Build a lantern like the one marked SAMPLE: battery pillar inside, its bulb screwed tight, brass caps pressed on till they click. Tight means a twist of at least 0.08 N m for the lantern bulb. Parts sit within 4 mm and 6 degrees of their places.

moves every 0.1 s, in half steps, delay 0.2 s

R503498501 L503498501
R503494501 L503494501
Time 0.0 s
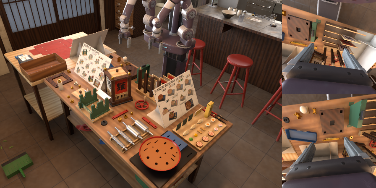C538 R478724705501600501573500432094e509608727 L541715664500600500573500432094e585604677

R503484501e500486500 L503484501e500486500
R503470501e497470499 L501470502e497470499
R500458500e500460500 L501458502e500460500
R500448500e507456505 L503450501e508458502
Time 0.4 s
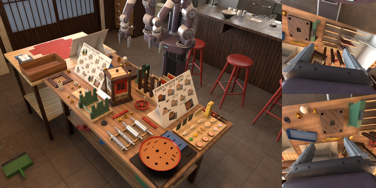C538 R478721705501600501574500432094e509607727 L541712664500600500573500432094e586602677

R503452501e505458504 L502452499e505458502
R504458503e500460500 L503458501e500460500
R503458501e500460500 L503460501e500460500
R502458499e500460500 L502460499e500460500
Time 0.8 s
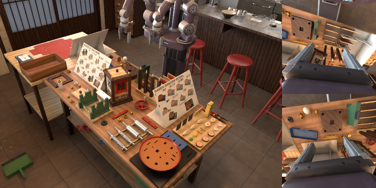C538 R478711705501600501574500432094e510598728 L541702664500600500573500432094e587593677

R502462499e497462499 L503462501e497462499
R501462502e497462499 L503462501e497460499
R501460502e499460498 L503460501e497460499
R503458501e500460500 L503460501e500460500
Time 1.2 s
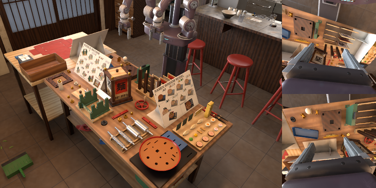C538 R478702704501600501574500432094e510589728 L541693664500600500573500432094e587585677

R503464501e496462497 L501464502e496462500
R503478501e492472493 L501478502e489470497
L502490499
L502498499
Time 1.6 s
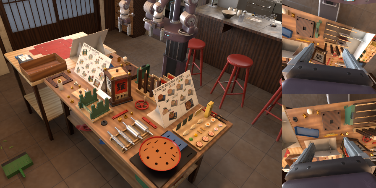C538 R478694705501600501574500432094e510580728 L541685664500600500573500432094e586576677

hold
hold
hold
hold
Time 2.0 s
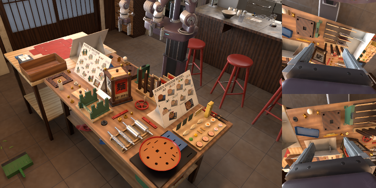C538 R478694705501600501574500432094e509579727 L541685664500600500573500432094e585574677

B500504500
B499510499
B498516499
B497522499
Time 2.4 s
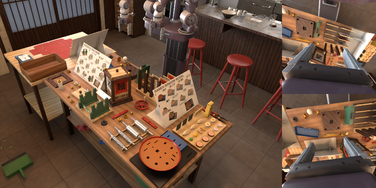C538 R478694704501600501573500432094e509578727 L542685663500600500573500432094e586574676

B497528498
B497533497
B496539497
B495543497
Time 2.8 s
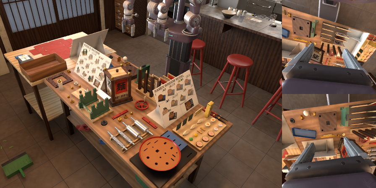C538 R487694698501600501573500432094e517578721 L551685657500600500573500431094e593574671

B495548497
B494553496
B494557496
B494560496
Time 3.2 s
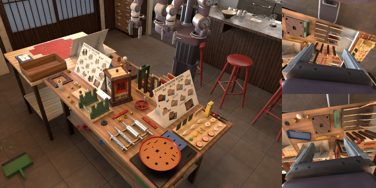C538 R503694687501600501572500431094e532578711 L566685645500600500572500431094e608574659

B493563495
B493566495
B493568495
B493569495
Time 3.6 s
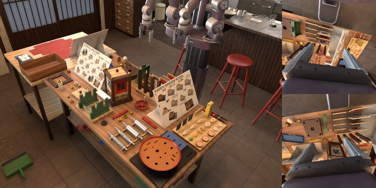C538 R525694672501600501571500430094e554578695 L587685629500600500571500430094e629574643

B492570495
B492571495
B492572495
B493571495
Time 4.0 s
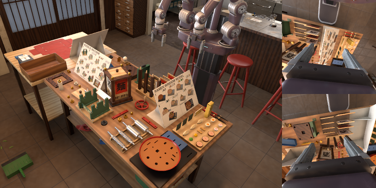C538 R549694654501600501570500429094e578578677 L611685610500600500570500428094e652574623

B493571495
B493568495
B493566495
B493564496
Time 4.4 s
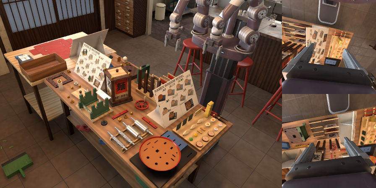C538 R574694635501600501569500428094e603578658 L634685590500600500569500427094e676574603

B493560496
B494557496
B494554496
B495549496
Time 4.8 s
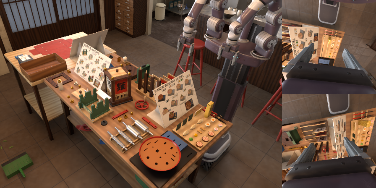C538 R595694618501600501568500427094e625578641 L655685573500600500568500426094e698574585

B495544497
B496540497
B496534498
B497529498
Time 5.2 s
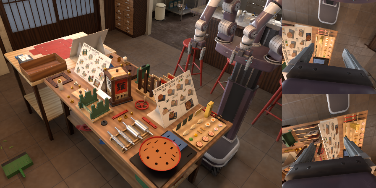C538 R611694605501600501567500426094e642578627 L671685559500600500567500426094e714574570

B498523498
B498517499
B498511499
B499506499
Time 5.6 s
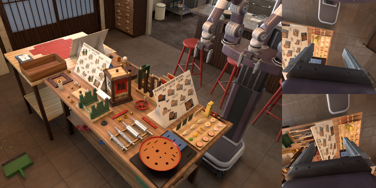C538 R620694598501600501567500426094e652578618 L680685551500600500566500425094e724574561

B500503498
B502505495
B503510489
B504516484
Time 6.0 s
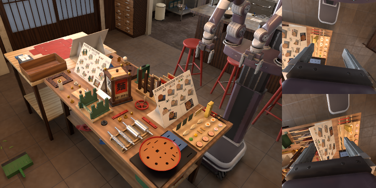C538 R622694597501600501567500425094e655578616 L681685550500600500566500425094e726574559

B505521479
B506526474
B507530469
B509534464
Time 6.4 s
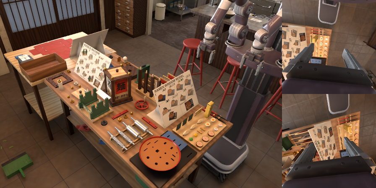C538 R626694595501600501562500421094e660578612 L682685544500600500561500421094e727574550

B511539459
B512544455
B512547451
B513550448
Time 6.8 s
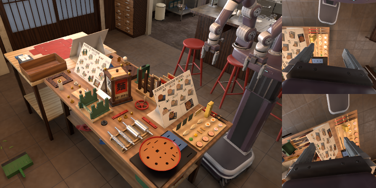C538 R631694593501600500553500415094e666578607 L682685537500600500552500415094e728574539

B515553445
B516557440
B517560437
B518562436
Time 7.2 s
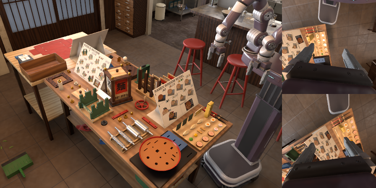C538 R641694586501600500538500408094e677578595 L681685523500600500537500407094e726574518

B519565433
B519566432
B519568429
B520569427
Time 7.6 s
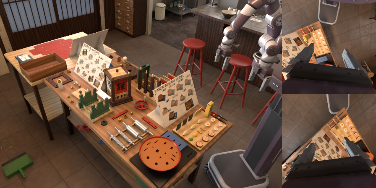C538 R650694577501600500519500402094e687578579 L676685506500600500518500402094e720574493

B521570427
B521570427
B520569427
B520570427
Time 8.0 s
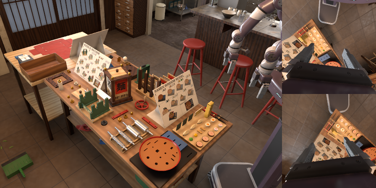C538 R657694565501600500496500400094e694578558 L668685490500600500496500400094e707574468

B520569428
B520567430
B519566431
B518564433
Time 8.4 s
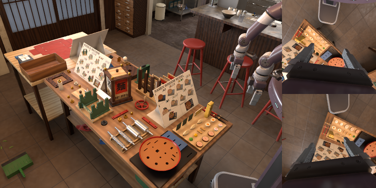C538 R662694551501600500474500404094e696578537 L655685475500600500473500404094e689574445

B518564434
B518561437
B517558440
B515555443
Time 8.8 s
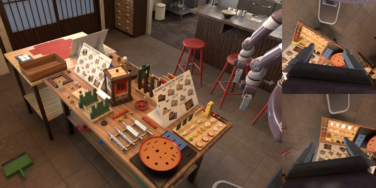C538 R663694538501600499454500411094e694578516 L641685465500600500454500411094e668574428

B514552446
B513548449
B512544454
B511541458
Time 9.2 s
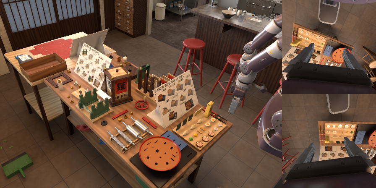C538 R662694526501600499440500420094e688578500 L627685459500600500439500421094e647574418

B510536462
B508532466
B506527472
B506523477
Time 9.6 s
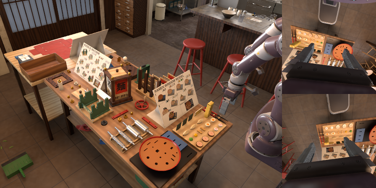C538 R660694519501600499430500429094e683578488 L617685456500600500429500429094e631574413

B505518482
B503513486
B501508491
hold
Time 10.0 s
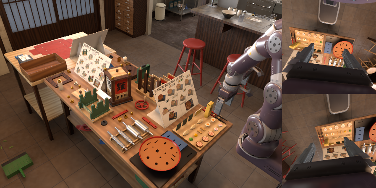C538 R659694515501600499425500433094e679578482 L612685455500600500425500434094e621574411

hold
hold
hold
hold
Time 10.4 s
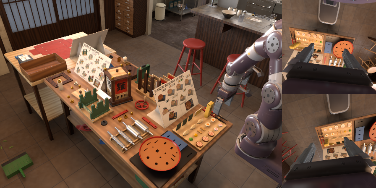C538 R659694514501600499425500434094e678578481 L611685455500600500424500435094e619574410

hold
hold
hold
hold
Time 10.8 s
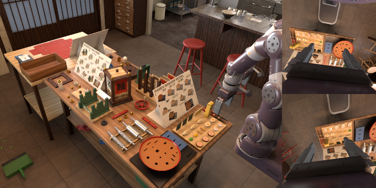C538 R659694514501600499425500434094e678578481 L611685456500600500424500435094e620574410

hold
B499503498
B498507493
B497512488
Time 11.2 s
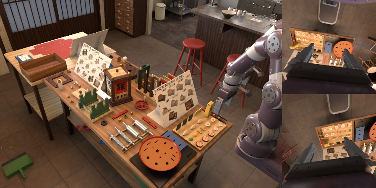C538 R659694514501600499425500434094e678578481 L612685456500600500424500435094e620574410

B496517483
B495522478
B494527474
B493531470
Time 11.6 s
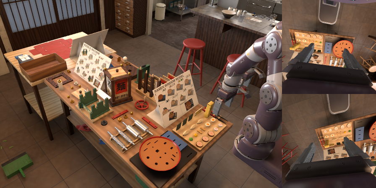C538 R660694510501600499422500438094e678578476 L610685453500600500421500438094e617574408

B492535465
B492540460
B491544457
B490548454
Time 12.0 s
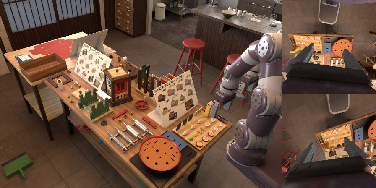C538 R661694498500600499416500446094e675578464 L605685447500600500416500446094e608574402

B490551450
B489556445
B488558444
B488561441
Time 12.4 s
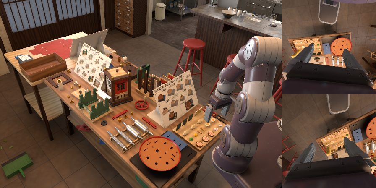C538 R660694481500600499409500459094e669578446 L597685438500600500409500460094e593574394

B488563438
B488566435
B487567434
B487569432
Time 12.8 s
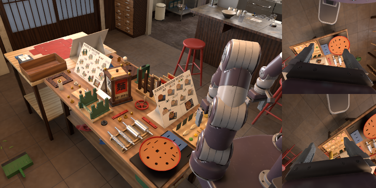C538 R655694459500600499403500477094e658578424 L585685429500600500403500477094e574574387

B487570432
B487572430
B487572430
B487572430
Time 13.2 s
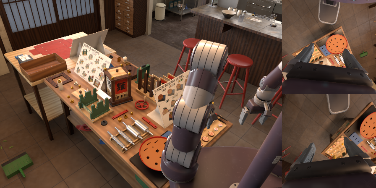C538 R645694437500600499400500498094e640578402 L570685423500600500400500498094e551574383

B486573429
B486572430
B487570432
B488568433
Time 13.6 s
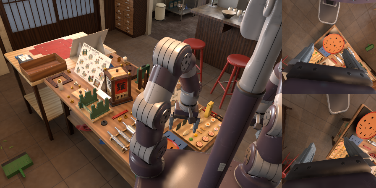C538 R629694417499600499402500519094e617578384 L553685419500600500402500520094e526574385

B488568433
B487566436
B488562439
B488561441
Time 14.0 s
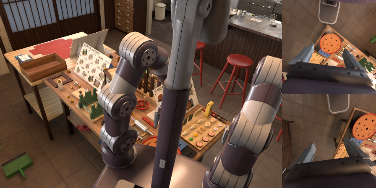C538 R611694402499600499408500539094e592578372 L537685419500600500408500540094e503574391

B489557444
B489554447
B490551450
B490548453
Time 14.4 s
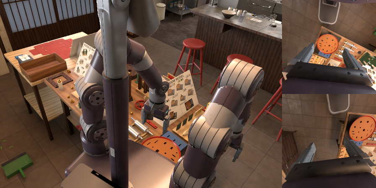C538 R592694392499600499416500555094e569578365 L523685422500600500417500556094e484574401

B491543458
B492539462
B492534466
B493530470
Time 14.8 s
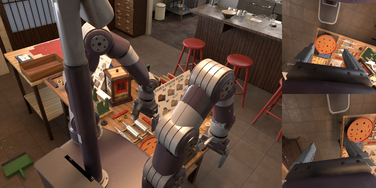C538 R577694387499600499425500566094e549578363 L513685426500600500425500567094e471574411

B494525475
B495521480
B497516485
B498511489
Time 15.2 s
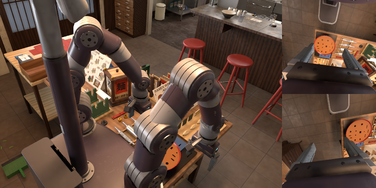C538 R568694384499600499431500572094e537578363 L507685429500600500432500573094e463574418

B498506494
hold
hold
hold
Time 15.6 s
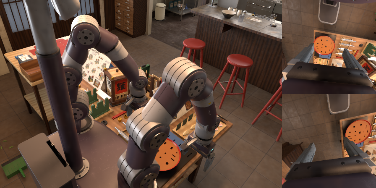C538 R564694384499600499433500574094e532578364 L505685431500600500434500575094e460574421

hold
hold
hold
B500501500
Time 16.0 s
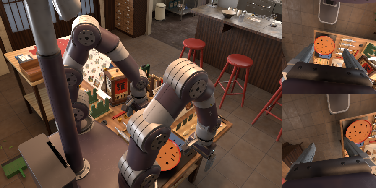C538 R565694383499600499433500574094e532578364 L506685430500600500434500575094e460574421

B501504501
B502510502
B503516503
B504521504
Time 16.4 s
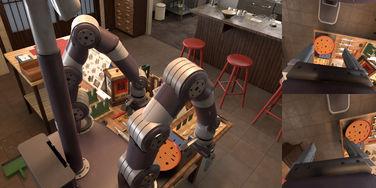C538 R564694384499600500433500574094e531578365 L505685431500600500433500575094e460574422

B505526505
B506531506
B506536507
B507541507
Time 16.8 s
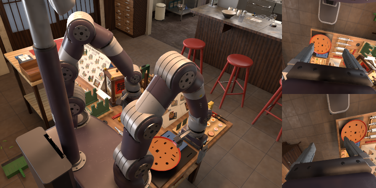C538 R559694395499600499432500573094e527578373 L498685441500600500432500574094e454574430

B508545508
B509548509
B510552510
B510557511
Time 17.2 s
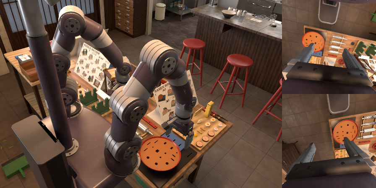C538 R548694413499600499430500572094e517578390 L487685457500600500431500572094e443574445

B511560511
B511563512
B511566513
B512567513
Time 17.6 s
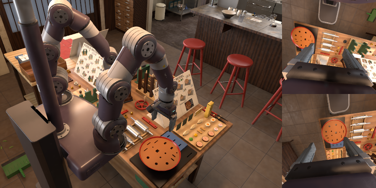C538 R533694438499600499428500569094e503578413 L470685480500600500428500570094e428574465

B513569513
B513570513
B513572513
B513572513
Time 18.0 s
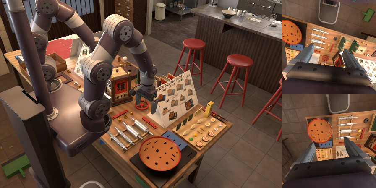C538 R513694467499600499425500566094e485578440 L449685506500600500425500567094e408574489

B512570514
B512571514
B512570513
B512569513
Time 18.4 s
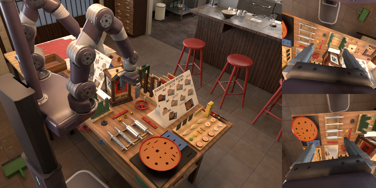C538 R492694497499600499422500563094e465578468 L426685533500600500423500563094e386574514

B512567513
B512564512
B512563512
B511559511
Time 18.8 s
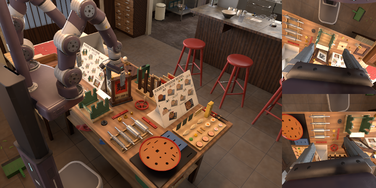C538 R470694524499600499420500560094e444578494 L403685558500600500420500560094e363574537

B510556510
B509553510
B509550510
B508545508
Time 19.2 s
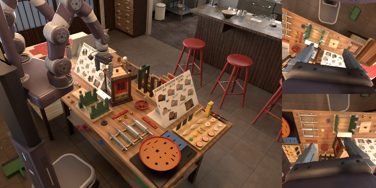C538 R451694546499600499418500557094e425578517 L382685578500600500418500558094e343574557

B507541507
B507535507
B506531506
B505526505
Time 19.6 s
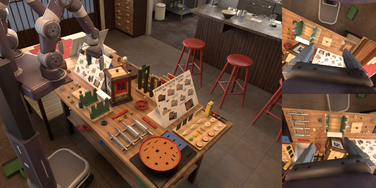C538 R435694563499600499416500555094e410578533 L366685593500600500417500556094e327574571

B504521504
B503515503
B501509502
B501504501
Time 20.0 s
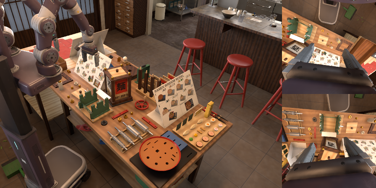C538 R427694572499600499416500554094e401578543 L357685601500600500416500554094e317574579

hold
hold
hold
hold
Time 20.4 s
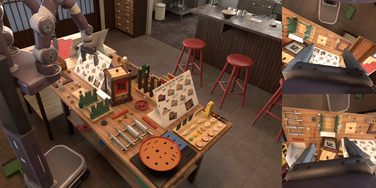C538 R426694573499600499416500553094e400578545 L356685602500600500416500554094e315574581

hold
hold
hold
hold
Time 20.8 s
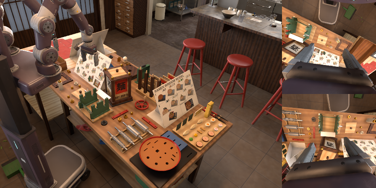C538 R426694573499600499416500554094e400578545 L356685602500600500416500554094e315574581

R488508507500502500470 L487502505500494500500
R472522520500504500500 L470508516500486500500
R448540538500510500500 L447516531500472500500
R428556553500514500500 L425524546500460500500
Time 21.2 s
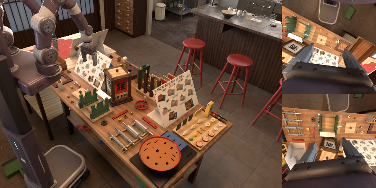C538 R425696574499600499416500554066e400579546 L355685602500600500414500551094e315574581

R415566562502514499500 L407530555500454500500
R410572565503514501500 L400532559503450501500
R407572564504516503500 L398532560503448501500
R409572563504516503500 L400530559502448504500
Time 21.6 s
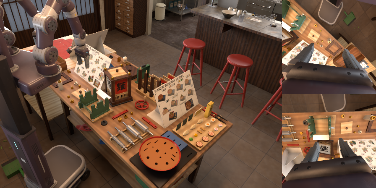C538 R407711588500600498423501563064e396589564 L335692615501600499402501518094e311575587

R409572563503516501500 L397530558502448504500
R410574565503516501500 L398532560502448504500
R410574565504516503500 L398530560502448504500
R409572563504516503500 L397530558502448504500
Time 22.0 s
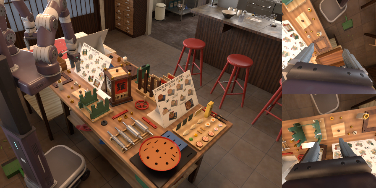C538 R390725600501600498430502572064e388599578 L316698627501600499401501483094e307577595

R409572563504516503500 L404528554502452504500
R409572563502516504500 L416524546502458504500
R411572562502516504500 L439516534503468505500
R413570561504516503500 L463510520502480504500
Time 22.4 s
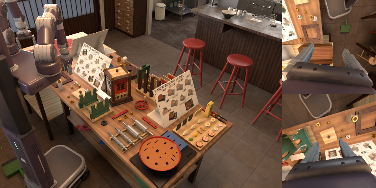C538 R371742615501600499440502580064e374616590 L295705640502600499415501448094e297583609

R414572560504516503500 L484504509
R416570559503516501500
R429556550503512501500
R447544536504508503500 L501496497501500502500
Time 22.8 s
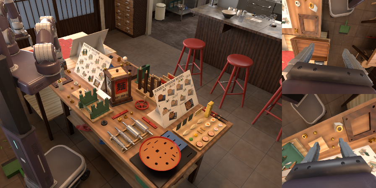C538 R352758629501600498450502587064e361637596 L288708644501600499422500438094e292586614

R470538521504506503500
R490530508
R499516498
R501504497
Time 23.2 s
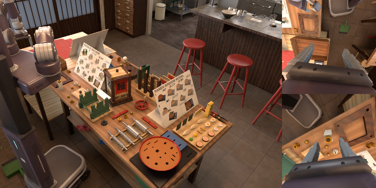C538 R342769636501600499455501590064e354654597 L288708644500600500422500438094e292586614

hold
hold
hold
hold
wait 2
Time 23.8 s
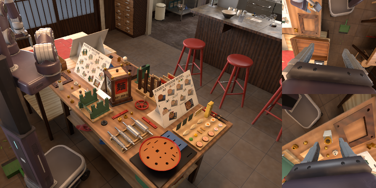C538 R342770636500600500455500589064e354656597 L288707644500600500422500438094e292586614

hold
L502496495
R502496495
L502498495
R501498497
hold
R501500497
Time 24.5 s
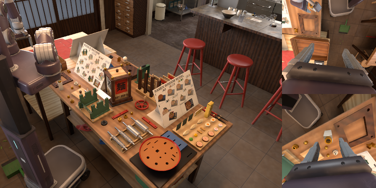C538 R342770636500600500455500589064e354656597 L288707644500600500422500438094e292586613

R503512496500502500500
R506526494
R506538494501502502500
R504546495501502502500
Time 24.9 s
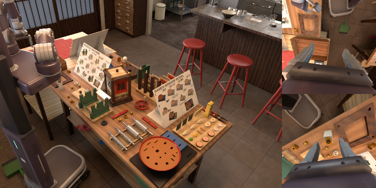C538 R343772636500600500456501590064e355657596 L288707644500600500422500438094e292586613

R503550496
R501548497
R499540498
R501532497
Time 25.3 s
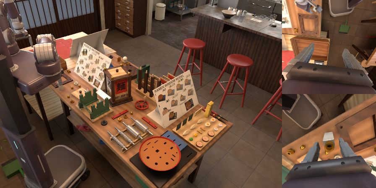C538 R343783635500600499457501590064e356668595 L288707644500600500422500438094e292586613

R501516497
hold
hold
hold
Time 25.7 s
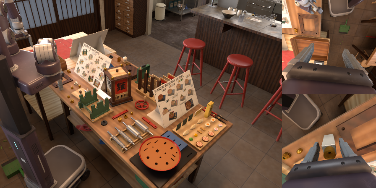C538 R343788635500600500457500590064e356677593 L288707644500600500422500438094e292586613

R501498497500500500460
R501498497500500500460
R501498497500500500460
R501498497500500500490
R501498497502500499490
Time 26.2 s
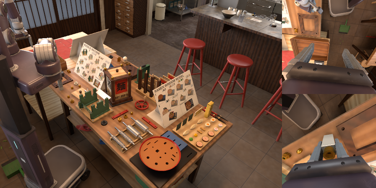C538 R343788635500600500457500590038e356677593 L288707644500600500422500438094e292586613

R501498497502500499490
hold
hold
hold
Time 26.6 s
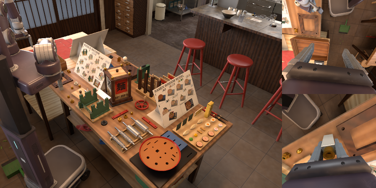C538 R343788635500600500457500590038e356677593 L288707644500600500422500438094e292586613

hold
R501482497 L506512499500518500462
R501460497500502500500 L514532504500538500500
R502430499498510501500 L521552509500562500500
R508408493498520501500 L529568511502582499500
R530408477500524500500 L532574512502590499500
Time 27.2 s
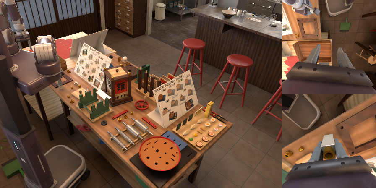C538 R343783635500600500458500591038e356672594 L290713645500600499411500455056e293588617

R557418458497526499500 L534574511502592499500
R573430446497528499500 L534574511502592499500
R581438440497528499500 L534574511503592501500
R584442436497528499500 L534576511502592499500
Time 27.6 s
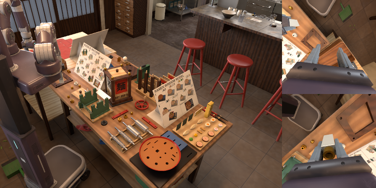C538 R351764630499600501476499597038e358648597 L297730648500600499402501522056e296601629

R584442436497526499500 L533576514502592499500
R583442439499526498500 L531574515502592499500
R583442439499528498500e532460487 L532574512502594499500e527576524
R582444437497528499500e562438480 L532574512502592499500e526578515
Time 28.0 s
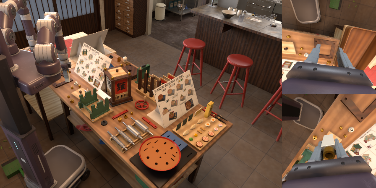C538 R369751616499600501496499600038e370629594 L304747651500600499440501580056e302617639

R584442436497526499500 L534576511502592499500e526580513
R584444436497526499500e532468480 L534576511504592498500e525580509
R584444436497528499500e567442459 L533574514503592496500e523580505
R585440438500528500500e569442447 L531574515501592497500e522580502
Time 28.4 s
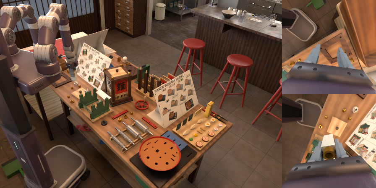C538 R387739603500600500517500599038e383615589 L311764654499600499507501600056e308635644

R583442439500526500500e563446440 L529568511501584497500e519576497
R583442439497526499500e559448436 L519554506502558499500
R584444436497526499500e552452433 L508540502502530499500
R583444434497526499500 L502520499502512499500
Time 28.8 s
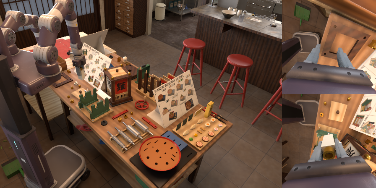C538 R405727590499600501537500593038e398602578 L317781657500600499566501575056e313652644

R582442437499528498500
R579444441499526498500
R574448444497524499500
R556462456497518499500
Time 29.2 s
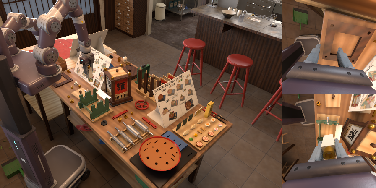C538 R422715577499600501555500584038e408592561 L317785657500600499572501569056e314658644

R537476471499512498500
R517486486499506498500 L500500500
R504494495
hold
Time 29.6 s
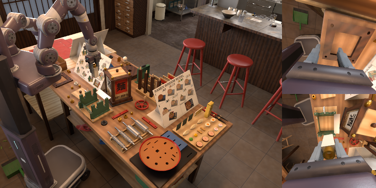C538 R433708569500600501564500577038e411586551 L318785657500600499572500569056e314658644

hold
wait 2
L497498499
hold
hold
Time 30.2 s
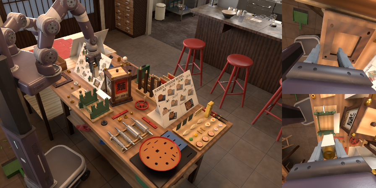C538 R433707569500600500564500577038e411586550 L318785657500600499572500569056e314658644

hold
L497512499
L496528497
L495546496
L495556498503502501500
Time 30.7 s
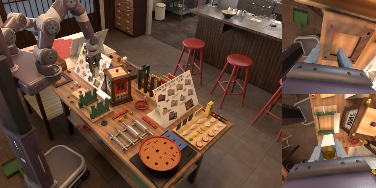C538 R433707569500600500564500577038e411586550 L317786658500600499572500569056e314659644

L496548497
L499532498502500499500
L499514498
L499504498
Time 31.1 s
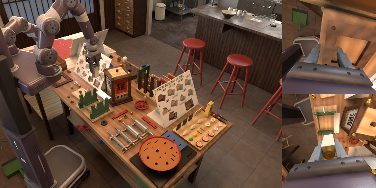C538 R433707569500600500564500577038e411586550 L316797657500600500573501569056e313671643

hold
hold
L499498498500500500460
L499498498500500500460
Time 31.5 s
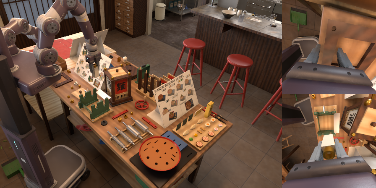C538 R433707569500600500564500577038e411586550 L316799657500600500572500569056e313673642

L499498498500500500460
L499498498500500500490
L499498498500500500490
L499498498500500500490
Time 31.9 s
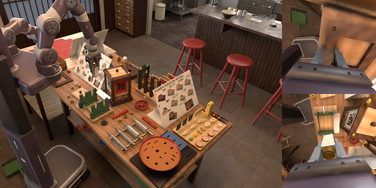C538 R433707569500600500564500577038e411586550 L316799657500600500572500569033e313673642

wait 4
L499480498
L499458498500496500500
L499426498500488500500
L497400495500478500500
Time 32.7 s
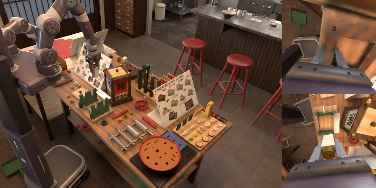C538 R433707569500600500564500577038e411586550 L316797657500600500572500569033e313671642

L490388490500474500500
L479386486497472499500
L467388481497472499500
L458392477498472501500
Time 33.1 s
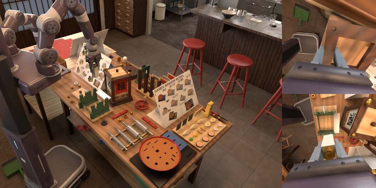C538 R433708569500600500564500577038e411586550 L315775656500600501560499580033e313651644

L455392477498472501500
L454392475498472501500
L454392475497472499500
L454394475497472499500
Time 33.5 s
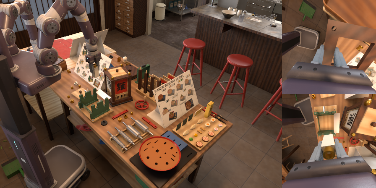C538 R433707569500600500564500576038e411586550 L305748652500600501538499592033e303621638

L454394475498472501500
L454394475498474501500
L454394475498474501500
L460404476498474501500
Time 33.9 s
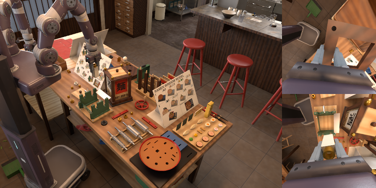C538 R433707569500600500564500576038e411586550 L296727648500600501520499598033e297605629

L470426482500480500500
R499498498 L480454488500488500500
L488476495
hold
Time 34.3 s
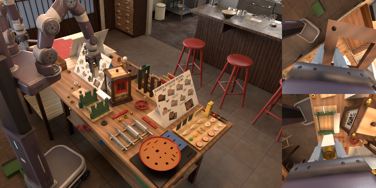C538 R433707569500600500564500576038e411586550 L289709644500600501504499600033e293589613

hold
L500498500500500500500
hold
hold
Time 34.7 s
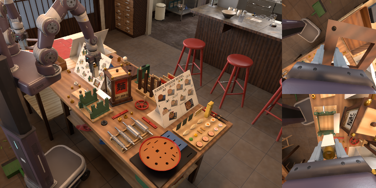C538 R433707569500600500564500577038e411586550 L288707644500600500503500600033e292587611

hold
B500497499
B499492499
B497487498
B496482496
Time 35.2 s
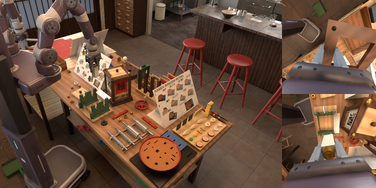C538 R433707569500600500564500576038e411586550 L288708644500600500503500600033e293587611

B495476495
B495471495
B494466494
L501498497 B492461493
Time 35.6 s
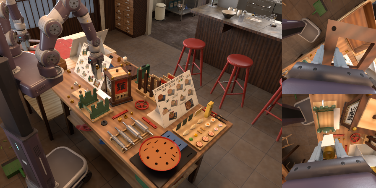C538 R440707561500600500565500576038e420586541 L296707638500600500504500600033e302587604

B491457492
B491453491
B490448490
B490445490
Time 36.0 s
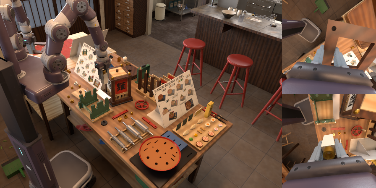C538 R452707548500600500567500574038e430586530 L310708628500600500506500600033e314587595

B489442489
B488439488
B487436488
B487433488
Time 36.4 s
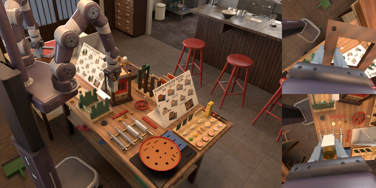C538 R471707527500600500569500572038e448586510 L331708611500600500509500600033e334587578

B487432487
B486430487
B486430487
B486428487
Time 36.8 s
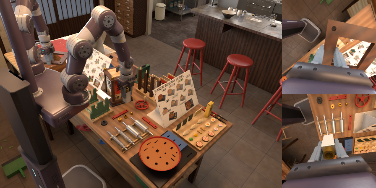C538 R492707501500600500572500569038e468586484 L355708590500600500513500599033e357587557

B486429487
B486429486
B486430486
B487432487
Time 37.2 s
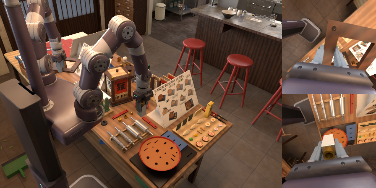C538 R514707472500600500575500567038e489586457 L381707567500600500517500599033e381587534

B487433488
B487434488
B488436488
B488439489
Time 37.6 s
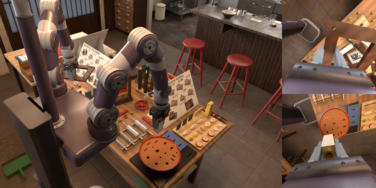C538 R534708443500600500577500563038e509586428 L405707543500600500521500598033e404587510

B489444490
B490447490
B490449490
B491454491
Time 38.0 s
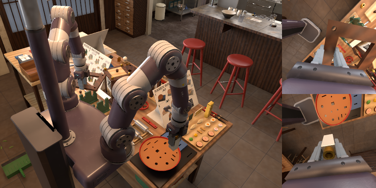C538 R551708416500600500579500561038e525586403 L426707521500600500524500597033e422587489

B492459492
B493463493
B494468494
B495472495
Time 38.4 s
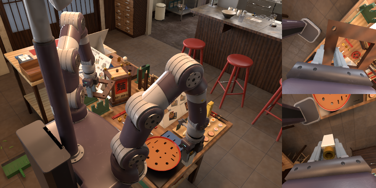C538 R563708396500600500581500558038e537586383 L441707503500600500527500596033e437587471

B496478496
B497483497
B498489498
B499495499
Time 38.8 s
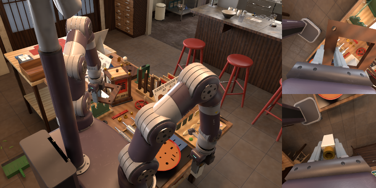C538 R570708383500600500582500557038e544586371 L449707493500600500529500596033e445587461

B500497501
B501495505
B502491509
B503486514
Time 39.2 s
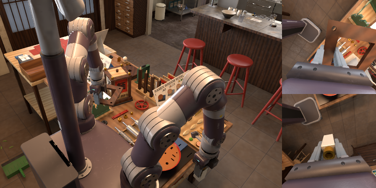C538 R572707380500600500582500557038e546586368 L451707490500600500529500596033e447587458

B505481519
B506476524
B507471529
B508466534
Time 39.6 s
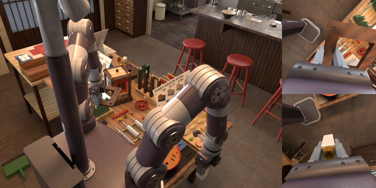C538 R576707382500600500580500560038e551586368 L451708487500600500525500597033e449587454

B510463538
B511458542
B512454546
B513451549
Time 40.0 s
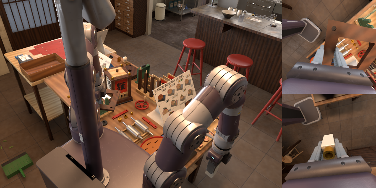C538 R587707385500600500573500568038e564586369 L452708477500600500515500599033e453587444

B515447553
B516444556
B516442559
B517438562
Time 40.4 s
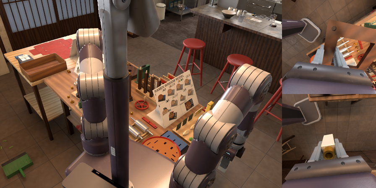C538 R604707392500600500562500578038e583586373 L456707462500600500500500600033e462587430

B518436564
B519435566
B520433568
B520431570
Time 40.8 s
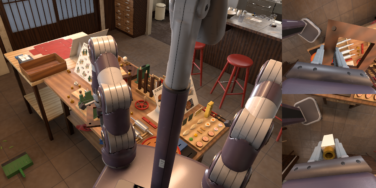C538 R622707404500600500546500589038e605586381 L464707445500600500481500598033e476587415

B521430571
B521430570
B520431570
B520430572
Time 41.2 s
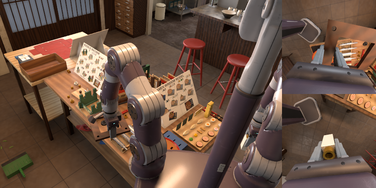C538 R640707422500600500526500597038e628586396 L477707428500600500460500592033e495587401

B520430571
B520431569
B520432569
B519434567
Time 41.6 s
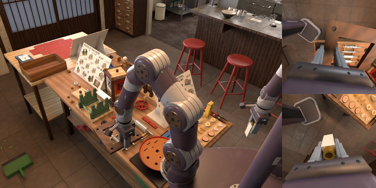C538 R654707444500600500504500600038e648586416 L493707414500600500441500581033e517587392

B519435565
B518438562
B517440561
B516443558
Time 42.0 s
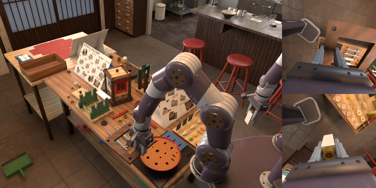C538 R662708467500600500484500599038e662586438 L511707405500600500426500567033e539587388

B515445555
B514449551
B513452548
B512456544
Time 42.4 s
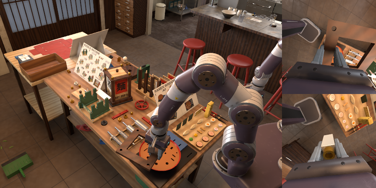C538 R665707488500600500466500594038e670586460 L528707400500600500415500552033e558587388

B510461539
B509466535
B508469532
B507473527
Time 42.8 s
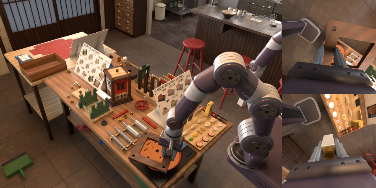C538 R665708505500600500454500589038e674586477 L541707399500600500408500540033e573587390

B505478521
B504483517
B503488512
B502493507
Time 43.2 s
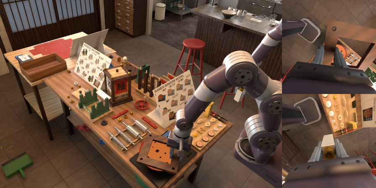C538 R664708515500600500446500584038e675586488 L549707398500600500405500532033e581587393

hold
B499497503
B498492508
B497487513
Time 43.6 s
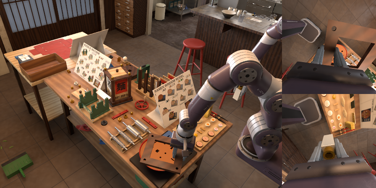C538 R663708518500600500444500583038e675586491 L552707398500600500405500530033e584587394

B496482518
B495477523
B495472528
B494468532
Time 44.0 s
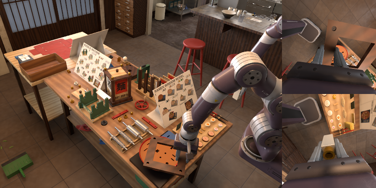C538 R663707519500600500441500581038e677586494 L556708396500600500404500526033e590587393

B493463537
B492459541
B492455544
B492450549
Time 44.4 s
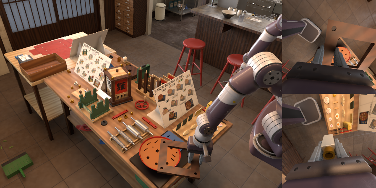C538 R665707526500600500433500575038e681586502 L570708393500600500401500517033e604587393

B491447553
B490444556
B490441558
B490438561
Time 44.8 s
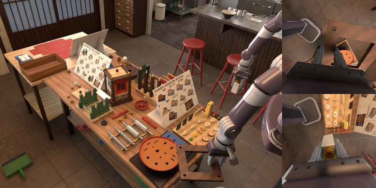C538 R666707536500600500423500564038e685586515 L593708390500600500400500502033e625587396

B490435564
B490434566
B489431568
B489431568
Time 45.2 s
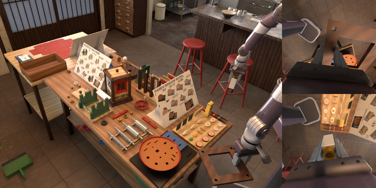C538 R665707549500600500412500548038e687586532 L620707392500600500401500483033e651587404

B489429571
B489428572
B489428571
B489428571
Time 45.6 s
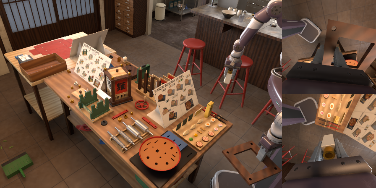C538 R660707564500600500404500528038e686586551 L651707401500600500407500462033e678587418

B489428571
B489428571
B489431569
B489431568
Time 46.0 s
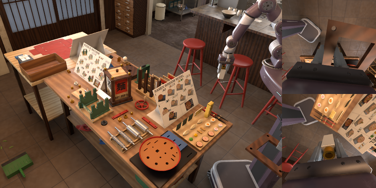C538 R653707577500600500400500506038e681586571 L679707416500600500418500443033e702587439

B489433566
B490435564
B490438562
B490440560
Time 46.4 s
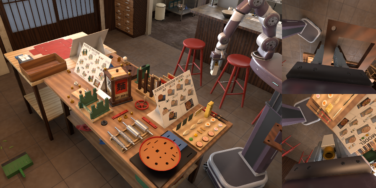C538 R643707588500600500401500485038e672586588 L703707437500600500432500427033e721587464

B491444556
B491447552
B491450550
B492455545
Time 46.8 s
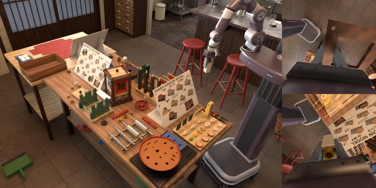C538 R633707596500600500406500467038e661586601 L719707458500600500447500415033e732587488

B493459541
B493461538
B494467533
B494471529
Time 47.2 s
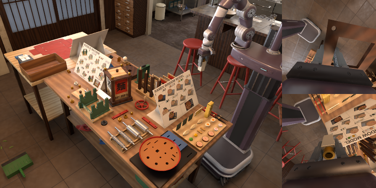C538 R624707601500600500411500454038e651586609 L729707476500600500459500409033e737587508

B495477523
B496481518
B497486514
B498491509
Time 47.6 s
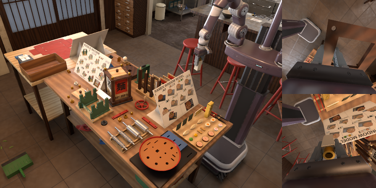C538 R617708603500600500416500446038e644586614 L734707489500600500468500405033e739587521

B499496504
B500496501
B501491500
B501483500
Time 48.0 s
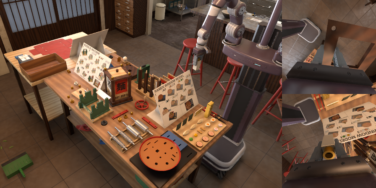C538 R615708604500600500417500444038e642586616 L735707493500600500471500404033e740587525

B501475500
B501467500
B501460500
B502454499
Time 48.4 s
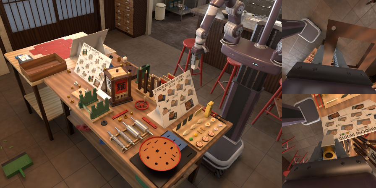C538 R612707607500600500418500443038e637586621 L731708497500600500471500404033e735587530

B502448499
B502443500
B502439500
B502436500
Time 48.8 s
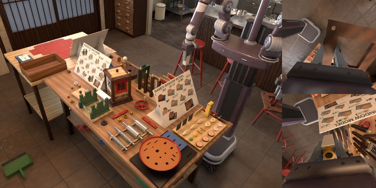C538 R597707623500600500417500444038e623586635 L717708512500600500470500404033e721587545

B502433500
B503431500
B503432499
B502431499
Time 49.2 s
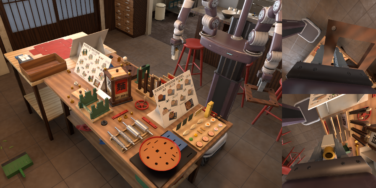C538 R577707643500600500417500444038e603586656 L697708532500600500470500404033e701587565

B502433500
B503434500
B502438500
B502441500
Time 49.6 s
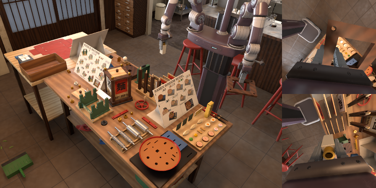C538 R556707665500600500417500444038e582586678 L675708554500600500470500405033e680587587

B502446500
B502451500
B501458500
B501465499
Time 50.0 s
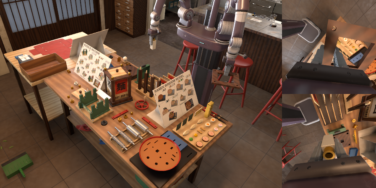C538 R537708685500600500417500444038e564586696 L657707574500600500470500405033e661587606

B501471499
B501478500
B501487500
hold
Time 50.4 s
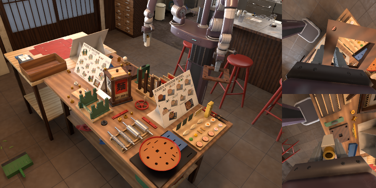C538 R526708697500600500417500444038e552586709 L645707586500600500470500405033e650587618

hold
hold
hold
hold
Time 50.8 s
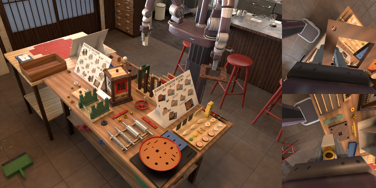C538 R523708699500600500417500444038e550586711 L643707588500600500470500405033e647587620

hold
hold
hold
hold
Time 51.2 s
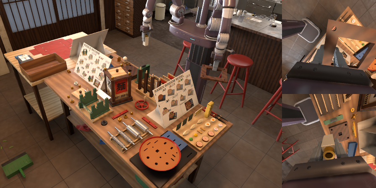C538 R524707699500600500417500444038e550586711 L643707587500600500470500405033e647587620

R495510503
R485530506500498500500
R471556509500496500500
R457576512500494500500
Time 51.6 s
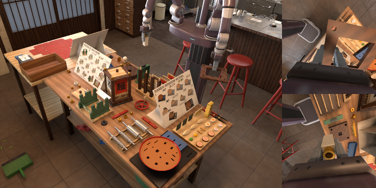C538 R523709699500600500417500444038e549587710 L643707587500600500470500405033e647587620

R449588512499494503500
R448592513499494503500
R448592513499494503500
R450594513499494503500
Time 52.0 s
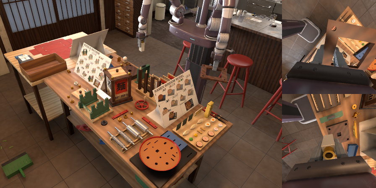C538 R515725700501600500419501441038e534601708 L643707587500600500470500405033e647587620

R450594513499494503500
R448594513499492503500
R448592513500492504500
R449592512500494504500
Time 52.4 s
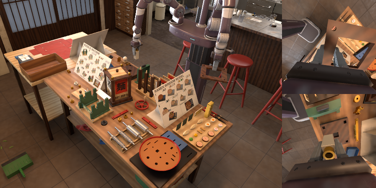C538 R503747703501600500422501437038e521622708 L643707587500600500470500405033e647587620

R454584511499496503500
R462572509499496503500
R476552506501496502500
R492534502
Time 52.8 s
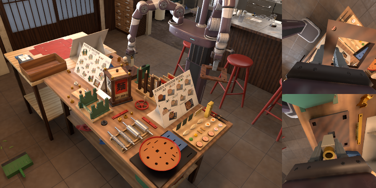C538 R492767705501600500425501433038e514644711 L643707587500600500470500405033e647587620

R500516500
hold
hold
R501498502
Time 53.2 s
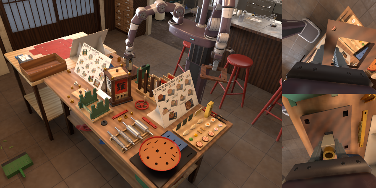C538 R489776706500600500427501432038e514653711 L643707587500600500470500405033e647587620

hold
hold
hold
hold
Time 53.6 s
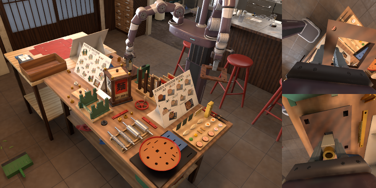C538 R489776706500600500427500432038e514654711 L643707587500600500470500405033e647587620

hold
R504502495
R507506492
R506508494
R504510498
R502510499498500501500
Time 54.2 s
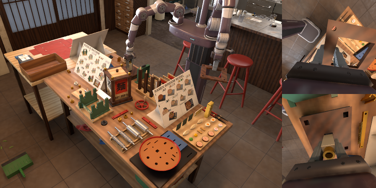C538 R489777705500600500426500432038e514654710 L643707587500600500470500405033e647587620

R503508501
hold
hold
hold
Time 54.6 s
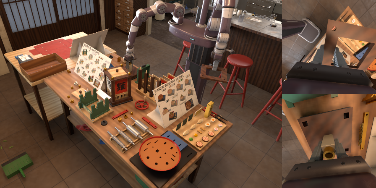C538 R490780705500600500427500432038e514657710 L643707587500600500470500405033e647587620

hold
R502496499
hold
hold
R502506499
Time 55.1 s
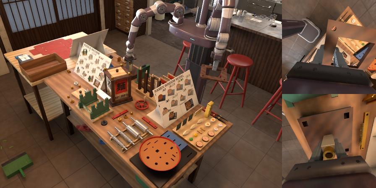C538 R490780705500600500427500432038e514657710 L643707587500600500470500405033e647587620

R502514499
R504516498
R504516498
R503514501
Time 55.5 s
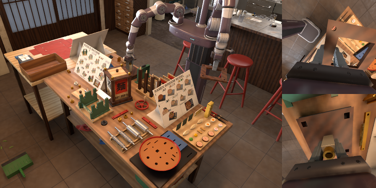C538 R490782704500600500427500432038e514659710 L643707587500600500470500405033e647587620

R503510501
R504504498
hold
hold
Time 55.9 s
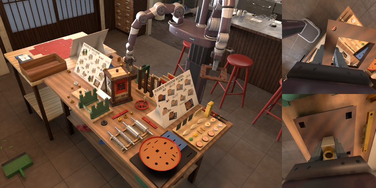C538 R490785704500600500427500432038e515663710 L643707587500600500470500405033e647587620

R504500498500500500518
hold
hold
R501498502
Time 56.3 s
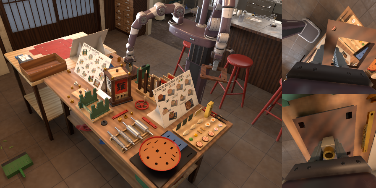C538 R490785704500600501427500432045e515663710 L643707588500600500470500405033e647587620

hold
hold
hold
hold
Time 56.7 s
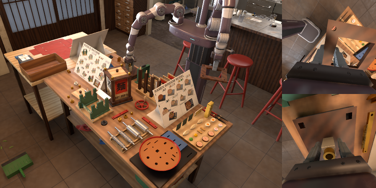C538 R490786704500600500427500432056e515663710 L643707587500600500470500405033e647587620

R503482501500500500512
R503460501
R501434502500494500500
R502414504500484500500
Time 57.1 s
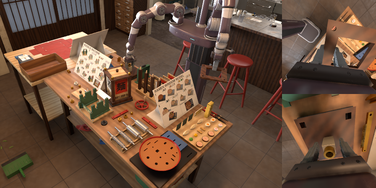C538 R490783704500600500427500432068e515661710 L643707587500600500470500405033e647587620

R500424512500456500500
R497450524502430499500
R490478544502418499500
R484498563502412499500
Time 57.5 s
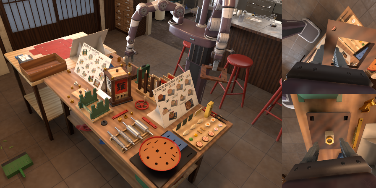C538 R489767706499600500445499416068e514645711 L643707587500600500470500405033e647587620

R482506571502412499500
R482506571502414499500
R485506572503414501500
R485506572501412502500
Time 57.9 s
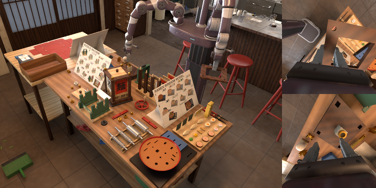C538 R486767719500600499509500400068e513644720 L643707587500600500470500405033e647587620

R485506572501412502500
R484506570503412501500
R484506570503412501500
R484506570503412501500
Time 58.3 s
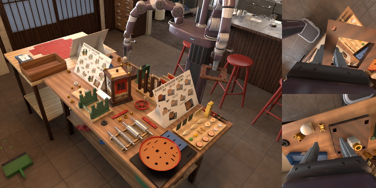C538 R482769735500600499569499428068e512647732 L643707587500600500470500405033e647587620

R484506570503412501500
R485506569503414501500
R488506561502422504500
R488508550502434504500
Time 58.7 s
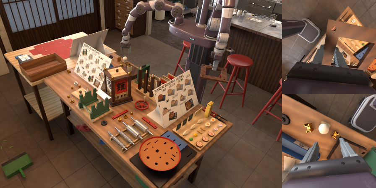C538 R478770750501600499599499487068e512652742 L643707588500600500470500405033e647587620

R496516530503458501500
R499522510501480502500
R500514500
hold
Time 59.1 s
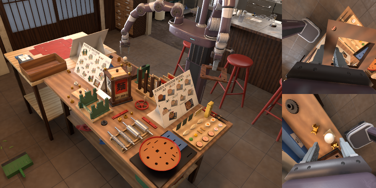C538 R476774759500600499596500528068e513657749 L643707588500600500470500405033e647587620

R504498500500500500500
hold
R503498501
hold
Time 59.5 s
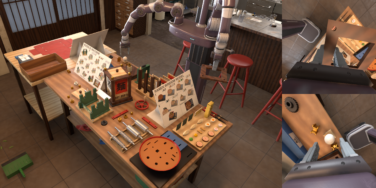C538 R476775759500600499595500530068e514659749 L643707587500600500470500405033e647587620

hold
R504514495502500499500
R506534490
R505546493
R503550496501500502500
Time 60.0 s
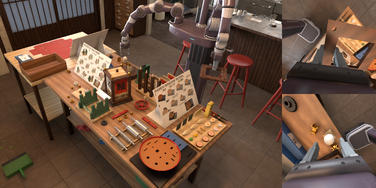C538 R477778758501600500595500530068e514661749 L643707588500600500470500405033e647587620

R502546499
R502536499
R501520502
hold
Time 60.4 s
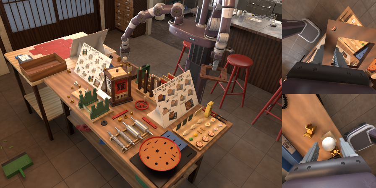C538 R477788757501600500595499530068e516673747 L643707588500600500470500405033e647587620

hold
R502496499
R502496499501500502471
hold
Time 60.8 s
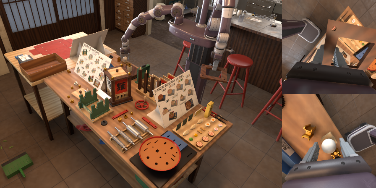C538 R477790757500600500595500530068e517676747 L643707588500600500470500405033e647587620

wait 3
R503498501500500500496
hold
hold
R503484501
R503466501
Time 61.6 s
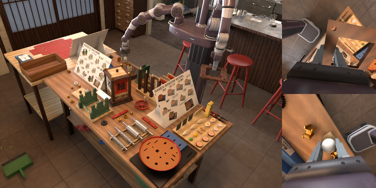C538 R477790757500600501595500530043e516676747 L643707588500600500470500405033e647587620

R502444499499490498500
R503430494499480498500
R511436474500470500500
R517452447499460498500
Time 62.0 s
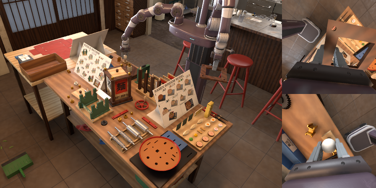C538 R477783757499600501594500533043e515668747 L643707588500600500470500405033e647587620

R522460424501450497500
R527462408501444497500
R529462402499444498500
R531462401497444499500
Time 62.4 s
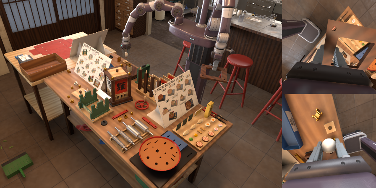C538 R480772747500600501581500559042e512653741 L643707588500600500470500405033e647587620

R531462401499442498500
R531462401499442498500e504456427 Le502500504
R528464405499446498500
R525468416499450498500
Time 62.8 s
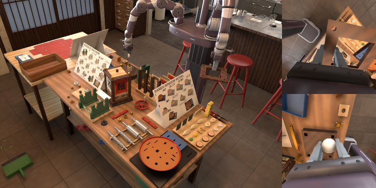C538 R485764725500600501548499588042e513642726 L643707587500600500470500405033e647587620

R519476435497460499500
R514490458498472501500
R508508482500484500500
R503518496
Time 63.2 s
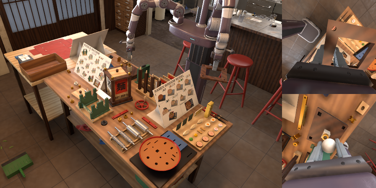C538 R490757707500600501513499599042e515634712 L643707587500600500470500405033e647587620

R500514500
hold
R503498501
hold
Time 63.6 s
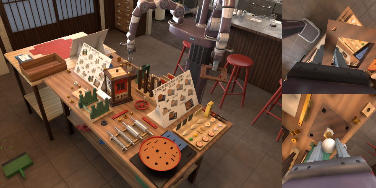C538 R491760705500600501506499600042e515637710 L643707587500600500470500405033e647587620

hold
hold
hold
hold
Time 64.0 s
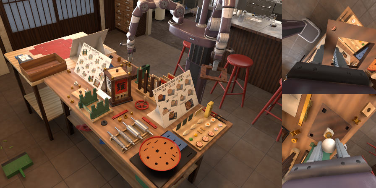C538 R491760705500600501506499600042e515637710 L643707587500600500470500405033e647587620

hold
R496510500
R491520500
R491520500
R496518500
R498516501
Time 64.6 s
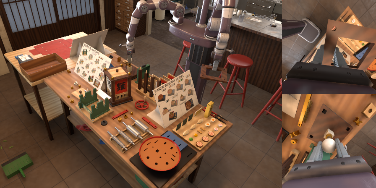C538 R490763704500600501506499600042e515640710 L643707587500600500470500405033e647587620

R504512503
R504510503
hold
R502508504
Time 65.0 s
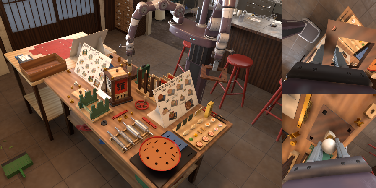C538 R489765704499600501506499600043e514643710 L643708587500600500470500405033e647587620

hold
R503504505
R503490505
R505478504
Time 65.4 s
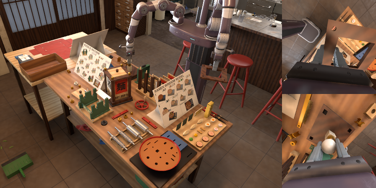C538 R489766704500600501506499600042e514643710 L643708587500600500470500405033e647587620

R509470504
R515470503
R510480501
hold
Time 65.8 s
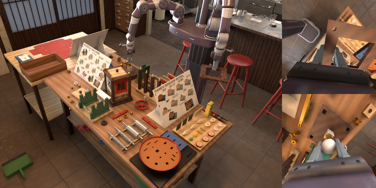C538 R490761705499600501506499600042e515639710 L643707588500600500470500405033e647587620

hold
R501500502
hold
hold
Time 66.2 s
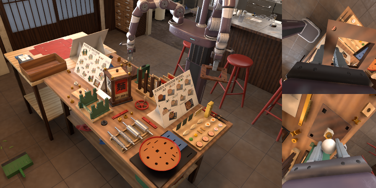C538 R491760704500600501506499600042e515637710 L643707587500600500470500405033e647587620

hold
R496510502
R491522500
R494524501
R496522502
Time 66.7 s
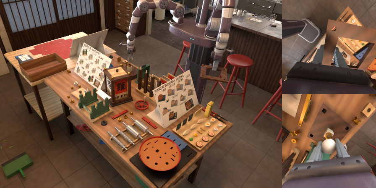C538 R491761705500600501506499600042e515638710 L643707587500600500470500405033e647587620

R498516501
R501512502
hold
hold
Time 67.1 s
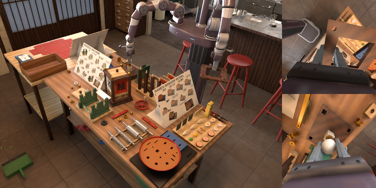C538 R489766705500600501506499600043e514643710 L643707587500600500470500405033e647587620

R504508503
hold
R504504503
R505492504
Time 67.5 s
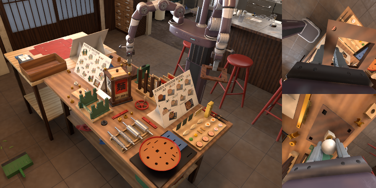C538 R489766704499600501506499600043e514644710 L643708587500600500470500405033e647588620

R506476503
R508466502
R513468502
R510480501
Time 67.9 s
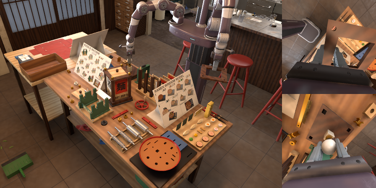C538 R489764705499600501506499600042e515641710 L643707587500600500470500405033e647587620

R504492500
hold
hold
hold
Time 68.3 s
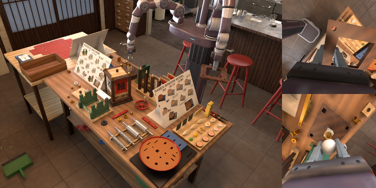C538 R491760705500600501506499600042e516637710 L643707587500600500470500405033e647587620

hold
hold
R498508501
R494518501
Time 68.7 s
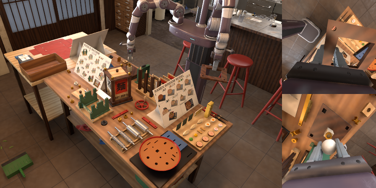C538 R491760705500600501506499600042e516637710 L643707587500600500470500405033e647587620

R494522501
R494522501
R496520502
R501514502
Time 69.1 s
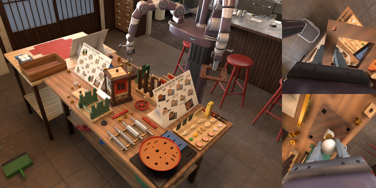C538 R490764704500600501506499600042e515641710 L643707587500600500470500405033e647587620

R501510502
R503512501
R504512503
hold
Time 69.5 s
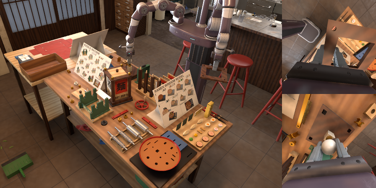C538 R489767704500600501506499600043e514644710 L643707587500600500470500405033e647587620

hold
hold
R502502499497530499500
R502502499497562499500
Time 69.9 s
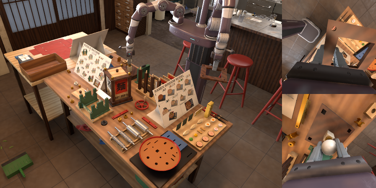C538 R489768705500600501506499600043e514645710 L643707587500600500470500405033e647588620

R500502500498584501500
R502498499498598501500
R503498501499602498500
R503498501499602498500
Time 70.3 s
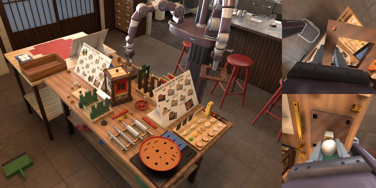C538 R489768705500600500555500584043e514646710 L643707587500600500470500405033e647587620

R502498499500602500500
R500498500498602501500
R500500500497602499500
R497500499497602499500
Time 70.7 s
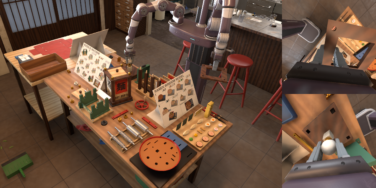C538 R490768704501600500598499520043e514646710 L643707587500600500470500405033e647587620

R497500499498602501500
R501500502499602498500
R501498502499602498500
R501498502500604500500
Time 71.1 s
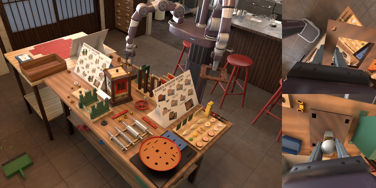C538 R489768704501600499583499444043e514646711 L643707587500600500470500405033e647587620

R501498502500604500500
R501500502497602499500
R501500502497602499500
R501498502499602498500
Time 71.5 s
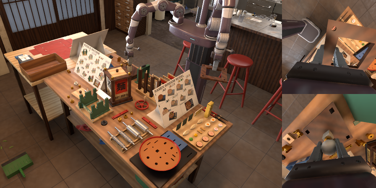C538 R489768704500600499518499402043e514646711 L643707587500600500470500405033e647587620

R501498502500602500500
R501500502500602500500
R501500502497604499500
R501498502497602499500
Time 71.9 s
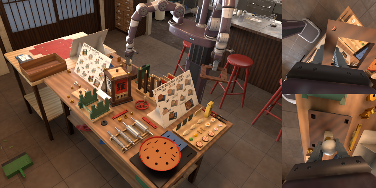C538 R489769704500600499443499418043e514646711 L643707587500600500470500405033e647587620

R502498504499602498500
R502500504500602500500
R503500501500604500500
R503498501499602498500
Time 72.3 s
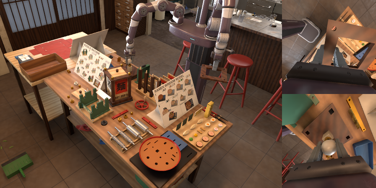C538 R489769705499600499401499484043e514646711 L643707587500600500470500405033e647587620

R503498501499602498500
R504500503499600498500
R504500503500590500500
R505500502500574500500
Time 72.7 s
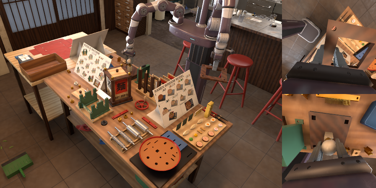C538 R489769704499600500419499558043e514646710 L643707587500600500470500405033e647587620

R504498500499542498500
hold
hold
R503500501500500500515
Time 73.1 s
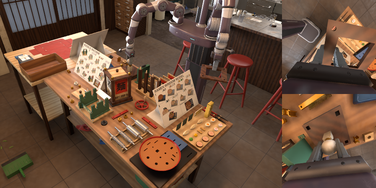C538 R489769705500600500452499588043e514646710 L643707588500600500470500405033e647587620

hold
hold
hold
hold
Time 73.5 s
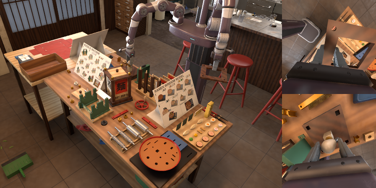C538 R489769705500600500452499588058e514646710 L643707587500600500470500405033e647587620

hold
R501498502500470500500
R500498500501436502500
R502498499501416502500
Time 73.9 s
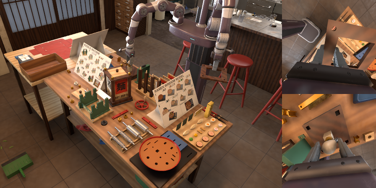C538 R489769705500600500449500586058e514646710 L643707587500600500470500405033e647587620

R503498501500404500500
R501498502500398500500
R501498502501396502500
R501498502501396502500
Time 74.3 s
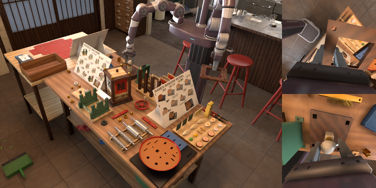C538 R489769704499600500407499536058e514646710 L643707587500600500470500405033e647587620

R500498500500398500500
R500498500500398500500
R503498501500398500500
R503498501501398502500
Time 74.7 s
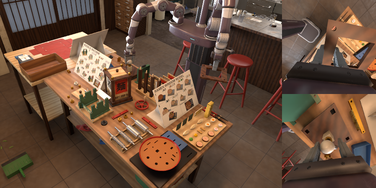C538 R489769704499600499409499458058e514646711 L643707587500600500470500405033e647587620

R501498502501396502500e493498499 Le501500502
R501498502500396500500
R503500501500398500500
R503498501501398502500
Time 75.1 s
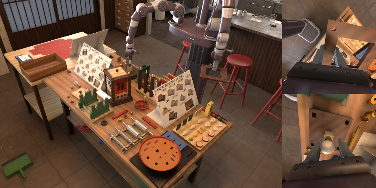C538 R489769704500600498466498406058e514646711 L643707587500600500470500405033e647587620

R503498501501396502500
R503498501501396502500
R503498501501396502500
R501498502503398501500
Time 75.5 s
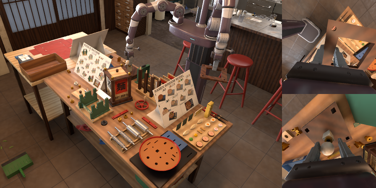C538 R489769704501600498544498410058e514646711 L643707587500600500470500405033e647587620

R501498502503398501500
R503498501501398502500
R503498501501396502500
R502498504501396502500
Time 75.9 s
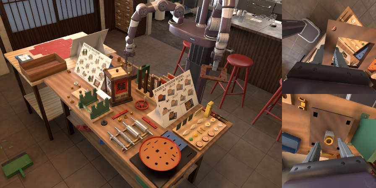C538 R489769704501600499595499468058e514646711 L643707587500600500470500405033e647588620

R502498504500398500500
R501498502500398500500
R501500502501398502500
R501498502501398502500
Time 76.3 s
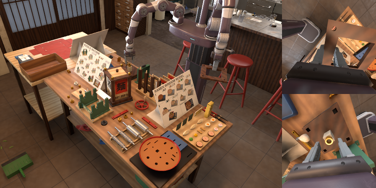C538 R489769704501600500589499546058e514646711 L643707587500600500470500405033e647587620

R501498502501400502500
R501498502501410502500
R501498502501426502500
R502498499500460500500
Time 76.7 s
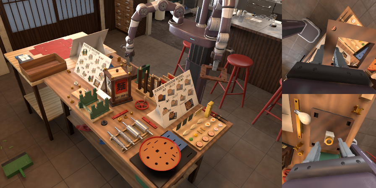C538 R489769705500600501532499595058e514646710 L643707587500600500470500405033e647587620

R502498499500488500500
R501498502
hold
hold
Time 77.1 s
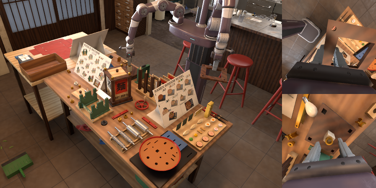C538 R489769704500600501506499600058e515646710 L643707587500600500470500405033e647588620

hold
R501498502500500500481
hold
hold
hold
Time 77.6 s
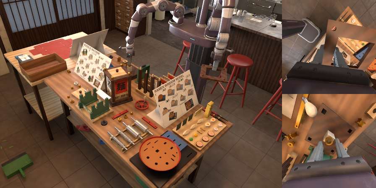C538 R489769705500600501506499600039e515646710 L643707587500600500470500405033e647587620

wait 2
R503498501498530501500
R503498501498564501500
R503498501499584498500
R503500501499596498500
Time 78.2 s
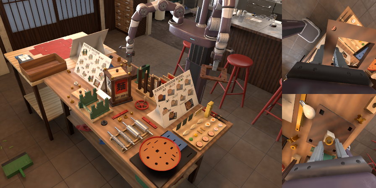C538 R489769705500600500522500597039e515646710 L643707587500600500470500405033e647588620

R501500502500602500500
R501498502499602498500
R502498499499604498500
R503500501499602498500
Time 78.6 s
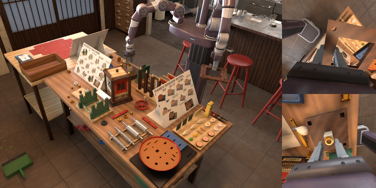C538 R489769705501600500583499556039e515646710 L643707587500600500470500405033e647588620

R503500501500602500500
R503498501500604500500
R500498500497604499500
R501498502497602499500
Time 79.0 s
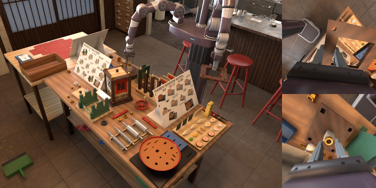C538 R489769704501600500598499481039e515647711 L643707587500600500470500405033e647588620

R501498502499602498500
R501498502499602498500
R501500502499604498500
R500500500500604500500
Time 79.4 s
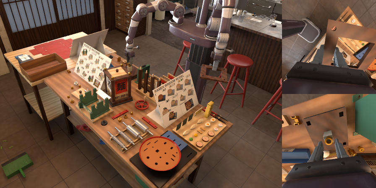C538 R489769704501600499555498416039e514647711 L643707587500600500470500405033e647588620

R500498500500602500500
R503498501497602499500
R501498502497602499500
R501498502500602500500
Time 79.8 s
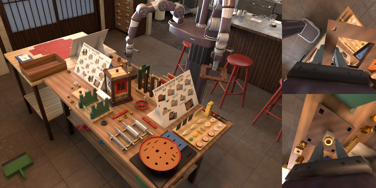C538 R489769704500600499478499402039e514647711 L643707587500600500470500405033e647588620

R501498502500602500500
R501500502497602499500
R501500502497604499500
R501498502500602500500
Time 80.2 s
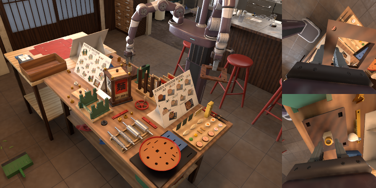C538 R489769704499600499415499447039e514646711 L643707587500600500470500405033e647587620

R503498501500602500500
R503500501499604498500e494498497 Le501500502
R504500503499604498500
R501498502498600501500
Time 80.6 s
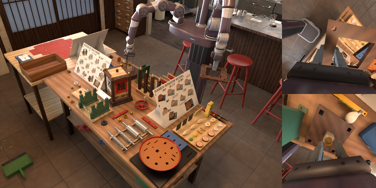C538 R489769704499600500403499524039e514646710 L643707587500600500470500405033e647587620

R501498502498590501500
R503498501500572500500
R503498501500540500500
R501498502500512500500
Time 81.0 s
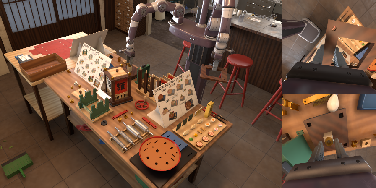C538 R489770705499600500443500582039e513646710 L643707587500600500470500405033e647588620

hold
hold
R503498501500500500519
hold
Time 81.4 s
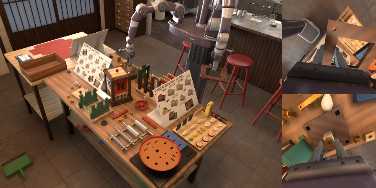C538 R489770705499600500453499588039e513646710 L643707587500600500470500405033e647588620

hold
hold
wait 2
R500498500500468500500
R500498500500436500500
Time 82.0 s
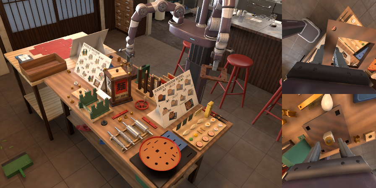C538 R489769705499600500453499588058e513646710 L643707587500600500470500405033e647588620

R501498502501416502500
R501498502501404502500
R501498502500396500500
R501498502500396500500
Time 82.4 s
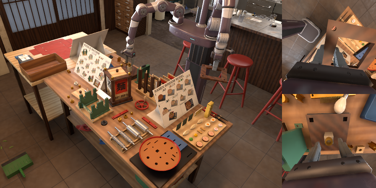C538 R489769704499600500416499554058e514646710 L643707587500600500470500405033e647588620

R503500501501398502500
R503500501501398502500
R500498500500396500500
R500496500500396500500
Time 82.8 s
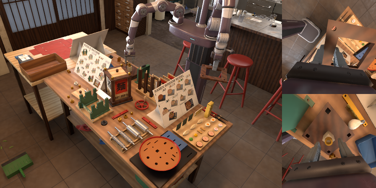C538 R489770704499600499403499478058e514646710 L643707587500600500470500405033e647588620

R503498501501396502500
R503498501501396502500
R501498502501398502500
R501498502501396502500
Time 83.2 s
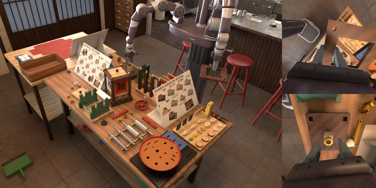C538 R489770704499600498448498414058e514647711 L643707587500600500470500405033e647588620

R503498501502396499500
R503498501502398499500
R503500501501398502500
R501498502501398502500
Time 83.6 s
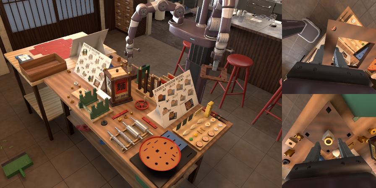C538 R489769704501600499526498403058e514647711 L643707587500600500470500405033e647588620

R503498501501396502500
R503498501501398502500
R501498502501398502500
R501498502501398502500
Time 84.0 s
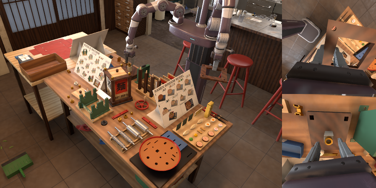C538 R489770704501600499587499451058e514647711 L643707587500600500470500405033e647588620

R502498504501398502500
R501498502503398501500
R501498502503398501500
R503498501500398500500
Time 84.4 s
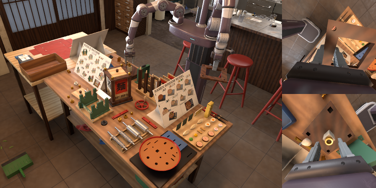C538 R489769704501600500596499528058e515647711 L643707587500600500470500405033e647588620

R503498501500398500500
R501498502501400502500
R501498502501410502500
R501498502500428500500
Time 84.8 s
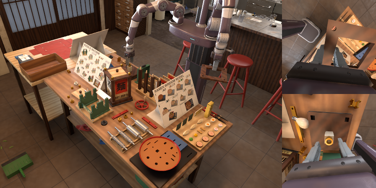C538 R489769704501600501547499588058e515647710 L643707587500600500470500405033e647588620

R501498502500460500500
hold
hold
R501498502498500501481
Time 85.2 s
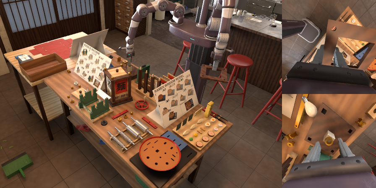C538 R489769705500600501505499600058e515647710 L643707587500600500470500405033e647588620

hold
hold
hold
hold
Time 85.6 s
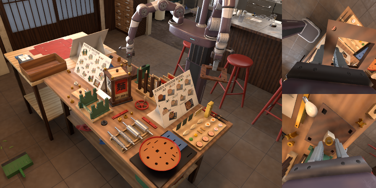C538 R489769705500600500505500600039e515647711 L643707587500600500470500405033e647588620

hold
R503500501500530500500
R503500501500564500500
R502498499500584500500e494498497 Le501500502
R502498499499596498500
R503500501499600498500
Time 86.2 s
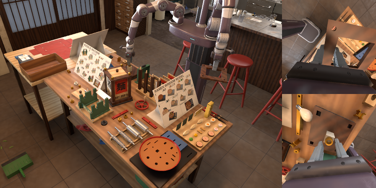C538 R489770705500600500536500593039e515647710 L643707587500600500470500405033e647588620

R501498502500600500500
R501498502500600500500
R503498501497600499500
R503498501497602499500
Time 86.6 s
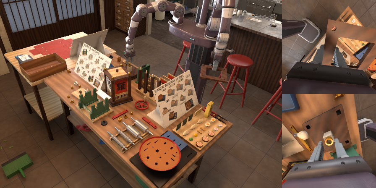C538 R489770704501600500591499542039e514647710 L643707587500600500470500405033e647588621

R500498500499602498500
R500500500499600498500
R501500502500600500500
R501498502500600500500
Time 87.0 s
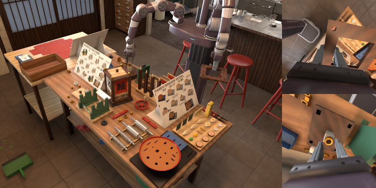C538 R489770704501600499594499465039e514647711 L643707587500600500470500405033e647588621

R501498502497600499500
R501498502497600499500
R501498502499600498500
R503498501499600498500
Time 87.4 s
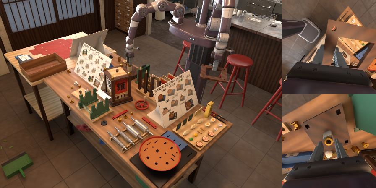C538 R489770704500600498542498409039e514647711 L643707587500600500470500405033e647588621

R503500501499602498500
R500500500500602500500
R501498502498602501500
R503498501497600499500
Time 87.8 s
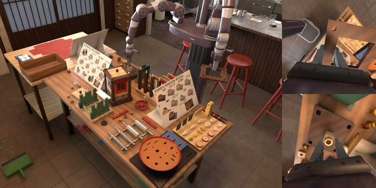C538 R489770704500600499466499406039e514647711 L643707587500600500470500405033e647588621

R501498502499602498500
R501498502500602500500
R501500502498598501500
R501500502498588501500
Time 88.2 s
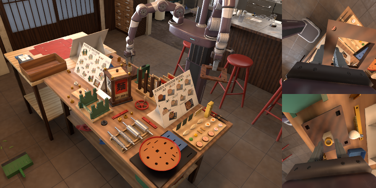C538 R489770704500600499409499458039e514647711 L643707587500600500470500405033e647588621

R501498502499572498500
R503498501499540498500
hold
R501498502501502502500
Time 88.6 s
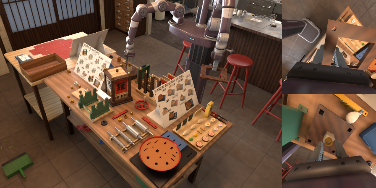C538 R489770704499600499401500517039e514647710 L643707587500600500470500405033e647588621

hold
hold
R503498501500522500500
R503498501499546498500
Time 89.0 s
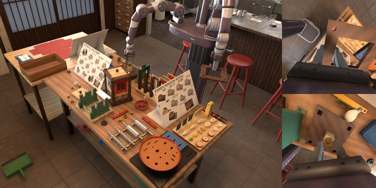C538 R489770704499600500402499519039e514647710 L643707587500600500470500405033e647588621

R503498501497560499500
R501500502498568501500
R501500502500566500500
R501498502500554500500
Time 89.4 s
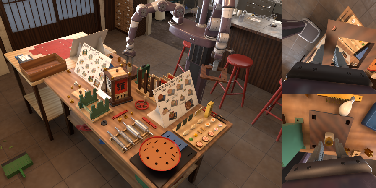C538 R489770704499600499415500553039e514647710 L643707587500600500470500405033e647588621

R503498501500530500500
R503498501
hold
R501498502500500500500
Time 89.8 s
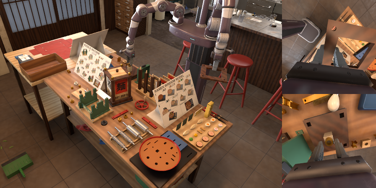C538 R489770704499600500437499578039e514647710 L643707587500600500470500405033e647588621

hold
R501498502500500500519
hold
hold
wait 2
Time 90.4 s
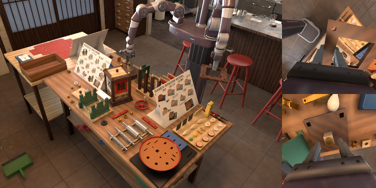C538 R489770705499600500437499578058e514647710 L643707587500600500470500405033e647588621

hold
R503498501500472500500
R501498502500442500500
R500498500501424502500
R500498500501414502500
R503498501500408500500
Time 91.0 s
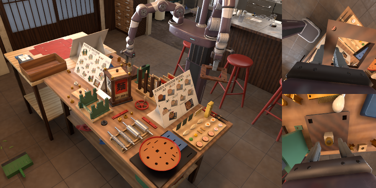C538 R489770705499600500422500562058e514647710 L643707587500600500470500405033e647588621

R501498502500410500500
R501498502501418502500
R501498502500434500500
R503498501500462500500
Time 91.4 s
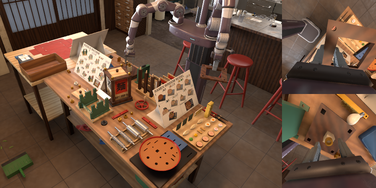C538 R489770704499600499400499498058e514647710 L643707587500600500470500405033e647588621

hold
hold
R501500502500502500481
hold
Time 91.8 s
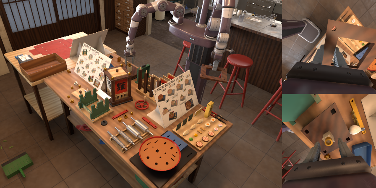C538 R489770704499600499406499467058e514647711 L643707587500600500470500405033e647588621

hold
hold
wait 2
R503498501500522500500
R503498501500546500500
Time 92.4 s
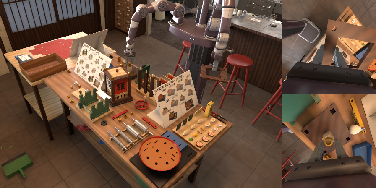C538 R489770704499600499405499468039e514647711 L643707587500600500470500405033e647588621

R501498502499562498500
R501498502497568499500
R501498502498564501500
R501498502500554500500
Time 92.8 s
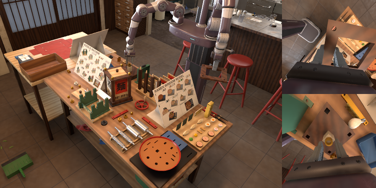C538 R489770704499600500400499498039e514647710 L643707587500600500470500405033e647588621

R503498501500530500500
hold
hold
R501500502500522500500
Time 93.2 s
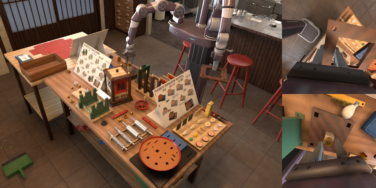C538 R489770705499600500407499536039e514647710 L643707587500600500470500405033e647588621

R501500502500546500500
R503498501500560500500
R503498501500570500500
R503498501499564498500e492498498 Le501500502
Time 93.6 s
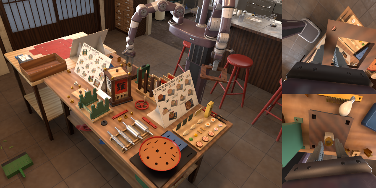C538 R489770705499600500414499551039e514648710 L643707587500600500470500405033e647588621

R503498501499554498500
R501498502500530500500
hold
hold
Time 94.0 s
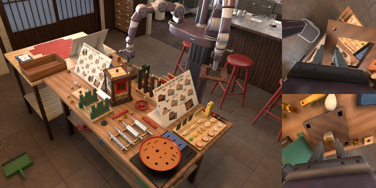C538 R489770704500600500448500585039e513647710 L643707587500600500470500405033e647588621

R501498502500500500519
hold
hold
R503500501
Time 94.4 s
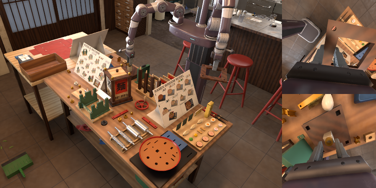C538 R489770705500600501452499588056e513647710 L643707587500600500470500405033e647588621

hold
hold
hold
R501498502499472503500
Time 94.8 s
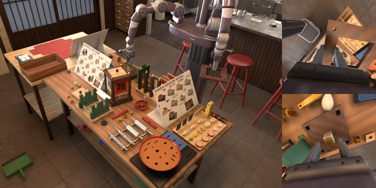C538 R489770705500600501452499587058e513647710 L643707587500600500470500405033e647588621

R501498502501442502500
R501498502500424500500
R501498502500412500500
R501498502501408502500
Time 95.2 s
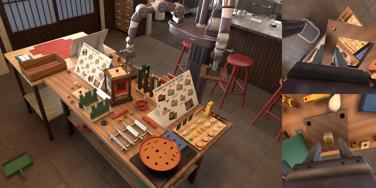C538 R489770705499600500428499570058e513647710 L643707587500600500470500405033e647588621

R503498501501410502500
R503498501500420500500
R500498500500436500500
R500498500500462500500
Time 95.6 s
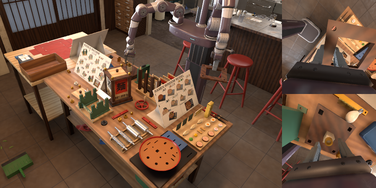C538 R489770705499600500400499508058e513647710 L643707587500600500470500405033e647588621

hold
R501498502500498500500
hold
R501498502500500500481
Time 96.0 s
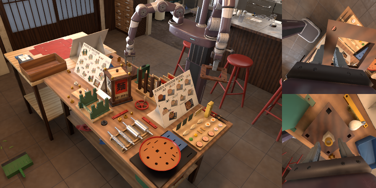C538 R489770704499600499401499484058e513647710 L643707587500600500470500405033e647588621

hold
hold
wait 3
R503498501500524500500
R503498501500548500500
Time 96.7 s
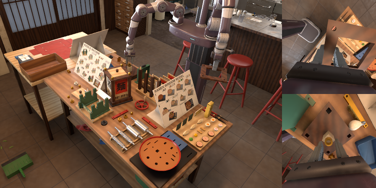C538 R489770705499600499401499484039e513647710 L643707587500600500470500405033e647588621

R501498502500562500500
R501498502500568500500
R503498501498564501500
R503498501498552501500
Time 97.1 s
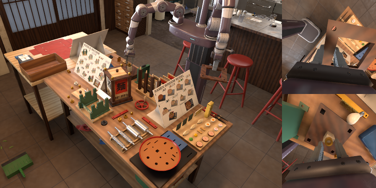C538 R489770705499600500401499515039e513647710 L643707587500600500470500405033e647588621

R501500502500530500500
R501500502500510500500
hold
hold
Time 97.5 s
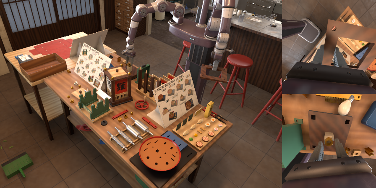C538 R489770705499600500414499551039e513647710 L643707587500600500470500405033e647588621

R503498501500530500500
R503498501499560498500
R501498502499570498500
R501498502500564500500
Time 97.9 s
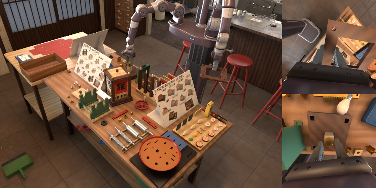C538 R489770705499600500420499559039e514647710 L643707587500600500470500405033e647588621

R503498501500540500500
hold
hold
R501498502500498500519
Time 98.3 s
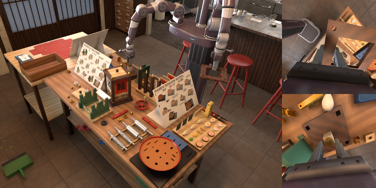C538 R489770705500600500453499588039e514647710 L643707587500600500470500405033e647588621

hold
hold
hold
hold
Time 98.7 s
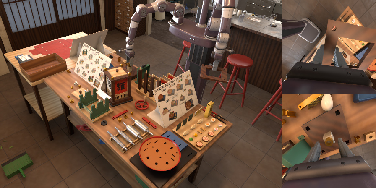C538 R489770705500600500453500588058e514647710 L643707587500600500470500405033e647588621

hold
R503498501501472502500
R501498502501442502500
R501500502500424500500
R501500502500414500500
R501498502500408500500
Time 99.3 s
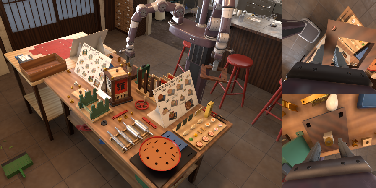C538 R489770705499600501435499576058e514647710 L643707587500600500470500405033e647588621

R503498501500410500500
R503498501501418502500
R500498500501434502500
R500498500500464500500
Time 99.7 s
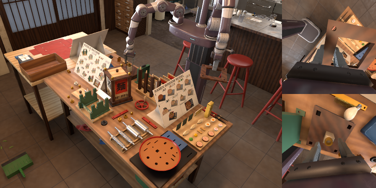C538 R489771705499600500400499510058e514647710 L643707587500600500470500405033e647588621

R501498502500488500500
hold
hold
R503498501500502500481
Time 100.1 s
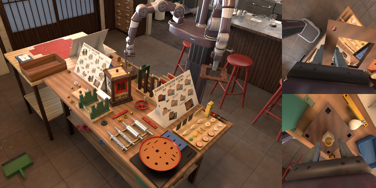C538 R489770705499600500401499486058e514647710 L643707587500600500470500405033e647588621

hold
hold
hold
hold
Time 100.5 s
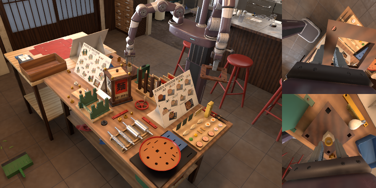C538 R489770705499600500401499486039e514647710 L643707587500600500470500405033e647588621

hold
R501498502498522501500
R501498502497546499500
R503498501499562498500
R503500501500570500500
R501500502500564500500
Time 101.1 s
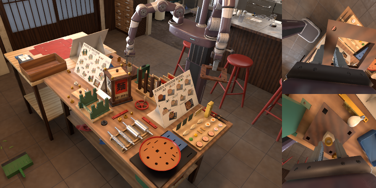C538 R489770705499600499400499504039e514647711 L643707587500600500470500405033e647588621

R501498502500552500500
R501498502500530500500
hold
hold
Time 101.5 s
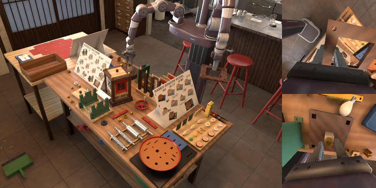C538 R489771705499600500413499549039e514647710 L643707587500600500470500405033e647588621

R501498502498530501500
R503498501498558501500
R503498501500568500500
R503498501500562500500
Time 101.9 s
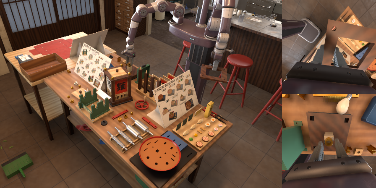C538 R489771705499600500421499561039e514648710 L643707587500600500470500405033e647588621

R501498502500538500500
R501498502
hold
hold
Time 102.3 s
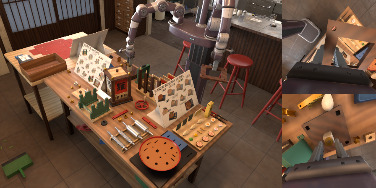C538 R489771705499600501453499588039e514647710 L643707587500600500470500405033e647588621

R503498501500500500519
hold
hold
hold
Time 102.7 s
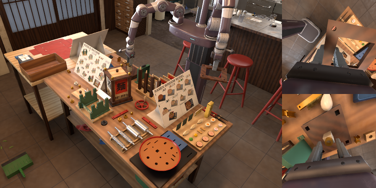C538 R489771705499600501454499589058e514647710 L643707587500600500470500405033e647588621

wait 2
R501498502500472500500
R501498502500442500500
R500498500500422500500
R500500500500412500500
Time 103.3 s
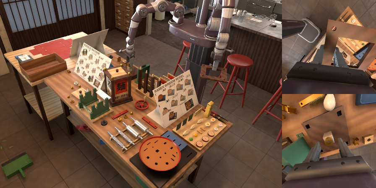C538 R489770705499600501441499581058e514647710 L643707587500600500470500405033e647588621

R501500502501408502500
R503498501501410502500
R503498501500420500500
R501498502500434500500
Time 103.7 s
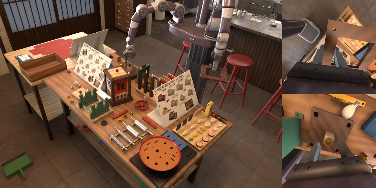C538 R489771705499600500403499526058e514648710 L643707587500600500470500405033e647588621

R501498502500462500500
R501498502500488500500
hold
hold
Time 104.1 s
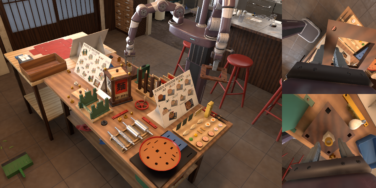C538 R489771705499600499401499486058e514648711 L643707587500600500470500405033e647588621

R501498502500500500481
hold
hold
hold
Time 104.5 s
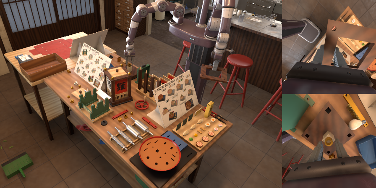C538 R489771705499600499401499486039e514648711 L643707587500600500470500405033e647588621

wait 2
R503498501500524500500
R503498501500548500500
R503498501498562501500
R501498502498570501500
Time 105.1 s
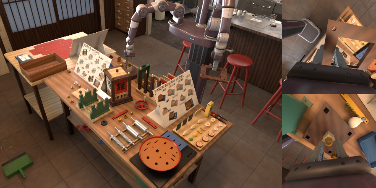C538 R489771705499600500400499499039e514648711 L643707587500600500470500405033e647588621

R501498502500564500500
R501498502500552500500
R501498502500530500500
R501498502500510500500
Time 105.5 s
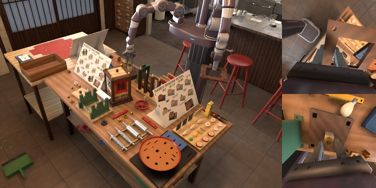C538 R489771705499600500411499545039e514648710 L643707587500600500470500405033e647588621

hold
hold
R502498499500500500519
hold
hold
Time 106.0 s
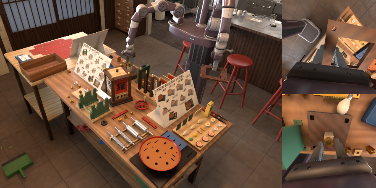C538 R489771705499600500415499553039e514648710 L643707587500600500470500405033e647588621

hold
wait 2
R501498502500472500500
R501498502500442500500
R501498502500424500500
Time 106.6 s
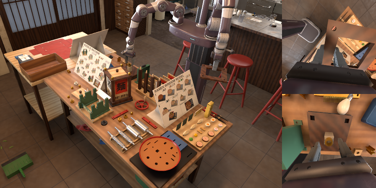C538 R489771705499600500415499553058e514648710 L643707587500600500470500405033e647588621

R501498502500412500500
R503498501501408502500
R503500501501408502500
R501500502500418500500e493500499
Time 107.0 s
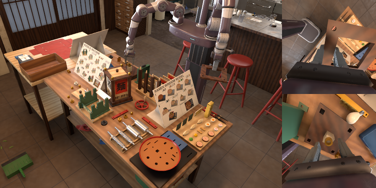C538 R489771705499600500400499501058e514648711 L643707587500600500470500405033e647588621

R501498502500436500500
R503498501500464500500
R503500501500488500500
hold
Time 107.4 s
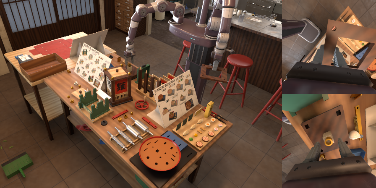C538 R489771705499600499418499443058e513647711 L643707587500600500470500405033e647587620

hold
R503498501500502500481
hold
R501498502500500500500
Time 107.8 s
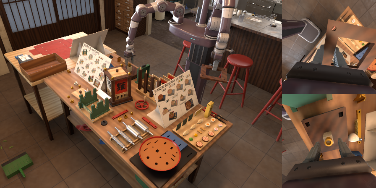C538 R489771705499600499421499438058e513647711 L643707587500600500470500405033e647587620

hold
hold
hold
R503498501500522500500
R503498501500546500500
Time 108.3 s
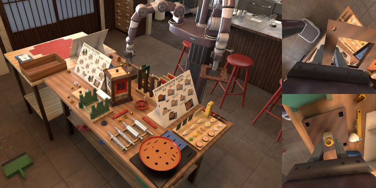C538 R489771705499600499421499439039e513647711 L643707587500600500470500405033e647587620

R501498502500562500500
R501498502498570501500
R501498502498564501500
R501498502499554498500
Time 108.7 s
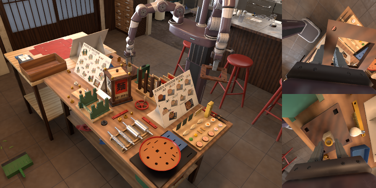C538 R489771705499600500406499465039e513647710 L643707587500600500470500405033e647587620

R501498502500530500500
hold
hold
hold
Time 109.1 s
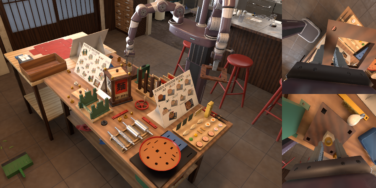C538 R489771705499600500400499503039e513647710 L643707587500600500470500405033e647587620

R503498501499522498500
R503498501499548498500
R501500502498562501500
R501500502498568501500
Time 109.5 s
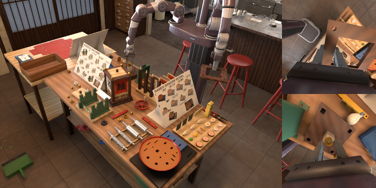C538 R489771705499600500401499511039e513647710 L643707587500600500470500405033e647587620

R503498501500564500500
R503498501500552500500
R501498502500532500500
R501498502
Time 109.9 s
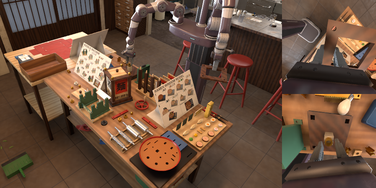C538 R489771705499600500417499556039e513648710 L643707587500600500470500405033e647587620

hold
hold
R501498502500500500519
hold
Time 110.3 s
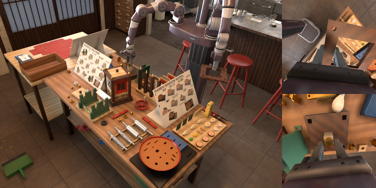C538 R489771705499600500426499567039e513648710 L643707587500600500470500405033e647587620

hold
hold
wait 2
R503498501500472500500
R503498501500442500500
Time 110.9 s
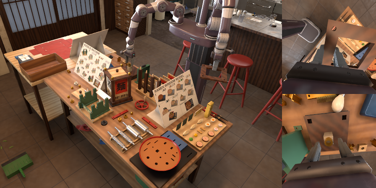C538 R489771705499600500426499567058e513648710 L643707587500600500470500405033e647587620

R501498502501422502500
R501498502501412502500
R502498499500408500500
R500498500500408500500
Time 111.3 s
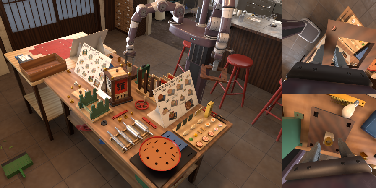C538 R489771705499600500404499527058e514647710 L643707587500600500470500405033e647587620

R501498502500420500500
R501498502500434500500
R501498502500462500500
hold
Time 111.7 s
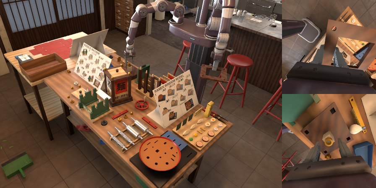C538 R489771705499600499407499463058e514648711 L643707587500600500470500405033e647587620

hold
R502498499500500500481
hold
R501498502
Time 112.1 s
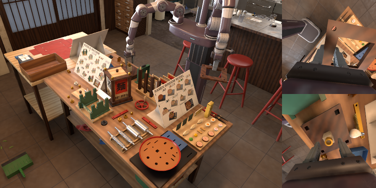C538 R489771705499600499412499453056e514648711 L643707587500600500470500405033e647587620

hold
hold
hold
R503500501500522500500
R503500501500548500500
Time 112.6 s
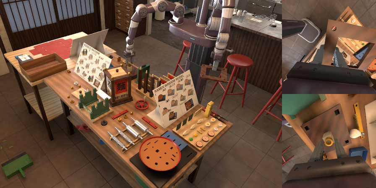C538 R489771705500600499412499453039e514648711 L643707587500600500470500405033e647587620

R501498502500562500500
R501498502500570500500
R501498502498564501500
R503498501498552501500
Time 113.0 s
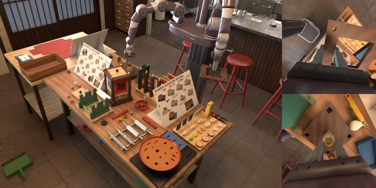C538 R489771705499600500401499489039e514648711 L643707587500600500470500405033e647587620

R501498502500530500500
R501498502500510500500
hold
hold
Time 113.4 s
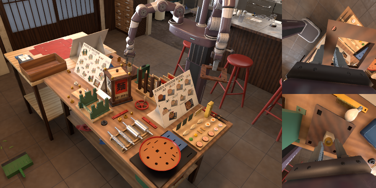C538 R489771705499600500402499521039e514648710 L643707587500600500470500405033e647587620

R503498501500522500500
R503498501500546500500
R503500501500562500500
R501500502500570500500
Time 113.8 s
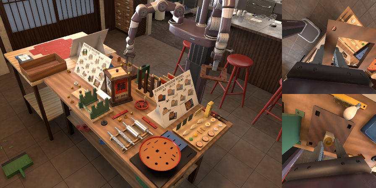C538 R489771705499600500406499533039e514648710 L643707587500600500470500405033e647587620

R501498502500564500500
R503498501498552501500
R503498501498530501500
R504498503500510500500
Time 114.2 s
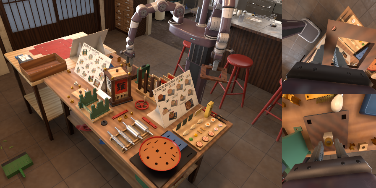C538 R489771705499600501432499573039e514648710 L643707587500600500470500405033e647587620

hold
hold
R501500502500500500519
hold
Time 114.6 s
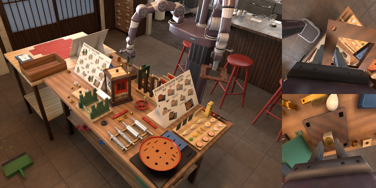C538 R489771705499600501439499579039e514648710 L643707587500600500470500405033e647587620

hold
hold
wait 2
R500498500500472500500
R500498500500442500500
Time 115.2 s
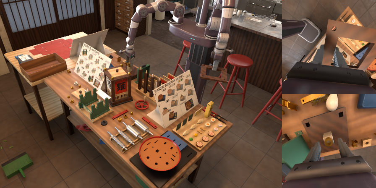C538 R489771705499600501439499579058e514648710 L643707587500600500470500405033e647587620

R501498502500424500500
R501498502500412500500
R503498501501408502500
R503498501501410502500
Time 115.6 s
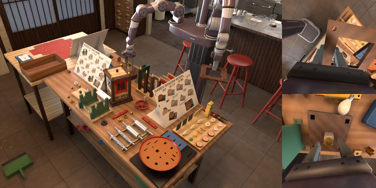C538 R489771705499600500410499543058e514648710 L643707587500600500470500405033e647587620

R501498502500420500500
R501498502502434499500
R501498502500462500500
R500498500500488500500
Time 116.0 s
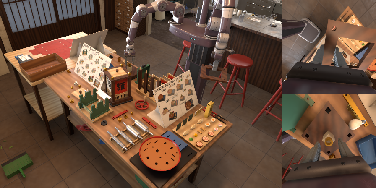C538 R489771705499600500403499475058e514648711 L643707587500600500470500405033e647587620

hold
hold
R503498501500500500481
hold
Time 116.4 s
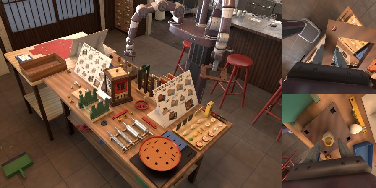C538 R489771705499600500405499469058e514648711 L643707587500600500470500405033e647587620

hold
hold
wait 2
R501498502498522501500
R501498502498548501500
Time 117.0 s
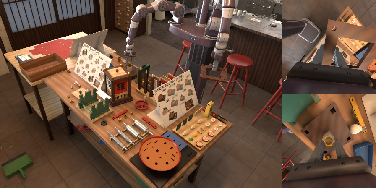C538 R489771705499600500405499469039e514648710 L643707587500600500470500405033e647587620

R501498502500562500500
R501500502500568500500
R503500501500564500500
R503498501500554500500
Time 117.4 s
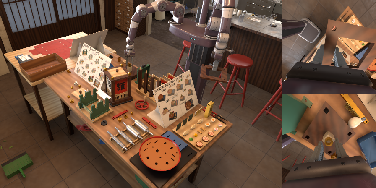C538 R489771705499600500400499500039e514648711 L643707587500600500470500405033e647587620

R501498502498530501500
R501498502
hold
R503498501500500500500
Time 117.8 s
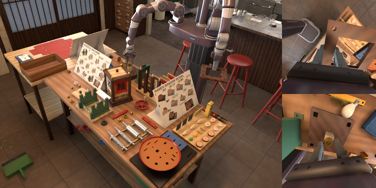C538 R489771705499600500407499537039e514648710 L643707587500600500470500405033e647587620

hold
hold
R501482502500500500523
R501464502500494500500
R501454502500472500500
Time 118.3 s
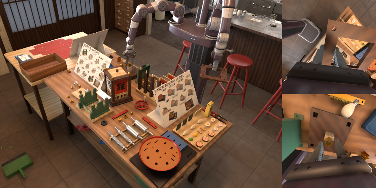C538 R489771705499600500407499538041e514648710 L643707587500600500470500405033e647587620

R501452502502446499500
R492466498502426499500
R483482493502416499500
R472502490502412499500
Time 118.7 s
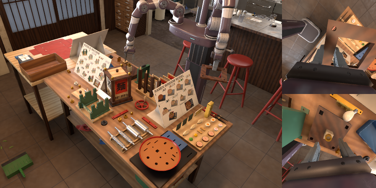C538 R489761705499600500400499510062e515639711 L643707587500600500470500405033e647587620

R466516487500412500500
R461518487500412500500
R461518487501410502500
R463520486501410502500
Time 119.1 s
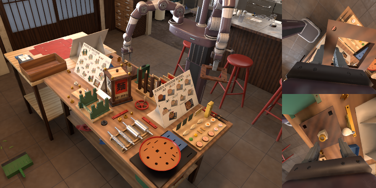C538 R482763702500600500417500445062e514642710 L643707587500600500470500405033e647587620

R463518486501412502500
R461518487501412502500
R461520487501410502500e495552496 Le501500502
R463520486501412502500
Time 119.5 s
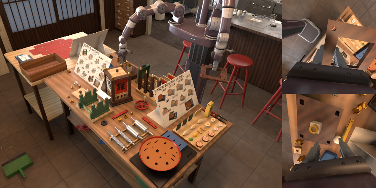C538 R473767699500600500471500404062e513652709 L643707587500600500470500405033e647587620

R464520488501412502500
R464518488501414502500
R469520489501422502500
R484524495501448502500
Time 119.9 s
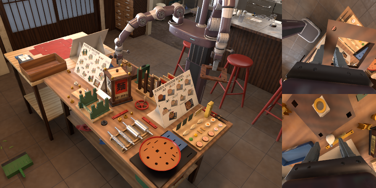C538 R464772696500600500538500408062e513665709 L643707587500600500470500405033e647587620

R500524500498476501500e530578509
R505514502498492501500e519542506
hold
hold
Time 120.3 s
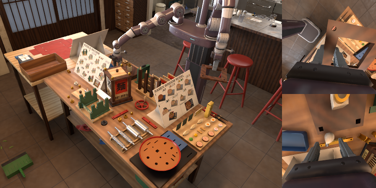C538 R461777695501600500567499426062e519684710 L643707587500600500470500405033e647587620

hold
hold
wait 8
R500502500497506506493
R498506496491512512500
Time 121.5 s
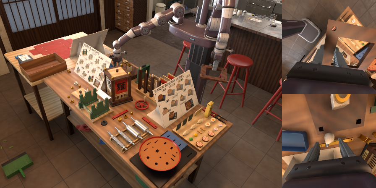C538 R461777695500600500567500426062e519686710 L643707587500600500470500405033e647587620

R498504496488518516500
R496506497488520516500
R497504499490518515500
R497504499492516514500
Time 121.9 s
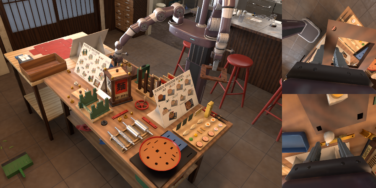C538 R460779694490599494558501419055e516676710 L643707587500600500470500405033e647588620

R499500498493508508500
hold
R503498501500500500500
hold
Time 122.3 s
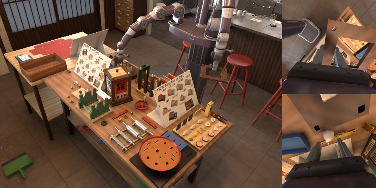C538 R460780694482598489551500414055e516673711 L643707587500600500470500405033e647587620

hold
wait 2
R501502502e495502498 L501502502
R501516502e495514498 L501516502
R501532502e497532499 L503532501e498530492
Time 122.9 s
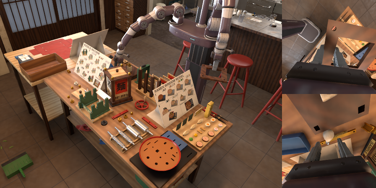C538 R460780693482598490551500414055e516673711 L643707587500600500470500405033e647587620

R501540502e500544500 L502540499e498536488
R503544501e503548501 L503544501e499542494
R502538499e500540500 L503538501e499540503
R500520500e499524498 L501522502e500526504
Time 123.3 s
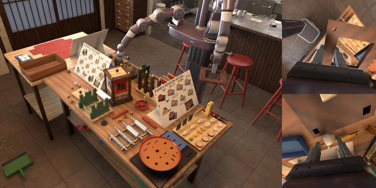C538 R460787694482598490551500414055e515679711 L643714587500600500470500405033e647594619

hold
hold
R504500503 L503498501
hold
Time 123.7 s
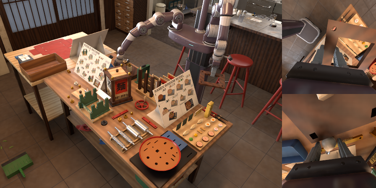C538 R459792693482598490551500414055e515684710 L643720587500600500470500405033e647600620

hold
R501498502500500500484
hold
hold
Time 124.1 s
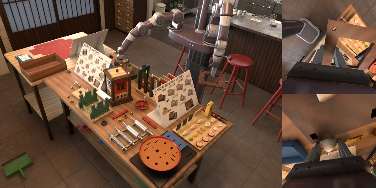C538 R460793694482598490551500414055e515684711 L643720587500600500470500405033e647600620

hold
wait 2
R503482501
R503462501
R503438501
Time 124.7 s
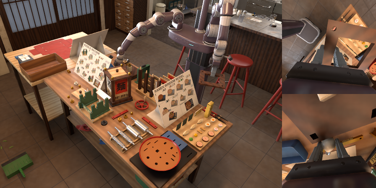C538 R460792694482598490551500414042e515684711 L643720587500600500470500405033e647600620

R503422501
R503412501
R503414501
R503432501
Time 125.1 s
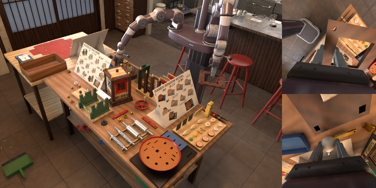C538 R459778694481598490551501414042e514670710 L643720587500600500470500405033e647600620

R504456503
R501476502
hold
hold
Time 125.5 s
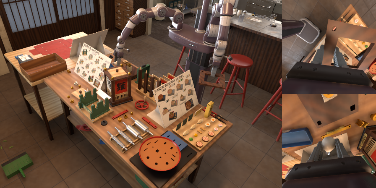C538 R460766694482598490551500414042e514656710 L643720587500600500470500405033e647600620

hold
hold
R503492501 L503494501
R503480501e500482500 L503480501e500482500
R501464502e500468500 L504464503e499466498
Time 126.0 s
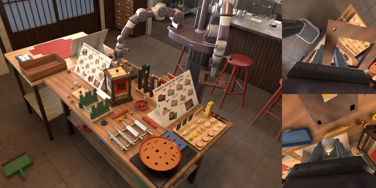C538 R460765694482598490551500414042e514655710 L643720587500600500470500405033e647600620

R501454502e500458500 L501454502e500456500
R504454503e500458500 L501454502e499458503
R503458501e500462500 L503458501e499460498
R503474501e497476499 L503474501e499474494
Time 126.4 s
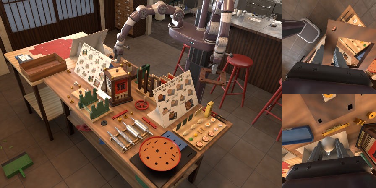C538 R460758694482598490551500414042e514649710 L643713587500600500470500405033e647593620

hold
L501498502
hold
hold
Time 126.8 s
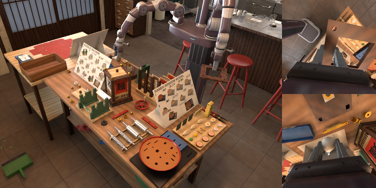C538 R460753694482598490551500414042e514643710 L643707587500600500470500405033e647587620

hold
R507496505501516497500
R513494507502536495500
R518492508503554489500
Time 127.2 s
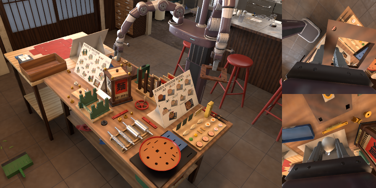C538 R460753694482598490551500414042e514643710 L643707588500600500470500405033e647587620

R524490510501568486500
R526490511500574484500
R527492512499574485500
R526492511498574488500
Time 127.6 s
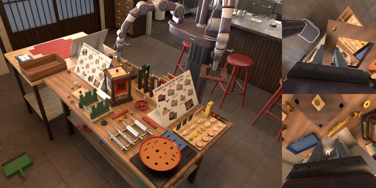C538 R463751695487599497514499401042e514641708 L643707587500600500470500405033e647587620

R526492511499576489500
R524492510498576492500
R524492510497576495500
R524492510499576498500
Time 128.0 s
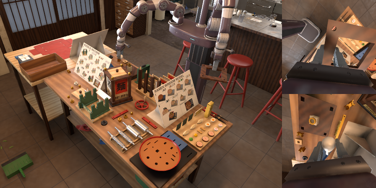C538 R469750697496600502457500410042e515639708 L643707588500600500470500405033e647587620

R523494508498576501500
R524496507498576501500
R523496508498576501500
R524498510498576501500
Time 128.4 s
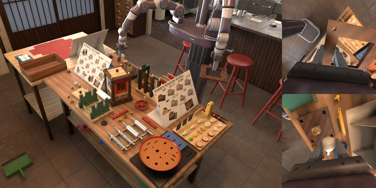C538 R474749699499600502414500448042e515636709 L643707588500600500470500405033e647587620

R524500510498576501500
R521500509498574501500
R521502509498574501500
R521502509496574502500
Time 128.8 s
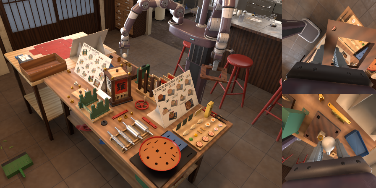C538 R478749701499600502400499505042e517633710 L643707587500600500470500405033e647587620

R523504508495574507500
R520506507492572514500
R518508508488566520500
R513506507489542522500
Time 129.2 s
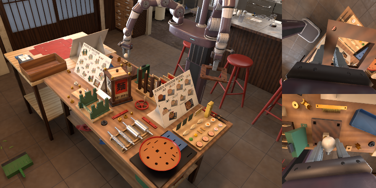C538 R483750703497600501419497559042e518631710 L643707587500600500470500405033e647587620

R506502503493518520500e534506509 Le499500498
R505502502493508517500
R505502502493508517500
R505502504493508517500
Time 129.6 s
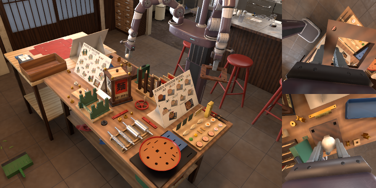C538 R485751704481598497444492583042e522630712 L643707587500600500470500405033e647587620

R509502504493508517500
R510502506493506517500
R512504500492504518500
R511508503495504523500
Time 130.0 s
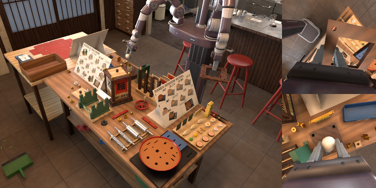C538 R486752704468594493450490586042e536636716 L643707587500600500470500405033e647587620

R508508510498502526500e506508499
R508506510498500526500e495506498 Le500498500
R509506504494500526500e495512498
R509506504492500527500e497520499
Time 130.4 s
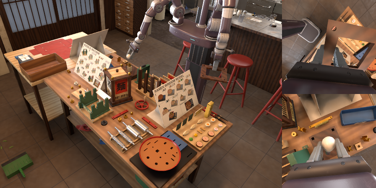C538 R487753704452587490455485588042e544640717 L643707587500600500470500405033e647587619

R507510505490498540500e491544500 Le500498500
R503514505485498560500e483586498 Le499498498
R499514503482498571500e485622497 Le498498496
R498516501480500572500
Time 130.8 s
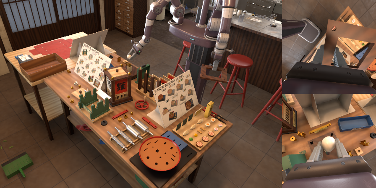C538 R489755705433573485458480589042e542646717 L643707587500600500470500405033e647587619

R500514500480500563500
R504510503484498550500
R506506503490500533500
R505502504496500514500
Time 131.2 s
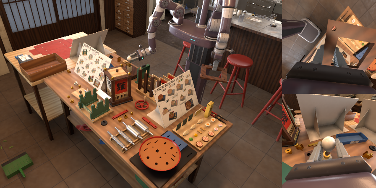C538 R487758705407528478470474592042e543673718 L643707587500600500470500405033e647587619

hold
hold
hold
hold
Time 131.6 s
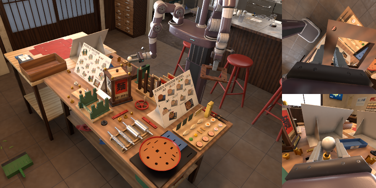C538 R488759705404513476474473593042e545683719 L643707587500600500470500405033e647587619

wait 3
R501506497
R498510496
R499510498
R500508500
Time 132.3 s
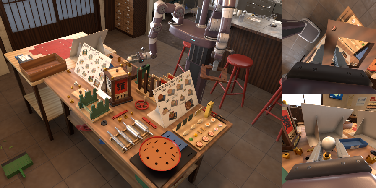C538 R488760705404513476473473593042e546684719 L643707587500600500470500405033e647587619

hold
hold
hold
hold
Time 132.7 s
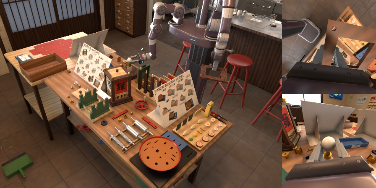C538 R487762704404514476474473593042e546686718 L643707587500600500470500405033e647587619

hold
R501500502
R501502502
R501502502
R501502502
R501504502
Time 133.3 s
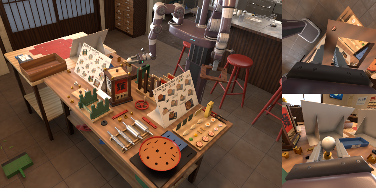C538 R487762704404514476474473593042e546686718 L643707587500600500470500405033e647587619

R501504502
R501502502
R501502502
hold
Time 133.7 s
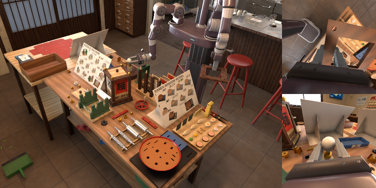C538 R487763704404514476474473593042e546687718 L643707587500600500470500405033e647587619

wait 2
R501500502
R501502502
R501502502
R501502502
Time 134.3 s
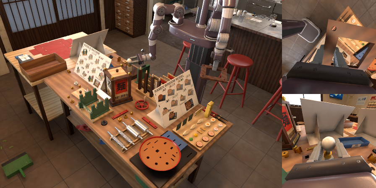C538 R487764704404514476473473593042e546688718 L643707587500600500470500405033e647587619

hold
hold
hold
R501500502500500500526
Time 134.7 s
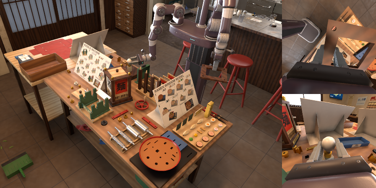C538 R487764704404513476474473593042e546688719 L643707587500600500470500405033e647587619

hold
hold
hold
hold
hold
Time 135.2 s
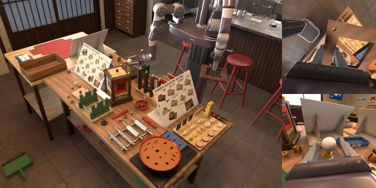C538 R487764704404513476474473593068e546688719 L643707587500600500470500405033e647587619

hold
R503498501504500486500
R505498502510500472500
R506498503514500463500
R506498503517498456500
R505498502519498451500e462404489 Le502500504
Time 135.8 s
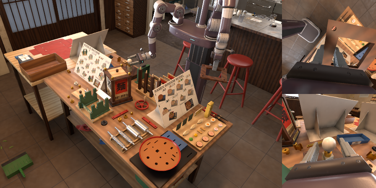C538 R488765704407528477470473591068e544682718 L643707587500600500470500405033e647587619

R505496502518498449500
R504496503516498450500
R504498503516498450500
R501498502516496450500
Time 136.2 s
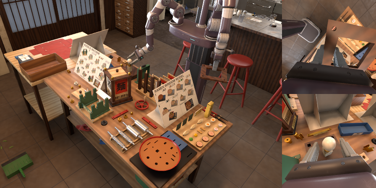C538 R489764704423561482459474587068e538662716 L643708587500600500470500405033e647587619

R500500500516496450500
R500500500515496448500
R501500502514496451500
R501500502510498465500
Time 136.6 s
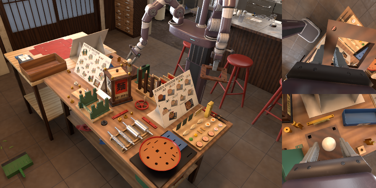C538 R489765705451587489448481583068e533648715 L643707587500600500470500405033e647587619

R500500500505498477500
R501500502504498482500
R501500502503498485500
R500500500504500486500e450488488 Le501500502
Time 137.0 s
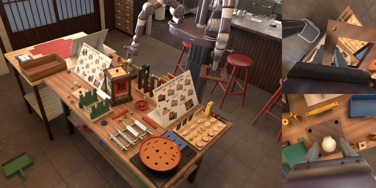C538 R489765705474596495443489581068e527644713 L643707587500600500470500405033e647587619

R498500501504500486500e440486485 Le502500504
R503502501503498485500
R504502498503498480500
R503500501505496477500
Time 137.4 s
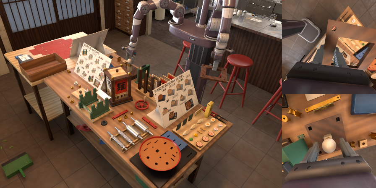C538 R489766704486599497441494581068e517641711 L643707587500600500470500405033e647587619

R501500506507474483500
R499498503503446494500
R500498500500422500500
R500496500501408502500
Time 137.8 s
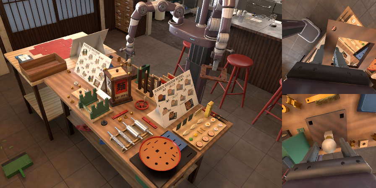C538 R489766705500600500429500571068e513643710 L643707587500600500470500405033e647587619

R501498502501402502500
R501498502501400502500
R501498502501400502500
R501498502501400502500
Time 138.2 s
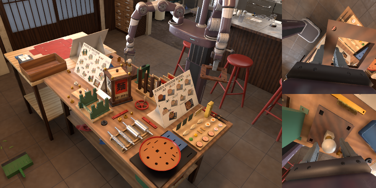C538 R489766705500600500400500508068e513643710 L643707587500600500470500405033e647587619

R501498502500400500500
R501498502502400499500
R501498502503400501500e494498497 Le501500502
R503498501501400502500
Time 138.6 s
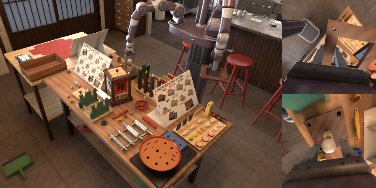C538 R489766705500600499424499435068e513643711 L643707587500600500470500405033e647587619

R503500501501400502500
R501498502501402502500
R500498500500400500500
R501498502502400499500
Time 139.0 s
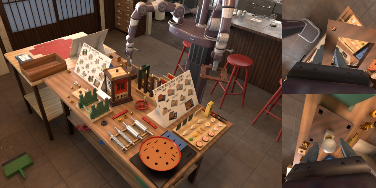C538 R489766705499600499490499400068e513643710 L643707587500600500470500405033e647587619

R503498501503398501500
R503498501501400502500
R501498502501402502500
R501498502501402502500
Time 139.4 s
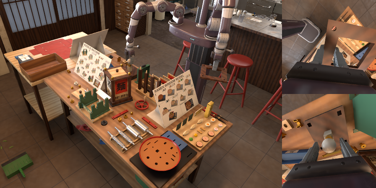C538 R489766705500600499563500423068e513643710 L643707588500600500470500405033e647587620

R503498501501400502500
R503498501503400501500
R501498502503400501500
R501498502501400502500
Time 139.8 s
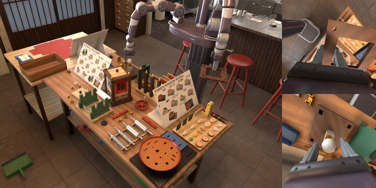C538 R489766705500600499599500488068e513643710 L643707588500600500470500405033e647587619

R501498502501400502500
R501498502501400502500
R503498501500400500500
R503498501503402501500
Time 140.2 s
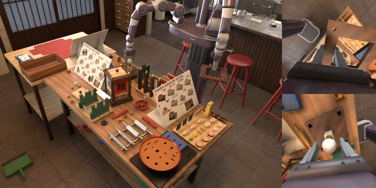C538 R489766705499600500579501561068e513643710 L643707587500600500470500405033e647587619

R501500502501412502500
R500498500500424500500
R501498502500452500500
hold
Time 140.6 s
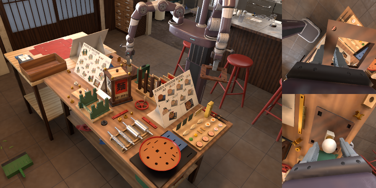C538 R489766705500600499520501598068e513643710 L643707587500600500470500405033e647587619

hold
hold
hold
R503498501500500500471
R504500500
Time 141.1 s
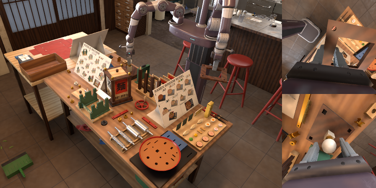C538 R489766705500600499506501600068e513643711 L643707588500600500470500405033e647587620

hold
hold
hold
R501500502500500500496
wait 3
R501502502
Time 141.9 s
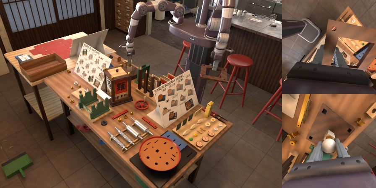C538 R489766705500600499506501600043e513643710 L643707587500600500470500405033e647587619

hold
R503502501
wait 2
R501502502500532500500
R501502502500564500500
R503502501498584501500
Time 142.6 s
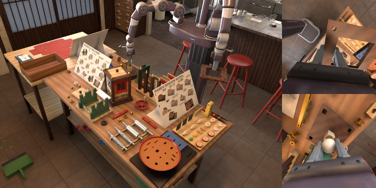C538 R489766705500600499506501600043e513643710 L643707587500600500470500405033e647587619

R503502501498598501500
R503502501497602499500
R503502501497604499500
R501502502497604499500
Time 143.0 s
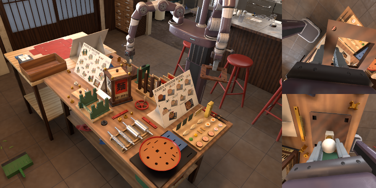C538 R489766705499600500562501579043e514643710 L643707588500600500470500405033e647587619

R501502502499604498500
R503502501499604498500
R503502501498604501500
R503502501497604499500
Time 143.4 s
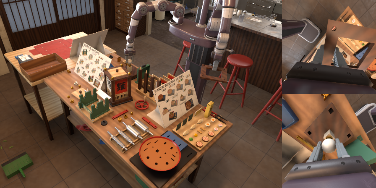C538 R489766705499600500599501511043e514643710 L643707587500600500470500405033e647587619

R503502501497606499500
R503502501499604498500
R503502501499604498500
R503502501497604499500
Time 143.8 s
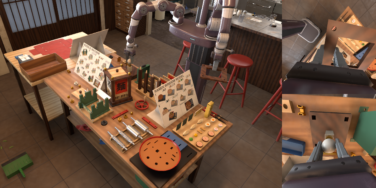C538 R489767705499600500577501436043e514643710 L643707587500600500470500405033e647587619

R503502501497602499500
R503502501497604499500
R503502501497604499500
R503502501497604499500
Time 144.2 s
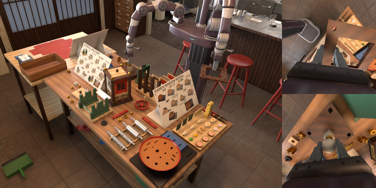C538 R489767705500600501508501400043e514644710 L643707587500600500470500405033e647587619

R503502501498604501500
R502502499498606501500
R502502499498606501500
R501502502498602501500
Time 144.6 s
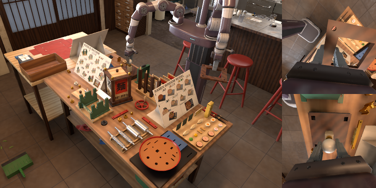C538 R490767705500600501435501424043e514644710 L643707587500600500470500405033e647587619

R501502502496604502500
R501502502496606502500
R501502502497606499500
R503502501497602499500
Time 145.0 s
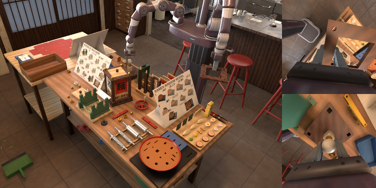C538 R490767705500600500400500494043e514644710 L643707587500600500470500405033e647587619

R503502501500602500500
R503502501500592500500
R503502501499574498500
R503502501499542498500
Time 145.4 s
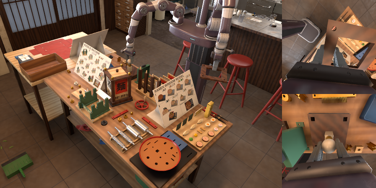C538 R489767705500600500426500567043e514644710 L643707588500600500470500405033e647587619

R503502501500514500500
hold
hold
R503502501497500499515
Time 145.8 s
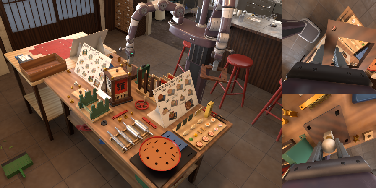C538 R489767705500600500453500588043e514644710 L643707588500600500470500405033e647587619

hold
R501500502500500500500
hold
hold
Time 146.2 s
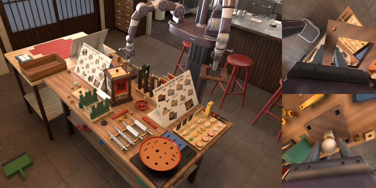C538 R490768705500600499453501589058e514645711 L643707587500600500470500405033e647587619

hold
R503498501500470500500
R503498501500436500500
R501498502501414502500
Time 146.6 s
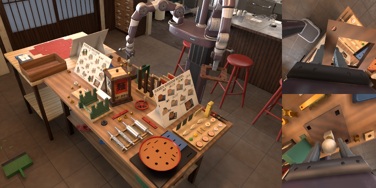C538 R489767705500600500453500589058e514645711 L643707587500600500470500405033e647587620

R501498502501404502500
R503500501502398499500
R503500501502398499500
R501498502500396500500
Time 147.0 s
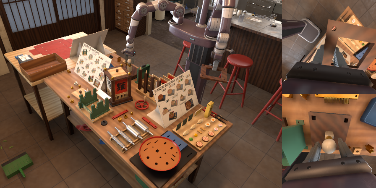C538 R489767705500600500411500545058e514644711 L643707587500600500470500405033e647587620

R501498502501396502500
R501498502501396502500
R501498502502396499500
R501498502502398499500
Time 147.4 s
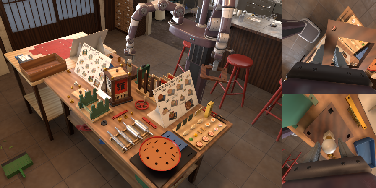C538 R489767705500600500405500468058e514645710 L643707587500600500470500405033e647587620

R503498501501398502500
R503498501501398502500
R501498502502396499500
R500498500502396499500
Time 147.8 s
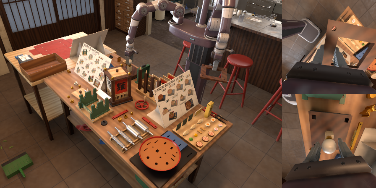C538 R490767705500600500457500410058e515645710 L643707587500600500470500405033e647587619

R501498502501396502500
R501498502501398502500
R501498502502398499500
R501498502502396499500
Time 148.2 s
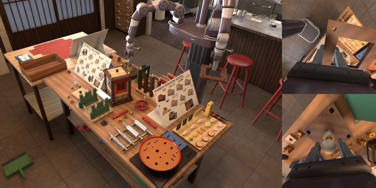C538 R489767705499600500534501406058e515645710 L643707587500600500470500405033e647587620

R503500501501396502500
R503500501501396502500
R501498502503398501500
R501498502503398501500
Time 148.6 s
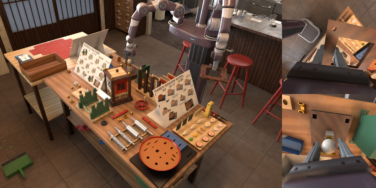C538 R490767705499600500591501459058e515645710 L643707587500600500470500405033e647587619

R502498499500398500500
R503498501500398500500
R501498502501396502500
R501498502501398502500
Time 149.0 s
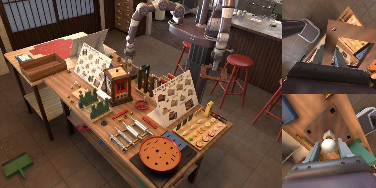C538 R490767704499600500593501536058e515645710 L643707587500600500470500405033e647587619

R501498502503400501500
R501498502503410501500
R503498501500428500500
R503498501500458500500
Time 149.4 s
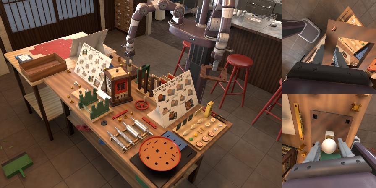C538 R489767705499600500539500592058e515645711 L643707588500600500470500405033e647587619

hold
hold
R501498502500500500481
hold
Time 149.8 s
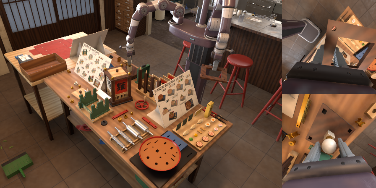C538 R490767705500600500505500600058e515645711 L643707587500600500470500405033e647587619

hold
hold
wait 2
R501498502498532501500
R501498502498566501500
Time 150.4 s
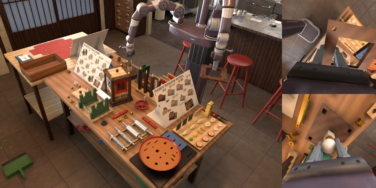C538 R490767705500600500505500600043e515645711 L643707588500600500470500405033e647587619

R503498501497584499500
R502500499497596499500
R500500500500602500500
R501500502498604501500
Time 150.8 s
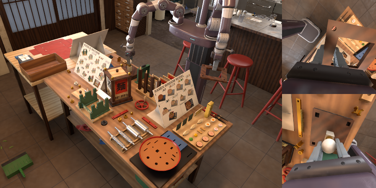C538 R490767705499600499546501589043e515645711 L643707588500600500470500405033e647587619

R501500502498604501500
R500500500497602499500
R500500500497604499500
R501500502498604501500e494498497 Le501500502
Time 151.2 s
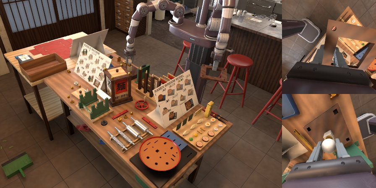C538 R490767705499600500596501530043e515645710 L643707587500600500470500405033e647587619

R501500502498604501500
R501500502498602501500
R501500502498602501500
R501500502497604499500
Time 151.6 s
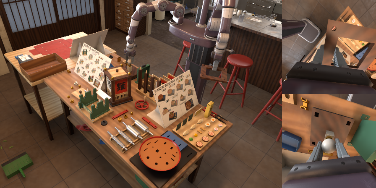C538 R489768705499600500588501452043e514645710 L643707587500600500470500405033e647587620

R503500501497602499500
R503500501499602498500
R503500501499604498500
R503500501497606499500
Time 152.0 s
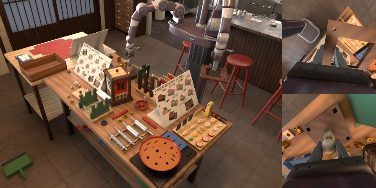C538 R489768705499600500527501404043e514645710 L643707588500600500470500405033e647587620

R503500501498602501500
R503500501498602501500
R502500499498604501500
R502500499498604501500
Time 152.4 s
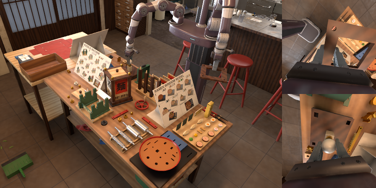C538 R489768705500600501450501413043e514645710 L643707588500600500470500405033e647587620

R501500502496602502500
R501500502496602502500
R500500500498602501500
R500500500498604501500
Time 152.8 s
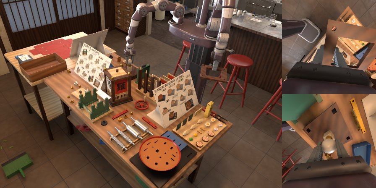C538 R490768705500600501403501476043e515645710 L643707587500600500470500405033e647587620

R501500502498604501500
R501500502498602501500
R501500502498590501500
R501500502500572500500
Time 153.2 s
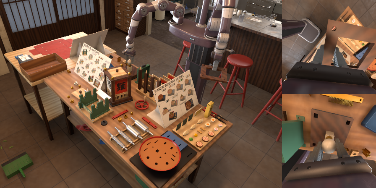C538 R490768705500600500415501552043e515645711 L643707587500600500470500405033e647587620

R501500502500542500500
hold
hold
R501498502500500500515
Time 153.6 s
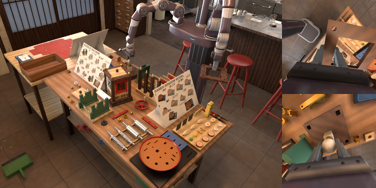C538 R489768705500600499453501588043e515645711 L643707587500600500470500405033e647587620

hold
hold
hold
hold
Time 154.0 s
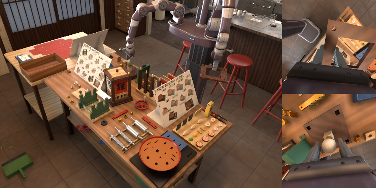C538 R489768705500600499454501589058e515645711 L643707587500600500470500405033e647587620

hold
R503500501500468500500
R503500501501436502500
R501498502501416502500
R501498502502402499500
R501498502502396499500
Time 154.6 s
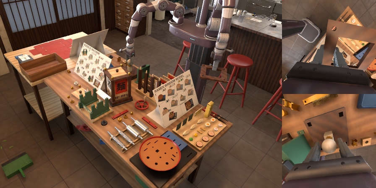C538 R490768705500600499434500575058e515646711 L643707588500600500470500405033e647587620

R501498502501396502500
R503498501501398502500
R502498499500398500500
R500498500502398499500
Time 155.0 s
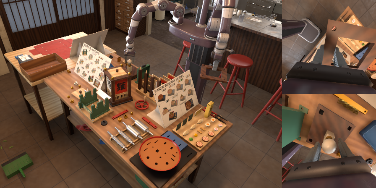C538 R490768705500600500400500507058e515646711 L643707587500600500470500405033e647587620

R501498502503398501500
R501498502501396502500
R501498502500398500500
R501498502502398499500
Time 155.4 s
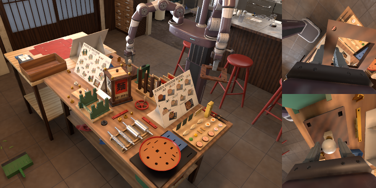C538 R490768705500600501425500434058e515646710 L643707587500600500470500405033e647587620

R501498502503396501500
R503498501501398502500
R503498501500398500500
R501498502502396499500
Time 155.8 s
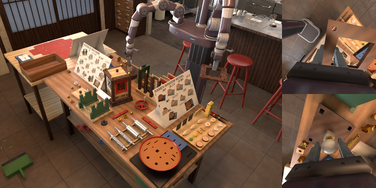C538 R489768705499600501495501400058e515646710 L643707588500600500470500405033e647587620

R501498502503398501500e494498497 Le501500502
R501498502503396501500
R503500501502396499500
R500498500500396500500
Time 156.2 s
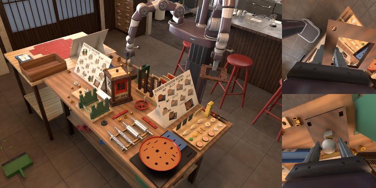C538 R489768705499600500568501427058e514645710 L643707588500600500470500405033e647587620

R501498502501398502500
R503498501501398502500
R503498501501398502500
R501498502501398502500
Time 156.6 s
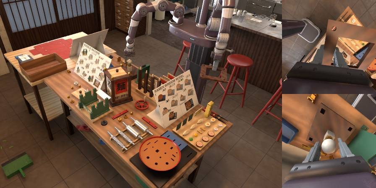C538 R489768705499600500600501498058e514645710 L643707587500600500470500405033e647587620

R501498502503398501500
R501498502502396499500
R503498501502398499500
R503500501501410502500
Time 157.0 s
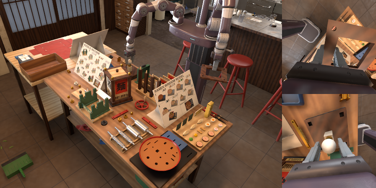C538 R489768705499600500572501569058e514645710 L643707588500600500470500405033e647587620

R501498502501428502500
R501498502500458500500
hold
hold
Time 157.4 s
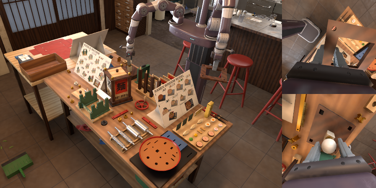C538 R490768705499600500512500599058e514645710 L643707587500600500470500405033e647587620

hold
R501498502500500500481
hold
hold
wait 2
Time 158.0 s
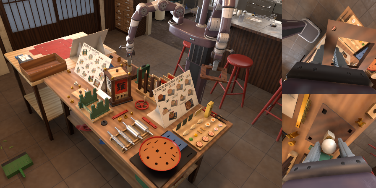C538 R489768705500600500505500600058e514645711 L643707587500600500470500405033e647587620

hold
hold
hold
R503498501498532501500
R503498501498564501500
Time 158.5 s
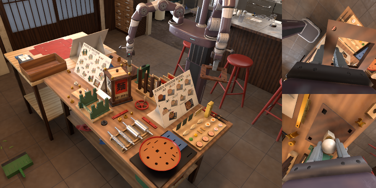C538 R489768705500600500505500600043e514645711 L643707588500600500470500405033e647587620

R501498502497582499500
R500498500497594499500
R500500500500598500500
R500500500500600500500
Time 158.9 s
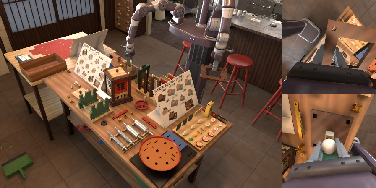C538 R490768705500600499554501584043e514645711 L643707588500600500470500405033e647587620

R503498501498602501500
R501498502498600501500
R500500500498600501500
R500500500498600501500
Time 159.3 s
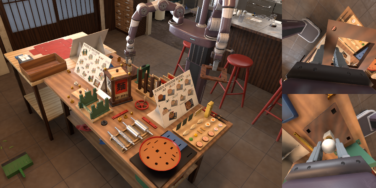C538 R490768705499600500597501522043e515645710 L643707587500600500470500405033e647587620

R501498502498600501500
R501500502498602501500
R501500502498600501500
R504498503497600499500
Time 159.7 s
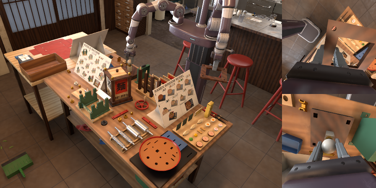C538 R489768705499600500585501448043e515646710 L643707587500600500470500405033e647587620

R503500501497600499500
R503500501499600498500
R503500501497602499500
R503500501498600501500
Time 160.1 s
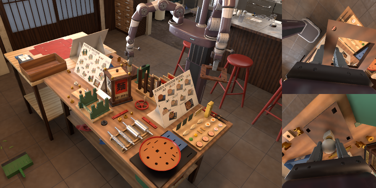C538 R489768705499600501524501403043e515646710 L643707588500600500470500405033e647587620

R503500501497600499500
R502500499497602499500
R500500500498602501500
R501500502498600501500
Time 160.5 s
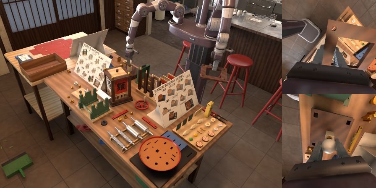C538 R490768705500600501449501414043e515646710 L643707588500600500470500405033e647587620

R500500500498602501500
R502500499498598501500
R503500501498588501504
R502498504498572501500
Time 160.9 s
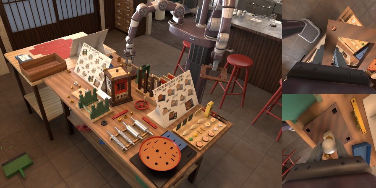C538 R489769705501600501403501475043e515646710 L643707587500600500470500405033e647587620

R502498504498544501500
hold
R503498501500504500500
hold
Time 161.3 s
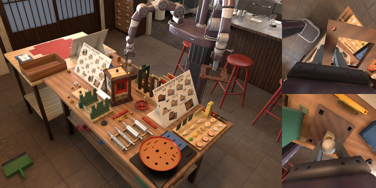C538 R489769705500600500401500517043e515646711 L643707587500600500470500405033e647587620

hold
hold
R503498501500500500515
hold
hold
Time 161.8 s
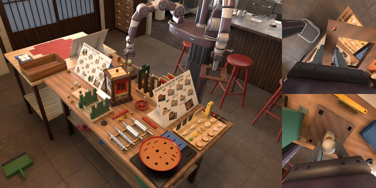C538 R490769705500600500401500517050e515646711 L643707588500600500470500405033e647587620

hold
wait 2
R501484502e493484499 Le501500502
R501464502
R503440501500496500500
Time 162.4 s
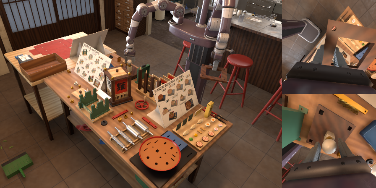C538 R490769705500600500402500517057e515646711 L643707587500600500470500405033e647587620

R504424498500490500500
R512432480500484500500
R519450455501478497500
R527460424501470497500
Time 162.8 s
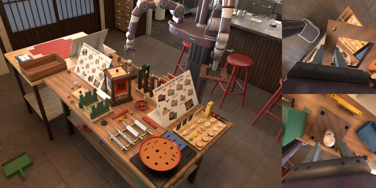C538 R490757704499600500401499514057e516634711 L643707588500600500470500405033e647587620

R535462401500464500500
R537462393500462500500
R539462392499462498500
R541462391499462498500
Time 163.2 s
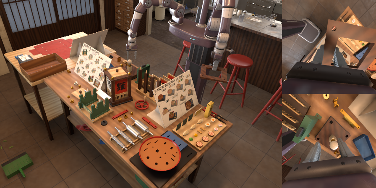C538 R495747689499600500400499492057e522626700 L643707588500600500470500405033e647587620

R539462392500462500500
R539462392497462499500
R539462392497462499500
R538464398499464498500
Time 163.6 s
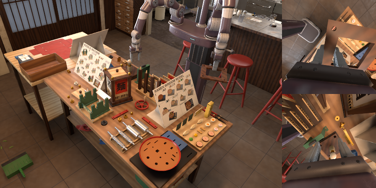C538 R504738662499600501408500460057e534620683 L643707587500600500470500405033e647587620

R533468407499468498500
R526478431499474498500
R516490459498482501500
R506506481
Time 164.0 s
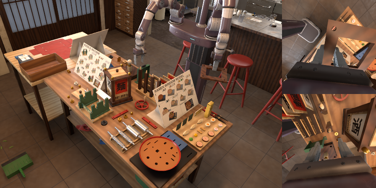C538 R510731642500600501420500440057e541620675 L643708587500600500470500405033e647587620

R503518496497496499500
R499514503499498498500
R499504503
hold
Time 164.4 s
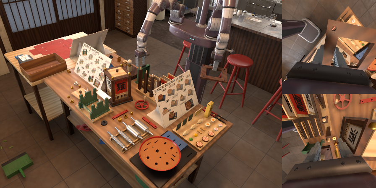C538 R512732636499600500426500433057e543623672 L643708587500600500470500405033e647587620

hold
hold
hold
hold
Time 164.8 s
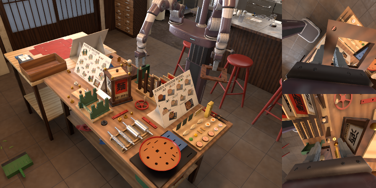C538 R512733636500600500426500433057e542624672 L643708587500600500470500405033e647587620

hold
hold
R498498505
hold
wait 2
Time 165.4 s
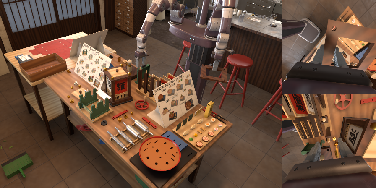C538 R512733636500600500426500433057e542623672 L643708587500600500470500405033e647587620

R502514504500500500486
R502532504
R502546504
R501552502
R502556504
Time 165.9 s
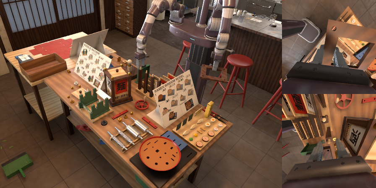C538 R512737636500600501426500433043e542626671 L643708587500600500470500405033e647587620

R499552503
R499544503
R501532502
R502516504
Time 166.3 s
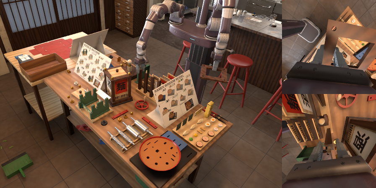C538 R512749636500600501426501433043e540637669 L643708587500600500470500405033e647587620

hold
R499498503
hold
R501498502498500501460
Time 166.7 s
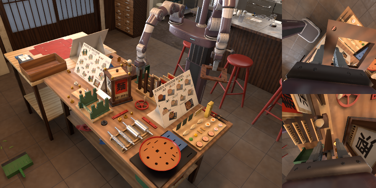C538 R512754636500600500426500433043e540641669 L643708587500600500470500405033e647587620

R502498504498500501460
R500498504499500498467
hold
hold
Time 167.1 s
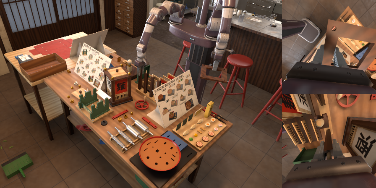C538 R513754636500600500426500433026e540640669 L643708587500600500470500405033e647587620

hold
R501484502
R501464502
R502438504
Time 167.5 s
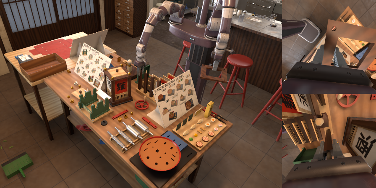C538 R512753636500600500426500433025e540640669 L643708587500600500470500405033e647587620

R501418506
R495416516
R484426529
R467454557
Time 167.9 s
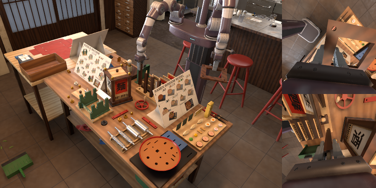C538 R512739637500600499426499433025e541629671 L643708587500600500470500405033e647587620

R451482581
R444494594501500502500
R444498599
R444498601
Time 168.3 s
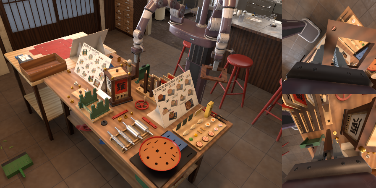C538 R504731650500600499426499433025e538620679 L643708587500600500470500405033e647587620

R446498598
R448500592
R451504586
R465524560
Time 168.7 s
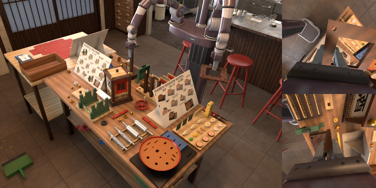C538 R493731671500600499426499433025e530617691 L643707587500600500470500405033e647587620

R481544533
R494546515
R500536504
R501518502
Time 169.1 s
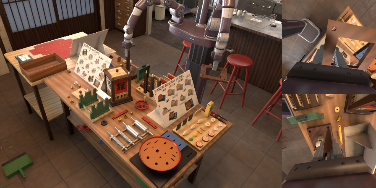C538 R486738682500600499426500433025e523622699 L643707588500600500470500405033e647587620

R503504501
hold
hold
R501498502
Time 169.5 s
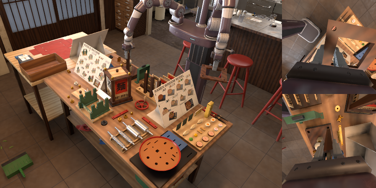C538 R486742682500600499426499433025e522626698 L643707587500600500470500405033e647587620

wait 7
R503498501
hold
hold
hold
R506504499
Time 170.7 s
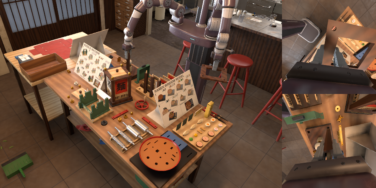C538 R486742682500600499426499433025e522626698 L643707587500600500470500405033e647587620

R511512494500498500500
R511516494
R509514495
R505512497
R503510501
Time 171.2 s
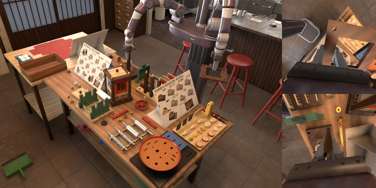C538 R488744681500600500426500432025e522628697 L643707587500600500470500405033e647587620

hold
hold
hold
R501506502
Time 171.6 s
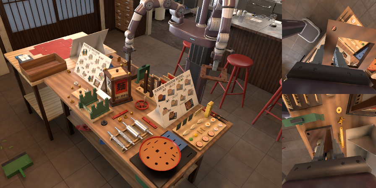C538 R488747680500600500426500432025e522630696 L643707587500600500470500405033e647587620

R501514502
R501518502
R501516502
R501512502
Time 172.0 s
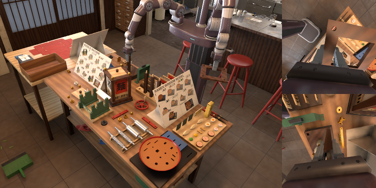C538 R488749680500600500426500432025e522631696 L643707587500600500470500405033e647587620

R503508501
R503504501
hold
hold
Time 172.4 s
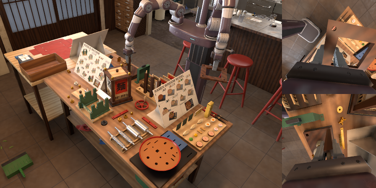C538 R488752680500600500426500432025e521634696 L643707587500600500470500405033e647587620

R501498502500500500519
hold
hold
hold
hold
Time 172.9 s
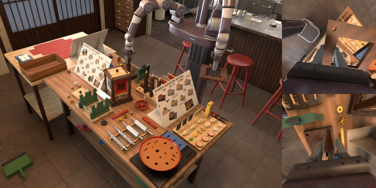C538 R488752680500600500426500432044e521634696 L643707587500600500470500405033e647587620

hold
R501482502
R501462502
R503436501
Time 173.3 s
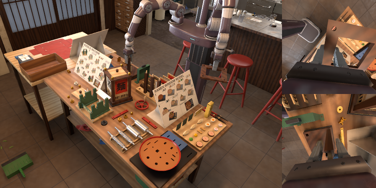C538 R488752680500600500426500432044e521634696 L643707587500600500470500405033e647587620

R504414503
R503408501
R506418494
R520448473
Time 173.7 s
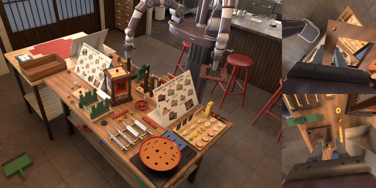C538 R488739680499600500426499432044e524623697 L643707587500600500470500405033e647587620

R536480449
R551496422
R562500405
R568502399499500498500
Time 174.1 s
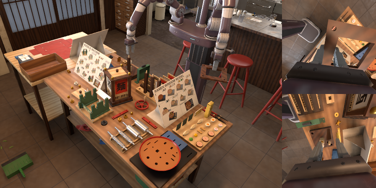C538 R492727674499600500426499432044e530614695 L643707588500600500470500405033e647587620

R570502398
R570502398
R568502399
R566504400
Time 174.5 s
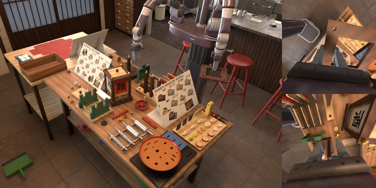C538 R506728652500600501426500432044e538616681 L643708587500600500470500405033e647587620

R561504407
R546504429
R532506455
R515514478
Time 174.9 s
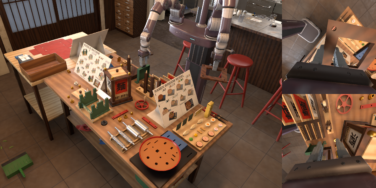C538 R520729630499600501426500432044e548621669 L643708587500600500470500405033e647587620

R504522495499500498500
R499514503
hold
R500498504
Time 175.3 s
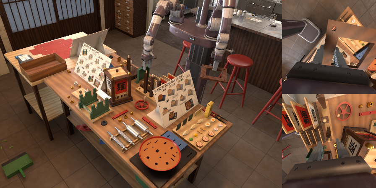C538 R524732623500600501426501432044e551626665 L643708587500600500470500405033e647587620

hold
hold
hold
hold
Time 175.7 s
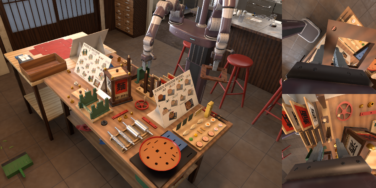C538 R524733623500600501426501432044e550626665 L643708587500600500470500405033e647587620

hold
hold
R500498504
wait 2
R499514503498502501500
R499532503
R499546503
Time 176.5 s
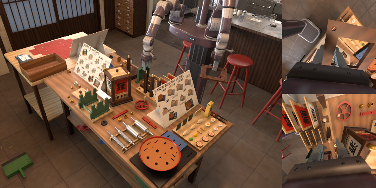C538 R524733623500600501426501432044e550626665 L643708587500600500470500405033e647587620

R500556504
R500556504
R501554502
R501544502
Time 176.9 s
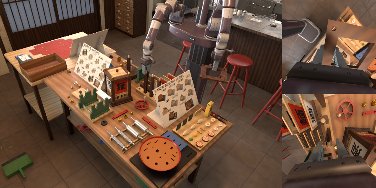C538 R524743623500600500426500433044e549634664 L643708587500600500470500405033e647587620

R502534504
R499516503
hold
hold
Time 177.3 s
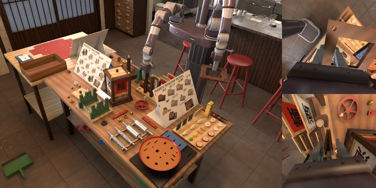C538 R524753623500600500426500433044e549643662 L643708587500600500470500405033e647587620

hold
R502498504499500498460
R502498504499500498460
R499498503500500500466
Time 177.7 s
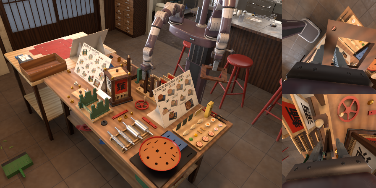C538 R524754623500600500426500433044e549644662 L643708587500600500470500405033e647587620

hold
hold
hold
R500482504498500501500
R500462504
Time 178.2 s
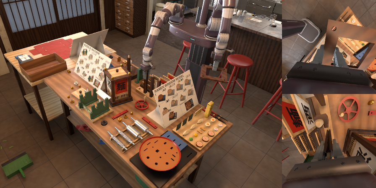C538 R524754623501600500426500433025e548644663 L643708587500600500470500405033e647587620

R499434503
R497414504
R488414516
R472428529
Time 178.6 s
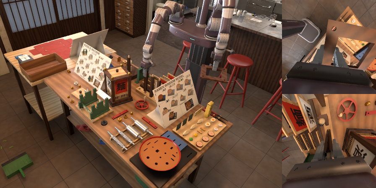C538 R524746623500600499426499433025e549636664 L643708587500600500470500405033e647587620

R449456548
R425484568
R416496575
R412498577
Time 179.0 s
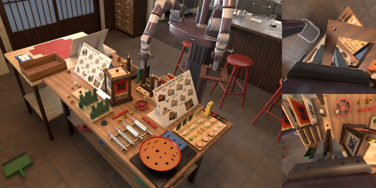C538 R518731629500600499426499433025e546624669 L643708587500600500470500405033e647587620

R415498578
R418498579
R421498582
R425500589501500502500
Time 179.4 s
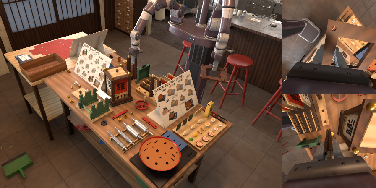C538 R499731645501600499426500433025e535624679 L643708587500600500470500405033e647587620

R434498593
R441498601
R450498605
R454498605
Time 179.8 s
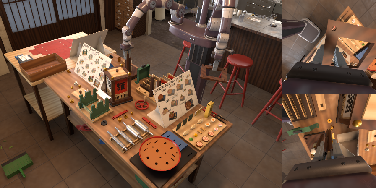C538 R481731667501600499426500433025e524625694 L643707587500600500470500405033e647587620

R457498605503500501500
R460498606
R461500603
R462504594501500502500
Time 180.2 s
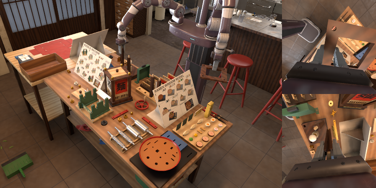C538 R472731687501600499426500433025e519625704 L643707588500600500470500405033e647587620

R475522566
R486540537
R494542515
R499534503
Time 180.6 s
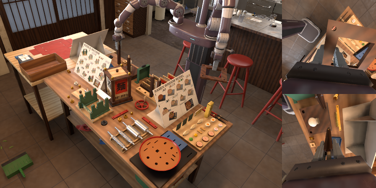C538 R464734707501600499426500433025e515629716 L643707588500600500470500405033e647587620

R502520499
R504504500
hold
hold
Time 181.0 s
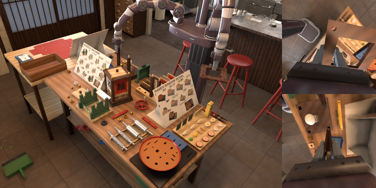C538 R463742708500600500426500433025e513636717 L643707587500600500470500405033e647587620

R503498501
hold
hold
hold
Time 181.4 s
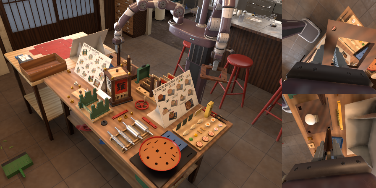C538 R463742708500600499426500433025e513636716 L643707588500600500470500405033e647587620

hold
hold
hold
R504498500
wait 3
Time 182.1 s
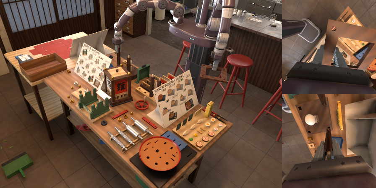C538 R464742708500600499426500433025e513636716 L643707588500600500470500405033e647587620

R504504495e494500494 Le501500502
R509510491500498500500
R507514492
R506516494
R505512497
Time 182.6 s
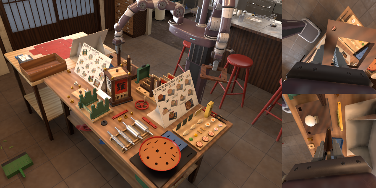C538 R464743707500600500426500432025e512636715 L643707588500600500470500405033e647587620

R503508501
R503504501
hold
hold
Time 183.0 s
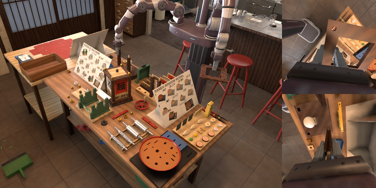C538 R465746706500600500426500432025e512638715 L643707588500600500470500405033e647587620

R503506501
R503514501
R503516501
R503514501
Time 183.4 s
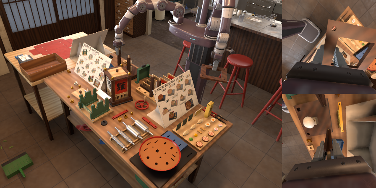C538 R465747706500600500426500432025e512639715 L643707588500600500470500405033e647587620

R503512501
R503508501
hold
R503504501
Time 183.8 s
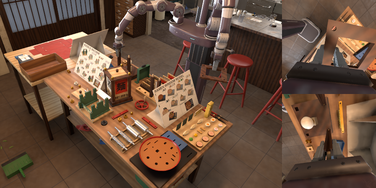C538 R465751706500600500426500432025e512642715 L643707588500600500470500405033e647587620

hold
hold
R503504501500500500519
hold
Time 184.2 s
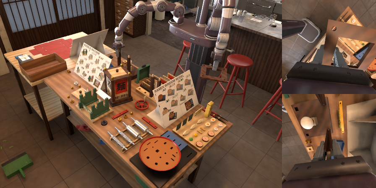C538 R465751706500600500426500432025e512643715 L643707588500600500470500405033e647587620

hold
hold
hold
hold
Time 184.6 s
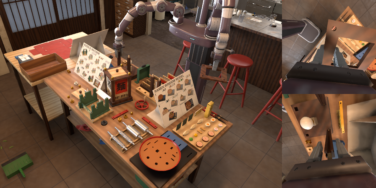C538 R465752706500600500426500432044e512644714 L643707587500600500470500405033e647587620

hold
hold
R501480502
R501458502
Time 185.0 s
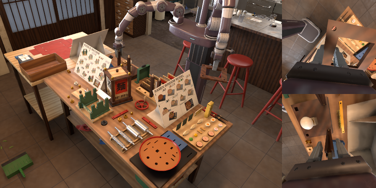C538 R465752706500600500426500432044e512643715 L643707588500600500470500405033e647587620

R503428501
R504406500
R507404496
R512422489
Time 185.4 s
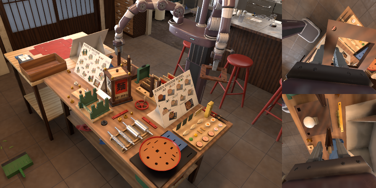C538 R465743706500600500426500432044e513635715 L643707588500600500470500405033e647587620

R528454464
R550482436
R567496413
R578500401
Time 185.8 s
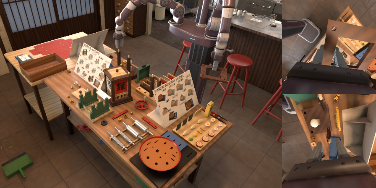C538 R468727702500600500426499432044e517621713 L643707588500600500470500405033e647587620

R582500396
R582502396
R582502396
R581500394
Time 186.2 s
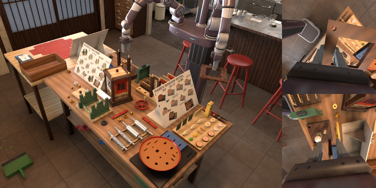C538 R483727681499600500426500432044e525616699 L643707587500600500470500405033e647587620

R582500396
R582502396
R582502396496502497500
R580502397
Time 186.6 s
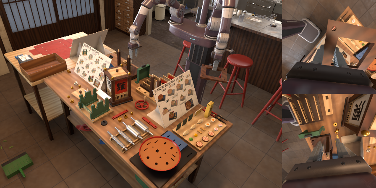C538 R501728658499600501426500432044e535615685 L643707587500600500470500405033e647587620

R580500395
R581500394
R579502398
R574502405
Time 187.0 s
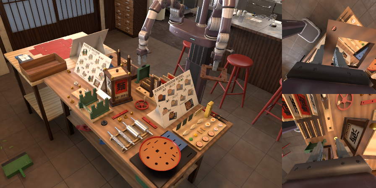C538 R518728634500600500426500433044e546619671 L643708587500600500470500405033e647587620

R561502424
R542504447
R521512475
R506522494
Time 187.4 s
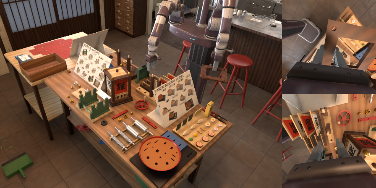C538 R533729613500600501426500433044e557626661 L643708587500600500470500405033e647587620

R501516502
R499504503
R499498503500500500500
hold
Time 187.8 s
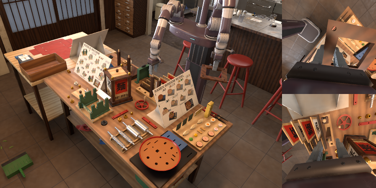C538 R536733610500600500426500433044e558631659 L643708587500600500470500405033e647587620

hold
hold
hold
hold
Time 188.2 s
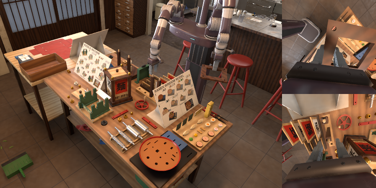C538 R536733610500600500426500433044e558631659 L643708587500600500470500405033e647587620

hold
R498498505
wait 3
R500514504
R501532506
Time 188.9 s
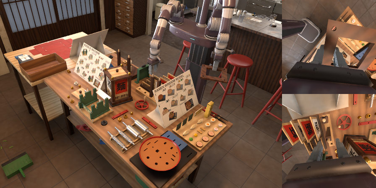C538 R536733610500600500426500433044e558631659 L643708587500600500470500405033e647587620

R501548506
R502556504
R502558504
R500552504
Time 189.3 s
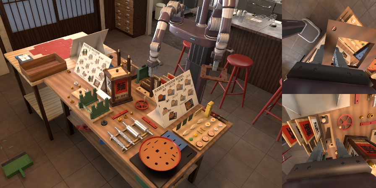C538 R536739610500600500426500433044e558636658 L643708587500600500470500405033e647587620

R499544503
R499534503
R502518504
hold
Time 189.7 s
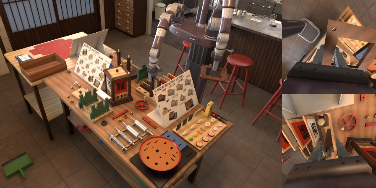C538 R536751610500600501426500433044e557647657 L643708587500600500470500405033e647587620

hold
R499496503
hold
hold
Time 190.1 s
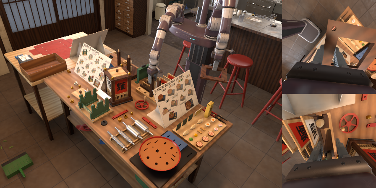C538 R536754611500600500426500433044e557649657 L643708587500600500470500405033e647587620

R499498503499500498460
R499498503499500498460
R500498504500500500460
hold
hold
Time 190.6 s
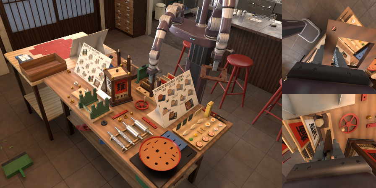C538 R536754610501600500426501433026e557649657 L643708587500600500470500405033e647587620

hold
R501482502
R501462502498498501500
R500436504500494500500
R500412504500488500500
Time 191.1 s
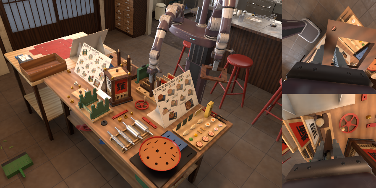C538 R536753610500600500426500433025e557647657 L643708587500600500470500405033e647587620

R500396504500478500500
R499390507502468499500
R496392523503462501500
R491400541501460502500
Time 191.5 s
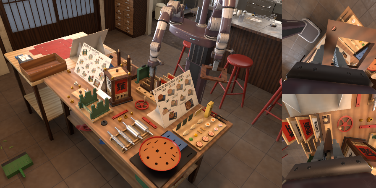C538 R536735610500600499433499426025e558631659 L643708587500600500470500405033e647587620

R482428571502460499500
R476456598502460499500
R472478611502462499500
R471492614503466501500
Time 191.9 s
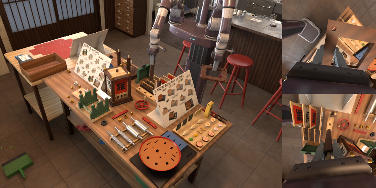C538 R533714622500600499461499408025e557609671 L643708587500600500470500405033e647587620

R473500613503466501500
R473500613503466501500
R473498613503468501500
R473498613503468501500
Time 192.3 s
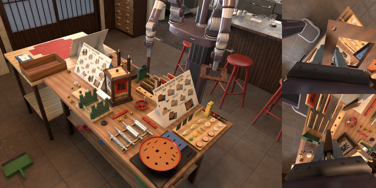C538 R528712643500600499484499401025e554601680 L643708587500600500470500405033e647587620

R472500616503466501500
R472500616503466501500
R471500614503466501500
R473502613503466501500
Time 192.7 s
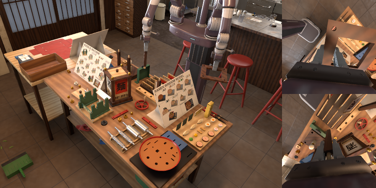C538 R522712667500600499509499400025e549596693 L643708587500600500470500405033e647587620

R473510610503464501500
R476526602503464501500
R480556577503462501500
R488584550503460501500
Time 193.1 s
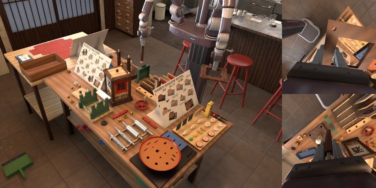C538 R516714691501600499535499407025e544594706 L643707587500600500470500405033e647587620

R495598523502464504500
R499596507502470504500
R503572501501480502500
R504544503498490501500
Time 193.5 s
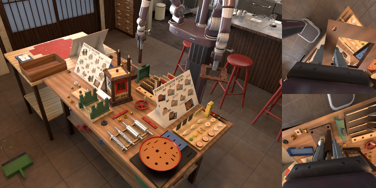C538 R513730702501600500560499420025e533606709 L643707588500600500470500405033e647587620

R504520503
hold
hold
hold
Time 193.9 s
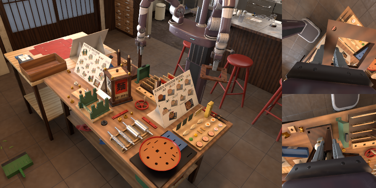C538 R513742702500600500568499426025e528616707 L643707587500600500470500405033e647587620

hold
hold
hold
hold
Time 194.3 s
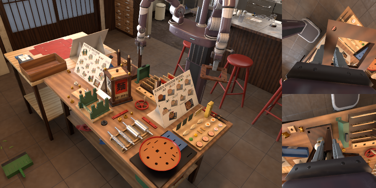C538 R513742702500600500568499426025e528616707 L643707587500600500470500405033e647587620

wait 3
R503500501
Re488498491
R503498501
hold
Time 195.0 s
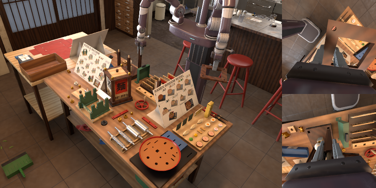C538 R513742702500600500568499426025e528616707 L643707587500600500470500405033e647587620

hold
R504506507
R507514512
R507516512
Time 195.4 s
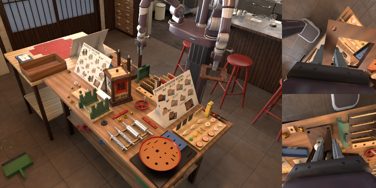C538 R513742702500600500568499426025e527616707 L643707587500600500470500405033e647587620

R506514511
R505512504
R503510501
hold
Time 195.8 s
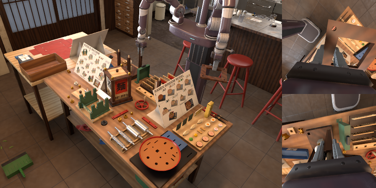C538 R515745704500600500568499426025e526619708 L643707587500600500470500405033e647587620

R501500502
hold
hold
R501506502
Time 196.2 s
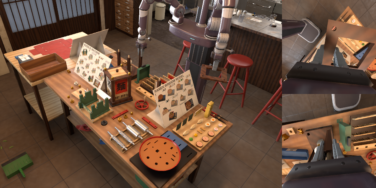C538 R515747704500600500568500426025e526621708 L643707587500600500470500405033e647587620

R501514502
R501516502
R503514501
R503512501
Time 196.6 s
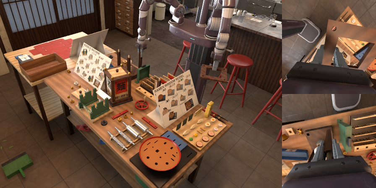C538 R515749704500600500568500426025e525622708 L643707587500600500470500405033e647587620

R501510502
R501504502
hold
hold
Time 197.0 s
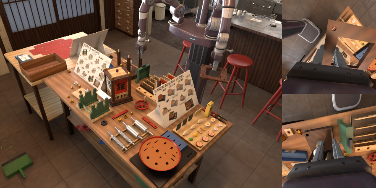C538 R515752704500600500568500426025e525625707 L643707587500600500470500405033e647587620

hold
R501504502500500500519
hold
hold
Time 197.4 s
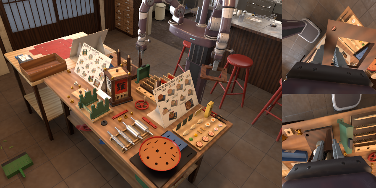C538 R515752704500600500568500426025e525625707 L643708587500600500470500405033e647587620

hold
hold
hold
R501482502
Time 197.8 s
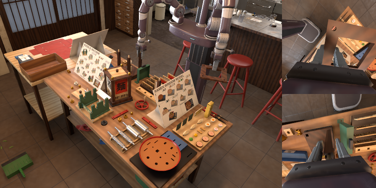C538 R515752704500600500568500426044e525626707 L643707587500600500470500405033e647587620

R501460502
R503434501
R503412501
R504408500
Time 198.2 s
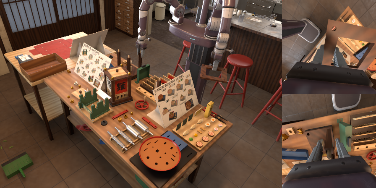C538 R515746704500600499568500426044e526622708 L643707587500600500470500405033e647587620

R507420492
R514452467
R523480437
R529496407
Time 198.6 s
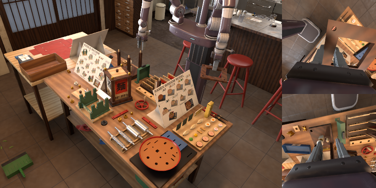C538 R515728702499600499568500426044e533605709 L643707588500600500470500405033e647587620

R535500385499500498500
R541502382
R542502381
R542502381
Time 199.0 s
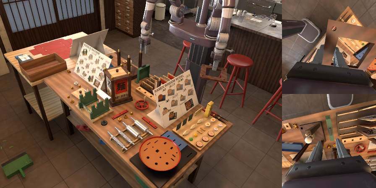C538 R521727680500600501568501426044e540604696 L643707587500600500470500405033e647587620

R541500379
R541500379
R541502379
R541502379
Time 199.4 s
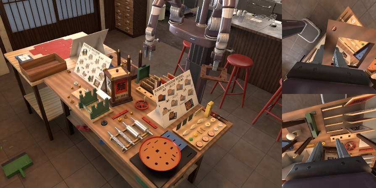C538 R530728654499600501568501426044e549608680 L643707587500600500470500405033e647587620

R540502380
R540502380497502499500
R541500382
R540500385
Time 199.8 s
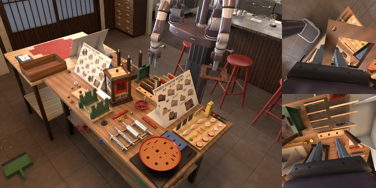C538 R538729627499600501567501426044e557616668 L643708587500600500470500405033e647587620

R537502393
R529504416
R519506444
R509514475
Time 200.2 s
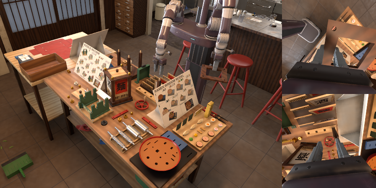C538 R546729602499600501567502426044e564630657 L643708587500600500470500405033e647587620

R503522494
R501516502
hold
hold
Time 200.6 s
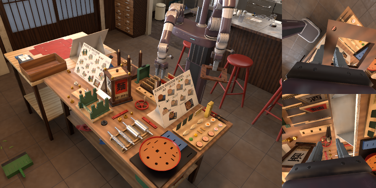C538 R547733597499600501567501426044e566640654 L643708587500600500470500405033e647587620

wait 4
R500498504
R500500504
R500512504499500498500
R501528506
R502544508
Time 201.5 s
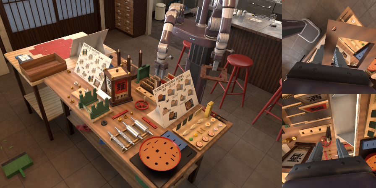C538 R547733597499600500567501426044e566640654 L643708587500600500470500405033e647587620

R501552506500498500500
R500554504
R500550504
R502542504
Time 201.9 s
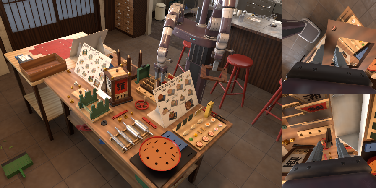C538 R548743598500600501567500426044e566648653 L643708587500600500470500405033e647587620

R501532502
R499516503
hold
hold
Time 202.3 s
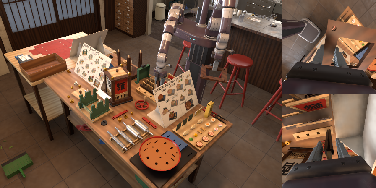C538 R548753598500600501567500426044e566658654 L643708587500600500470500405033e647587620

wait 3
R500498504
hold
hold
R500496504499500498460
R500496504499500498460
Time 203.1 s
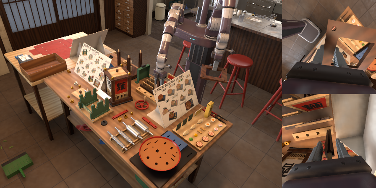C538 R548753598500600500567500426044e566658654 L643708587500600500470500405033e647587620

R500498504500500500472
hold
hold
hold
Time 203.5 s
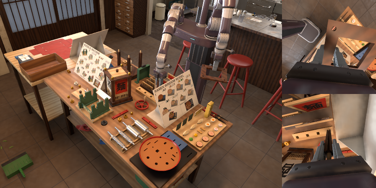C538 R548753598501600500567500426025e565658654 L643708587500600500470500405033e647587620

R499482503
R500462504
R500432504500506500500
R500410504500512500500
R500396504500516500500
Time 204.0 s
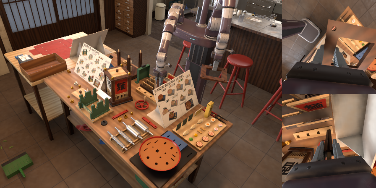C538 R547750598501600500567499426027e565654653 L643708587500600500470500405033e647587620

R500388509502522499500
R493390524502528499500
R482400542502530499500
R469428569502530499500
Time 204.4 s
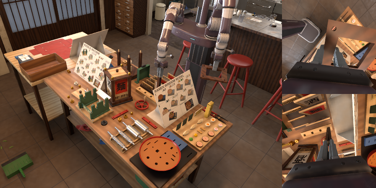C538 R547728598500600499558499418009e566634655 L643708587500600500470500405033e647587620

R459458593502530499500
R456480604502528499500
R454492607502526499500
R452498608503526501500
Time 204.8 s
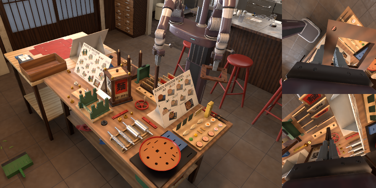C538 R541713612500600499537499407009e563614665 L643708587500600500470500405033e647587620

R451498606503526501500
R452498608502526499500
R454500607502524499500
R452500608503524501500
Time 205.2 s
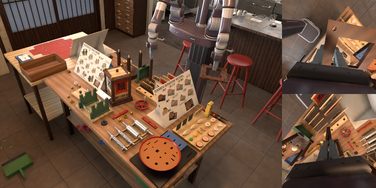C538 R531712635500600499518499402009e557604676 L643708587500600500470500405033e647587620

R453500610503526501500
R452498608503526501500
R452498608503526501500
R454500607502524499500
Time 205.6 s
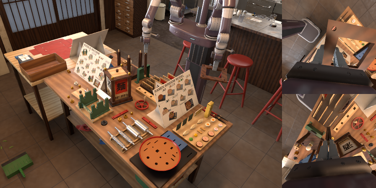C538 R521712657501600499500499400009e550598688 L643708587500600500470500405033e647587620

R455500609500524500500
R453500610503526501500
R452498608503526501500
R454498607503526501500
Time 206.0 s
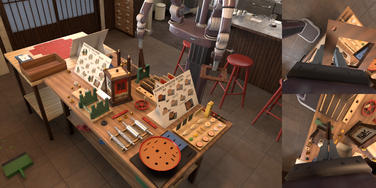C538 R511712681501600498481499402009e543596701 L643708587500600500470500405033e647587620

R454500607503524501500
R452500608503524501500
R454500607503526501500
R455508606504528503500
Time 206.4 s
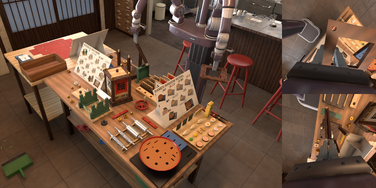C538 R501712703501600499462499407009e538596715 L643707587500600500470500405033e647587620

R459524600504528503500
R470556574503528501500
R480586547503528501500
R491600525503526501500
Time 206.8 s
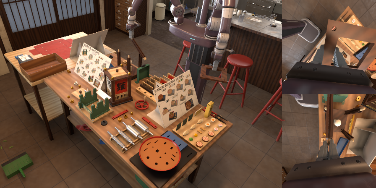C538 R491715726500600499444499417009e531600727 L643707587500600500470500405033e647587620

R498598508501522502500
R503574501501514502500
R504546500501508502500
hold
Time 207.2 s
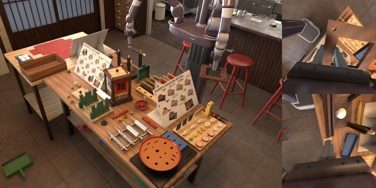C538 R488735732501600500429501430000e521616731 L643707588500600500470500405033e647587620

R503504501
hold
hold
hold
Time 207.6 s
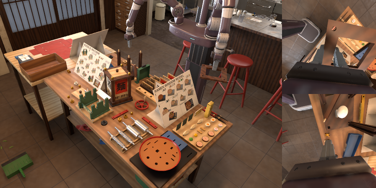C538 R489741732501600500426501432000e519621731 L643707588500600500470500405033e647587620

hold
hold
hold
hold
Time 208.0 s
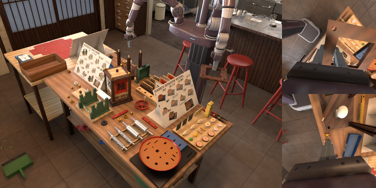C538 R489741732501600500426501432000e519621731 L643707588500600500470500405033e647587620

R508504502500484500538
R515510503500464500500
R521516505500446500500
R525520504501432502500
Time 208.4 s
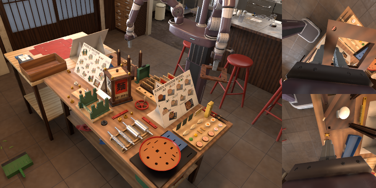C538 R490742732501600500433501426012e519621731 L643707588500600500470500405033e647587620

R528524505502426504500
R527522504502428504500
R523520504500434509500
R520518503500440513500
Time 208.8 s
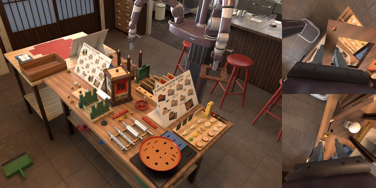C538 R495747733499600500478500402038e519624731 L643707588500600500470500405033e647587620

R516514505500446516500
R516514505497450515500
R519512501496452514500e570530512 Le500500500
R522514499495448512500
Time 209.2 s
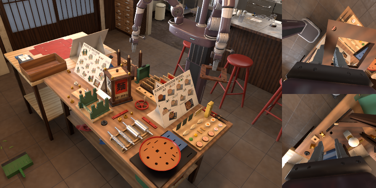C538 R498752733489599497522500403038e524627733 L643707588500600500470500405033e647587620

R524518498492438514500e573542517 Le499500498
R523522496488430516500
R519526494485428515500e523540526 Le499500498
R515528490484428513500e487532530 Le498498496
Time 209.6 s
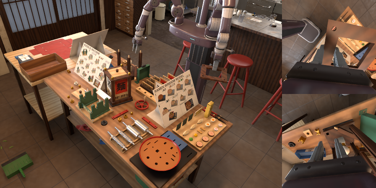C538 R502755732482597485562499421038e540635736 L643707587500600500470500405033e647587620

R510530485483428511500e469536531 Le498498496
R507532483481428511500
R506532481479432507500
R508538477473446505500
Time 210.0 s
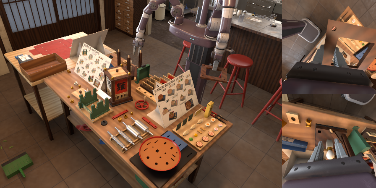C538 R505762729487592464594499465038e540643742 L643707588500600500470500405033e647587619

R506554469463470504500
R504560466458490502500
R502548474465500503500
R503530485478502501500
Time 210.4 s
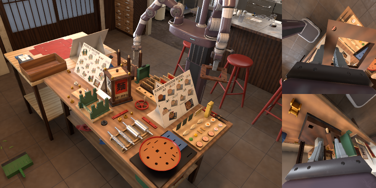C538 R506772723500580440600499498038e535661747 L643707588500600500470500405033e647587619

R503512494491502500500
Re490502508 Le501502506
hold
hold
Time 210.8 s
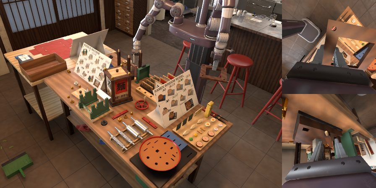C538 R506778720499571429600500498038e535675750 L643707588500600500470500405033e647587619

R500498500500500500500
hold
hold
R503498501
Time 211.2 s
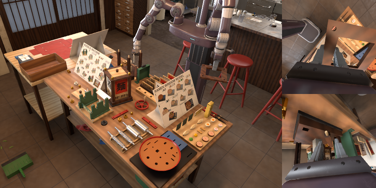C538 R506778720499571429600500498038e535675750 L643707588500600500470500405033e647587620

hold
R501500497
R500506488
R498514480
R498520476498502501500
R499520473
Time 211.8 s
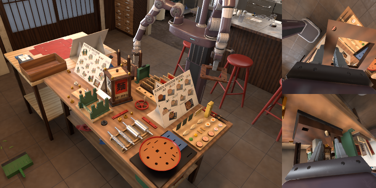C538 R506779719499571429600500498038e535676749 L643707588500600500470500405033e647587620

R500520475501502502500
R502520478
R502518483
R500510488
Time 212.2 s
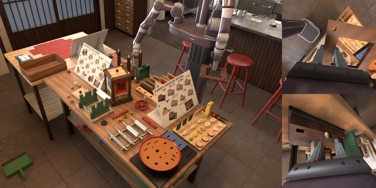C538 R505783713498571429600500497038e535680746 L643707588500600500470500405033e647587620

R502504495
hold
hold
hold
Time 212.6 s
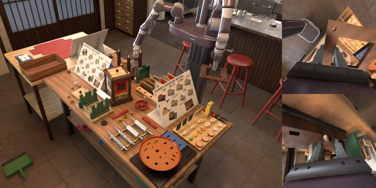C538 R505786710498571429600500497038e535683744 L643707588500600500470500405033e647587620

hold
hold
R501498497
hold
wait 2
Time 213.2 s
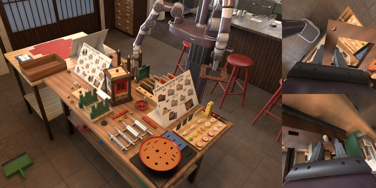C538 R505786710498571429600500497038e535683743 L643707588500600500470500405033e647587620

R503498501500500500462
hold
hold
hold
hold
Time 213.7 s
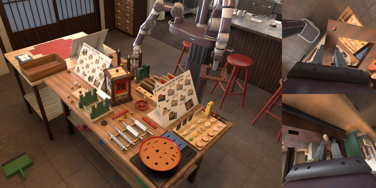C538 R505786710498571429600500497022e535683743 L643707588500600500470500405033e647587620

hold
R500490500
R502478499
R501466502
R503458501
R503442501
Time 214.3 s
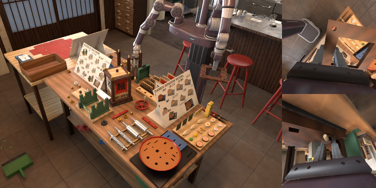C538 R505784710497571430600500497021e535680743 L643707588500600500470500405033e647587620

R503422501e492426502 Le501498502
R502410499e495414503 Le502500504
R502404499 L503498501
R502402499
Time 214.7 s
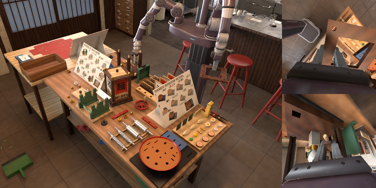C538 R505772710497571430600501496021e534667744 L643707588500600500470500405033e647587620

R502400499
R504400500
R504400500
R502400499e511414499 Le502500504
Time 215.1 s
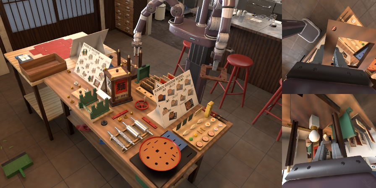C538 R505750710497572430600501496021e536647743 L643707588500600500470500405033e647587620

R502406499
R500426500
R503450501497498499500
R502474499
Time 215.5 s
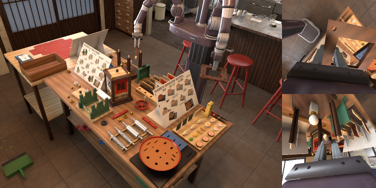C538 R505729710497571430600501496021e540628742 L643707588500600500470500405033e647588620

hold
hold
hold
R501498502
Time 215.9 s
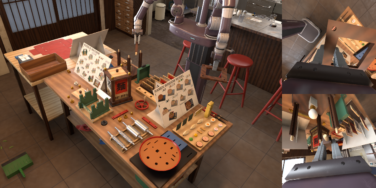C538 R505723710498571429600500497021e542623741 L643707588500600500470500405033e647588620

hold
hold
B500497500
B500489500
B501477500
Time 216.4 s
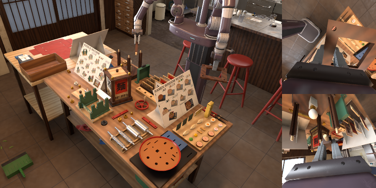C538 R505723710498571429600500497021e542623742 L643707588500600500470500405033e647588620

B501465500
B501455500
B501448500
B501443501
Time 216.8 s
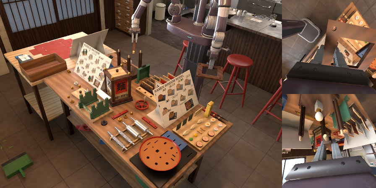C538 R498722718497571430600501497021e535623749 L636708595500600500470500405033e641587627

B502440501
B502441500
B501443500
B501448501
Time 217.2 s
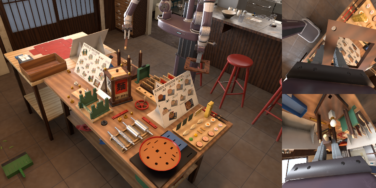C538 R479723737498571429600500497021e519623766 L617707615500600500470500405033e624588645

B501455500
B501465500
B501477500
B500489500
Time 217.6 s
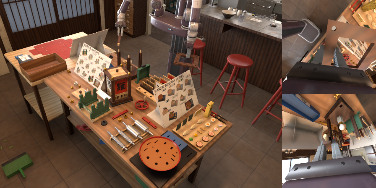C538 R464723753498571429600500497021e503623783 L602707632500600500470500405033e608588662

hold
hold
hold
hold
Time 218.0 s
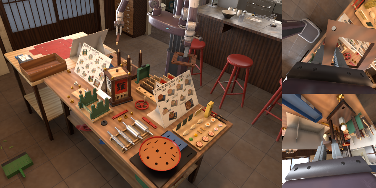C538 R462723755498571429600500497021e499623787 L600708634500600500470500404033e604588666

hold
hold
hold
hold
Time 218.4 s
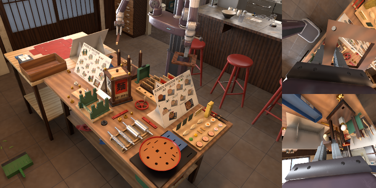C538 R461723756498571429600500497021e499623788 L600707634500600500470500405033e604588667

R504488500500510487500e488486502 Le501500502
R504480500500520470500e475474504 Le502500504
R505476502502526458500
R504474503502532449500
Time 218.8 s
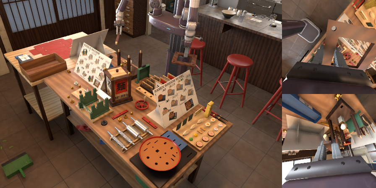C538 R462721756499571430599493492021e498622788 L600707634500600500470500405033e604588667

R504472500503536446500
R506474499504536445500
R507478501507536446500
R505482502509536445500
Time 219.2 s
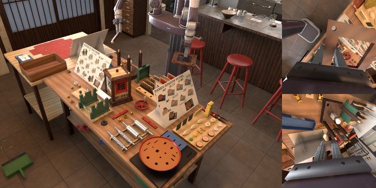C538 R462716756509571430584457467021e492615788 L600707634500600500470500404033e604588667

R505488502512536446500
R504494500513534449500
R507498496515536448500
R516504491518536449500
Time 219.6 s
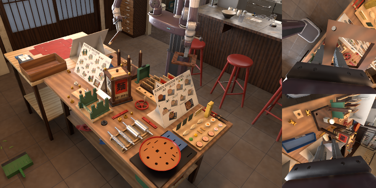C538 R463713756520571433548433443021e483610789 L600707634500600500470500404033e604588667

R525510479519536451500
R536516466519536451500
R549520455522538452500
R555526450524538453500
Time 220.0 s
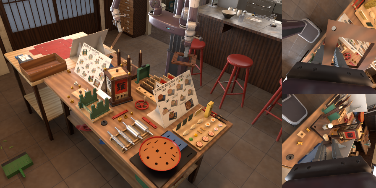C538 R467715752530571436501433426021e479610786 L600707634500600500470500404033e604588667

R558532448527536453500
R558534448530536454500
R555538447531536456500
R555542450530536459500
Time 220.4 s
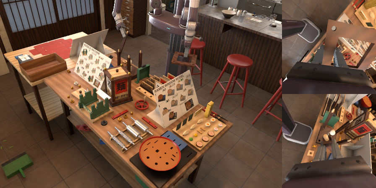C538 R479722741539571441458457420021e476613777 L600707634500600500470500405033e604588667

R549544455528534464500
R540546465525528470500
R525542479514516483500
R510534492506508494500
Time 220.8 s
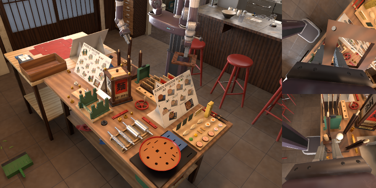C538 R490732730547571447430493429021e474621764 L600707634500600500470500405033e604588667

R502518499
R501506502
hold
hold
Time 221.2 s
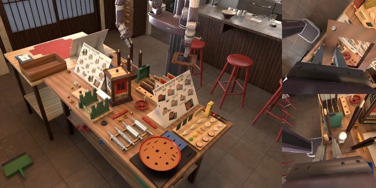C538 R492738728548571448426500432021e473628760 L600707634500600500470500404033e604588667

hold
hold
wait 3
R498504505 Le502508512
R495510507
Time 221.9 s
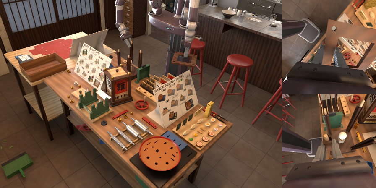C538 R492738728548571448426500432021e473628760 L600707634500600500470500404033e604588667

R493512508499500498500
R493510508
R497506506
R499502503
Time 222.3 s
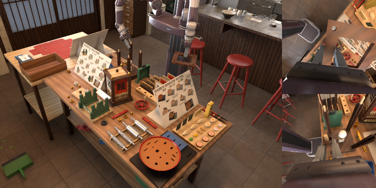C538 R491740729548570448426500432021e472630761 L600707634500600500470500404033e604589669

hold
R503498501
hold
hold
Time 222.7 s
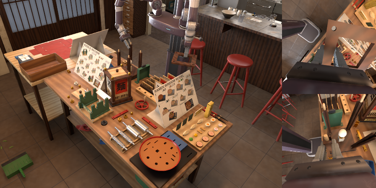C538 R491741729548571448426500432021e472632761 L600707634500600500470500404033e604589668

hold
R500502500
R498504501
R499506503
R501508502
R503508501
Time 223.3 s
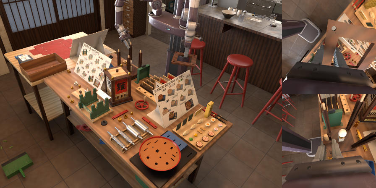C538 R490742729548571448427500432021e472632761 L600707634500600500470500404033e604589668

R503506501
hold
hold
hold
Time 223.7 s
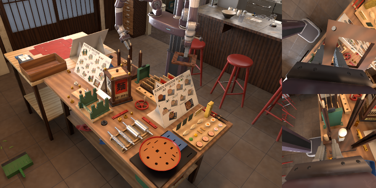C538 R490744729548570448426500432021e471634761 L600707634500600500470500404033e604589668

R501506502
R501514502
R503516501
R503514501
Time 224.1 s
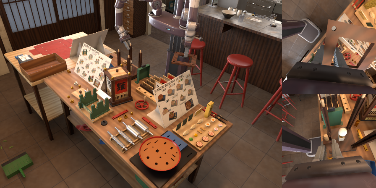C538 R490745729548570448427500432021e471635761 L600707634500600500470500404033e604589668

R502512504
R504508503
R503504501
hold
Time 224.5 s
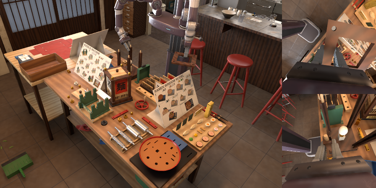C538 R490749729548570448426500432021e471639761 L600707634500600500470500404033e604589668

hold
hold
R503500501500500500522
hold
R501500502
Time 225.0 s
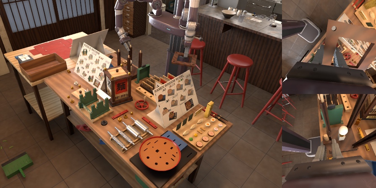C538 R490749729548570448426500432021e471639761 L600707634500600500470500404033e604589668

hold
hold
hold
hold
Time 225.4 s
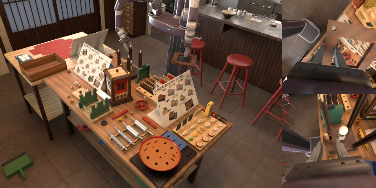C538 R490749729548570448426500432043e471639761 L600707634500600500470500404033e604589669

hold
hold
hold
hold
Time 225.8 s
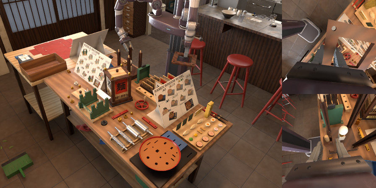C538 R490749729548570448426500432043e471639761 L600707634500600500470500404033e604589668

hold
hold
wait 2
R496488509
R487476518501500502500
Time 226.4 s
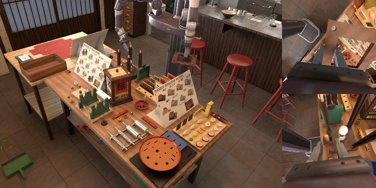C538 R490749729548570448426500432043e471639761 L600707634500600500470500404033e604589668

R477462529504500503500
R471450534507500505500
R471444527519500517500
R479446516531500528500
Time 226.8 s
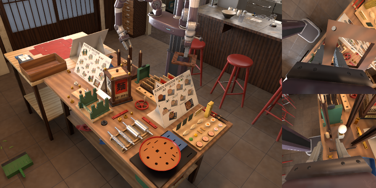C538 R487744733547572448426500432043e471634764 L600707634500600500470500404033e604589668

R483448507540500535500
R488450502541498537500
R489450504542498536500
R488452507542500536500
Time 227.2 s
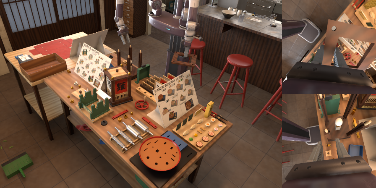C538 R481733737531588465426500433043e479614760 L600707634500600500470500404033e604589668

R489460506532500530500
R492470502524500523500
R494482501515500515500
hold
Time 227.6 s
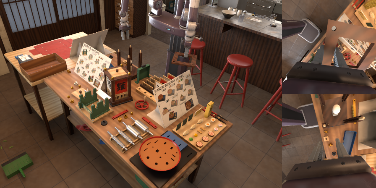C538 R479723738507600493426501432043e491598750 L600708634500600500470500405033e604589668

hold
hold
hold
hold
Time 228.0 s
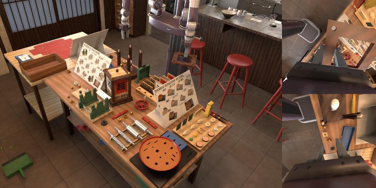C538 R478721738501600500426501432043e494596747 L600707634500600500470500404033e604589668

B500501500
B500508500
B500519500
B499531500
B499542500
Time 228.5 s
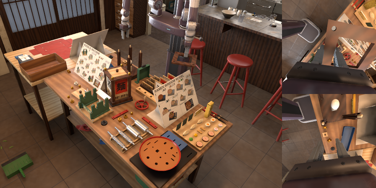C538 R478721738501600500426501432043e495596746 L600707633500600500470500404033e605589667

B499550500
B499555500
B499559500
B499560500
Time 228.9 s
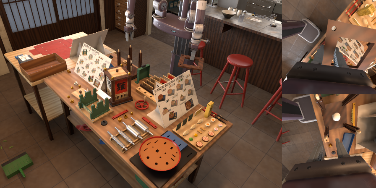C538 R491721724501600500426501432043e507596733 L613707620500600500470500404033e617589654

B499559500
B499553500
B499548500
B499539500
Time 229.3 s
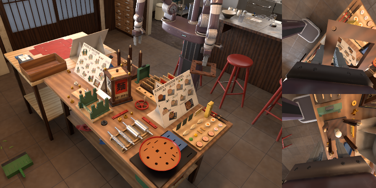C538 R509721705501600500426501432043e525596714 L631708601500600500470500405033e635589636

B499529500
B500517500
hold
hold
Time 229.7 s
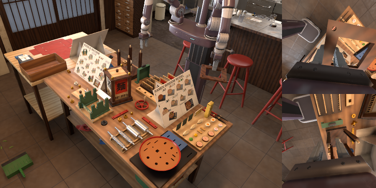C538 R521720691501600500426501432043e537596701 L644708587500600500470500404033e647588623

hold
hold
hold
hold
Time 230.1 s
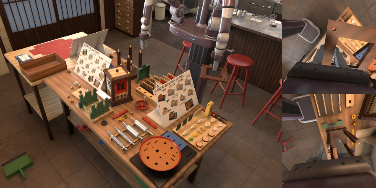C538 R521721692501600500426501432043e538596700 L643707587500600500470500405033e648588622

hold
hold
hold
R504512495500500500482
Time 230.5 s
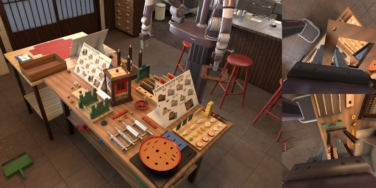C538 R522721691501600500426501432043e538596700 L644708586500600500470500404033e648589621

R510528481
R520554462
R528576446
R531588435
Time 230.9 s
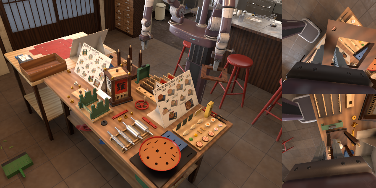C538 R522724689501600500426501432025e537599697 L644707587500600500470500404033e648589622

R531594431
R532596430
R532598430496502502500
R531596428
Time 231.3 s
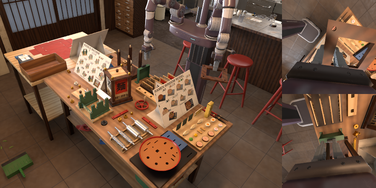C538 R529743676501600501426502432025e535616681 L644708587500600500470500405033e648589622

R530592429
R523580437e529586457
R518566449e520570462
R508548468e512552475
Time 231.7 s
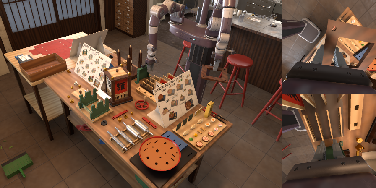C538 R536765661501600501426501433025e541638667 L644707587500600500470500405033e648588622

R500534488e504536491 Le498502501
R498516496e502520499
R497504499e500506500
Re500502500
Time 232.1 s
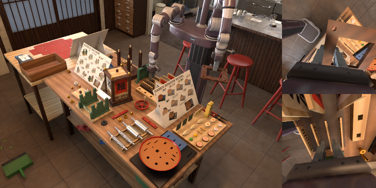C538 R539778654501600500426501433025e545651662 L644708587500600500470500404033e648589622

hold
hold
hold
hold
hold
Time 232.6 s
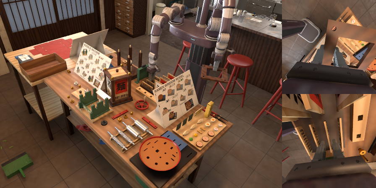C538 R539778654500600500426500433025e545651662 L644708587500600500470500404033e648589622

hold
R499498503
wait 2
R502508504
R504518503
R504530503
R504538503
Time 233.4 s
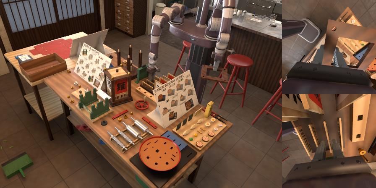C538 R539779654500600500426500433025e545652662 L644708587500600500470500404033e648589622

R501532502
R501522502
hold
R501502502
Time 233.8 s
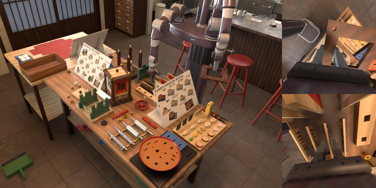C538 R539786654500600500426500433025e545660662 L644708587500600500470500404033e648589622

hold
hold
R499498503500500500474
hold
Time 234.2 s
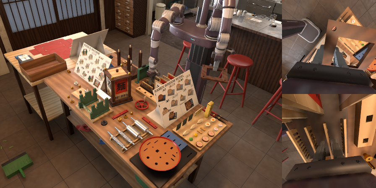C538 R539788654500600500426500433025e545661662 L644708587500600500470500404033e648589622

hold
hold
hold
hold
R501482502
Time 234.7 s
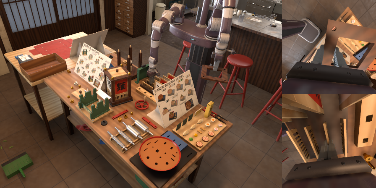C538 R539788654500600500426500433005e545661662 L644708587500600500470500404033e648589622

R501462502500498500500
R501434502498486501500
R500410504500470500500e500412509 Le500502500
R496398514499456498500e495404516
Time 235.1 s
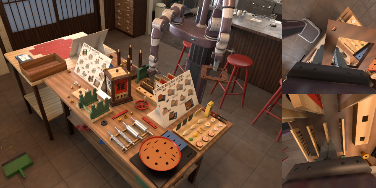C538 R539782653500600500427500431005e545657662 L644708587500600500470500404033e648589622

R486394524502444499500e491398530
R469402540502440499500e478408544
R451414556502440499500
R442424566502442499500
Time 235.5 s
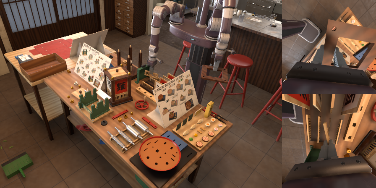C538 R537760656499600499457499410005e545636665 L644708587500600500470500404033e648589622

R439430568502444499500
R438430570502444499500
R438428570501442502500
R438430570501442502500
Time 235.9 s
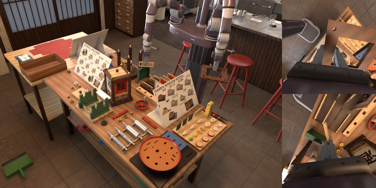C538 R524743669501600499499499400005e537619679 L644708587500600500470500404033e648589622

R440430569503444501500
R439430568503444501500
R443436563503448501500
R456452549503458501500
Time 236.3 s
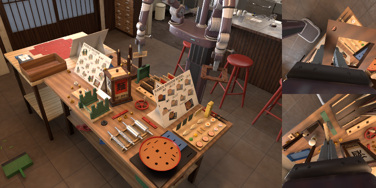C538 R511727684501600498542498409005e533606695 L644707587500600500470500404033e648589622

R470472532503472501500
R485498515501484502500
R496516505501492502500
R501514502
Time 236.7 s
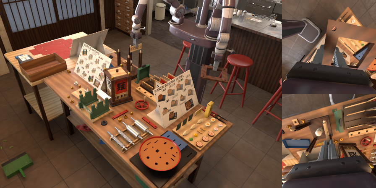C538 R502719693501600499565499424005e533600705 L644707587500600500470500404033e648589622

hold
R502498504
hold
hold
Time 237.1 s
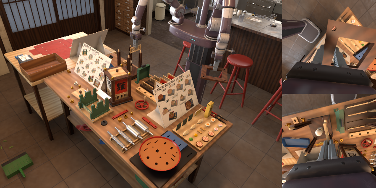C538 R502722693500600500567499426005e532602705 L644707587500600500470500405033e648589622

hold
hold
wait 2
R498506496501498497500
R494516494503498496500
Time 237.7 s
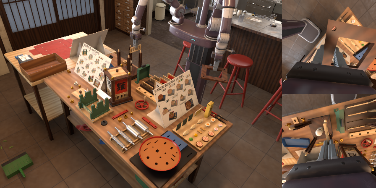C538 R502722693500600500567499426005e532602705 L644707587500600500470500405033e648589622

R496528497
R498534501
R501530502500500500500
R502522504
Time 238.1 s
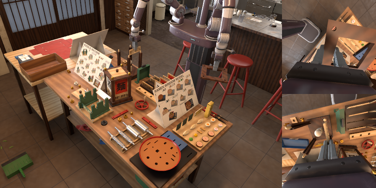C538 R501727692502600501567499426005e529606703 L644707587500600500470500404033e648589622

R502516504
R503512501
R503506501
hold
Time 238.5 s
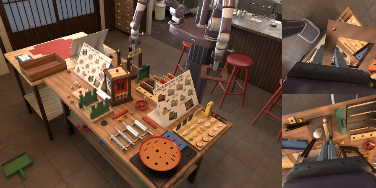C538 R501732692503600501568499426005e527610702 L644707587500600500470500404033e648589622

hold
R501516502500500500507
R501536502
R501554502
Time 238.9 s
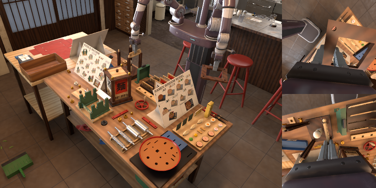C538 R501733692502600501568499426005e526611702 L644707587500600500470500404033e648589622

R501566502
R501570502
R501566502502500504500
R502560504507500508500
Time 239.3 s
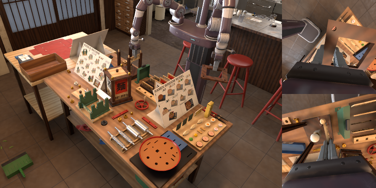C538 R501746692503600501568499426005e522621700 L644707587500600500470500404033e648589622

R504554503511500512500
R504552500512500514500
R502550499511500512500
R500550500508500510507
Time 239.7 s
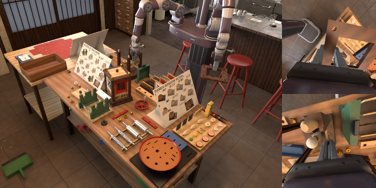C538 R501760692497600508567507427006e520634696 L644707587500600500470500404033e648589622

R499552503
R499552503502498504500
R501548502
R501536502
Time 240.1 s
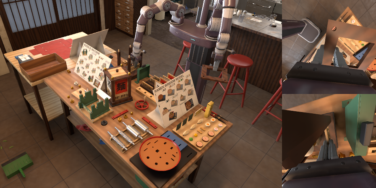C538 R501771692492599512567514427007e523646694 L644708587500600500470500404033e648589622

R501524502500500500500
R501518502
R501514502
R499506503
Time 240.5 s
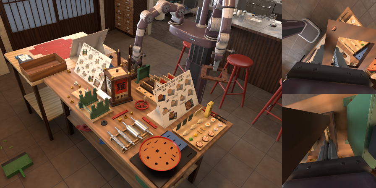C538 R502779692492599512567514427006e523654693 L644707587500600500470500405033e648589622

R499502503
hold
hold
R501500502500500500516
hold
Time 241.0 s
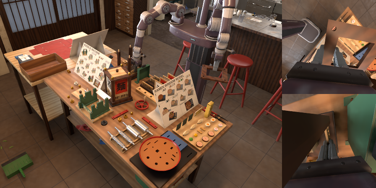C538 R501780692492599512567514427006e523656694 L644707587500600500470500404033e648589622

hold
hold
hold
hold
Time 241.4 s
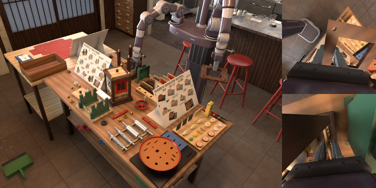C538 R501781692492599512567514427022e523656694 L644707587500600500470500405033e648589622

hold
hold
hold
R502498499
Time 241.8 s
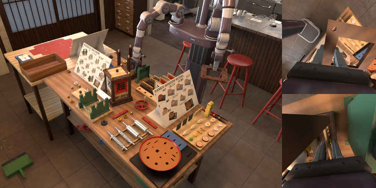C538 R501781692492599512567514427022e523656694 L644707587500600500470500404033e648589622

hold
hold
hold
R502482504500500500504
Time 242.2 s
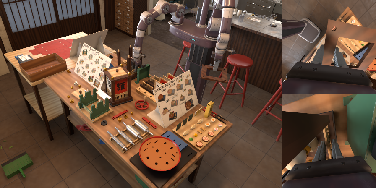C538 R501781692492599512567514427022e523656693 L644707587500600500470500404033e648589622

R501462502
R501434502
R501412502
R502398504494500494500
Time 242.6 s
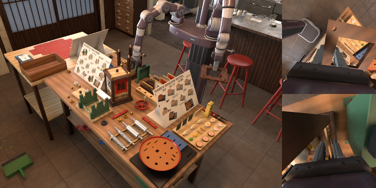C538 R501777692492599512567515427026e523652693 L644707587500600500470500404033e648589622

R504394503486500487500
R502394504485500485500
R501396502488498486500
R503410501492488490500
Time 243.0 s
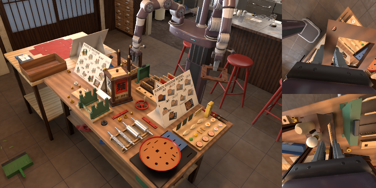C538 R501755692496600507568508427026e522631696 L644708587500600500470500404033e648589622

R507430496497476495500
R515470481501466497500
R523510462500458500500
R537544443500446500500
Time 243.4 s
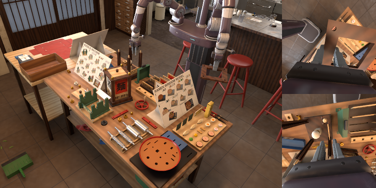C538 R502736691502600501575499433026e525613701 L644707587500600500470500404033e648589622

R547562427500436500500
R552572419498430501500
R555574417496428502500
R556572415496426500500
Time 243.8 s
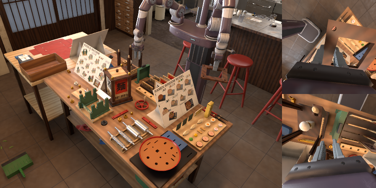C538 R509744679501600502595499468026e528620690 L644707587500600500470500405033e648589622

R556572415497426499500
R553572418498428501500
R553570421496430502500
R543558433496440500500
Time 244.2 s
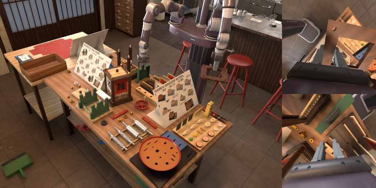C538 R520760660501600502597499523026e534636674 L644707587500600500470500405033e648589622

R530544451496456500500
R518538474496474500500
R506530494498490501500
R501516502
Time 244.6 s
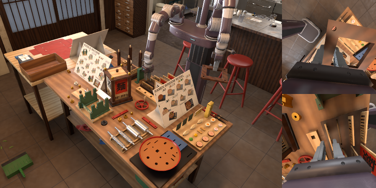C538 R529774646500600501577499563026e543650664 L644708587500600500470500405033e648589622

hold
hold
R499498503
hold
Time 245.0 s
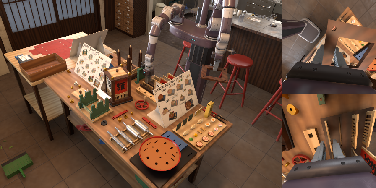C538 R530778644500600500574500567026e544655664 L644708587500600500470500404033e648589622

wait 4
R499498503
hold
hold
R500508504500498500500
R500518504
R500532504497498499500
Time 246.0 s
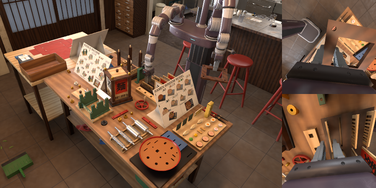C538 R530778645500600500575500567026e544655664 L644708587500600500470500404033e648589622

R499540507
R498534505
R501522502
R501510502
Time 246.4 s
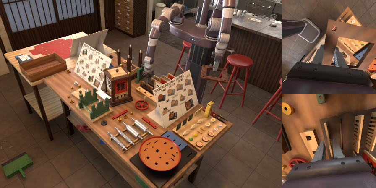C538 R530785645501600500574500568026e544661665 L644708587500600500470500404033e648589622

hold
hold
R501498502500500500474
hold
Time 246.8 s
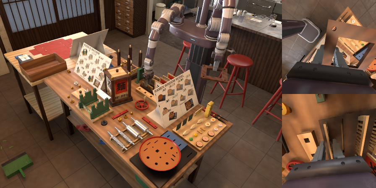C538 R530788645500600499574500568026e544665665 L644708587500600500470500404033e648589622

hold
hold
hold
hold
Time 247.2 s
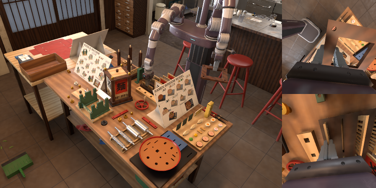C538 R530788645500600500574500568005e544665665 L644708587500600500470500404033e648589622

R499484503
R499464503
R501436502
R502412504
R499398507
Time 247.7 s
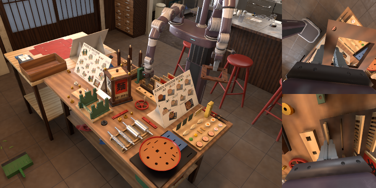C538 R530783645500600499574500568005e544661665 L644708587500600500470500404033e648589622

R498394513
R490398533
R481410553
R472426574
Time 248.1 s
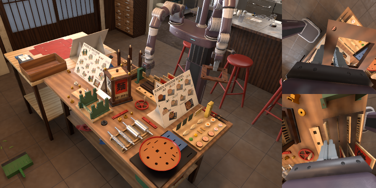C538 R529760647500600499574501568005e543640665 L644708587500600500470500404033e648589622

R465442590
R463448595
R464452597503500501500
R465452599
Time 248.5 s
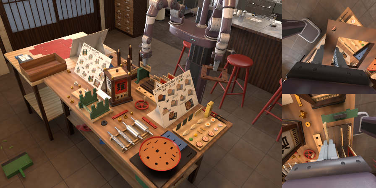C538 R523745663500600498574501568005e538622676 L644708587500600500470500404033e648589622

R465452599
R465452599
R464452597
R465452599
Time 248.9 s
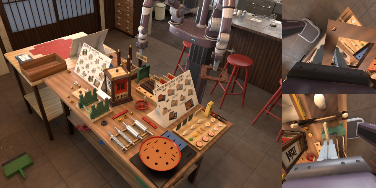C538 R515734684500600499574501568005e533611692 L644708587500600500470500404033e648589622

R464452597
R467454593
R470458587
R477468567
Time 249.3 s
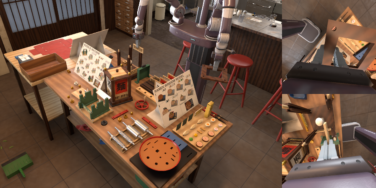C538 R507724704500600498574501568005e531602710 L644707587500600500470500404033e648589622

R485484544
R492504523
R498518508
R501514502
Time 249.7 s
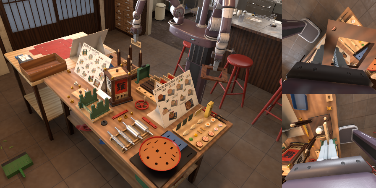C538 R503719717500600499574501568005e532598721 L644707587500600500470500404033e648589622

hold
hold
hold
hold
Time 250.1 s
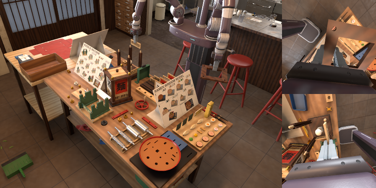C538 R502722717500600499574500568005e530600721 L643707587500600500470500405033e648589622

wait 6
R503498501
hold
R503498501
hold
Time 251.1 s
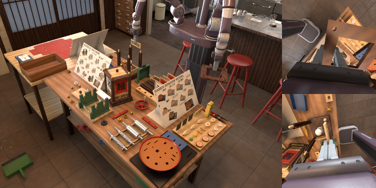C538 R503721717500600499574500568005e530600721 L644707587500600500470500404033e648589622

hold
R500510500
R499522498
R500530500
R500532500
R501526502
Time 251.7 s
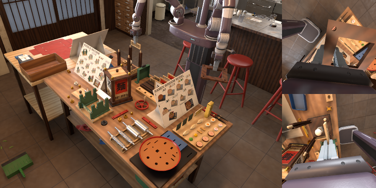C538 R502724717501600499574500568005e529602720 L644707587500600500470500404033e648589622

R504520503
R504514503
R501510502
R501506502
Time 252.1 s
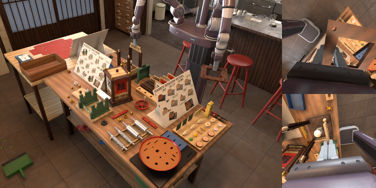C538 R502730717501600499574500568005e525607720 L643707587500600500470500405033e648589622

hold
hold
hold
R503514501500500500507
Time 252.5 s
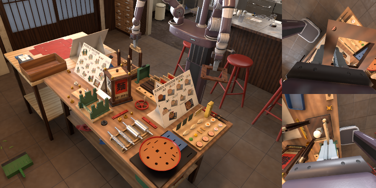C538 R502732717500600499574500568005e524608720 L644707587500600500470500404033e648589622

R503534501
R501554502
R501568502
R501570502499500503500
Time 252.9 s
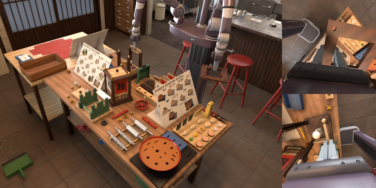C538 R502738717501600499574500568005e523612719 L644707587500600500470500404033e648589622

R501566502498500505500
R501558502495500507500
R501550502491500512500
R501546502489500513500
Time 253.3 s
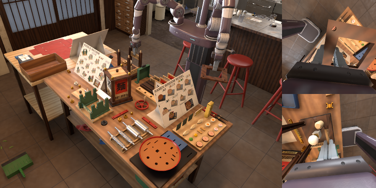C538 R502753717500600498573501568005e517626719 L643707587500600500470500404033e648589622

R501548502487500514500
R501548502491500512507
R501550502495500507500
R498550501e521558505 Le500500500
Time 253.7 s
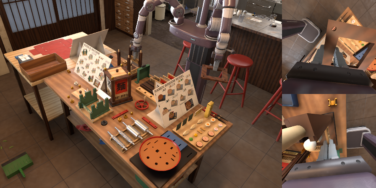C538 R503765717491599490573513567007e528640723 L644707587500600500470500404033e648589622

R498550501e517558502 Le499500498
R498540501
R500526500
R500518500
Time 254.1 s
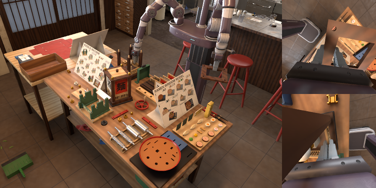C538 R503776717489599489573515567007e533653724 L643707587500600500470500404033e648589622

R501514502
R501510502498500501500
hold
hold
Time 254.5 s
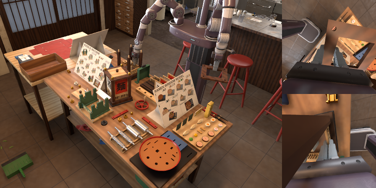C538 R502780717489599489573516567007e534658725 L644707587500600500470500404033e648589622

hold
R503500501500500500516
hold
hold
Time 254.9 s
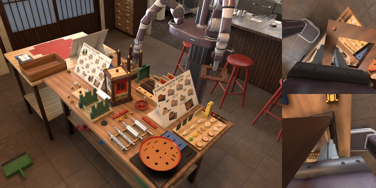C538 R502780717489599489573516567007e534659725 L644707587500600500470500405033e648589622

hold
hold
hold
hold
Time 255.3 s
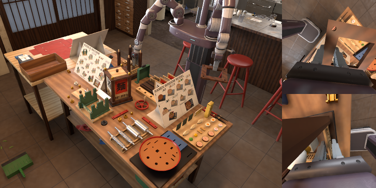C538 R502781717489599489573516567022e534659725 L644707587500600500470500404033e648589622

R500480500500500500504e512488500
R500458500 Le500500500
R501428502
R503406501501500497500
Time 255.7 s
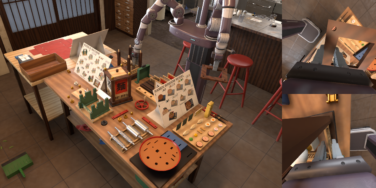C538 R502777717489599489573516567027e535658725 L643707587500600500470500404033e648589621

R503392501509500491500
R503388501514500483500
R502388499514500483500
R504388500511500487500
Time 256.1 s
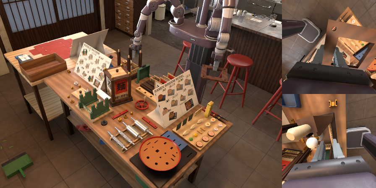C538 R502757717492599493573511567026e535639724 L644707587500600500470500404033e648589622

R506392499507500492500
R515404490
R535436465
R557472437
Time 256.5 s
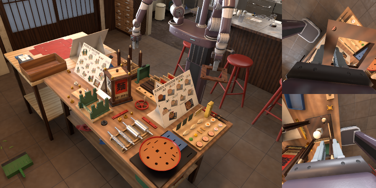C538 R503733716499600500574501568026e537617721 L643707587500600500470500405033e648589622

R572492415
R583498402
R589498399
R591500400
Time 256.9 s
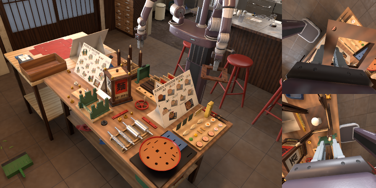C538 R515727701499600500574500568026e546608714 L644707587500600500470500405033e648589622

R590500401
R588502402496500497500
R584520408
R578546417
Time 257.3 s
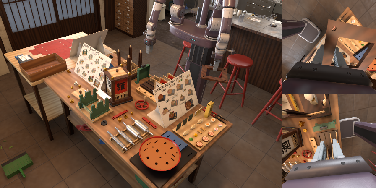C538 R534727678498600501574500568026e556607700 L644707587500600500470500405033e648589622

R553580442
R528610469498502496500e495596448 Le499500498
R513626486
R504628498
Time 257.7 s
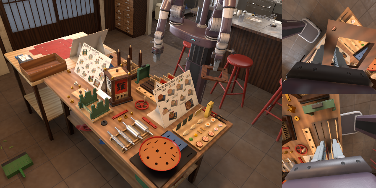C538 R547741663499600501574500567026e562616686 L644708587500600500470500405033e648589622

R499624503
R500612504
R502580504
R502548504e502550504 Le499500498
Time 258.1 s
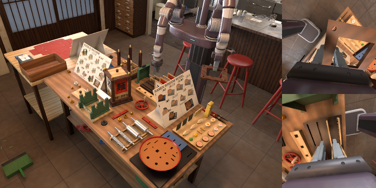C538 R548769662501600502574499567026e558641677 L644707587500600500470500405033e648589622

R502522504
R500506504
R499500503
hold
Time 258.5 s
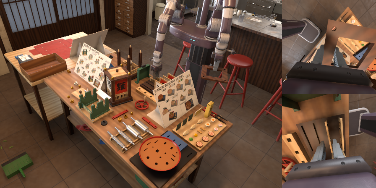C538 R548778662500600501574499567026e558653677 L644708587500600500470500404033e648588621

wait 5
R499500503
hold
R499498503
hold
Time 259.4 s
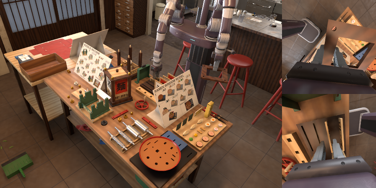C538 R548779662500600500574500567026e558653677 L644708587500600500470500404033e648588621

hold
R499518503
R500538504498498501500
R502542504
R502538504
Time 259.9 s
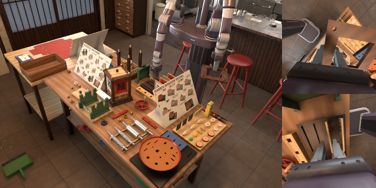C538 R548780662500600500574500567026e558655677 L644708587500600500470500404033e648588621

R502522504
hold
hold
hold
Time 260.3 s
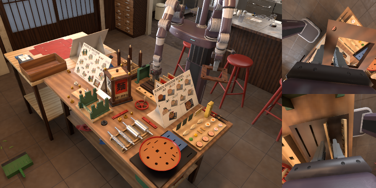C538 R548788662500600500574500568026e558663677 L644708587500600500470500405033e648588621

R499498503500500500474
hold
hold
hold
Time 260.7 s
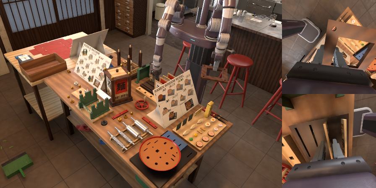C538 R548788662500600500574500568016e558663677 L644708587500600500470500404033e648588621

hold
hold
R501482502
R501460502500504500500
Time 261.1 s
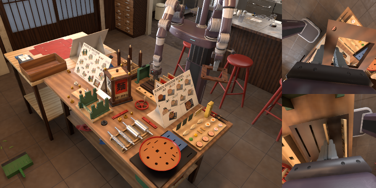C538 R548788662500600500574500568005e558663677 L644708587500600500470500404033e648588621

R499430503500522500500
R499406503499544498500
R502392504499562498500
R502384504501572497500
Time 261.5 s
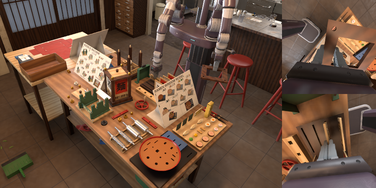C538 R548776662499600499581501558005e558654677 L644708587500600500470500404033e648589621

R502384504501576497500
R499382503501580497500
R498384505501580497500
R490386508501582497500
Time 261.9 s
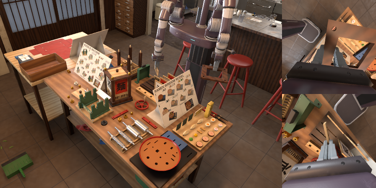C538 R548751662499600499600501507005e561630682 L644708587500600500470500404033e648589621

R473400517501586497500
R450416525501590497500
R425442534501588497500
R405464543501586497500
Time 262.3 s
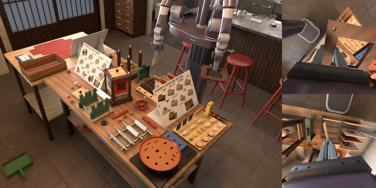C538 R544728664499600499584500446005e564611691 L644708587500600500470500405033e648589621

R393480547502582499500
R390488549501580502500
R390490549501578502500
R390488549501578502500
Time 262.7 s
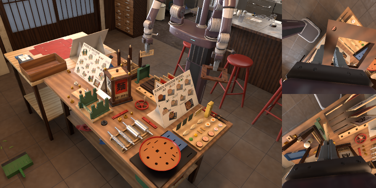C538 R523721673501600499535499406005e556606699 L644708587500600500470500404033e648589621

R393490549501578502500
R393490549501578502500
R393490549501578502500
R398490547499574503500
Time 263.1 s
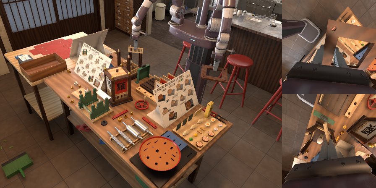C538 R500719683501600499476500403005e543610704 L644707587500600500470500404033e648588621

R415492537499562503500
R442498527501544502500
R470510516501526502500
R491520505499512503500
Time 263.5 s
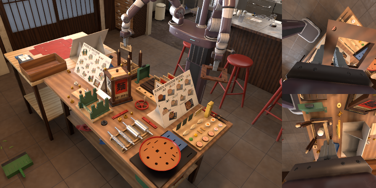C538 R480718692501600499432500426005e532616709 L643707587500600500470500404033e648588621

R500514500
R503504501
hold
hold
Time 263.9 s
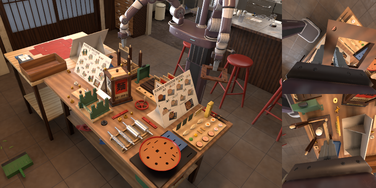C538 R477721693500600500426499432005e529620709 L644707587500600500470500404033e648588621

hold
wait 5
R498510501
R496524500
R496532502
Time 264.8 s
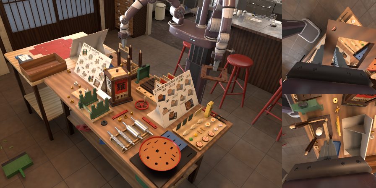C538 R477721693499600499426499432005e529620709 L644707587500600500470500404033e648588621

R501534502
R503528501
R503520501
R501516502
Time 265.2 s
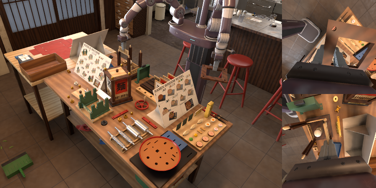C538 R476729693500600500426500432005e527625709 L643707587500600500470500404033e648588621

R502512504
R504506503
hold
hold
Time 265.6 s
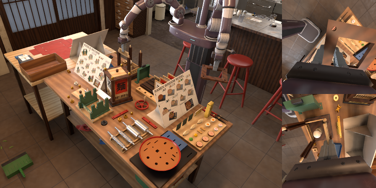C538 R477732693500600499426499432005e526627708 L644707587500600500470500404033e648588621

R501498502
R501500502500502500507
R501514502
R501534502500500500500
R501554502
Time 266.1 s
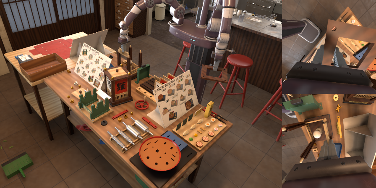C538 R477733693500600500426499433005e526628708 L644707587500600500470500404033e648588621

R501566502
R503570501500500500500
R503568501502500499500
R504562503506500494500
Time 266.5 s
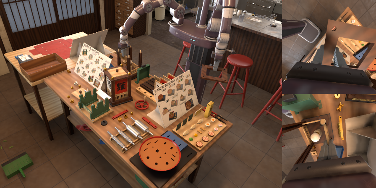C538 R477746693500600500426500433005e523637708 L644707587500600500470500404033e648588621

R503554501509500491500
R503552501510500490500
R504552503512500489500
R504554503507500492507
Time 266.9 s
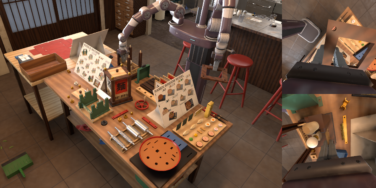C538 R477759693506600505426508433006e520651706 L644707587500600500470500404033e648588622

R506554503503500496500
R505552504502500499500
R504548503
R504538503
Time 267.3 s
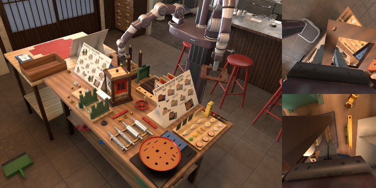C538 R477771693511599510427515433007e519666704 L644707587500600500470500404033e648588622

R504528503
R505520504
R505514504
hold
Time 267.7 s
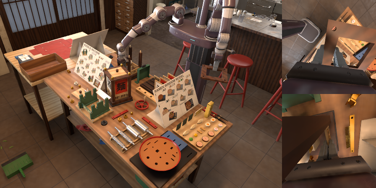C538 R477779693511599510427515434007e520676704 L644707587500600500470500404033e648588622

R504502503
hold
hold
R506500503502500499515
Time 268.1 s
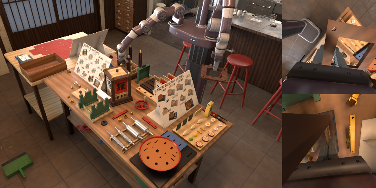C538 R477780693511599510427515433007e521679705 L644707587500600500470500404033e648588622

hold
hold
hold
hold
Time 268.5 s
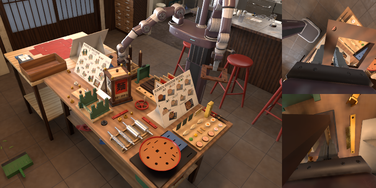C538 R477780693511599510427515433007e521679704 L644707587500600500470500405033e648588621

hold
hold
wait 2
R501480502500500500504
R500458500
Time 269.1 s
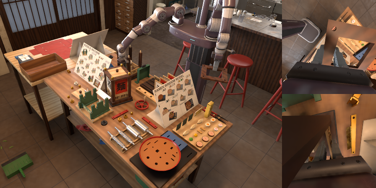C538 R477781693511599511427516434022e521679704 L644707587500600500470500404033e648588621

R500430500498500501500e475404491
R501406502496500502500 Le499502503
R501390502492500507500
R503386501489500513500
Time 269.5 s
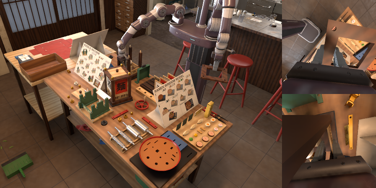C538 R477769693510599510427514433026e518667703 L643707587500600500470500404033e648588621

R501384502487500514500
R503386501490500510500
R506390499
R514402497
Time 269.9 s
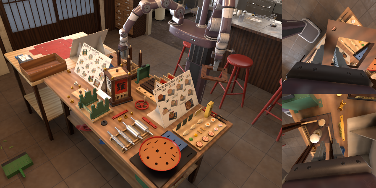C538 R477745693500600501426501433026e519638706 L644707587500600500470500404033e648589622

R543434488499500498500
R577468478
R606486472
R621494468
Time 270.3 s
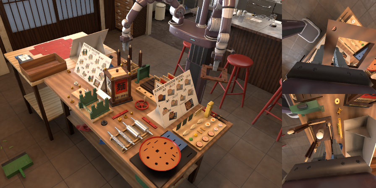C538 R483728691499600500426499433026e526619707 L643707587500600500470500405033e648589622

R628498467
R628500467
R628500464500500496500
R627500465
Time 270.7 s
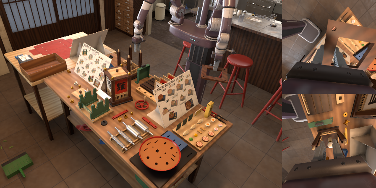C538 R509727684498600500426499433026e538609701 L644707587500600500470500404033e648589622

R629500466
R628504467
R620522469
R606548474498502496500
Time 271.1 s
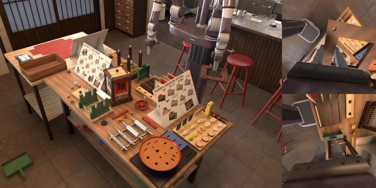C538 R537727676499600501426500433026e553604694 L644708587500600500470500405033e648589622

R575582482
R540610490
R516626496
R504626498
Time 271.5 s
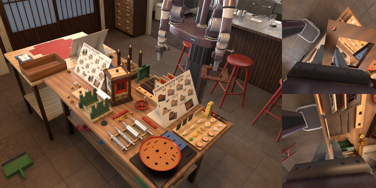C538 R556741670500600500426500433026e562611682 L644707587500600500470500405033e648589622

R500618500
R502608504
R503582505
R501550502e522556540 Le499500498
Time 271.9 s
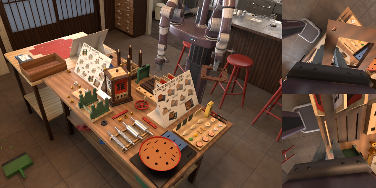C538 R557768670501600501425501433026e560638674 L644708587500600500470500405033e648589622

R501522502e524530544 Le498500496
Re507506512
hold
hold
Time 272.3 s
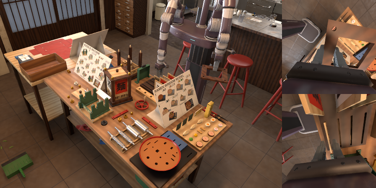C538 R558778670500600500425500433026e562651678 L644707587500600500470500404033e648589621

hold
R499500503
hold
hold
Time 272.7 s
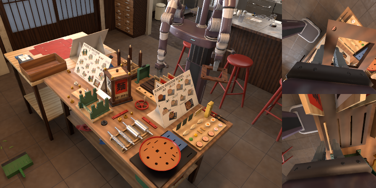C538 R557778670500600500425500433026e562651678 L644708587500600500470500405033e648588621

hold
hold
R502508504e491508484
R502520504
R501532506500498500500
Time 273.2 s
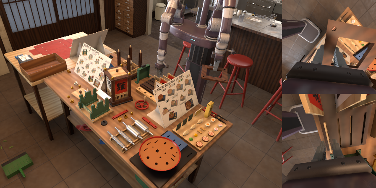C538 R557778670500600500425500433026e562651678 L644708587500600500470500404033e648588621

R502538508
R503532505
R502522504
R499510503
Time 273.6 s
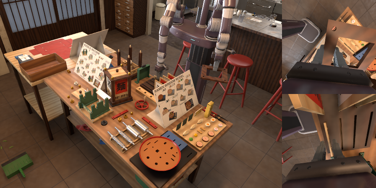C538 R558785670500600500426501433026e561658675 L644708587500600500470500404033e648588621

hold
hold
hold
R501498502500500500474
hold
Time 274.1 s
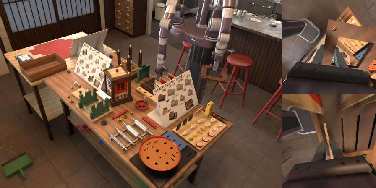C538 R558788671500600500426500433026e561661676 L644708587500600500470500404033e648588621

hold
hold
hold
hold
R499482503
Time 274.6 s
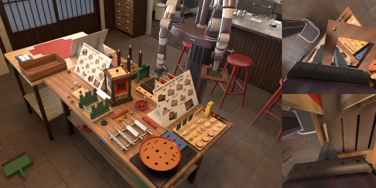C538 R558788671500600500426500433005e561661675 L644708587500600500470500404033e648588621

R499460503
R502432504500510500500
R502406504500520500500e501408502 Le502500504
R501392502499528498500
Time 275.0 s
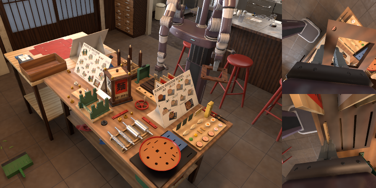C538 R558782671500600500425500434005e561656676 L644708587500600500470500404033e648588621

R499386503501532497500
R500384504501534497500
R500384504501536497500
R497384506504536498500
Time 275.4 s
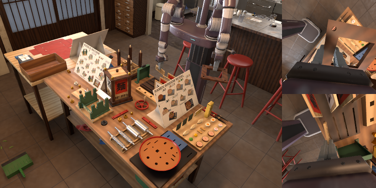C538 R558757670500600499413499451005e563634679 L644708587500600500470500404033e648589621

R491388509502536499500
R476410518502536499500
R462432526502534499500
R456446528502532499500
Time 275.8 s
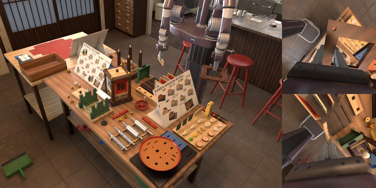C538 R556733671500600499403499476005e566610687 L644708587500600500470500405033e648589621

R458466527502524499500
R463486525502516499500
R464492522501514502500
R467494523502514504500
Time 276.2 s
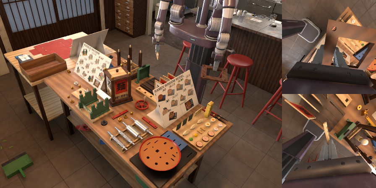C538 R546723677501600499400501498005e562601697 L644707587500600500470500404033e648589621

R467492523501512502500
R458492527500514500500
R430492543500524500500
R405492556500532500500
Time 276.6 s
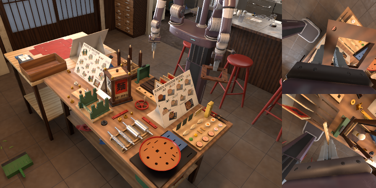C538 R540722681500600500400500507005e560600699 L644708587500600500470500404033e648589621

R399492562503536501500
R396492564504536503500
R398492563502534504500
R399492562501536502500
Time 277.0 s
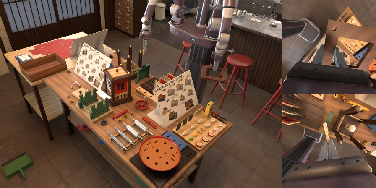C538 R520720693501600499405502531005e550601707 L644707587500600500470500404033e648589621

R400492564501536502500
R398492564501536502500
R399492562503534501500
R407492555504532503500
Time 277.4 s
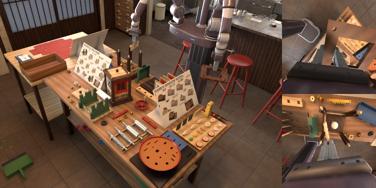C538 R498719706501600499416502555005e539605715 L644707587500600500470500404033e648589621

R428494544502526504500
R453500530499518503500
R479512516501510502500
R496520505501504502500
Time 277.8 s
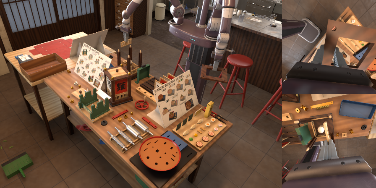C538 R479718717501600500430501571005e529611721 L643707587500600500470500405033e648589621

R500514500
hold
R503498501
hold
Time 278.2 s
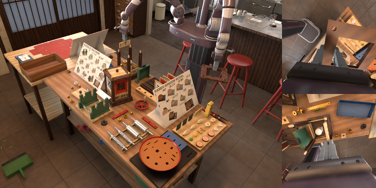C538 R478722718500600500432500574005e527615722 L644707587500600500470500404033e648589622

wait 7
R503496501
hold
R502498499
hold
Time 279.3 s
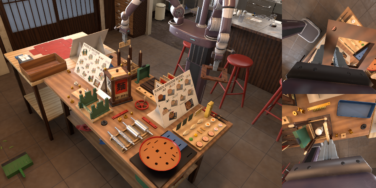C538 R478721718500600500432500574005e527614722 L644707587500600500470500404033e648589622

hold
R503510501500502500500
R501524502
R501530502
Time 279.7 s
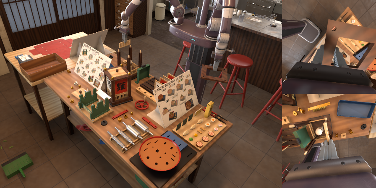C538 R478721718500600500432500574005e527615722 L644707587500600500470500404033e648589622

R503532501
R503526501
R503520501
R503516501
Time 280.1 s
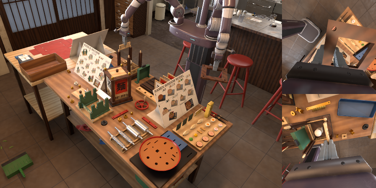C538 R478728718501600500433501574005e525619722 L644707587500600500470500404033e648589622

R503512501
hold
R501500502
hold
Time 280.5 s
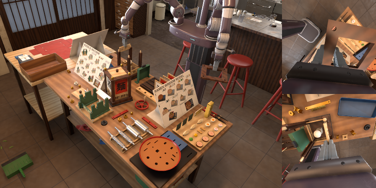C538 R478732717501600500433500574005e523622722 L644707587500600500470500404033e648589622

R503498501
hold
hold
R503516501500500500507
R501536502
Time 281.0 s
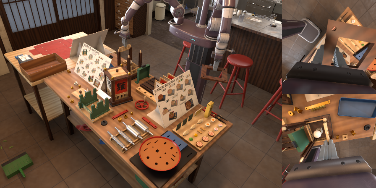C538 R478732717500600500433500574005e523622722 L644707587500600500470500404033e648589622

R501554502
R503566501
R503570501
R503568501497500499500
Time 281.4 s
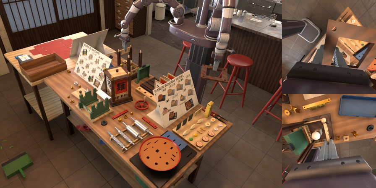C538 R478742718501600500433501574005e521628721 L644707587500600500470500404033e648589622

R503560501493500495500
R503554501489500492500
R503552501486500492500
R503550501485500490500
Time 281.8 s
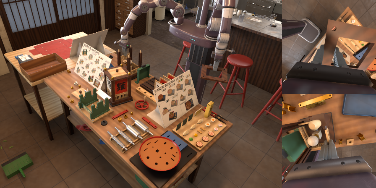C538 R478756717504600497433505574006e517641722 L644707587500600500470500404033e648589622

R504552503489500492507
R502554504
R503552501
R504548500
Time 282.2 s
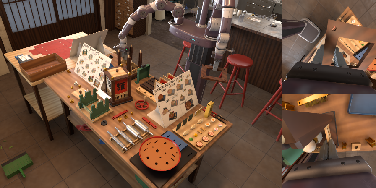C538 R478768718511599488434516573007e515655725 L643707587500600500470500404033e648589622

R504536500
R504526500
R503518501
R503514501
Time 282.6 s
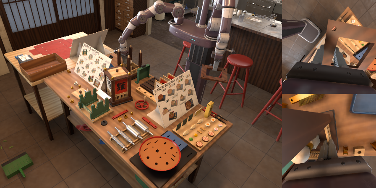C538 R478778717511599489434516573006e515666725 L643707587500600500470500404033e648589622

R504512500
hold
hold
hold
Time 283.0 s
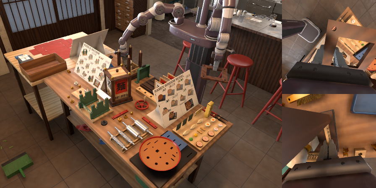C538 R478780717510599489433515573007e516669725 L644707587500600500470500404033e648589621

R504502500499500498515
hold
hold
R501496502
hold
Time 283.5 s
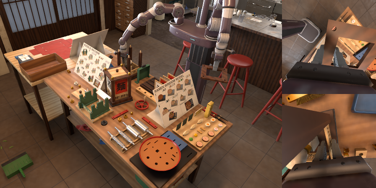C538 R479781717511599488434516573022e516670725 L643707587500600500470500404033e648589621

hold
hold
hold
R503482501500500500504
R503462501
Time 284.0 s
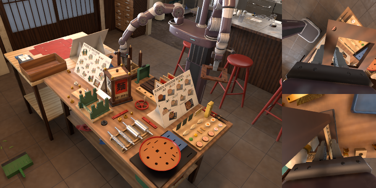C538 R478781717511599488434516573022e516670726 L644707587500600500470500404033e648589622

R500432500
R500408500503500501500
R503394501508500507500
R503388501513500511500
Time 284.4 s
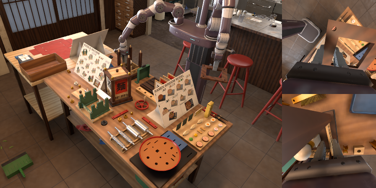C538 R478773717511599488434516573026e515661726 L643707587500600500470500404033e648589622

R503388501516500512500
R502392499512498509500
R504406498507492505500
R509424491503484501500
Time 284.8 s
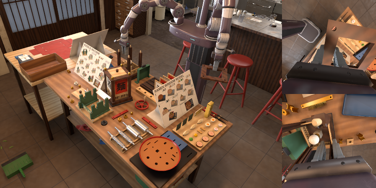C538 R478749718502600497433504574026e518636723 L644707587500600500470500404033e648589622

R527460470502476499500
R545492446501472497500
R562508421501466497500
R575514407500460500500
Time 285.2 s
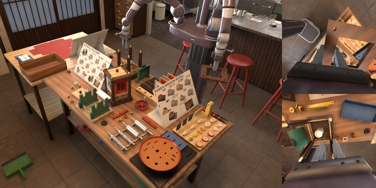C538 R481734714499600500425500566026e524621720 L644707587500600500470500404033e648589622

R580516400500458500500
R581514401499458498500
R581514401499456498500
R578516401497456499500
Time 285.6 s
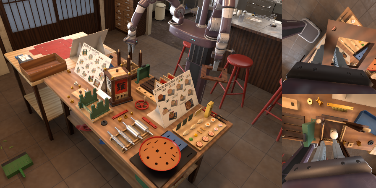C538 R495736694499600501409499542026e530619706 L644707587500600500470500405033e648589622

R578518401497458499500
R578516401497458499500
R580514400497458499500
R580516400497458499500e553524439 Le499500498
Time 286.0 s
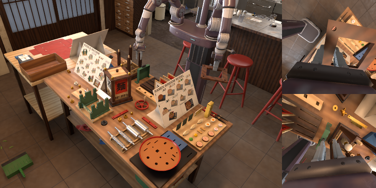C538 R512740673499600501401499510026e539621691 L644707587500600500470500405033e648589622

R579516402499458498500e553526442
R579514402498458496500e552528444 Le499500498
R578514401496458497500
R578516401497458499500
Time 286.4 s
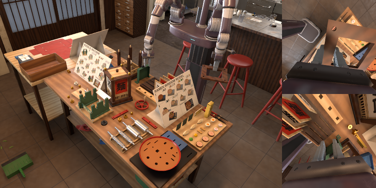C538 R529744650499600501402500478026e550625677 L644708587500600500470500405033e648588622

R577516403497458499500
R574514410497460499500
R557510430497468499500
R539510451497478499500
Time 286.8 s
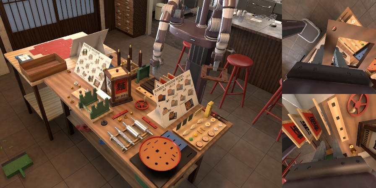C538 R545748628499600501414500448026e562633665 L644708587500600500470500405033e648588621

R519518476497488499500
R505524493497494499500
R498514501
R499502503
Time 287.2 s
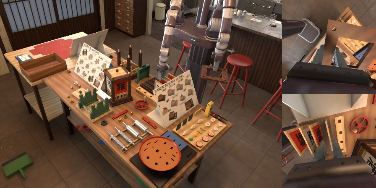C538 R554751617499600501425500434026e568640659 L644708587500600500470500405033e648588621

hold
hold
hold
hold
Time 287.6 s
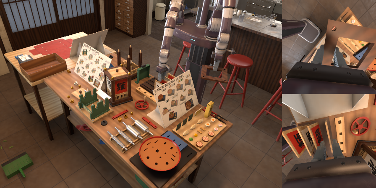C538 R554753617500600500426500433026e568642659 L644708587500600500470500405033e648588621

hold
hold
hold
R498500505
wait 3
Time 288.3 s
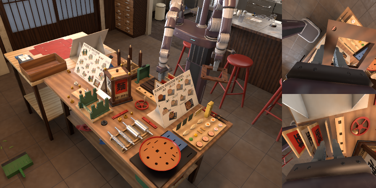C538 R554753617500600500426500433026e568642659 L644708587500600500470500405033e648588621

R501510502
R502524499
R502538499499498498500
R500544500
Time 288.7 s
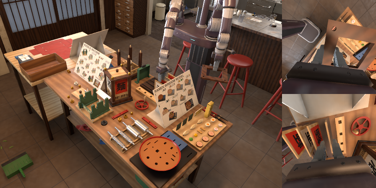C538 R554756617500600500426500433026e568643659 L644708587500600500470500404033e648588621

R500540500
R501528502
R501512502
R499502503
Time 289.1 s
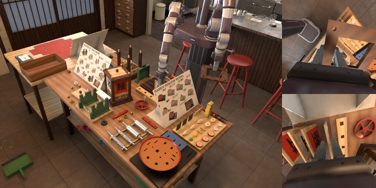C538 R554765616501600500426501433026e568652658 L644708587500600500470500404033e648588621

hold
hold
R499498503500500500474
hold
R502498504
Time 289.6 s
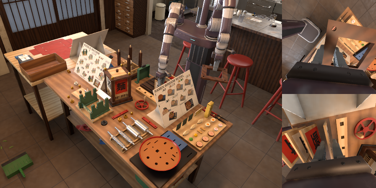C538 R554766616500600500426500433026e567654658 L644708587500600500470500404033e648588621

hold
hold
hold
R498480501
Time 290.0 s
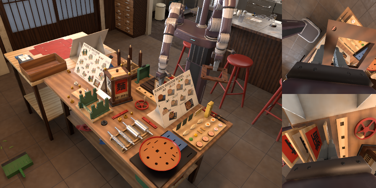C538 R555766616501600500426500433005e568654658 L644708587500600500470500404033e648588621

R498458501500498500500
R499428503498490501500
R500404504498478501500
R499390507502466499500
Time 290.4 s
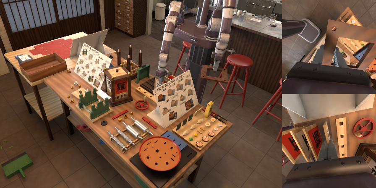C538 R554760616501600500427500431005e567650658 L644708587500600500470500404033e648588621

R497386511503460501500
R484388525503456501500
R471398543502452499500
R456420565502452499500
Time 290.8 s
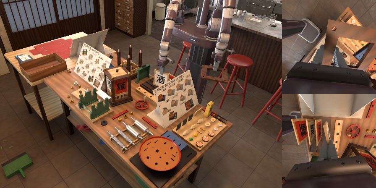C538 R553736617500600499448499415005e568630662 L644708587500600500470500404033e648588621

R443438583503454501500
R437452594503456501500
R436460596503458501500
R435464594503460501500
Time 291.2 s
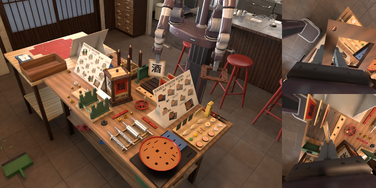C538 R543720632501600499481499402005e564612673 L644708587500600500470500404033e648588621

R435464594501460502500
R436464596501460502500
R435464597504458503500
R435464597504458503500
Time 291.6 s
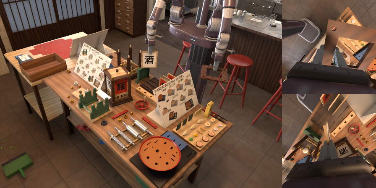C538 R529712652501600498512498401005e558603687 L644708587500600500470500404033e648588621

R435464594503460501500
R436462596503458501500
R436464596503460501500
R441466589503462501500
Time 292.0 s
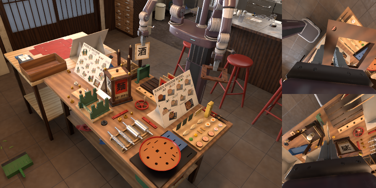C538 R515704672501600499543499410005e554596700 L644708587500600500470500404033e648588621

R447472579501466502500
R464486556501478502500
R482500530503488501500
R495504512
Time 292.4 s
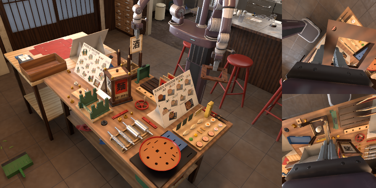C538 R503698690501600499565498424005e550593710 L644707587500600500470500404033e648588621

R500500504501498502500
R501498502
hold
hold
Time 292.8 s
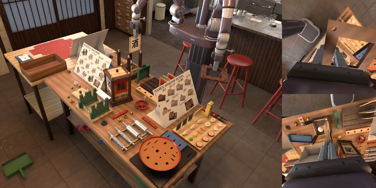C538 R502698692501600500568500426005e549594712 L644708587500600500470500405033e648588621

hold
hold
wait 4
R504498503
hold
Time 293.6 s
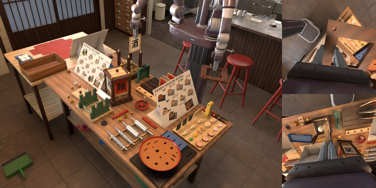C538 R502698692501600500568500426005e549594712 L644707587500600500470500404033e648588621

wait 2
R502512504
R500526504502500499500
R500532504
R502532504
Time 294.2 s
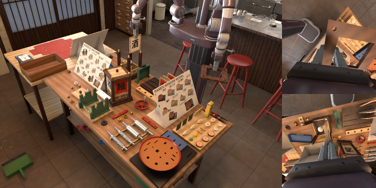C538 R502700692501600500568500426005e548594711 L644707587500600500470500405033e648588621

R502528504
R504522503
R503514501
R501510502
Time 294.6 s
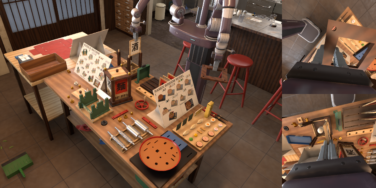C538 R502707692501600501568500426005e545598710 L644707587500600500470500405033e648588621

R502506504
hold
hold
R501498502
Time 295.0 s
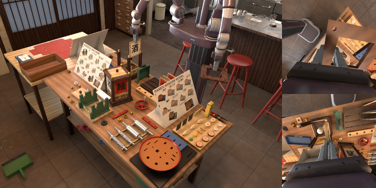C538 R502710692501600501568500426005e544600709 L644707587500600500470500404033e648588621

R501502502
R501516502
R501534502
R501552502
R501568502
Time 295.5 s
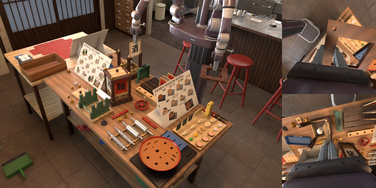C538 R502712692501600501568500426005e543601709 L644707587500600500470500404033e648588621

R501572502
R504574503
R502574504
R502572504
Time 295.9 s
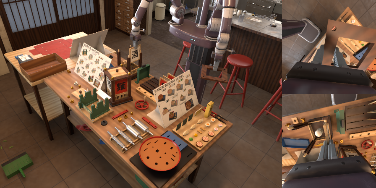C538 R502726692502600501568500426005e537610706 L644707587500600500470500404033e648588621

R504558503
R501540502
R501526502
R504516503
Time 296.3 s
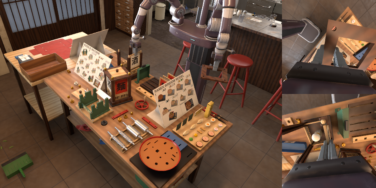C538 R502741693501600501568500426005e531622704 L644707587500600500470500404033e648588621

hold
R504506503
hold
hold
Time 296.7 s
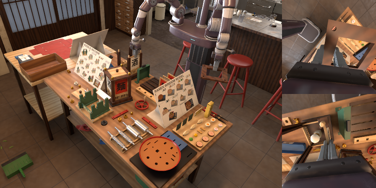C538 R502745693501600501568500426005e530625704 L644707587500600500470500404033e648588621

R502506504499500498517
hold
hold
hold
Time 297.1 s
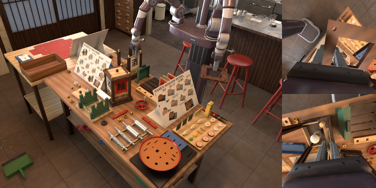C538 R502746693502600501568499426022e530625704 L644708587500600500470500405033e648588621

hold
hold
hold
hold
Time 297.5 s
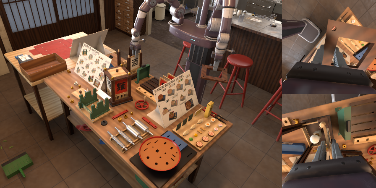C538 R502746693502600501568499426022e530625704 L644707587500600500470500404033e648588621

hold
hold
R501482502500500500504
R503466501500498500500
R504452500500488500500
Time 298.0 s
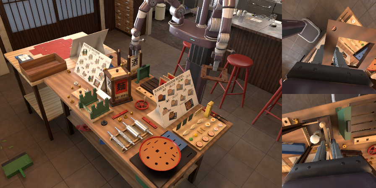C538 R502745693502600501568499426022e530625704 L644707587500600500470500405033e648588621

R509444495500478500500
R523464476500472500500
R542492456500466500500
R563510436500458500500e535506456 Le499500498
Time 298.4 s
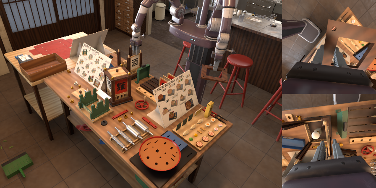C538 R503735691501600501576500435026e533617705 L644707587500600500470500404033e648588621

R575518420500450500500
R581520415498448501500
R585520413497446499500
R586520415499446498500
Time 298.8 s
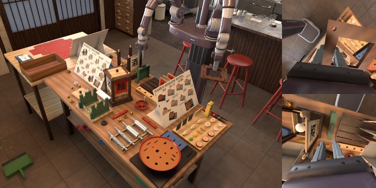C538 R517738676500600502593500464026e541617695 L644707587500600500470500405033e648588621

R582520417497446499500
R583520414497446499500
R583520414497446499500
R586520415496446497500
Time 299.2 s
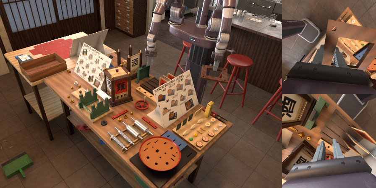C538 R535742657499600502600500504026e552621681 L644707587500600500470500405033e648588621

R584518416496446497500
R581518419497448499500
R575518425497452499500
R555516443497462499500
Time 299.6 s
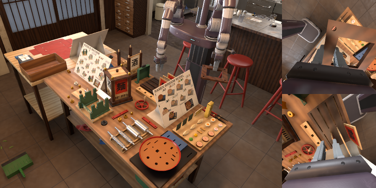C538 R553747637499600501590500544026e564627669 L644708587500600500470500405033e648588621

R536514462497474499500
R518518483499486498500
R505522497499494498500
R501514502
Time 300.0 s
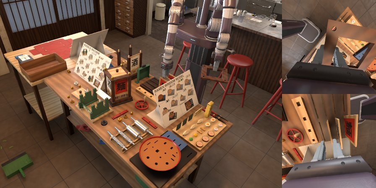C538 R564751625499600501576500565026e573633662 L644708587500600500470500405033e648588621

R499504503
hold
hold
hold
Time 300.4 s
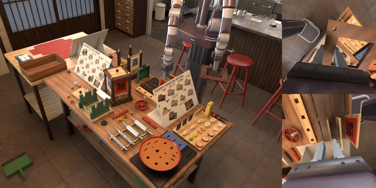C538 R564754625500600500575500567026e573637661 L644708587500600500470500405033e648588621

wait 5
R499498503
hold
hold
R502510508500498500500
R502522512
R502536512497498499500
R502546512
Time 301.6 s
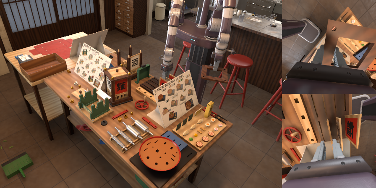C538 R564755626500600500574500567026e573637661 L644708587500600500470500404033e648588621

R500540509
R500528504
R500514504
hold
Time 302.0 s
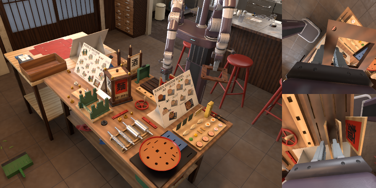C538 R564764628500600500574500568026e572644660 L644708587500600500470500404033e648588621

hold
R501496502500500500474
hold
hold
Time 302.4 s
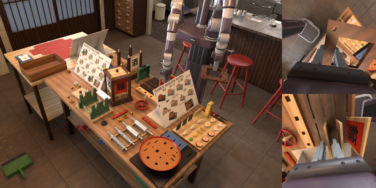C538 R564766628500600499574500568026e572646660 L644708587500600500470500404033e648588621

hold
hold
hold
R499482503
R499458503
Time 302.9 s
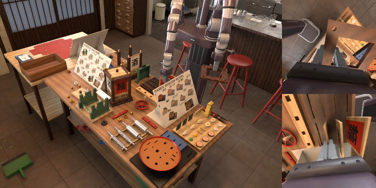C538 R564765628500600500574500568005e572646660 L644708587500600500470500405033e648588621

R500428504
R500404504
R500388504
R501384506
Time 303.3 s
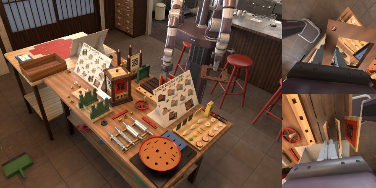C538 R564754628500600499574501568005e573638661 L644708587500600500470500404033e648588621

R500382504
R498382505
R491384516
R480392534
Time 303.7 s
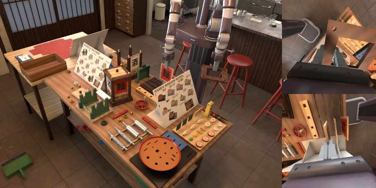C538 R564728628500600499574501568005e574617668 L644708587500600500470500404033e648588621

R462416560
R444440581
R435464594
R433482598
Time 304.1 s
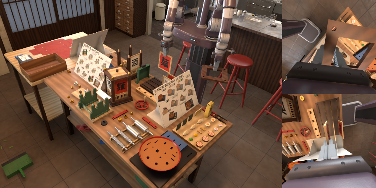C538 R558708637500600499574501568005e574600681 L644708587500600500470500404033e648588621

R431488599
R432488601
R430488602502500504500
R430488602
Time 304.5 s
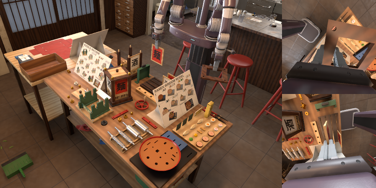C538 R543703658501600498574500568005e569593695 L644708587500600500470500404033e648588621

R432488601
R432488601
R432488601
R430488602504500503500
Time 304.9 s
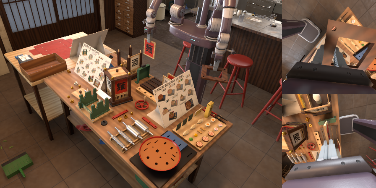C538 R529701679501600498574501568005e564590707 L644707587500600500470500404033e648588621

R429488600
R431488599
R436488596
R442492586
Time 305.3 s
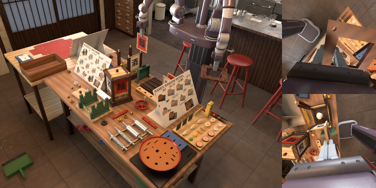C538 R514698701501600498574501568005e558589716 L644707587500600500470500404033e648588621

R460500560
R481508531503500501500
R493508513
hold
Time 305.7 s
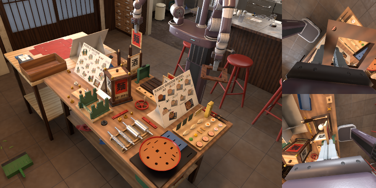C538 R503698716500600499574501568005e552590723 L644707587500600500470500404033e648588621

R501498502
hold
hold
hold
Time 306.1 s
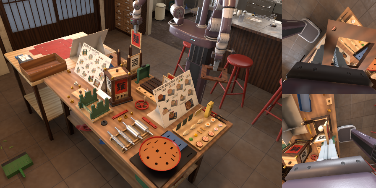C538 R503699717500600499574500568005e551591723 L644707587500600500470500405033e648588621

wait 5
R503498501
hold
hold
hold
R496510502
R493522504499500498500
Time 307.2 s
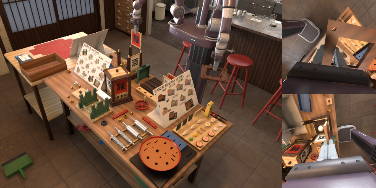C538 R503699717500600499574500568005e551591723 L644707587500600500470500404033e648588621

R496530505
R497532504498500501500
R501528502
R503522501
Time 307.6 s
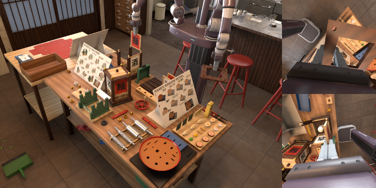C538 R502704717501600499573500568005e547594723 L644707587500600500470500404033e648588621

R503516501
R501512502
R501506502
hold
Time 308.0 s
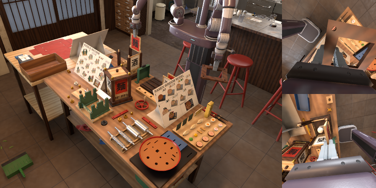C538 R501709717501600499573500568005e544597723 L644707587500600500470500405033e648588621

hold
R503516501
R503536501
R501554502
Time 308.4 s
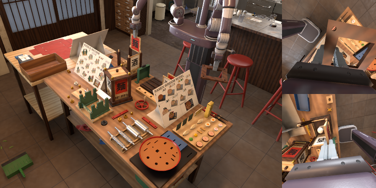C538 R501710717501600498573501568005e544597723 L644707587500600500470500405033e648588621

R501568502
R501574502
R502574504
R502572504
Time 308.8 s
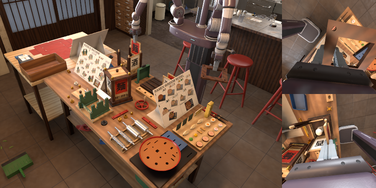C538 R502724717501600498573500568005e538605722 L644707587500600500470500404033e648588621

R504572503
R501556502
R501540502e495540498 Le499500498
R504526503
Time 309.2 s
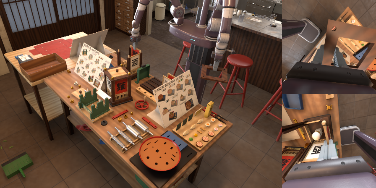C538 R502740717501600498573500568005e530617721 L644707587500600500470500404033e648588621

R503514501
R503506501
hold
hold
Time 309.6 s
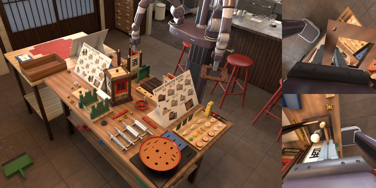C538 R502745717500600498573501568005e529623721 L644707587500600500470500404033e648588621

R503506501499500498517
hold
R501502502500500500500
hold
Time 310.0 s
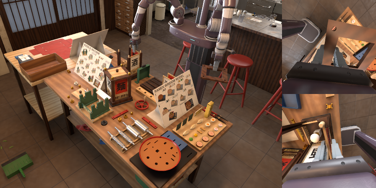C538 R502746717501600498573500568022e529624721 L644708587500600500470500405033e648588621

hold
hold
hold
hold
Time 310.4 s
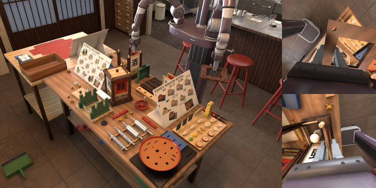C538 R502746717501600498573500568022e529624721 L644707587500600500470500404033e648588621

R501484502500500500504
R501464502
R503436501
R510418497
R527430478
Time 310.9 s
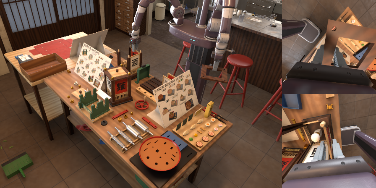C538 R502742717501600498573501568026e530621721 L643707587500600500470500405033e648588621

R548458458
R568480438
R585494422500500500500
R595500416
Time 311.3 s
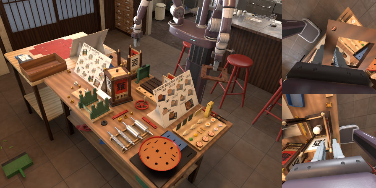C538 R507728713501600498574501568026e538609719 L644707587500600500470500404033e648588621

R595500416
R597500415
R597500415
R596500418
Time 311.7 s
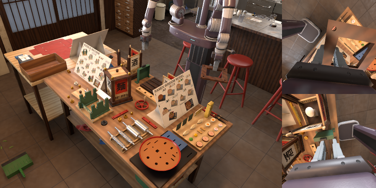C538 R526727695500600500574501568026e548605707 L644707587500600500470500405033e648588621

R596500418498500496500
R595498416
R597498415
R598498417
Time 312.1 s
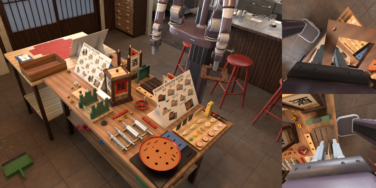C538 R546728676499600500574501568026e561604693 L644707587500600500470500405033e648588621

R598500417
R595504419498500496500
R591512421
R571540438
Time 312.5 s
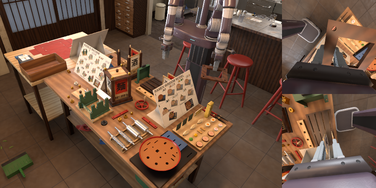C538 R566728657499600500574501568026e575605682 L644708587500600500470500405033e648588621

R549570460
R526592481499502498500
R509596495
R501576502
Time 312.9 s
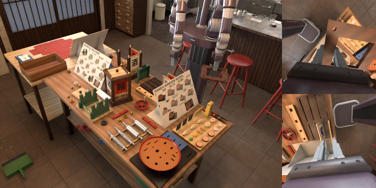C538 R582737643499600501574500567026e585615671 L644708587500600500470500405033e648588621

R500548504
R502522504
hold
hold
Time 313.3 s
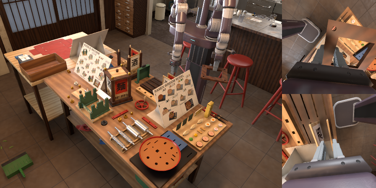C538 R582753642500600501574500567026e585629664 L644708587500600500470500405033e648588621

R499498503
hold
hold
hold
hold
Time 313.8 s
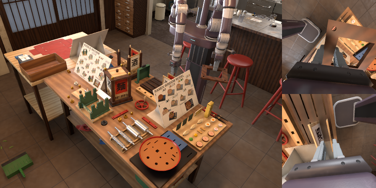C538 R583754642500600500574500567026e585630664 L644708587500600500470500404033e648588621

hold
hold
hold
R497498504
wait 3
R502510508
R501524511
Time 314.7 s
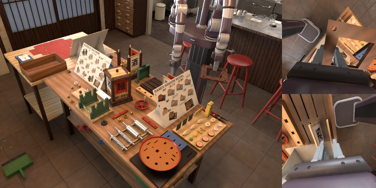C538 R582754642500600500574500567026e585630664 L644708587500600500470500405033e648588621

R500536512497498499500
R500544513
R500540509
R500528504
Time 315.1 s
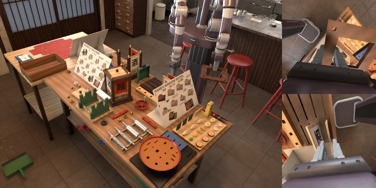C538 R582759644500600500574500567026e584634663 L644708587500600500470500404033e648588621

R499514503500500500500
Re501506506 Le499500498
hold
hold
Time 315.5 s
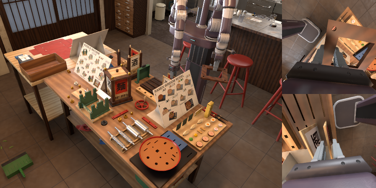C538 R582766644500600500574500567026e584640662 L644708587500600500470500405033e648588621

R501498502500500500474
hold
hold
hold
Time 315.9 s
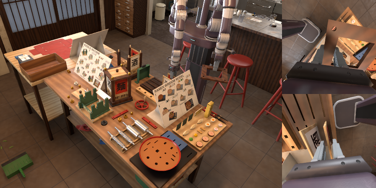C538 R583766645500600500574500567022e584641663 L644708587500600500470500405033e648588621

hold
hold
R500480504
R500458504
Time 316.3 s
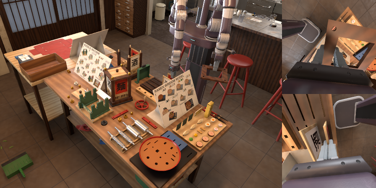C538 R582766644500600500574500568005e584641663 L644708587500600500470500404033e648588621

R500430504500500500500
R500406504
R500392504
R498386505
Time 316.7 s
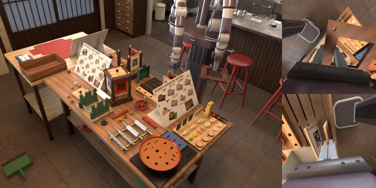C538 R582757644500600499574501568005e584632665 L644708587500600500470500404033e648588621

R489384508
R474390514
R447408529
R422430540
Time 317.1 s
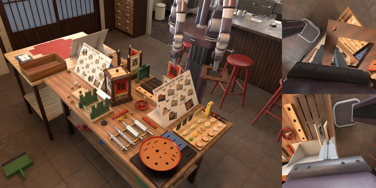C538 R581732645500600499574501568005e584611675 L644708587500600500470500404033e648588621

R404450545
R396468548
R393476549
R395476550
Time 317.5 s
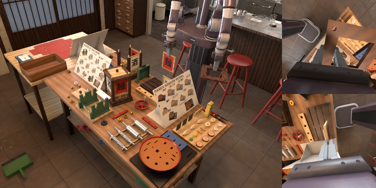C538 R566716652501600499574500568005e576598687 L644708587500600500470500404033e648588621

R394476551502500504500
R392476552
R392476552
R394478553
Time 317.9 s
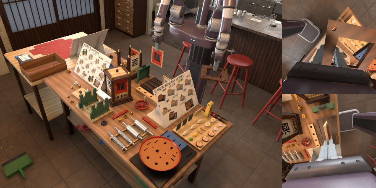C538 R543711663501600499574500568005e565595695 L644708587500600500470500404033e648588621

R392478552
R394476551
R394476551
R394476551
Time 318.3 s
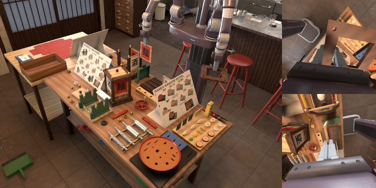C538 R520706673501600499574500568005e555595702 L644708587500600500470500404033e648588621

R394476551
R395476550502500504500
R401478547
R412482543
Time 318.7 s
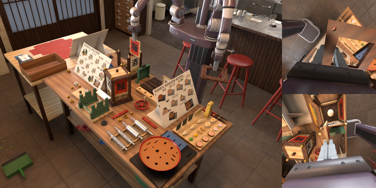C538 R497701684501600499574500568005e544598707 L644707587500600500470500404033e648588621

R441494530
R468506517
R489506508
hold
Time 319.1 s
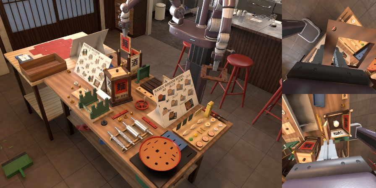C538 R479698693501600499574500567005e535603711 L643707587500600500470500404033e648588621

hold
hold
hold
hold
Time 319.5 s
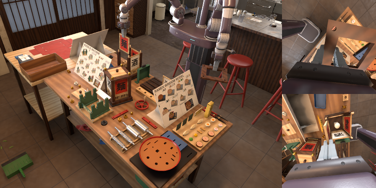C538 R477699693500600500574500568005e534604711 L644707587500600500470500404033e648588621

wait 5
R503498501
hold
hold
hold
R496508502499500498500
R493520504
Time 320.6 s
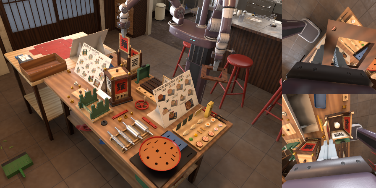C538 R477699693500600500574500568005e534604711 L644707587500600500470500404033e648588621

R493530504498498501500
R499534503
R501528502
R504520503
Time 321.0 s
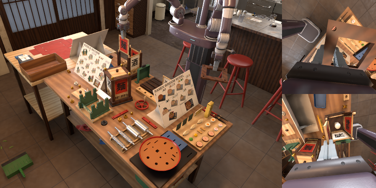C538 R476703694501600499573500568005e531608711 L644707587500600500470500404033e648588621

R504516503
R503512501
R500506500
hold
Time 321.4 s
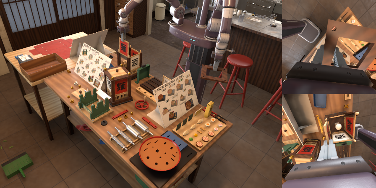C538 R476709694501600499573500568005e530610710 L644707587500600500470500404033e648588621

hold
hold
R504514503
R504536503
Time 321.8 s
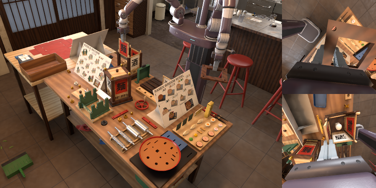C538 R476710694500600499573500568005e529611710 L644707587500600500470500405033e648588621

R501556502
R500568500
R501572502
R501572502
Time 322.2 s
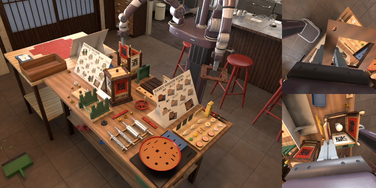C538 R476720694501600499573500568005e527616709 L644707587500600500470500404033e648588621

R503574501
R503572501
R501556502
R503542501
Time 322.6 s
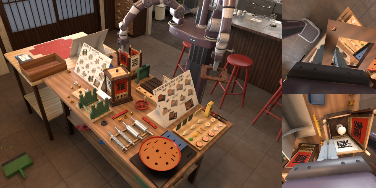C538 R476738694501600499573500568005e521630708 L644707587500600500470500404033e648588621

R503526501
R503516501
hold
R504514503
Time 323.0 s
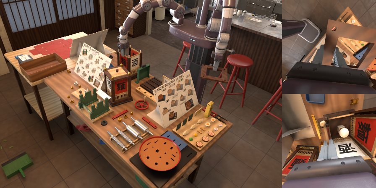C538 R476744693500600499573501568005e520634707 L644707587500600500470500404033e648588621

hold
hold
R504510503501500497517
R504508503
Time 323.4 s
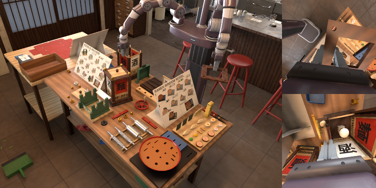C538 R476744693500600499573501568005e520635707 L644708587500600500470500405033e648588620

R500502500
R500490500
hold
hold
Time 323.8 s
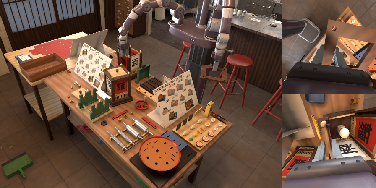C538 R475745693501600499573500568022e520636707 L643707587500600500470500405033e648588621

hold
hold
hold
hold
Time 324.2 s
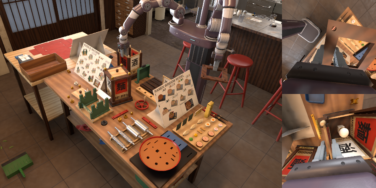C538 R476744693501600499573500568022e520635707 L644707587500600500470500404033e648588621

R502482504498500501504
R504462503
R504440503
R507428501
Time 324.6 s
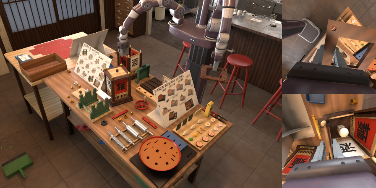C538 R476742694501600498573501568026e520634707 L643707587500600500470500405033e648588621

R524444489
R544472476
R569494460502502499500
R590506444
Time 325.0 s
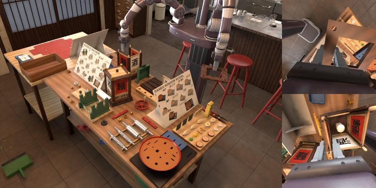C538 R479730692500600498573501568026e524623708 L644707587500600500470500404033e648588621

R604510436
R609510436
R610510438
R610512438
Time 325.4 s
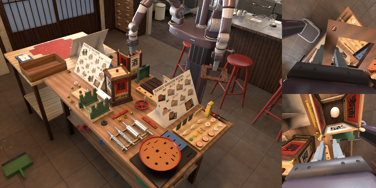C538 R499731679500600500574500567026e533617700 L644707587500600500470500405033e648588621

R607512437
R609512436
R609512436
R609512436
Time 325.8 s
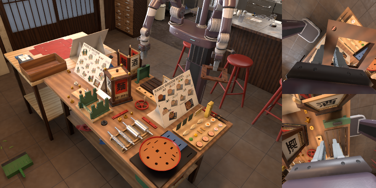C538 R522734665499600500574500567026e545614689 L644707587500600500470500405033e648588621

R608510439
R608510439
R608512439
R609512436
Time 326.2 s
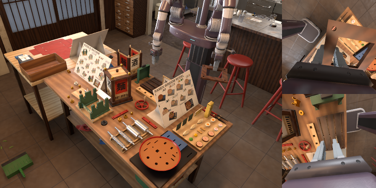C538 R546736650499600500574501568026e559615678 L644708587500600500470500405033e648588621

R598514442498502496500
R587522450
R556544469
R526562486
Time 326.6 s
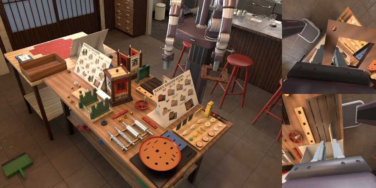C538 R568740637499600500574500567026e574619668 L644708587500600500470500405033e648588621

R509558495
R501540502
R499522503
hold
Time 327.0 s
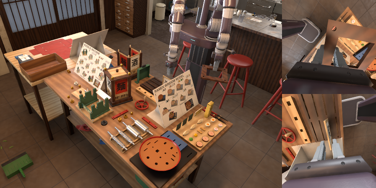C538 R573752633500600500574500567026e578630662 L644708587500600500470500405033e648588621

hold
hold
hold
hold
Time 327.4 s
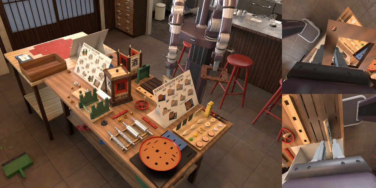C538 R573753633500600500574500567026e578632662 L644708587500600500470500404033e648588621

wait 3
R500498504
hold
hold
R497510504
R496524505
R493538504501498502500
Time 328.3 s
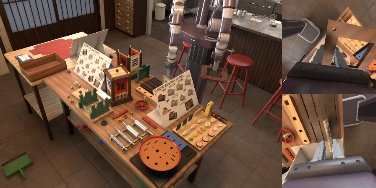C538 R573754634500600500574500567026e578633662 L644708587500600500470500404033e648588621

R493546504
R497538504
R499526503
R501514502
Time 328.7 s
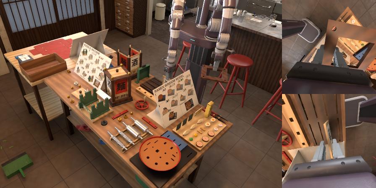C538 R572763634500600501574500568026e577639660 L644708587500600500470500405033e648588621

hold
hold
hold
R499498503500500500474
hold
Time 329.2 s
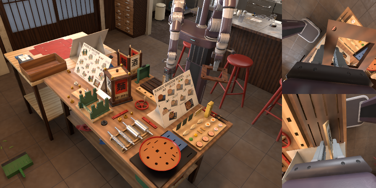C538 R572765634499600500574500568026e577643659 L644708587500600500470500404033e648588621

hold
hold
hold
hold
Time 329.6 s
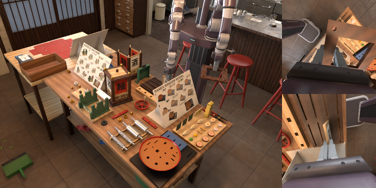C538 R572765634500600501574500568005e577643659 L644708587500600500470500405033e648588621

R499480503
R499460503498502501500
R501430502498508501500e504442520
R501404502498516501500
R500390504502522499500
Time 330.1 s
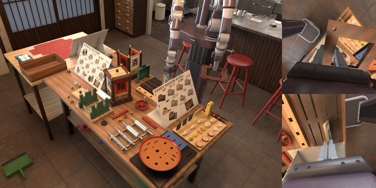C538 R572761634500600500574500567005e577639660 L644708587500600500470500405033e648588621

R501384506502526499500
R501382506502528499500
R500382504502530499500
R498384505502530499500
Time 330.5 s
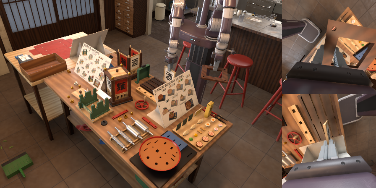C538 R572739634499600499584501555005e579620667 L644708587500600500470500404033e648588620

R492386511502530499500
R472394529502534499500
R452414549502538499500
R432444567502536499500e489470534 Le501506511
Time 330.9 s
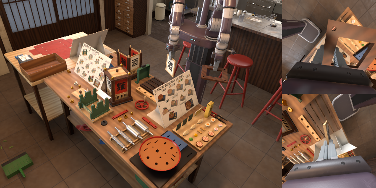C538 R571713634499600499594501535005e580601679 L644708587500600500470500405033e648588620

R419470576502534499500
R412484580500532500500
R413492582501530502500
R414496581504528503500
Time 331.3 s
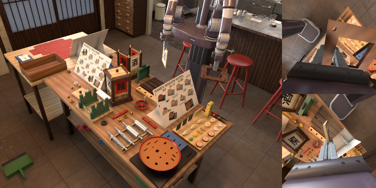C538 R557700647500600499600500508005e575591691 L644708587500600500470500405033e648589621

R411496583503528501500
R413494582501530502500
R413494584502530504500
R412496585504528503500
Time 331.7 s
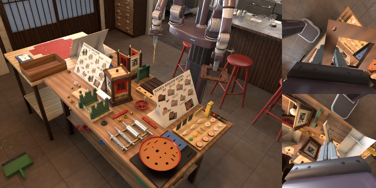C538 R538699664501600499599499486005e567589701 L644708587500600500470500404033e648589621

R411496583503528501500
R413494582501530502500
R413494582501530502500
R413494582501530502500
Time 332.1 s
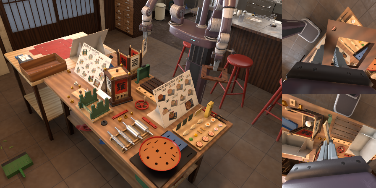C538 R519698681501600499594499465005e558589708 L644707587500600500470500404033e648589621

R413494582503528501500
R413494582504528503500
R413496582502530504500
R420496578501528502500
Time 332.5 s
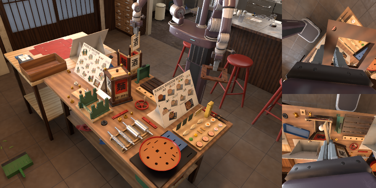C538 R500697699501600499584499445005e548592715 L644707587500600500470500404033e648589621

R428496569501524502500
R451504547501516502500
R476512527501510502500
R491508512
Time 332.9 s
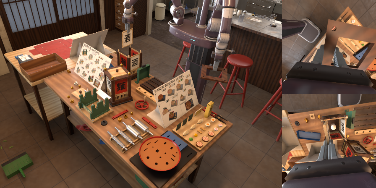C538 R482696715500600499571499429005e538597722 L643707587500600500470500404033e648589621

hold
R503496501
hold
hold
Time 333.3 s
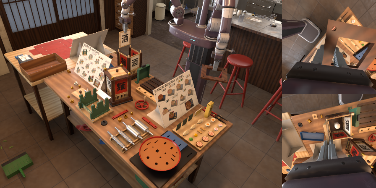C538 R478698718500600500568500426005e535600723 L644707587500600500470500404033e648589621

hold
hold
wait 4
R503498501
hold
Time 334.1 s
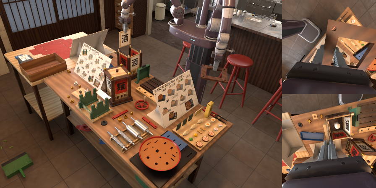C538 R479698718500600500568500426005e535600723 L644707587500600500470500404033e648589621

hold
R500506496502498499500
R496514493
R498524496
R501530502500500500500
R502526504
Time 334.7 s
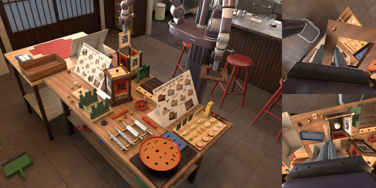C538 R478701717500600501568500427005e534601722 L644707587500600500470500405033e648589621

R504522503
R503518501
R503516501
R503512501
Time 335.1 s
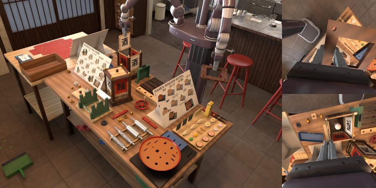C538 R478707717501600501568500427005e531604722 L644707587500600500470500404033e648589621

R501508502
R501504502
hold
hold
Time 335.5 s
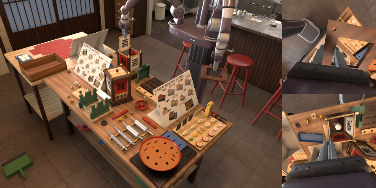C538 R478710717501600501568500427005e530606722 L644707587500600500470500404033e648589621

hold
R503514501
R503534501
R501556502
R501568502
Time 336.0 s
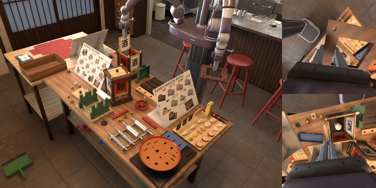C538 R478711717501600501568500427005e529607722 L644707587500600500470500404033e648589621

R501572502
R504572503
R504574503
R503572501
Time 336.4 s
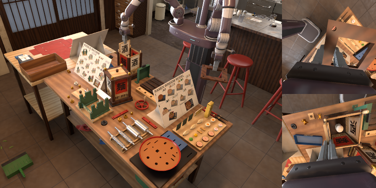C538 R478726717501600501568500427005e524617721 L643707587500600500470500405033e648589621

R501556502
R501542502
R503526501
R503516501
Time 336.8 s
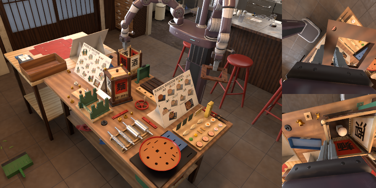C538 R478741717501600501568500427005e520628721 L644707587500600500470500404033e648588622

hold
hold
hold
hold
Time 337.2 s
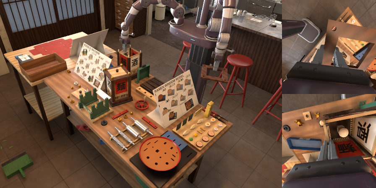C538 R478744717500600501568501427005e519631721 L644707587500600500470500404033e648589621

R503506501499500498517
R504502500
hold
hold
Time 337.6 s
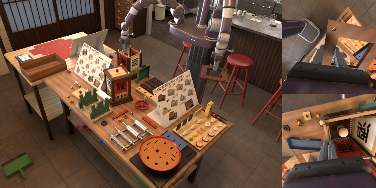C538 R478744717500600501568500427009e519631721 L644708587500600500470500405033e648589621

R503496501
hold
hold
hold
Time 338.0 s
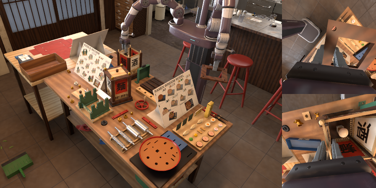C538 R478744717501600501568500427022e519631721 L643707587500600500470500405033e648588622

R501482502
R502462504
R504436503500496500500
R511418499500492500500
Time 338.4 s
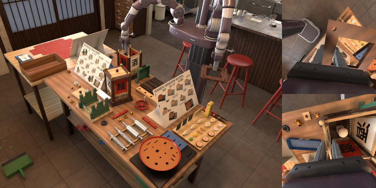C538 R478743717501600501568500427022e519629721 L643707587500600500470500404033e648589621

R534428488500488500500
R561444474500486500500
R586450462500482500500
R603450455499480498500
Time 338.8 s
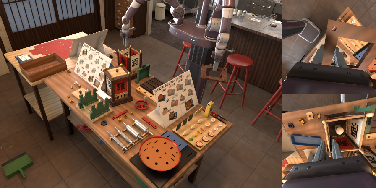C538 R481728716500600501572500431022e525616721 L644707587500600500470500404033e648588621

R610448451499478498500
R611448453499478498500
R606452456499480498500
R595456462499482498500
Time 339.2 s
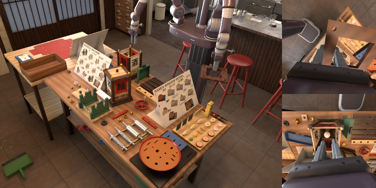C538 R502717707499600501581501442022e540601716 L644707587500600500470500404033e648589621

R572468472498486496500
R545480482498492496500
R520490491
R506498499499498498500
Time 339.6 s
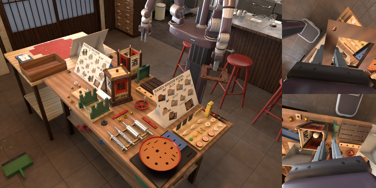C538 R521708698499600500588501453022e555591713 L644708587500600500470500405033e648589621

hold
hold
hold
R501498502
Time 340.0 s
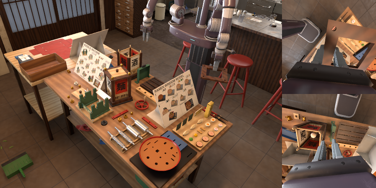C538 R524707697499600500589501455022e558590713 L644707587500600500470500404033e648589621

hold
R499498503
hold
hold
R501500502
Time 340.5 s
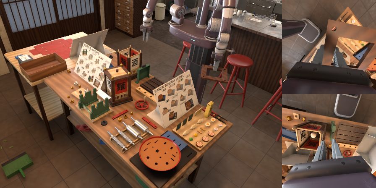C538 R524707697500600500589500455022e557590713 L644707587500600500470500404033e648589621

hold
B500497500
B500488500
B500475500
B500462501
R492502514499500498500 B500452501
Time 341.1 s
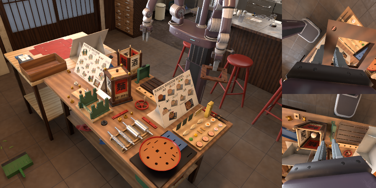C538 R523707697499600500589501455022e556590715 L643708587500600500470500405033e647589623

B500444500
R497500506 B500441500
B500440501
B500442501
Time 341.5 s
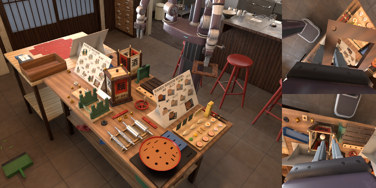C538 R508707714500600500589500455022e542590730 L628707604500600500470500404033e633588639

B500447500
B500455500
B500464501
B500477501
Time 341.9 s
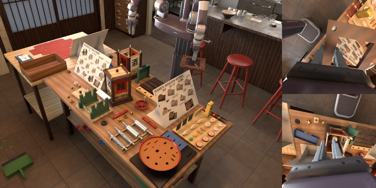C538 R491707732500600500589500455022e525590748 L611707623500600500471500404033e616589657

B500490500
hold
hold
hold
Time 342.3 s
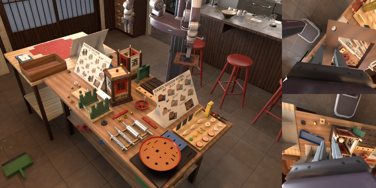C538 R483707741500600500589500455022e518590756 L604707632501600499471500404033e609589665

hold
hold
hold
hold
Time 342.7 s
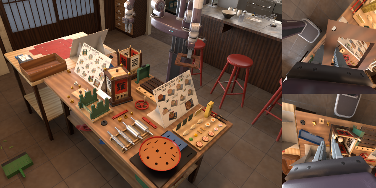C538 R485707739500600500589500455022e518590756 L605708630500600500471500404033e609589665

hold
hold
L490500510500502500500
L470500525500504500500
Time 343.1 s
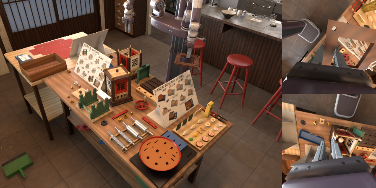C538 R484707740500600500589500455022e517590756 L604707631500600500471500404033e609589665

L445502541498508501500
L424506557498510501500
L412508564501512502500
L409508568502512504500
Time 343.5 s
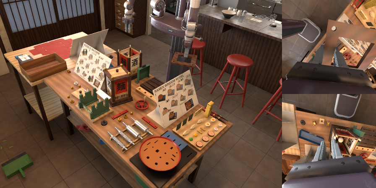C538 R484707740500600500589500455022e518590756 L598708635501600500468500405033e605588667

L409508568500512504500
L409508568501514502500
L409506568502514504500
L409506568502512504500
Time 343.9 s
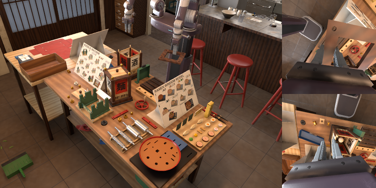C538 R484707740500600500589500455022e518590756 L578710650501600499459499409033e594588674

L408508569502512504500
L408508569502512504500
L409508568502512504500
L409506568502514504500
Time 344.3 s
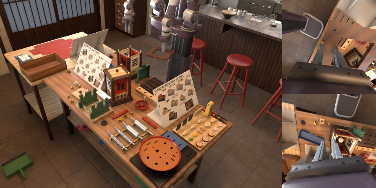C538 R484707740500600500589500455022e518590756 L558712664501600499450500413033e581590681

L409506568502514504500
L409506568501512502500
L408506569501512502500
L409506568502512504500
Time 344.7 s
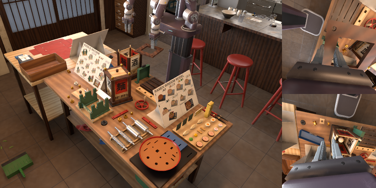C538 R484707740500600500589500455022e518590756 L538715679501600499442500419033e569595689

L409506568502512504500
L411506567502512504500
L410506565502514504500
L414506563501512502500
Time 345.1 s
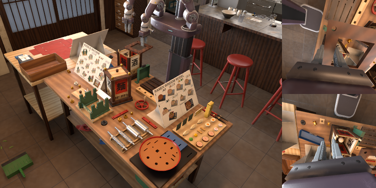C538 R484707740500600500589500455022e518590756 L517717694501600499434500424033e558602698

L434506550501510502500
L455508534502508504500
L476516518
L493520504
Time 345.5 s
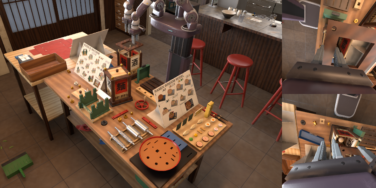C538 R484707740500600500589500455022e518590756 L500719707501600499428501431033e549611705

L502514499499500503500
hold
hold
hold
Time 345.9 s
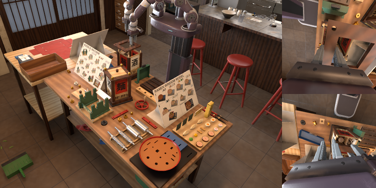C538 R484707740500600500589500455022e518590756 L496723710500600500427500432033e546615706

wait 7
L504496498
hold
hold
hold
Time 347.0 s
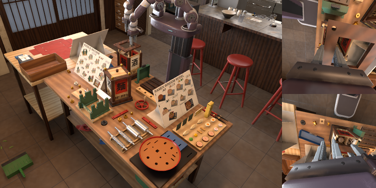C538 R484707740500600500589500455022e518590756 L496723710500600500427500432033e546615706

L509510504
L515520510
L518528515
L521532518500502500500
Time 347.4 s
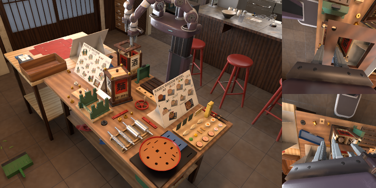C538 R484707740500600500589500455022e518590756 L497725710500600500427500432033e546616706

L521532518
L519530517
L515526510
L508518502
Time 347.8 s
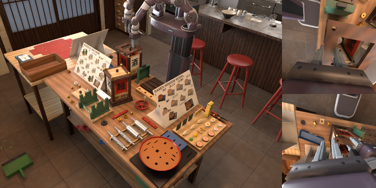C538 R484707740500600500589500455022e518590756 L501732714500600500426500433033e545619709

L503512501
L503510501
L502506499
L502500499
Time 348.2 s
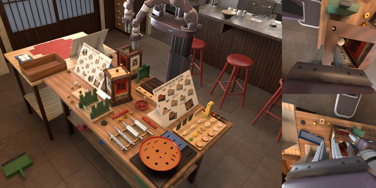C538 R484707740500600500589500455022e518590756 L502737715501600500426501433033e544622710

hold
hold
L502506499
L502514499
L503516501
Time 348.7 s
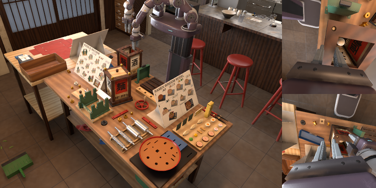C538 R484707740500600500589500455022e518590756 L502737715500600500426500433033e544623710

L503512501
L504506500
hold
L504504498
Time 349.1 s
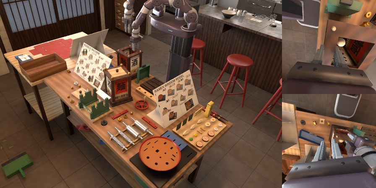C538 R484707740500600500589500455022e518590756 L502740715500600500426500433033e543625710

hold
L504506498500500500517
hold
hold
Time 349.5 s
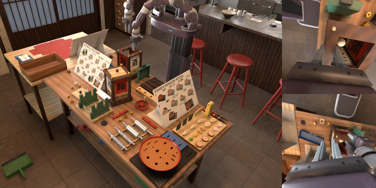C538 R484707740500600500589500455022e517590756 L502740715500600500426500433033e543625710

hold
hold
hold
L503482501
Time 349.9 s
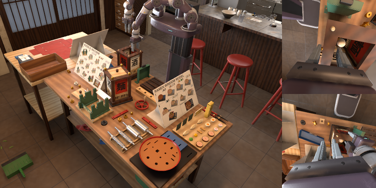C538 R484707740500600500589500455022e518590756 L502741715500600500426500433050e543626710

L504464500500498500500
L509448495500490500500
L516440487500482500500
L538450466500476500500
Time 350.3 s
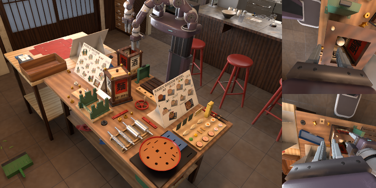C538 R484707740500600500589500455022e518590756 L502736715500600500427500431050e544623710

L560468442500472500500
L575474425502470499500
L585476417501466497500
L588476415499466498500
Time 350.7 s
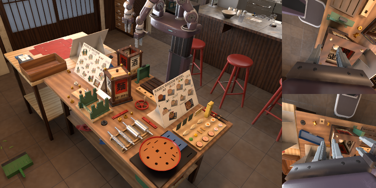C538 R484707740500600500589500455022e518590756 L511727705499600500442500419050e550612705

L587474414499466498500
L587474416499466498500
L588476415498464496500
L588476415498464496500
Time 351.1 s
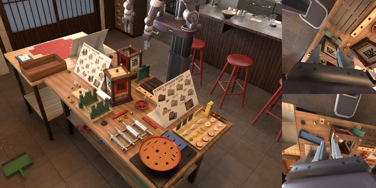C538 R484707740500600500589500455022e518590756 L529721686499600501465501406050e560602693

L588474415499466498500
L587474414497466499500
L587474414496466497500
L588474415498466496500
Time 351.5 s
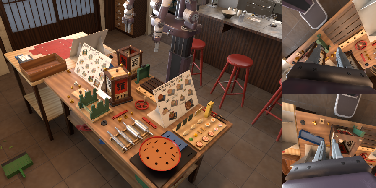C538 R484707740500600500589500455022e517590756 L548715668499600501490501400050e573595682

L585474417498466496500
L580476422498466496500
L574478430498470496500
L555484450499478498500
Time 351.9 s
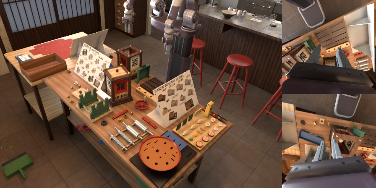C538 R484707740500600500589500455022e517590756 L566710649499600501517501401050e586590674

L535490467499486498500
L517496486
L505498497
hold
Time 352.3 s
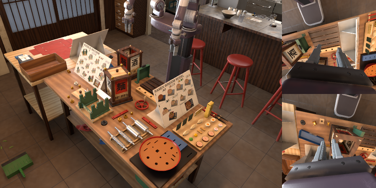C538 R484707740500600500589500455022e518590756 L576707639499600501531501405050e594589670

hold
hold
hold
hold
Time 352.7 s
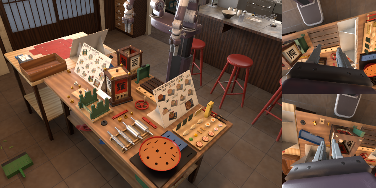C538 R484707740500600500589500455022e518590756 L576707639500600501531500405050e594589669

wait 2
B500501500
B500505500
B500511500
B500517500
B499522500
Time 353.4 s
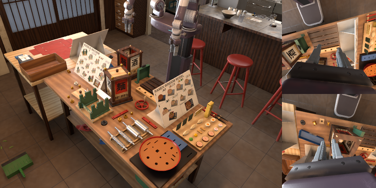C538 R484707740500600500589500455022e518590756 L576707639500600500531500405050e595589669

B499528500
B500534500
B500539500
B499543499
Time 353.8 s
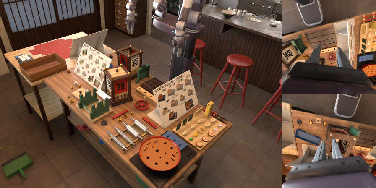C538 R491707733500600500589500455022e525590749 L583707631500600500531500405050e601589662

L502500499 B499548499
B499552500
B499555500
B499560500
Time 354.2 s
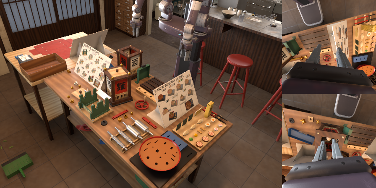C538 R504707719500600500589500455022e538590735 L595707618500600500530500405050e614589648

B499563500
B499565500
B499566499
B499568499
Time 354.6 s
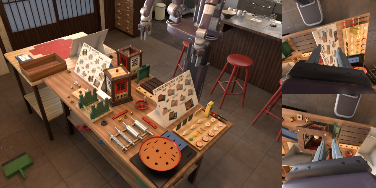C538 R522707700500600500589500455022e556590716 L613707599500600500530500405050e632589629

B499570500
B499571500
B498570500
B498570500
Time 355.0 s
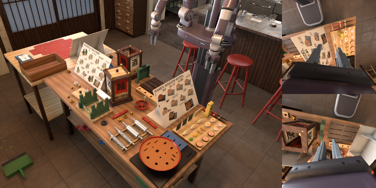C538 R543707678500600500589500455022e576590694 L634707576500600500530500405050e653589607

B499570499
B499568499
B499567500
B499564500
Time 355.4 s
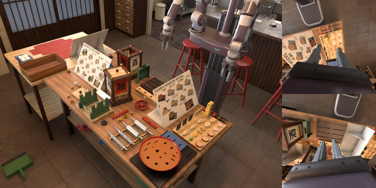C538 R564707655500600500589500455022e598590671 L655707553500600501530500405050e674589584

B499561500
B499558500
B499556500
B499552499
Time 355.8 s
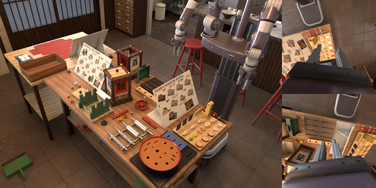C538 R584707634500600500589500455022e617590650 L675707532500600501530501405050e693589563

B499547499
B499542500
B500537500
B500532500
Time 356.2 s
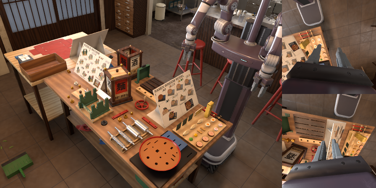C538 R600707617500600500589500455022e633590633 L691707515500600501530501405050e709589546

B499527500
B499522500
B500516500
B500511500
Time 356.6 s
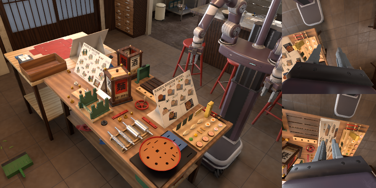C538 R610707606500600500589500455022e643590622 L701707504500600501530501405050e719589535

hold
B500503498
B502506494
B503511489
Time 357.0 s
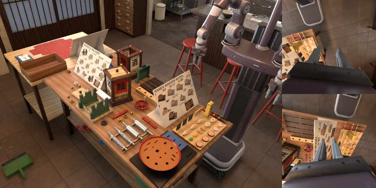C538 R614707602500600500589500455022e647590619 L705707500500600501530501405050e723589531

B504515484
B505521479
B506526474
B507530470
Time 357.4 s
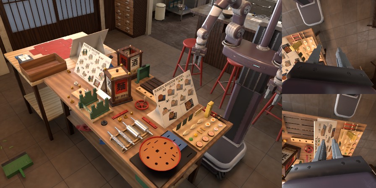C538 R615707603500600500588500452022e649590617 L702707498500600500527500404050e722589527

B509534466
B510539461
B511543457
B513547452
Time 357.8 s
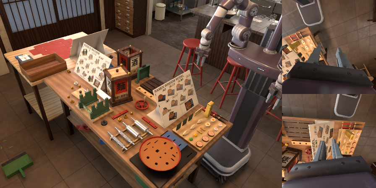C538 R621707600500600500583500444022e657590611 L699707488500600500518500402050e721589515

B514550449
B514554446
B515556444
B517559440
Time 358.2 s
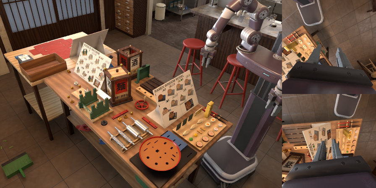C538 R630707596500600500574500432022e667590602 L690707473500600500503500400050e716589497

B518561437
B518564435
B518565434
B519567432
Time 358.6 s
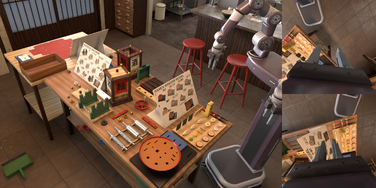C538 R640707588500600500560500420022e677590587 L677707457500600500485500401050e707589475

B520569430
B521570429
B520570429
B520570430
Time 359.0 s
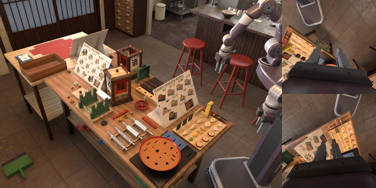C538 R650707577500600500542500409022e686590568 L659707441500600500465500406050e692589453

B520569430
B520568430
B519568431
B519567432
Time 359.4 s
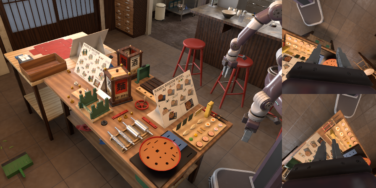C538 R657707563500600500521500402022e691590547 L636707428500600500445500417050e671589433

B519566433
B518563436
B517561438
B517559441
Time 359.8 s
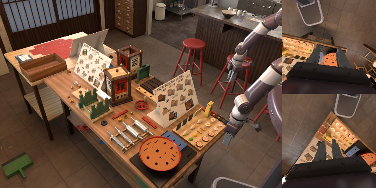C538 R662707549500600500500500400022e691590527 L612707422500600500429500430050e647589419

B516556444
B515553446
B513550449
B512546454
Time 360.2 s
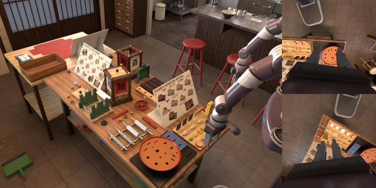C538 R662707536500600500481500402022e687590509 L590707420501600500417501444050e624589411

B511542457
B510538461
B509534466
B508530471
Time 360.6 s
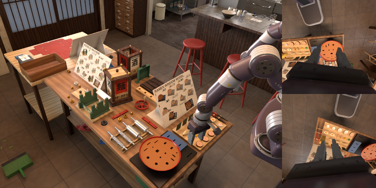C538 R661707526500600500467500406022e682590495 L573707422501600500410501457050e606589408

B506525475
B504520480
B503515485
B503510490
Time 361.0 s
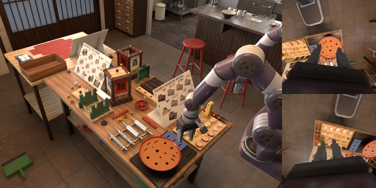C538 R660707520500600500458500409022e678590487 L562707425501600500406501466050e594589408

B502505494
B500503497
B499504496
B498509491
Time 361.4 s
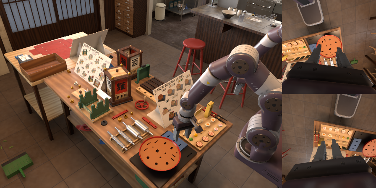C538 R659707518500600500455500411022e676590484 L558707426501600500405501469050e589589408

B497514486
B496519481
B495525476
B494530471
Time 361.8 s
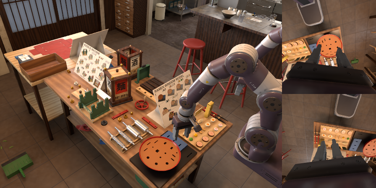C538 R661707516500600500453500412022e676590481 L557707427500600500404500472050e587589407

B493534466
B493538462
B492542458
B492546454
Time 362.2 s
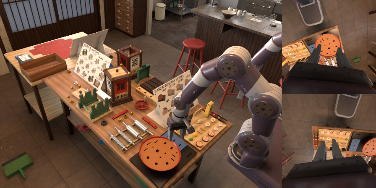C538 R662707505500600500445500416022e674590470 L551707425500600500402500480050e579589404

B491550451
B491553448
B490557443
B490559441
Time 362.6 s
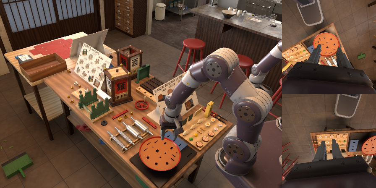C538 R662707489500600500434500425022e669590452 L542707426500600500400500494050e566589400

B490563438
B490565436
B489567434
B489568433
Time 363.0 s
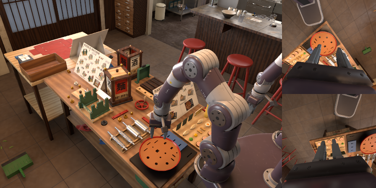C538 R660707468500600500422500438022e660590431 L529707427500600500401500512050e549589398

B489570431
B489571429
B489572429
B489572429
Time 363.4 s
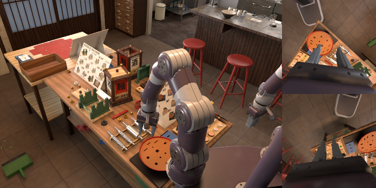C538 R652707445500600500410500455022e644590409 L516707432500600500406500533050e529589400

B489572429
B489572429
B489570431
B489570431
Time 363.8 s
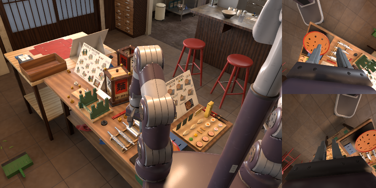C538 R638707423500600500403500476022e623590389 L503707441500600500415500553050e509589406

B489568433
B489566434
B490564437
B490561440
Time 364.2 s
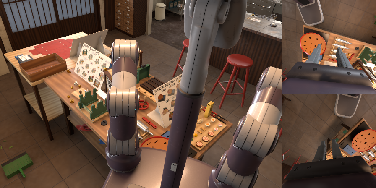C538 R621707405500600500400500497022e599590375 L492707451500600500428500570050e491589416

B490559441
B491556444
B491552448
B491549452
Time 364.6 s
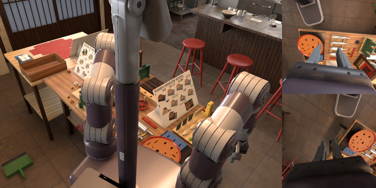C538 R603707393500600500401500517022e576590368 L485707463500600500443500582050e477589428

B492546455
B493541459
B493537463
B493532468
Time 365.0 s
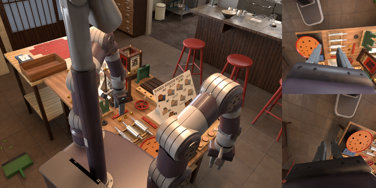C538 R587707386500600500405500531022e556590365 L481707472500600499456500590050e468589440

B494528473
B496523478
B497518482
B497513486
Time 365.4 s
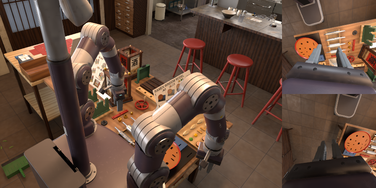C538 R575707382500600500409500541022e543590364 L479707479500600499465501594050e463589448

B498508491
B499504496
B500503500
B502507503
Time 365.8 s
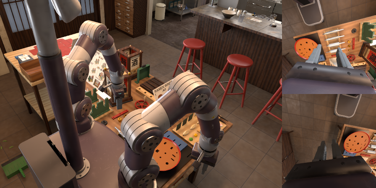C538 R570707381500600500411500545022e537590365 L479707483500600499469501595050e461589452

B503514504
B504521505
B505526507
B506532509
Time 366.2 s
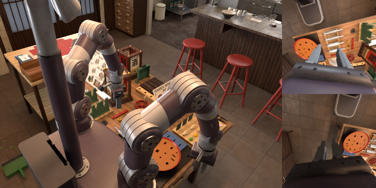C538 R570707383500600500410500544022e535590368 L478707484500600500469500595050e458589455

B507538510
B509543511
B509547512
B510552513
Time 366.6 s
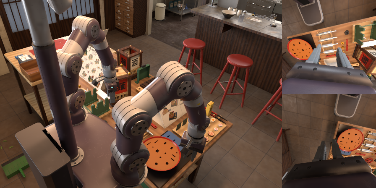C538 R561707399500600500409500542022e528590382 L467707497500600500466500594050e449589467

B511555514
B511560515
B511563516
B512564517
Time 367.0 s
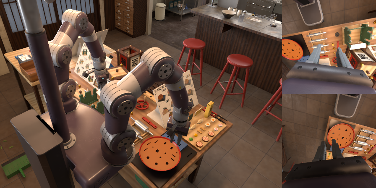C538 R548707422500600500408500538022e516590404 L450707517500600500463500593050e433589485

B512567518
B513569518
B513570518
B513569518
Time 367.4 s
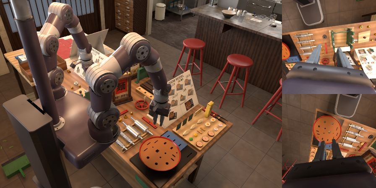C538 R530707452500600500406500533022e498590432 L426707541500600499458500591050e412589508

B513570518
B513569517
B513569517
B512567517
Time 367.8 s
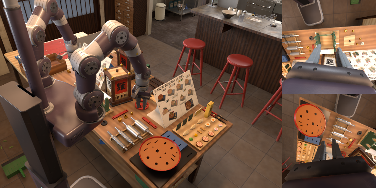C538 R508707482500600500404500528022e478590460 L400707566500600499453501588050e387589532

B512564517
B512562516
B511558515
B510554514
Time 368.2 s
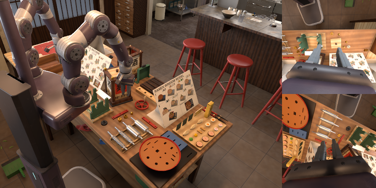C538 R486707510500600500403500523022e457590487 L373707588500600499448501586050e362589554

B509551513
B508546512
B508541511
B507537509
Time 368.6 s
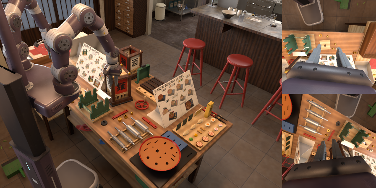C538 R466707533500600500402500519022e438590508 L351707605500600499445501583050e341589570

B506531508
B505524506
B504519505
B502512503
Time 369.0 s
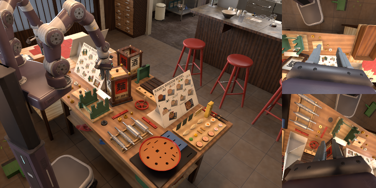C538 R452707547500600500401500516022e426590521 L335707616500600499442501582050e327589581

B501506502
hold
hold
hold
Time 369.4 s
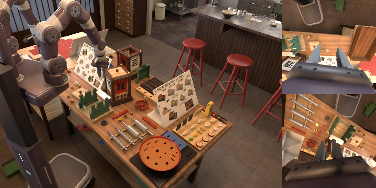C538 R447707552500600500401500515022e421590526 L329707620500600499441501581050e321589584

hold
hold
hold
hold
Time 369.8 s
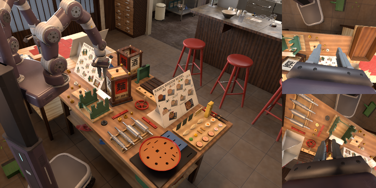C538 R448707552500600500401500515022e421590526 L330707619500600500441500581050e321589585

hold
L506514494500500500486
L515534494
L529562491500502500500
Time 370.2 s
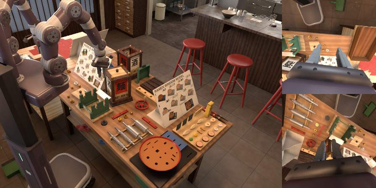C538 R448707552500600500401500515022e421590526 L329707619500600500441500581050e322590586

L541588487
L549604485502502499500
L552612483502504499500
L553614480502504499500
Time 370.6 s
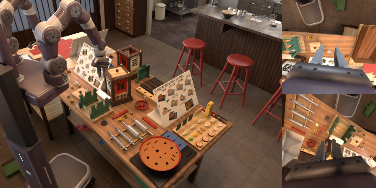C538 R448707552500600500401500515022e421590526 L337724617499600499442501581036e331602596

L552612483
L554614482501502497500
L554614482501504497500
L552612483504504498500
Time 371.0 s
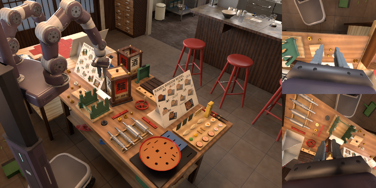C538 R448707552500600500401500515022e421590526 L347746614499600499443500582036e341619603

L552612483
Re502500504 L549600485502502499500e516610450
L542584489502504499500
L524558494
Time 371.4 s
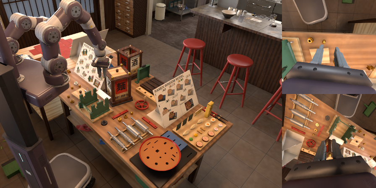C538 R448707552500600500401500515022e421590526 L358772610499600499445500584036e354644604

L507540496
L500520500
L500506500
hold
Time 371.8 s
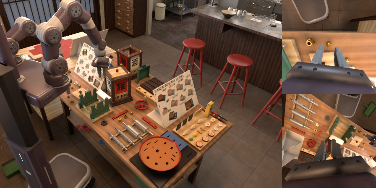C538 R448707552500600500401500515022e421590526 L364787608499600500447500585036e355660598

hold
hold
hold
hold
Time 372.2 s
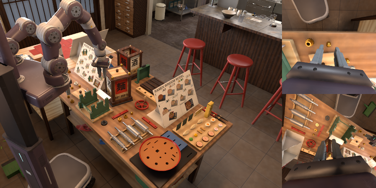C538 R448707552500600500401500515022e421590526 L364788608500600500447500585036e355661598

hold
hold
L498498501
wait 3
Re510492510 L498512496
L498528496
L499540498
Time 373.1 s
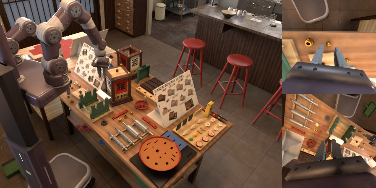C538 R448707552500600500401500515022e421590526 L364788608500600500447500585036e355661598

L498544496
L499534498
L498520501501500497500
L497514499
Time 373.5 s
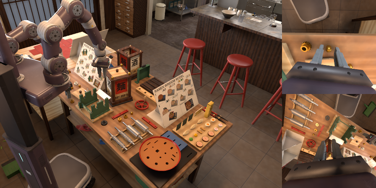C538 R448707552500600500401500515022e422589527 L364797607499600500447500585036e355670597

L499510498
hold
hold
hold
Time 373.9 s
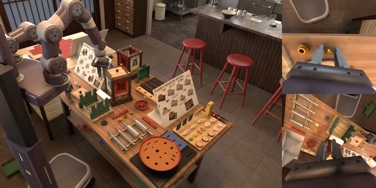C538 R448707551500600500401500515022e422589527 L364800608500600500447500585037e354673597

hold
L499498498
L499490498
hold
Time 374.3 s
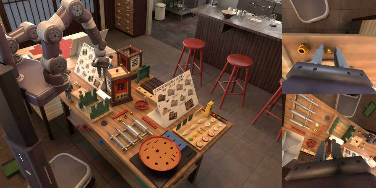C538 R448707552500600500401500515022e422589527 L364800608500600500447500585036e354673597

L499494498
hold
hold
L497498499500500500464
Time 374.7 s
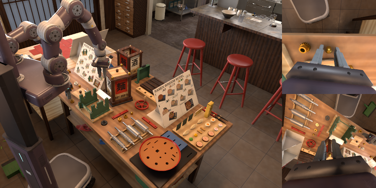C538 R448707552500600500401500515022e422589527 L364798608500600500447500585036e354672597

hold
hold
hold
hold
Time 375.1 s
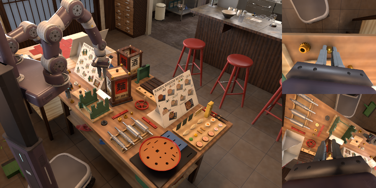C538 R448707552500600500401500515022e422589527 L364798608500600500447500585019e354672597

hold
L499482498500498500500
L499458498
L499428498500492500500
L504406498498486501500
L529412503498482501500
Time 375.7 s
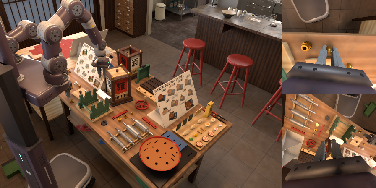C538 R448707552500600500401500515022e422589527 L364794608501600500446500584019e355667597

L558432507498480501500
L584462511498482501500
L594492513498484501500
L571528509500484500500
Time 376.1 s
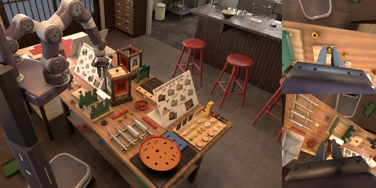C538 R448707552500600500401500515022e422589527 L371776609500600500435500576019e358650596

L540552506501486497500
L515554503501490497500
L503542501
L497522499
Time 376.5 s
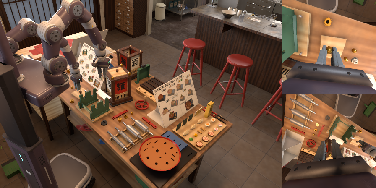C538 R448707552500600500401500515022e422589527 L386781611499600499427500568019e365658594

hold
hold
hold
hold
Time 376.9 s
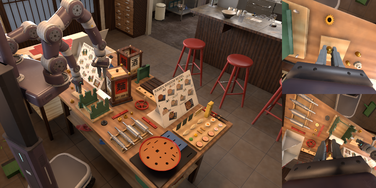C538 R448707552500600500401500515022e422589527 L386787611500600500425500567019e365664593

hold
hold
L498514496
L499530494
L497532495
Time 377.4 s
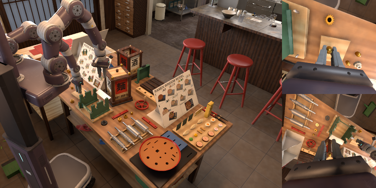C538 R448707552500600500401500515022e422589527 L386787611500600500425500567019e365664593

L498526496
L499520498
L499512498
hold
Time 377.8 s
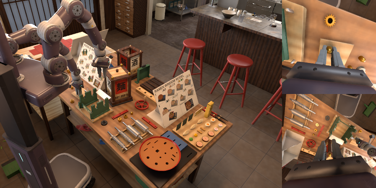C538 R448707552500600500401500515022e422589527 L386794610500600499425500567019e365672593

L497504499
hold
hold
L497504499500500500511
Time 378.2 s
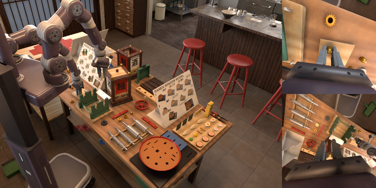C538 R448707551500600500401500515022e422589527 L386795610500600500426500567019e365673592

hold
hold
hold
hold
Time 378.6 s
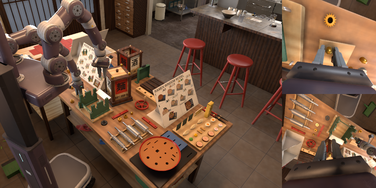C538 R448707552500600500401500515022e422589527 L386796610500600500425500567030e365674592

hold
hold
hold
L497482499502500499506
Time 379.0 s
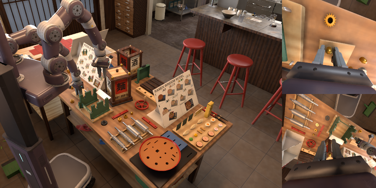C538 R448707552500600500401500515022e422589527 L386796610500600500426500567030e365674592

L497460499
L497432499
L492414502498500501500
L478424523
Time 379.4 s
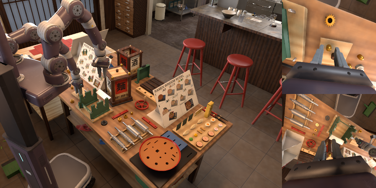C538 R448707552500600500401500515022e422589527 L386790610500600501425500567036e365669593

L461450546
L442476573
L427492592500502500500
L425500593
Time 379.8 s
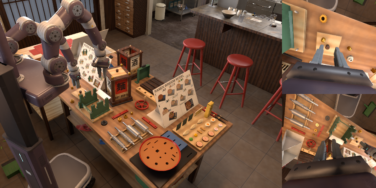C538 R448707551500600500401500515022e422589527 L381776617501600500426500567036e362654597

L432506580
L453530555
L477552529
L491552512
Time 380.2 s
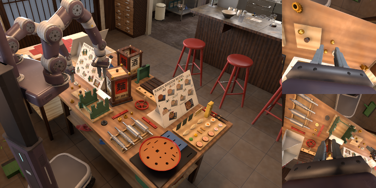C538 R448707552500600500401500515022e422589527 L366777636501600499426501567036e350656608

L496540502
L499522498
hold
hold
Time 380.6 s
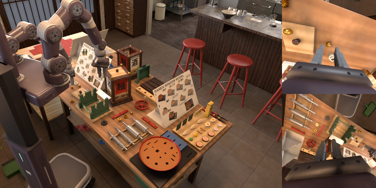C538 R448707552500600500401500515022e422589527 L364788638500600499426501567036e347668610

hold
hold
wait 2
L499510498
L500526496500502500500
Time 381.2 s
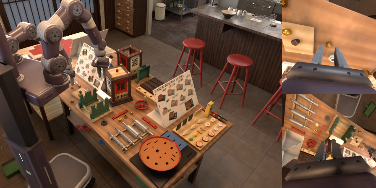C538 R448707552500600500401500515022e422589527 L364788638500600500426500567036e347669609

L499538494
L499542498
L499534498500500500500
L499522498
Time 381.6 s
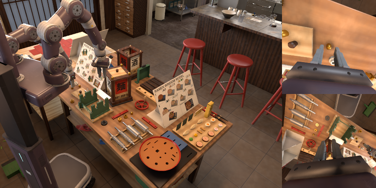C538 R448707552500600500401500515022e422589527 L364793638500600500427500568036e347674609

L499512498
L499508498
hold
hold
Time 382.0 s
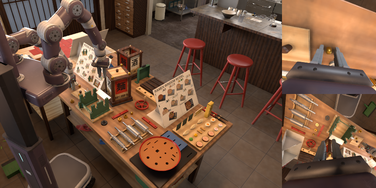C538 R448707552500600500401500515022e422589527 L364799638500600499427500568036e347681607

hold
L500502500
L500504500
hold
hold
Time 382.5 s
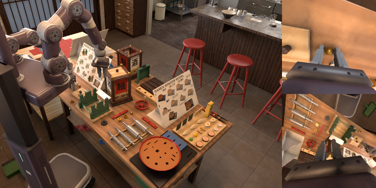C538 R448707552500600500401500515022e422589527 L364800638500600500427500568036e347682607

hold
L499496498
L499490498
L499490498
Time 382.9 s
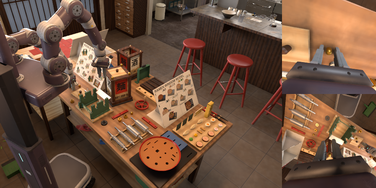C538 R448707552500600500401500515022e422589527 L364800638500600500427500568036e346682607

hold
hold
hold
L497498499500500500464
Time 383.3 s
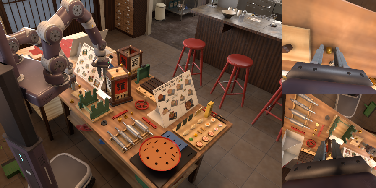C538 R448707552500600500401500515022e422589527 L364799638500600500427500568036e347680607

hold
hold
hold
hold
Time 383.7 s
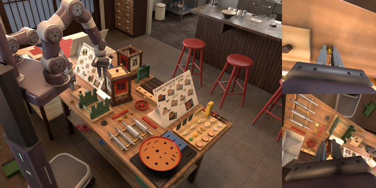C538 R448707552500600500401500515022e422589527 L364799638500600500427500568019e347680607

hold
L499480498
L499456498
L501426497
L502404492
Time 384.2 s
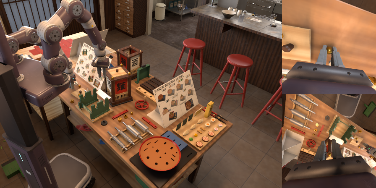C538 R448707552500600500401500515022e422589527 L364796638500600500427500568019e347679608

Re500500500 L515410469e517408489
Re499500498 L531432444e528428471
L545464423498498501500
L550494416
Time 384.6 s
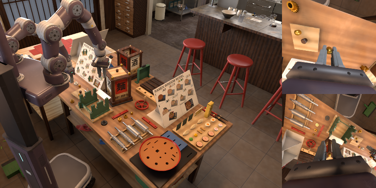C538 R448707552500600500401500515022e422589527 L367778634500600501427500568019e349659608

L539530438
L520556466
L508556485
L500542496
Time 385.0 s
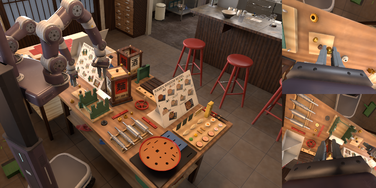C538 R448707551500600500401500515022e422589527 L376780619499600500426500567019e358655600

L496522497
hold
hold
hold
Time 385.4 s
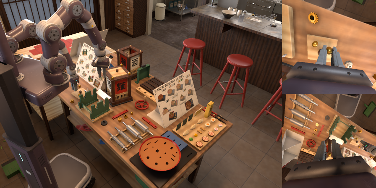C538 R448707552500600500401500515022e422589527 L376787618500600500426500567019e359664599

hold
hold
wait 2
L499514498
L501528497
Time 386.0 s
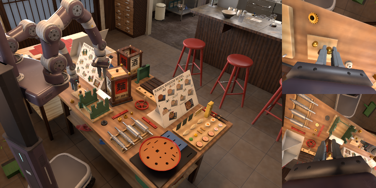C538 R448707552500600500401500515022e422589527 L376787618500600500426500567019e359664599

L501530497
L500524500502498499500
L499518498
L499512498
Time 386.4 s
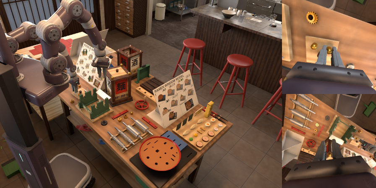C538 R448707552500600500401500515022e422589527 L377792618500600499426500567019e358670598

L499508498
hold
hold
L499508498499500498511
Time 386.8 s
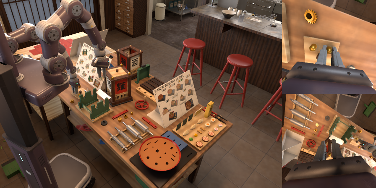C538 R448707551500600500401500515022e422589527 L377795618500600500425500567019e358672598

hold
L498506496500500500500
hold
hold
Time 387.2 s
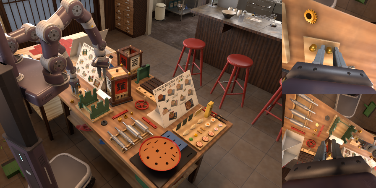C538 R448707552500600500401500515022e422589527 L377796618500600500425500566030e358673598

hold
L497498499
hold
hold
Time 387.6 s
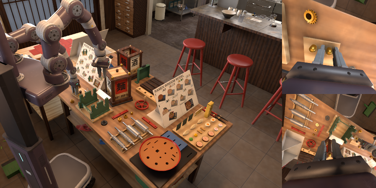C538 R448707552500600500401500515022e422589527 L377796618500600500425500567030e358673598

L499484498500500500506
L499468498500504500500
L497452499500524500500
L497444504500544500500
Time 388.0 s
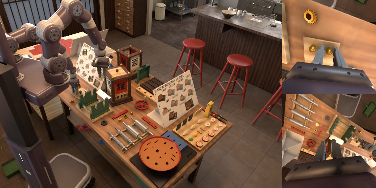C538 R448707552500600500401500515022e422589527 L377795618500600500425500567036e358672598

L501452518500562500500
L500468534498576501500
L501478552498582501500
L501486556500582500500
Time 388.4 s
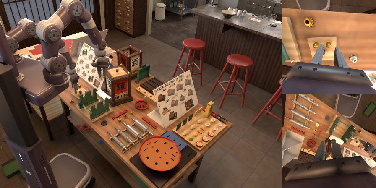C538 R448707551500600500401500515022e422589527 L377784620501600500449500586036e359661600

L502486558500582500500
L502486558502580499500
L502486558502580499500
L503486555502578499500
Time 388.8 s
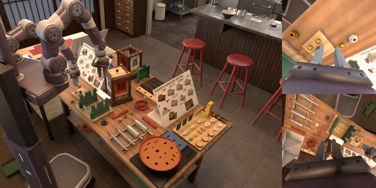C538 R448707552500600500401500515022e422589527 L378781632500600499510501599036e356662604

L501490543502560499500
L501494527503540501500
L500496513503520501500
hold
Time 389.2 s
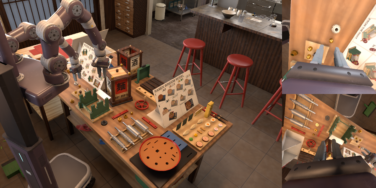C538 R448707552500600500401500515022e422589527 L379778644500600499561500579036e354666608

hold
Re500504500 Le500504500
R497510499e501512502 L497508499e500514500
R497526499e505526504 L497526499e497532499
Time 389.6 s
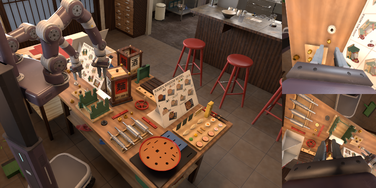C538 R448707552500600500401500515022e422589527 L379778646500600500568500573036e354666608

R499536498e506536506 L499538498e499544498
R499536498e505536504 L499538498e500542500
R499532498e501534502 L500530500e500534500
R499518498e494526494 L499516498e501520502
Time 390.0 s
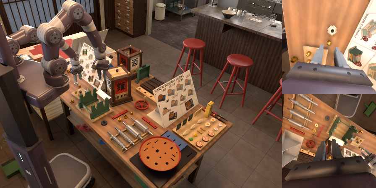C538 R448712552500600500401500515022e423594528 L379784645500600500568500574036e353672608

hold
hold
hold
hold
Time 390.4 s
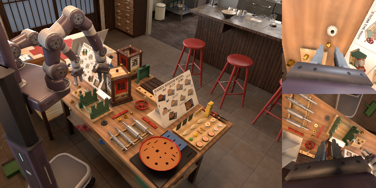C538 R448717552500600500401500515022e422599527 L379788646500600500568500574036e354677608

L499502498
L499512498
L499526498
L499538498
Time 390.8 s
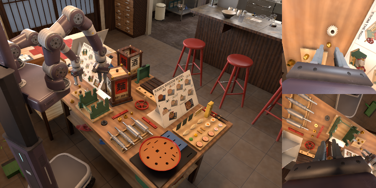C538 R448717552500600500401500515022e422599527 L379788646500600500568500574036e354677608

L499542498499500498500
L499536498
L497524499500500500500
L497514499
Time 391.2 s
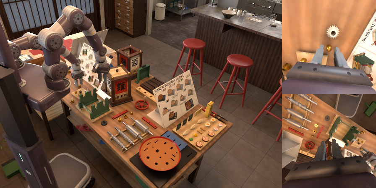C538 R448717552500600500401500515022e422599527 L379796645500600499568501574036e353687607

L499508498
hold
hold
L499502498
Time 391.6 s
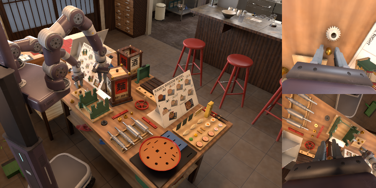C538 R448717552500600500401500515022e422599527 L379800646500600499568501574035e352692606

hold
hold
L498504496
L498506496
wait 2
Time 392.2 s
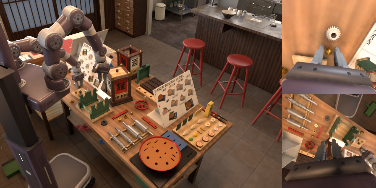C538 R448717552500600500401500515022e422599527 L379800646500600500568500574035e352692606

L498498496
L498492496
L499490498
hold
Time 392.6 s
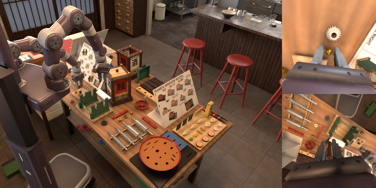C538 R448717552500600500401500515022e422599527 L379800645500600499568501574036e352692606

hold
hold
L499498498500500500464
hold
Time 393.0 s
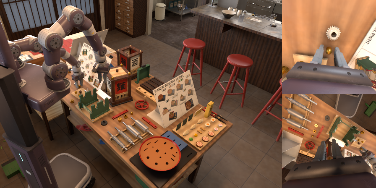C538 R448717552500600500401500515022e422599527 L379799645500600499568501574036e352690606

hold
hold
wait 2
L497482499500498500500
L497464499500490500500
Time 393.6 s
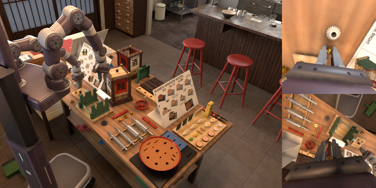C538 R448717552500600500401500515022e422599527 L379799645500600499568501574019e352691606

L498438496500464500500
L500418496500438500500
L505414488498424501500
L514426476496418502500
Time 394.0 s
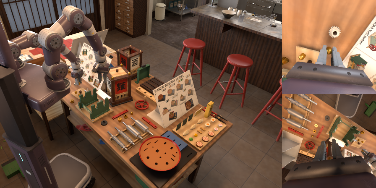C538 R448717552500600500401500515022e422599527 L379787646501600500546499589019e354675608

L530450459496416502500
L542474443498416501500
L549490435498418501500
L549506435498422501500
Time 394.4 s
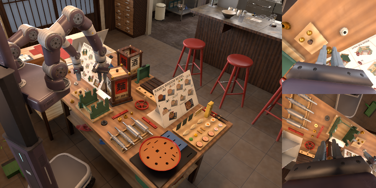C538 R448717552500600500401500515022e422599527 L384776639500600500492500600019e357664606

L534532454500424500500
L516554475499430498500
L507552492499454498500
R496498500 L499538498499478498500
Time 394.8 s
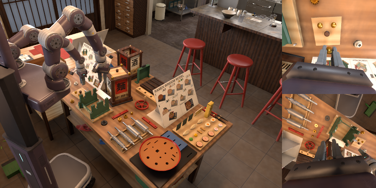C538 R448717551500600500401500515022e422599527 L393780628499600500437500578019e364664600

L497518499
L497504499502498499500
hold
hold
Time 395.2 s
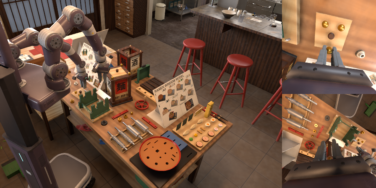C538 R448717552500600500401500515022e422599527 L393788627500600499425501567019e364673599

hold
hold
hold
L499512498
L499528498
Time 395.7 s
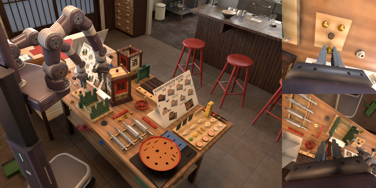C538 R448717552500600500401500515022e422599527 L393788627500600499425500566019e364673599

L498532501502502499500
L498526501
L497520499
L499514498
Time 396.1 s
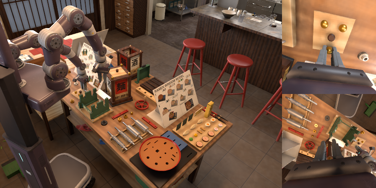C538 R448717552500600500401500515022e422599527 L393793627500600500426500567019e364678599

hold
hold
hold
L497504499500500500511
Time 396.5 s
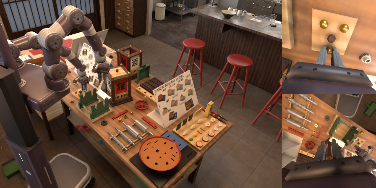C538 R448717551500600500401500515022e422599527 L393796627500600500426500567019e364682598

hold
hold
L499498498
hold
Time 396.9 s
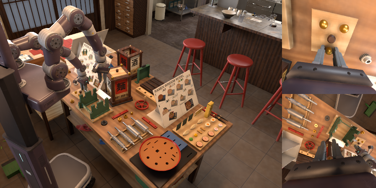C538 R448717552500600500401500515022e422599527 L393796627500600500426500567030e364682598

hold
hold
hold
L497484499500500500512
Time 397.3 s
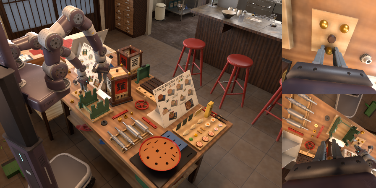C538 R448717552500600500401500515022e422599527 L393796627500600500426500567030e364682598

L497468499
L496448497
L493436492
L479442477
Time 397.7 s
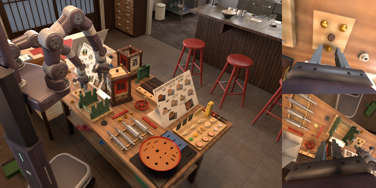C538 R448717552500600500401500515022e422599527 L393792627500600500426500567042e364678599

L466458464
Re500500500 L467474465e489462488
L477490474
L488508486
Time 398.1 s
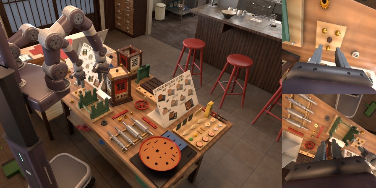C538 R448717552500600500401500515022e422599527 L389781622500600501426500567042e364663598

L495518496
L497514499
hold
hold
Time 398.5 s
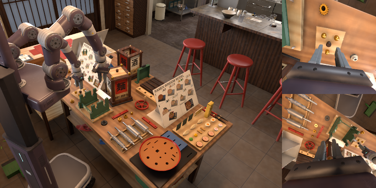C538 R448717552500600500401500515022e422599527 L387783620500600500426500567042e363663597

hold
hold
hold
hold
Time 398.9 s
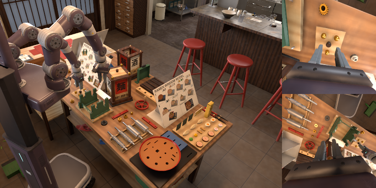C538 R448717552500600500401500515022e422599527 L386783620500600500426500567042e363663597

L499512498
L499526498
L499540498
L499548498
L500542500
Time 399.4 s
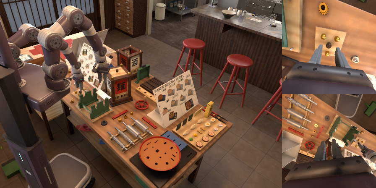C538 R448717552500600500401500515022e422599527 L387787620500600500426500567042e363669597

L499530498
L497514499
L497504499
L499500498499498498500
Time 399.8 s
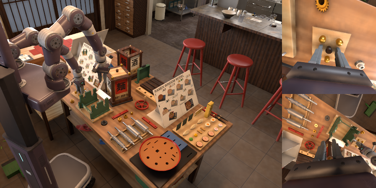C538 R448717552500600500401500515022e422599527 L387795620500600500426500567042e363676597

L499498498
hold
L497498499500500500460
L497498499500500500460
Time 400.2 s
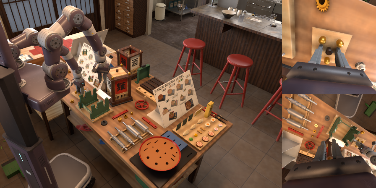C538 R448717552500600500401500515022e422599527 L387796620500600499425501566042e363676597

L497498499502500499475
hold
hold
hold
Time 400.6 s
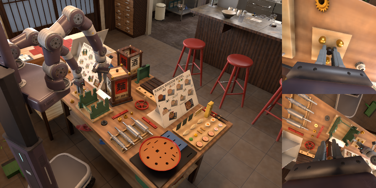C538 R448717552500600500401500515022e422599527 L387796620500600500425501566020e362676597

R507512501500502500514 L499482498
R520530503500504500500 L497462499500498500500
R541554508500508500500 L486436499498494501500
R559578511502512499500 L471414497498488501500
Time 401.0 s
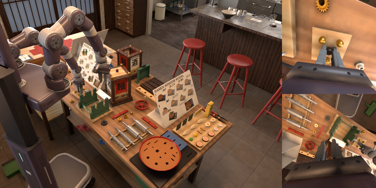C538 R449719552500600500401500516034e423600528 L387793620501600500425501566020e363675597

R568592511501514497500 L453404498499484503500
R572598511501514497500 L436404496499482503500
R573600513501514497500 L429406495498482501500
R571600514501514497500 L429408495498482501500
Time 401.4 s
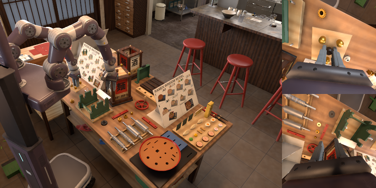C538 R463737555499600500403499524036e437614535 L379775620501600500419500559020e360656598

R571600514501514497500 L429408495499482503500
R573600513501516497500 L428406494499482503500
R576600513503516496500 L431406494498482501500
R573598513503514496500 L429406495498482501500
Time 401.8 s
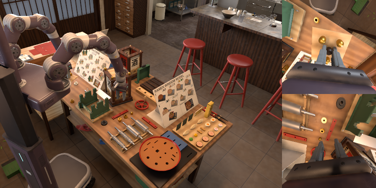C538 R479760558498600499406499535036e451637540 L365755619501600501412501547020e349635597

R563586511502512495500 L429406495497482504500
R550570509502510495500 L429408495497482504500e442430461
R528550505501506497500 L429408495498482501500e443436454
R507534501501504497500 L428408494498482501500e445438450
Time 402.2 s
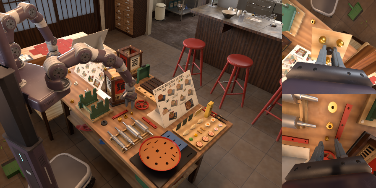C538 R494781560499600499410499544036e459664540 L350734619501600500406501535020e336616591

R500514500 L431410494499482503500e453446448
R497504499 L436416496499484503500
L452436496498488501500
L470460498498492501500
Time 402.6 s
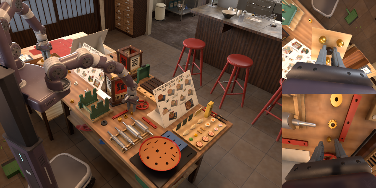C538 R496788561499600500411500546036e459675539 L334712618501600501402501521020e321600576

L485480501
hold
hold
hold
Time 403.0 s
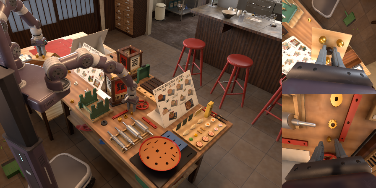C538 R496788561500600500411500546036e459675539 L330707619500600500402500517020e319597573

hold
hold
R500512500
R501526502
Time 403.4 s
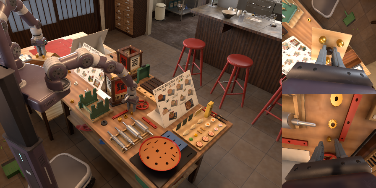C538 R496788561500600500411500546036e459675539 L330707618500600500402500517020e319597573

R500536500
R497542499
R497534499
R500522500
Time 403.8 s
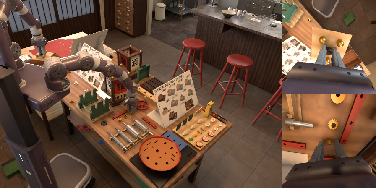C538 R496794561499600499411500546036e459681539 L330707619500600500402500517020e319597573

R500512500
R497508499
R499504498
L499498498
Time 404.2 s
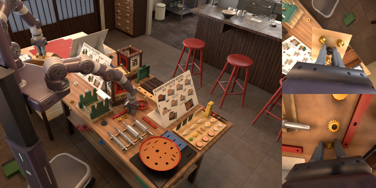C538 R496799561499600500411500546036e457689538 L330707618500600500402500517020e319597573

hold
hold
R499496498
R499490498
R500490500
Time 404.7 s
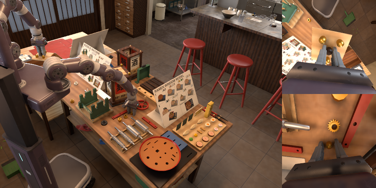C538 R496799561499600500411500546036e457689538 L330707618500600500402500517020e319597573

R497492499
hold
hold
R499498498500500500464
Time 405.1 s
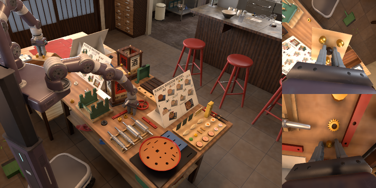C538 R496798561500600500411500546036e458687538 L330707618500600500402500517020e319597573

hold
hold
hold
R497498499
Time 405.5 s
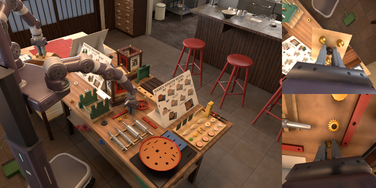C538 R496798561500600500411500546019e458687538 L330707618500600500402500517020e319597573

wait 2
L497496499
R499488498e500490500 L497486499e500490500
R499472498e500474500 L499470498e501474502
R499458498e500462500 L498460496e501462502
R497454499e497458499 L496458497e501460502
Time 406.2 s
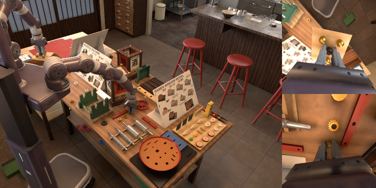C538 R496797561500600500411500546019e458686539 L330706619500600500402500517020e319596572

R497462499e497468499 L496464497e502464504
R497478499e497482499 L497476499e502478504
R497494499
hold
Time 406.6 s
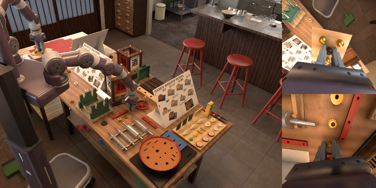C538 R496788561500600500411500546019e458677538 L330697618500600500402500517020e319588572

hold
R499496498
hold
R496486497
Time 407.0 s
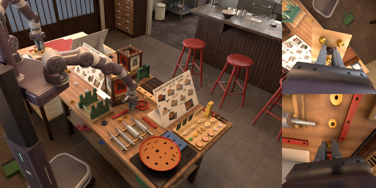C538 R496788561500600500411500546019e457677538 L330697618500600500402500517020e319587573

R496470497500498500500
R486446496500496500500
R468420492500494500500
R451404490500492500500
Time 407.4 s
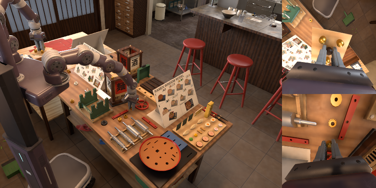C538 R496784561500600500411500546019e458673539 L330697618500600500402500517020e319587573

R439402488499492503500 L496498497
R432402485499492503500
R434404484499492503500
R435404485497490504500
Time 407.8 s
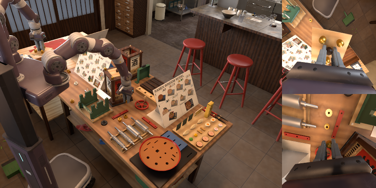C538 R485763559501600501409501541019e457647540 L330697618500600500402500517020e319587573

R433404486497490504500
R432404485499492503500
R432404485499492503500
R432406485499492503500
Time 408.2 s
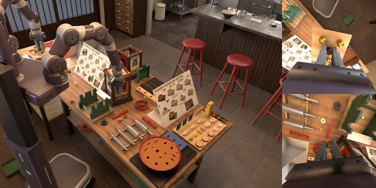C538 R471742556501600501406501534019e448624539 L330697618500600500402500517020e319587573

R435404485498492501500
R437406484498492501500
R438410486499492503500
R450428488499494503500
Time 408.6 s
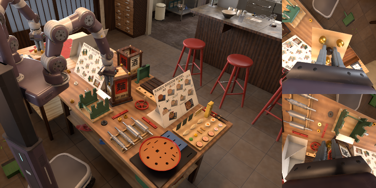C538 R457721553502600501404502529019e434603534 L330697618500600500402500517020e319587573

R466450491499496503500
R481472494
R494488497499498503500
hold
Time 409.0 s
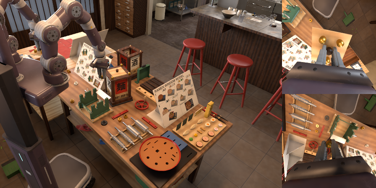C538 R447707551501600501403501525019e422590527 L330697618500600500402500517020e319587573

hold
hold
hold
hold
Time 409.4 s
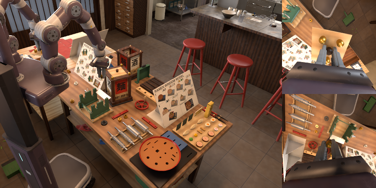C538 R447707551500600500403500524019e421589526 L330697618500600500402500517020e319587573

B499497499
B498491498
B497484496
B496478494
B495473493
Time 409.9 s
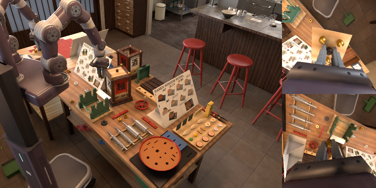C538 R448707550500600500403500524019e422589525 L331697618501600499402501518020e321587572

R504500495 B493467492
B492462491
B491457489
B490452487
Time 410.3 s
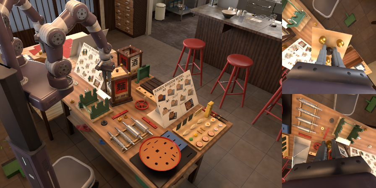C538 R459707540500600500404500527019e432589515 L343697610500600500402500520020e331587564

B489449487
B488444486
B488441485
B487437484
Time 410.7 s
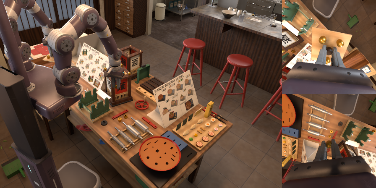C538 R475707522500600500405500530019e448589498 L362697596501600500403501523020e349587550

B486435483
B485433482
B485431482
B485431483
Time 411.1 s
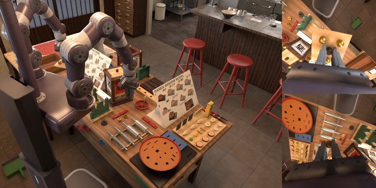C538 R497707496500600500406500535019e468589474 L387697576500600500404500528020e372587532

B485431483
B485431482
B485432482
B486432482
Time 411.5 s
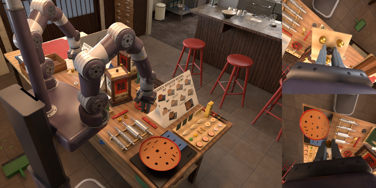C538 R519707467500600500408500540019e489589446 L414697552500600500406500533020e396587509

B486434483
B486436484
B487440485
B488442485
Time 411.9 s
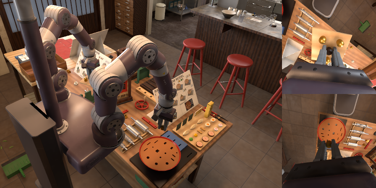C538 R539707437500600500411500545019e508589418 L440697528500600500408500538020e419587485

B489447486
B490450487
B490454488
B491460490
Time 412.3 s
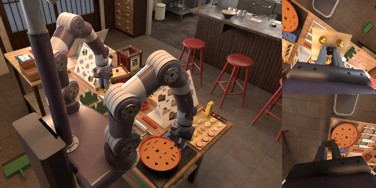C538 R555707410500600501413500549019e523589393 L460697505500600500410500543020e437587465

B493465491
B494470492
B495476494
B496482496
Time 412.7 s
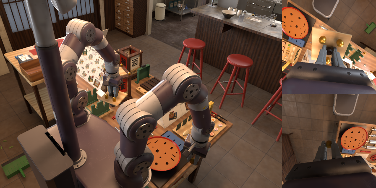C538 R566707390500600501414500552019e533589374 L474697489500600500411500546020e450587449

B498488497
B499494498
B500497501
B501495505
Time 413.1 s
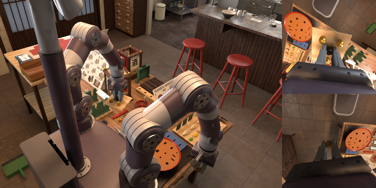C538 R571707381500600500415500553019e538589366 L480697481500600500412500547020e455587442

B502491510
B504486515
B505480519
B506475524
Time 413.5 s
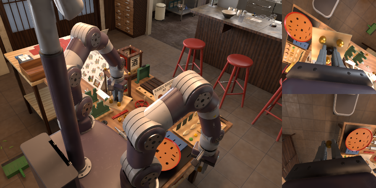C538 R572707382500600500414500552019e540589365 L479697481501600499411501546020e456587440

B507471529
B508467534
B510463538
B511458542
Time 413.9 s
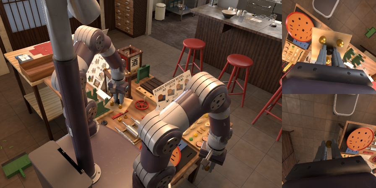C538 R581707384500600500411500545019e550589365 L481697475500600500408500539020e461587433

B512455546
B513451549
B515447553
B516444556
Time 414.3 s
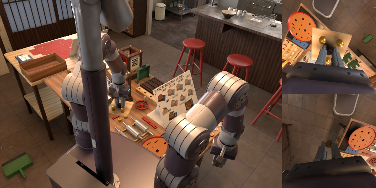C538 R594707389500600500406500533019e566589367 L484697467501600500404501527020e469587423

B516442559
B517439562
B518438564
B519436565
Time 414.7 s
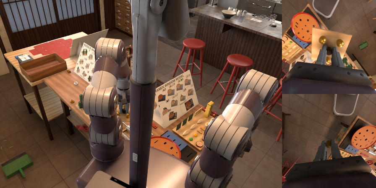C538 R612707399500600500401500517019e588589372 L490697457501600500400501510020e483587410

B519434567
B519433568
B520432569
B520430571
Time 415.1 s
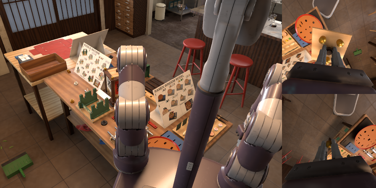C538 R630707414500600500400500496019e612589383 L498697446501600500401501489020e501587399

B520430571
B520431570
B520431570
B520431570
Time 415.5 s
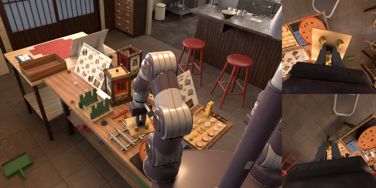C538 R647707436500600500404500472019e640589404 L512697435500600500406501466020e528587390

B520432569
B520433568
B518437565
B518438563
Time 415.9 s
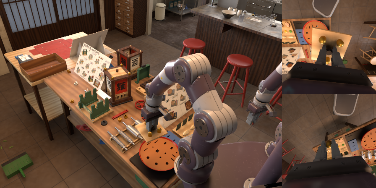C538 R656707456500600500411500454019e653589420 L524697430501600500414501448020e546587388

B517440561
B516442559
B515446555
B514448552
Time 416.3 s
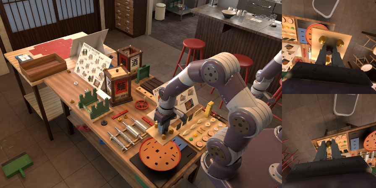C538 R662707479500600500422500438019e666589443 L537697427500600500426500433020e566587390

B513452548
B512455545
B511460541
B510464537
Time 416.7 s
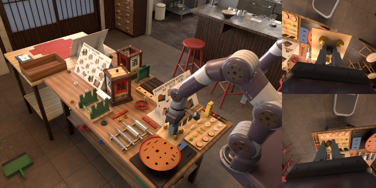C538 R663707498500600500433500426019e673589463 L548697426500600500438500421020e583587395

B508468532
B507472528
B506477523
B504481519
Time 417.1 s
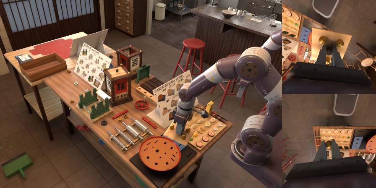C538 R662707511500600500442500419019e675589477 L556697427500600500448500415020e594587400

B503486514
B502491509
hold
B500498502
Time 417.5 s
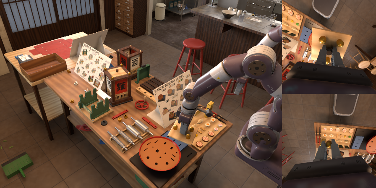C538 R661707518500600500447500415019e676589485 L560697428500600500453500412020e600587403

B499495506
B498489511
B497484515
B495479520
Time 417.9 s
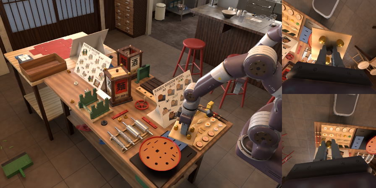C538 R660707519500600500448500414019e677589487 L561697427501600500454501411020e602587403

B494475525
B494470530
B494465535
B493461539
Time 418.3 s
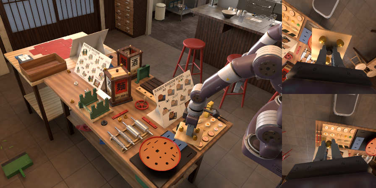C538 R661707523500600500453500412019e680589492 L568697425500600500460500409020e610587404

B492457542
B492453546
B492449550
B491446553
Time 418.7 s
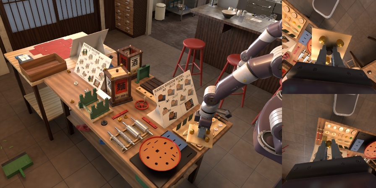C538 R662707531500600500464500407019e685589502 L581697423501600501471501404020e626587407

B490442557
B490440559
B490437562
B490434565
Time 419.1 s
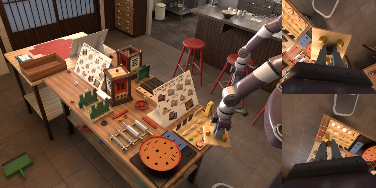C538 R663707542500600500480500402019e689589518 L601697422500600501487501401020e647587414

B490433566
B489432567
B489430569
B489429571
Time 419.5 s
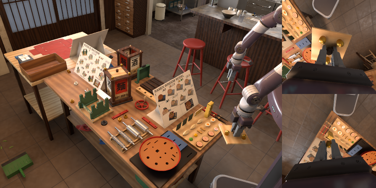C538 R661707556500600500500500400019e691589537 L624697426500600501507501400020e670587427

B489430570
B489429570
B489428570
B490429570
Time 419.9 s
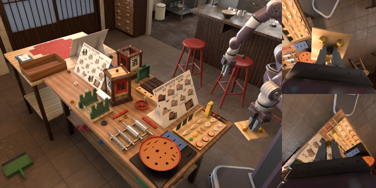C538 R655707570500600500521500402019e689589558 L647697435500600501528501404020e693587446

B490429570
B489431568
B489432566
B490434565
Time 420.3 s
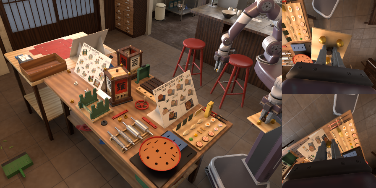C538 R647707583500600500542500409019e682589578 L668697449500600501548501412020e710587470

B490437562
B490439560
B490442558
B491445555
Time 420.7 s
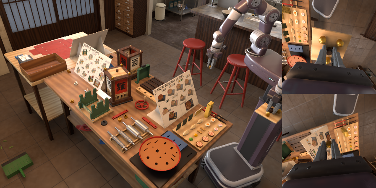C538 R637707593500600500559500420019e672589596 L684697467500600500565500424020e721587495

B491448551
B492451548
B492456544
B493460540
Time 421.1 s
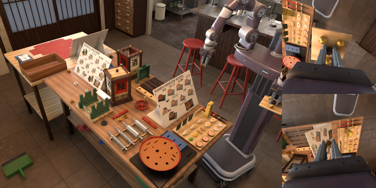C538 R626707599500600500572500431019e661589608 L695697483500600500577500436020e727587517

B494464535
B494468531
B494473527
B495478522
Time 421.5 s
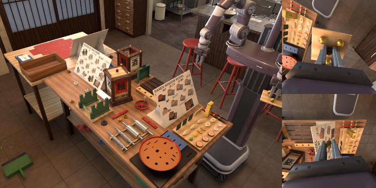C538 R618707603500600500580500441019e652589616 L701697496500600500584500446020e728587534

B497482518
B498487513
B498492508
hold
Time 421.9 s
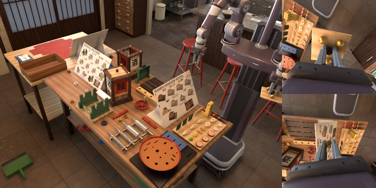C538 R613707605500600500584500446019e646589620 L704697504500600500588500452020e728587544

B500497500
B500493500
B500488500
B500483500
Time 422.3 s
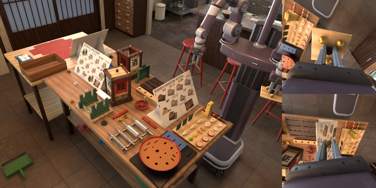C538 R612707605500600500585500448019e645589621 L704697506500600500589500454020e728587546

B500477500
B500472500
B501468499
B501464499
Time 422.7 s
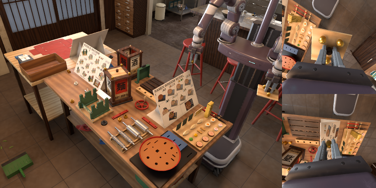C538 R608707610500600500585500448019e640589627 L699697511500600501589501454020e723587552

B500459500
B500455500
B500451500
B500447500
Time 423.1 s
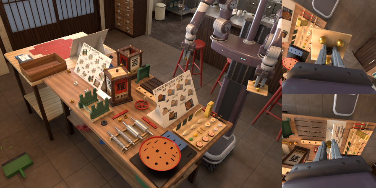C538 R596707622500600500585500448019e629589638 L688697522500600501589501454020e712587563

B500444500
B501440500
B501438500
B500436499
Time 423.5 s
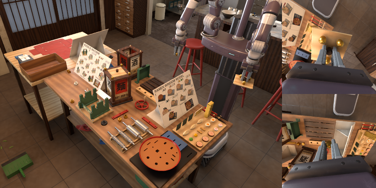C538 R581707639500600500585500448019e613589655 L672697539500600500589501454020e696587580

B500434499
B500432500
B500431500
B501429500
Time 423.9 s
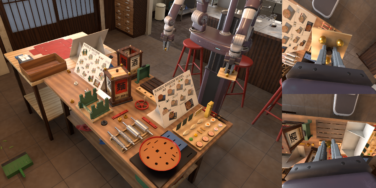C538 R561707660500600500585500447019e593589676 L652697560500600500589500453020e677587601

B501429500
B500429499
B500429499
B501431500
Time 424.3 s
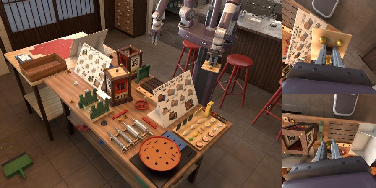C538 R540707683500600500585500447019e572589699 L631697583500600500589500453020e655587623

B501432500
B500432500
B500433500
B500437499
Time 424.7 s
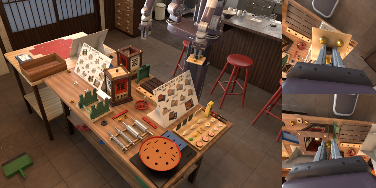C538 R518707706500600500585500447019e551589722 L609697606500600500588500453020e634587646

B500438499
B500440500
B501444500
B501448500
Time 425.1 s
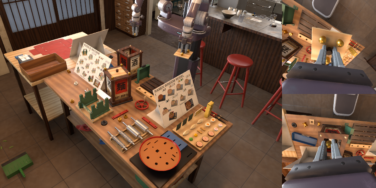C538 R499707727500600500585500447019e531589743 L590697627500600500588500453020e614587667

B500452500
B500455500
B500459500
B500463500
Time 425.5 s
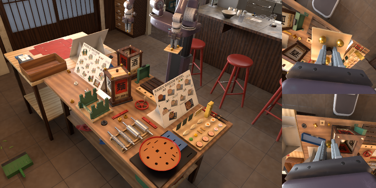C538 R482707745500600500585500447019e515589761 L573697645500600500588500453020e598587685

B500468500
B500473499
B500478499
B500483500
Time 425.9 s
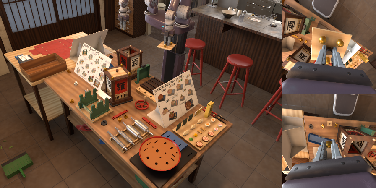C538 R471707757500600500585500447019e504589773 L562697657500600500588500453020e587587697

B500488500
B500493500
hold
hold
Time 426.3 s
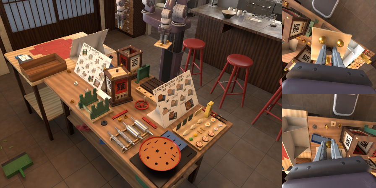C538 R466707763500600500585500447019e499589779 L556697663500600500588500453020e581587703

L492502507500502500500
Re501500502 L473508517500504500500e480496493
L447516533500508500500
L426524547501510502500
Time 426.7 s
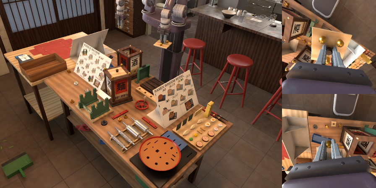C538 R466707763500600500585500447019e498589779 L555697664500600500588500453020e580587703

L412528552501512502500
L412530555501512502500
L412530555499512503500
L412528555500514504500
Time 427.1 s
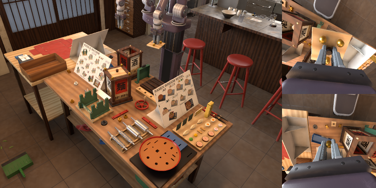C538 R466707763500600500585500447019e498590779 L540703673501600500584499446020e571589702

L410528556502514504500
L410528556501512502500
L409528554501512502500
L409530554501514502500
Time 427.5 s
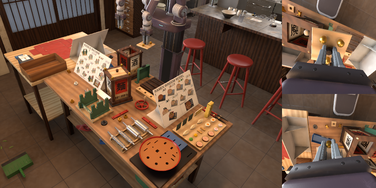C538 R466707763500600500585500447019e498589779 L520710685501600500579499438020e557596705

L410530556502514504500
L415528553502512504500
L432522542499510503500
L453518530499508503500
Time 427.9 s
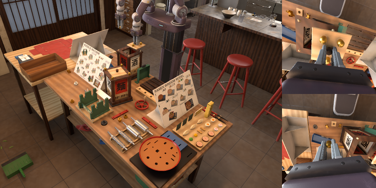C538 R465707763500600500585500447019e498589779 L500717697501600500572499431020e542605710

L476520515
L496522505501502502500
L502514499
hold
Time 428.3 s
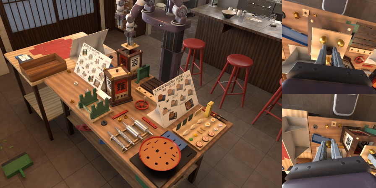C538 R465707763500600500585500447019e498589779 L489723704500600500568499427020e535612713

hold
hold
hold
hold
hold
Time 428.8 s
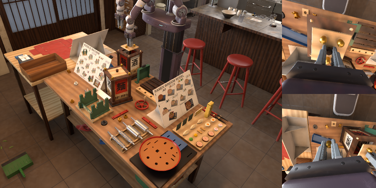C538 R465707763500600500585500447019e498589779 L489725704500600500568500427020e534614713

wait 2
L503508501
L502520504
L502524504
L502522504
L503516501
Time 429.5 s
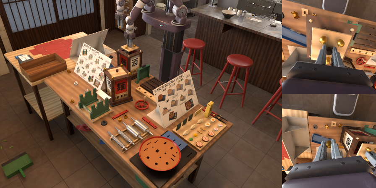C538 R465707763500600500585500447019e498589779 L489728704500600500568500427020e533616713

L503514501
L503514501
L503514501
L504512500
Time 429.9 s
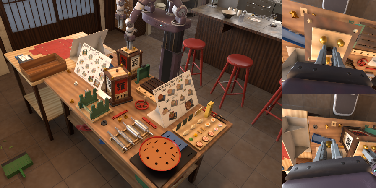C538 R465707763500600500585500447019e498589779 L489733704500600500568500427020e531619713

L504508498
L502504499
hold
hold
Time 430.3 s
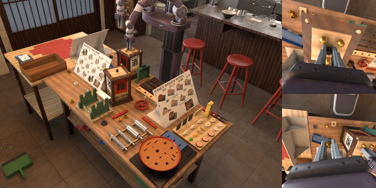C538 R465707763500600500585500447019e498589779 L489736704500600500568500427020e530621712

hold
L503502501500500500517
hold
hold
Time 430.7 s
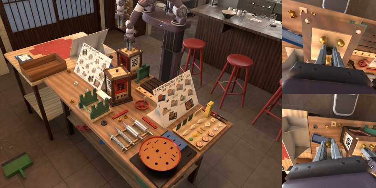C538 R465707763500600500585500447019e498590779 L489736704500600500568500427020e530622712

L504498500
hold
hold
hold
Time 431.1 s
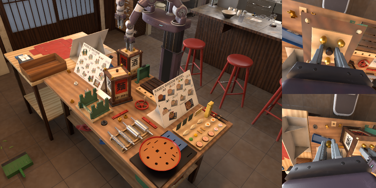C538 R465707763500600500585500447019e498589779 L488736704500600500568500427037e530622712

L503486501
L503470501
L505450502500492500500
L508438507500482500500
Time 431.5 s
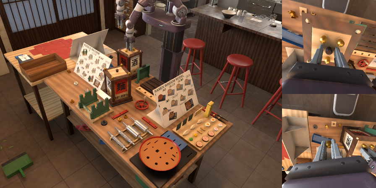C538 R465707763500600500585500447019e498589779 L489734704500600500568500427037e530621712

L510444526500474500500
L513460545500472500500
L512478543502478499500
L510494531502484499500
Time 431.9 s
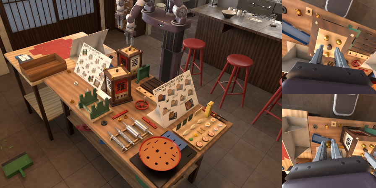C538 R465707763500600500585500447019e498589779 L490723708499600500578500437037e535612715

L507510517500490500500
L505518504500496500500
L502512499
hold
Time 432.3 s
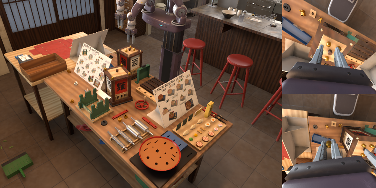C538 R465707763500600500585500447019e498590779 L491723714500600500584500446037e536610719

hold
hold
hold
hold
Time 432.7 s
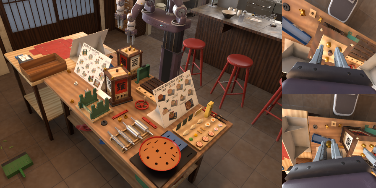C538 R465707763500600500585500447019e498589779 L491724714500600500584500446037e535611719

hold
L502512499
L502528499
L500540500
L501544502500500500500
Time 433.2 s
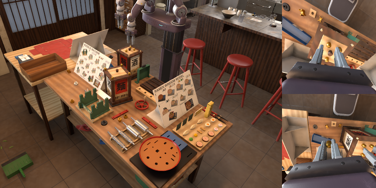C538 R465707763500600500585500447019e498589779 L491725714500600500584500446037e535612718

L503536501
L503524501
L503514501
L504508500
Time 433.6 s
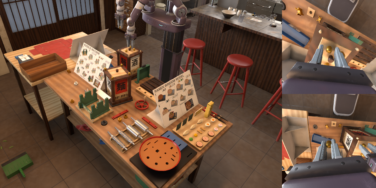C538 R465707763500600500585500447019e498589779 L491734714501600500584500446037e531619718

hold
L504504500
hold
hold
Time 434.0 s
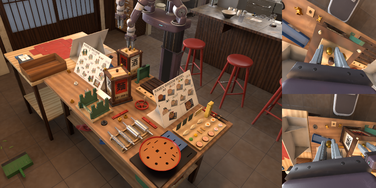C538 R466707763500600500585500447019e498589779 L491736714500600500584500446037e530620718

L504496500
L504490500
hold
hold
hold
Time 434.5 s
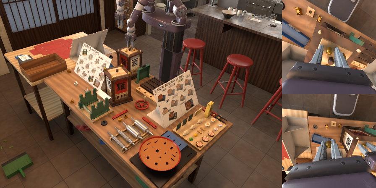C538 R465707763500600500585500447019e498590779 L491735714500600500584500446037e531620718

hold
L502498499500500500462
hold
hold
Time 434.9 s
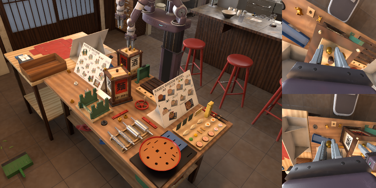C538 R465707763500600500585500447019e498589779 L491735714500600500584500446037e531619718

L504498500
hold
hold
L503486501500498500500
L503472501500496500500
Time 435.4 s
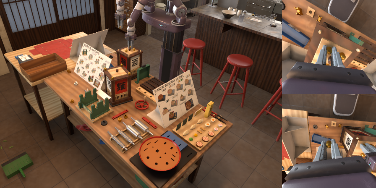C538 R465707763500600500585500447019e498589779 L491735714500600500584500446019e531619718

L504458503500488500500
L503450510500478500500
L498466530500472500500
L494486547500470500500
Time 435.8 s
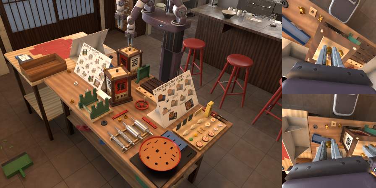C538 R465707763500600500585500447019e498589779 L491728715500600500588500452019e533615719

L493500545500474500500
L495508532502480499500
L500516516
L503518505501496502500
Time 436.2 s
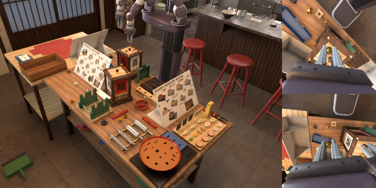C538 R465707763500600500585500447019e498589779 L489726723500600500596500472019e533613724

L503512501
hold
L504498500
hold
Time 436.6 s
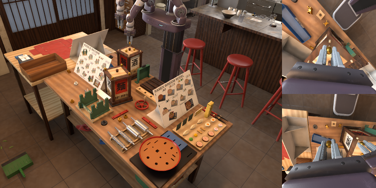C538 R465707763500600500585500447019e498589779 L489729725500600500597500475019e532615725

hold
L502498499
hold
hold
hold
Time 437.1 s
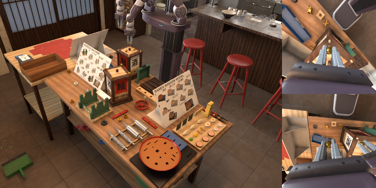C538 R465707763500600500585500447019e498589779 L489729725500600500597500475019e532615725

L505504509
L507512517
L506516519
L506516519
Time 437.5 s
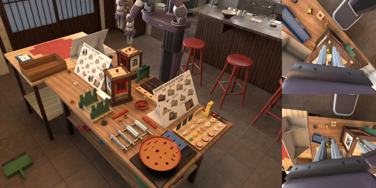C538 R465707763500600500585500447019e498589779 L489730726500600500597500475019e532616725

L506516511
L504514503
L503512501
L503508501
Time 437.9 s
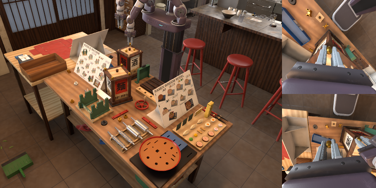C538 R465707763500600500585500447019e498589779 L490734729500600500597500475019e531619727

hold
hold
hold
L502498499500500500511
hold
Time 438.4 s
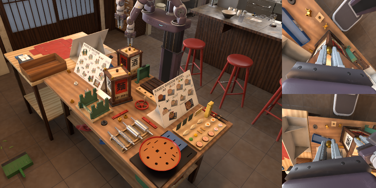C538 R465707763500600500585500447019e498589779 L490736729500600500597500475019e530620727

hold
L504500500
hold
hold
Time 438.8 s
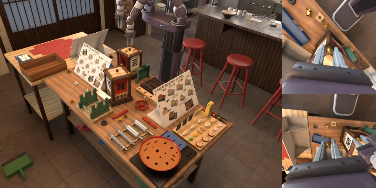C538 R465707763500600500585500447019e498589779 L489736729500600500597500475030e530620727

hold
L503486501
L503474501
L504470500
L504474500
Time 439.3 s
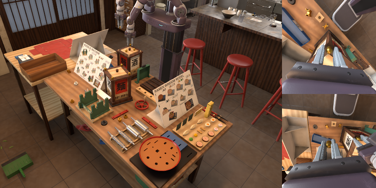C538 R465707763500600500585500447019e498589779 L490735729500600500597500475030e530620727

L503482501
hold
hold
hold
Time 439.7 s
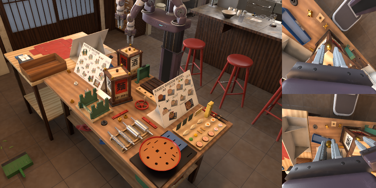C538 R465707763500600500585500447019e498589779 L490730729500600500597500475030e532616727

L504498498498500501470
hold
hold
hold
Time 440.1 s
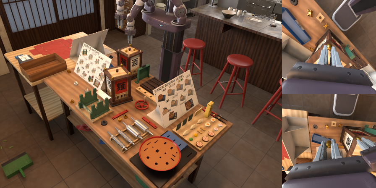C538 R465707763500600500585500447019e498589779 L490730729500600500597500475000e532616727

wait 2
L503504501
L503508501
L504506500
L504504500
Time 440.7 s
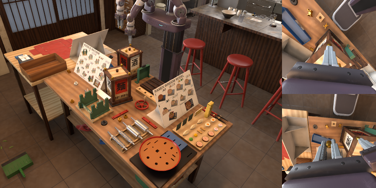C538 R465707763500600500585500447019e498589779 L490731729500600499597500475000e531616728

L503504501
L503504501
hold
hold
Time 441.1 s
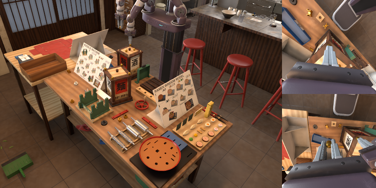C538 R465707763500600500585500447019e498589779 L490731729500600499597500475000e531617728

L504508498
L504512498
L504518500
L504520500
L506520499
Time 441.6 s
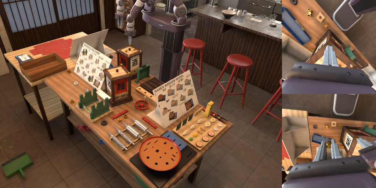C538 R466707763500600500585500447019e498590779 L489732729500600499597500475000e531617727

hold
hold
L506508499
L506498499
L504486500
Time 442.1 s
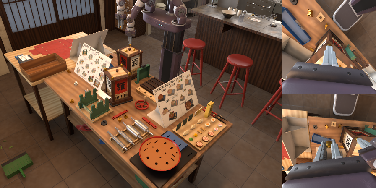C538 R466707764500600500585500447019e498590779 L489732729499600499597501475000e531617728

L503476501
L504482500
hold
L504498500
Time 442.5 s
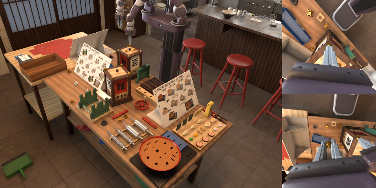C538 R465707763500600500585500447019e498590779 L489729729500600499597500475000e532615728

hold
L504498498500502500536
L506496490500516500500
L512492480500532500500
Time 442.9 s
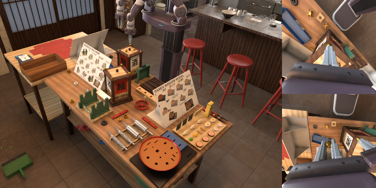C538 R465707763500600500585500447019e498590779 L490729729500600499597500475000e532615727

L519486464500554500500
L523482451500574500500
L525480445500582500500
L525480445500582500500
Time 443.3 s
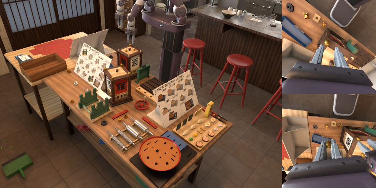C538 R465707763500600500585500447019e498589779 L491727725500600500587500452036e534613725

L525480445499582498500
L524482448499582498500
L521484455500574500500
L519492464500560500500
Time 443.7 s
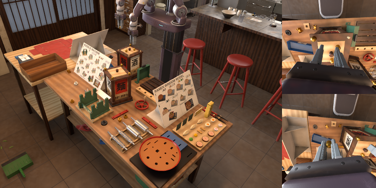C538 R465707763500600500585500447019e498590779 L496723712500600500542500409036e538608718

L512508480497538499500
L506520494497518499500
L501514502
hold
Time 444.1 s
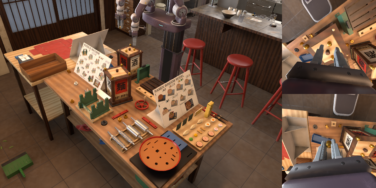C538 R466707763500600500585500447019e498589779 L499722705500600500498500400036e540607713

hold
L504498500
hold
hold
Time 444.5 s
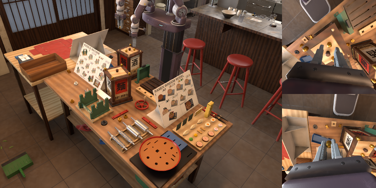C538 R465707763500600500585500447019e498589779 L499724705500600500495500400036e539608713

hold
L502512499
L501528497
L501540497
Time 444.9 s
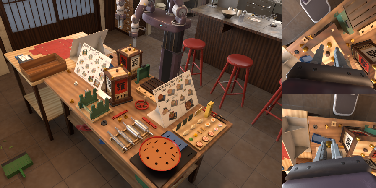C538 R465707763500600500585500447019e498589779 L499724705500600500495500400036e539608713

L502544499
L502534499501500502500
L503522501
L503514501
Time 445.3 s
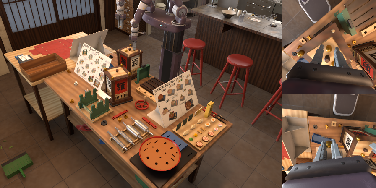C538 R465707763500600500585500447019e498589779 L499733704500600500495500400036e535614712

L503508501
hold
L503502501
hold
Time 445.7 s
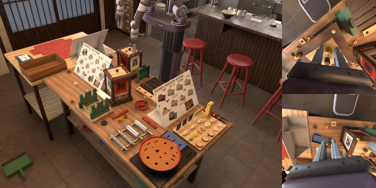C538 R465707763500600500585500447019e498589779 L499736704500600500495500400036e534617712

hold
L504496500
L504490500
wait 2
L503498501
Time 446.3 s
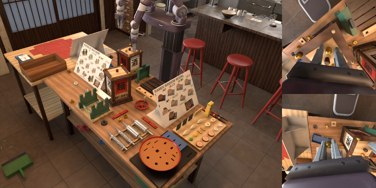C538 R465707763500600500585500447019e498590779 L499735704500600500495500400036e534617712

hold
L503498501500500500464
hold
hold
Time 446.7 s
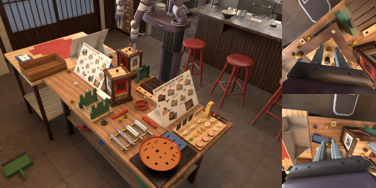C538 R465707763500600500585500447019e498589779 L499735704500600500495500400031e534616712

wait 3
L502482499
L504464500
L513454500
L527454499
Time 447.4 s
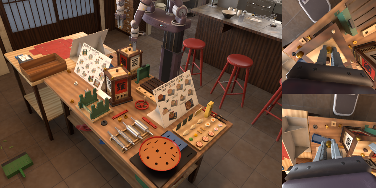C538 R465707763500600500585500447019e498589779 L499733704500600500495500400019e535615712

L540474499
L547498499
L531514499
L512522498
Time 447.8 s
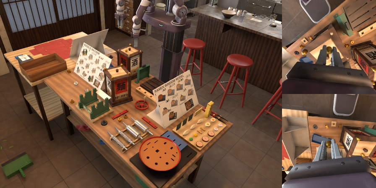C538 R465707763500600500585500447019e498589779 L504725704499600500495500400019e540607712

L502516499
L501504502
hold
hold
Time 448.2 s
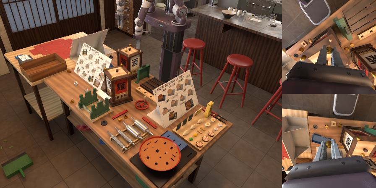C538 R465707763500600500585500447019e498590779 L508729704500600500495500400019e540609711

hold
hold
hold
hold
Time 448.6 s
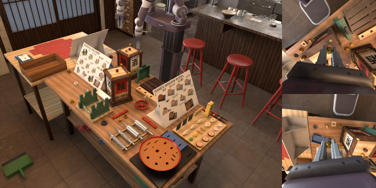C538 R466707763500600500585500447019e498589779 L508729704500600500495500400019e540609712

hold
hold
hold
hold
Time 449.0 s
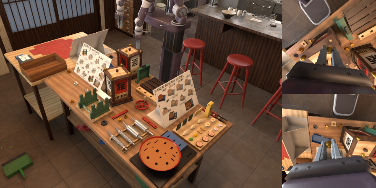C538 R465707763500600500585500447019e498589779 L508729704500600500495500400019e540609712

L512504498
L523510496
L528514496
L528516496
L519516497
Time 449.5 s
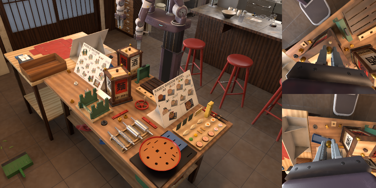C538 R465707763500600500585500447019e498589779 L510730704500600500495500400019e541609711

L509516500
L503514501
L503510501
L503504501
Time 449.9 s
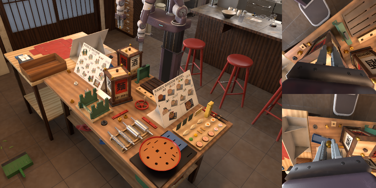C538 R466707763500600500585500447019e498589779 L514734703500600500496500400019e540612710

L503500501
hold
hold
L503498501500502500511
hold
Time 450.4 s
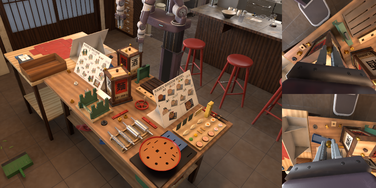C538 R465707763500600500585500447019e498589779 L514736703500600500495500400019e540613710

L502498499500500500500
hold
L503500501
hold
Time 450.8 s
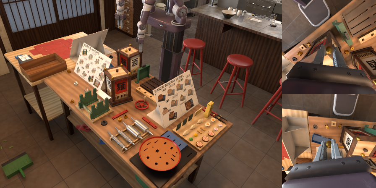C538 R465707763500600500585500447019e498589779 L514736703500600500495500400030e540613710

hold
hold
L503486501
L504474500
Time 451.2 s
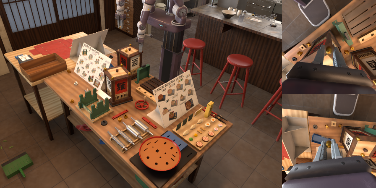C538 R465707763500600500585500447019e498589779 L514736703500600500495500400030e539613710

L504470500
L504474500
L505484502
hold
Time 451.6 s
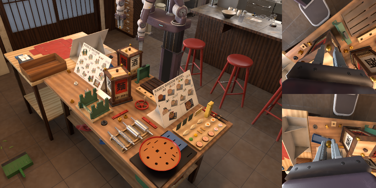C538 R465707763500600500585500447019e498589779 L514731703500600500495500400030e541609710

hold
hold
L502498499500500500470
hold
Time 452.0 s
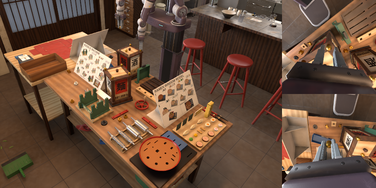C538 R465707763500600500585500447019e498590779 L514730703500600500495500400030e542608711

hold
hold
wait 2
L503504501
L503508501
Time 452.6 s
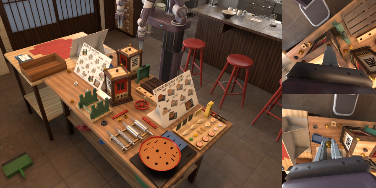C538 R465707763500600500585500447019e498589779 L514730703500600500495500400000e542608711

L503506501
L503504501
L503504501
L504504500
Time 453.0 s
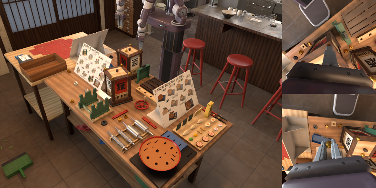C538 R465707763500600500585500447019e498589779 L514731703500600500495500400000e542609710

L504506500
hold
hold
L504510500
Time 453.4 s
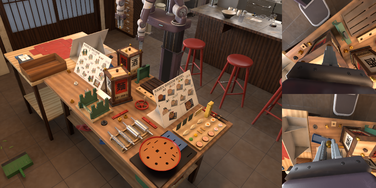C538 R465707763500600500585500447019e498590779 L514731703500600500495500400000e541609710

L504514500
L505518502
L505520502
hold
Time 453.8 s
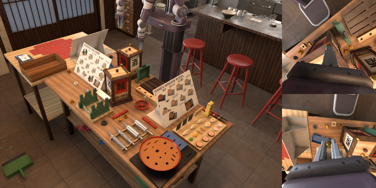C538 R466707763500600500585500447019e498590779 L513732703500600500495500400000e541610710

hold
hold
L506510499
L506498499
L504486500
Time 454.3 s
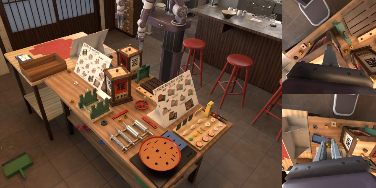C538 R466707764500600500585500447019e498590779 L513732703499600500495500400000e541610710

L504478500
L505482502
hold
hold
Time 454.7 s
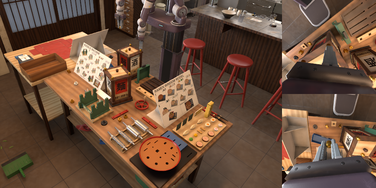C538 R465707763500600500585500447019e498590779 L514729703500600500495500400000e543608711

hold
hold
hold
L487494498500496500536
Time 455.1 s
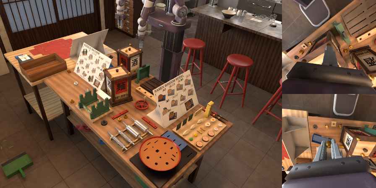C538 R465707763500600500585500447019e498590779 L514728703500600500495500400000e543607711

L468490495500492500500
L437482489500486500500
L411474483500480500500
L399472482500476500500
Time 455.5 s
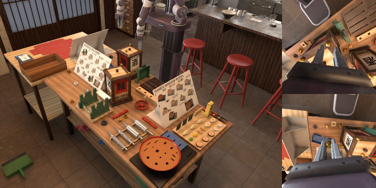C538 R466707763500600500585500447019e498589779 L510727702500600500498500400036e542607711

L399472482499478503500
L423478485499482503500
L454490491501488502500
L477506496499494503500
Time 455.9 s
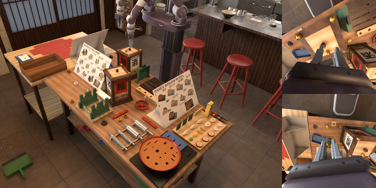C538 R465707763500600500585500447019e498589779 L488722699501600500514500401036e534612710

L496520500498496501500
L503514501
hold
hold
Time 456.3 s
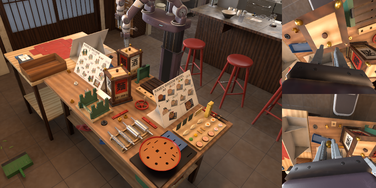C538 R465707763500600500585500447019e498589779 L482723697501600500521500402036e530616709

hold
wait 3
L502512499501500502500
L502528499
L504538498
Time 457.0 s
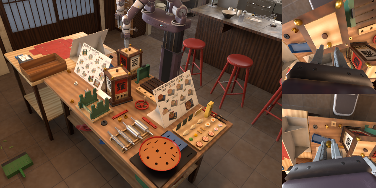C538 R465707763500600500585500447019e498589779 L482724697500600500521500402036e530617709

L504542498
L503534501
L503522501
L503514501
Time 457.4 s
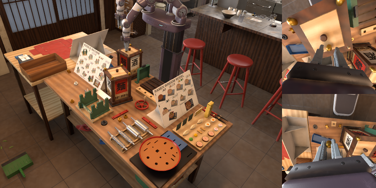C538 R465707763500600500585500447019e498589779 L482732697500600500521500402036e528623708

L503508501
hold
L504500500
hold
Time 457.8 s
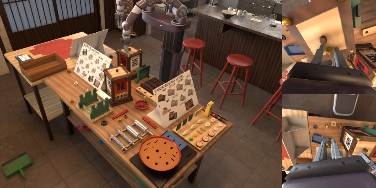C538 R465707763500600500585500447019e498589779 L482736697500600500521500402036e527625708

hold
L503502501
hold
L504504500
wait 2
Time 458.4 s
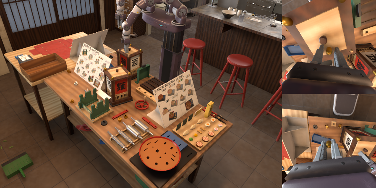C538 R465707763500600500585500447019e498589779 L482736697500600500521500402036e527626708

L504496500
L504490500
L502490499
hold
hold
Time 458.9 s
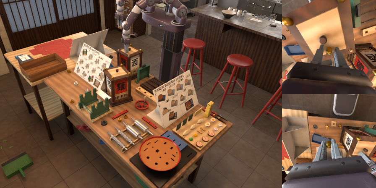C538 R465707763500600500585500447019e498590779 L482735697500600500521500402036e527625708

hold
L503498501500500500464
hold
hold
hold
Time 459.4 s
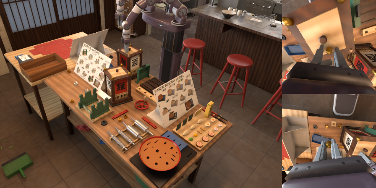C538 R465707763500600500585500447019e498589779 L482735697500600500521500402032e527625708

hold
hold
L504484500501504502500
L504468500501512502500
L504462500500536500500
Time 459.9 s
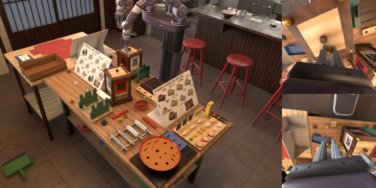C538 R465707763500600500585500447019e498589779 L482735697500600500521500402019e527625708

L504464498499560498500
L507470492500574500500
L509478484500582500500
L513488474498584501500
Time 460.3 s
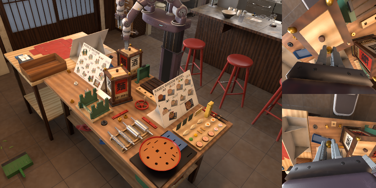C538 R465707763500600500585500447019e498589779 L482728697500600500494500400019e529619709

L516496466498584501500
L519498464498584501500
L519500464500584500500
L515502469500580500500
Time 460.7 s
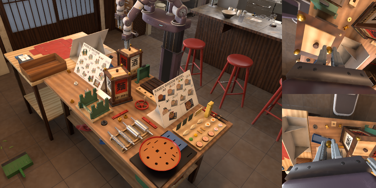C538 R465707763500600500585500447019e498589779 L484725692500600500436500424019e531617706

L513506474498572501500
L508514486498548501500
L505520497500522500500
L503512501500508500500
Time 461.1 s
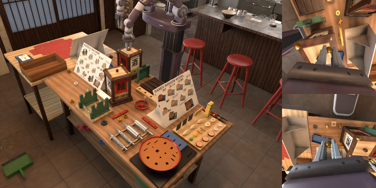C538 R465707763500600500585500447019e498589779 L487726685500600501403500474019e533617702

hold
L503498501
hold
hold
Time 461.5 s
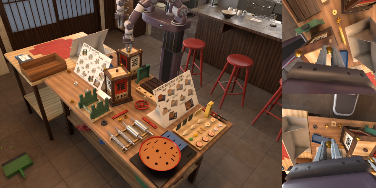C538 R465707763500600500585500447019e498589779 L487729684500600501401500485019e532619701

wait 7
L503498501
hold
hold
L504504491
L504512482
L504514477
L505516479
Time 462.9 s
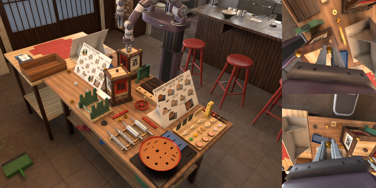C538 R465707763500600500585500447019e498589779 L487730684500600501401500485019e532620700

L504516486
L503514496
L502510499
L503510501
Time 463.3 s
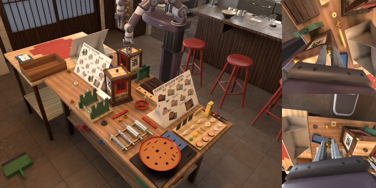C538 R465707763500600500585500447019e498589779 L488734680500600501401500484019e531624698

hold
hold
hold
hold
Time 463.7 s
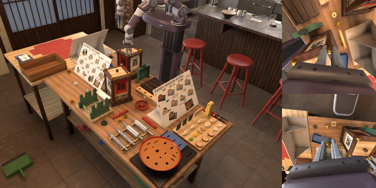C538 R465707763500600500585500447019e498589779 L488736680500600501401500484019e531626697

L503498501498500501511
hold
hold
hold
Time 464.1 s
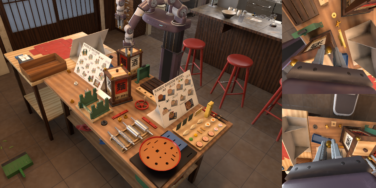C538 R465707763500600500585500447019e498589779 L488736679500600500401500484030e531625698

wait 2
L503486501
L503474501
L504470500
L504472500
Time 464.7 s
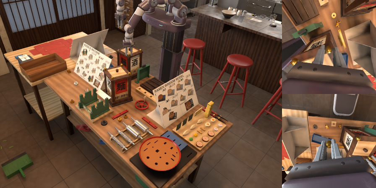C538 R465707763500600500585500447019e498589779 L487734679500600500401500484030e531624698

L504484500
L502494499
hold
hold
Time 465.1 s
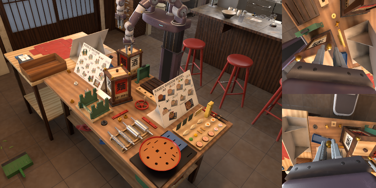C538 R465707763500600500585500447019e498589779 L488730679500600500401500485030e532621698

L503498501500500500470
hold
hold
hold
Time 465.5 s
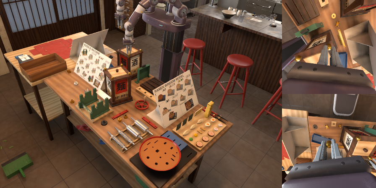C538 R465707763500600500585500447019e498589779 L488730679500600500401500484000e532621698

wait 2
L502504499
L502508499
L503506501
L503504501
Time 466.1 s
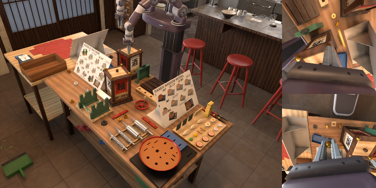C538 R465707763500600500585500447019e498589779 L488730679500600500401500485000e532621698

L503504501
hold
hold
hold
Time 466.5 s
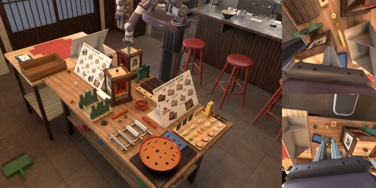C538 R465707763500600500585500447019e498589779 L487732679500600500401500485000e532622698

L503508501
L503512501
L505516502
L504520500
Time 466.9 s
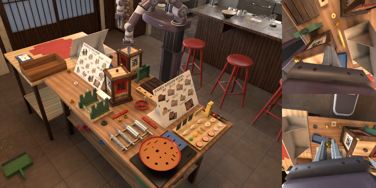C538 R465707763500600500585500447019e498589779 L487732679499600500401499485000e532622698

L504520500
hold
hold
hold
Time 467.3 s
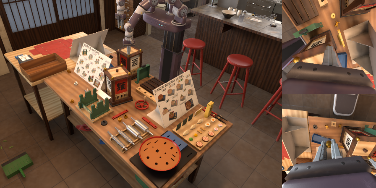C538 R466707764500600500585500447019e498590779 L487732679499600499401499485000e531623698

L505508502
L507496501
L504484500
L503476501
L504482503
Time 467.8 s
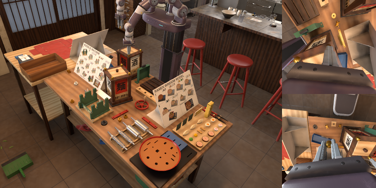C538 R465707763500600500585500447019e498590779 L488732679500600500401500485000e532622698

hold
hold
L502498499
hold
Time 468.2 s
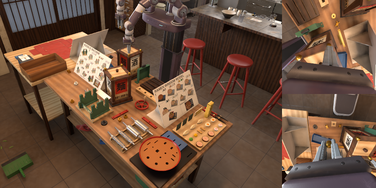C538 R466707763500600500585500447019e498589779 L488729679500600500401500485000e532620698

hold
R503502485500506500500 L520494498500496500500
R500508463500516500500 L538488495500490500500
R499518435500526500500 L566478487500482500500
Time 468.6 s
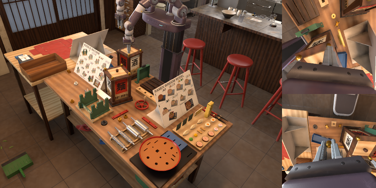C538 R465707763500600500585500447019e498589779 L487729679500600500401500485000e532620698

R496524409498536501500 L594472481500474500500
R496528393497542499500 L610468476500470500500
R495530387497546499500 L619464476500468500500
R495530387496546502500 L621464475501466497500
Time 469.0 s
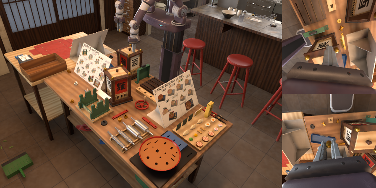C538 R464711750500600501573501432019e495594770 L501724676499600499404499472000e540611697

R494530389496544502500 L622464477501466497500
R493530392496544500500 L620464478501466497500
R493528395496544500500 L618464479501466497500
R496524413497536499500 L612466480501468497500
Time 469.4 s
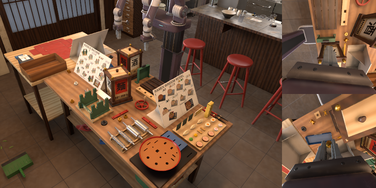C538 R462718725500600501546501411019e492605755 L526716670498600500414498448000e557599695

R498520437497528499500 L601468481501472497500
R498522467496516502500 L576476488500480496500
R499526489498508501500 L549484494498486496500
R499516503 L521492497
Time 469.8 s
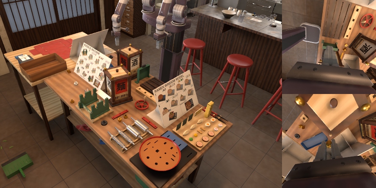C538 R461724706501600501519501402019e490616743 L550709665498600500429499429000e573591695

L505496502
hold
R501498502
hold
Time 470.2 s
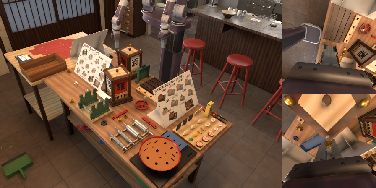C538 R460728705500600500516500401019e490619742 L557707664499600499434499425000e576589696

hold
L501498502
hold
hold
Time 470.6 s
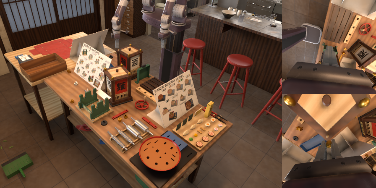C538 R460728704500600500516500401019e490619742 L557707664500600499434499425000e576589696

hold
hold
L499498503
R500500504
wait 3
R509504504
R515512508
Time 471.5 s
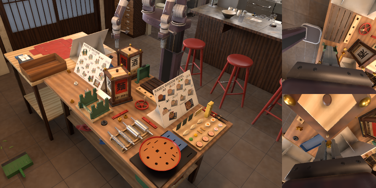C538 R460728705500600500516500401019e489619742 L556707664500600499434499425000e576589696

R518514508
R515516508
R510516506
R505514504
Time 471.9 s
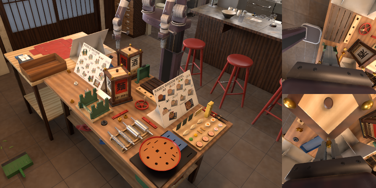C538 R463730706500600500516500401019e490620741 L556707664500600499434499425000e576589696

R501512502
R499510503
hold
hold
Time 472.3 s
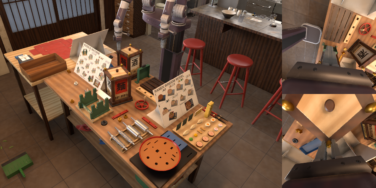C538 R464734706500600500516500401019e490622741 L556707664500600499434499425000e576589696

hold
R501498502500500500511
hold
hold
hold
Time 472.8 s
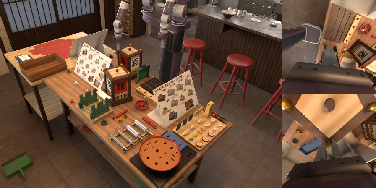C538 R464735706500600500516500401029e490623741 L556707664500600499434499425000e576589696

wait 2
R502486504
R502476504498500501500
R502472504
R502474504
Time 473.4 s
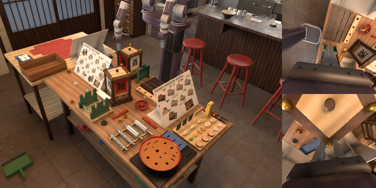C538 R464734706500600500516500401030e490622741 L556707664500600499434499425000e576589696

R501484502
hold
hold
R501498502
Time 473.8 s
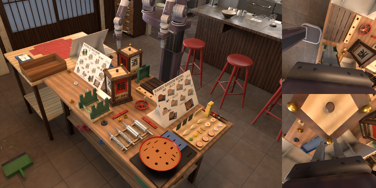C538 R464729706500600500516500401030e491618742 L556707664500600499434499425000e576589696

R501498502500500500470
hold
hold
hold
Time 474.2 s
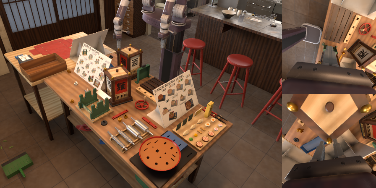C538 R464729706500600500516500401026e491618742 L556707664500600499434499425000e576589696

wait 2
R502502504
R502506504
R501506502
R499506503
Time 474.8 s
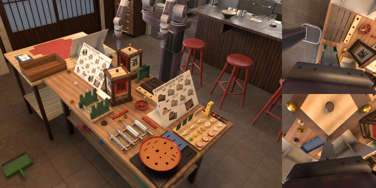C538 R464729706500600500516500401000e491618742 L556707664500600499434499425000e576589696

R501504502
R501502502
R502504504
hold
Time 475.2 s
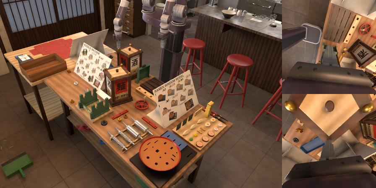C538 R464731706500600500516500401000e491619742 L556707664500600499434499425000e576589696

hold
hold
R502508504
R502512504
R502516504
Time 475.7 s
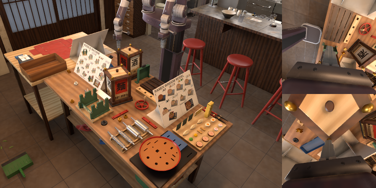C538 R464731706500600500516500401000e491619742 L556707664500600499434499425000e576589696

R502520504
hold
L498500501
hold
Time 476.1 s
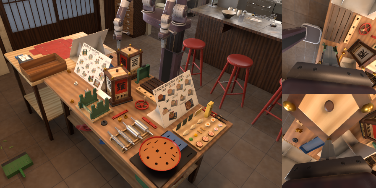C538 R464731706499600499516499401000e491620741 L557707664499600499434499425000e576589696

hold
R501508506
R502496508
R500484504
R501476502
R504482503
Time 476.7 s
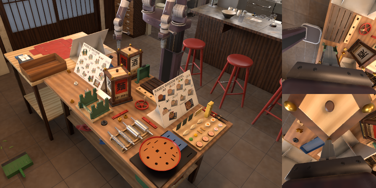C538 R464731706500600500516500401000e491619742 L556707664500600499434499425000e576589696

hold
R502498504
hold
hold
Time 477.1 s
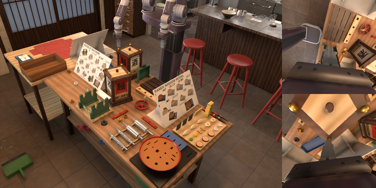C538 R464728706500600500516500401000e491617742 L557707664500600499434499425000e576589696

hold
R501492518500504500540 L502498504500500500540
R503486539500508500540 L502498504500500500540
R503474569500516500540 L502498504500500500540
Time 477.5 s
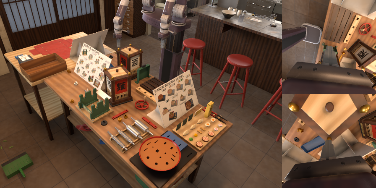C538 R464728706500600500516500401000e491617742 L556707664500600499434499425000e576589696

R502466595500522500520 L502498504500500500520
R501460611500524500500
R502458620500526500500 L499498503
R503456623502528499500
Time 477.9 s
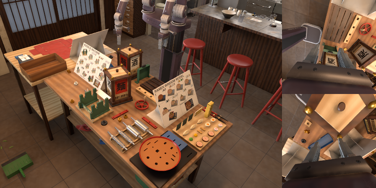C538 R464723720500600499505499400060e492608751 L557707664500600500434500425060e576589696

R504456621502528499500
R503460614502528499500
R503464606504524498500
R504472578504516500500
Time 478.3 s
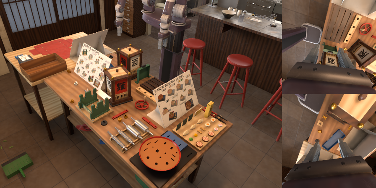C538 R465713746499600498484498401060e494596768 L556707664500600500434500425060e576589696

R504482548504512500500
R501492522
R499498507
hold
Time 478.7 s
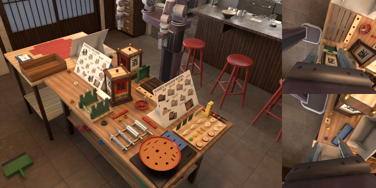C538 R466707763500600499470499405060e498590779 L556707664500600500434500425060e576589695

hold
hold
hold
hold
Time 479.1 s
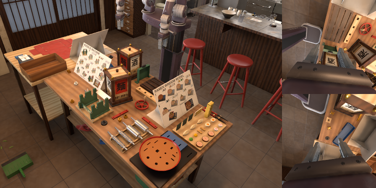C538 R465707763500600500469500405060e498590779 L556707664500600500434500425060e576589696

hold
hold
hold
hold
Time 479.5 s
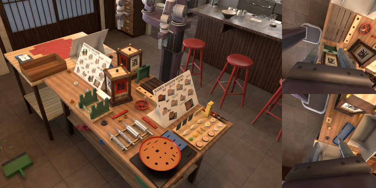C538 R465707764500600500470500405060e498590779 L556707664500600500434500425060e576589696

hold
hold
hold
hold
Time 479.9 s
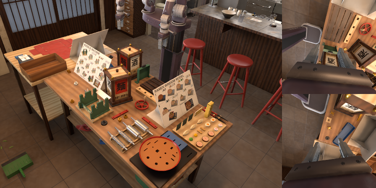C538 R465707763500600500470500405060e498590779 L556707664500600500434500425060e576589696

done
